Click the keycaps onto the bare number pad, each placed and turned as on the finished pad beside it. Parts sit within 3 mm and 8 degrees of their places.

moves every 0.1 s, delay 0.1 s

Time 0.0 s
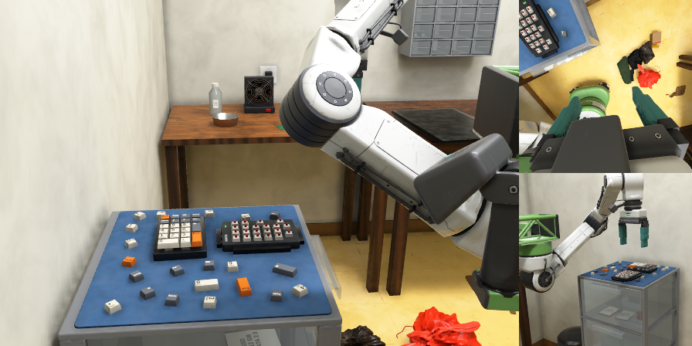C520 R543559503500600500510500600094e519541431

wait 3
Re499499499
Re498497499
Re497496499
Re497496499
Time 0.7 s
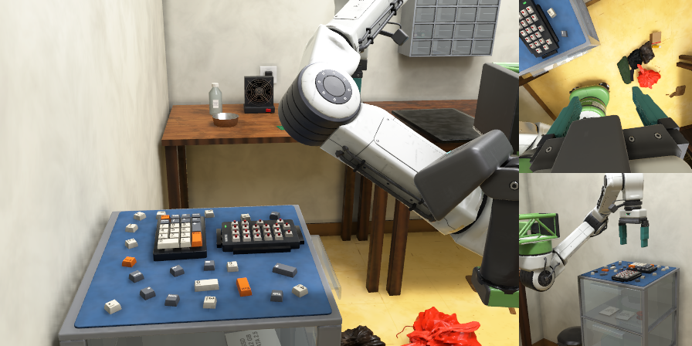C520 R542559503500600500510500600094e518541431

Re496496498
Re496495498
Re496494498
R500501500e495493498
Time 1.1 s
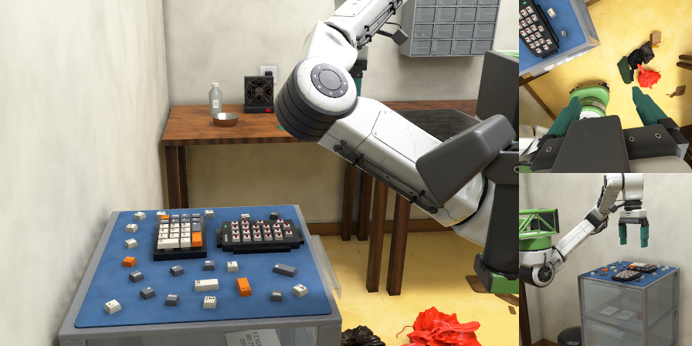C520 R542560503500600500510500600094e517539431

Re495492498
Re495492498
Re495492498
Re495491498
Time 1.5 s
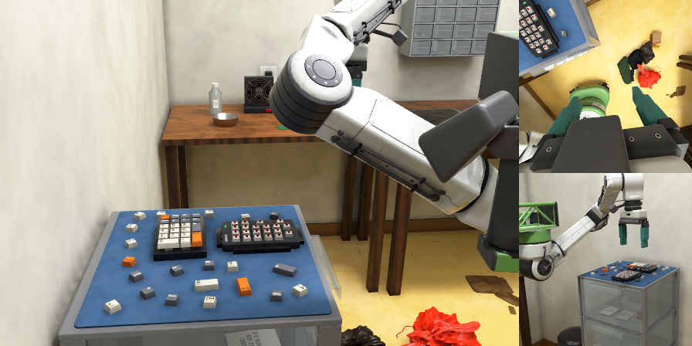C520 R542560503500600499510501600094e515536430

Re494491498
Re494491498
Re495490498
Re495491498
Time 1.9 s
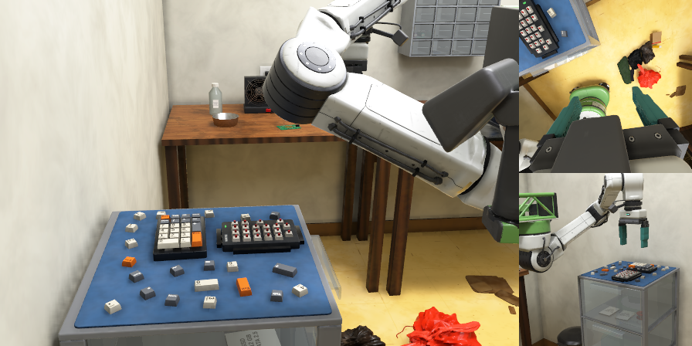C520 R542560503500600500510500600094e512532429

Re495491498
Re495491498
Re495491499
Re495490499
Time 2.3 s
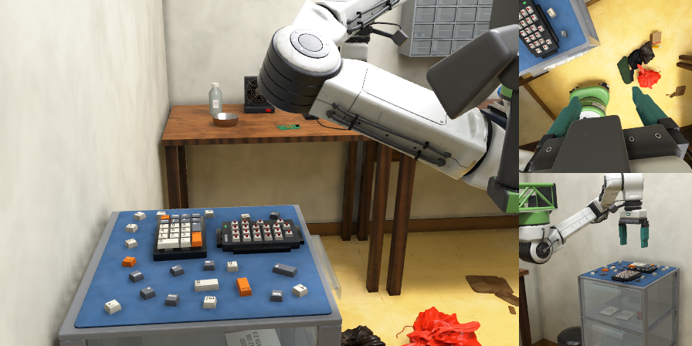C520 R542560503500600499510501600094e510528428

Re496490498
Re496491499
Re496491499
R501499500e496490499
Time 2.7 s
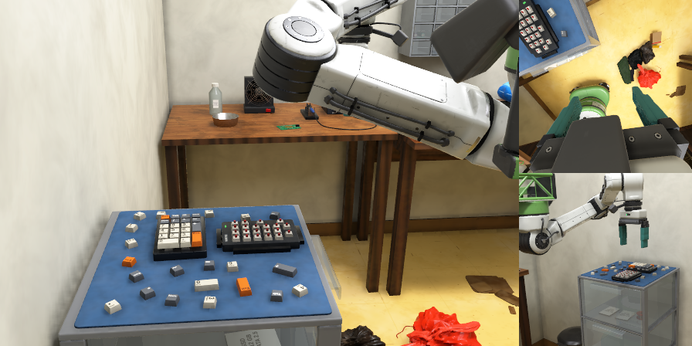C520 R542560503500600499510501600094e508524427

Re496491499
Re496491499
Re497491499
Re497491499
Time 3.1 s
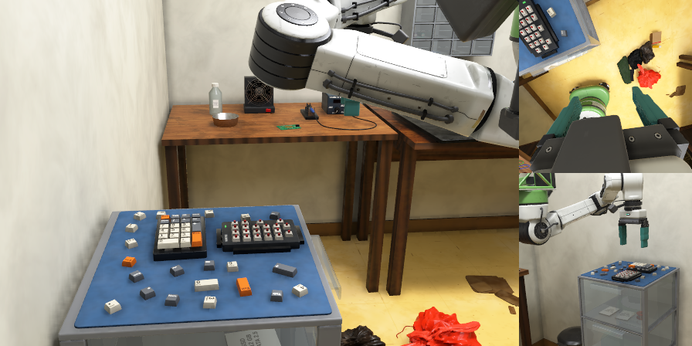C520 R543560503500600499510501600094e507520427

R500499500e497491499
Re497491499
Re497491499
Re498492499
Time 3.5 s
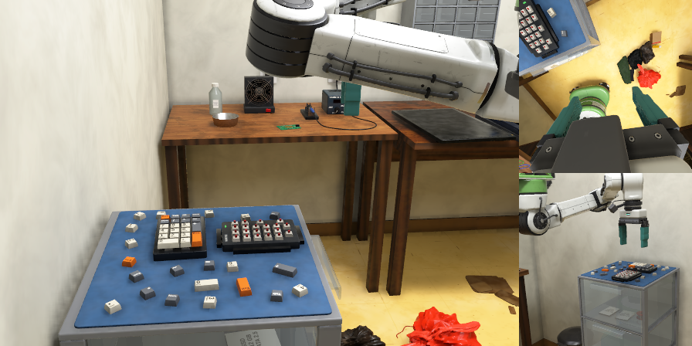C520 R542560503500600499510501600094e506516427

Re498493499
Re499494500
Re499495499
Re499496499
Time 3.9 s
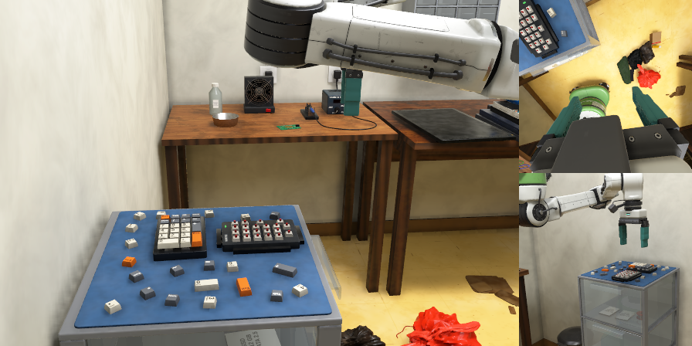C520 R542560503500600499510501600094e505513427

R500498500e499496500
Re499497499
hold
Re500498500
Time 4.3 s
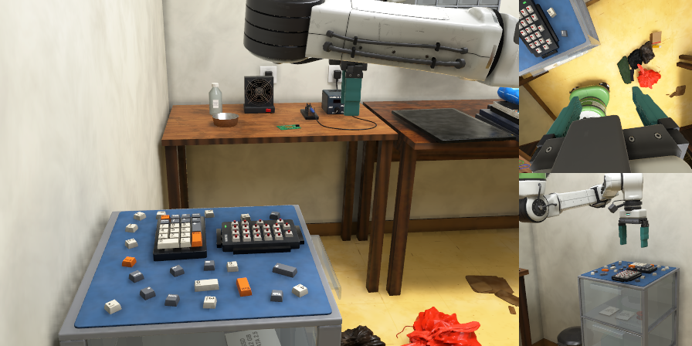C520 R542560503500600499510501600094e504511426

hold
hold
hold
hold
hold
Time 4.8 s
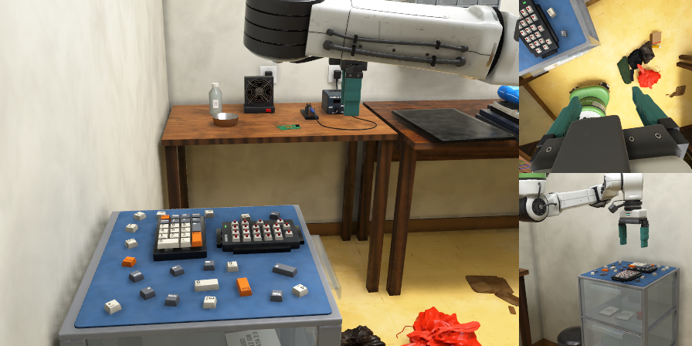C520 R542560503500600499510501600094e504511426

B505500500
B513500500
B519500500
B520500500
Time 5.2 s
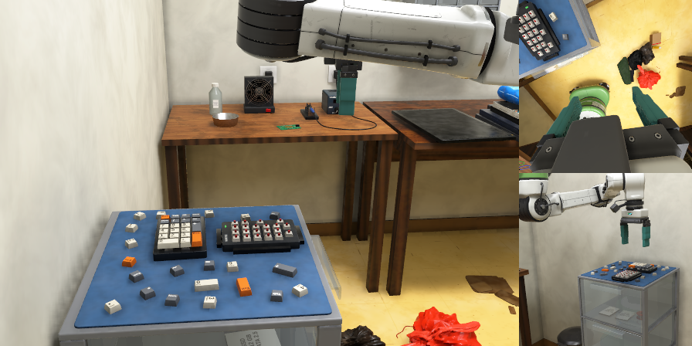C520 R539560503500600499510501600094e502511427

B515500500
B507500500
hold
hold
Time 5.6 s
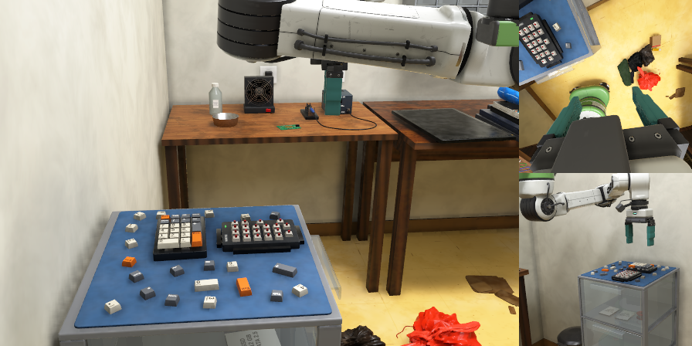C520 R534560503500600499510501600094e496511427

hold
R500500499500499500460
R497502493500495500460
R492506484501490500460
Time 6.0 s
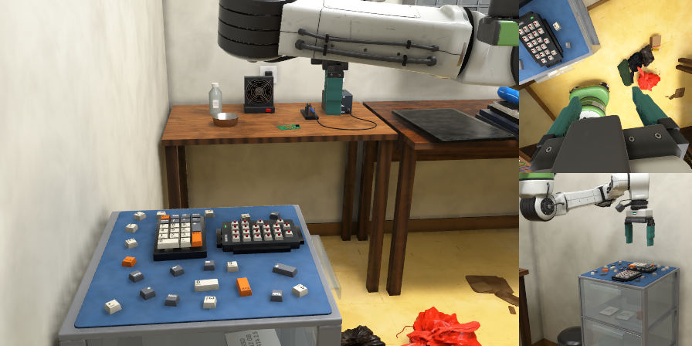C520 R534560503500600499508501600094e496511427

R484513468501480500500
R477518454500471500460
R473521446500466500460
R472521444500465500460
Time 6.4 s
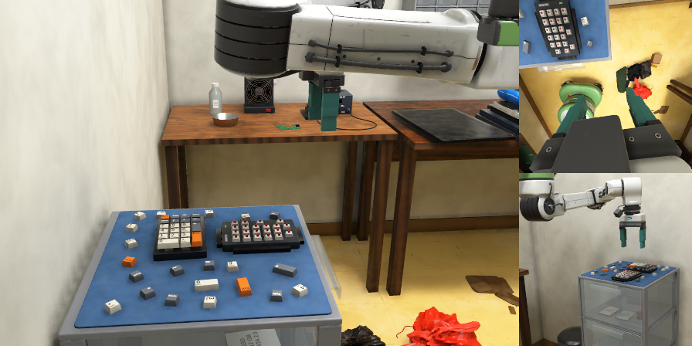C520 R526566488500600500476500597068e496514411

R472521444500465500465
R472522444500464500500
R472522444500464500500
R472522444499465500500e534526443
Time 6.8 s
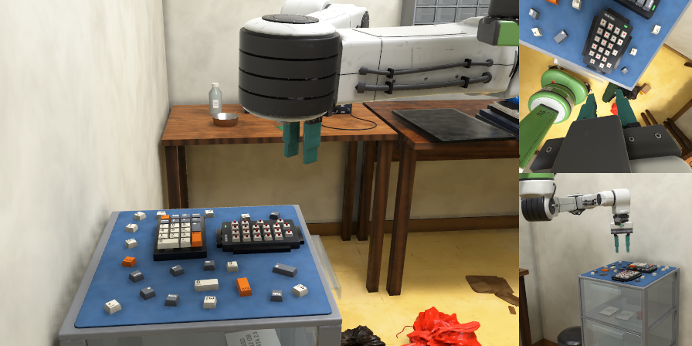C520 R514575464500600501430499571032e504520382

R472522444499465500500e538537449
R472523444500464500500e541526453
R472523444500464500500e541512458
R472523445499465500500e538511466
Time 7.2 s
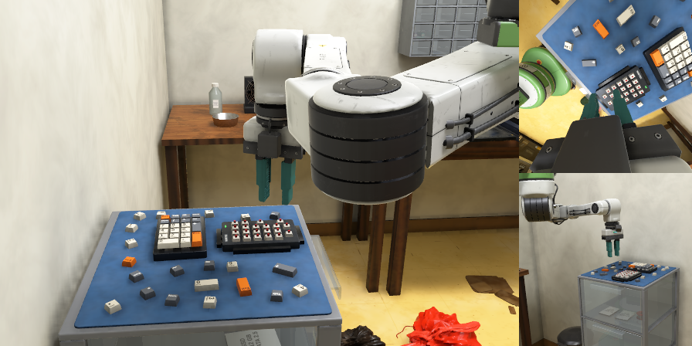C520 R502585440500600501404500526029e520531359

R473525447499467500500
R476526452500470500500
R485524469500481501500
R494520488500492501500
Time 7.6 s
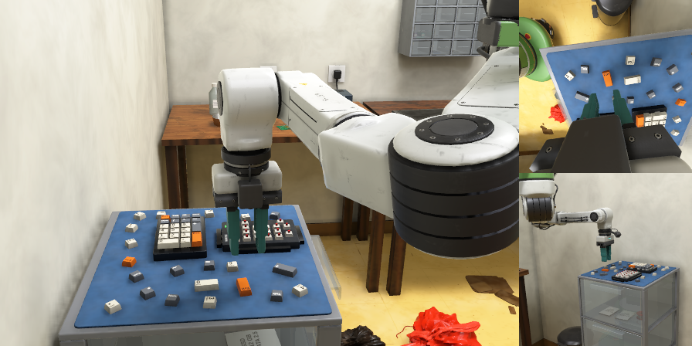C520 R491596419501600501402501481029e535537346

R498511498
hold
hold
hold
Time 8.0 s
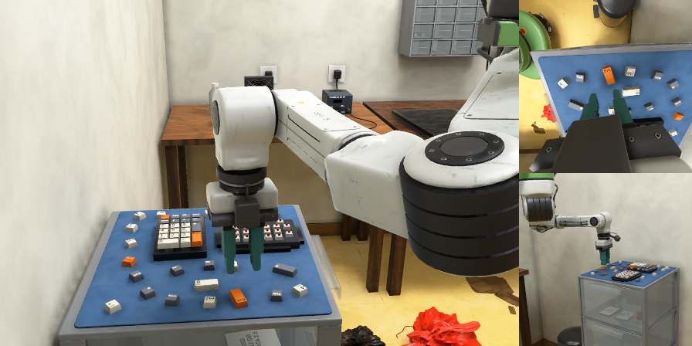C520 R491600417500600500403500477029e538540345

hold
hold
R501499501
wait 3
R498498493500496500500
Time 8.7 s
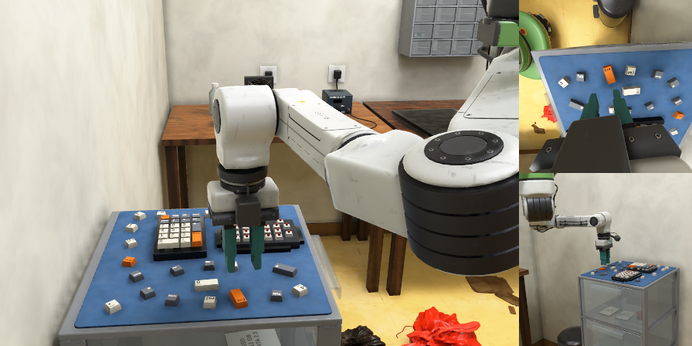C520 R491600418500600500403500478029e538540345

R497498485500493500500
R497503481500492500500
R498507482500493500500
R499506488
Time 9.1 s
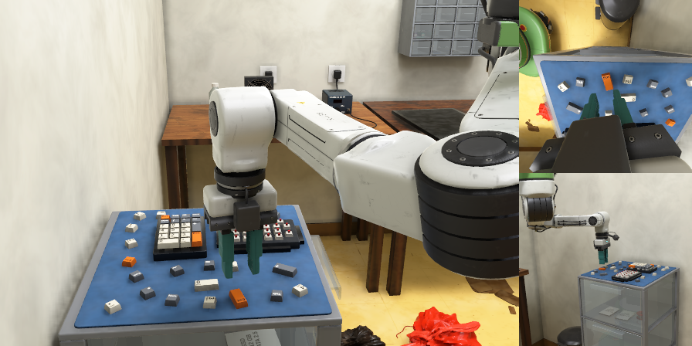C520 R490600413500600500405500470029e541540343

R499502496499498500500
hold
hold
hold
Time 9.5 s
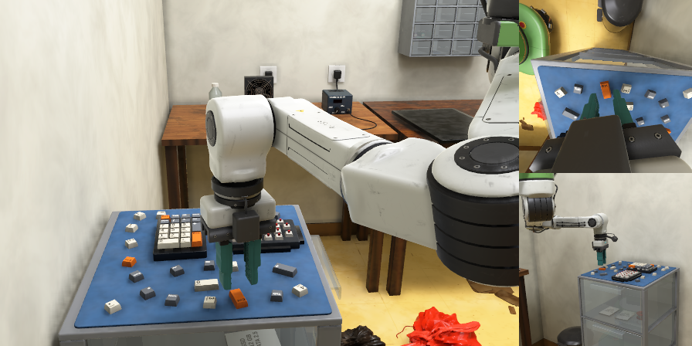C520 R489602410500600500406500466029e543540343

hold
R500503499
R500508498500499500500
R500512498
R500514500
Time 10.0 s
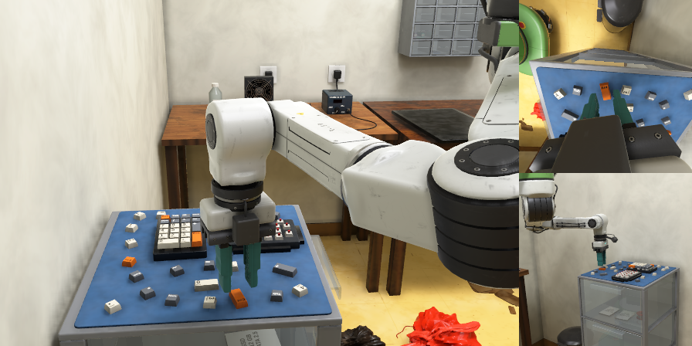C520 R489603409500600500406500466029e543541342

R500512500
R501510500
R500508500
R500508500
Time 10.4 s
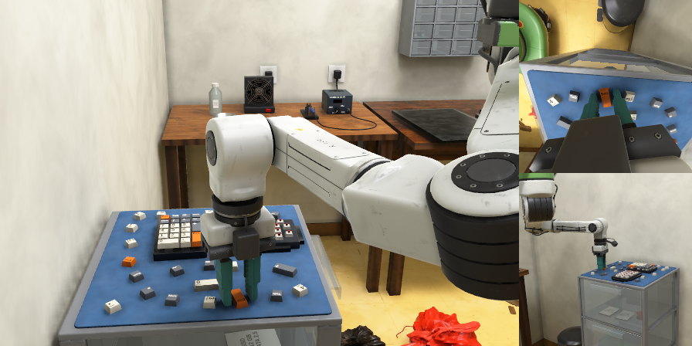C520 R489608409500600500406500465029e543544343

hold
hold
R500502500
R500500500500500500481
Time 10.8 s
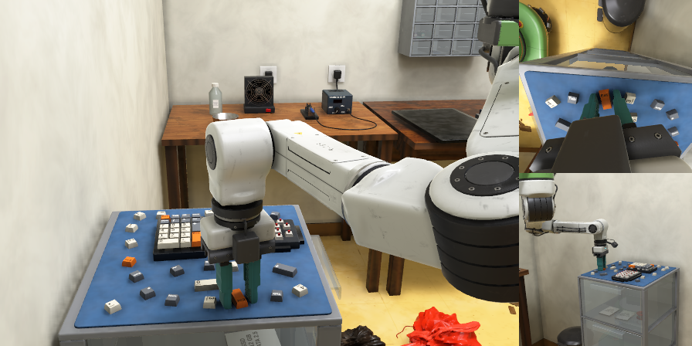C520 R489609409500600500406500465029e543544343

R500499500
hold
hold
hold
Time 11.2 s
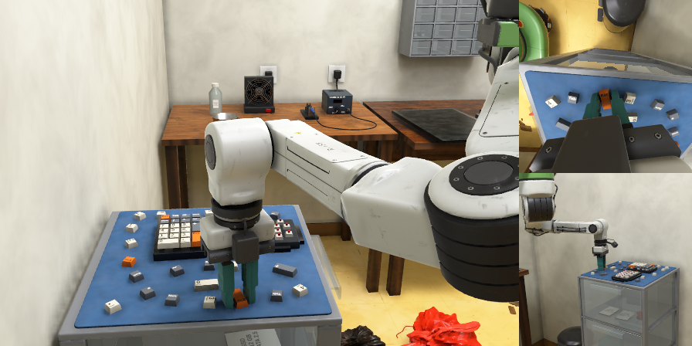C520 R489609409500600500406500465018e543544343

hold
hold
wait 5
R501493500
R501486501500501500500e501496498
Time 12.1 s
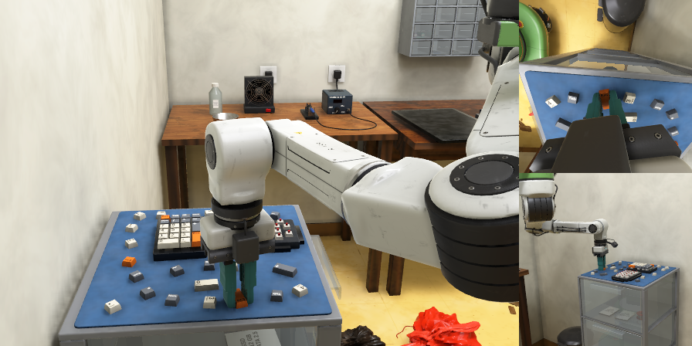C520 R489609409500600500406500465017e543544343

R502480507500507500500
R505479517500516500500
R511483534500531500500
R516490548500545500500
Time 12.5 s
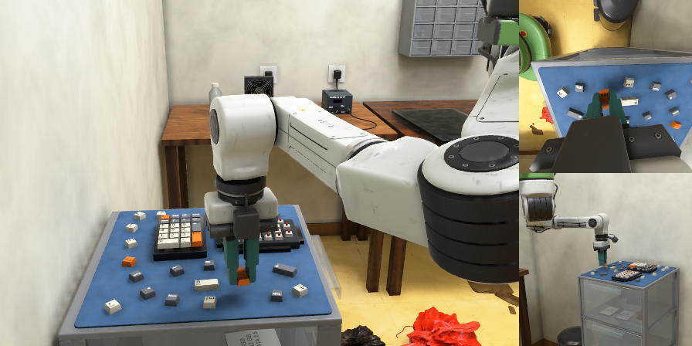C520 R491601414500600500402500481017e541540343

R518496557500553500500e462493526
R519499559500555500500e459496533
R519500559500555500500e459496537
R519499559500555500500e459494543
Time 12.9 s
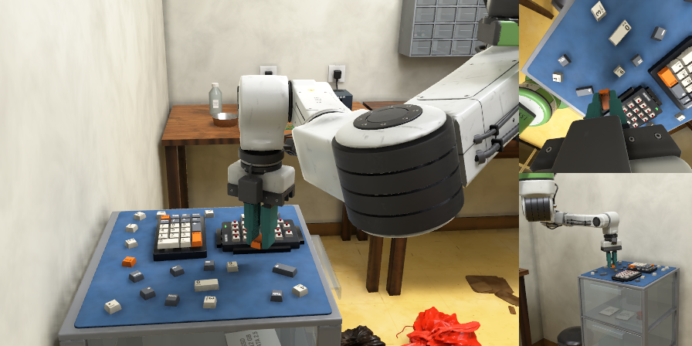C520 R498599438500600499417500555017e526537354

R518499558501554499500e461493548
R517500554500551499500e466495546
R513500540500538500500e476497537
R508500525501524500500
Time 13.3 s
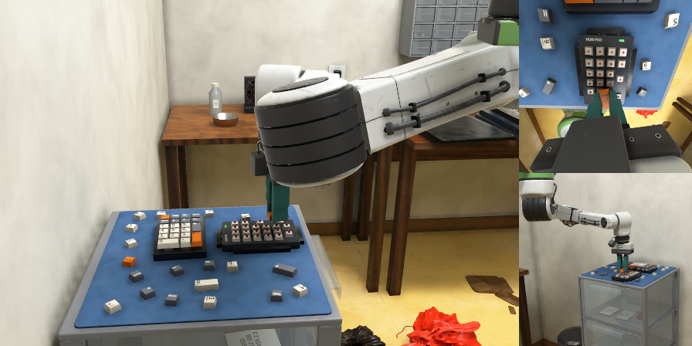C520 R506599461500600499477501597017e509534374

R504500511501511500500
hold
hold
hold
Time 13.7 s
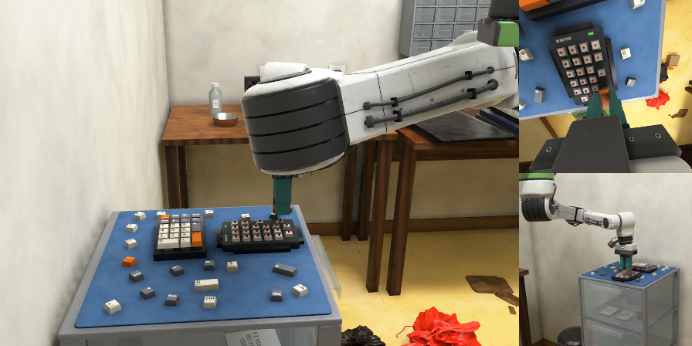C520 R507599466500600500492500600017e506533380

R499505500
R499510500
R499510500
R499506500500500500510
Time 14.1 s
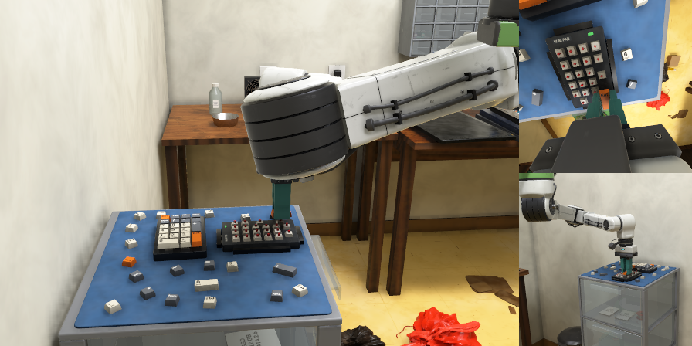C520 R507602466500600500492500600017e506535380

R500503500500500500507
hold
hold
hold
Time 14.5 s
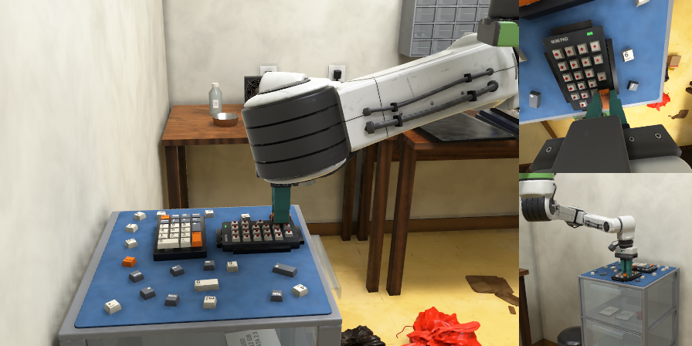C520 R507603466500600500492500600017e506536380

hold
hold
hold
R500495500
R500492499
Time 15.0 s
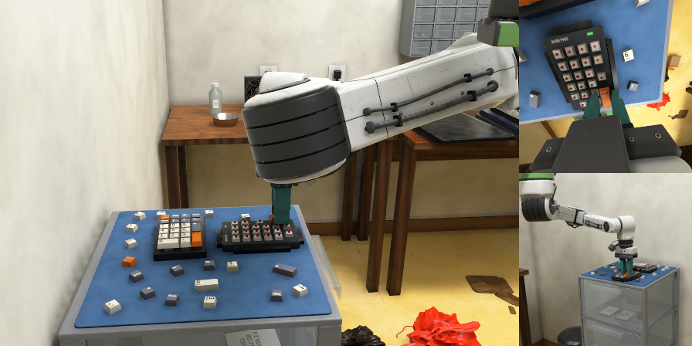C520 R507603465500600500492500600024e506536380

R501493493
R502498487
R502502489
R501506496
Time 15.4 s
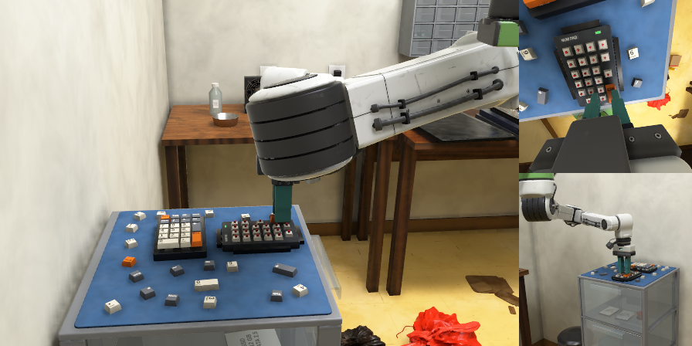C520 R507601462500600500492500600024e507534377

R501509500
R501511500
R501512500
hold
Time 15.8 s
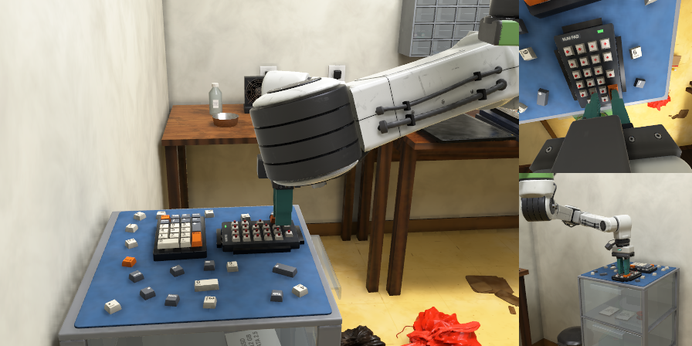C520 R507602462500600501492499600023e508535376

hold
R500502500
R500494498
R500491492499504500500
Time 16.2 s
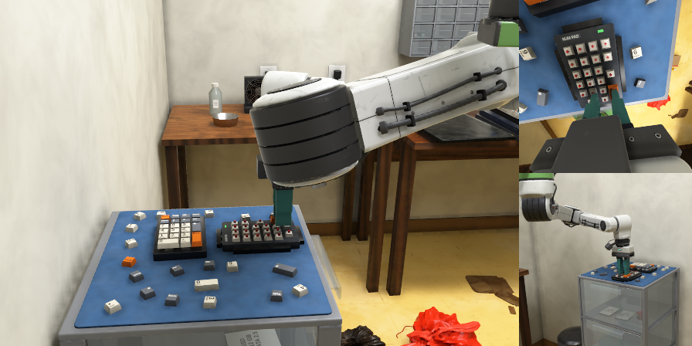C520 R507602462500600501492499600024e508535376

R501491482499509501500
R500495465499517500500
R500498450500524500500e534498455
R500499442500528500500e546508447
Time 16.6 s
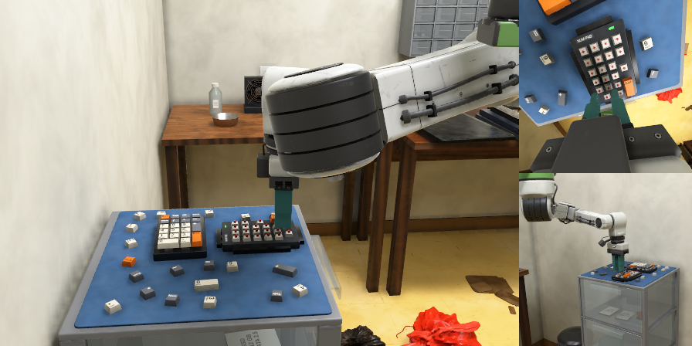C520 R507599451500600500510500600024e512530369

R500500445500528500500e549512452
R500504459499521500500e536506468
R500508474499513500500
R500506488499507500500
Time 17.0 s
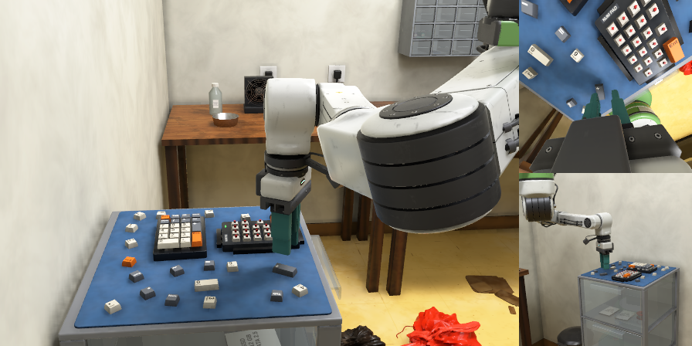C520 R507601431500600500543500590024e530533349

hold
R500500500
hold
R500502500
R500510500500499501500
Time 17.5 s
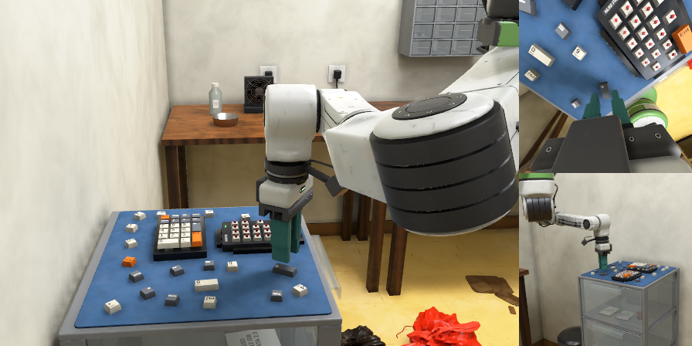C520 R507602429500600500546500589024e533533347

R500519500500498501497
R500518500500498500500
R500512500
R500505500
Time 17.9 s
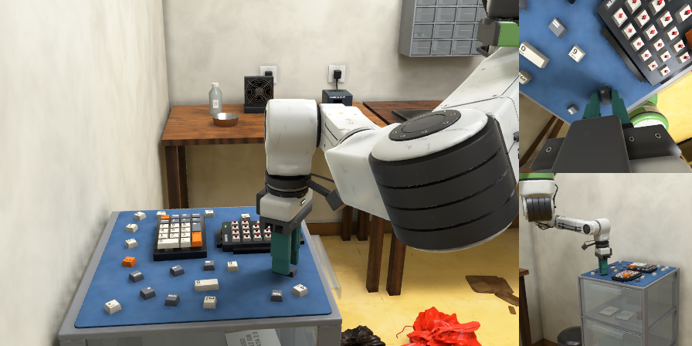C520 R507608429500600500545500589024e533537348

hold
hold
R500500500501500500489
hold
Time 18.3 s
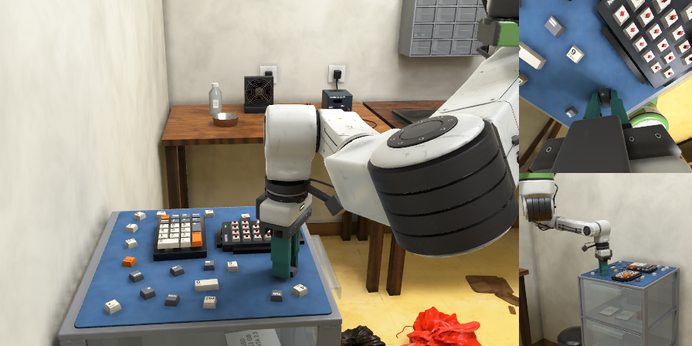C520 R507609429500600500545500590021e533538348

R500500500500500500500
hold
hold
hold
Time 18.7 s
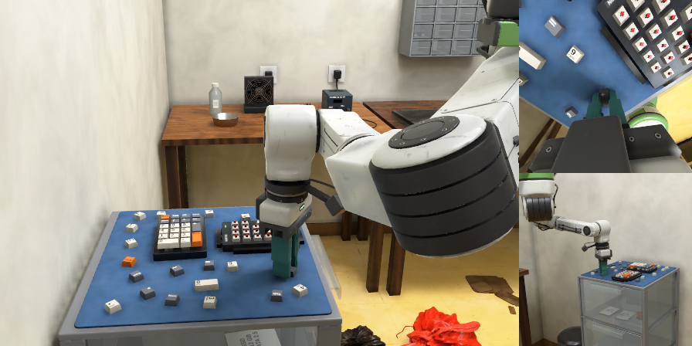C520 R507609429500600500545500590017e533538348

R500493500
R500486501
R499480506500497500500e494492503
R497479514500494500500e487495509
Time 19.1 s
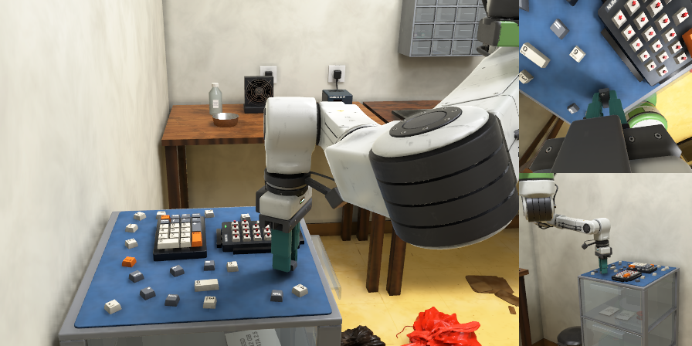C520 R507605429500600500544500590017e533536348

R493484528500488500500
R489491539500483500500
R487496546500480500500
R487499548500479500500
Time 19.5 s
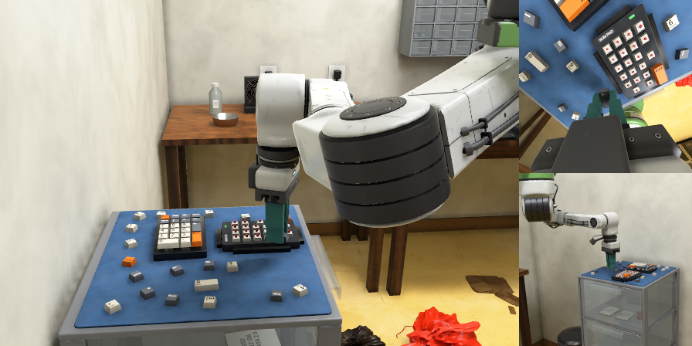C520 R504599442500600500526500597017e523535356

R487500548501480500500
R488500544501481500500e476512541
R492500532500486500500
R495500521500491500500
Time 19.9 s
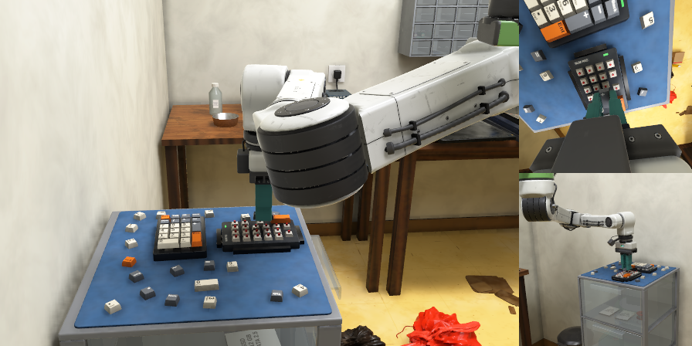C520 R498599461500600500497500600017e510539374

R497499509
R499499503
hold
hold
R500506500500499500500
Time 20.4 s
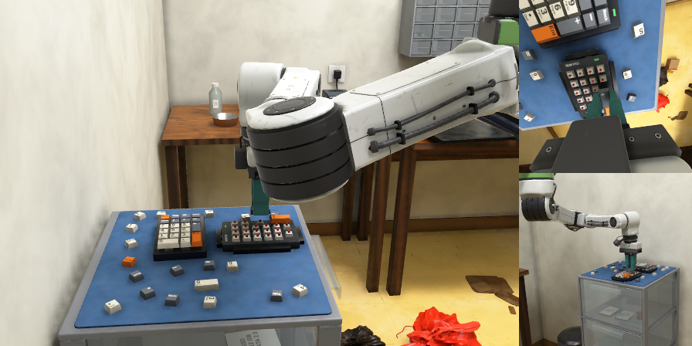C520 R497599465500600500492500600017e507540380

R500511500
R500511500
R500507500500500500510
R500503500500500500507
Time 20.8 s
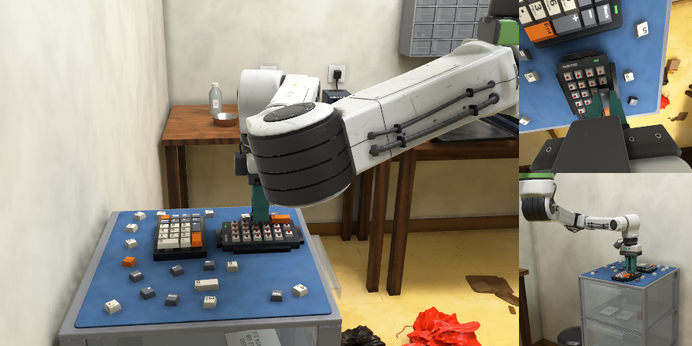C520 R497603465500600500491500600017e508542380

hold
hold
hold
hold
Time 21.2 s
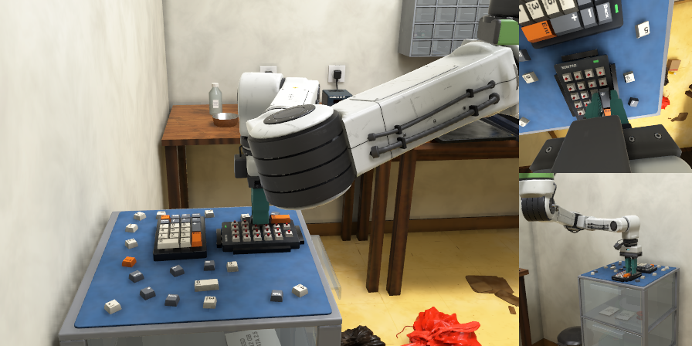C520 R497604465500600500491500600024e508543380

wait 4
R500495500
R500492499
R501493493
R502498486
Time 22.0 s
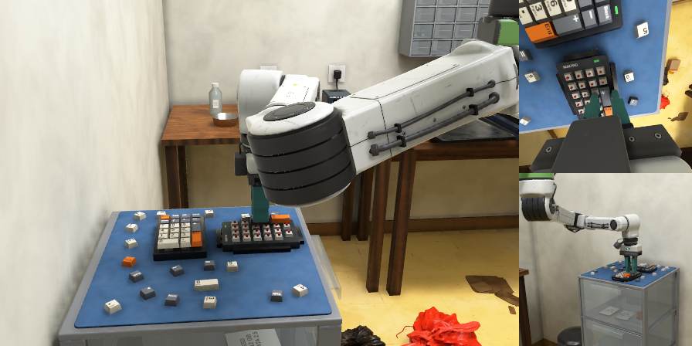C520 R497602465500600500491500600024e508541380

R501502489
R500505496
R500509500
R500512500500500500500
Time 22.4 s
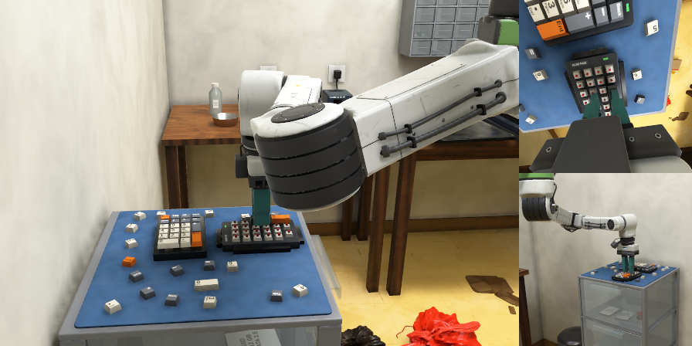C520 R498602461500600500491500600023e510541376

R500512500
R500512499
hold
hold
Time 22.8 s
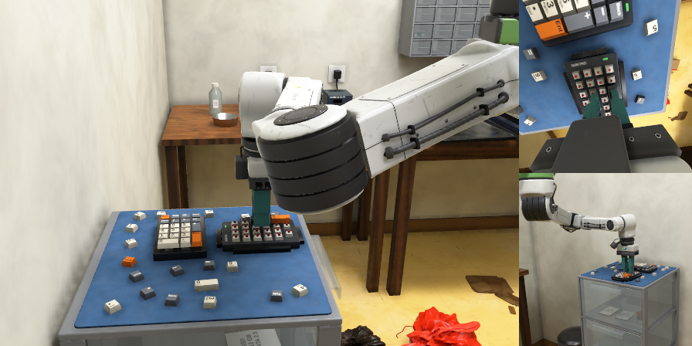C520 R498602461500600501492499600023e510542375

R500503500
R500495499498499500500e498499502
R496491496499493500500
R492490492499485500500
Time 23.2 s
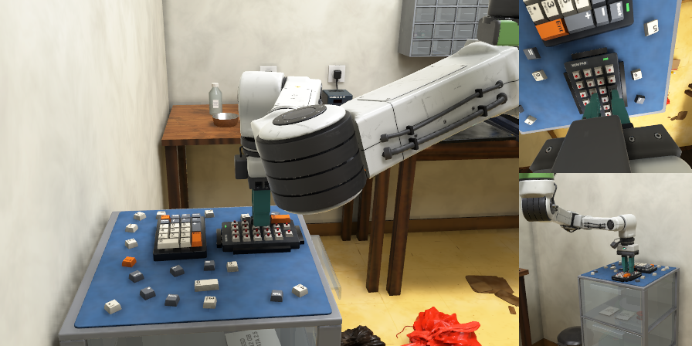C520 R497602461500600501491499600024e510542375

R483494485499471500500
R476498478500458500500
R472500474500450500500e513510485
R471500473500448500500e513511486
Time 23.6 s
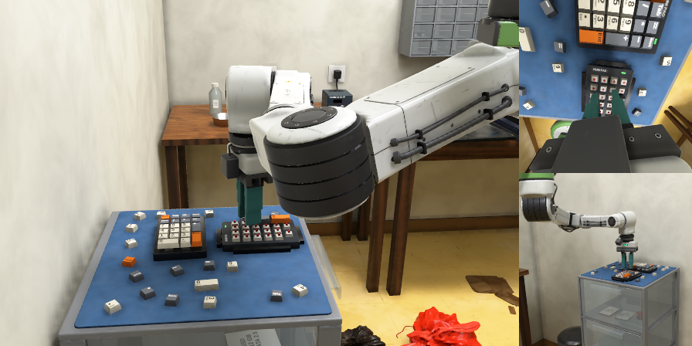C520 R491599455500600500453500588024e512542372

R470500473500448500500e511510489
R470500472500448500500e510509491
R471500473500448500500
R471500473500448500500
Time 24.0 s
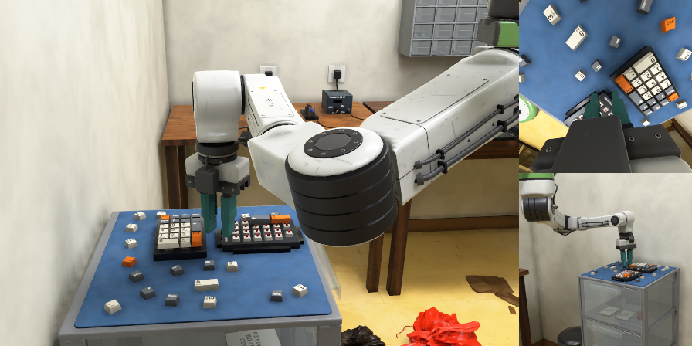C520 R478599443500600500405500531024e517546367

R471500474500449500500
R473500475500453500500
R480503481500464501500e504509500
R488507489500477501500
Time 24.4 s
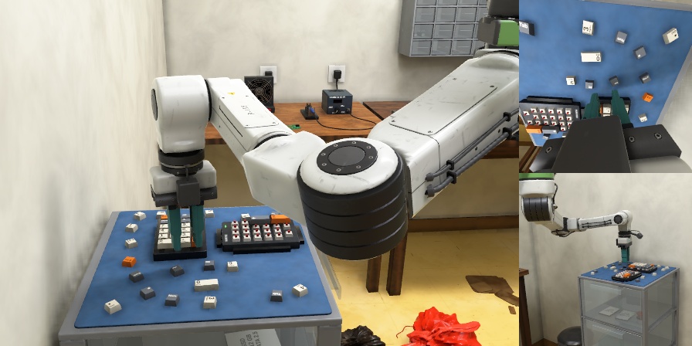C520 R466599432501600500409501459024e519548365

R495506496500490500500
R498502498500497500500
R500500500
hold
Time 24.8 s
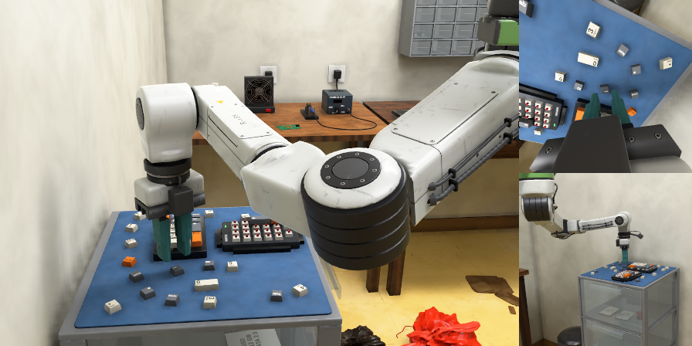C520 R463602429500600500420500441024e520551365

hold
hold
R500510501500501500500
R500520501500502500497
R501520501500502500500
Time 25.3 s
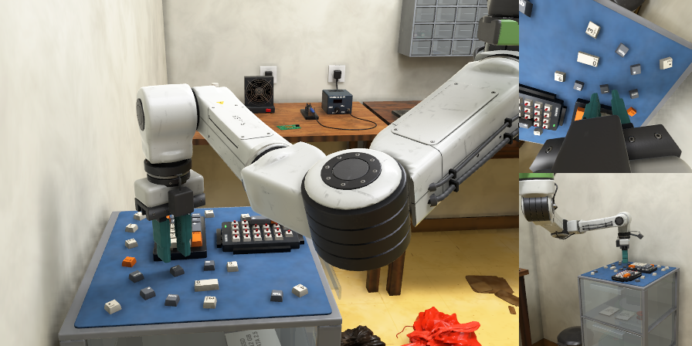C520 R463603429500600500419500441024e520552366

R500512500
R500505500
hold
hold
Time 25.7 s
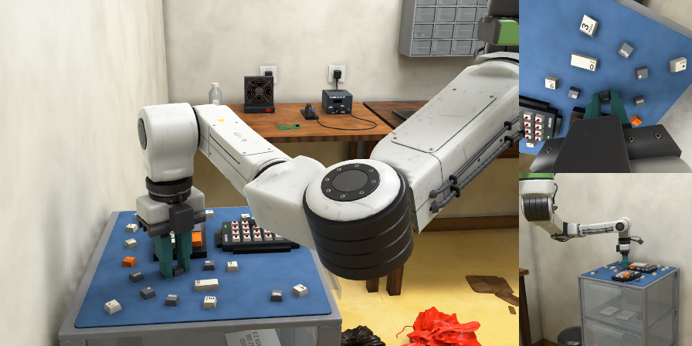C520 R463609429500600500418500442021e521554366

R500500500500500500489
hold
hold
hold
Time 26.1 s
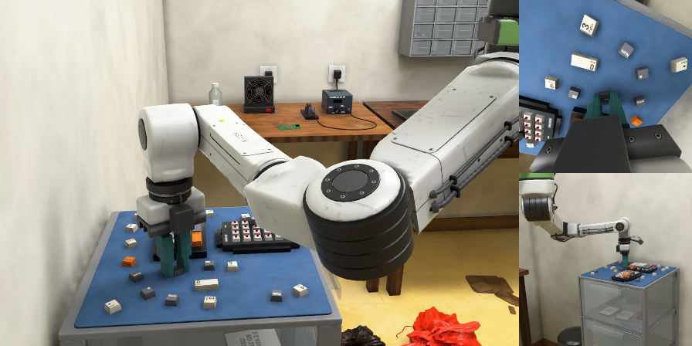C520 R463609429500600500418500442017e521554366

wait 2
R500493500
R501486501500499500500
R505480506500495500500
R510478513500489500500
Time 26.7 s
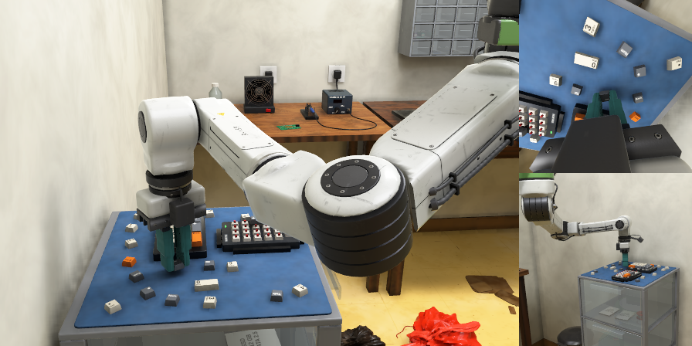C520 R463605430500600500419500441017e521553366

R520483527500478500500e491490505
R528490538500467500500e489496511
R533496545500462499500e488502517
R535499547501460499500e485497520
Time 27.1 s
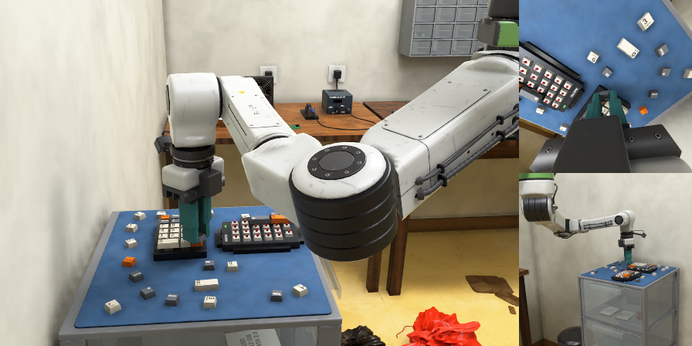C520 R472599442499600500445500416017e518550368

R535500546500460499500e482488520
R532500542500462500500e484494522
R524500532500472500500
R515500520501482500500
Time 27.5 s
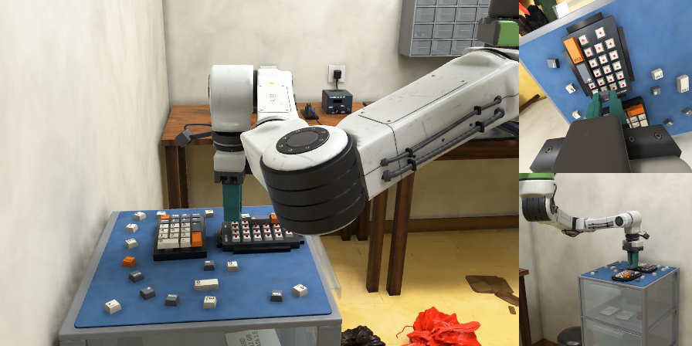C520 R486599461499600500497500400017e511548377

R507500509501491499500
R502500503
hold
R500499500
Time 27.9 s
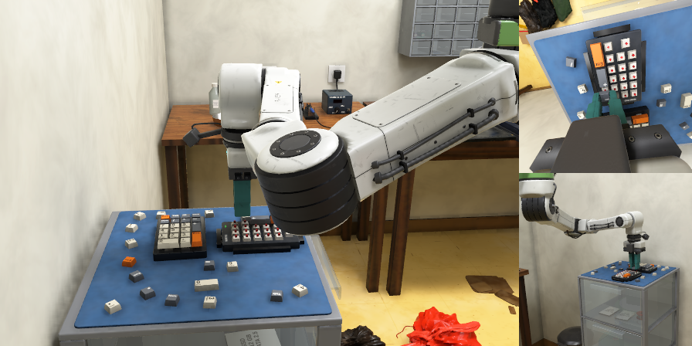C520 R489600464500600500509500400017e510550381

R500500500
R500505500
R500511500
R500510500
R500507500500500501510
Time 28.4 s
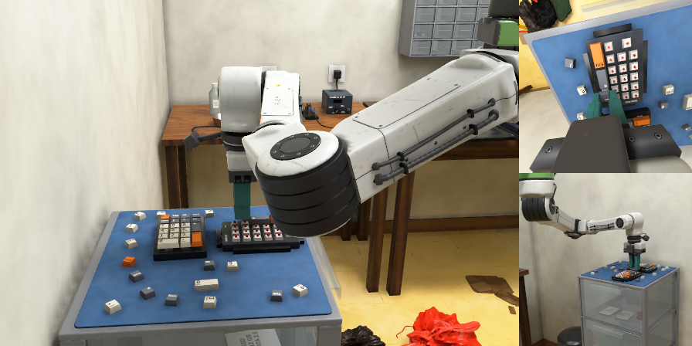C520 R489602464500600500508500400017e510551381

R500503500500500501507
R500501500500500500500
hold
hold
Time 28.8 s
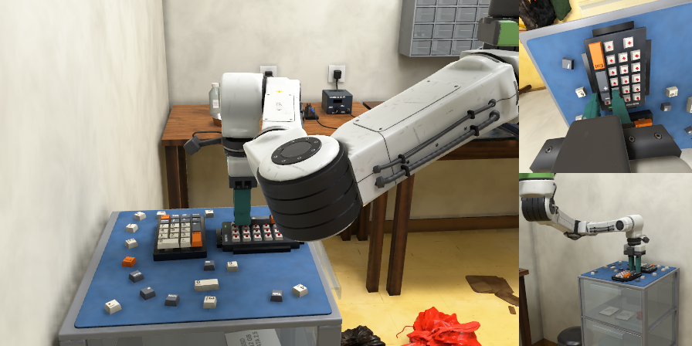C520 R489603464500600500508500400027e510552381

hold
hold
hold
R500496500
R501492498
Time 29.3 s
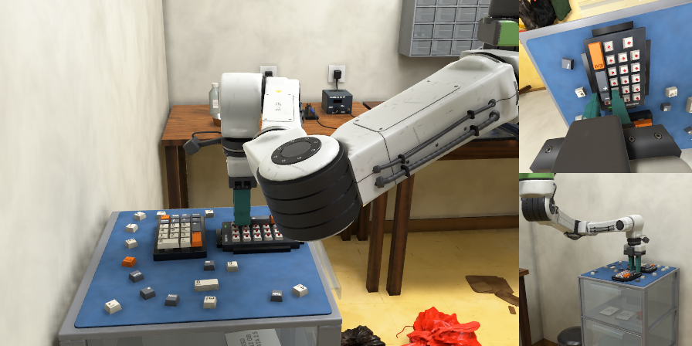C520 R489604464500600500509500400024e510552381

R503493492
R505497486
R504502489
R502505496
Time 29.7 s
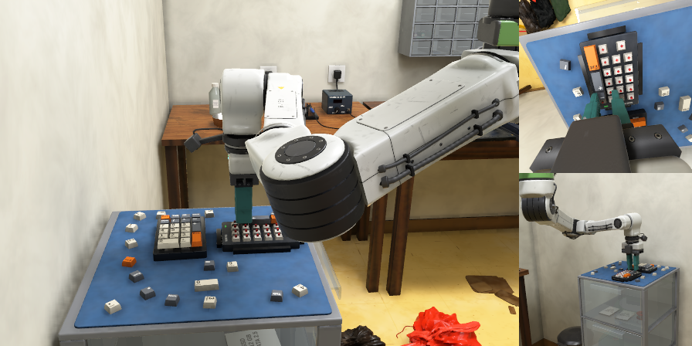C520 R490601461500600500509500400024e512551378

R501509500
R501512500
R501513500
hold
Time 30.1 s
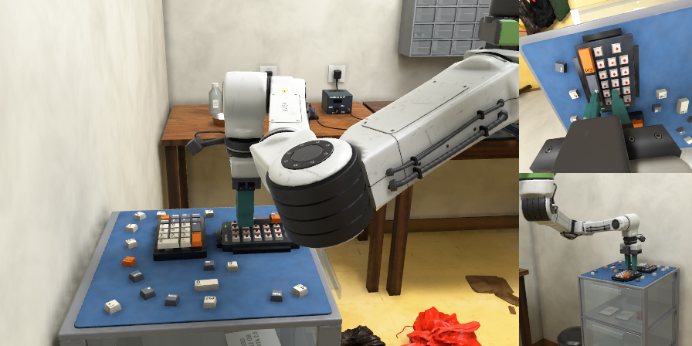C520 R490602460499600501508501400024e513552377

hold
R501503500
R500495499
R495491495498503500500
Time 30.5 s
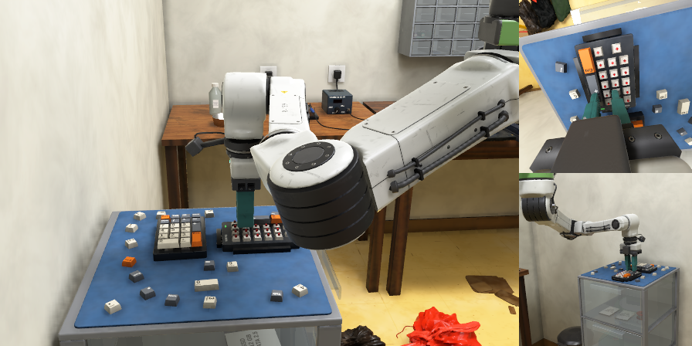C520 R490602460500600501508501400024e513552377

R487490489499508501500
R475494478500516500500
R465498469500522500500
R459499463500526500500
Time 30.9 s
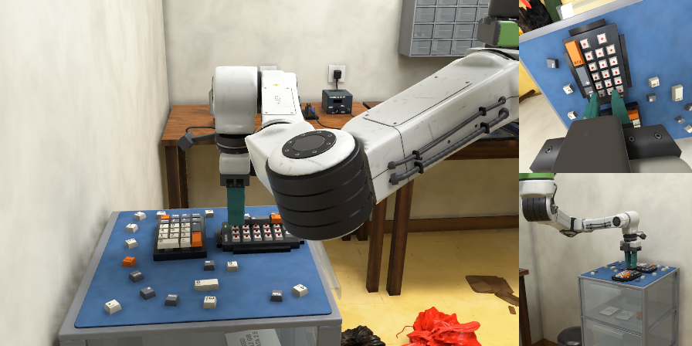C520 R485599455500600500496500400024e513548374

R458500462499528500500
R457500461500528501500
R457500461500528501500e504491491
R458499462500527501500
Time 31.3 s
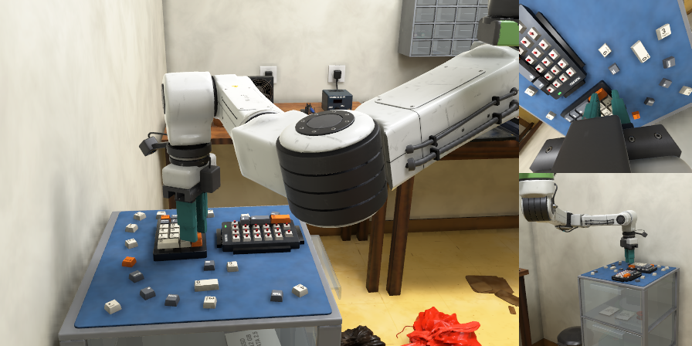C520 R467599439500600500458500409024e515541368

R461500465500526501500
R470504473500520500500
R482507484499512500500
R492506493499506501500
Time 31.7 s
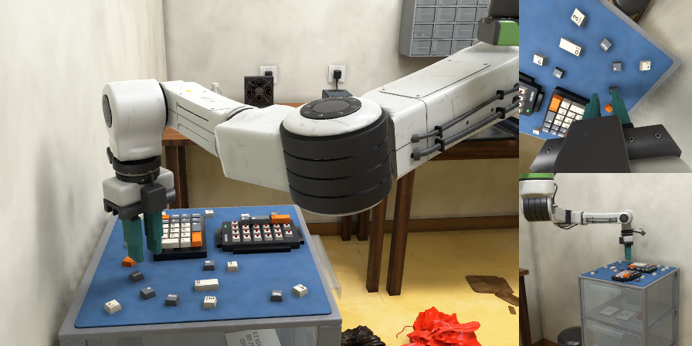C520 R451600425500600501429501429024e515537367

hold
R500500500
hold
hold
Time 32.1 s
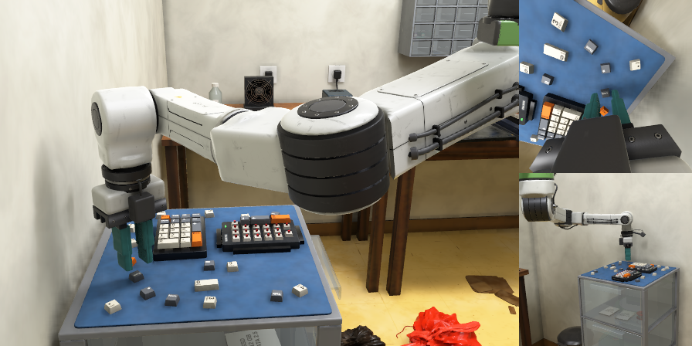C520 R449602423500600500426500433024e514538367

hold
R500510501500498500500
R500520501500497500497
R501520501
R500512500
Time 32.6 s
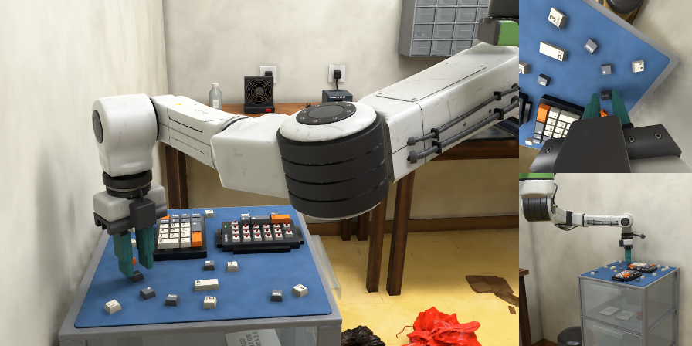C520 R449606423500600500427500431024e514540368

hold
hold
hold
R500500500500500500489
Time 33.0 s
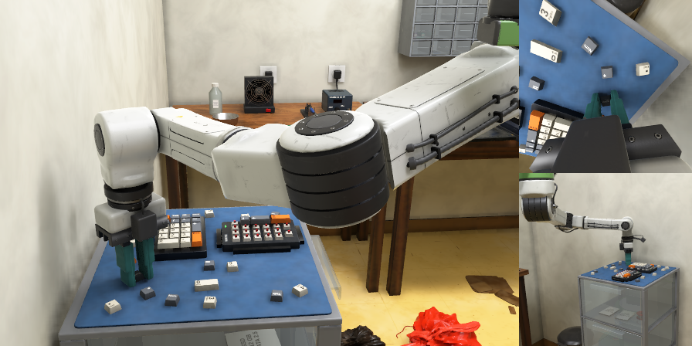C520 R449609423500600500428500431021e515542368

hold
hold
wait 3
R500494500
R501486501500501500500
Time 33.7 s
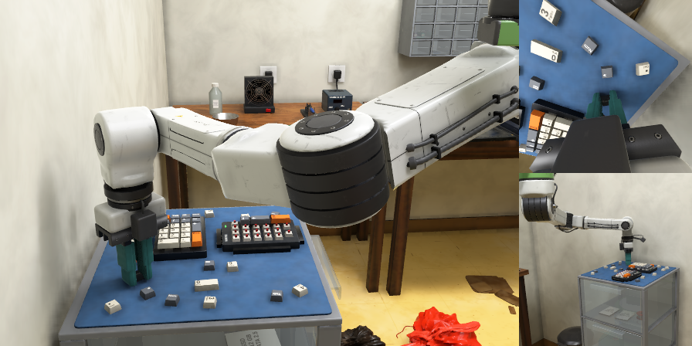C520 R449609423500600500428500431017e515541368

R504479505500507500500
R509478510500516500500
R517483519500531500500
R525491528500544500500
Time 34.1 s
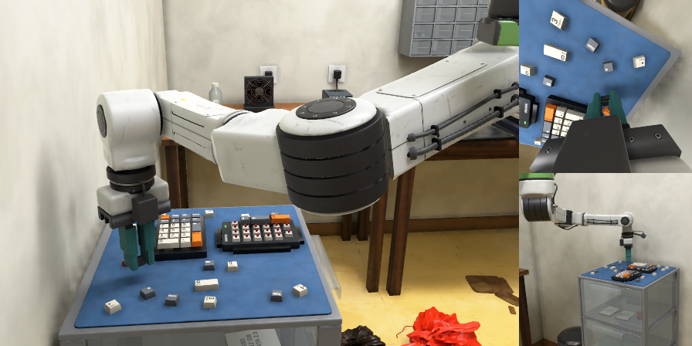C520 R451602425500600500420500440017e514537367

R529496533500552500500e496495504
R530499535500555499500e494498508
R530500535500555499500e493496509
R530500535500555500500e492496511
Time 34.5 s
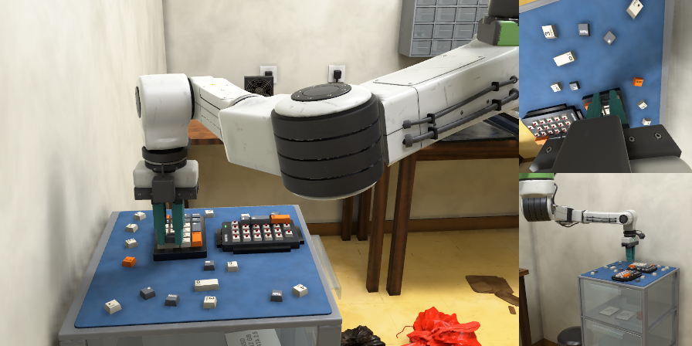C520 R462599438500600500400500507017e512535369

R531499534500556500500
R531500534500556500500
R530500534500554500500
R527500532500550500500
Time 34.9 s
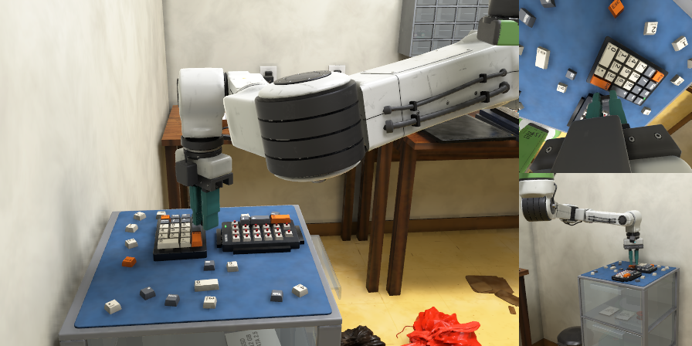C520 R475599453500600500437500577017e509532374

R521499523500538500500
R513499514500524500500
R506500507500511500500
hold
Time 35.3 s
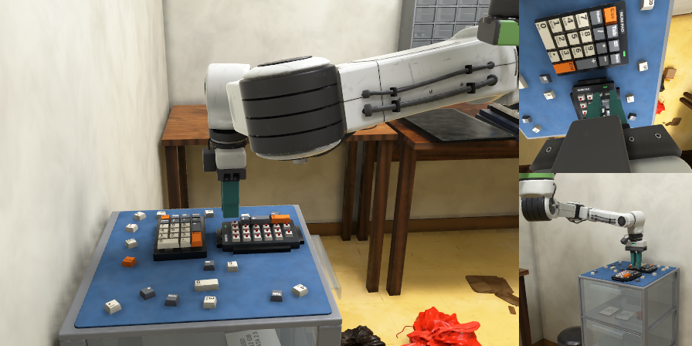C520 R484599463500600500488500599017e505529381

hold
R500499500500500500500
R500500500
R500505500
R500511499
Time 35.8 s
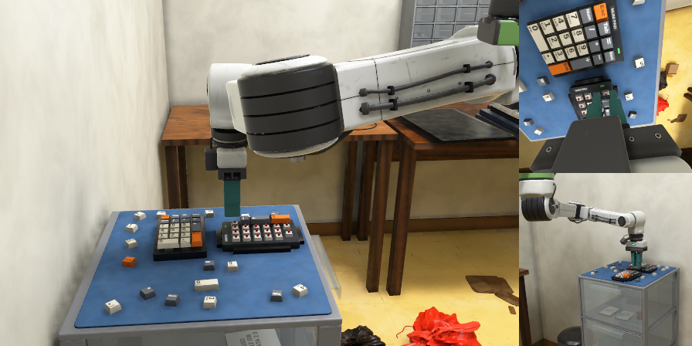C520 R484600464500600500492500600017e505529381

R500511500e502511498
R500507500500500500510
R500503500500500500507
hold
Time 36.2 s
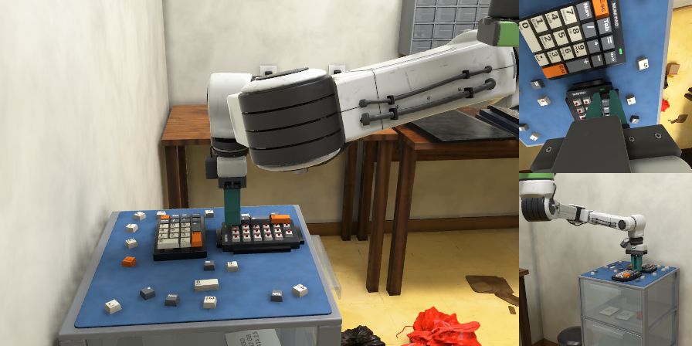C520 R484603464500600500492500600017e505533381

hold
hold
hold
hold
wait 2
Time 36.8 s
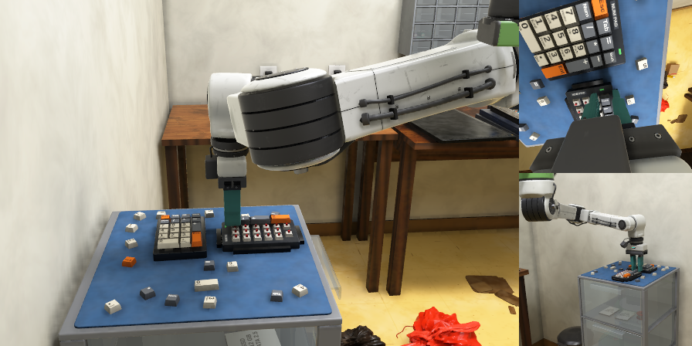C520 R484603464500600500492500600027e505533381

hold
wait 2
R500496500
R501492499
R503492492
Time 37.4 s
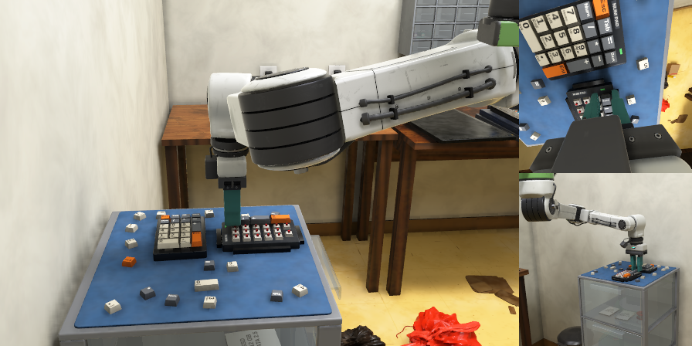C520 R484603464500600500491500600024e505532381

R505497487
R504502489
R502506496
R501509500
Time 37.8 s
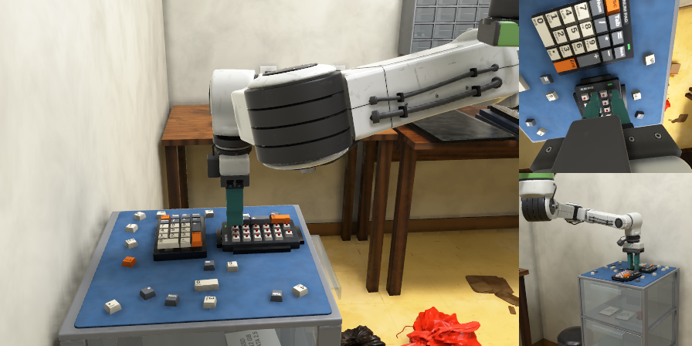C520 R486602460500600500491500600024e507531377

R500512500
R500513500
hold
hold
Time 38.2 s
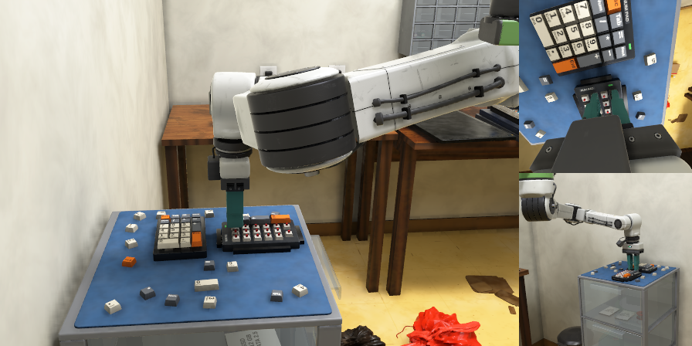C520 R486602460500600501492499600023e507532377

R501503500
R500495499
R496491494499498501500
R490489486499495501500
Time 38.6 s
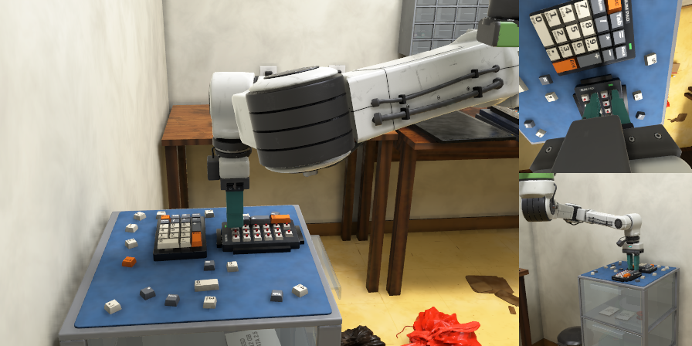C520 R486602460500600501491499600024e507531377

R480494473499490501500
R470498461500486501500
R465500454500484502500
R464499452499484502500e515500479
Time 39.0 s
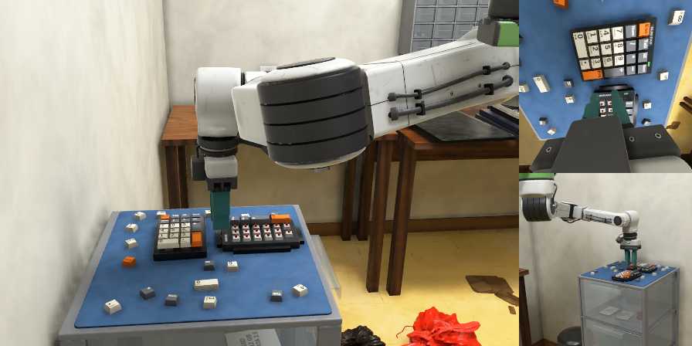C520 R478599449499600500478500598024e511529370

R464499452499484502500e514508483
R464500451499484502500e513509485
R464500452499483502500
R464500452499483501500
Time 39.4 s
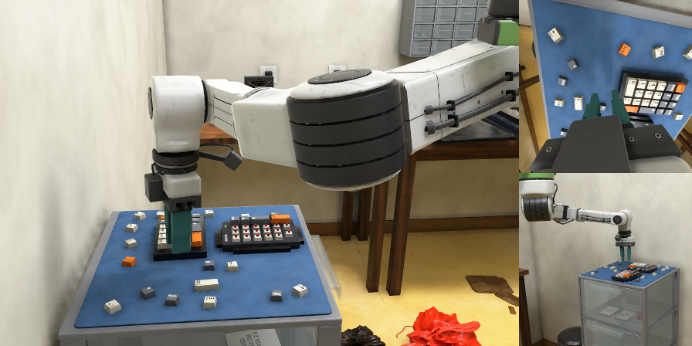C520 R464599431497600499459500591024e517530362

R464500453499484502500
R467501456499485502500
R476504468499489501500
R485507480499493501500
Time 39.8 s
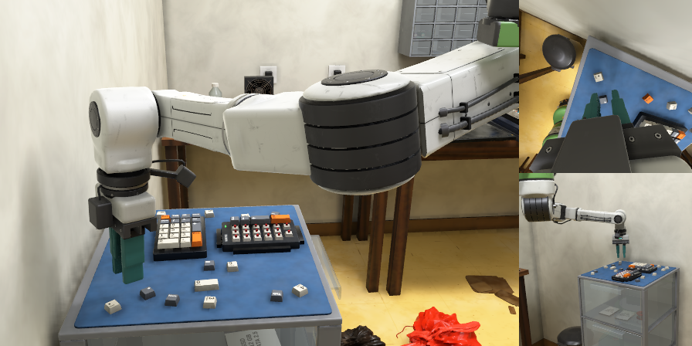C520 R447599409495600496436500577024e519530360

R493506492
R498502498
hold
hold
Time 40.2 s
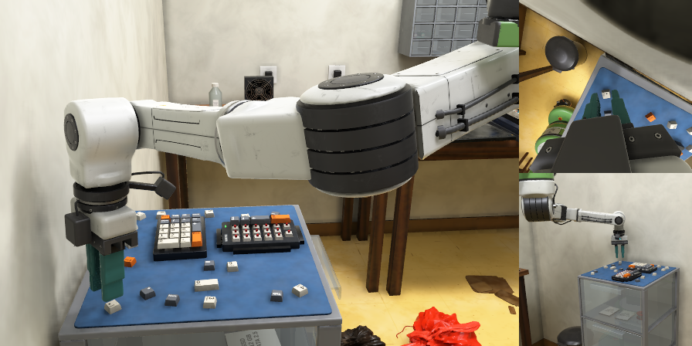C520 R443601403495600495431500573024e518531361

R501510500500499500500
R501520501500498500497
R501520501
R500512501
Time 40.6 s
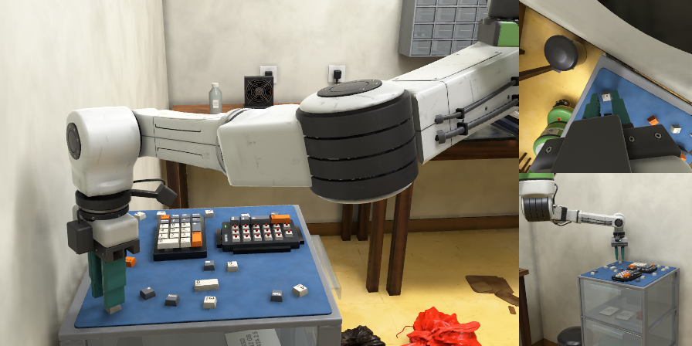C520 R444606404495600495430500572024e518533361

R500505500
R500502500
hold
R500500500500500500489
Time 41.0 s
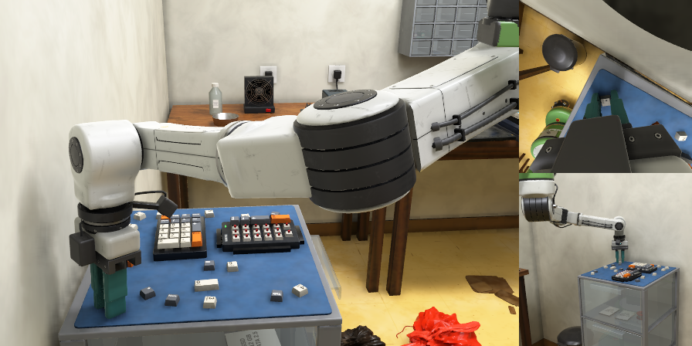C520 R444609404495600495430500571021e518535362

hold
hold
hold
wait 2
R500493500
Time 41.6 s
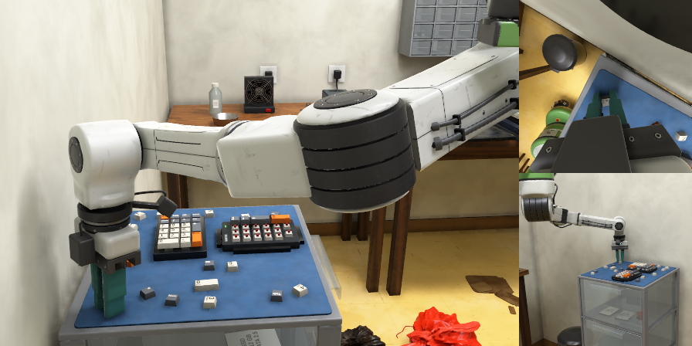C520 R443609404495600495430500571017e518535362

R501486501
R506480505500498500500e504493495
R514479512500494500500
R527483523500489500500
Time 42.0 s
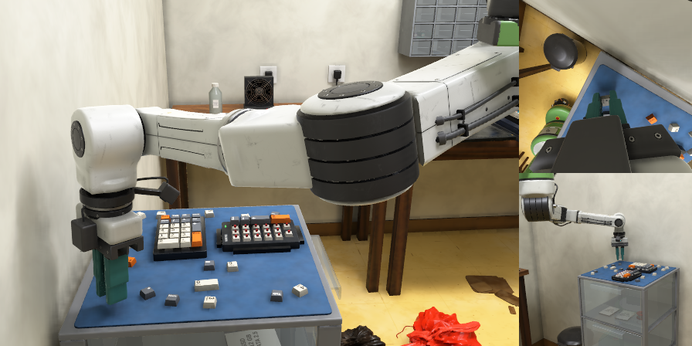C520 R445603405495600495428500570017e518533361

R539490533500485500500
R546495539500483499500
R548498540500482499500
R549500541501482499500
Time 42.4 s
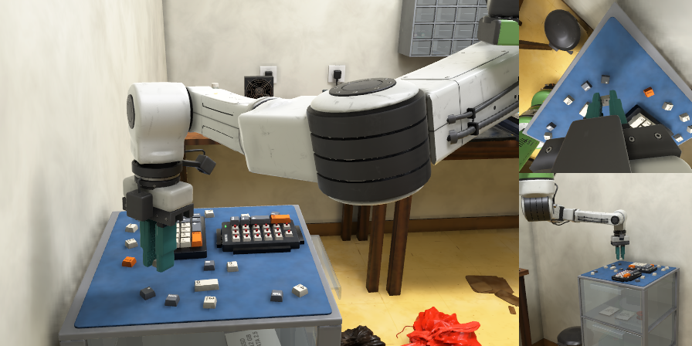C520 R462599419496600494415500552017e520532358

R549500541501482500500e497513506
R548500541500481499500
R548500541500481499500
R549500541500481499500
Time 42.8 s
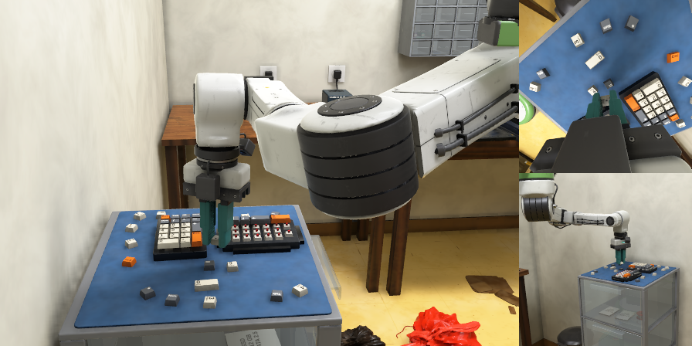C520 R482599437498600493404500528017e519536361

R548500541501482500500
R547500540501482500500
R544500537500483499500
R533500528500487499500e486504524
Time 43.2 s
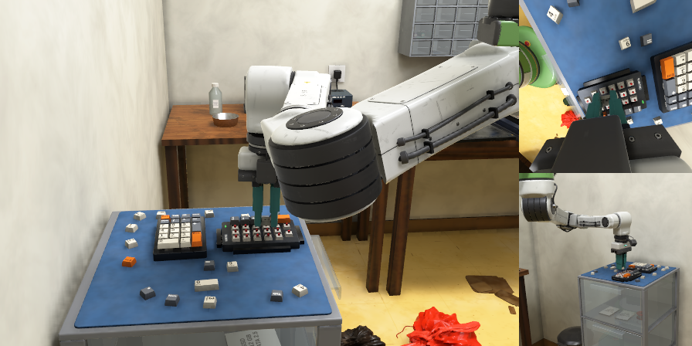C520 R502599453499600493400499502017e513541370

R520500517500492499500e489493516
R509500508500496500500e493490507
R503500503
hold
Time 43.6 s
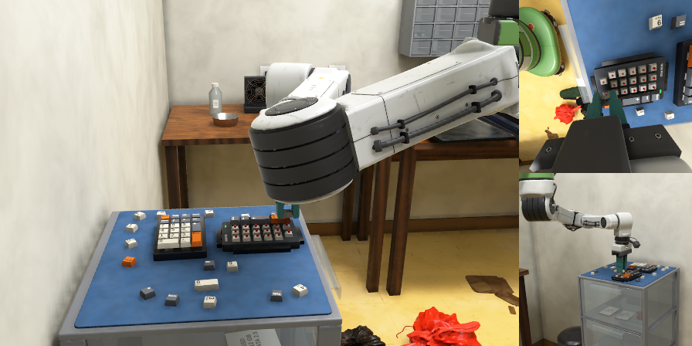C520 R510599460500600493400500492017e508540378

hold
R500505500
R500511500
R500511500
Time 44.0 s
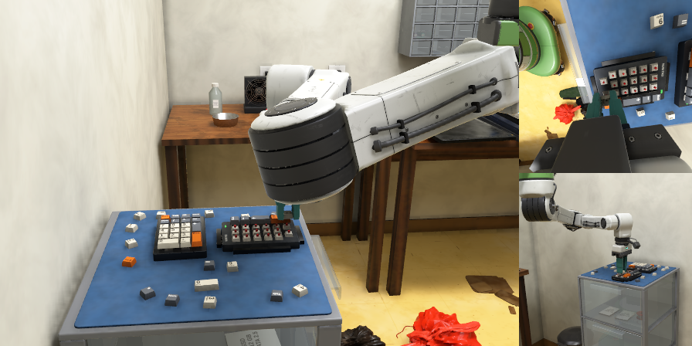C520 R510601460500600493400500492017e508540378

R500507500501500500510
R500503500501500500507
R500501501500500500500
R500500501
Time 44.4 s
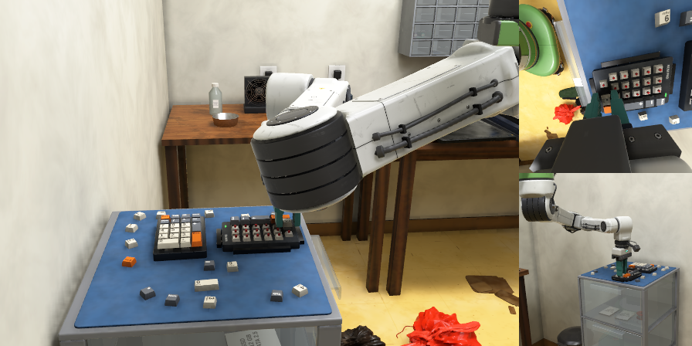C520 R510603460500600493400500491021e509542378

hold
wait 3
R500495500502500500500
R501491500503500500500
R508493502504500500500
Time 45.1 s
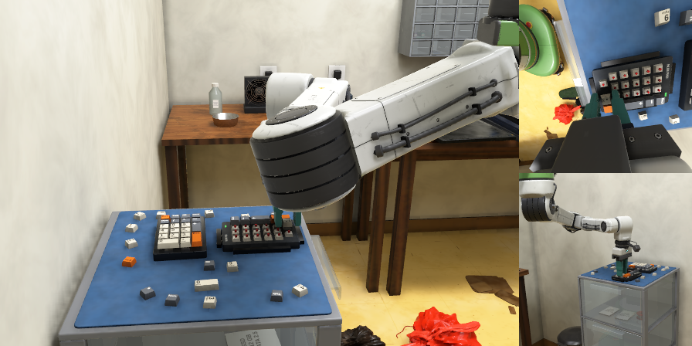C520 R510603460500600494400500491024e509542378

R514499505505500500500
R511503504
R504505502
R500509501
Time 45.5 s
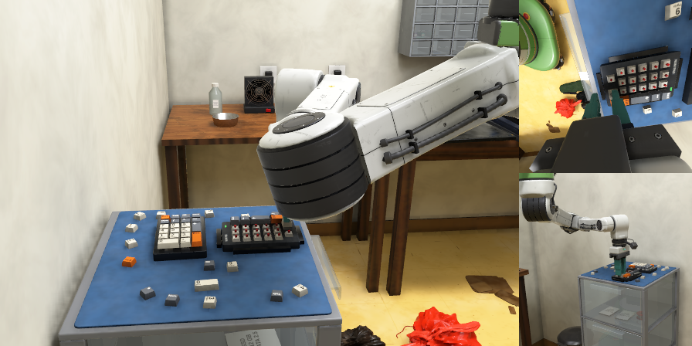C520 R514602461500600500400500491024e510544376

R500512500
R500513500
R500512500500500499500
hold
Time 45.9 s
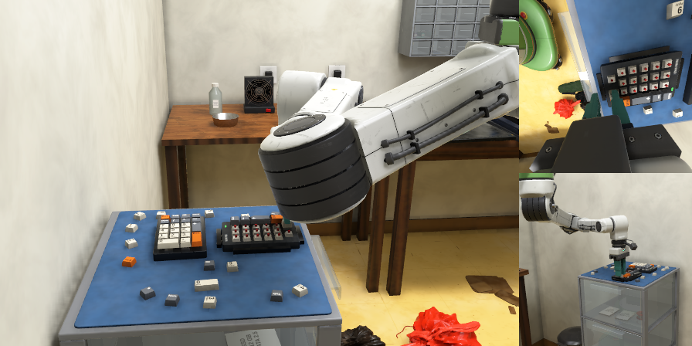C520 R514602462499600500400499491023e511544376

hold
R500503500
R500495499500501498500
R495491494500506499500
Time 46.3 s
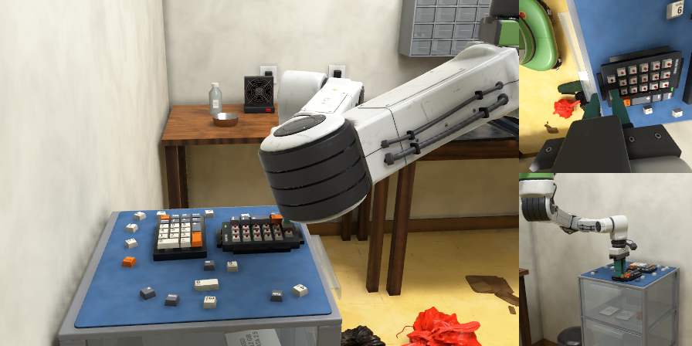C520 R514602462499600500400499491024e510544376

R489490487500513500500
R478495475500525500500e512484475
R469498463500536500500e519481467
R464499457500541500500e521477467
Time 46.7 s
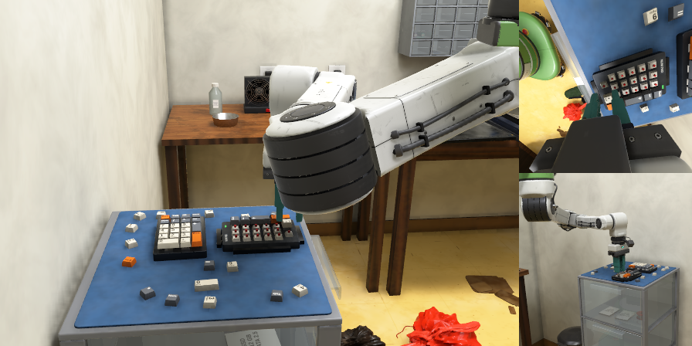C520 R509599456499600500401499511024e513539370

R463500456499543500500e521480470
R464500457499543500500e521489474
R465500458500542501500e520498480
R465499459500542501500e519502482
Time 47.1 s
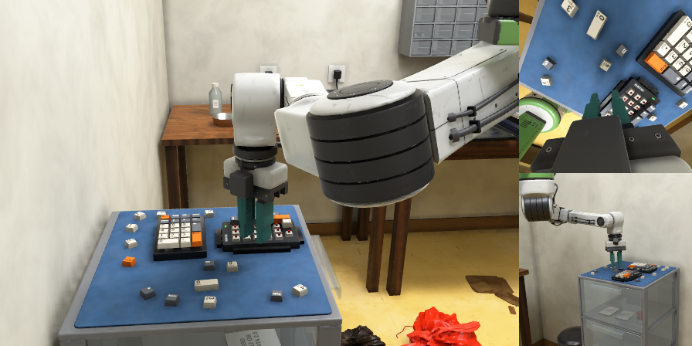C520 R493599438500600500425500566024e522532357

R465499459499541500500e515504487
R471503466499534500500e511505491
R481507477500524501500e507505495
R490507488500514501500
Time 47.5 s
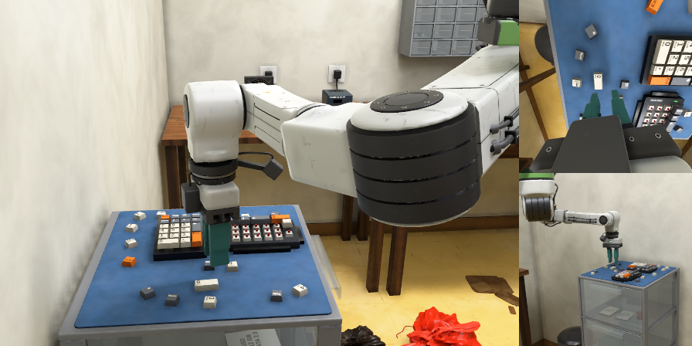C520 R479600421500600500472500596024e528533351

hold
hold
hold
R500500500
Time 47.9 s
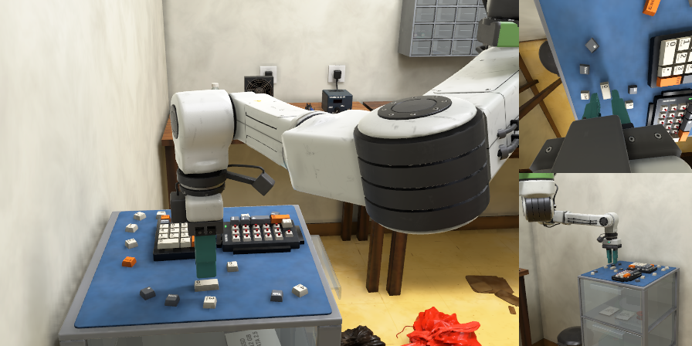C520 R477602418500600500484500599024e529534350

hold
R500502500
R500512501
R501520501500500500497
R501518501
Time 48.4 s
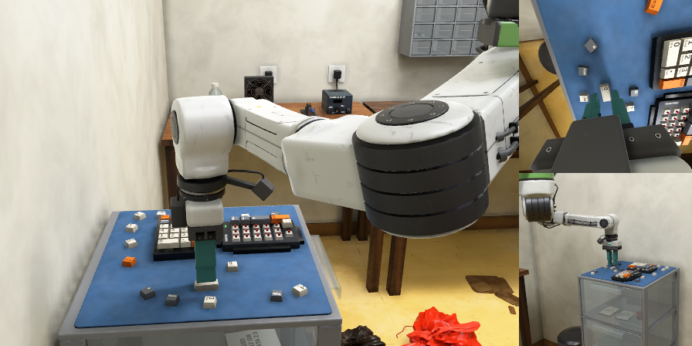C520 R477605418500600500484500599024e529535351

R500511500
hold
hold
R500499500500500500489
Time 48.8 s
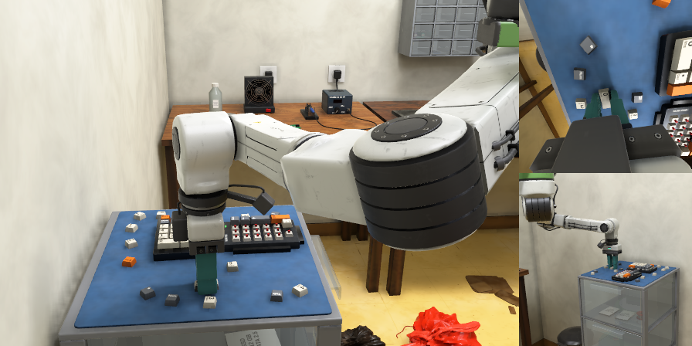C520 R477609418500600500484500599021e529538351

hold
hold
hold
R500493500
R501486501500499500500
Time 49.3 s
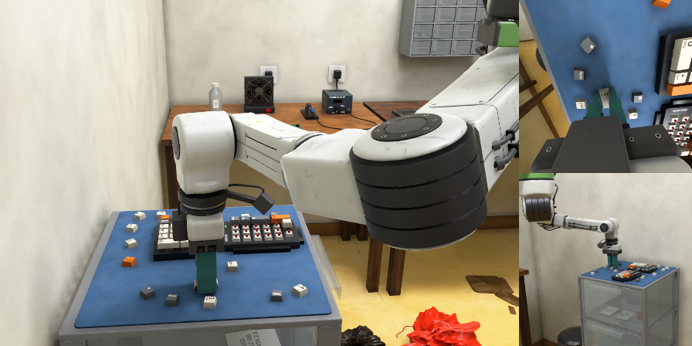C520 R477609418500600500484500599017e529538351

R505480504500494500500
R511479510500487500500
R520483521500475500500e496504505
R528491531500464499500e493512509
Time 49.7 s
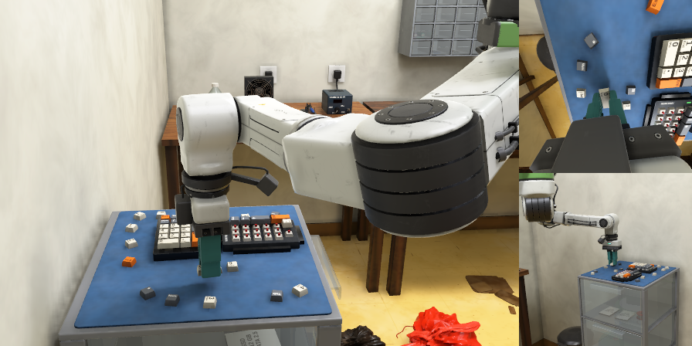C520 R478603419500600500478500597017e529534351

R533497537500458499500e491516511
R535499538500455499500e488518516
R536500538500454500500e488521518
R535500537501455500500e488523521
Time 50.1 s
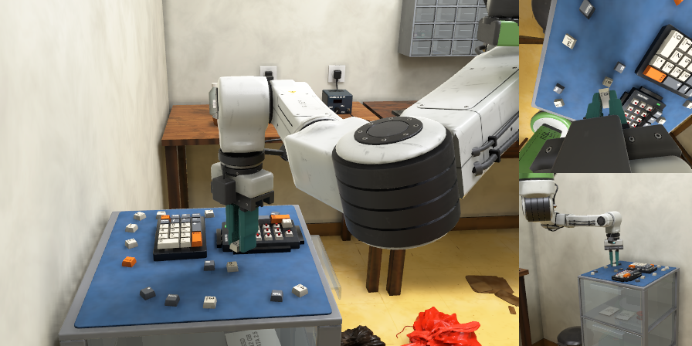C520 R492599435500600500426500567017e525540356

R534500536501456500500e487524524
R532500534501458499500e486520526
R524499526500468499500e486507520
R515500516500480499500e488493512
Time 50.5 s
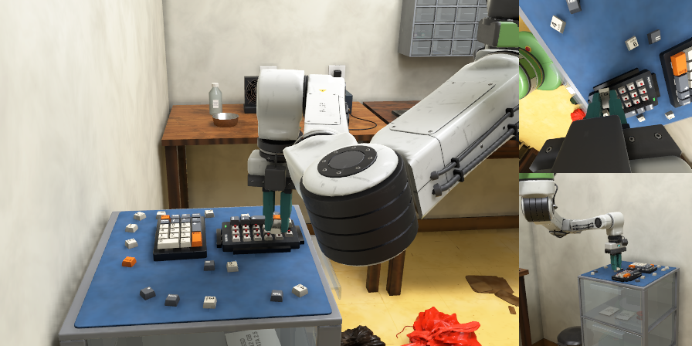C520 R506599450500600500400500510017e520550365

R508500507500491500500e493492505
Re498496501
hold
hold
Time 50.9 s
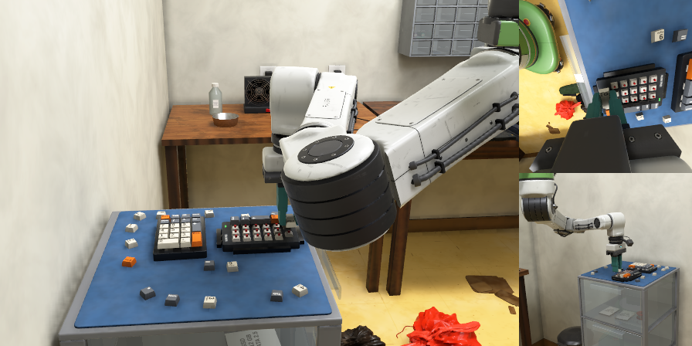C520 R510599454500600500400500492017e516548369

R500506500
R500511501
R500511501
R500507500500499500510
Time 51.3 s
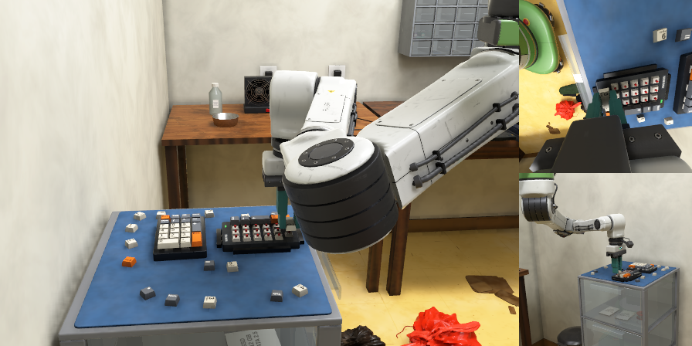C520 R510602454500600500400500492017e517549369

R500503500500499500507
hold
hold
R500500500
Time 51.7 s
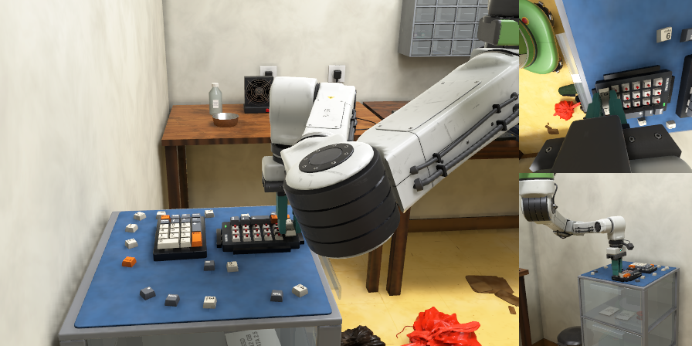C520 R510604454500600500400500491017e517550369

hold
hold
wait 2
R500496500
R499492500
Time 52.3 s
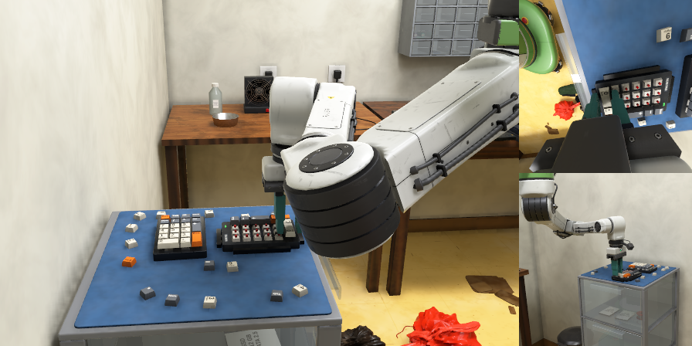C520 R510604454500600500400500491024e517550369

R492493499
R487497498
R489502499
R496505500
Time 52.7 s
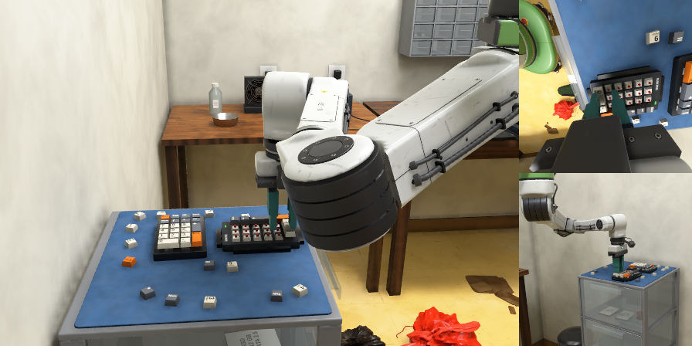C520 R507601454500600500400500491024e516548369

R500509500
R500512500
R500513500
hold
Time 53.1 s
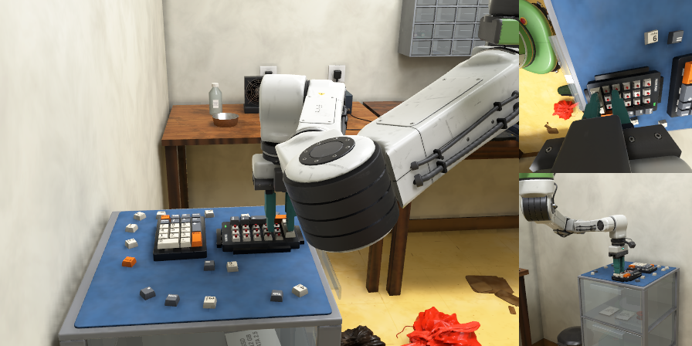C520 R506602454500600500400500491024e517548369

hold
R500503500
R498495503
R485491522500497501500
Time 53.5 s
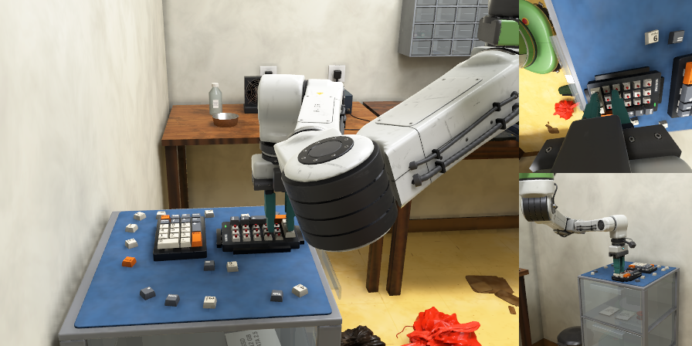C520 R506602454501600500400501491024e516548369

R471492542500494501500
R463499553500492501500e472502552
R465505551501492501500
R478505533
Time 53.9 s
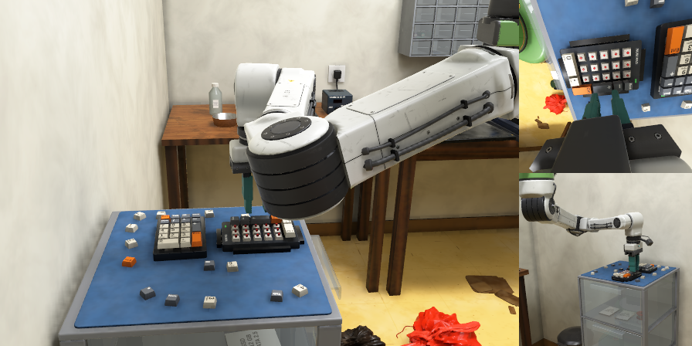C520 R494601471500600500402500482024e507547384

R491502512
hold
R500500500500500500500
hold
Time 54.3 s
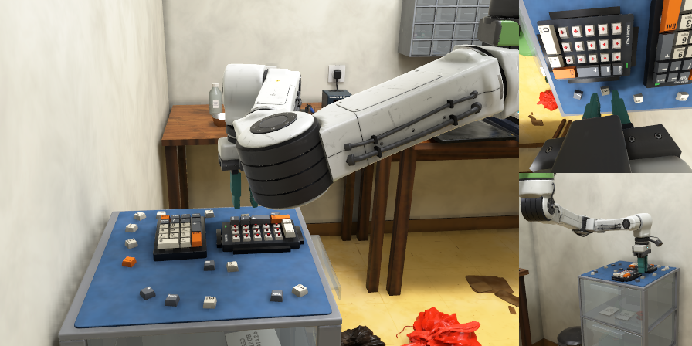C520 R490602477500600500402500480024e504548392

hold
R500510500500498500500
R500520500500497500497
R500519500
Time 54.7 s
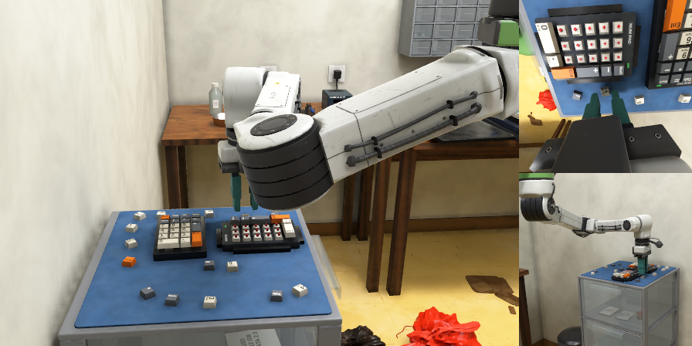C520 R490605477500600500402500478024e504548392

R501512500
R500506500
R500502500
hold
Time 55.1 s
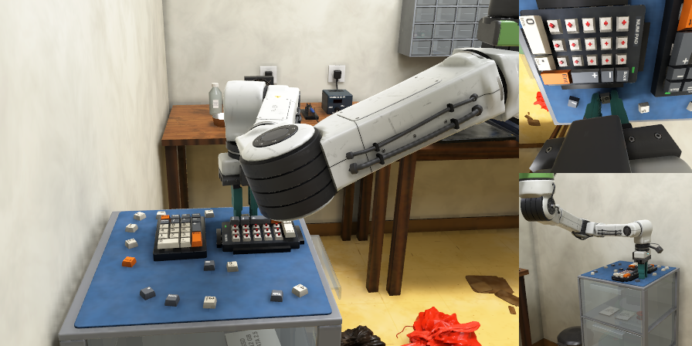C520 R490609477500600500403500477021e505552392

R501499500500500500489
hold
hold
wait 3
R500494500
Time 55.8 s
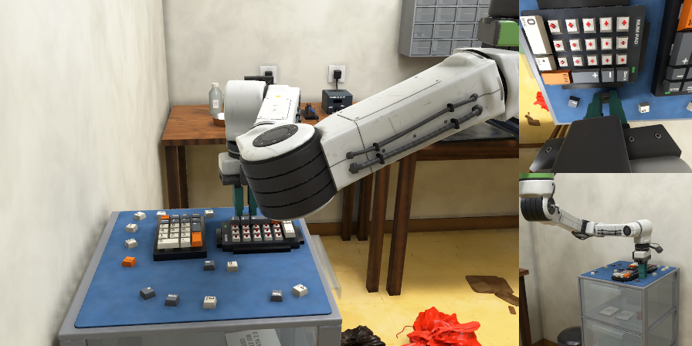C520 R490609477500600500403500477017e505551392

R501486497
R509480484500504500500
R519479470500508500500
R523483462500509500500
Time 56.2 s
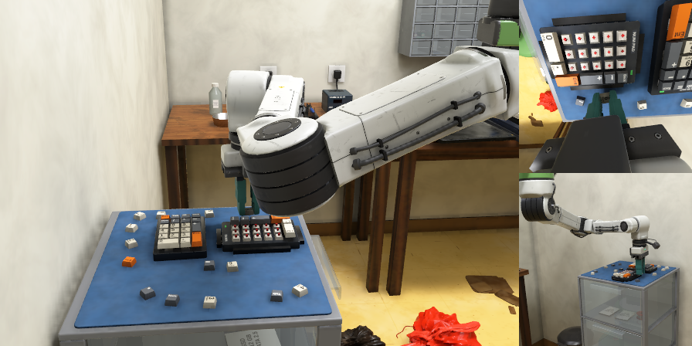C520 R493603472500600500402500481017e506549389

R522490464500509500500
R515496477499506499500
hold
hold
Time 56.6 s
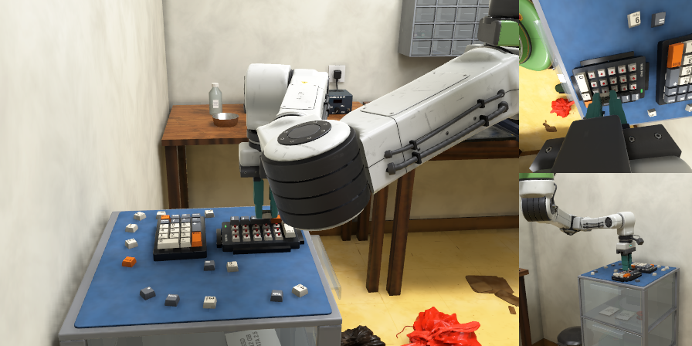C520 R500599461500600500400500491017e511546375

hold
R500504500e503508498
R500508500e503509500
R500508500
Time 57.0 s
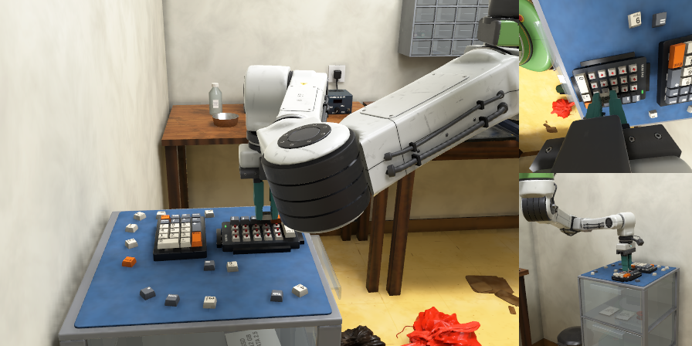C520 R500600460500600500400500491017e511547376

R500505500500500501510
R500502500501500501507
hold
hold
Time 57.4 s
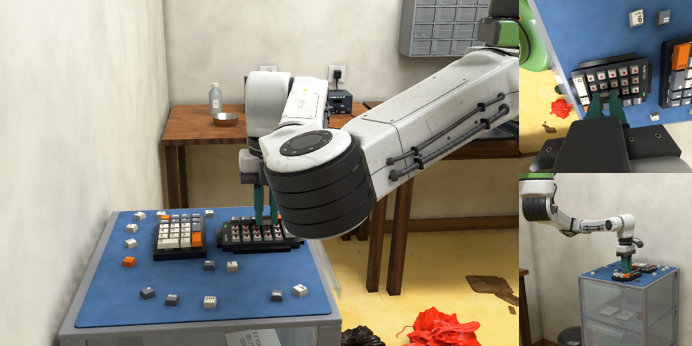C520 R500602460500600500400500491017e512548375

hold
hold
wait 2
R500498500
R498496500
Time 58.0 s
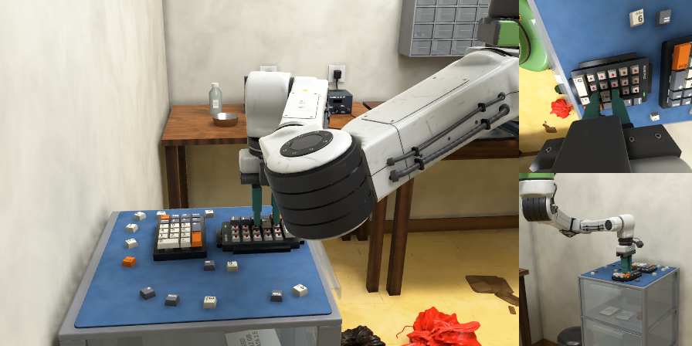C520 R500602460500600500400500491024e512548375

R492496499
R487499499
R490502499
R496505500
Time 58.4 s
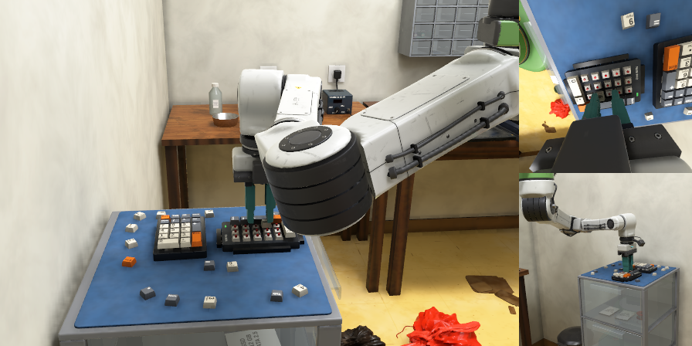C520 R497602460500600500400500491024e512547375

R500509500
R500512500
R500512500
R500512500499500500500
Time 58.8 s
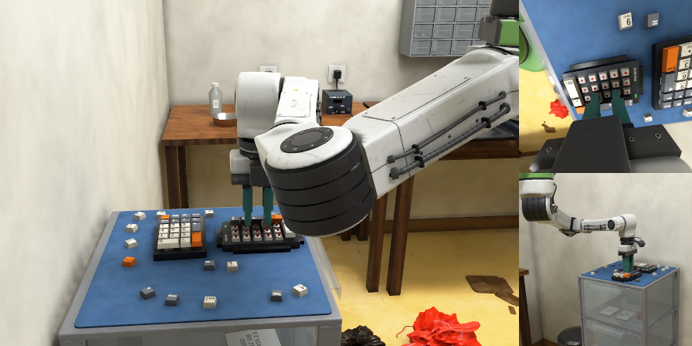C520 R496602460500600501400500491024e512548375

hold
hold
R500503500
R500495501499501500500
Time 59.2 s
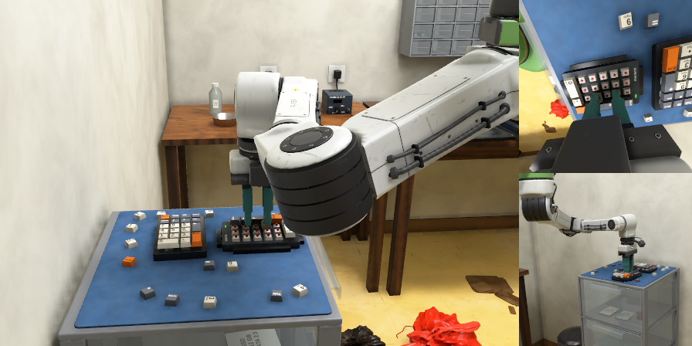C520 R496602460500600501400500491024e512548375

R496491504500507501500
R491491509500516501500
R482495516500531501500
R474498523500545500500e483485526
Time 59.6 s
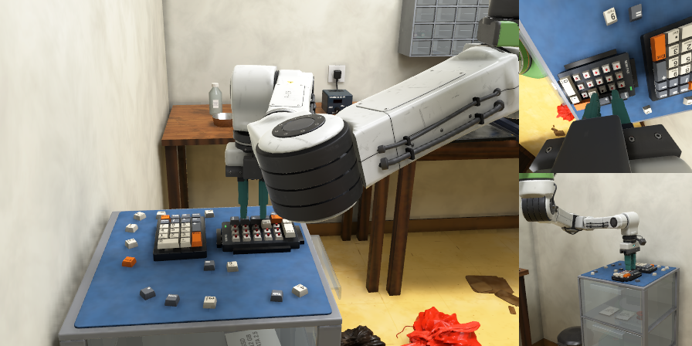C520 R493600463500600500400500508024e510545377

R469499527500552500500e482485531
R468499528500554501500e483486533
R468499527500554501500e485486532
R471501526500551500500e488489530
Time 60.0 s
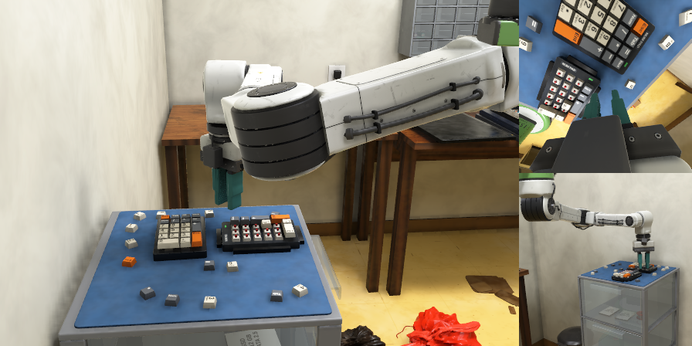C520 R480599474500600500433500574024e503538389

R478504520500538500500
R487507512500524501500
R494506505500512501500
hold
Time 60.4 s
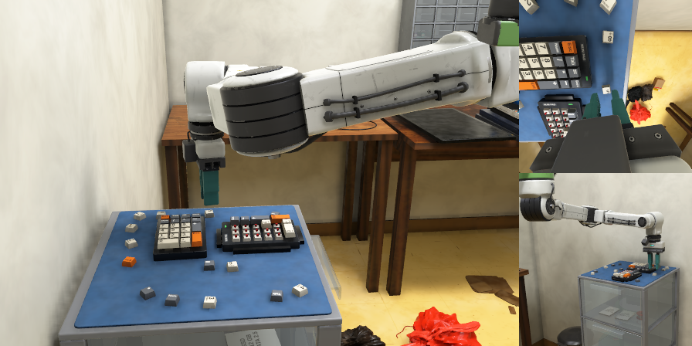C520 R472601481500600500475500597024e499535400

hold
hold
R500510500
R500520501501500500497
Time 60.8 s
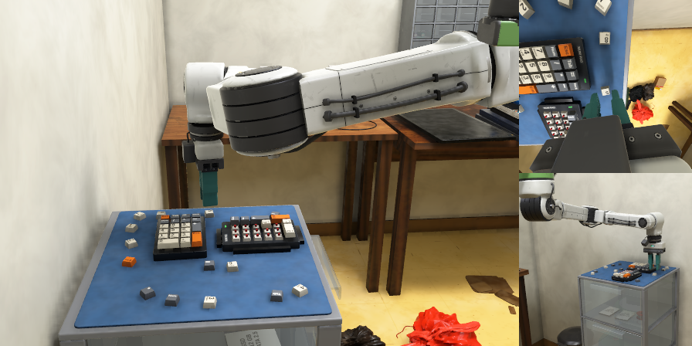C520 R472602481500600500477500597024e499535400

R500520501
R500512500500500500500
R500505500
hold
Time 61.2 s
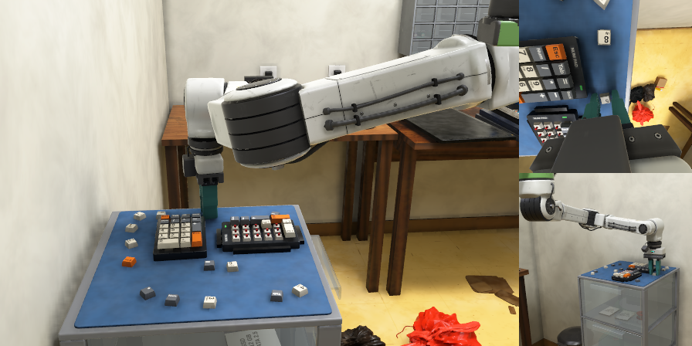C520 R472609481500600500477500597024e499539401

hold
R500500500500500500489
hold
hold
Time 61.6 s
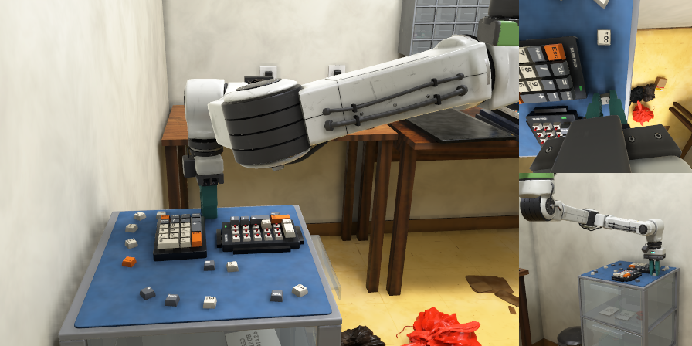C520 R472609481500600500477500597017e499539401

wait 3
R500493500
R501486500500499500500
R503480498500493500500
R505478495500485500500
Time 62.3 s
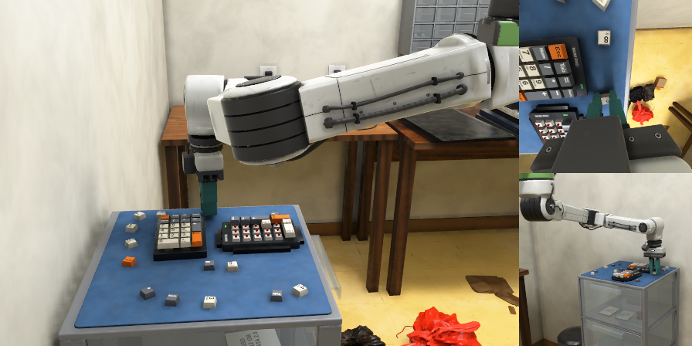C520 R472606481500600500476500597017e499538400

R510483490500470500500
R515491487500456500500e506507483
R517496485500449499500
R518499484500447499500
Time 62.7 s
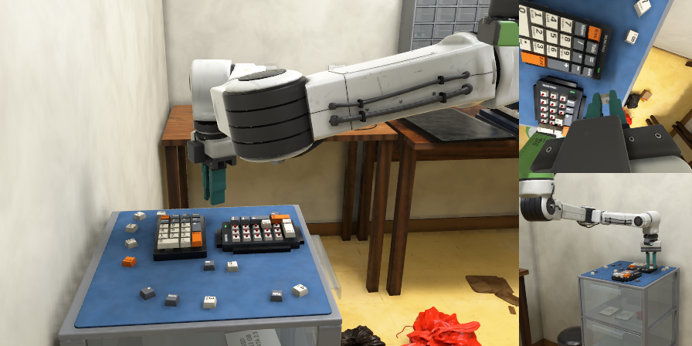C520 R476600478499600500439500580017e500536395

R518499484500445500500
R518500484500445500500e511516482
R518500484500445499500e512518483
R519500484500445499500e512518485
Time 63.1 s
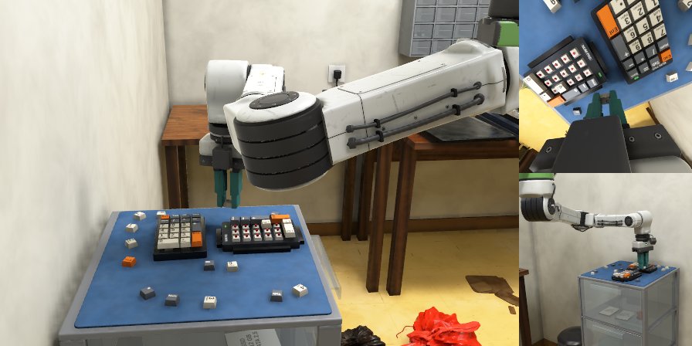C520 R483599471500600500401500513017e504542388

R518500484500445500500e513518484
R518500484500446500500e511508483
R518500484500446500500e509500482
R518500484500446499500e511504483
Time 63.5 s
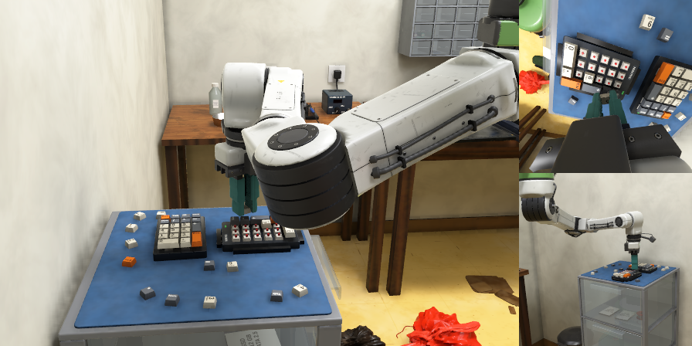C520 R491599464500600500421500438017e509548380

R518500485500446499500e509498483
R517500486500450499500e509498484
R513499489500462500500e508501488
R508499493500476500500
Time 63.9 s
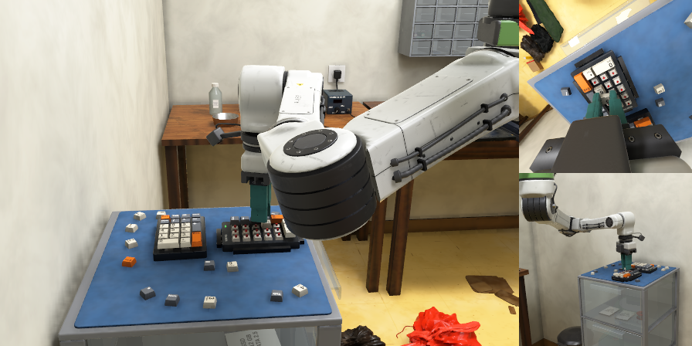C520 R498599458500600500478500402017e513548373

R504500497500489500500
R501500499
hold
hold
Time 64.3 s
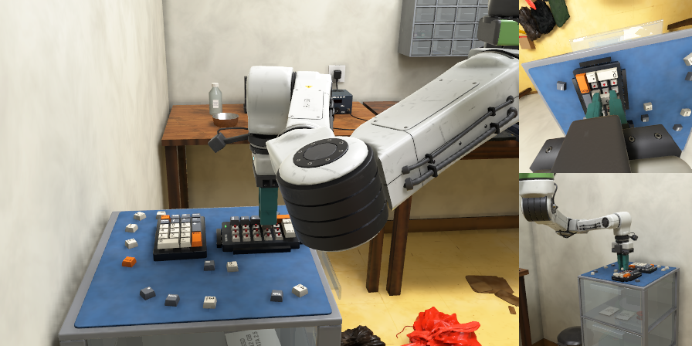C520 R501599456500600500508500400017e515549371

R500504500
R500508500
R500508500
R501505500500500500510
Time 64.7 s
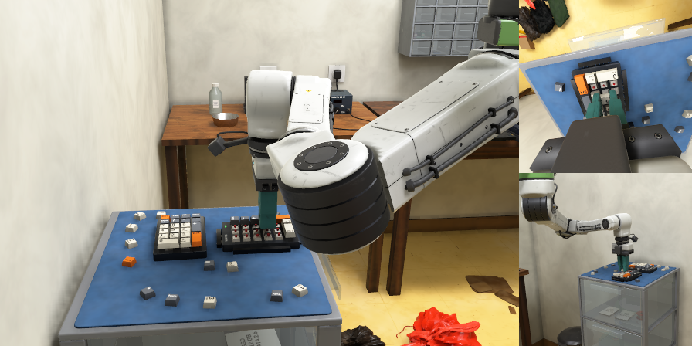C520 R500602456500600500508500400017e516550371

R501502500500500500507
hold
R500500500
hold
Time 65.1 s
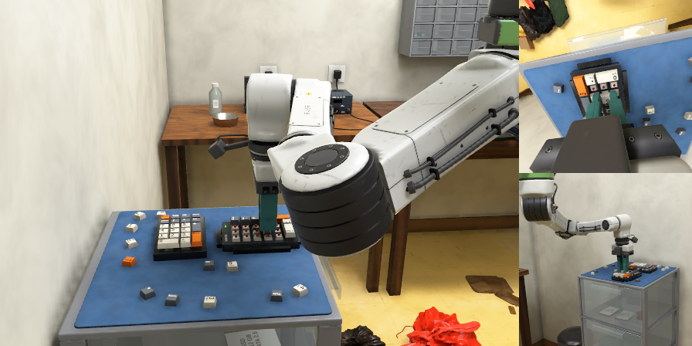C520 R501602456500600500508500400023e516551371

hold
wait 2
R500498499
R500496497
R501496491
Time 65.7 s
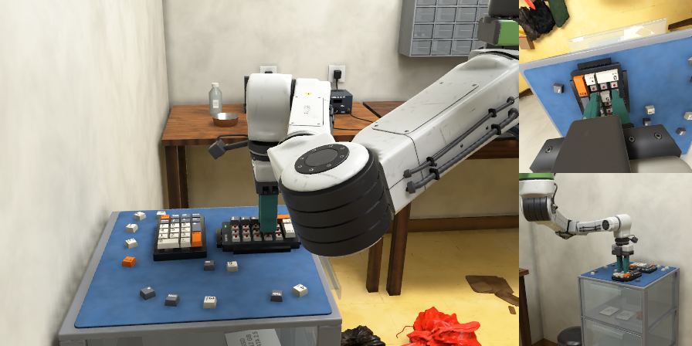C520 R501602456500600500508500400024e516551371

R501499487
R501502490
R501505496
R501509500
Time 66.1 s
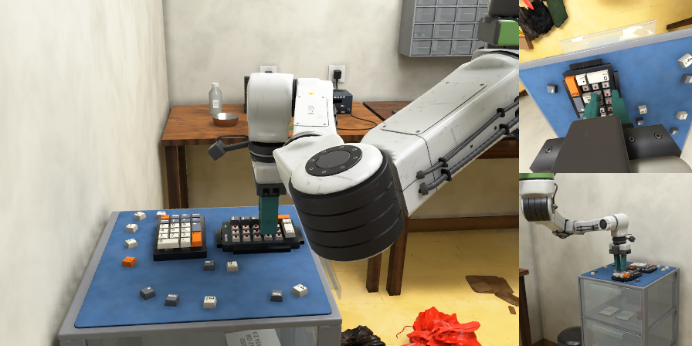C520 R501602451500600500508500400024e518550367

R500512500
R500512500
hold
hold
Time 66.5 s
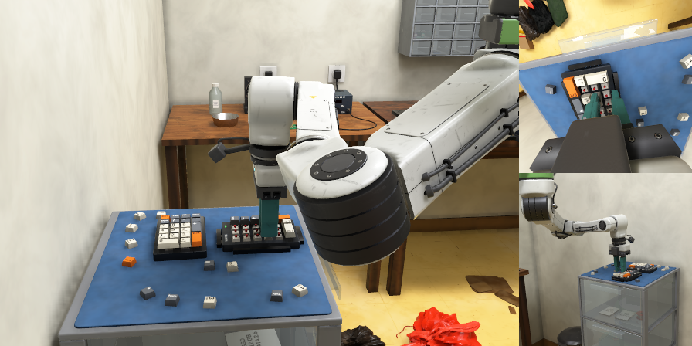C520 R501603451499600502508502400024e519551367

R500503500
R501494499498499499500
R503490494498497499500
R505489486499493499500
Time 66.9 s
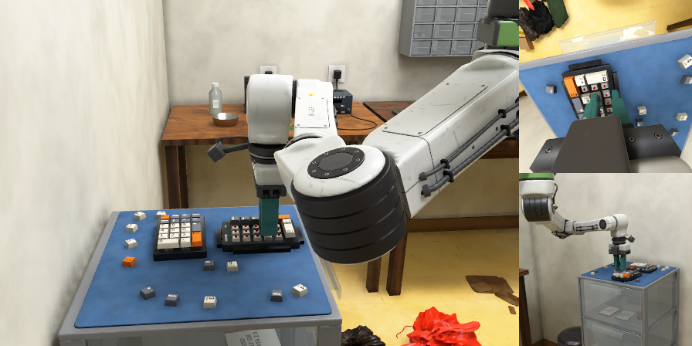C520 R501601451500600501509501400024e519550367

R509494472500487497500
R513497461501482496500e529487463
R516499454502480495500e538485459
R517499452502479495500
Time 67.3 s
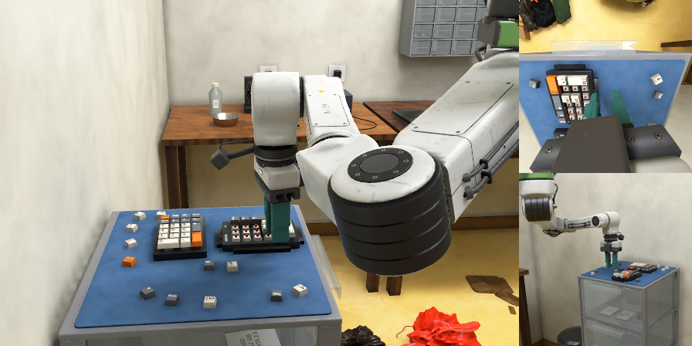C520 R505599438504600502529500404024e526547357

R516500452502479495500
R515501456502480495500
R511505467502485496500
R507508479501491498500
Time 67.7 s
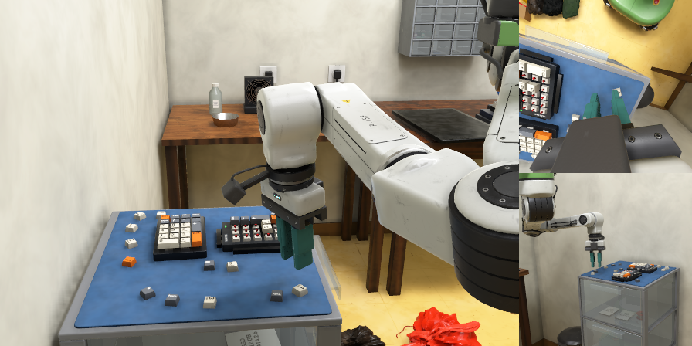C520 R512599419510599508556501417024e547546342

R503506490500496499500
hold
hold
hold
R500511500500499500500
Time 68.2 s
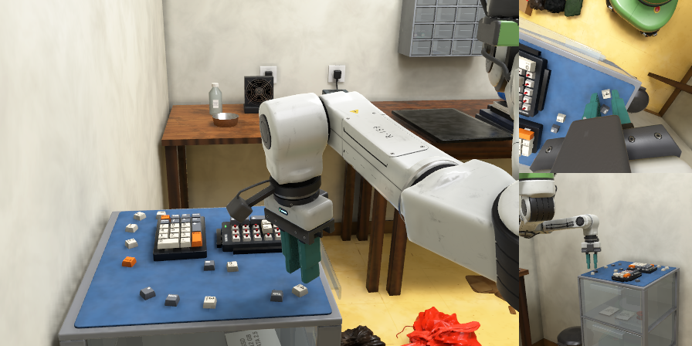C520 R513601415511599509561500420024e554547339

R500520500500498500497
R501519500
R500512500
R500506499
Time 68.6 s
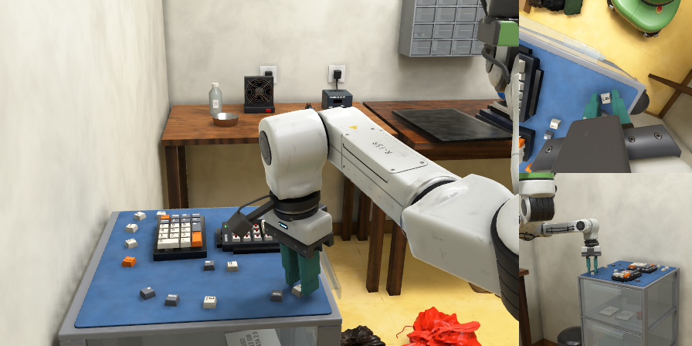C520 R513607415511599509562500422024e556550339

R500502500
hold
R500500500500500500489
hold
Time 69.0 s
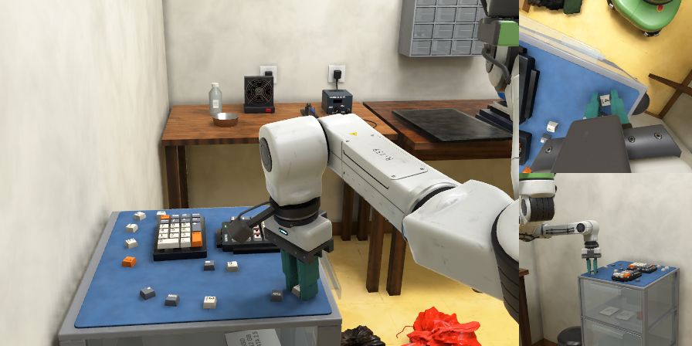C520 R513609415511599509562500422021e556551339

hold
hold
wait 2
R500493500
R500486501500501500500
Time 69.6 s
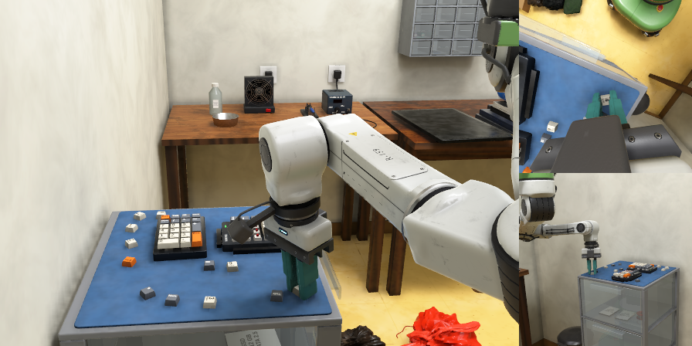C520 R513609415511599509562500422017e556551339

R499480504500506500500
R498479509500515500500
R495484517500530500500
R492490524499543500500e456486519
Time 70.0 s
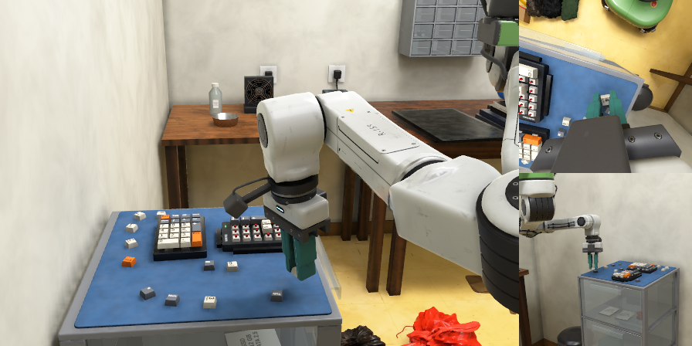C520 R513601417512599507549500413017e552546339

R490495529499550500500e452489525
R489498530500552500500e454490528
R490500530501553500500
R490500530500553500500
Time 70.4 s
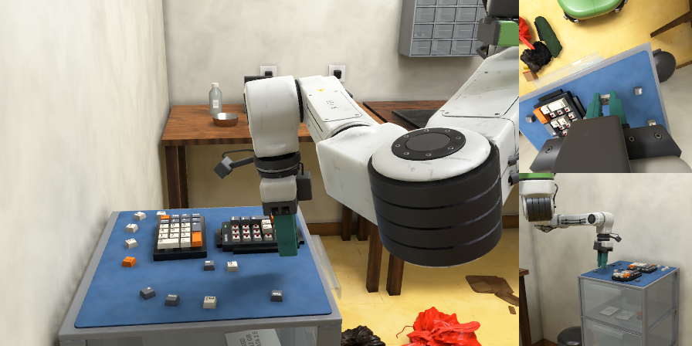C520 R508599429514599497478500402017e533540349

R490500530500553501500
R490500530500553501500
R490500529500552500500e473492531
R490499527500549500500e478494528
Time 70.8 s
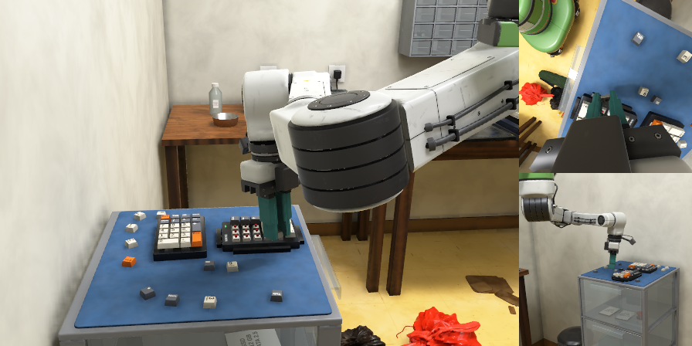C520 R504599442507599488416500446017e517535363

R493499520500537500500
R496500512500523500500
R498500506501511500500
hold
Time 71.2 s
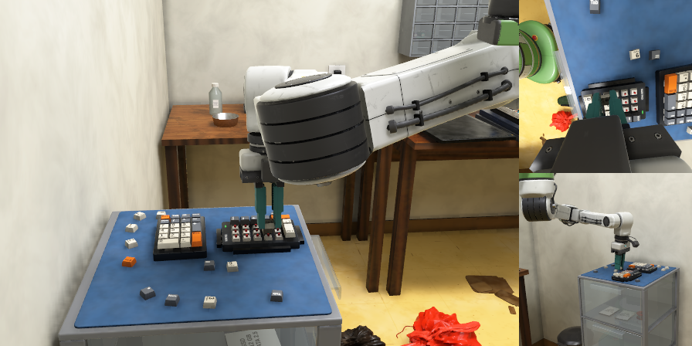C520 R501599450501599486400500490017e510533373

R501499500500500500500
hold
R500501500
R500506500
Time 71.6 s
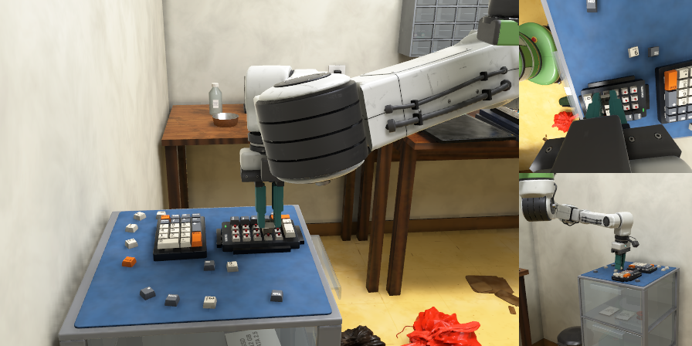C520 R501599450501599486400500492017e510533373

R500511500
R500510500
R500507500500500500510
R500503500500500500507
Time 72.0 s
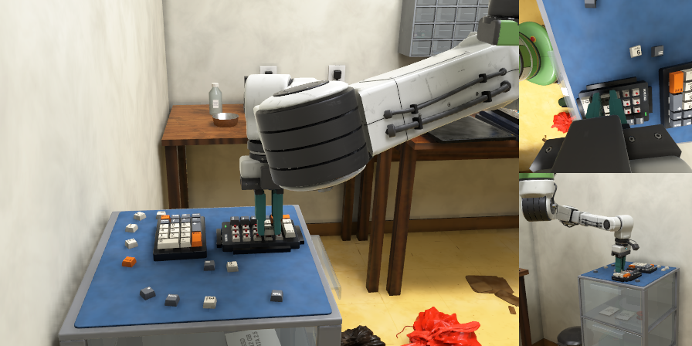C520 R501603450501599486400500491017e510535373

hold
hold
hold
hold
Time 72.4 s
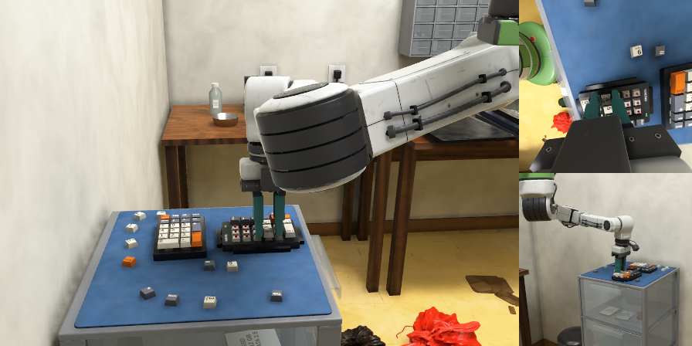C520 R501603450501599486400500491024e510535373

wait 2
R500495500503500501500
R499491500507500501500
R492493501509500501500
R486499503510500501500
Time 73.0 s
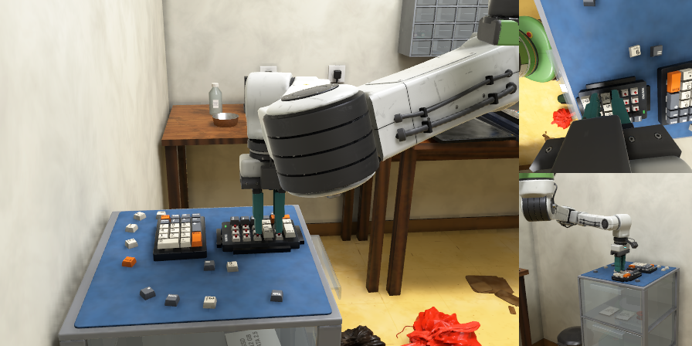C520 R500601450500600492400500491024e512535370

R489504502
R496506501503500500500
R500509501
R500512500
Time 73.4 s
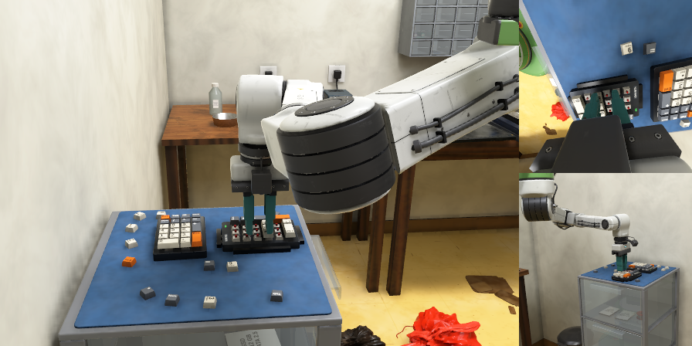C520 R497602450500600500400500491024e515537367

R500513500
hold
hold
R500503500
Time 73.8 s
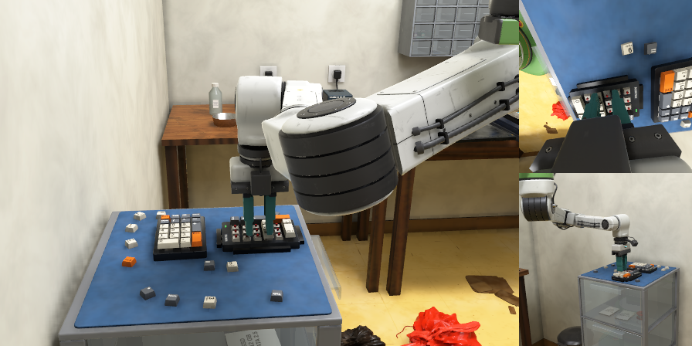C520 R497602450501600501400501492024e515538366

R499495499499501501500
R495491495499504501500
R488491489500508501500
R475495478500516501500
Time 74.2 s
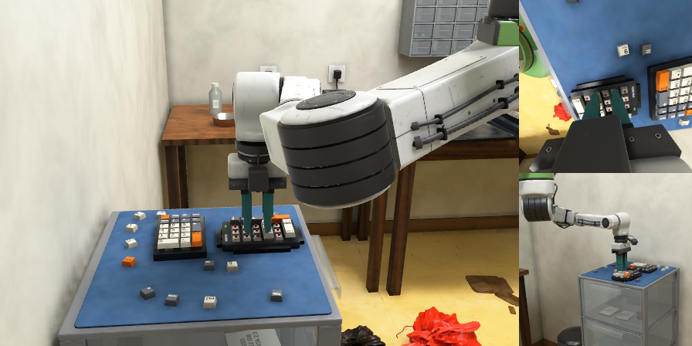C520 R495600449501600500400501496024e515536366

R464498468500524501500e511489484
R459499462500528500500e512491484
R457499461500530500500e511497487
R456499460500530501500e508498491
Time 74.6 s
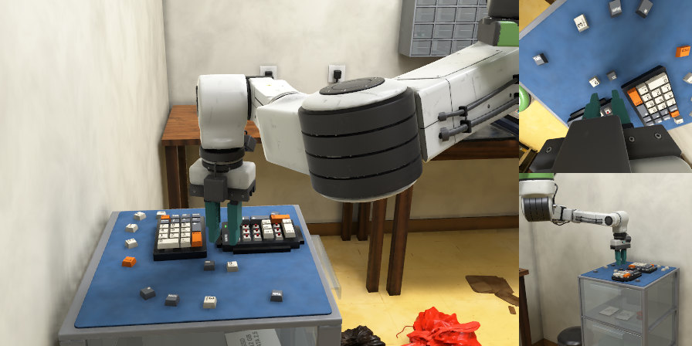C520 R480599435500600500404500530024e519532360

R457500460499530501500e506502494
R458500461499530501500e502500498
R461501465500528500500
R470504473500521500500
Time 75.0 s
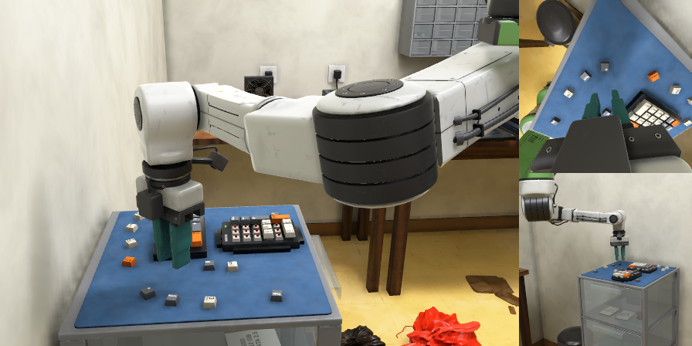C520 R462600419500600500426500567024e521532357

R482507484499513501500
R492506493499507501500
hold
R500500500500500500500
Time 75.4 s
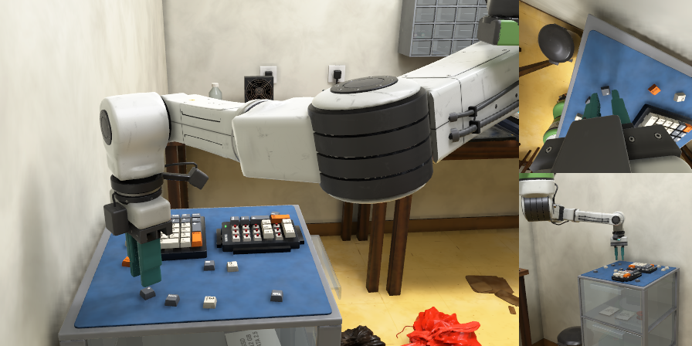C520 R455602413500600500438500579024e520531358

hold
R501501500
R501510501500498500500
R501519501500497500497
R500519501500497500500
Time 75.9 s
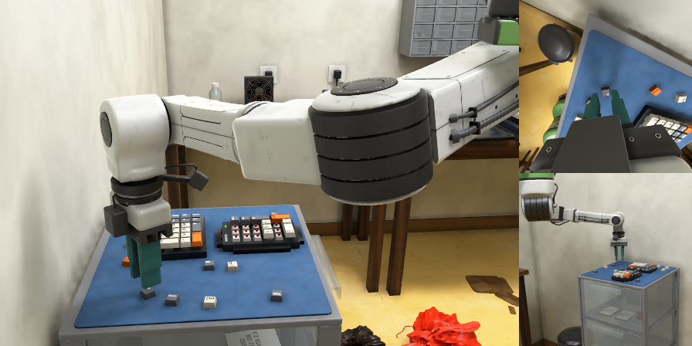C520 R455603413500600500437500578024e521532358

R500512500
R500505500
hold
hold
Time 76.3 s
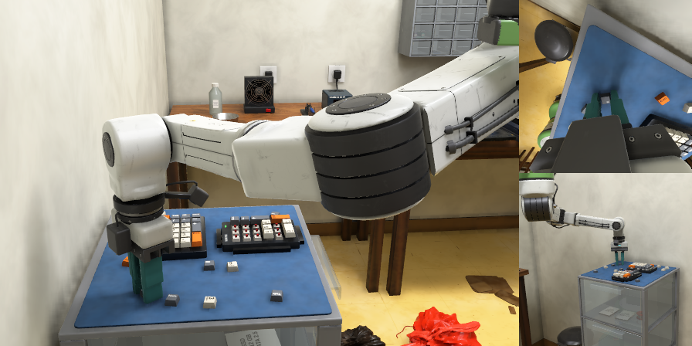C520 R455609413500600500435500576021e520535359

R500500500500500500489
hold
hold
hold
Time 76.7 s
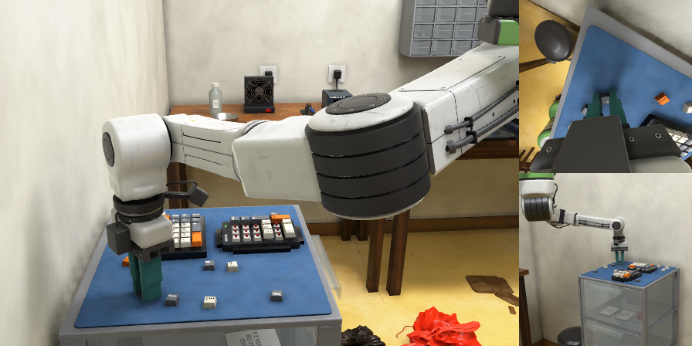C520 R455609413500600500435500576017e520535359

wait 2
R500493500
R501486500500499500500
R504480504500494500500
R508479510500485500500
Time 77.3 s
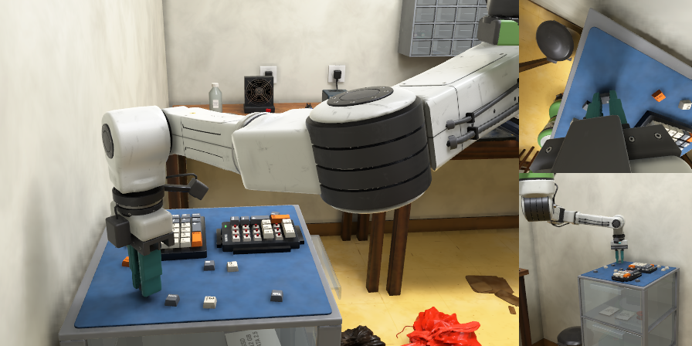C520 R455605413500600500434500575017e520533359

R514483520500471500500
R521490527500458500500e498506503
R524496532501451500500
R525499533501449500500
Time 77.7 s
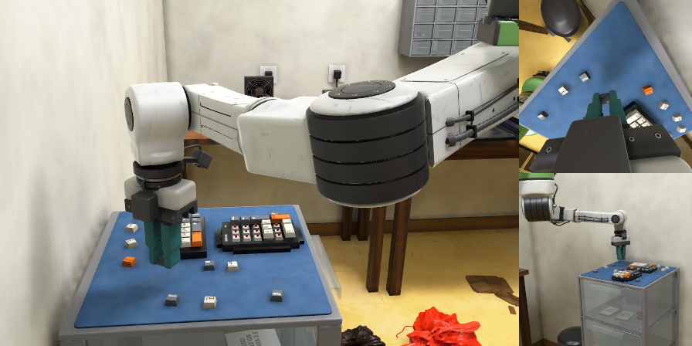C520 R462599422500600500407500537017e520532359

R525500533501449499500
R524500532500450499500
R524500532500450499500e494516512
R525500533500449500500e494519514
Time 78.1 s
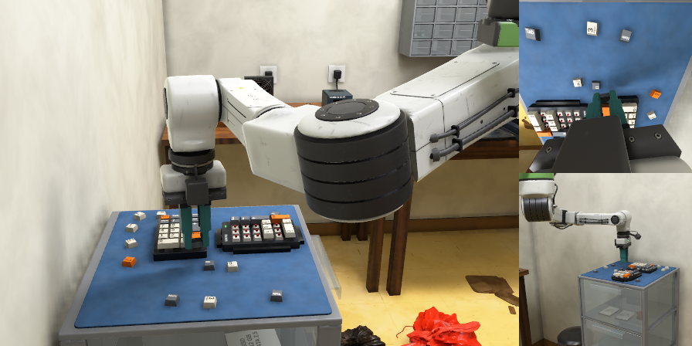C520 R473599436500600500406500465017e518537362

R525500533501449500500e494519515
R524500532501449500500e493519518
R524499532500449499500
R524499532500450499500
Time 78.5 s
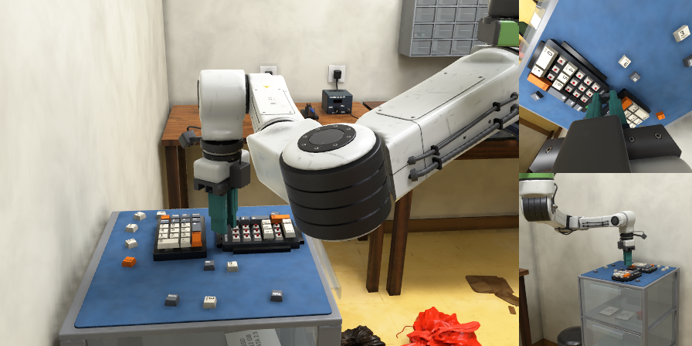C520 R483599450500600500455500411017e515545369

R520500526500458500500e492510518
R514500517500471500500e492497511
R508500509500484500500e494491505
R503500504
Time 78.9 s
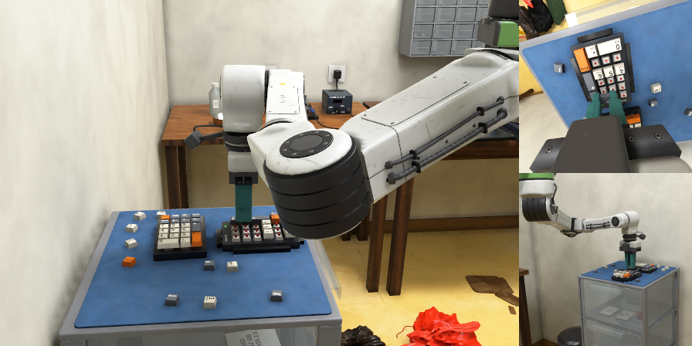C520 R490599459500600500506500400017e512549376

hold
hold
hold
R500503500
R500507500
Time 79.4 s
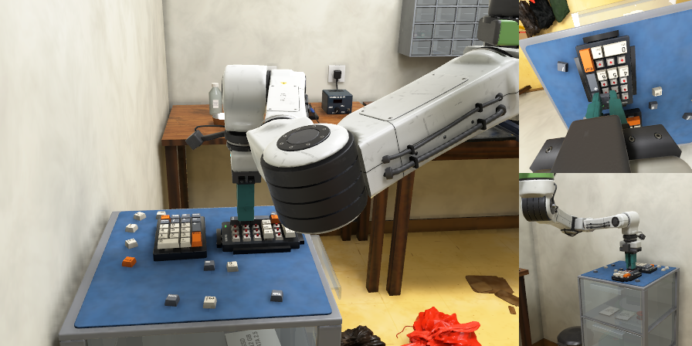C520 R491600460500600500508500400017e511547377

R500508500
R500505500500500500510
R500502500500500500507
hold
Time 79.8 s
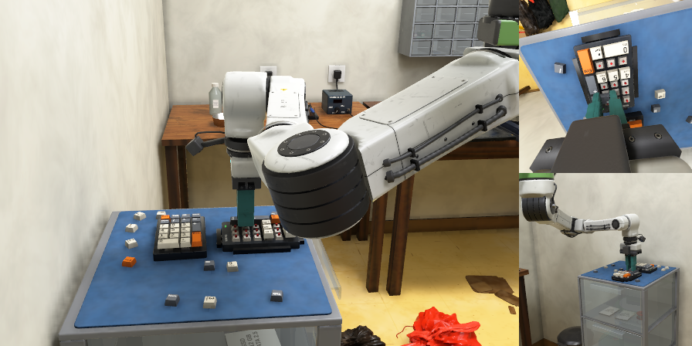C520 R491602460500600500508500400017e512549377

hold
hold
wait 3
R500498501
R500496503
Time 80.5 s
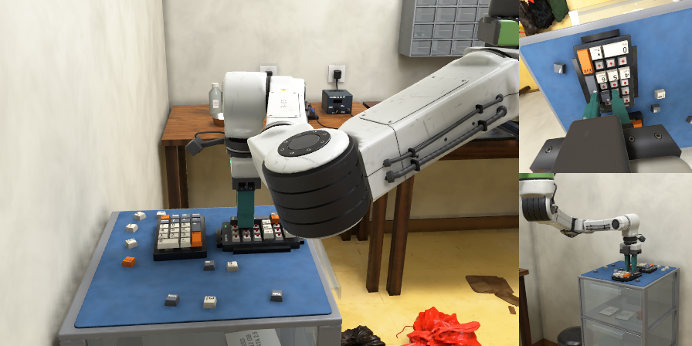C520 R491602460500600500508500400024e512549377

R499496508
R499499512
R499503509
R500505504
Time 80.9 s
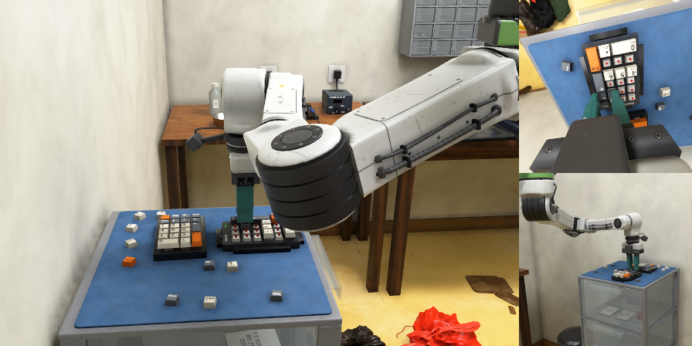C520 R490601463500600500508500400024e510548379

R500508500
R501512500
R501513500
hold
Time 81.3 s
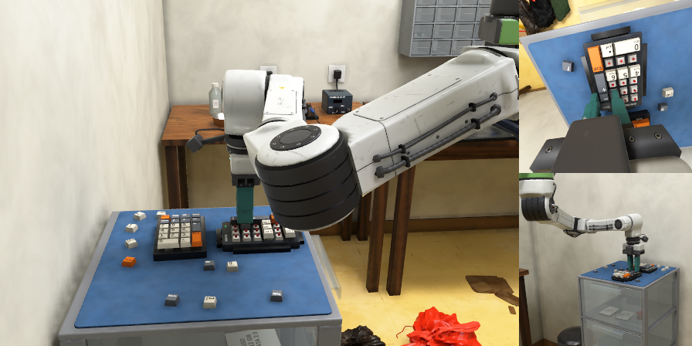C520 R490602464499600499508499400024e510549380

hold
R501503500
R501495500
R502491502502506500500
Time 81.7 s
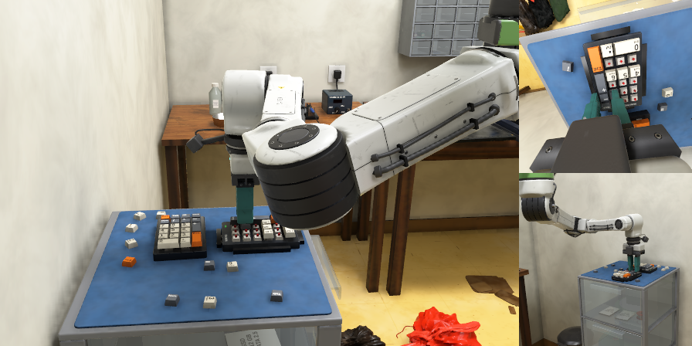C520 R490602464500600499508499400024e509548381

R504490504501514500500
R507495508500527500500
R510498511500539500500
R512499512500546500500
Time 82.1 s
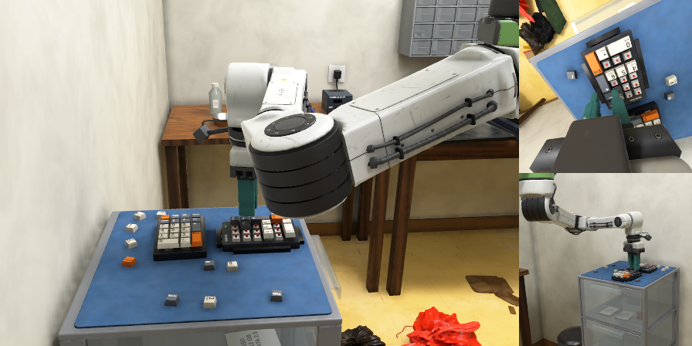C520 R492599466500600500480500402024e508545381

R513499513500548500500
R513500514500548500500e493493511
R513500514500548500500
R512500513500548500500
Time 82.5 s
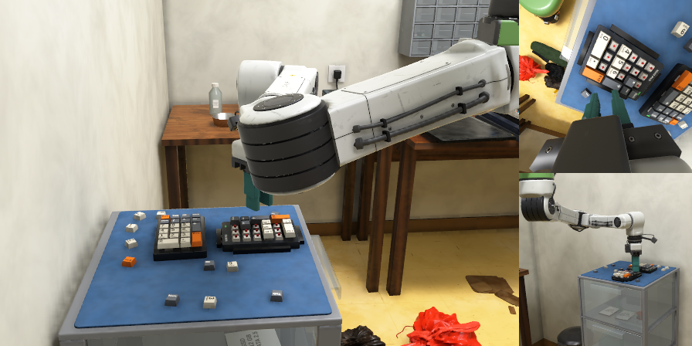C520 R498599472500600500422500438024e505541386

R512499513500548500500
R512500513501547500500
R512501512500544500500
R509504509500533500500
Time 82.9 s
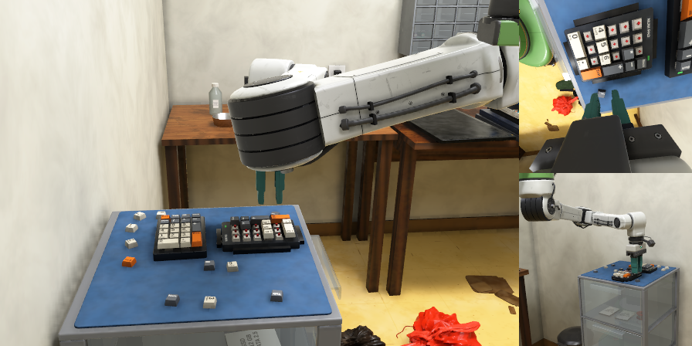C520 R503599477500600500400500503024e502536391

R506507506500521500500
R502506502500510500500
R501502501
hold
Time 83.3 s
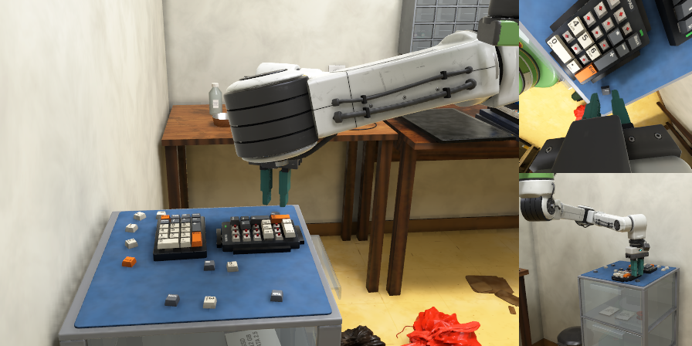C520 R505602479500600500404500530024e500535394

hold
R499502497500501500497
R498506496500502500500
R498512497
R500516499e503513498
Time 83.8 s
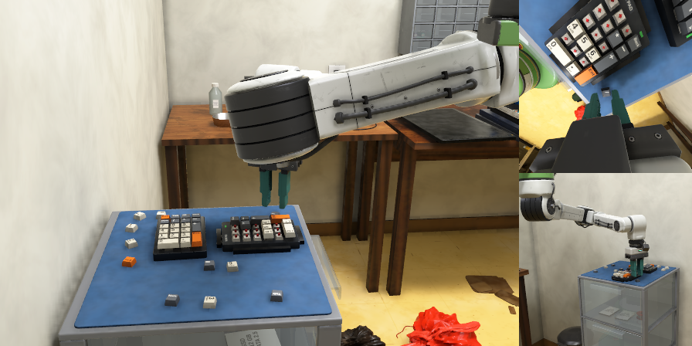C520 R504603478500600500405500531024e501536393

R500515500
R500510500
R500505500
hold
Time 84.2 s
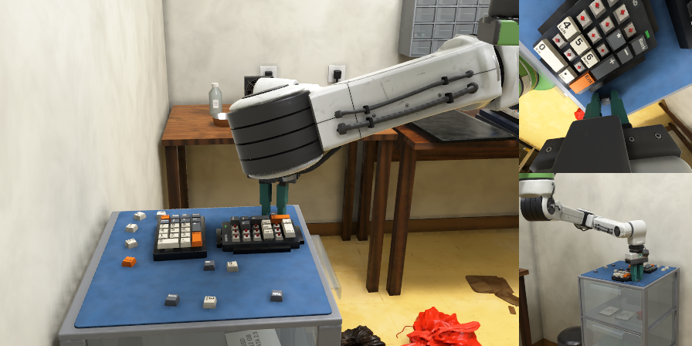C520 R504609478500600500405500531021e502540393

hold
R501500500501500500489
hold
hold
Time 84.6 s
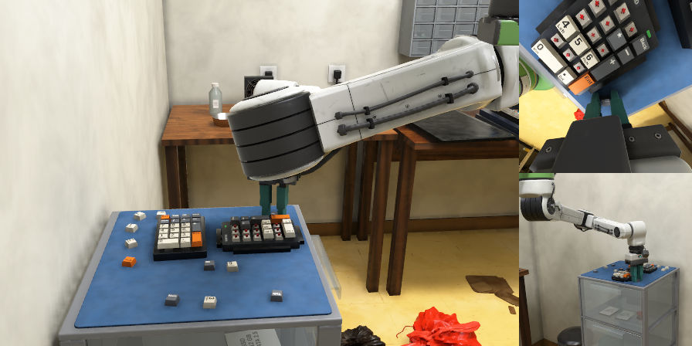C520 R504609478500600500405500531021e502540393

hold
hold
hold
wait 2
R499493500
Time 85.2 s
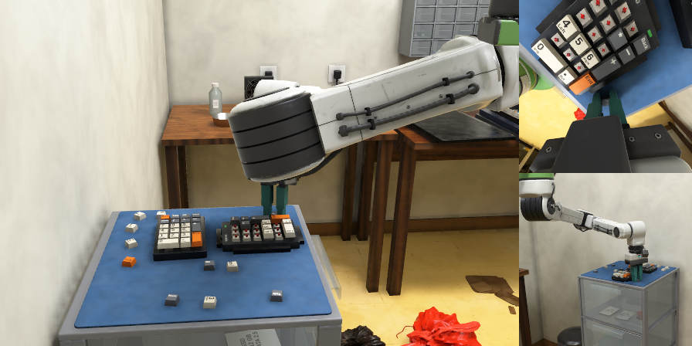C520 R504609478500600501405500531017e502540392

R497486496499498500500
R488480477500489500500
R476479455500479500500
R470483443500474500500
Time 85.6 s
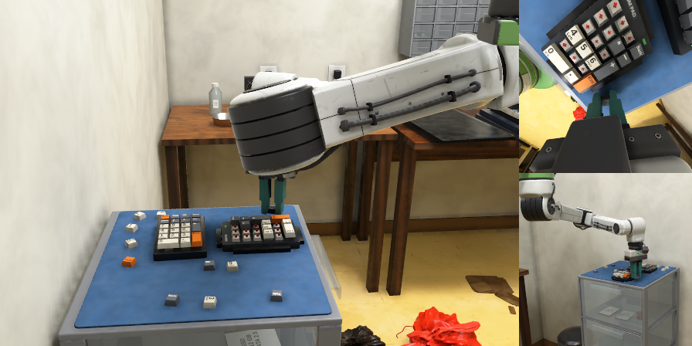C520 R502604474500600500403500525017e503537389

R469491441497474500500
R481496464499484500500
hold
R500500499
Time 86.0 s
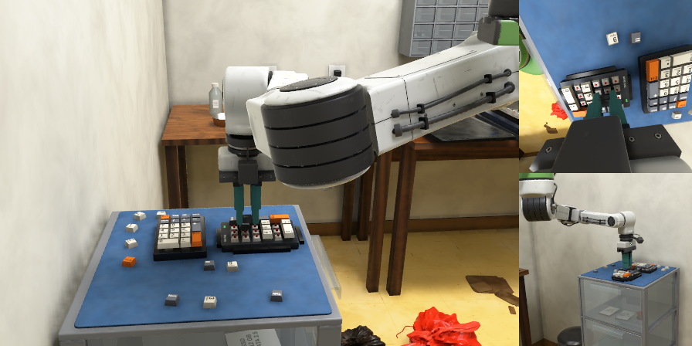C520 R491599454501600501400501492017e511533370

hold
R500501500
R500506501
R501510501
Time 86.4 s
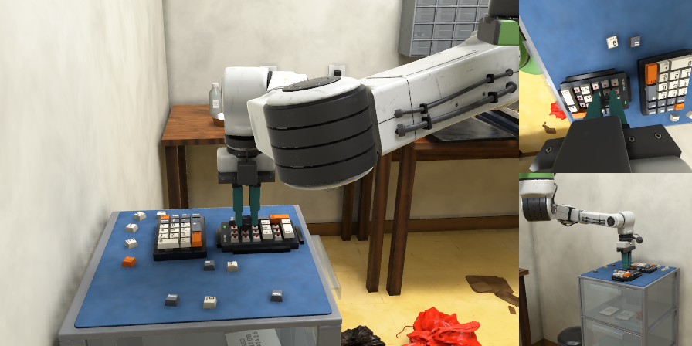C520 R491599454500600500400500492017e511533370

R501510501
R500507500500500501510
R500504500500500500507
hold
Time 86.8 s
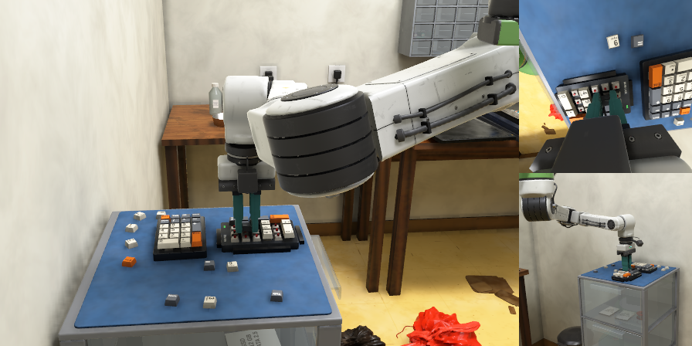C520 R491603454500600500400500492017e511535371

hold
hold
R500500501
hold
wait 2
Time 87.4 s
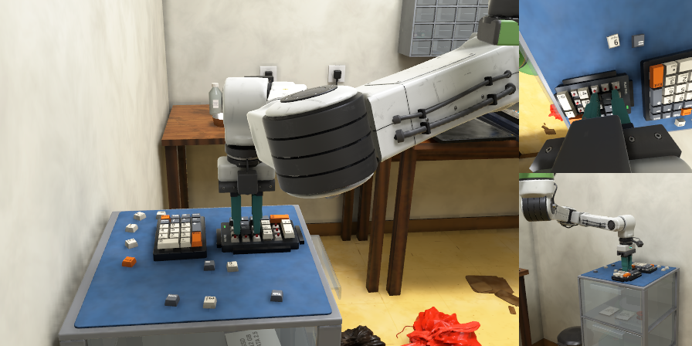C520 R491604454500600500400500492024e511535371

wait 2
R500496500
R499492500
R491492500e499499501
R484497500
R488502500
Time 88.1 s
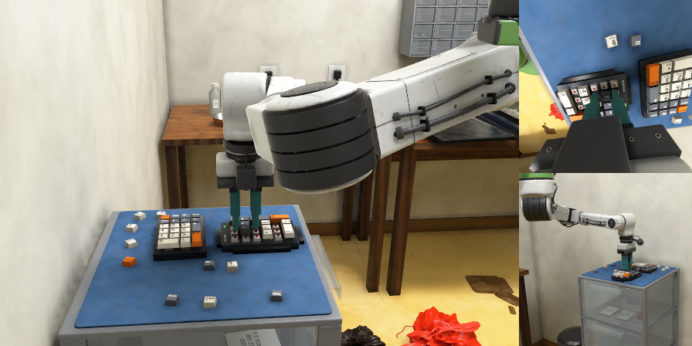C520 R490601454500600500400500492024e511535371

R496506500
R500509500
R500512500
R500513500
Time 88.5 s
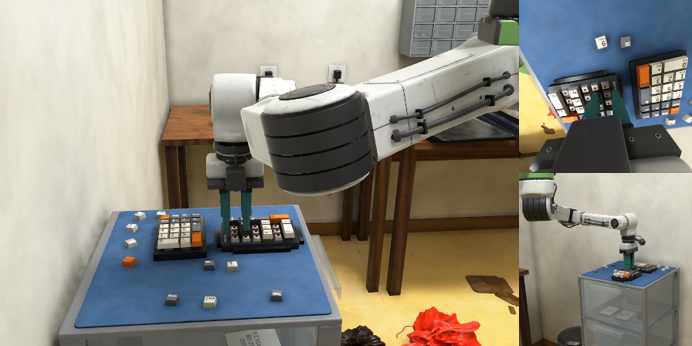C520 R486602454500600500400500492024e511535372

hold
hold
R501503500
R500495499499501501500
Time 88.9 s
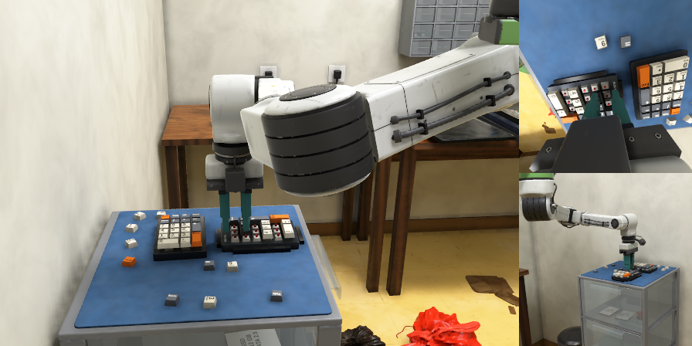C520 R486602454501600501400501492024e511536372

R497491494500506502500
R493490487500515502500
R487495474500528501500
R482498463500540500500e515488477
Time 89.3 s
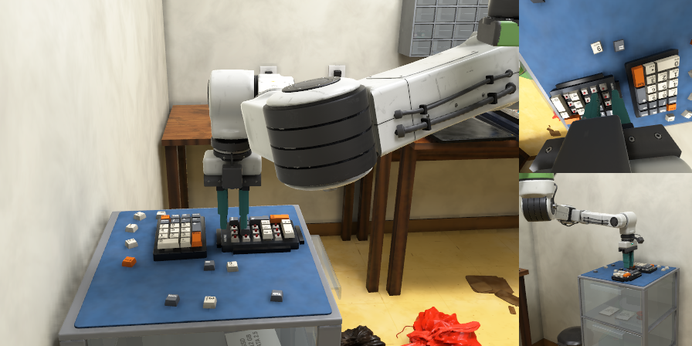C520 R485600451500600500400500502024e512533370

R480499458500546500500e519497475
R479500458500547500500e519504478
R479500459499546501500e518507481
R479500459499546501500e517506483
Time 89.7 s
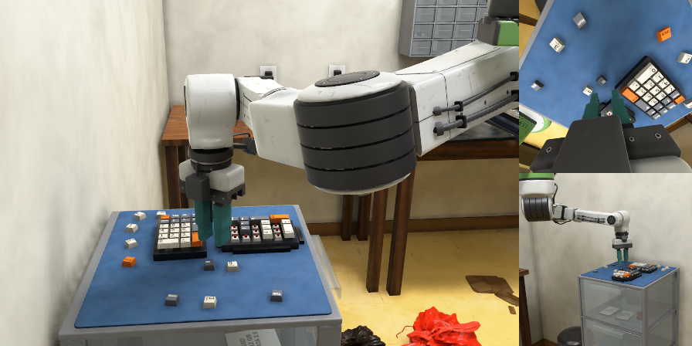C520 R477599435500600501420500560024e519531360

R480499459499547501500e516501484
R480500458500546500500e514501487
R481501461500543500500e512500489
R486505471499533500500e507501494
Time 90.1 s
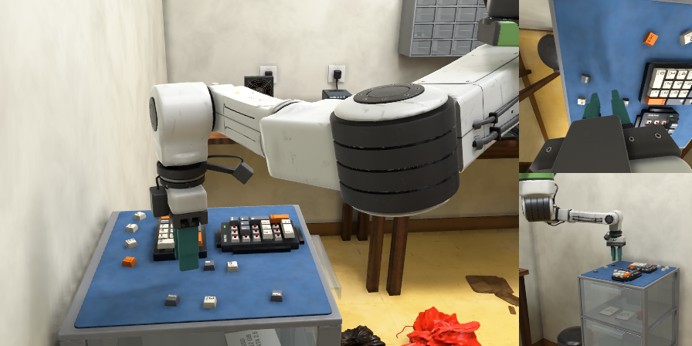C520 R468599417500600500475500597024e525532353

R491507482499521501500
R496505492500510500500
R499502498500504500500
hold
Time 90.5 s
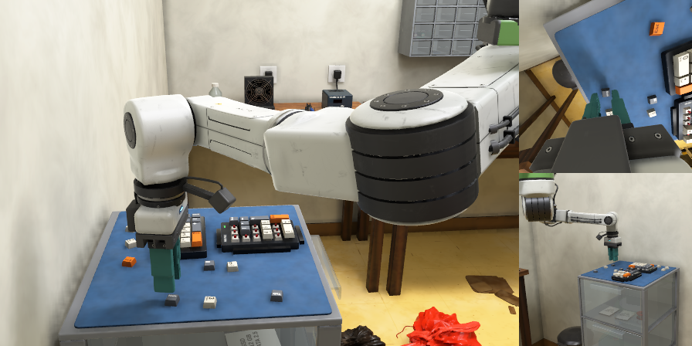C520 R464602408500600500509500600024e528533351

hold
R500510501500502500500
R501519501500504500497
R501519501
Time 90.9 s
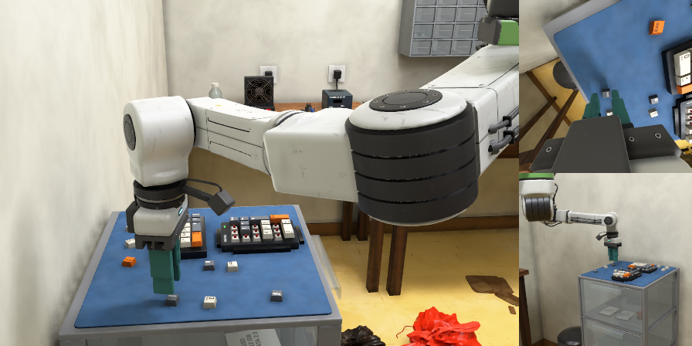C520 R464603408500600500511500599024e527533352

R500512501
hold
R500502500
hold
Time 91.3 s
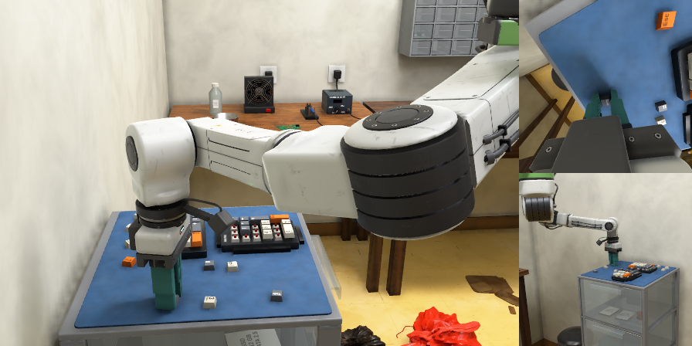C520 R464609409500600500514500599021e527536353

R500500500500500500489
hold
hold
hold
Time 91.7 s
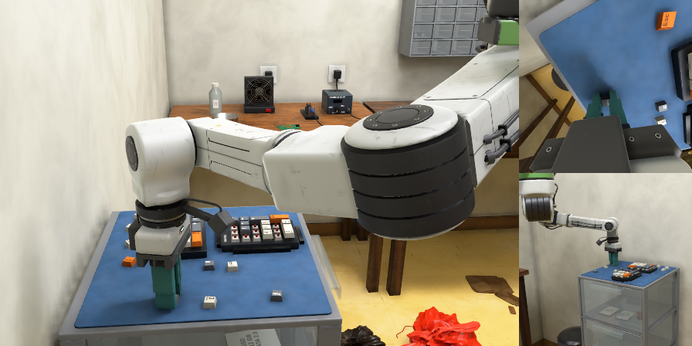C520 R464609409500600500514500599017e527536352

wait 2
R500493500
R501486501500499500500
R504480505500493500500
R509479512500485500500
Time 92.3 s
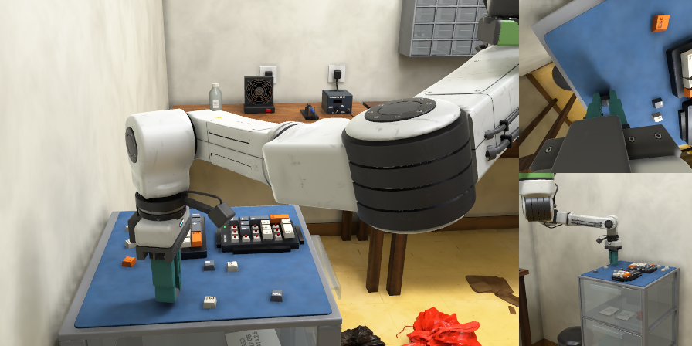C520 R464605409500600500512500599017e527535352

R516483522500471500500e498501502
R522490532500459500500e496512506
R525496537500452499500e495521509
R526499538501450499500e494524512
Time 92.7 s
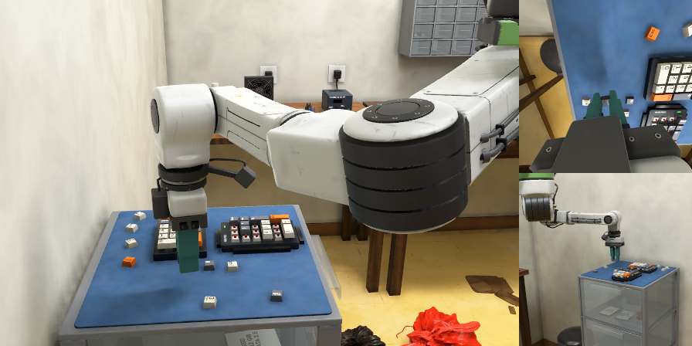C520 R471599420500600500466500594017e527535353

R526500538501450500500e492521514
R526500538500451500500e490518516
R526500538500450499500e489520519
R526500537501450499500e489520522
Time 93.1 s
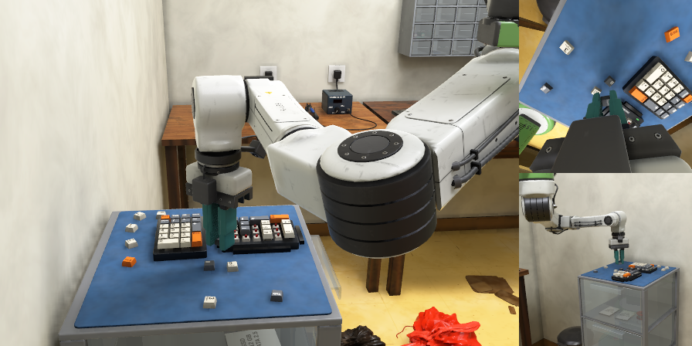C520 R482599436500600500412500548017e523544359

R522500533500457500500e489514519
R516500523500469500500e490504515
R510500513500482500500
R504499505501492500500
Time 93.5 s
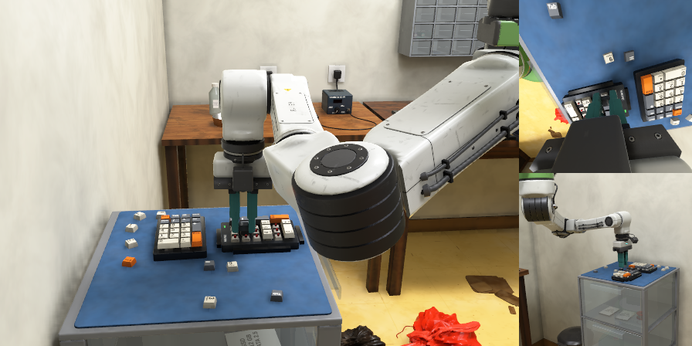C520 R491599448500600500400500495017e519549367

hold
R500500500
hold
R500503500
R500508500
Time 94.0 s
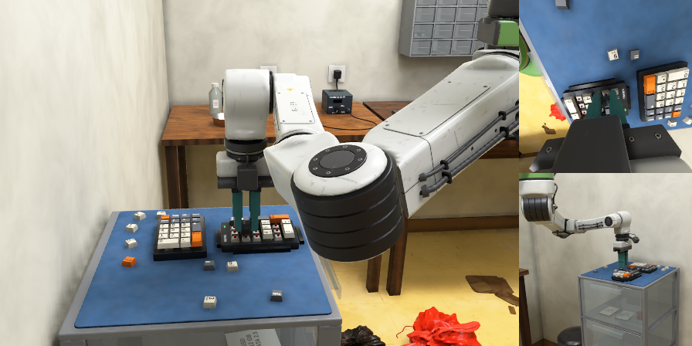C520 R491599448500600500400500491017e518550367

R500511501
R500509500
R500505500500500500510
R500502500500500500507
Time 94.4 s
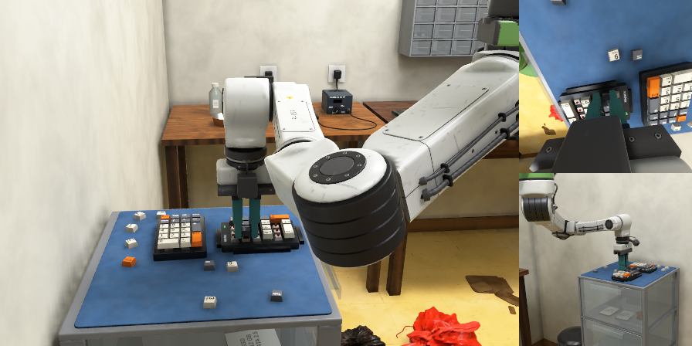C520 R491603449500600500400500492017e519552367

hold
hold
hold
hold
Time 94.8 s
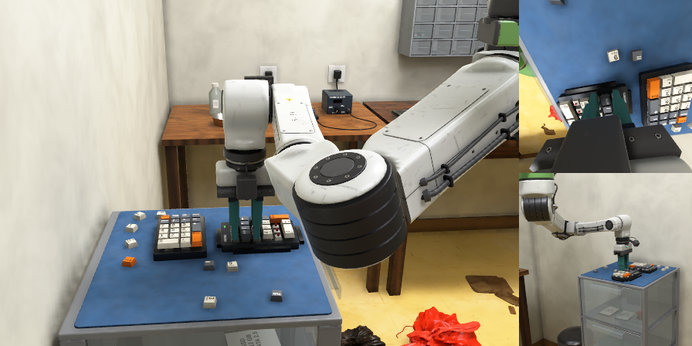C520 R491604449500600500400500491027e519552367

hold
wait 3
R500495500
R499492500
R492493501
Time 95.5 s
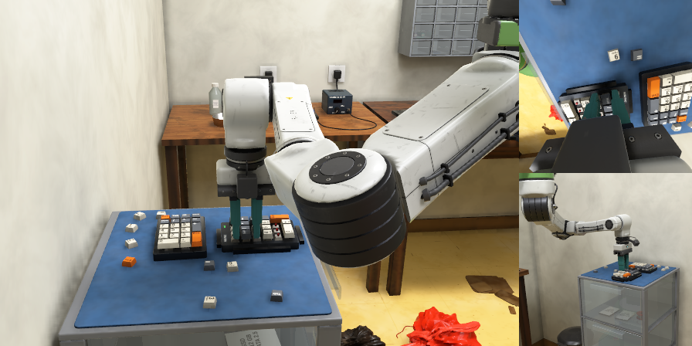C520 R491602449500600500400500492024e519551367

R486497503
R489502503
R496505501
R499509500
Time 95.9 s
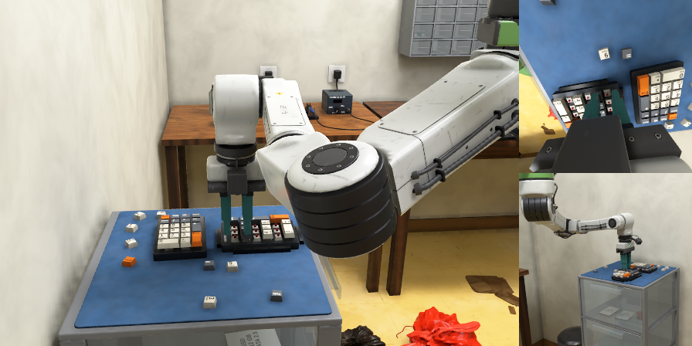C520 R487602449500600500400500492024e517550369

R500512500
R500512500
hold
hold
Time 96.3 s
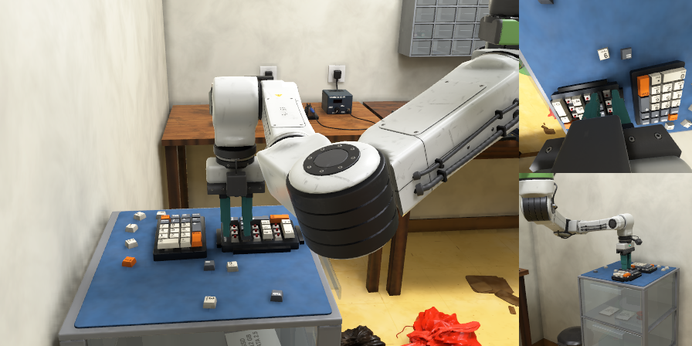C520 R487602449500600501400501492025e517550369

R500503500
R499495499
R494491497499501501500
R487490495499503501500
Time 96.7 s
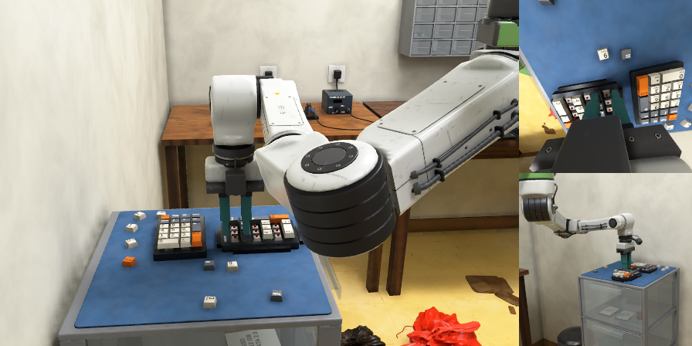C520 R486601449501600500400501492024e517550369

R474494491499506501500e495491503
R462497487498508501500e494491504
R456499485498509500500
R454499484498510500500
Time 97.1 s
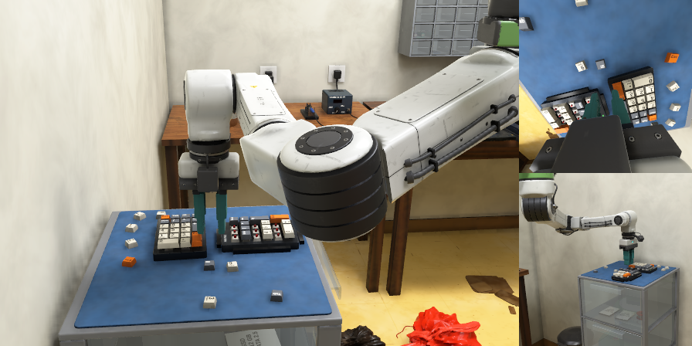C520 R476599446500600498400500499024e515546370

R454500484498511501500
R454500484498510501500
R455500484498510501500
R458500485498509501500
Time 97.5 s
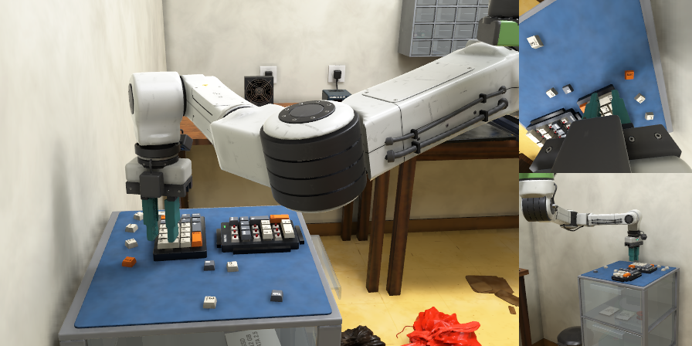C520 R454599438500600495401500516024e510540374

R469504489498507501500
R481508493499505501500
R491507497
hold
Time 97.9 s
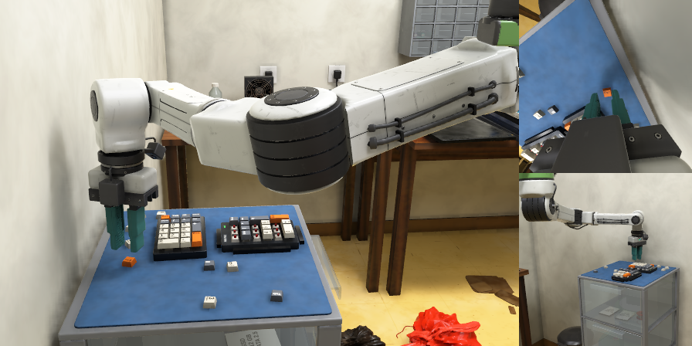C520 R443601434498600494403500525024e507538379

hold
hold
R501510501496499501500
R501519501493497502497e496509511
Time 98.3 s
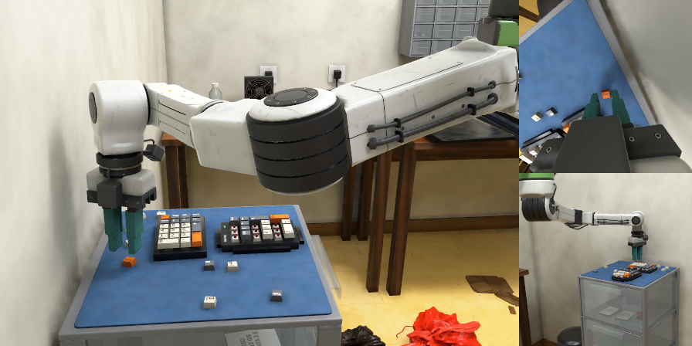C520 R442602434498600493403500525024e507538380

R500519501494498501500e498511510
R500512499
hold
hold
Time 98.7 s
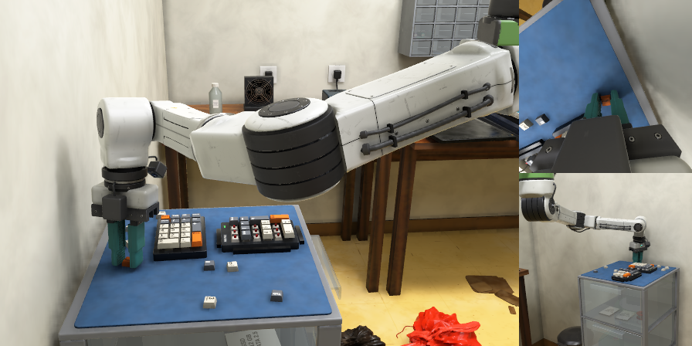C520 R442609434497599486403500523021e506541383

R500500500
R500500500500500500489
hold
hold
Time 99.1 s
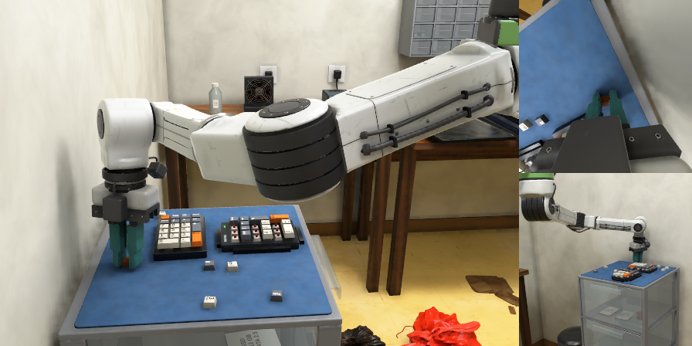C520 R443609434497599486403500523017e506542383

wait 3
R500493501
R501486501500501500500
R507480503500506500500
R517479505500514500500
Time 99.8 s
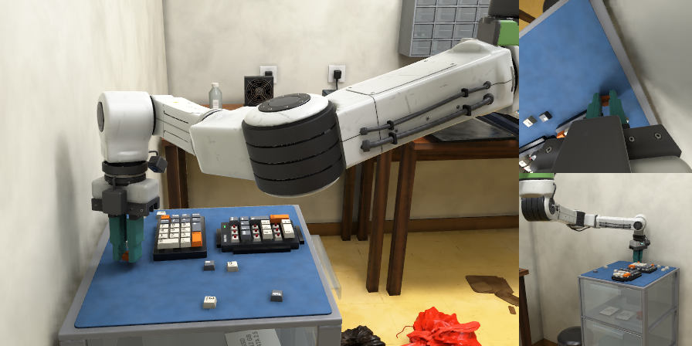C520 R443605434497599486403500524017e506540383

R533482511500527500500
R547489516500539500500
R554495519500545500500
R557499520500548500500e513499479
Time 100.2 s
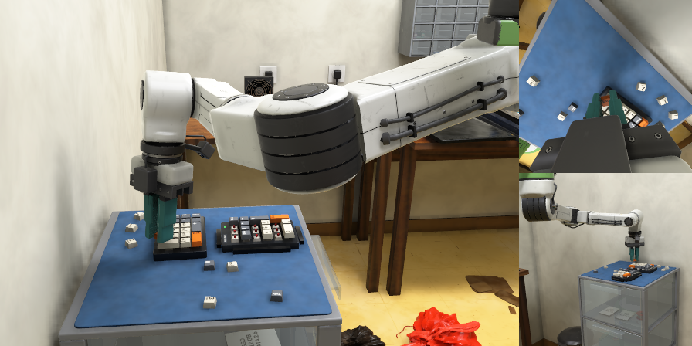C520 R458599440491599489423500564017e509536375

R556501520500548499500e510500485
R553500519500544499500
R540500514500533500500
R525500508500521500500
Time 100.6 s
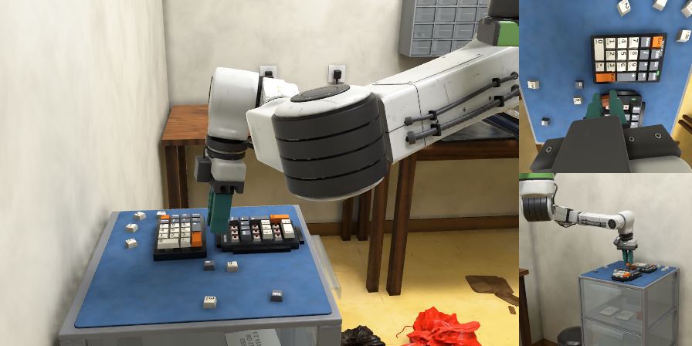C520 R481599448486599497478500598017e513535368

R511500505500510499500
R504500502
hold
R500500500500500500500
R500501500
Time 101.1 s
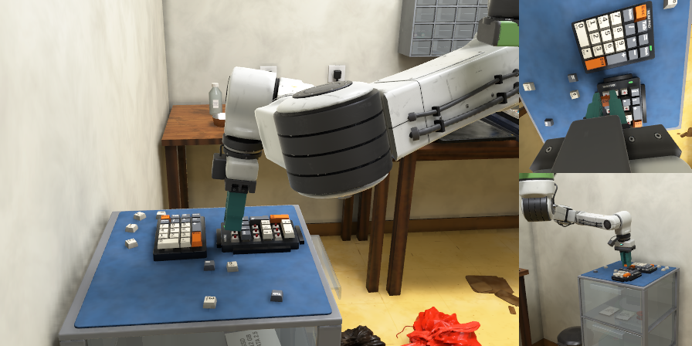C520 R485599449486599499491500600017e514534367

R500506500
R500510500
R500510500
R500507500500500500510
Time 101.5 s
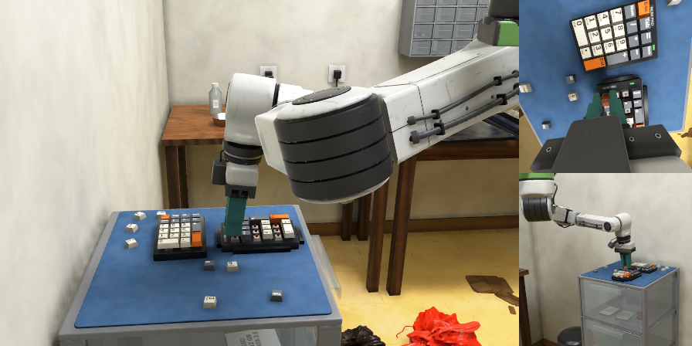C520 R485602449486599499491500600017e514535367

R500503500500500500507
hold
hold
hold
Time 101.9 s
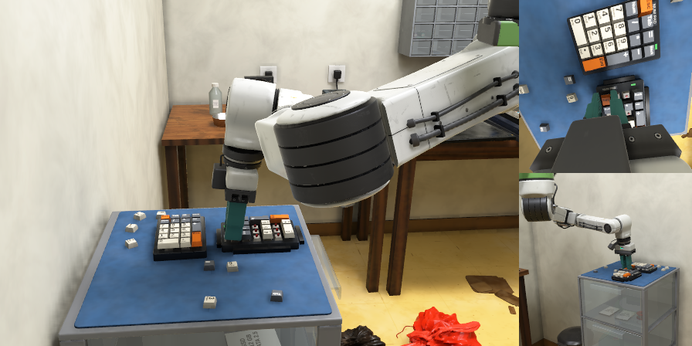C520 R485603449486599499491500600024e514536367

hold
hold
hold
R500495500500500497500
R501492499500500494500
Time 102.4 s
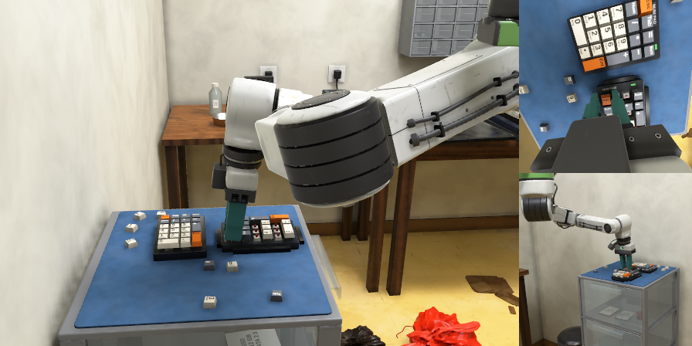C520 R485603449487599499491500600024e514536367

R503494493501500491500
R506499487501500490500
R505503489501500493500
R502506496
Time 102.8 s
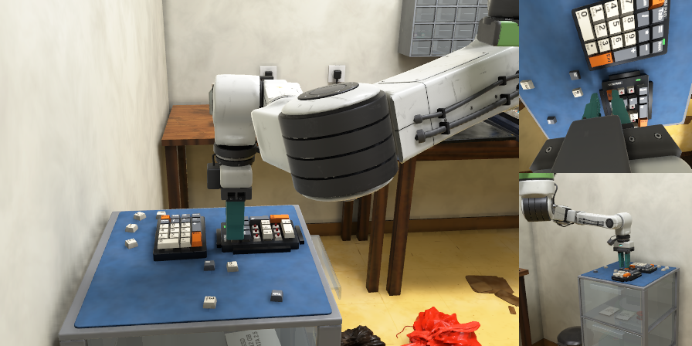C520 R486601445499600500491500600024e515534365

R500509500
R500512500
R500512500
R500512500499500500500
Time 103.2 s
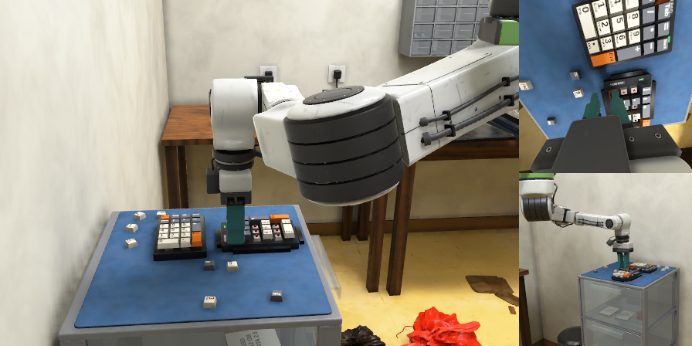C520 R487602445500600501491499600024e516535364

hold
hold
R500503500e499504502
R501495499498499500500
R503491494499493501500
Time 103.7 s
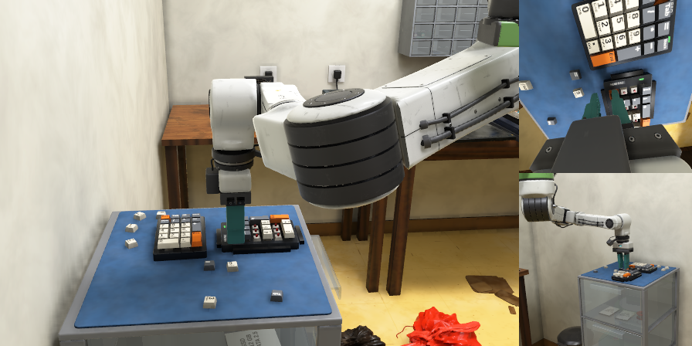C520 R487602445501600501491499600024e516535364

R506490487499485501500
R512495473499471500500
R519498463500458500500
R522500456500450500500e541511464
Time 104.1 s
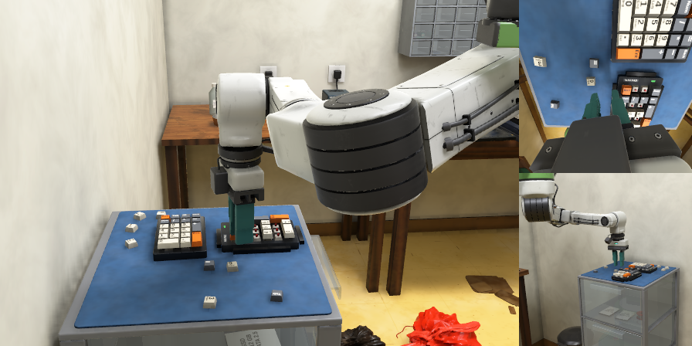C520 R490599437500600500461500592024e520534359

R522500455500448499500e546514465
R522500456500449499500
R521500458500452500500
R516504469500464500500
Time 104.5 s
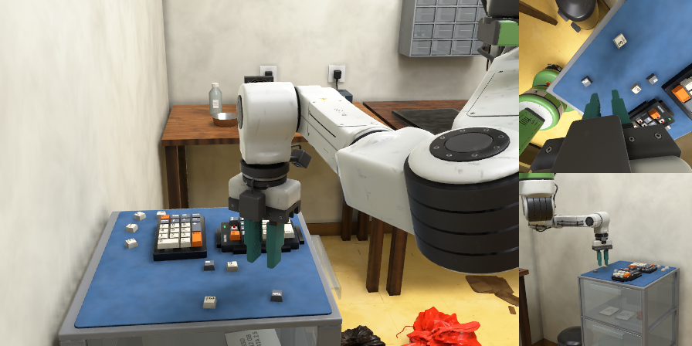C520 R500599418500600500409500542024e539539345

R510508481500477500500
R504506491500489500500
R501502497
hold
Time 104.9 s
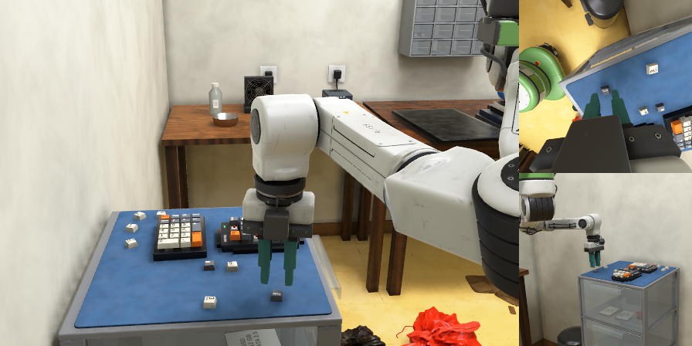C520 R503602411500600500401500513024e551542339

hold
R500510500500499500500
R500520501500497500497
R500519501
R500512500
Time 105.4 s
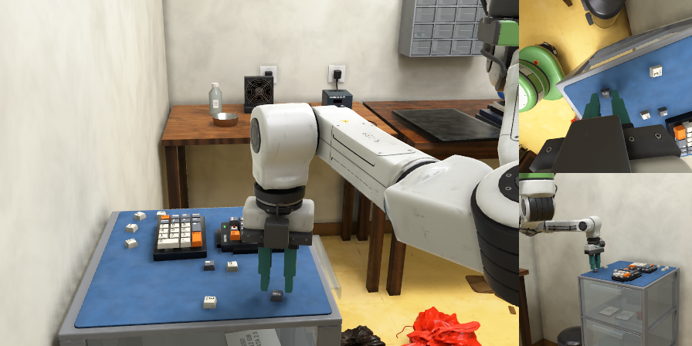C520 R503606411500600500401500511024e551545339

hold
R501502500
hold
R500500500500500500489
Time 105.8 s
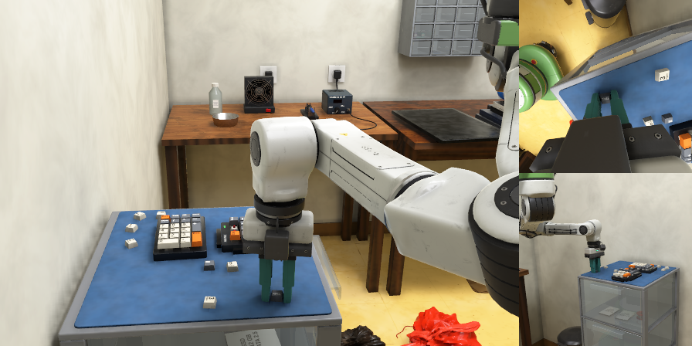C520 R503609411500600500401500510021e551547340

hold
hold
hold
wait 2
R500493500
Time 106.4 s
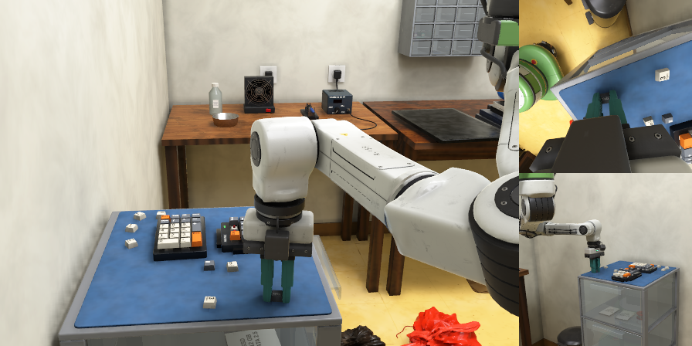C520 R504609411500600500401500510017e552547340

R499486501500501500500e496495501
R497480508499507500500e487490503
R494479517500515500500e477486508
R487484533500530500500e461485517
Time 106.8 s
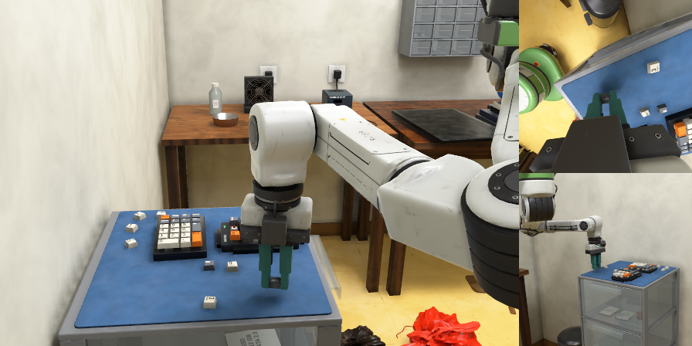C520 R502603413500600500401500517017e549544340

R481491546500543500500e448486529
R478496555500550500500e443489539
R477498557500552500500e446491544
R477500556500553500500
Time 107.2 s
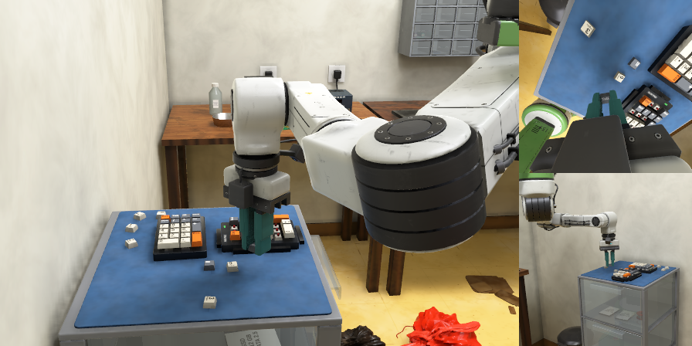C520 R494599433500600500430500572017e530538351

R479500552500549501500
R484499540501537501500
R490499525501523500500
R495499511500511500500
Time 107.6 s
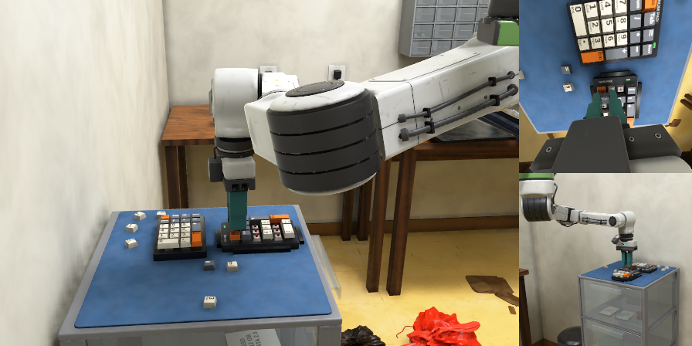C520 R487599452500600500485500599017e512534369

hold
hold
hold
R501500500
R501501500
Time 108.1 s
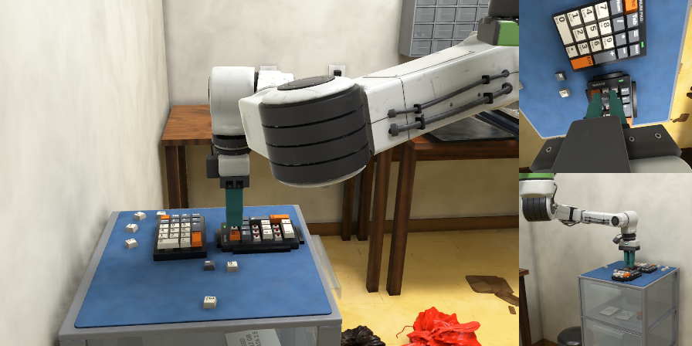C520 R486599454500600500491500600017e510533372

R500504500
R500507500
R500507500
R500505500500500500510
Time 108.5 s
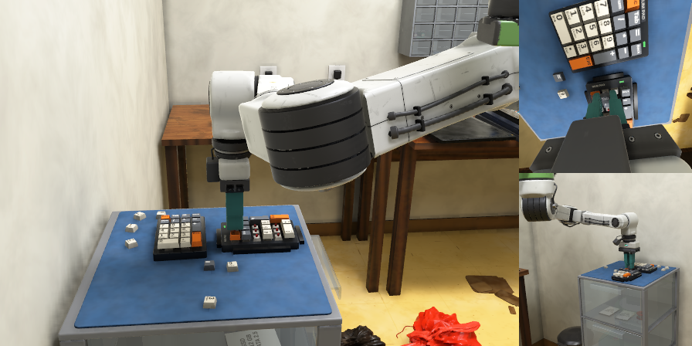C520 R486601454500600500491500600017e510534372

R500502499500500500507
hold
hold
hold
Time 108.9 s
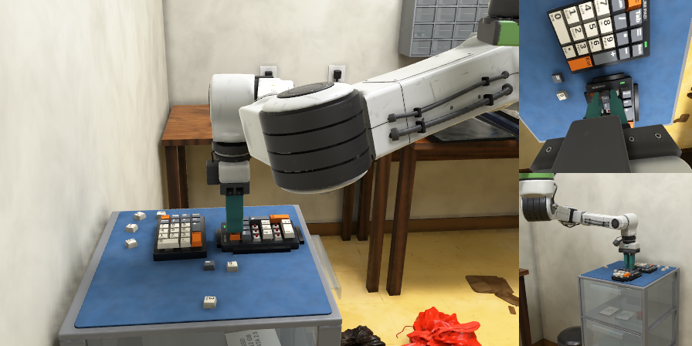C520 R486602454500600500491500600023e510535372

hold
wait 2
R501498500
R501496498
R500496492
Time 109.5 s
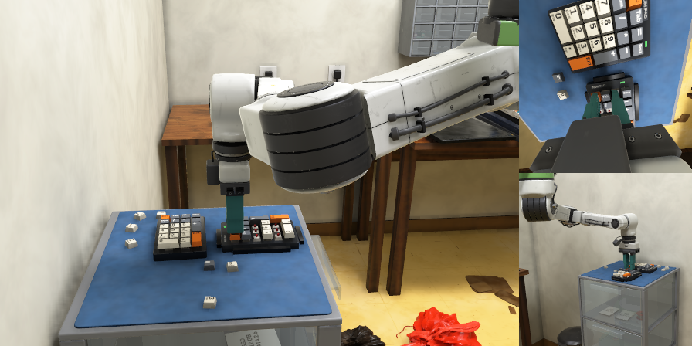C520 R486602454500600500491500600024e510535372

R501499487
R501503490
R501505497
R500509500e502510500
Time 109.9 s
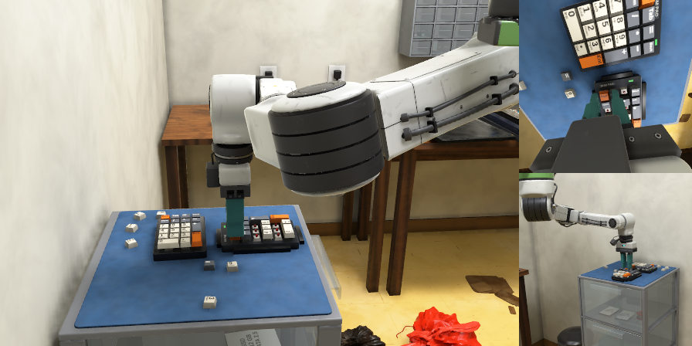C520 R486602450500600500491500600024e512534369

R500512500
R500512500500500500500
hold
hold
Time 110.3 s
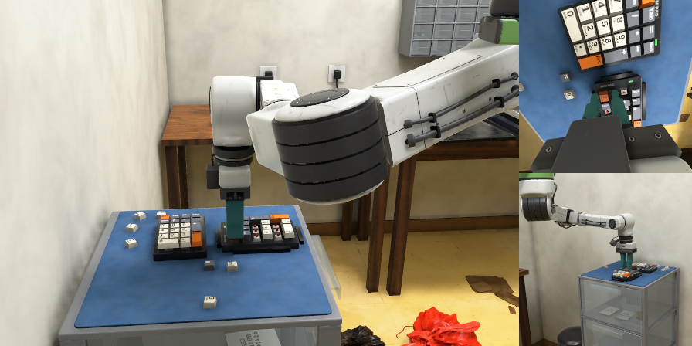C520 R486602450500600501491499600024e513536368

R500503500
R499495497
R491491483
R482491467499501500500
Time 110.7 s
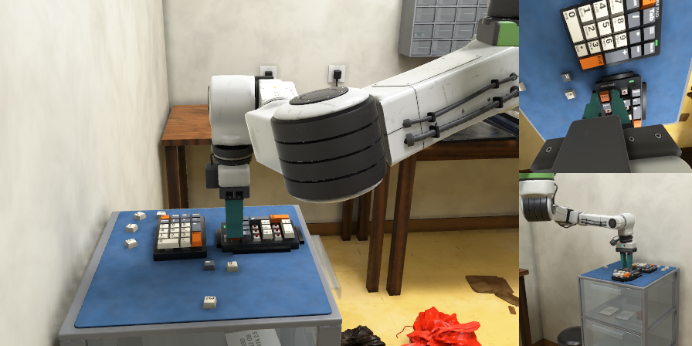C520 R486601449500600501491499600024e513535368

R477499459
R479505461500501500500
R487505475
R495502491
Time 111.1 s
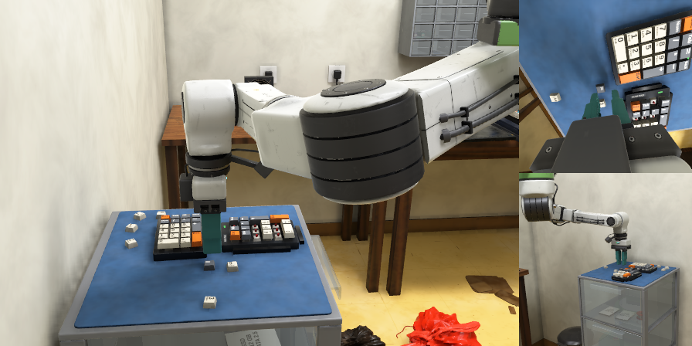C520 R477601433501600500492500600024e519532360

hold
hold
R500510501500501501500
R500520501500502501497
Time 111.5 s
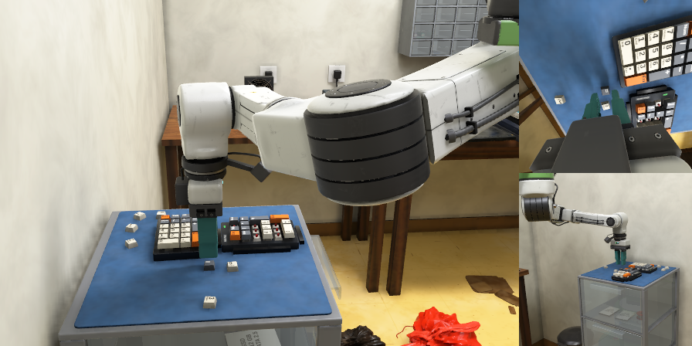C520 R476602432500600500493500600024e520532359

R500519501e501514502
R500512500e501511502
R500505500
hold
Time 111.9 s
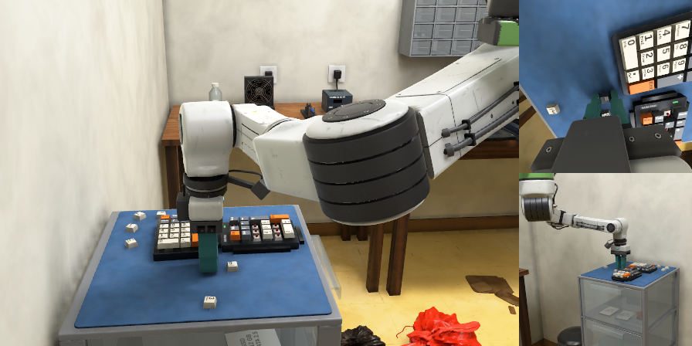C520 R476609432500600500494500600021e520537360

hold
R500500500500500500489
hold
hold
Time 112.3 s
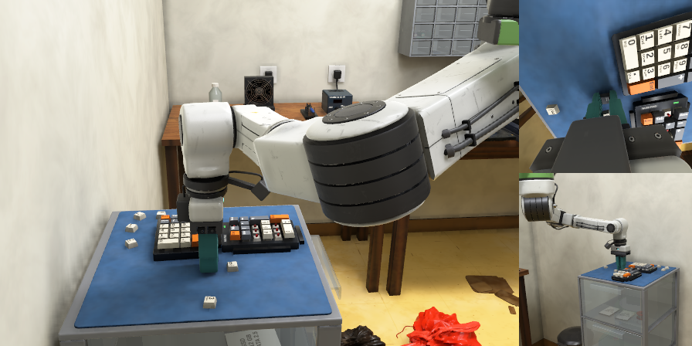C520 R476609432500600500494500600017e520537360

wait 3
R500494500
R501486501500499500500
R502480503500494500500
R503479508500486499500
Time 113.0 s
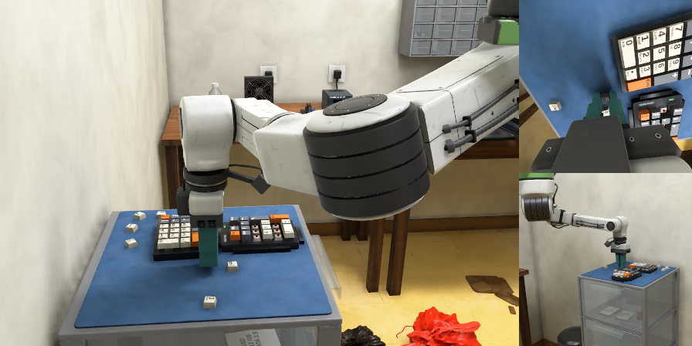C520 R477605433500600500493500600017e520535359

R505484516500473499500
R508490523500461500500
R510496527500455500500
R510499527500453500500e490516517
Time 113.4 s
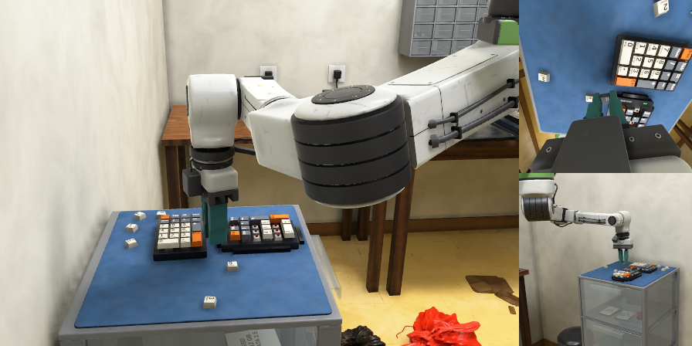C520 R479599440500600500451500587017e517534362

R509500527501451500500
R509499528501451500500
R510499527500453499500
R509500525500456500500
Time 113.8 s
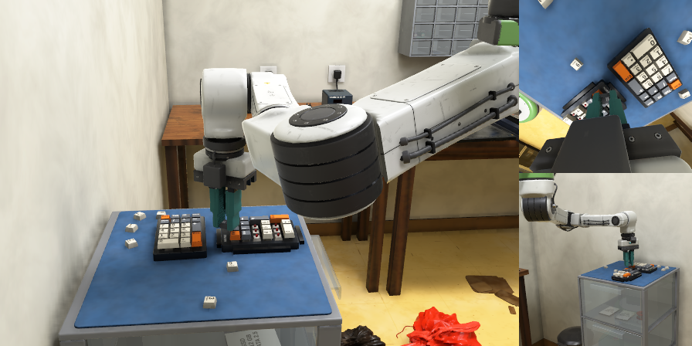C520 R483599452500600500406500535017e513540370

R507500519500466500500
R504500512501479500500
R502500505501490500500
hold
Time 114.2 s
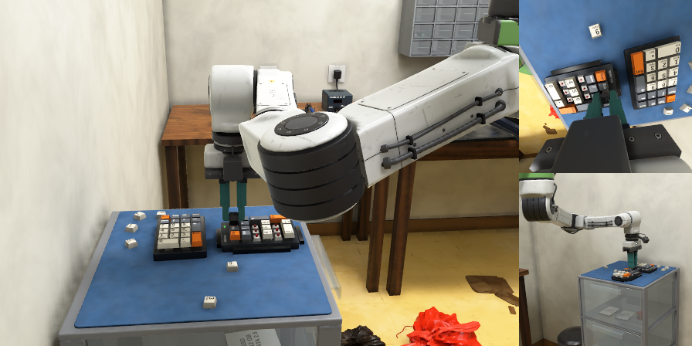C520 R485599459500600500400500493017e510544376

hold
hold
R500504500
R501507501
R501507501e501508503
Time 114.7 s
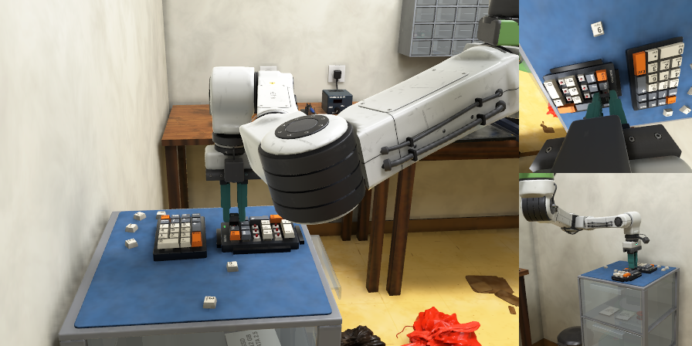C520 R486601459500600501400500492017e510545376

R500505500499499500510
R500503499500499500507
R500501500500500500500
hold
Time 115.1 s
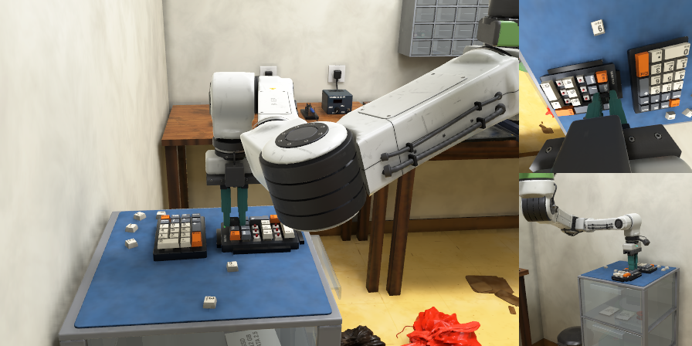C520 R486602459500600500400500491017e511547377

hold
hold
hold
hold
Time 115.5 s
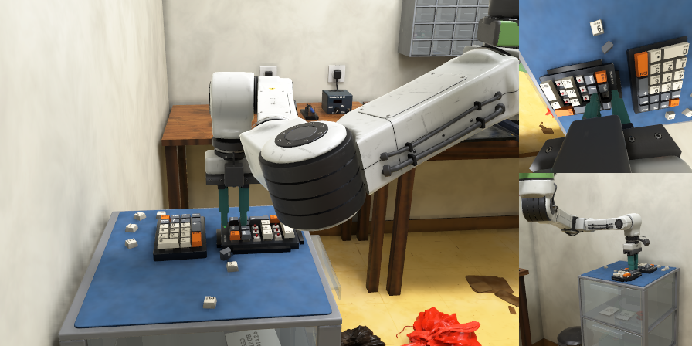C520 R485602459500600500400500491024e511547377

hold
hold
hold
R501499500
R501495500
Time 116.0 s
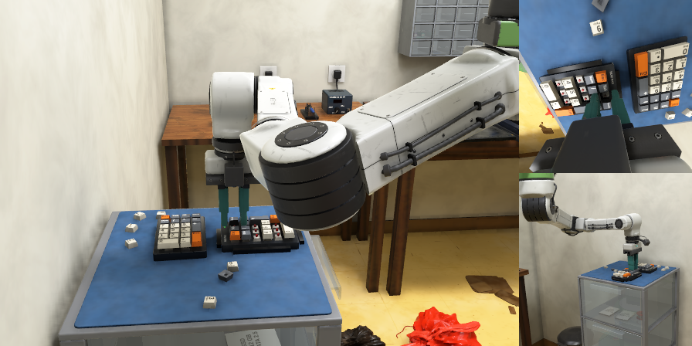C520 R485602459500600500400500491024e511547377

R501490499
R500491495498503500500
R499496490496506500500
R499499480492512500500
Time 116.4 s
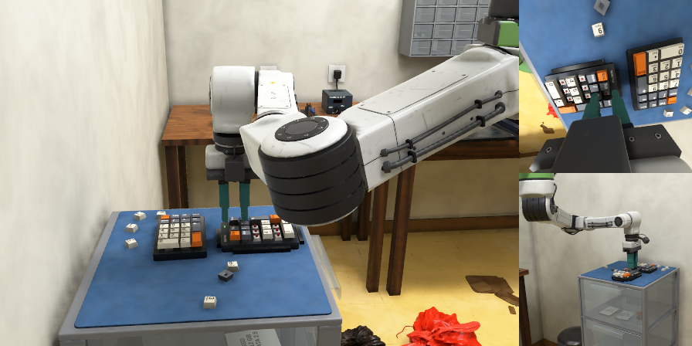C520 R486600458500600499400500493024e510545376

R499500471488517500500
R499500467486520501500
R499500466486521503500e498465492
R499499465486521504500e500464490
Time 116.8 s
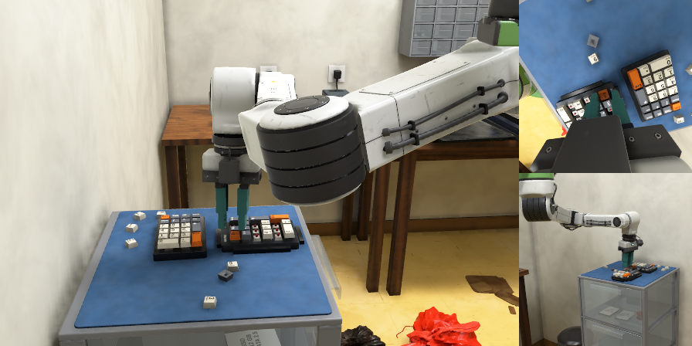C520 R485599447498599484401500515024e510538374

R498499464487521504500
R498500465487521505500e508488486
R499500468488519506500e512501482
R500502476491514505500e512510484
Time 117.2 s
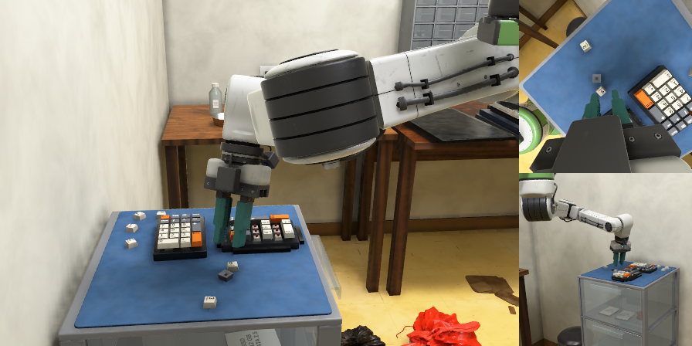C520 R484599432484593468411500545024e511527369

R500504485495509503500e509511490
Re504507496
R500501498
hold
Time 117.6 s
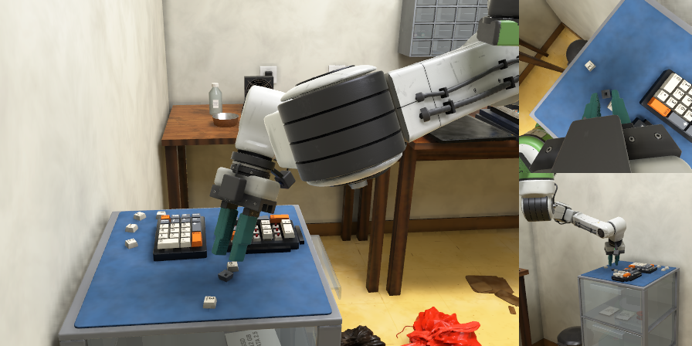C520 R484600425474589463419500558024e515530364

hold
R500504500
R500509499
R500513499
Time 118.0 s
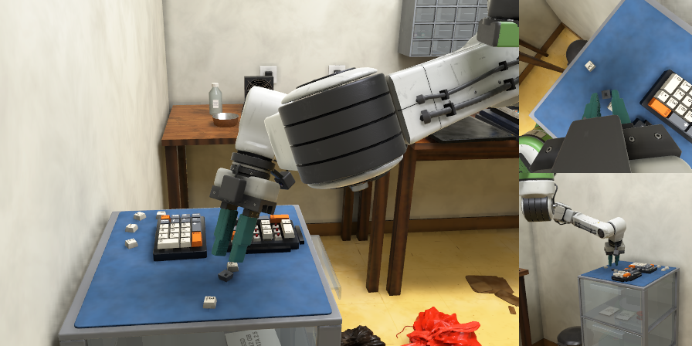C520 R484601425474589463418500558024e515531364

R500513499
R500511500
R500508500
R500504500
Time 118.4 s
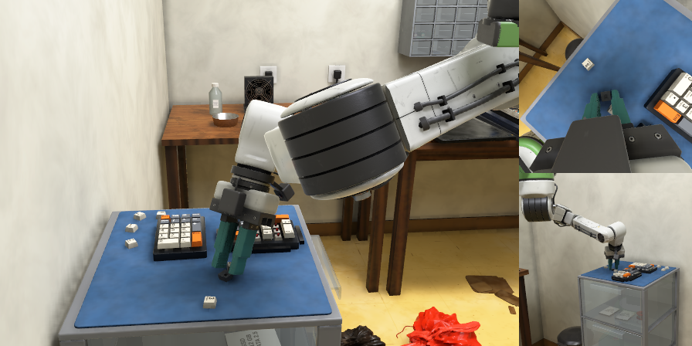C520 R484606425474589463418500558024e515533365

hold
hold
R500500500499500500486
hold
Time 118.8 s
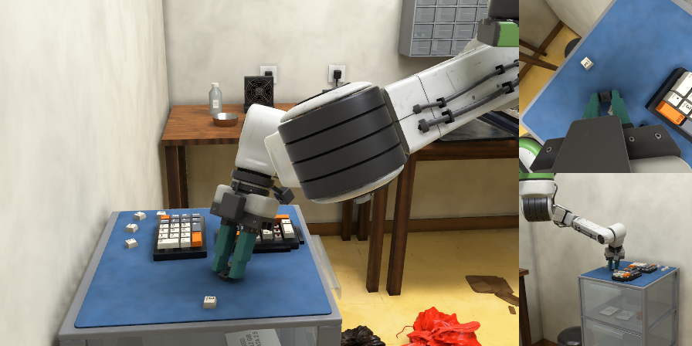C520 R484608425474589463418500558024e515534365

hold
hold
hold
hold
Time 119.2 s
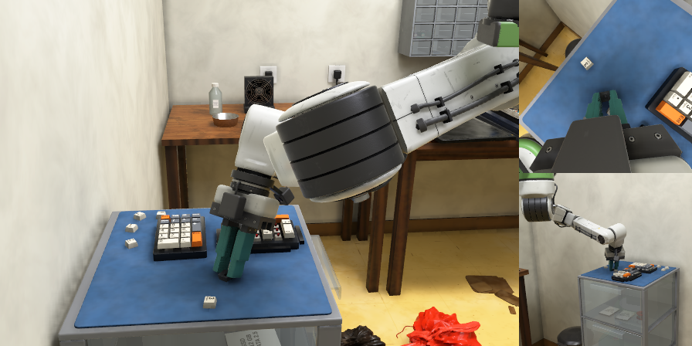C520 R484608425474589463418501558017e515534365

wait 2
R501495500
R502491499
R507484494
R514480487e514498483
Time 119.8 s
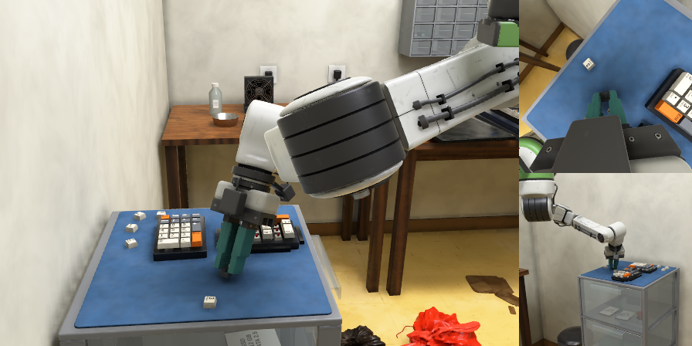C520 R485605424474589463418501558017e515533365

R517483483e519503478
R516492484e516500482
R511507491e509505491
R504519497501500500500e505510497
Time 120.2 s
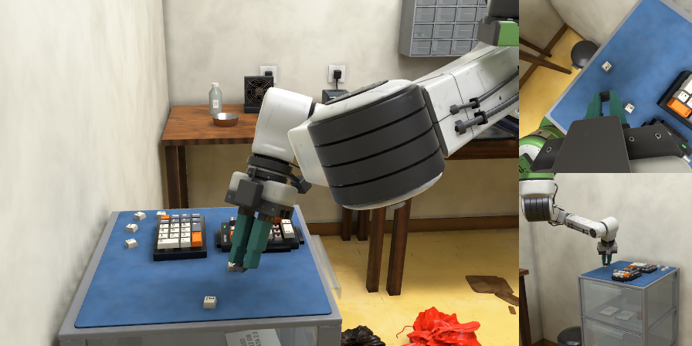C520 R491600418474589463419500558017e521532357

R500519500506500496500
R499510499512500491500
R499503497523500483500
R498499496534500476500e545507466
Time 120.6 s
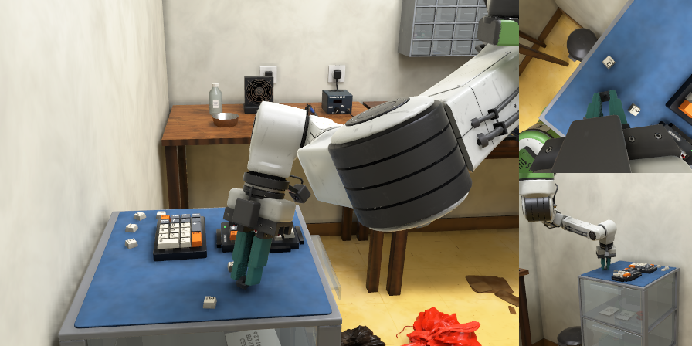C520 R491606417483595474419501558017e526535354

R497497495541500472500e544514472
R496497496543500471500e533525485
R496497497542499471500e517532499
R497498497540500472500e504535509
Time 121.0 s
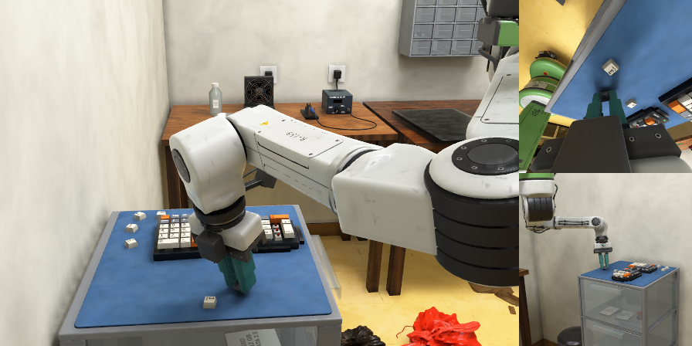C520 R490606415522592531418500558017e542541343

R499499498530500479500
R500500499519500487500
R500501500509501494500
R500503500503501498510
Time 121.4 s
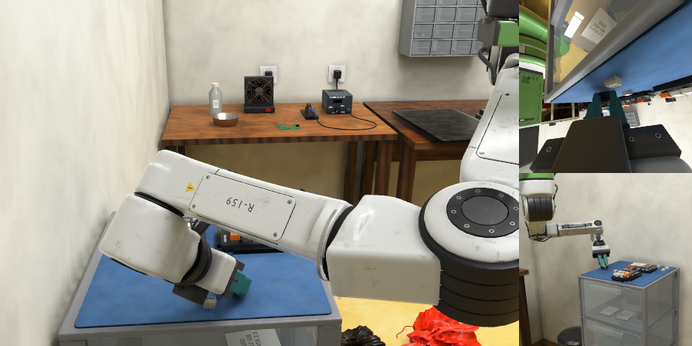C520 R489605414544565562418500557017e543552347

R500502500499500500508
R501501499499500500500
hold
hold
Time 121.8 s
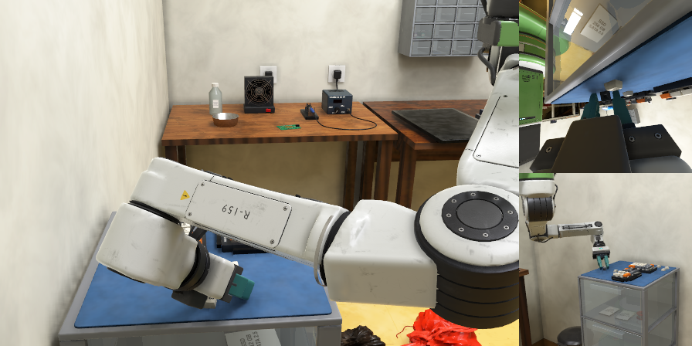C520 R489606414544564563419500558027e542553347

hold
hold
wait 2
R500497501493500505500
R500496501485500511500
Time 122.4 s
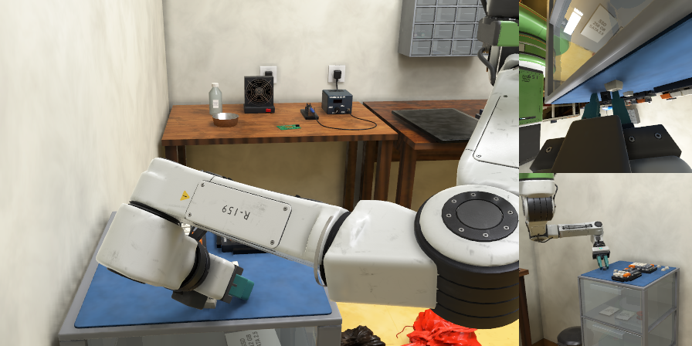C520 R489606414544564562419500558025e542553347

R501498501473500519500
R501502501462500526500e498463489
R502502502458500530500
R502502503458500531500e474471510
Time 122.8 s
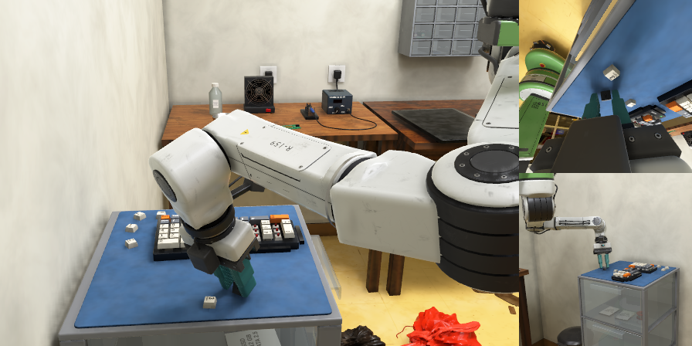C520 R490606415519595525419501558025e542542343

R501502503463500528500
R499503503473500521500
R499503501484499513500
R499502500493499506500
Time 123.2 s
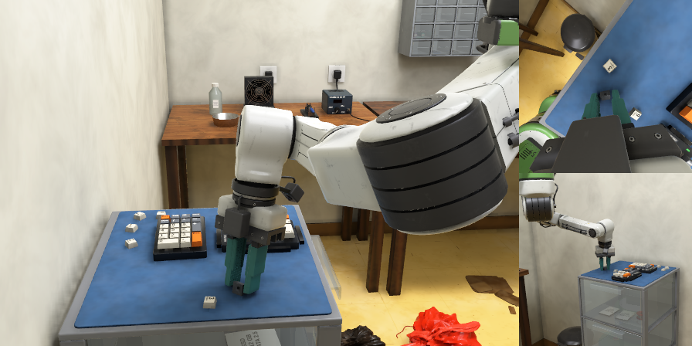C520 R490608415485596479419500558025e531533349

R500500500498500501485
hold
R500500500500500500500
R500500500
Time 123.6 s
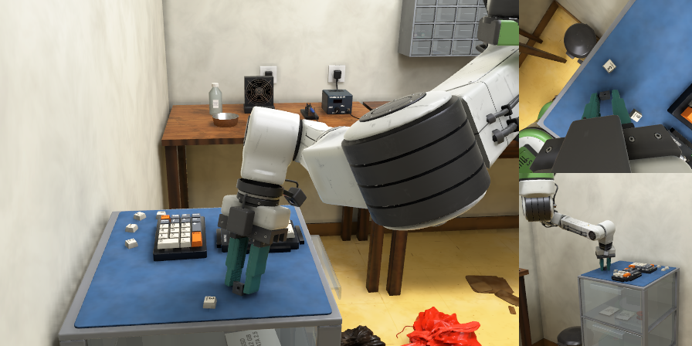C520 R490608415482595475418500558022e528534351

hold
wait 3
R500498500
R500496500501500499500
R500496499505500497500
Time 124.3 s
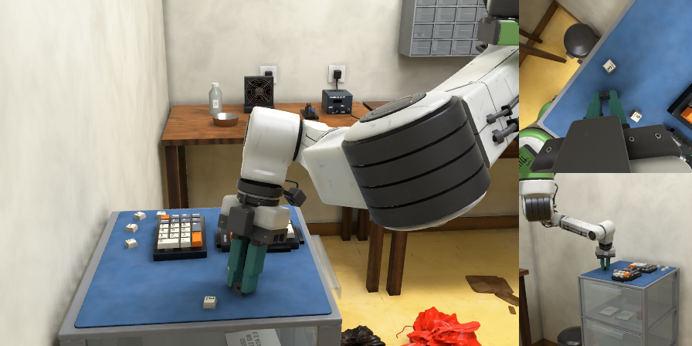C520 R490608416482595475418500558017e528534351

R500498499510500492500
R499499498520500485500
R498498498530500478500e532510479
R498497496536500475500
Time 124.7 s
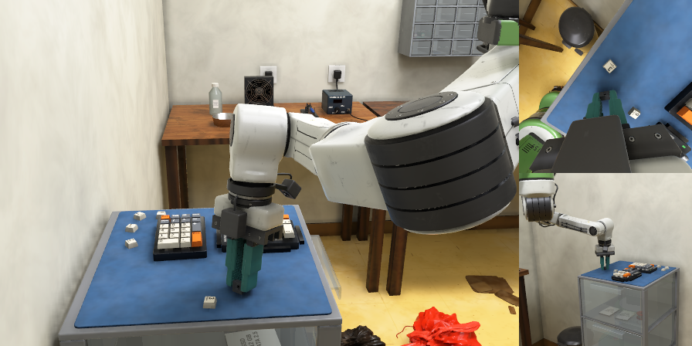C520 R490607415494599490418501558017e534533347

R498497497538500474500
R498497498537500474500e509532503
R498498498535500476500
R499499499527500482500
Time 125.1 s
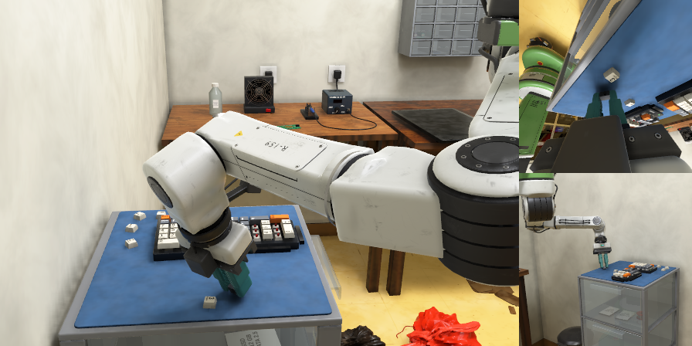C520 R489606414530586541418500558017e543543343

R500500499516501489500
R501501500507501494500
R500503500502500498510
R500502500500500500508
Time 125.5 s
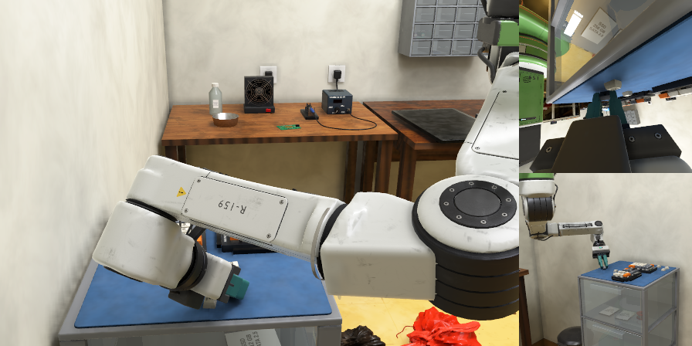C520 R488606413544564562418500558017e541551347

hold
hold
hold
hold
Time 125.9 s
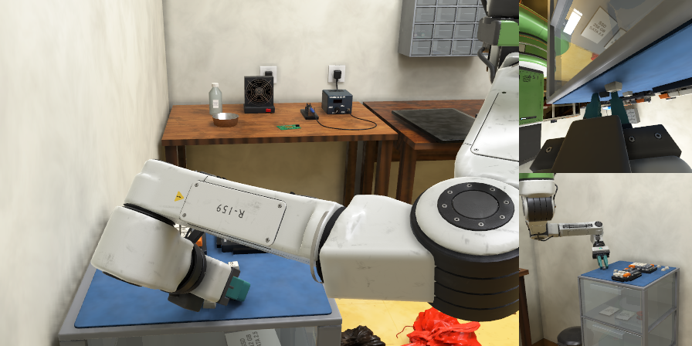C520 R488606413544564563419500558026e541552347

hold
hold
R500497500
R500495500499500500500
R500495499495500503500
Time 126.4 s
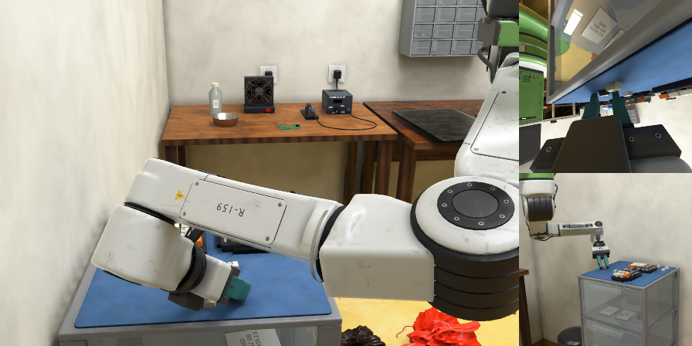C520 R488606413544564562418500558025e541551347

R500495499489500508500
R499493499478500516500
R499492498469500522500
R499493497465500525500e498463492
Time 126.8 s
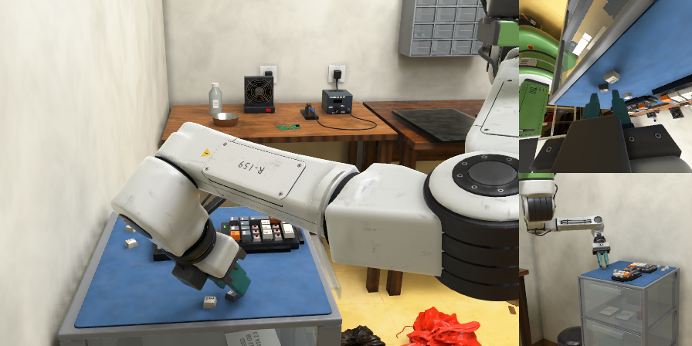C520 R488604413532583545419500558025e542544344

R499495497466500524500e493480500
R498496499474500519500e491493504
R498497500484499513500
R499499500492499507500
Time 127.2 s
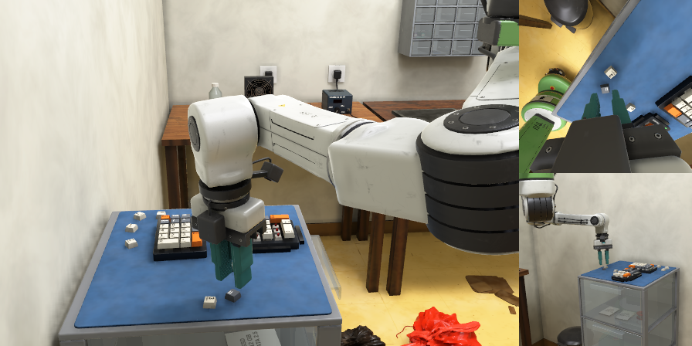C520 R487602412503600504419500558025e540534343

hold
hold
hold
R500511499500501499500
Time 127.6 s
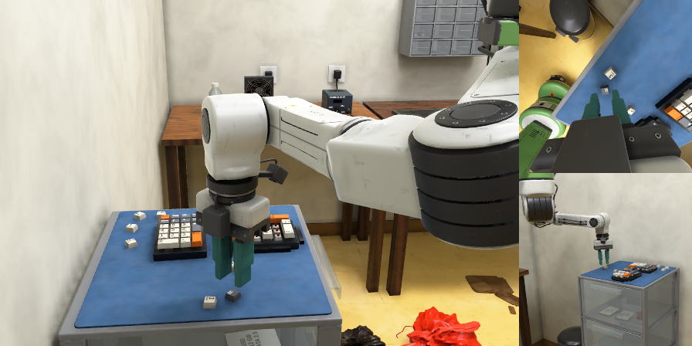C520 R487602412499600500418500557025e539533343

R500520499500502499496
R500519500
R500512500
hold
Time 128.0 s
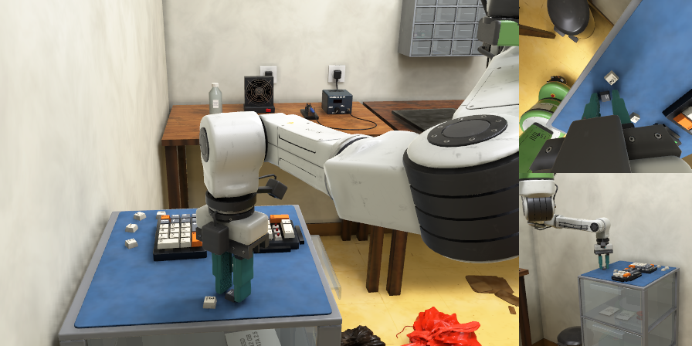C520 R487608412500600500419500559025e539536344

hold
R500500500
R500500500500500500489
hold
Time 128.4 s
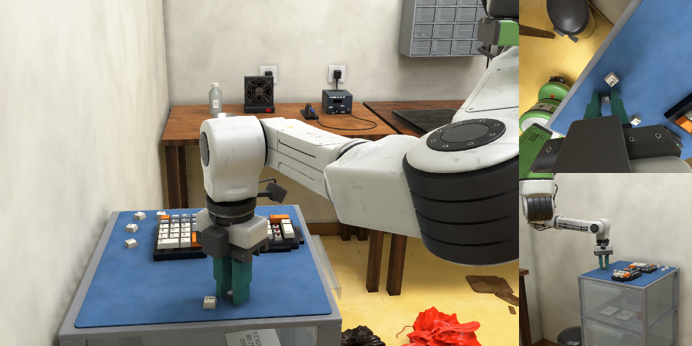C520 R487609411500600500419500559018e539537344

hold
hold
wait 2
R500493500
R500486502500499501500
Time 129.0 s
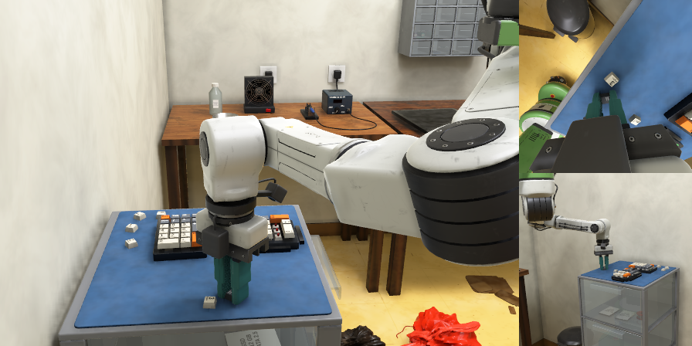C520 R487609411501600500419500559017e539537344

R500480508500496500500
R500479518500492500500
R499484536500485500500
R498490552500478500500
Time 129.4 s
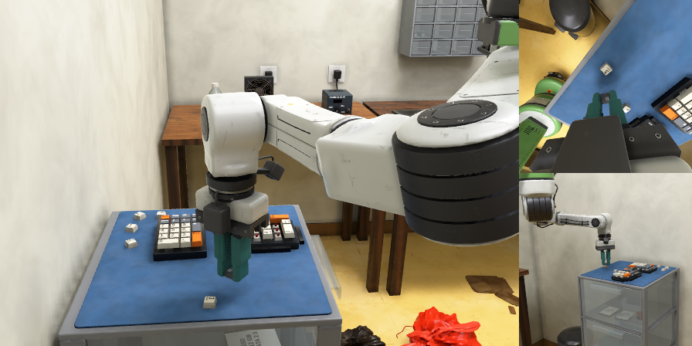C520 R487601417500600500414500552017e536534345

R498496561500474500500e459514539
R498499563501473500500
R498500562501473500500
R498500558500474500500
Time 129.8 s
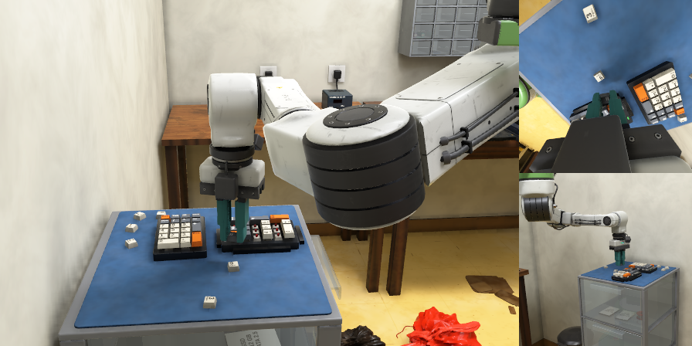C520 R486599442500600500401500517017e520538360

R499500544500481500500
R500499527501488500500
R500499512501494500500
hold
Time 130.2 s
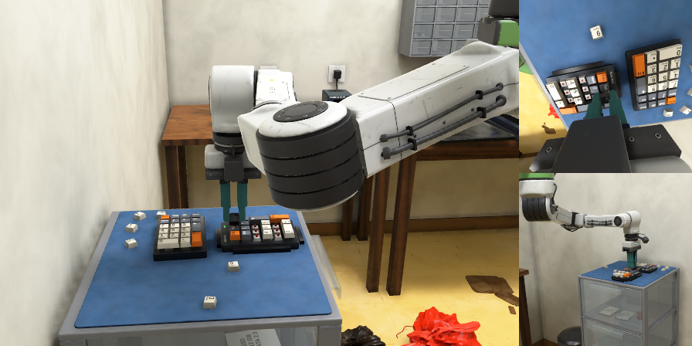C520 R486599458500600500400500492017e510541375

hold
hold
R500504500
R500508501
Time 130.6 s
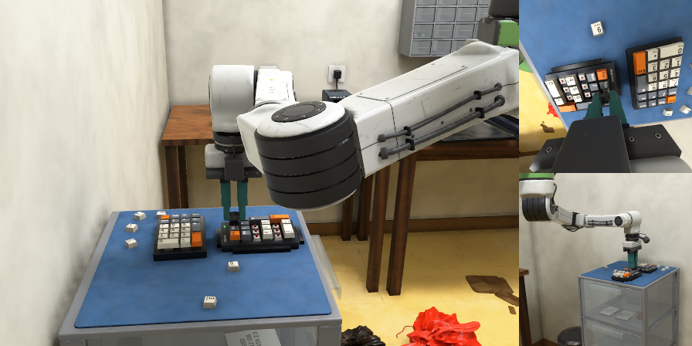C520 R486600459500600500400500492017e509541376

R500507502
R500505501500500500510
R500502500500499500507
hold
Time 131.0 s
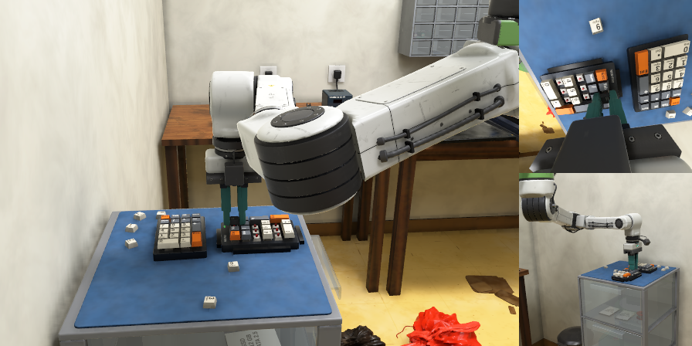C520 R486602460500600500400500492017e509542377

hold
hold
hold
hold
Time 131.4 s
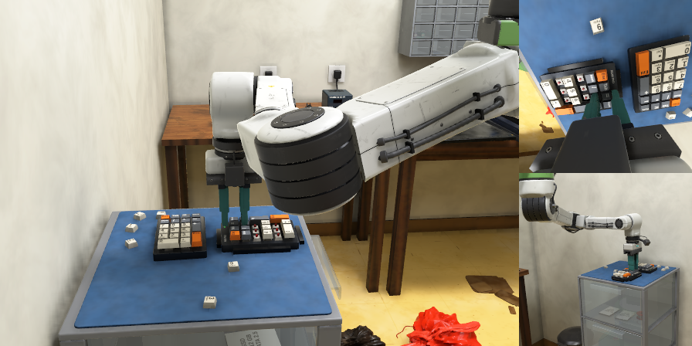C520 R486602459500600500400500491024e509543377

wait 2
R499498500
R497496499
R492496499
R487499499
R490503499
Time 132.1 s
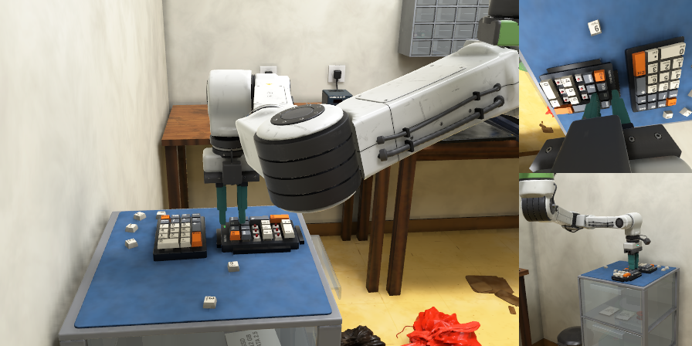C520 R484601459500600500400500491024e509542377

R496505500
R500508500
R501512500
R501513500
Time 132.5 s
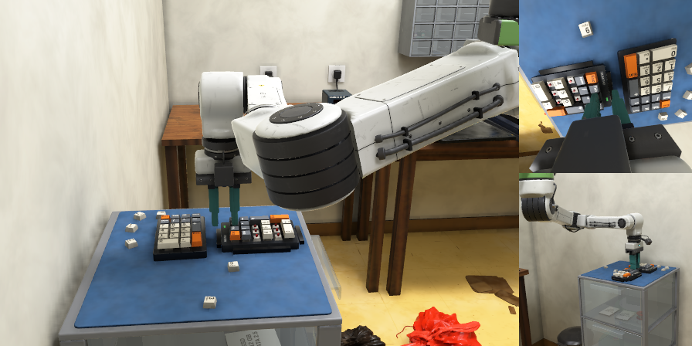C520 R481602459500600500400500491024e509542378

hold
hold
R501503500e501505500
R500495501500501501500
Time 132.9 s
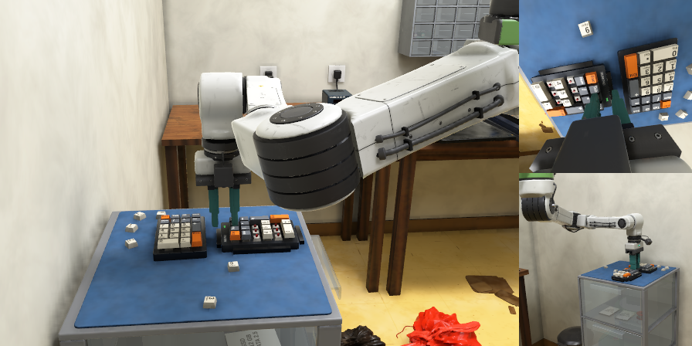C520 R481602459501600500400501491024e509542378

R495490503499503501500
R487489506499505501500
R474494512498511501500
R463497516497516501500
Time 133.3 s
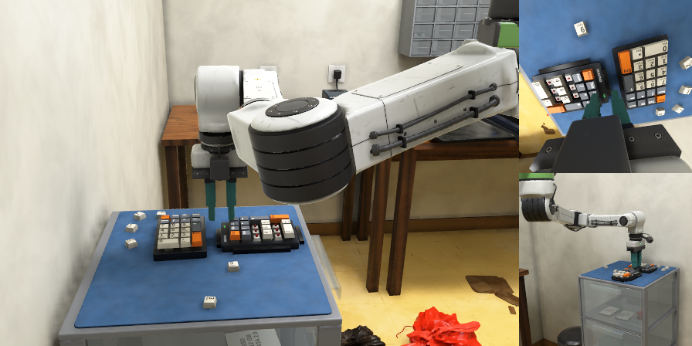C520 R479600460501600499400501495024e507540380

R457499520496518501500
R455500521496518501500
R454500521496519501500
R454500520496520502500
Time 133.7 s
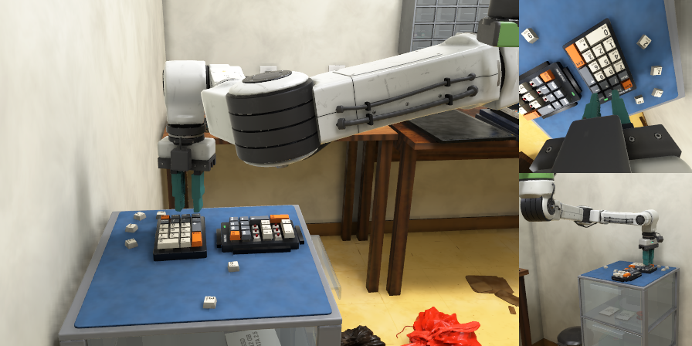C520 R462599468499600494402500519024e500535394

R455499520496519502500
R459500519496517502500
R469505514497513502500
R480508508498509502500
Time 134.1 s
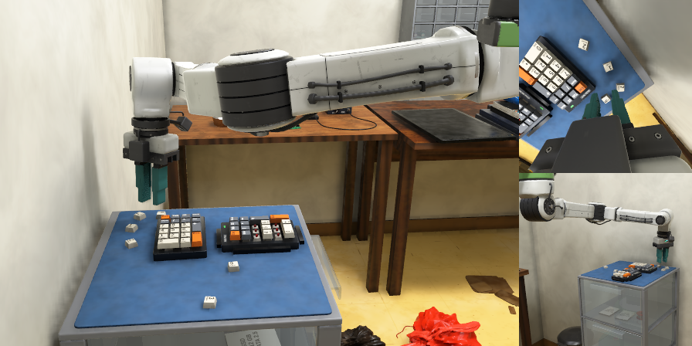C520 R443599476495599489411501545024e496531414

R491507504
hold
R500500499
hold
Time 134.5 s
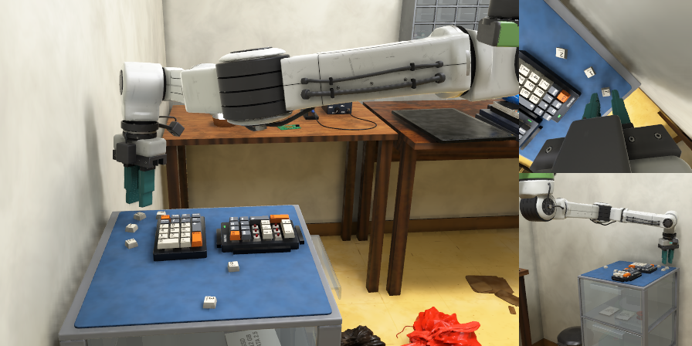C520 R438601479493599488415500552024e496532420

hold
hold
R499510500500501500500
R499520500500502500497
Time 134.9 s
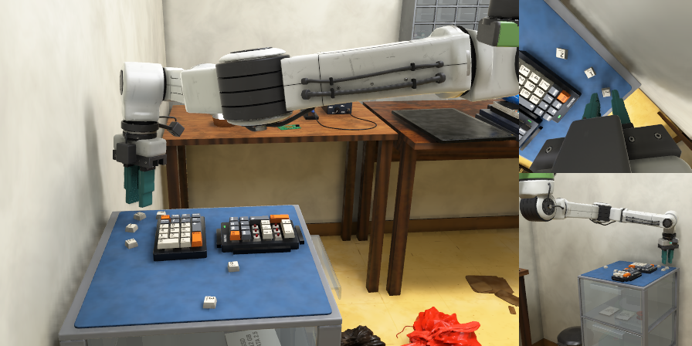C520 R437602479493599488415500552024e496532420

R500520500
R500512500
R500505500
hold
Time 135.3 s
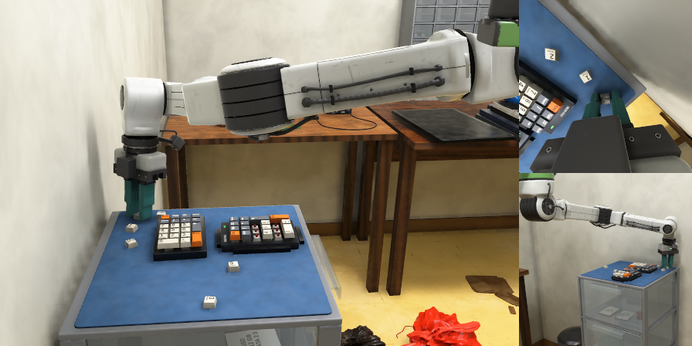C520 R437609478493599488416500554022e496535421

R501501500500500500489
hold
hold
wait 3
R500494500
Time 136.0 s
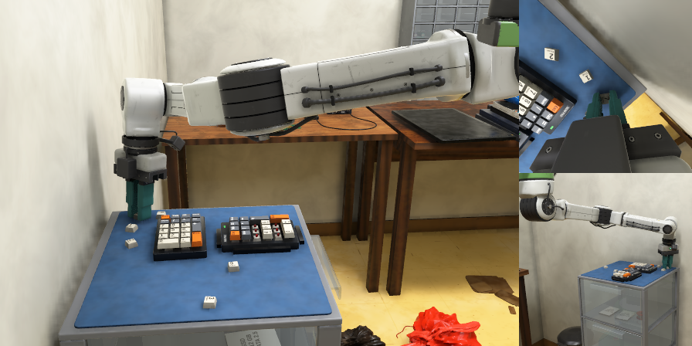C520 R437609478493599488416500554017e496536421

R501487500e501497495
R507479497500498500500
R515478493500495500500
R528482486500491500500
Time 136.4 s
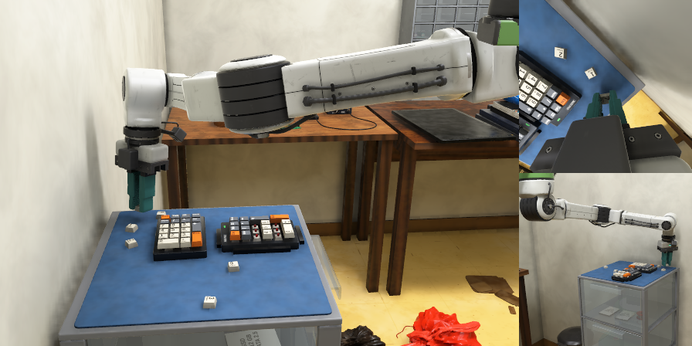C520 R439603478493599488414500552017e496534419

R540490480500487500500
R548496476500485499500
R550498476500484499500
R551500476500483499500
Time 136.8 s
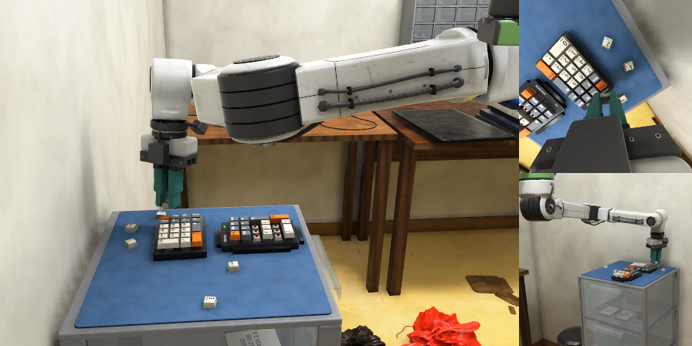C520 R456599469495599487406499535017e498532403

R551500475500483499500
R551500475500484499500e515510463
R551500475500484499500
R550501477500484499500
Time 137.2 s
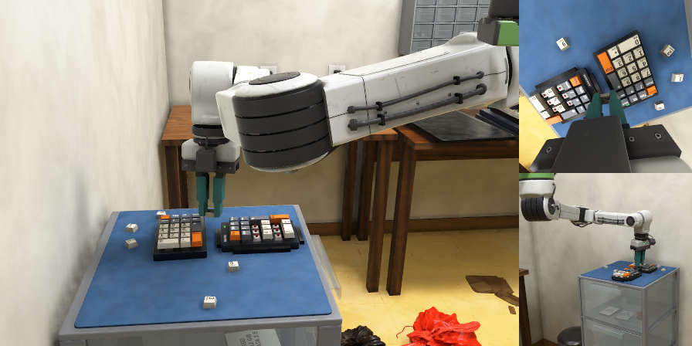C520 R477599459498599487401499512017e503535387

R547501478500485499500
R535501483500489499500
R522500489499493499500
R510500495499496499500
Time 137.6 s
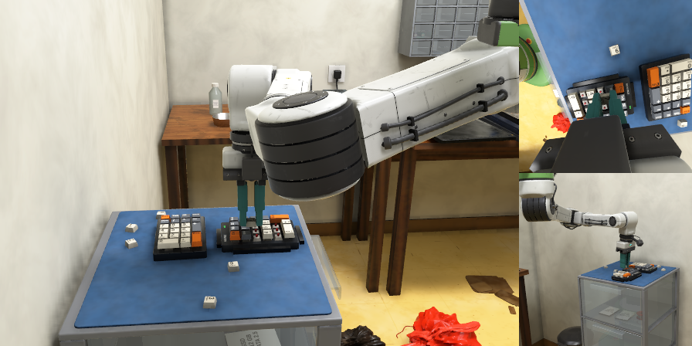C520 R494599451500599487400500494017e509538375

R503500499
hold
hold
R501504500
R501508500
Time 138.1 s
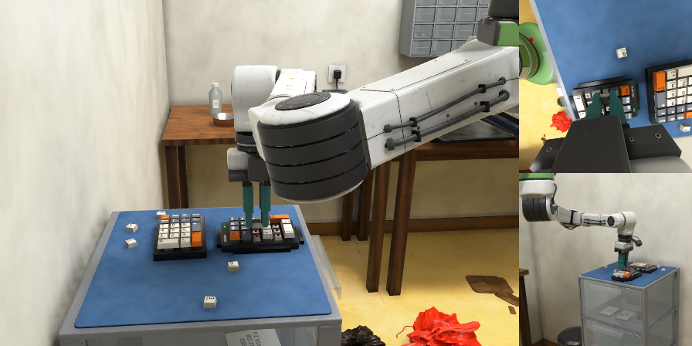C520 R496599450501599486400500491017e510538374

R500508499
R500505500500500500510
R500502500500500500507
hold
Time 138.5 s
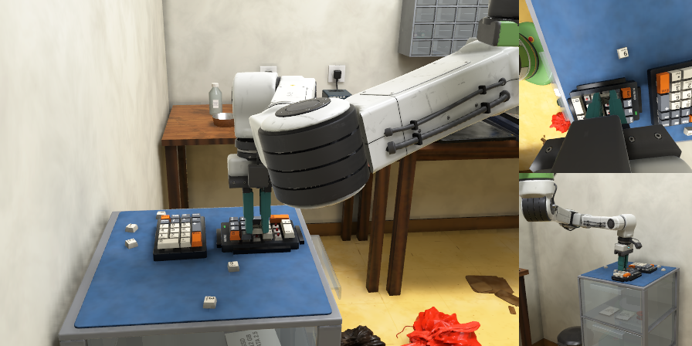C520 R496602450502599486400500491017e510539374

hold
hold
hold
hold
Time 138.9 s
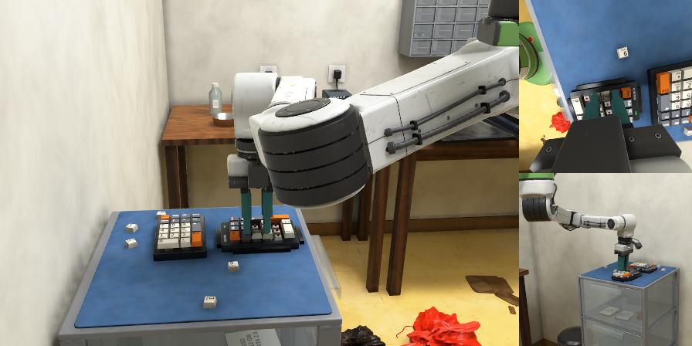C520 R496602450501599486400500491024e510539374

hold
R501498500503500501500
R503496500507500501500
R508497500509500501500
R512500501510500501500
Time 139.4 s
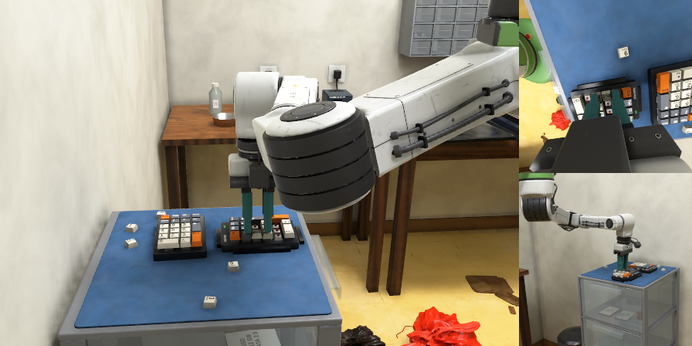C520 R496601450501600491400500491024e512540371

R510504502e513514487
R504506501503500500500
R500509501
R500512500
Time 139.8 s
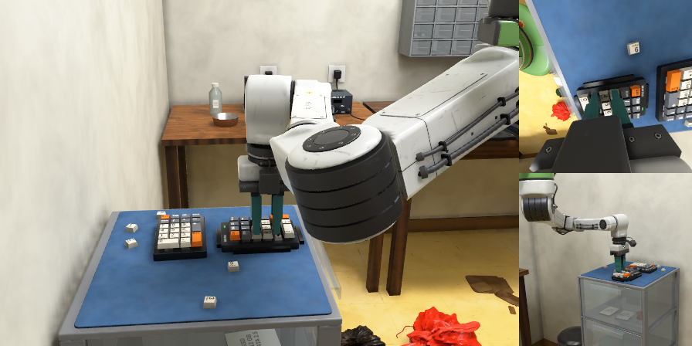C520 R500602450500600500400500491024e517545366

R500512500
hold
hold
R500503499
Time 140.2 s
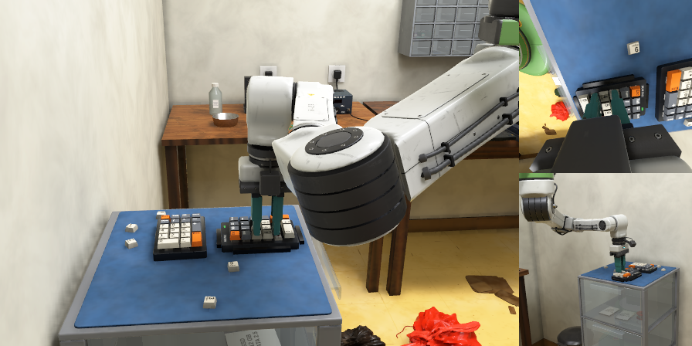C520 R500602450498600501400499491023e518545366

R499495500499499498500
R493491503500494499500
R484490509500487499500
R469495517500474499500
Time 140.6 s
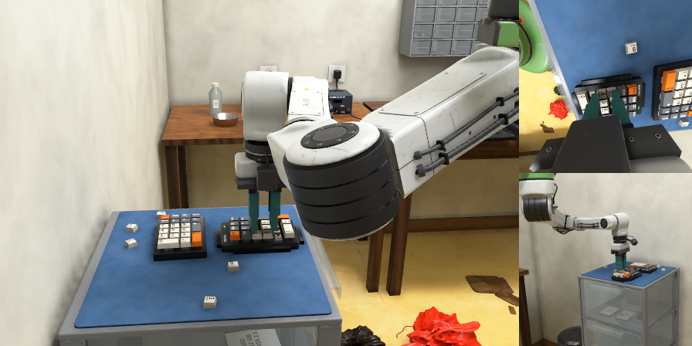C520 R498600451500600500401500485024e516544367

R456498525500463500500
R449500529500457500500
R447500531500454500500
R445500531500453500500e481505545
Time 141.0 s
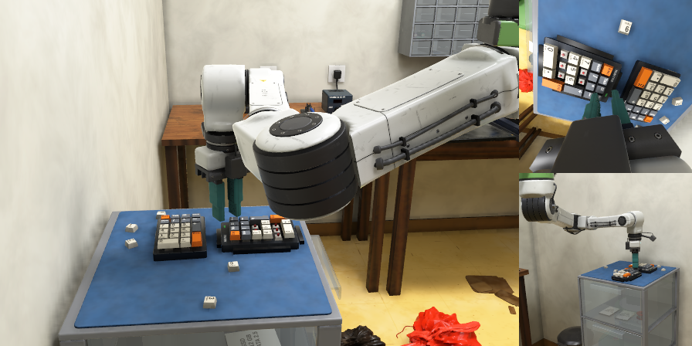C520 R479600462501600500423500436024e509545379

R445499531500454501500
R447499530500455501500
R450500528500458501500
R462504521500468501500
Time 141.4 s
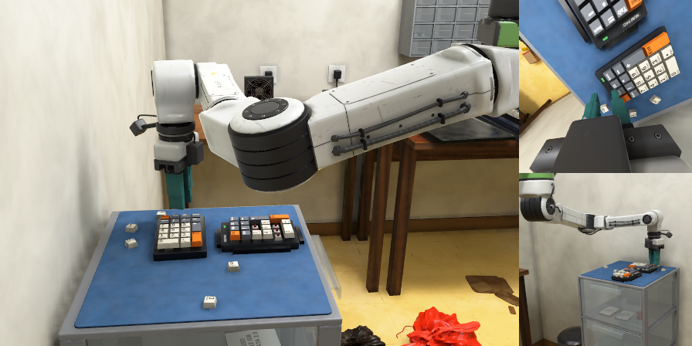C520 R457599475501600500479500402024e501545399

R476507514500480501500
R489505506500490501500
R496502502
hold
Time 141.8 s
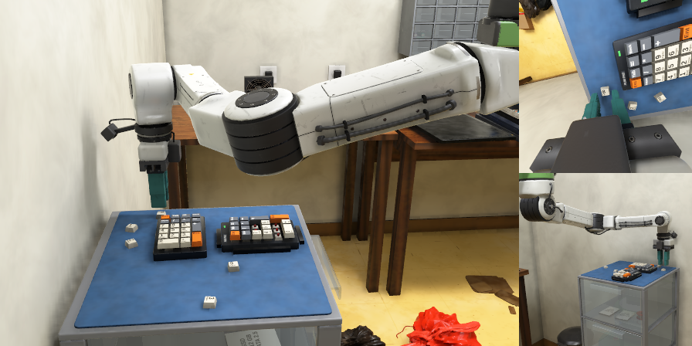C520 R448602480501600500505500400024e499545411

hold
R500510500
R500520500500501500497
R500520501
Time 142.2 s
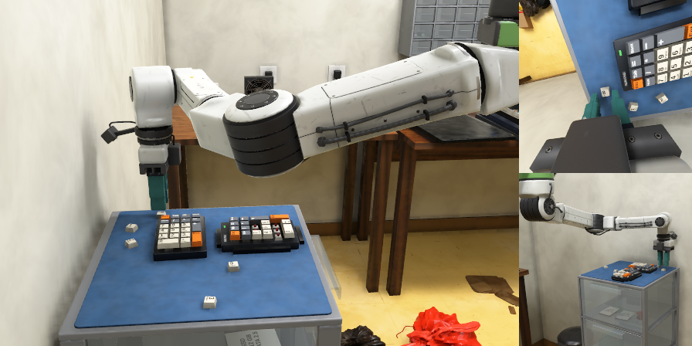C520 R448605480500600500505500400024e499545411

R500511500
R500505500
hold
hold
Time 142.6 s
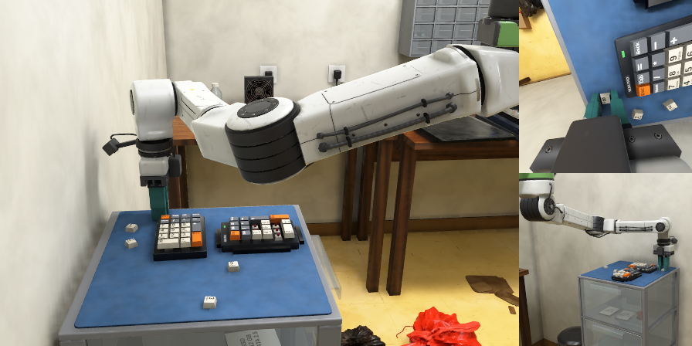C520 R448609480500600500504500400021e500548412

R500499500500500501489
hold
hold
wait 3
R501494500
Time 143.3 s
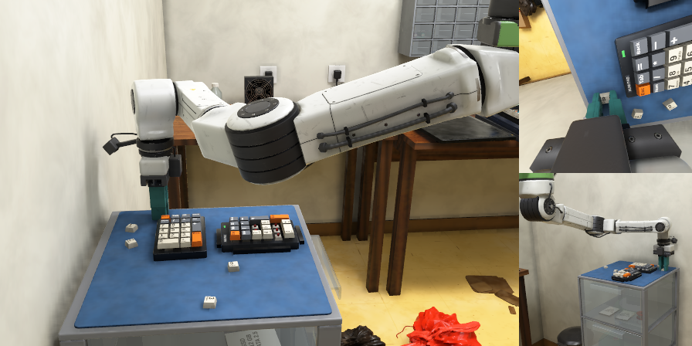C520 R448609480500600500504500400017e500548412

R501487500500501500500
R504480498500507500500
R509478495500516500500
R517483491500531499500
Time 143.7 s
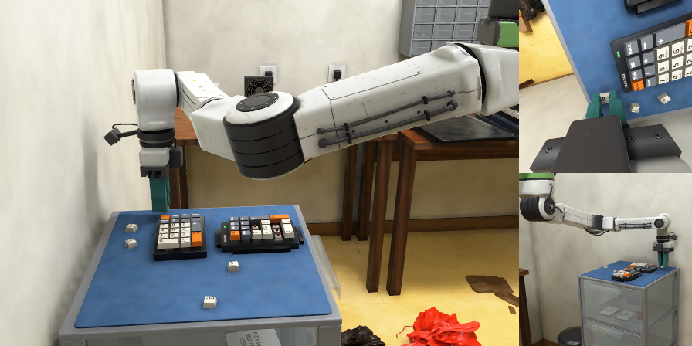C520 R449603479499600500497500400017e499546410

R524490487500545499500e504497475
R529496485500553500500
R530499484500555500500
R530499484500556500500
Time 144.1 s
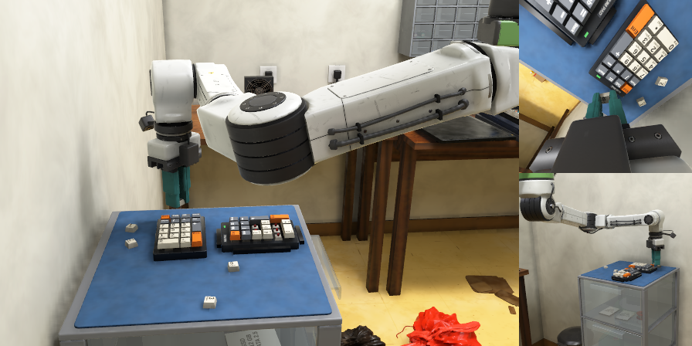C520 R459599474499600500436500423017e501543400

R530499485500556500500
R530500485499556500500
R530500484499556500500e508494476
R530500484500556499500e509496477
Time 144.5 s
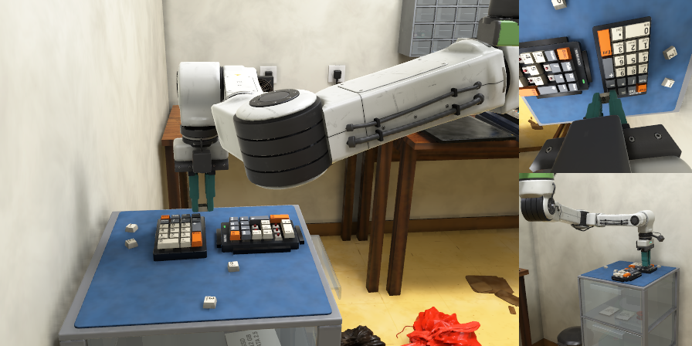C520 R470599468499600500401499484017e503540388

R530499484500556499500
R530499485499556500500
R530500484499556500500
R529500485500555500500
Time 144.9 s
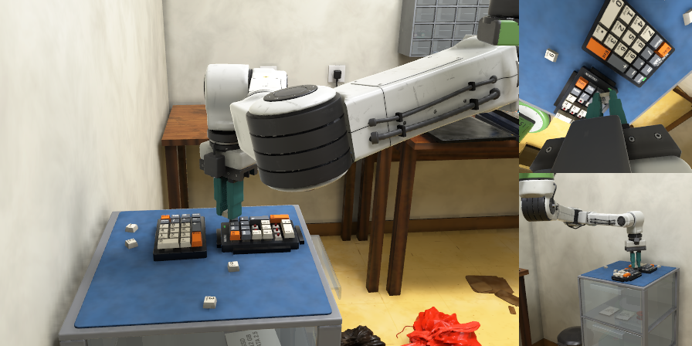C520 R485599461499600500428500570017e507537379

R527500486500551500500e509491482
R521500490500539500500e507496488
R513500493499525499500
R506499497500512500500
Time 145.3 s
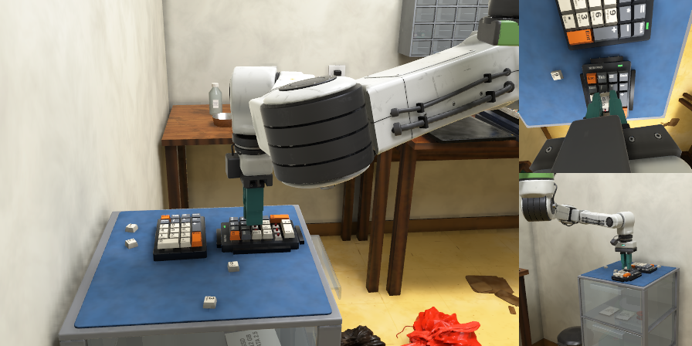C520 R495600455500600500485500599017e511533371

R502499499500503500500
hold
hold
R500504500
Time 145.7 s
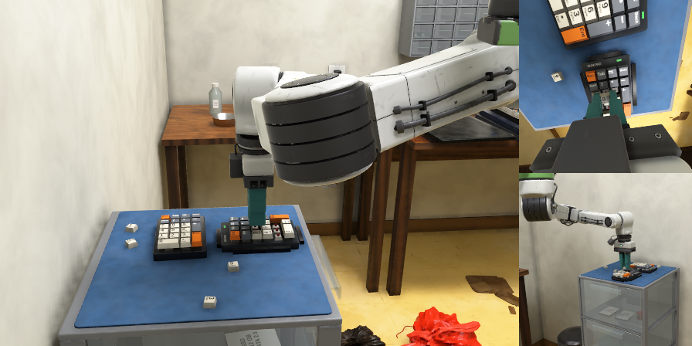C520 R496599455500600500491500600017e511532371

R500508500
R500508500
R500505500500500500510
R500502500500500500507
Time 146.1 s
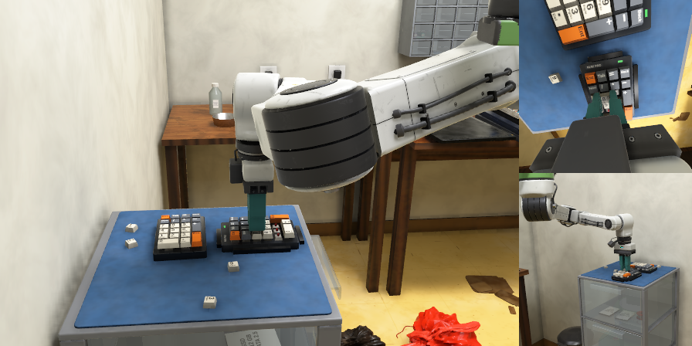C520 R496602455500600500491500600017e511534371

hold
hold
hold
hold
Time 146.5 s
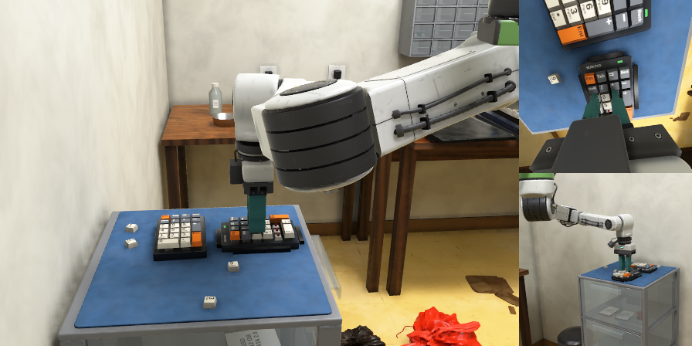C520 R495602455500600500491500600024e511534371

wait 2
R501498500
R501496498
R500496492
R500499487
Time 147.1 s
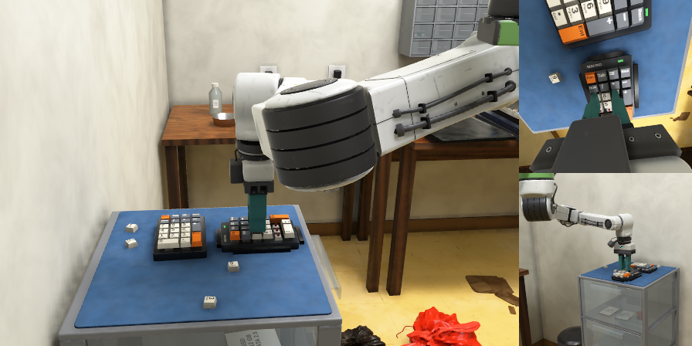C520 R496602454500600500491500600024e511534370

R500503491
R500505497
R500509500
R501512500
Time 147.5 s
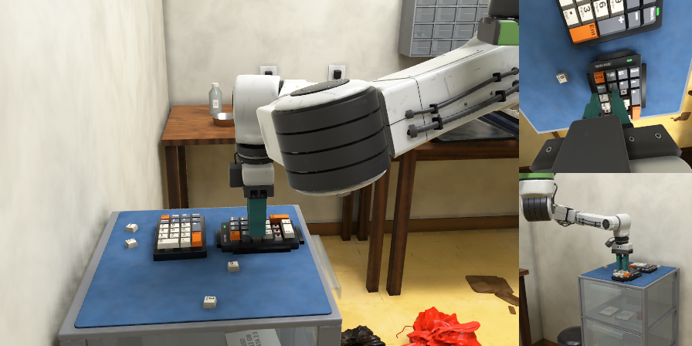C520 R496602451500600500491500600024e513533367

R501512500
hold
hold
R500503499
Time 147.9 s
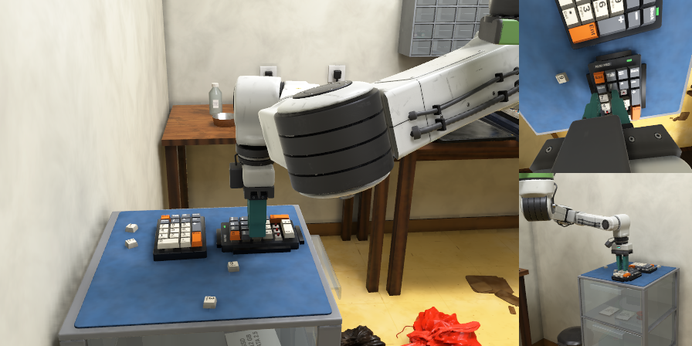C520 R496602451500600501491499600024e514534367

R499495496
R491491481499498500500
R482491464499496500500
R477499455499495500500e524500472
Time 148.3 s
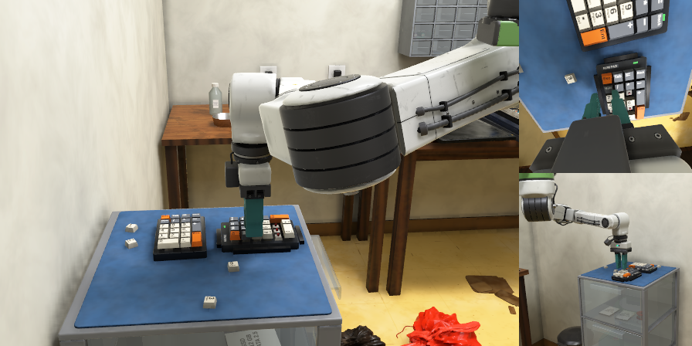C520 R493600446500600500489500599024e515532365

R479506458500496500500e525511475
R487506473e517509484
Re505503496
hold
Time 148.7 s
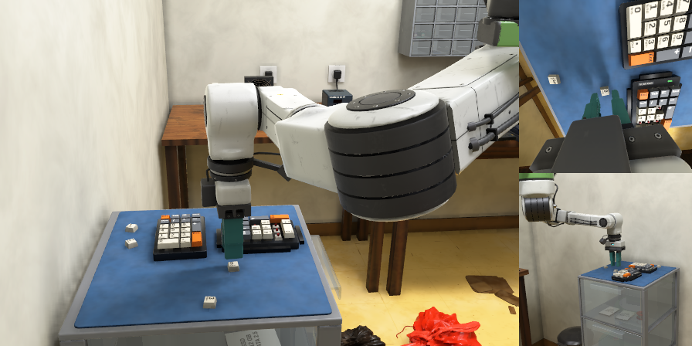C520 R486602431500600501485499599024e524533355

R500500500
R500501500
R501510500500498500500
R501519501500497500497
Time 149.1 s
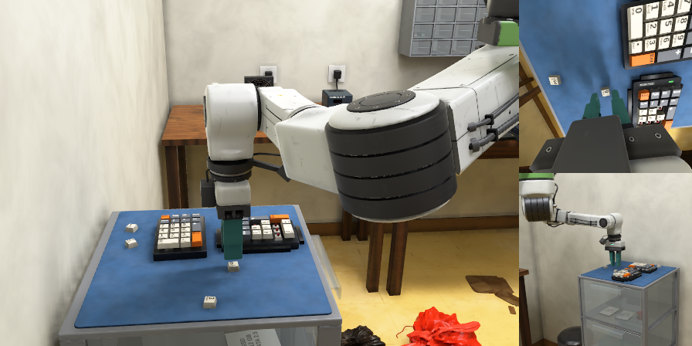C520 R486602431500600500485500599024e524534355

R501519501
R501512500
R501505500
R500502500
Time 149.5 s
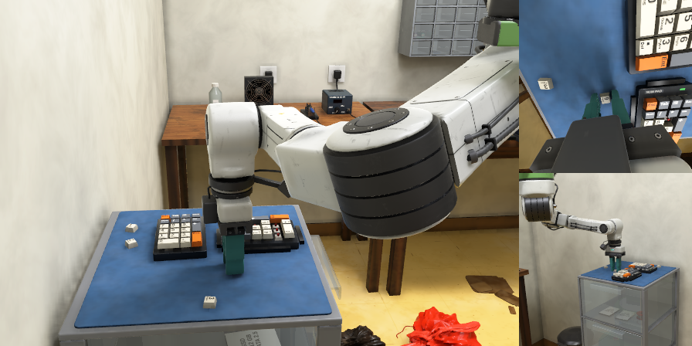C520 R486609431500600500482500598022e525538355

hold
R500500500500500500489
hold
hold
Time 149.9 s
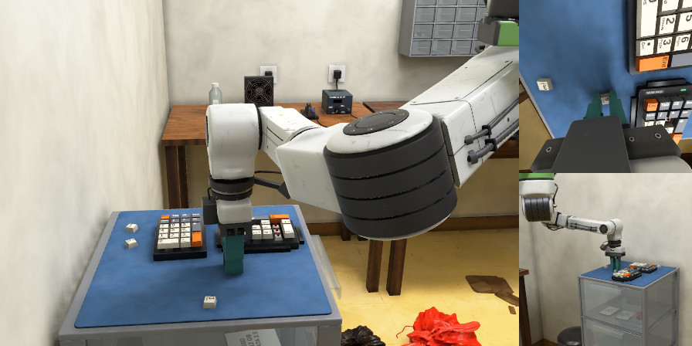C520 R486609431500600500482500598017e525538355

hold
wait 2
R500493500
R500486501500499500500
R502480505500493500500
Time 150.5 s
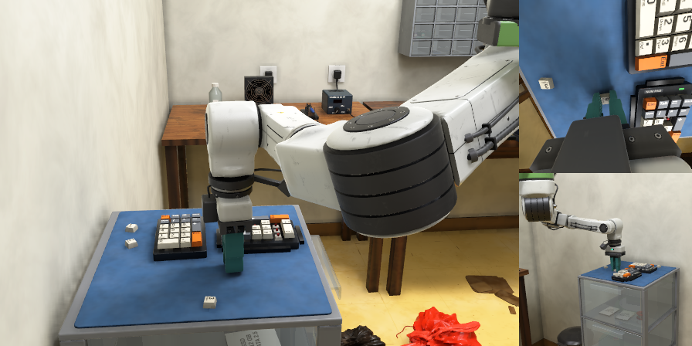C520 R486607431500600500482500598017e525537355

R504479511500484500500
R506483521500469500500
R509490530500456500500e485512519
R511496534500450499500e484519523
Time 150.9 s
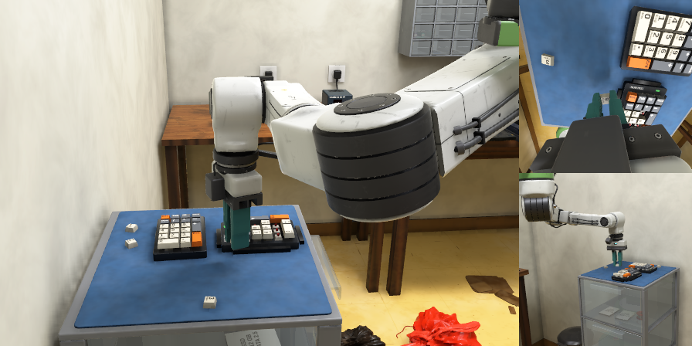C520 R488600438500600500451500587017e522535357

R511499534500448499500e484518525
R511500534500447500500e485519527
R510500535500447500500
R509500529501456500500
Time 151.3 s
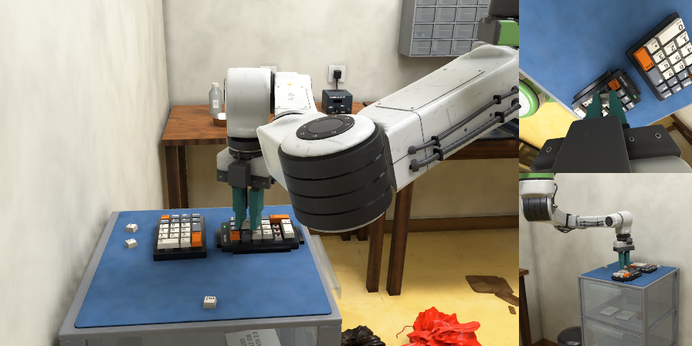C520 R493599452500600500404500530017e515542368

R506500519501470500500
R503499509500484500500
hold
R500500501500499500500
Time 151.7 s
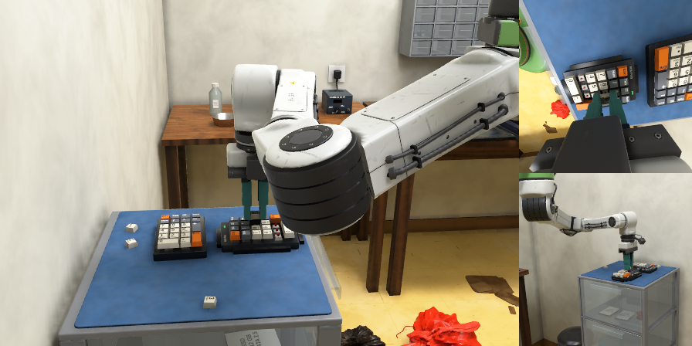C520 R495599460500600500400500492017e512547375

R500500500
hold
R501503500
R501507500
R500508500
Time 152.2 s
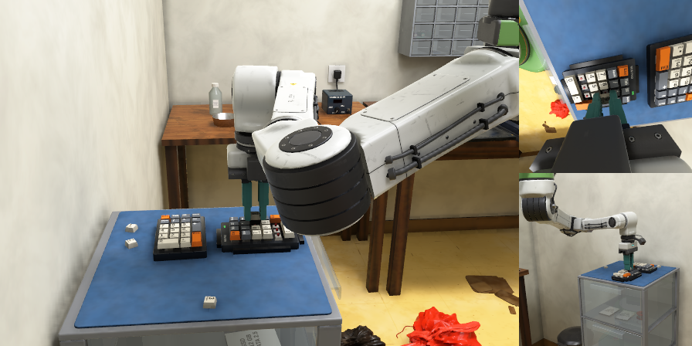C520 R495600460500600500400500492017e512547376

R500505500500500500510
R500503500500500500507
hold
hold
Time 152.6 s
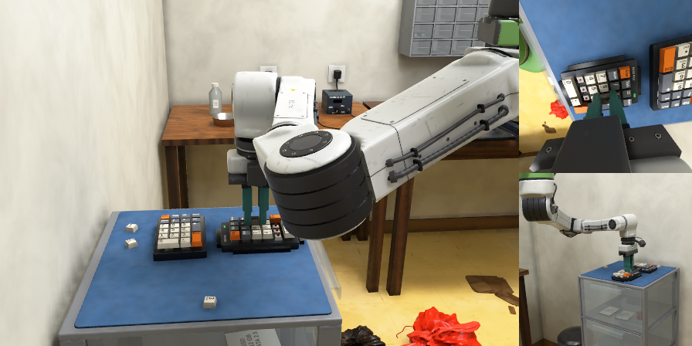C520 R495602460500600500400500492017e512549376

hold
hold
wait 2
R500498499
R498496499
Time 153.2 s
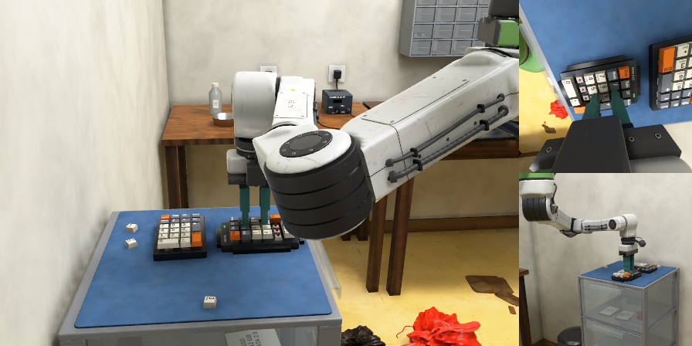C520 R495602460500600500400500492024e512549376

R492496499
R487499499
R490502499
R496505500
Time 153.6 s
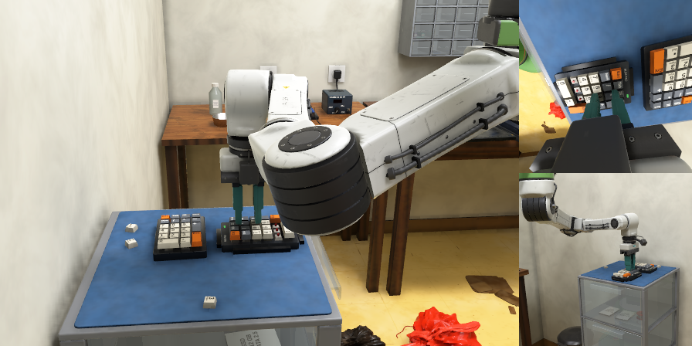C520 R491602459500600500400500492024e512547376

R500509500
R501512500
R501512500
hold
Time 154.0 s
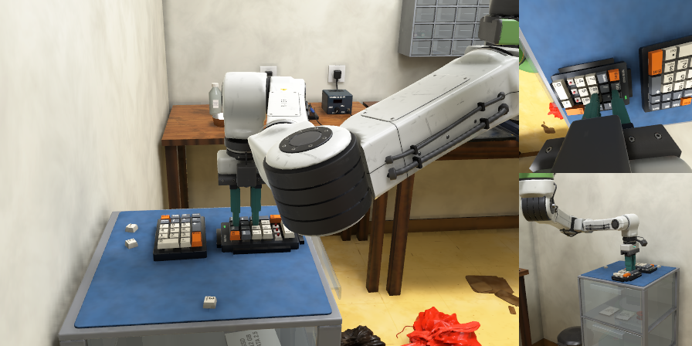C520 R491602459500600500400500492024e512548376

R501512501
hold
R501510500
R501503500e502505500
R500495500500501500500
R493490502500507500500
R484489503499516501500
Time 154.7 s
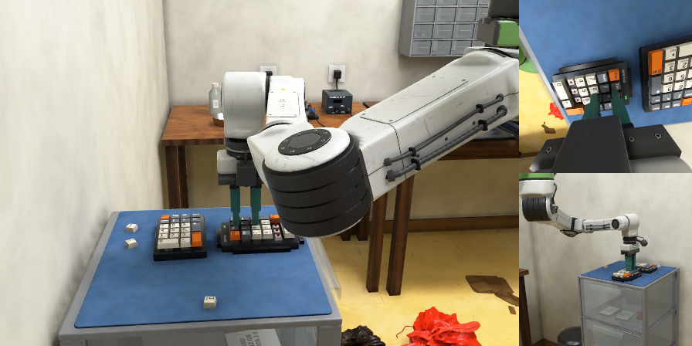C520 R491602459501600500400501492024e512548376

R469494504498531501500
R456498505497544501500
R450500506496550502500e483471521
R449500506497552502500e483462522
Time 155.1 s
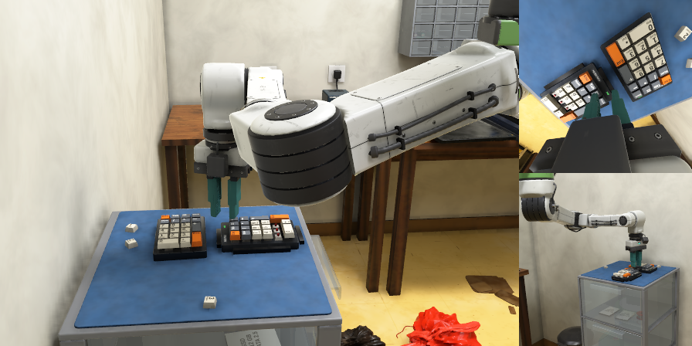C520 R478599461499600497406500533024e507540381

R449499506497552503500e486468522
R450499506498551504500e490481520
R451500506499551504500e492491519
R451500506499550504500e494497518
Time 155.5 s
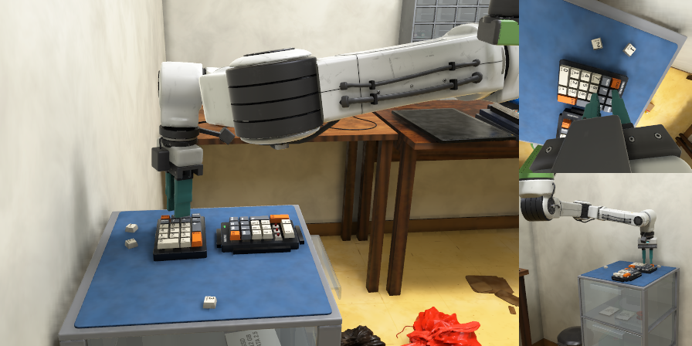C520 R457599463493600496454500589024e501528390

R456501505500546504500
R467505504500534504500
R480509502500522503500
R492507501
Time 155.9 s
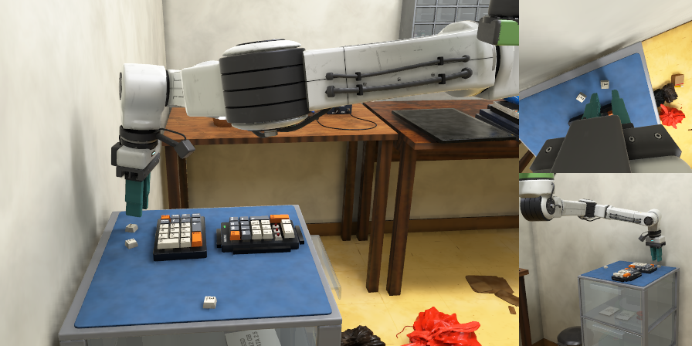C520 R439600465487599502515500599024e498527397

R498502501500503500500
hold
hold
R501511500
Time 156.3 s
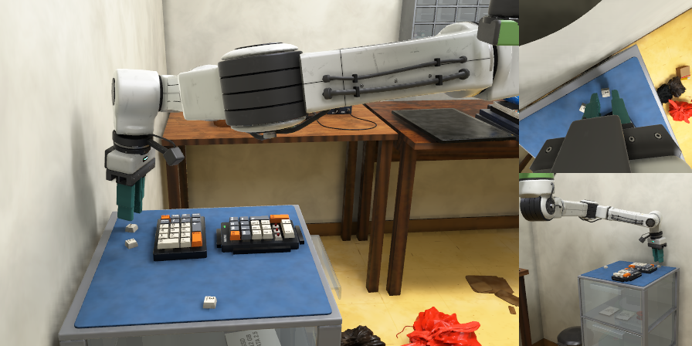C520 R436601466487599503524500597024e498528399

R500520500500501500497
R500520501
R500511501
R500505500
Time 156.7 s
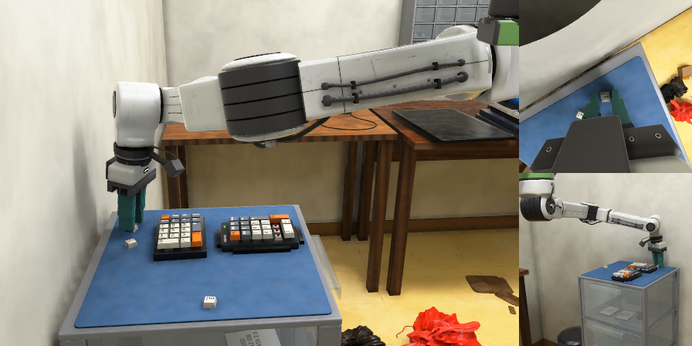C520 R436607466487599503525500597024e498531400

hold
hold
R501500500500500500489
hold
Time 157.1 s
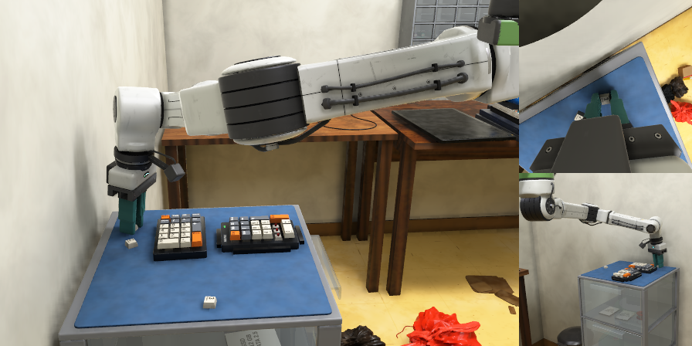C520 R436609466487599503525500597021e498532400

hold
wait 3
R500494500
R501487500500499500500
R507479498500494500500
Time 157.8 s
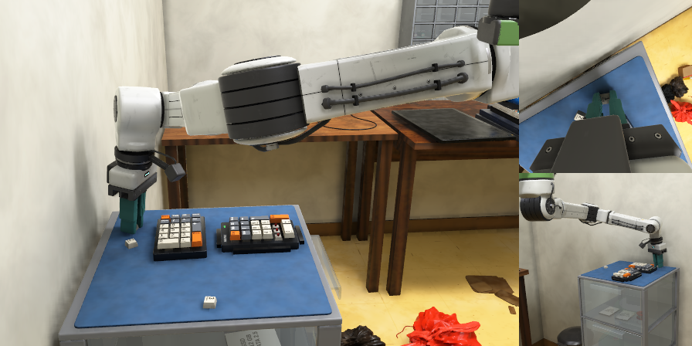C520 R436608466487599503525500597017e498532400

R517478496500487500500
R532483493500475500500
R546490490500464500500
R555495488500457500500e509504475
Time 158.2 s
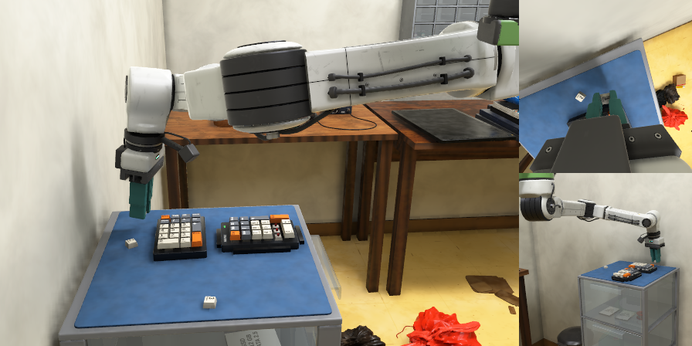C520 R444600464486599500505500600017e499527394

R558498488501454499500e510508476
R559500488501452499500
R560501487500452499500
R560500487500452499500
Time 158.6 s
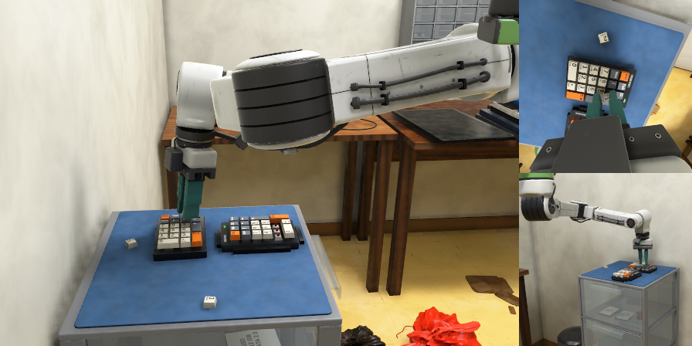C520 R467599459488599493443499582017e503529384

R560500487500452499500
R558500487500453499500
R555501488500456499500
R543501491500466499500e509516490
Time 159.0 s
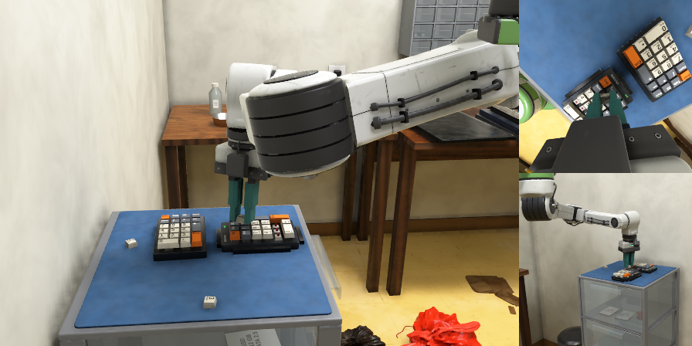C520 R492599454495599487404499527017e508534377

R528500494499478499500e506513493
R514500497500489499500e503506498
hold
hold
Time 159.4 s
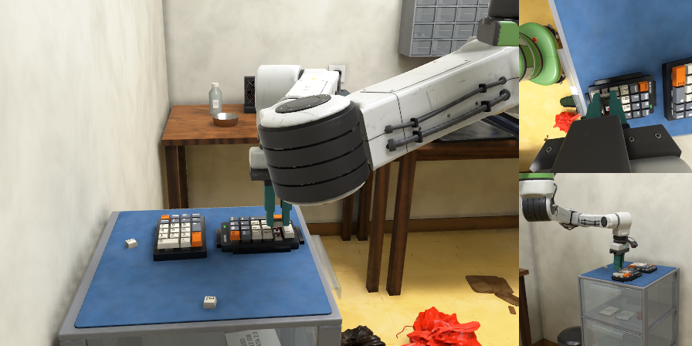C520 R505599451501599486400500492017e510538373

hold
R500504500
R500508500
R501508500
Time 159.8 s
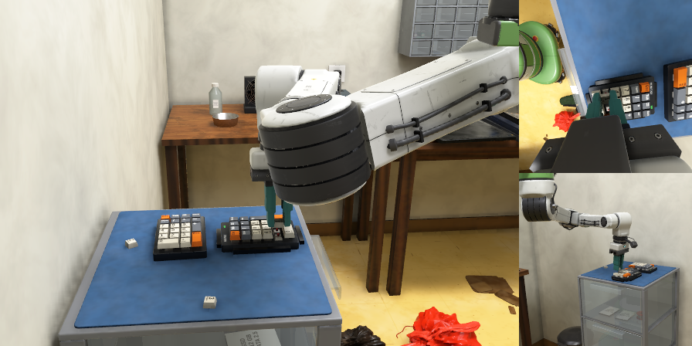C520 R505599451501599486400500492017e511539373

R500505500500500500510
R500502500500500500507
hold
hold
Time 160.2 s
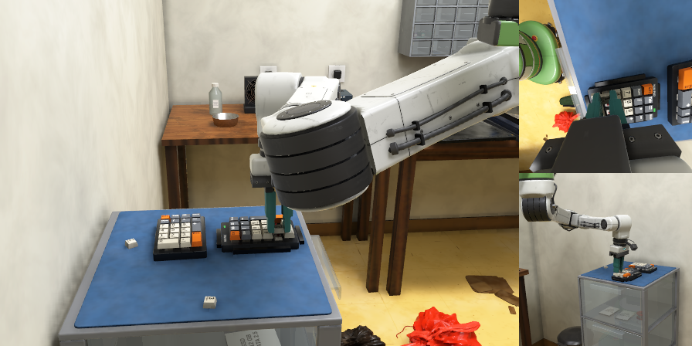C520 R505602451501599486400500492017e511540373

hold
hold
hold
hold
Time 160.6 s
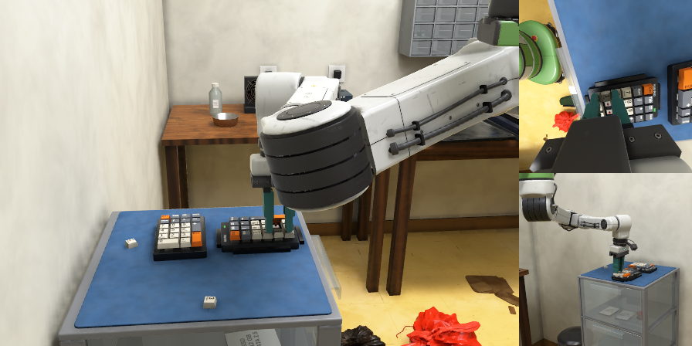C520 R505602451501599487400500492024e511540373

hold
R501498500503500500500
R502496500506500501500
R508497500509500501500
R512500501510500501500
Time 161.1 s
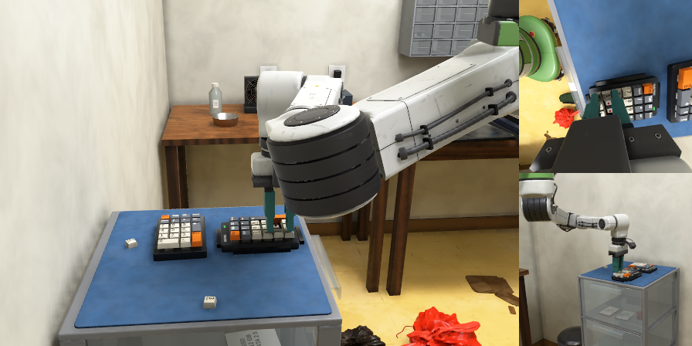C520 R506601451500600492400500492024e513541371

R509503501
R504506501502500500500
R501509501
R501512500
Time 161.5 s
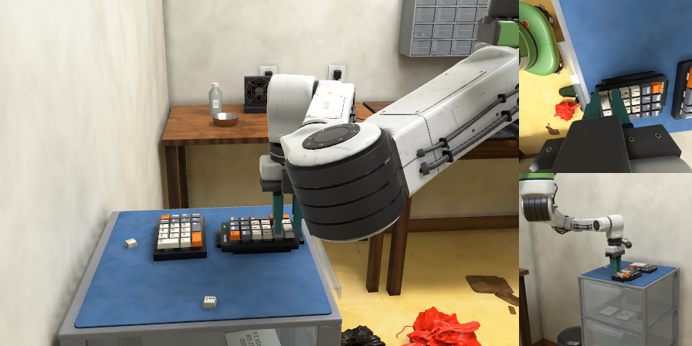C520 R509602451500600500400500492024e517544366

R501512500
hold
hold
R500502500
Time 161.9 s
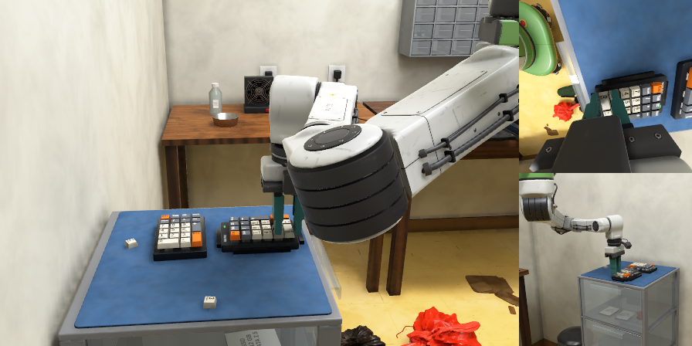C520 R509603451498600500400498492024e517544366

R499494500
R493490500500503499500
R483490500500507500500
R467495500499514499500e493489505
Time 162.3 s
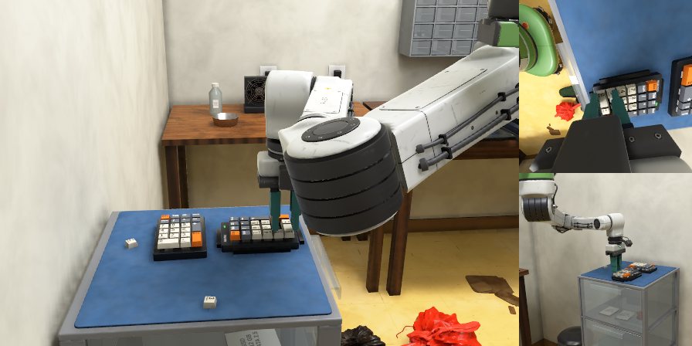C520 R507600451499600500400499495024e517542366

R452498500498520500500e490488509
R444499500498523500500e487485513
R442499500499524501500e487487515
R441499500499525501500
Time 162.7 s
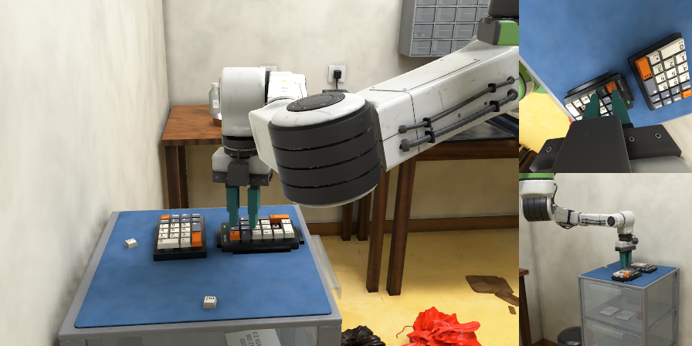C520 R487599451500600498403500523024e513537370

R441500500498525501500
R441500501498525502500
R442500500499525502500
R443499500499524502500
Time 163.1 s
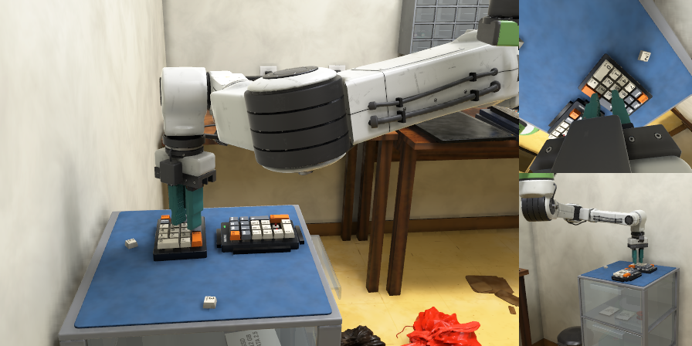C520 R462599451498600496417500556024e506532378

R446500500499522502500
R460505500499517502500
R475508499499511501500
R489507500499506501500
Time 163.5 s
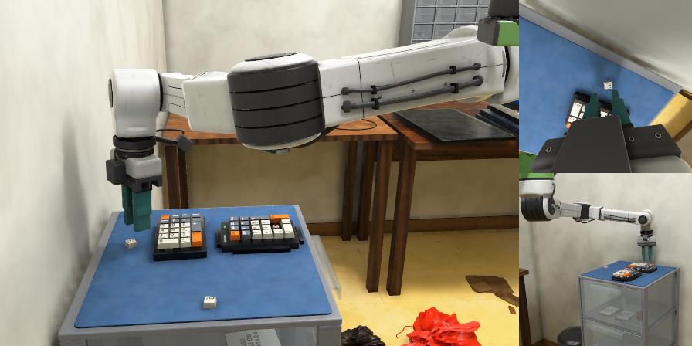C520 R442600451495600496436500577024e501530389

hold
R500500500
hold
R500501500
R500510499500503500500
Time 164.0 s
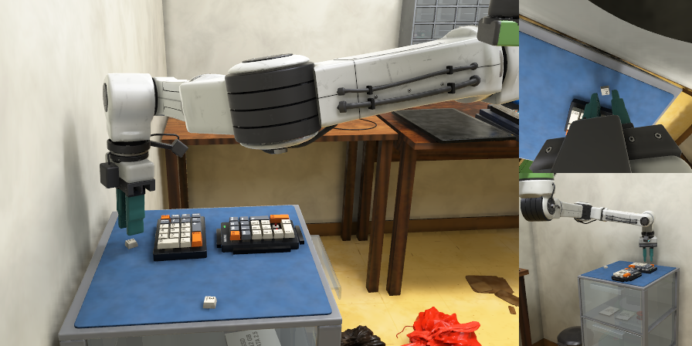C520 R440602451494600496439500579024e501530391

R499520499500506500497e502514501
R499519499500505500500
R499512500
R500505500
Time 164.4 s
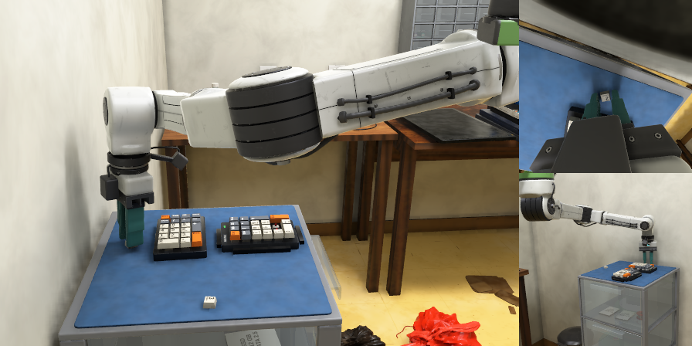C520 R440608451494600496444500583024e501534391

hold
R500500500500500500489
hold
hold
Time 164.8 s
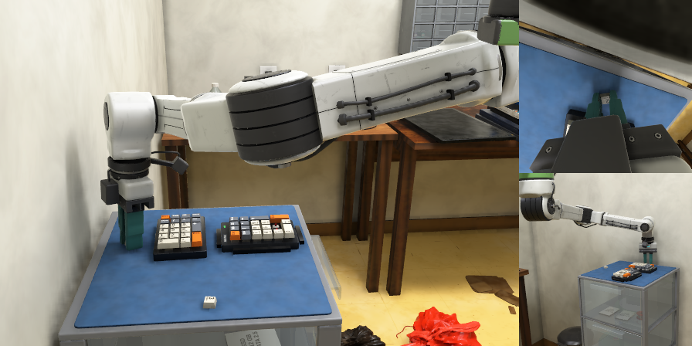C520 R440609451494600496444500583017e501535392

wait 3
R500493500
R501486500500499500500
R506480500500493500500
R514479501500484500500
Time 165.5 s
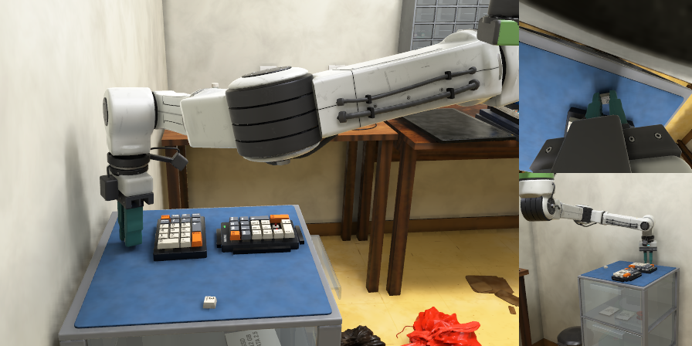C520 R440606451494600496443500582017e501533391

R526483502500470500500
R537489503500458500500e507504484
R543496503501451499500e509516484
R544499503501448499500e509518486
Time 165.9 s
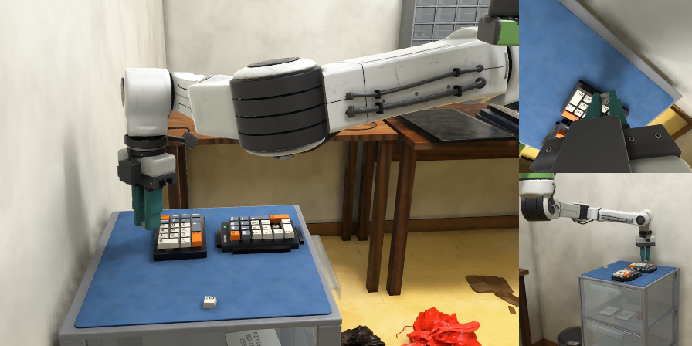C520 R450599452496600494416500554017e503532386

R545500503500447499500e509516487
R545500503500447499500e509515488
R545499504500447499500e510516488
R545500504500447499500e511519489
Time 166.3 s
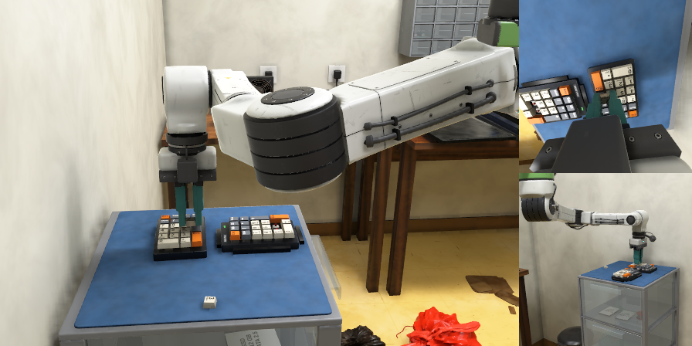C520 R469599453501600493402500481017e507539380

R545500503500447499500
R545500503500447499500
R544500503500447500500
R544500504500447500500
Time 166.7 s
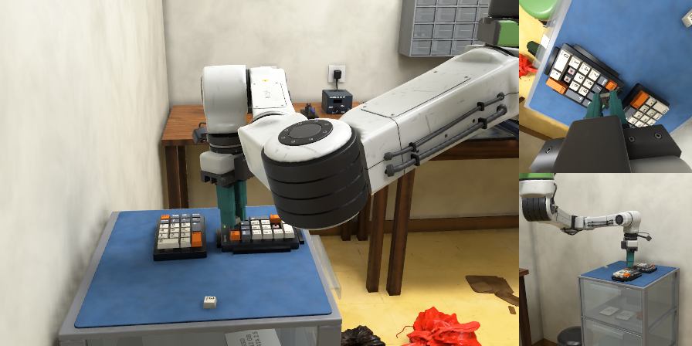C520 R488599454506600496443500418017e512547375

R538500503500455499500
R526500502500469499500e505502494
R514500501500483499500e499491496
R506499500500493499500
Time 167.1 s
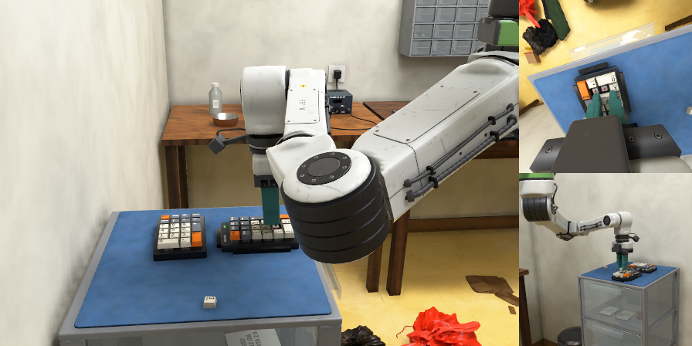C520 R503599456507600500502500400017e516552372

hold
hold
hold
R500504501
R500508501
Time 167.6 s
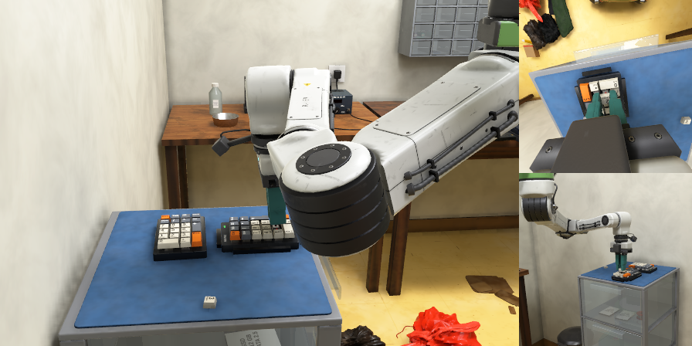C520 R505599456507600501508500400017e516551371

R501508500
R500505500500500501510
R500502500500500501507
hold
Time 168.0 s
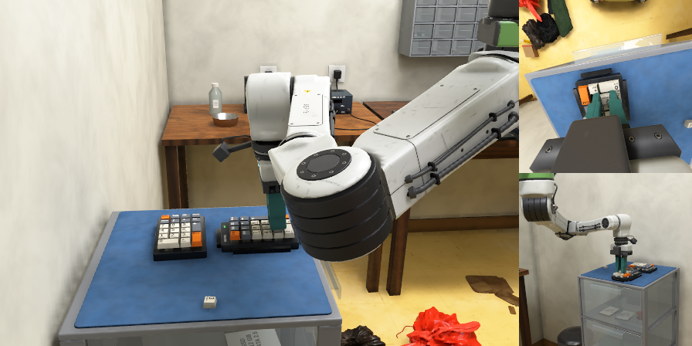C520 R505602456507600501508500400017e516552371

hold
hold
hold
hold
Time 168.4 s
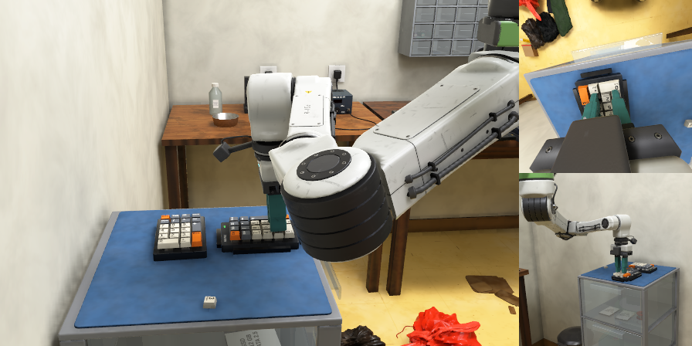C520 R505602456507600501508500400024e516552371

hold
R500498500500500501500
R500496498500500503500
R501497492500500505500
R501499487499500505500
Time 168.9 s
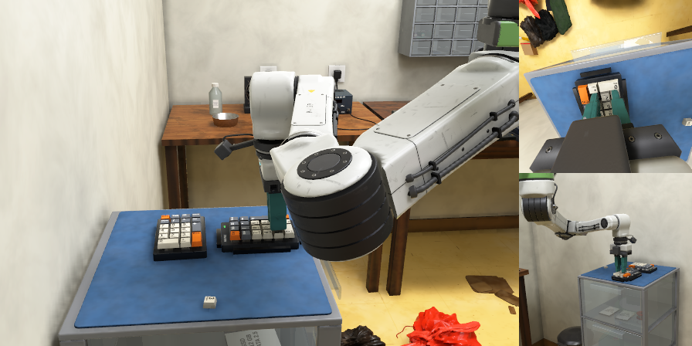C520 R505601455504600501508500400024e516552371

R501502490
R501506496500500501500
R500509499
R500511500
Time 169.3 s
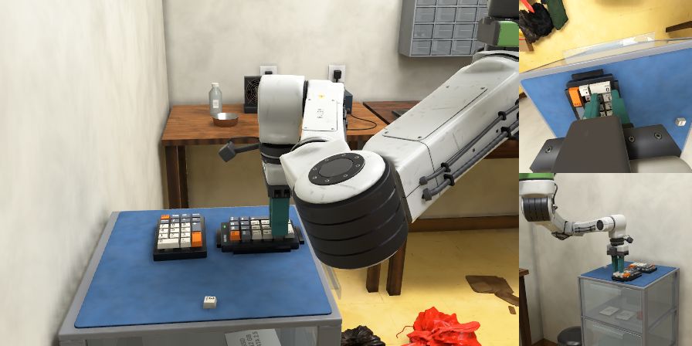C520 R505602452500600500508500400024e519552367

R500512500
hold
hold
R500503500
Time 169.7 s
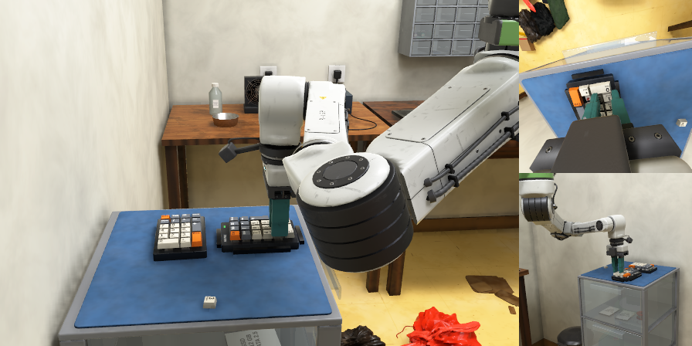C520 R505602452500600502508502400024e520552367

R500495498
R497491494
R492490487499501500500
R484495474499503500500
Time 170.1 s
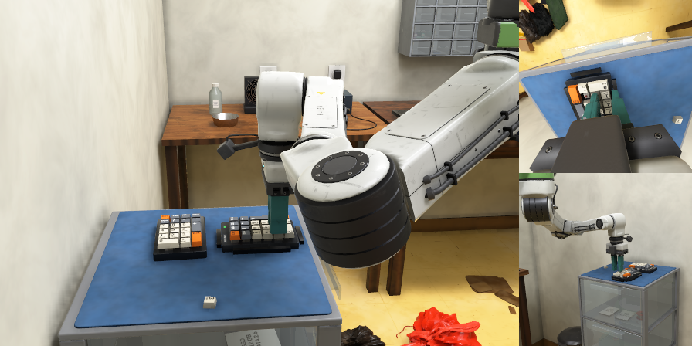C520 R504600450500600500508500400024e519551366

R477498462500504500500
R474499455500504500500
R473499454500504500500
R472500454500505501500
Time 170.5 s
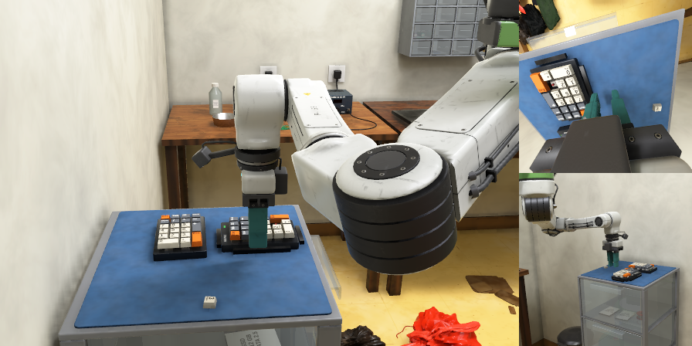C520 R495599434501600500503500400024e527546356

R472500453500505501500e522493480
R474500454500504500500e519494484
R476500458499504500500e514493488
R481504469
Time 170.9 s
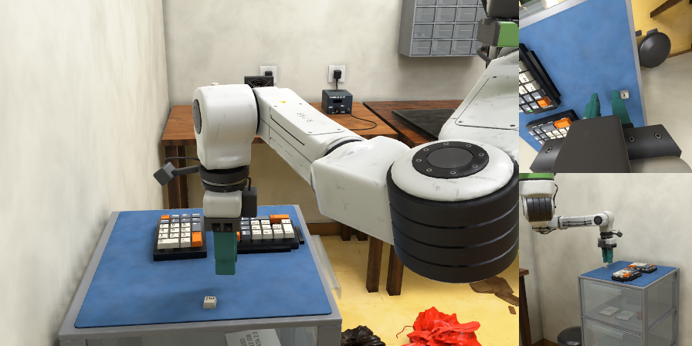C520 R483600414500600501496501400024e536543347

R488507480500502500500
R495506491500501500500
R499502497
hold
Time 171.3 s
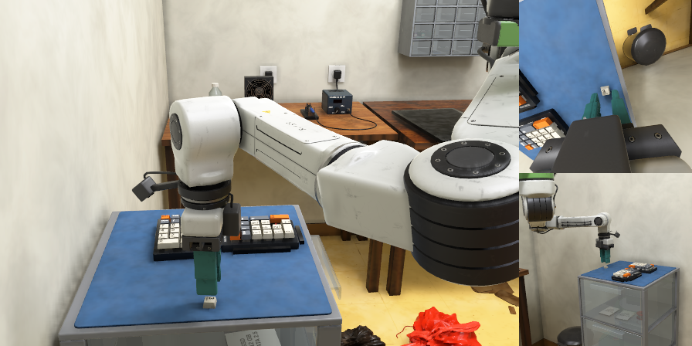C520 R479602407500600500494500400024e539542345

hold
R500510501500498500500
R500520501500497500497
R500520501
R500512500
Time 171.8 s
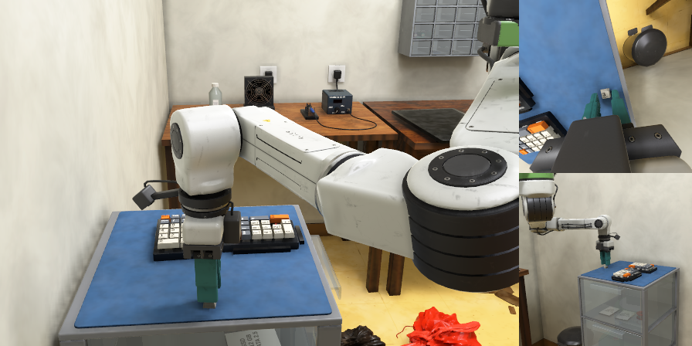C520 R479606407501600500496500400024e539544346

R500505500
hold
hold
R501500500500499500489
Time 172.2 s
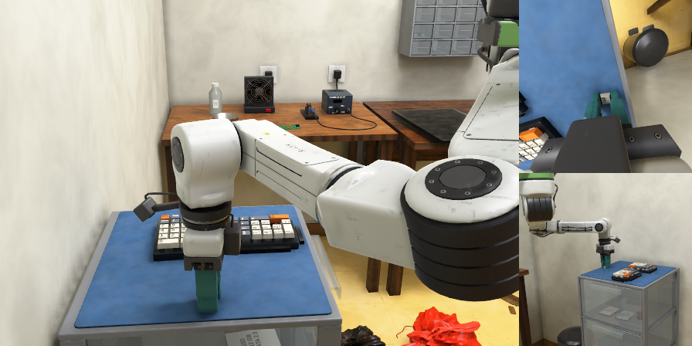C520 R479609407500600500496500400021e539546346

hold
R500500500500500500500
hold
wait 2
R500494500
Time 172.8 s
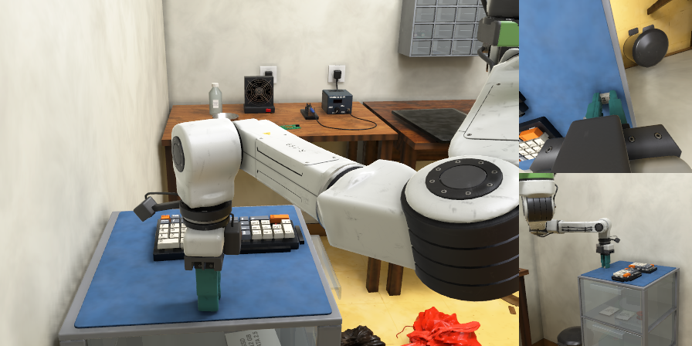C520 R479609407500600500497500400017e539546346

R501486500500501500500
R502480504500507500500
R505479510500516500500
R509483519500531500500
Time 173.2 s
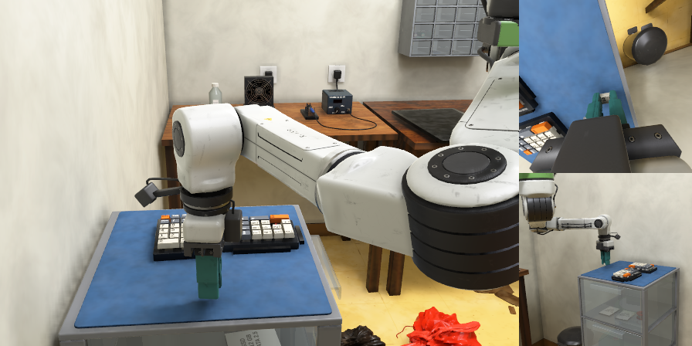C520 R479603408500600500490500401017e539543346

R513490527500544500500
R515496532500551500500e485493509
R516499534500554500500
R517500534500555500500
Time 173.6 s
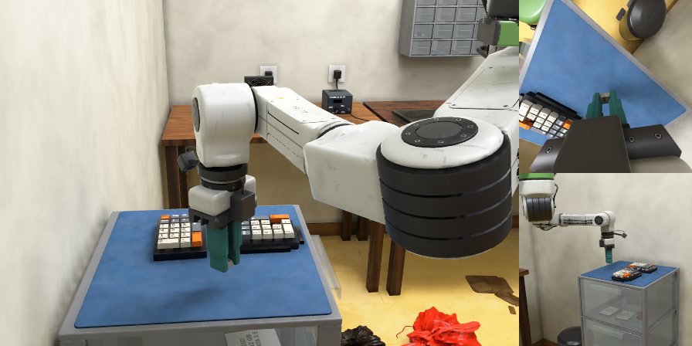C520 R485599420500600500432500427017e534538348

R517500534500555500500
R516500533500554500500
R516499533500554500500
R516499534500555500500e479492519
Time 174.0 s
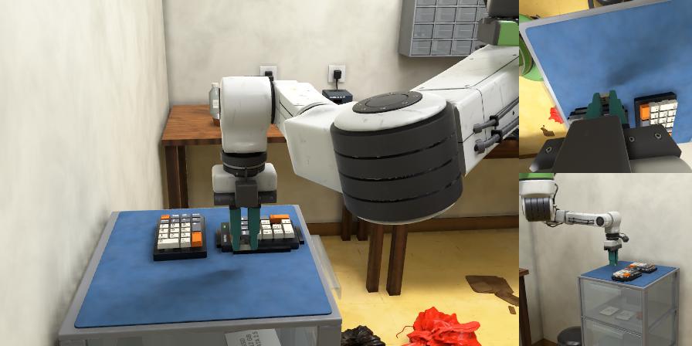C520 R492599434500600500400500498017e525534354

R516500534500555500500e479495521
R516500533500555500500
R516500533500555500500
R516499533500553500500
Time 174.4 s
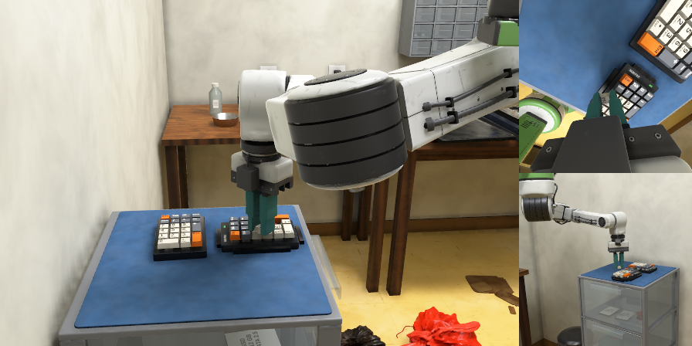C520 R498599448500600500430500571017e516530363

R515499530500550500500
R512500522500538500500
R507500514500523500500
R503500507501511500500
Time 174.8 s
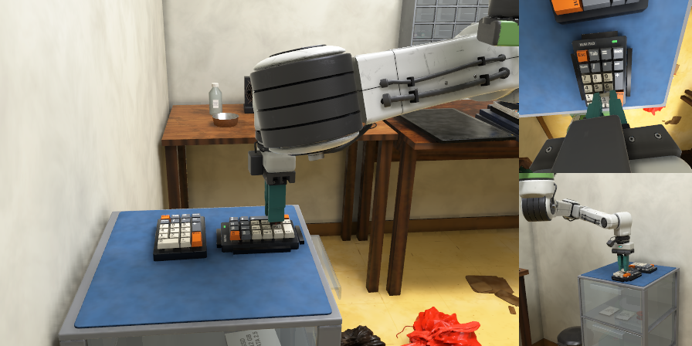C520 R504599459500600500486500599017e508526374

hold
hold
R500499500
R500500500
R500504500
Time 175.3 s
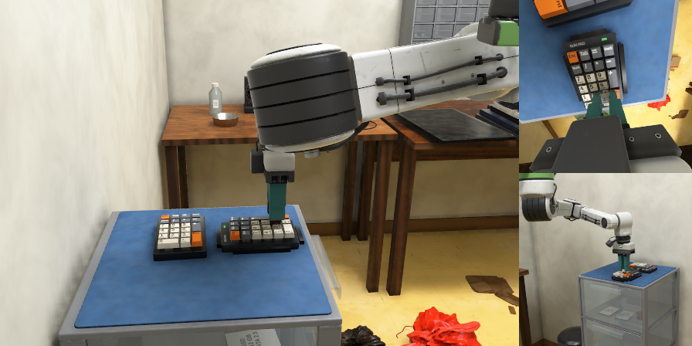C520 R504599460500600500491500600017e507526375

R500508500
R500507500
R500505500500500500510
R500502500500500500507e501505499
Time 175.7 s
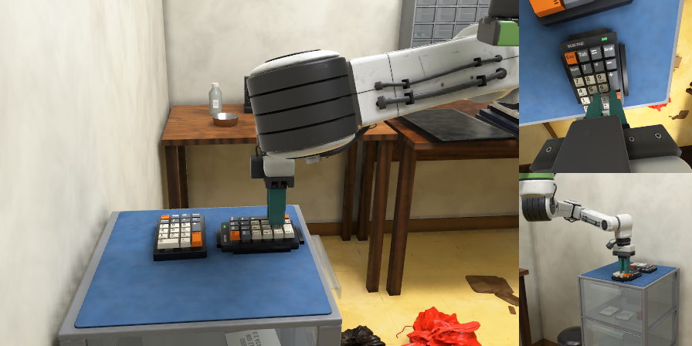C520 R504602460500600500491500600017e507528376

hold
hold
hold
hold
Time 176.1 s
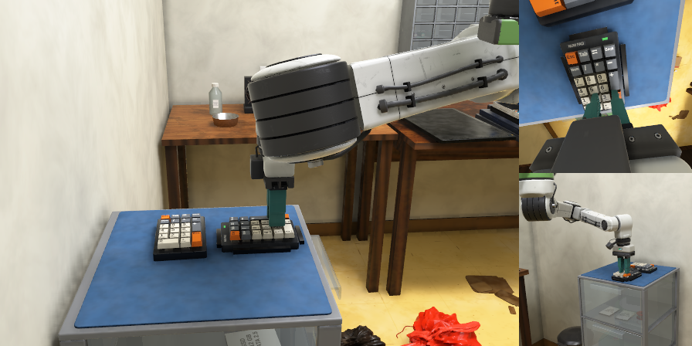C520 R504602460500600501491499600024e508529375

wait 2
R500499501
R500497503
R500497509
R499499513
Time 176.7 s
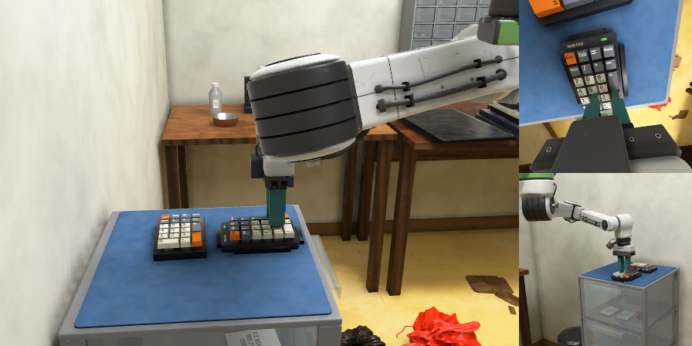C520 R504602461500600500491500600024e507528376

R499502510
R500505504
R501509500
R501512500
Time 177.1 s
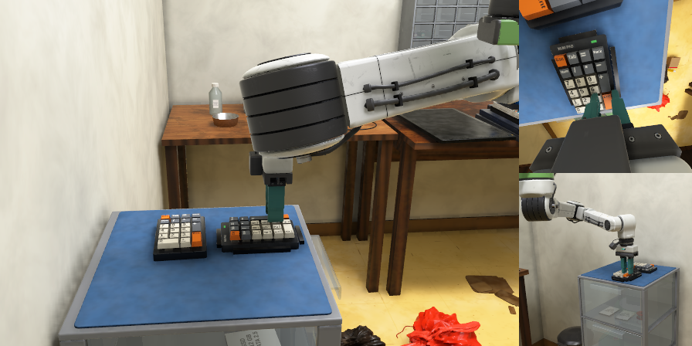C520 R504602464500600500491500600024e505529380

R501513500
R501512500500500499500
hold
hold
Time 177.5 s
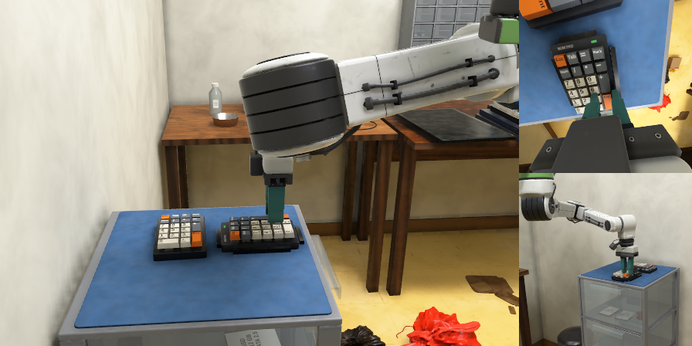C520 R504602464500600499491501600024e505529380

hold
R501502500
R501494500
R501492500e504508493
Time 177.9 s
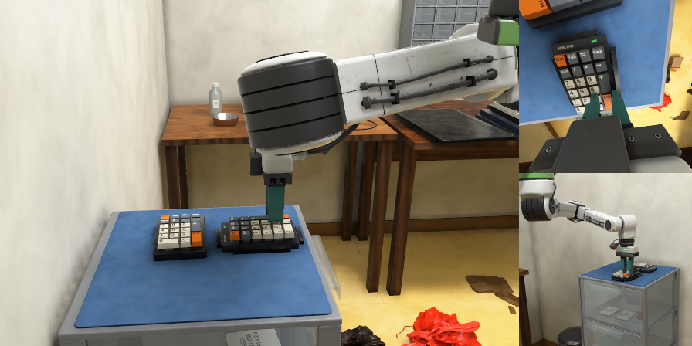C520 R504602464500600499491501600024e505529381

Re505518495
Re506525495
R499496499500500501536e505519497
R499486495e504504493
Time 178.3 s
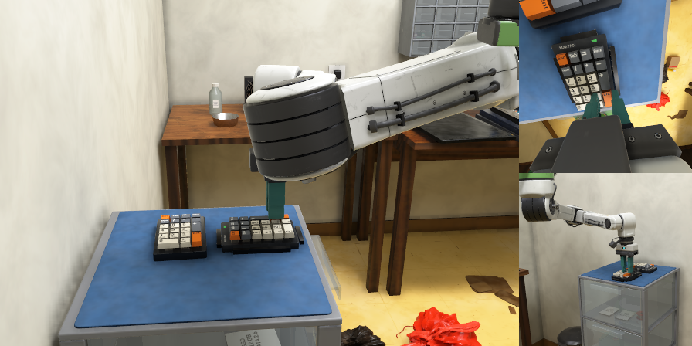C520 R504600464500600500491500600024e506535379

R498474490500500500500
R497464482
R496460477
R496463475
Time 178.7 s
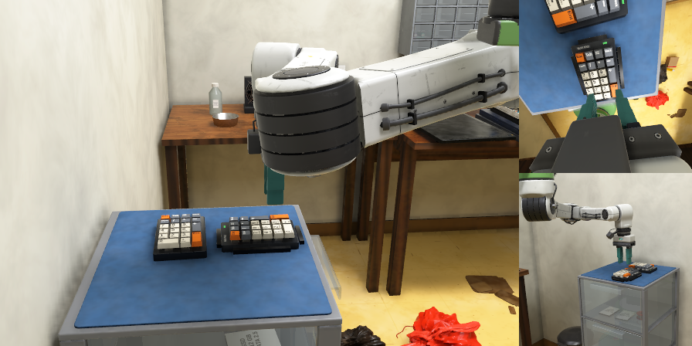C520 R503588459500600500491500600041e508531374

R497469478e512489481
R498479483e510504486
R498488490e506507492
R499495496e502505498
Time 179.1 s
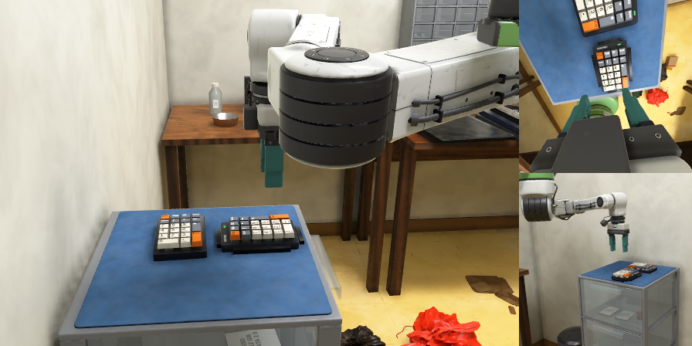C520 R502577451500600500491500600060e513526366

R500498499
hold
hold
R501507506500500500464
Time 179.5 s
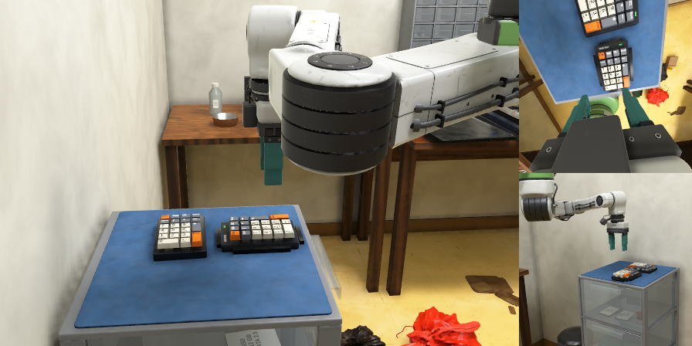C520 R502576450500600500491500600060e514527365

R503515514
R506526525
R508535533
R509541538
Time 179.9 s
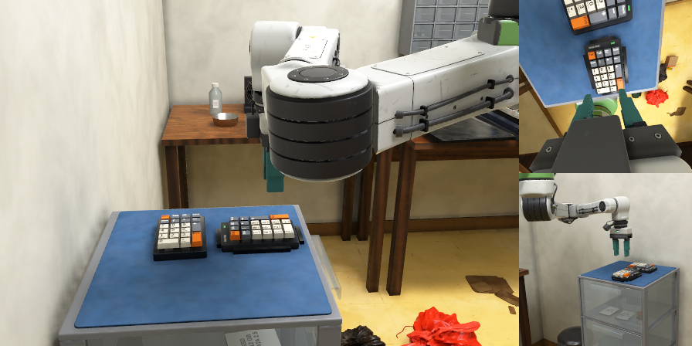C520 R503584457500600500491500600043e511531370

R509540536
R506530523
R502520509
R500511502e502510501
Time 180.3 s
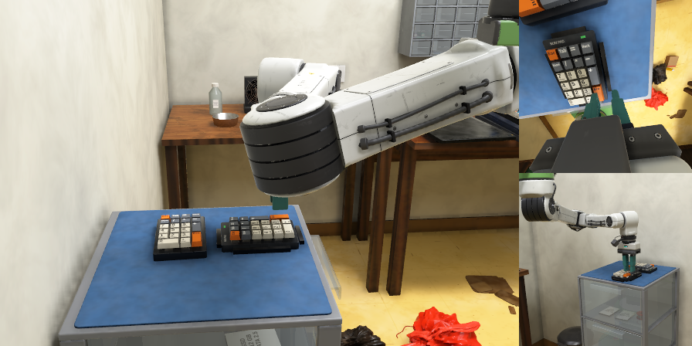C520 R506599469500600500491500600024e506540383

R500507500e502507500
R500505499e502505499
R500505500
R500508500
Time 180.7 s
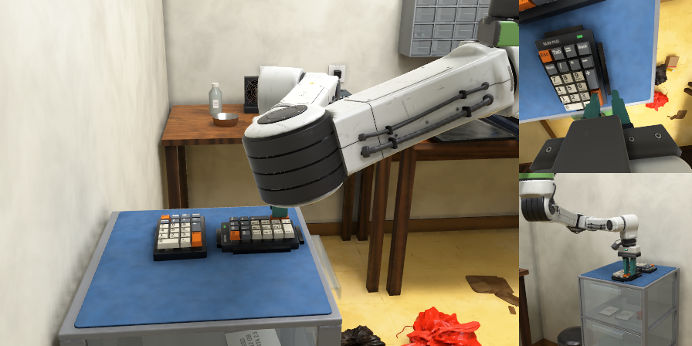C520 R506602469500600500491500600024e506544383

R500513500
R500514500
hold
hold
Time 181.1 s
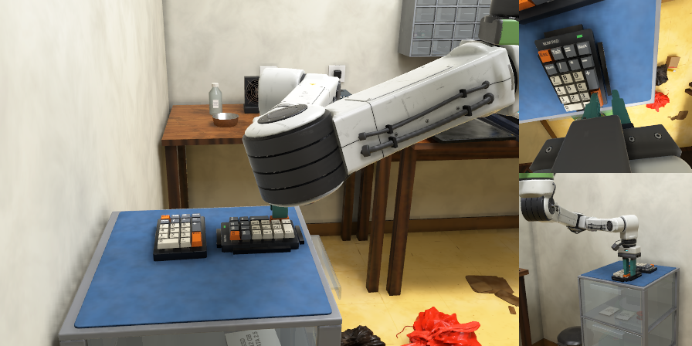C520 R506602469500600499491501600024e506544384

R500503500
R500492500501500500536
R499480500
R499470499
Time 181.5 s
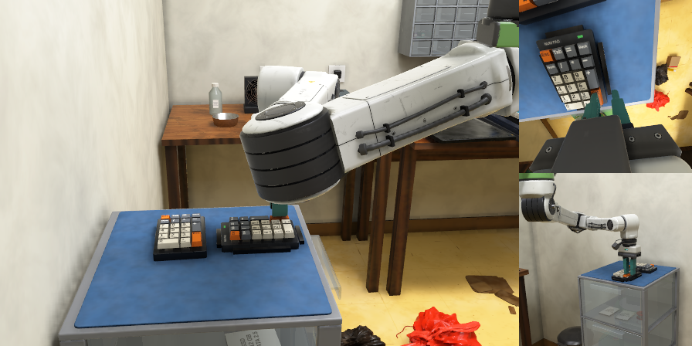C520 R506600469500600499491501600024e506543384

R498465497e498482496
R497462496
R496464496
R496469496
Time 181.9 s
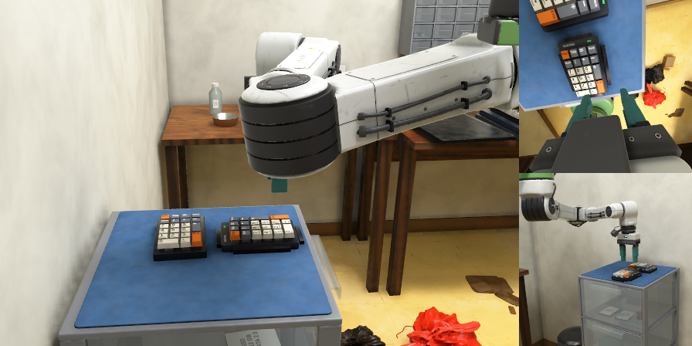C520 R505585468500600500491500600058e505535383

R497479497
R499487499
hold
R500498500
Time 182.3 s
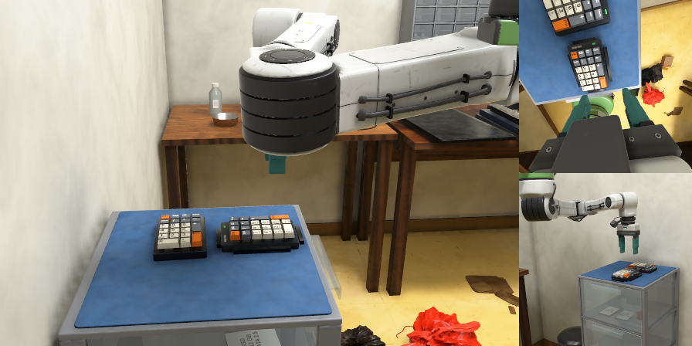C520 R504577467500600500491500600060e504528382

hold
hold
hold
hold
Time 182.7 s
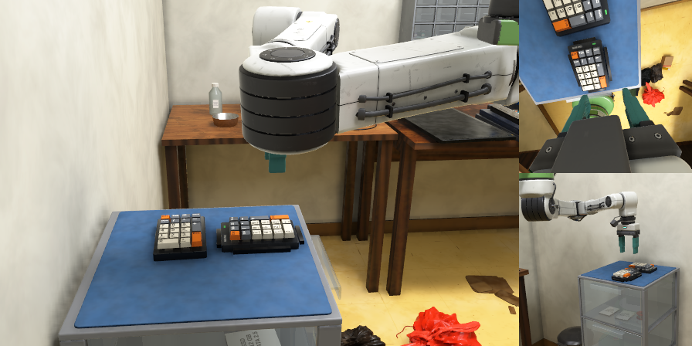C520 R504577467500600500491500600060e504528382

hold
hold
hold
hold
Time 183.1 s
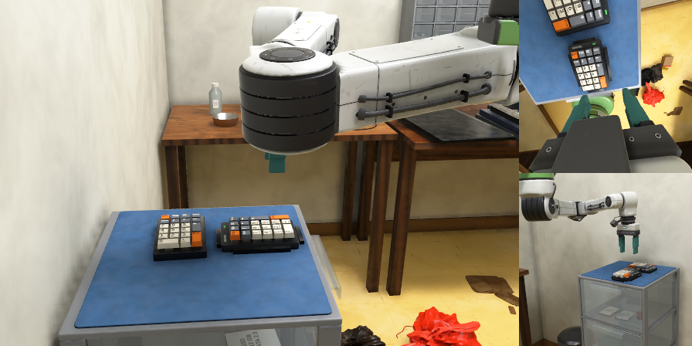C520 R504577467500600500491500600060e504528382

done
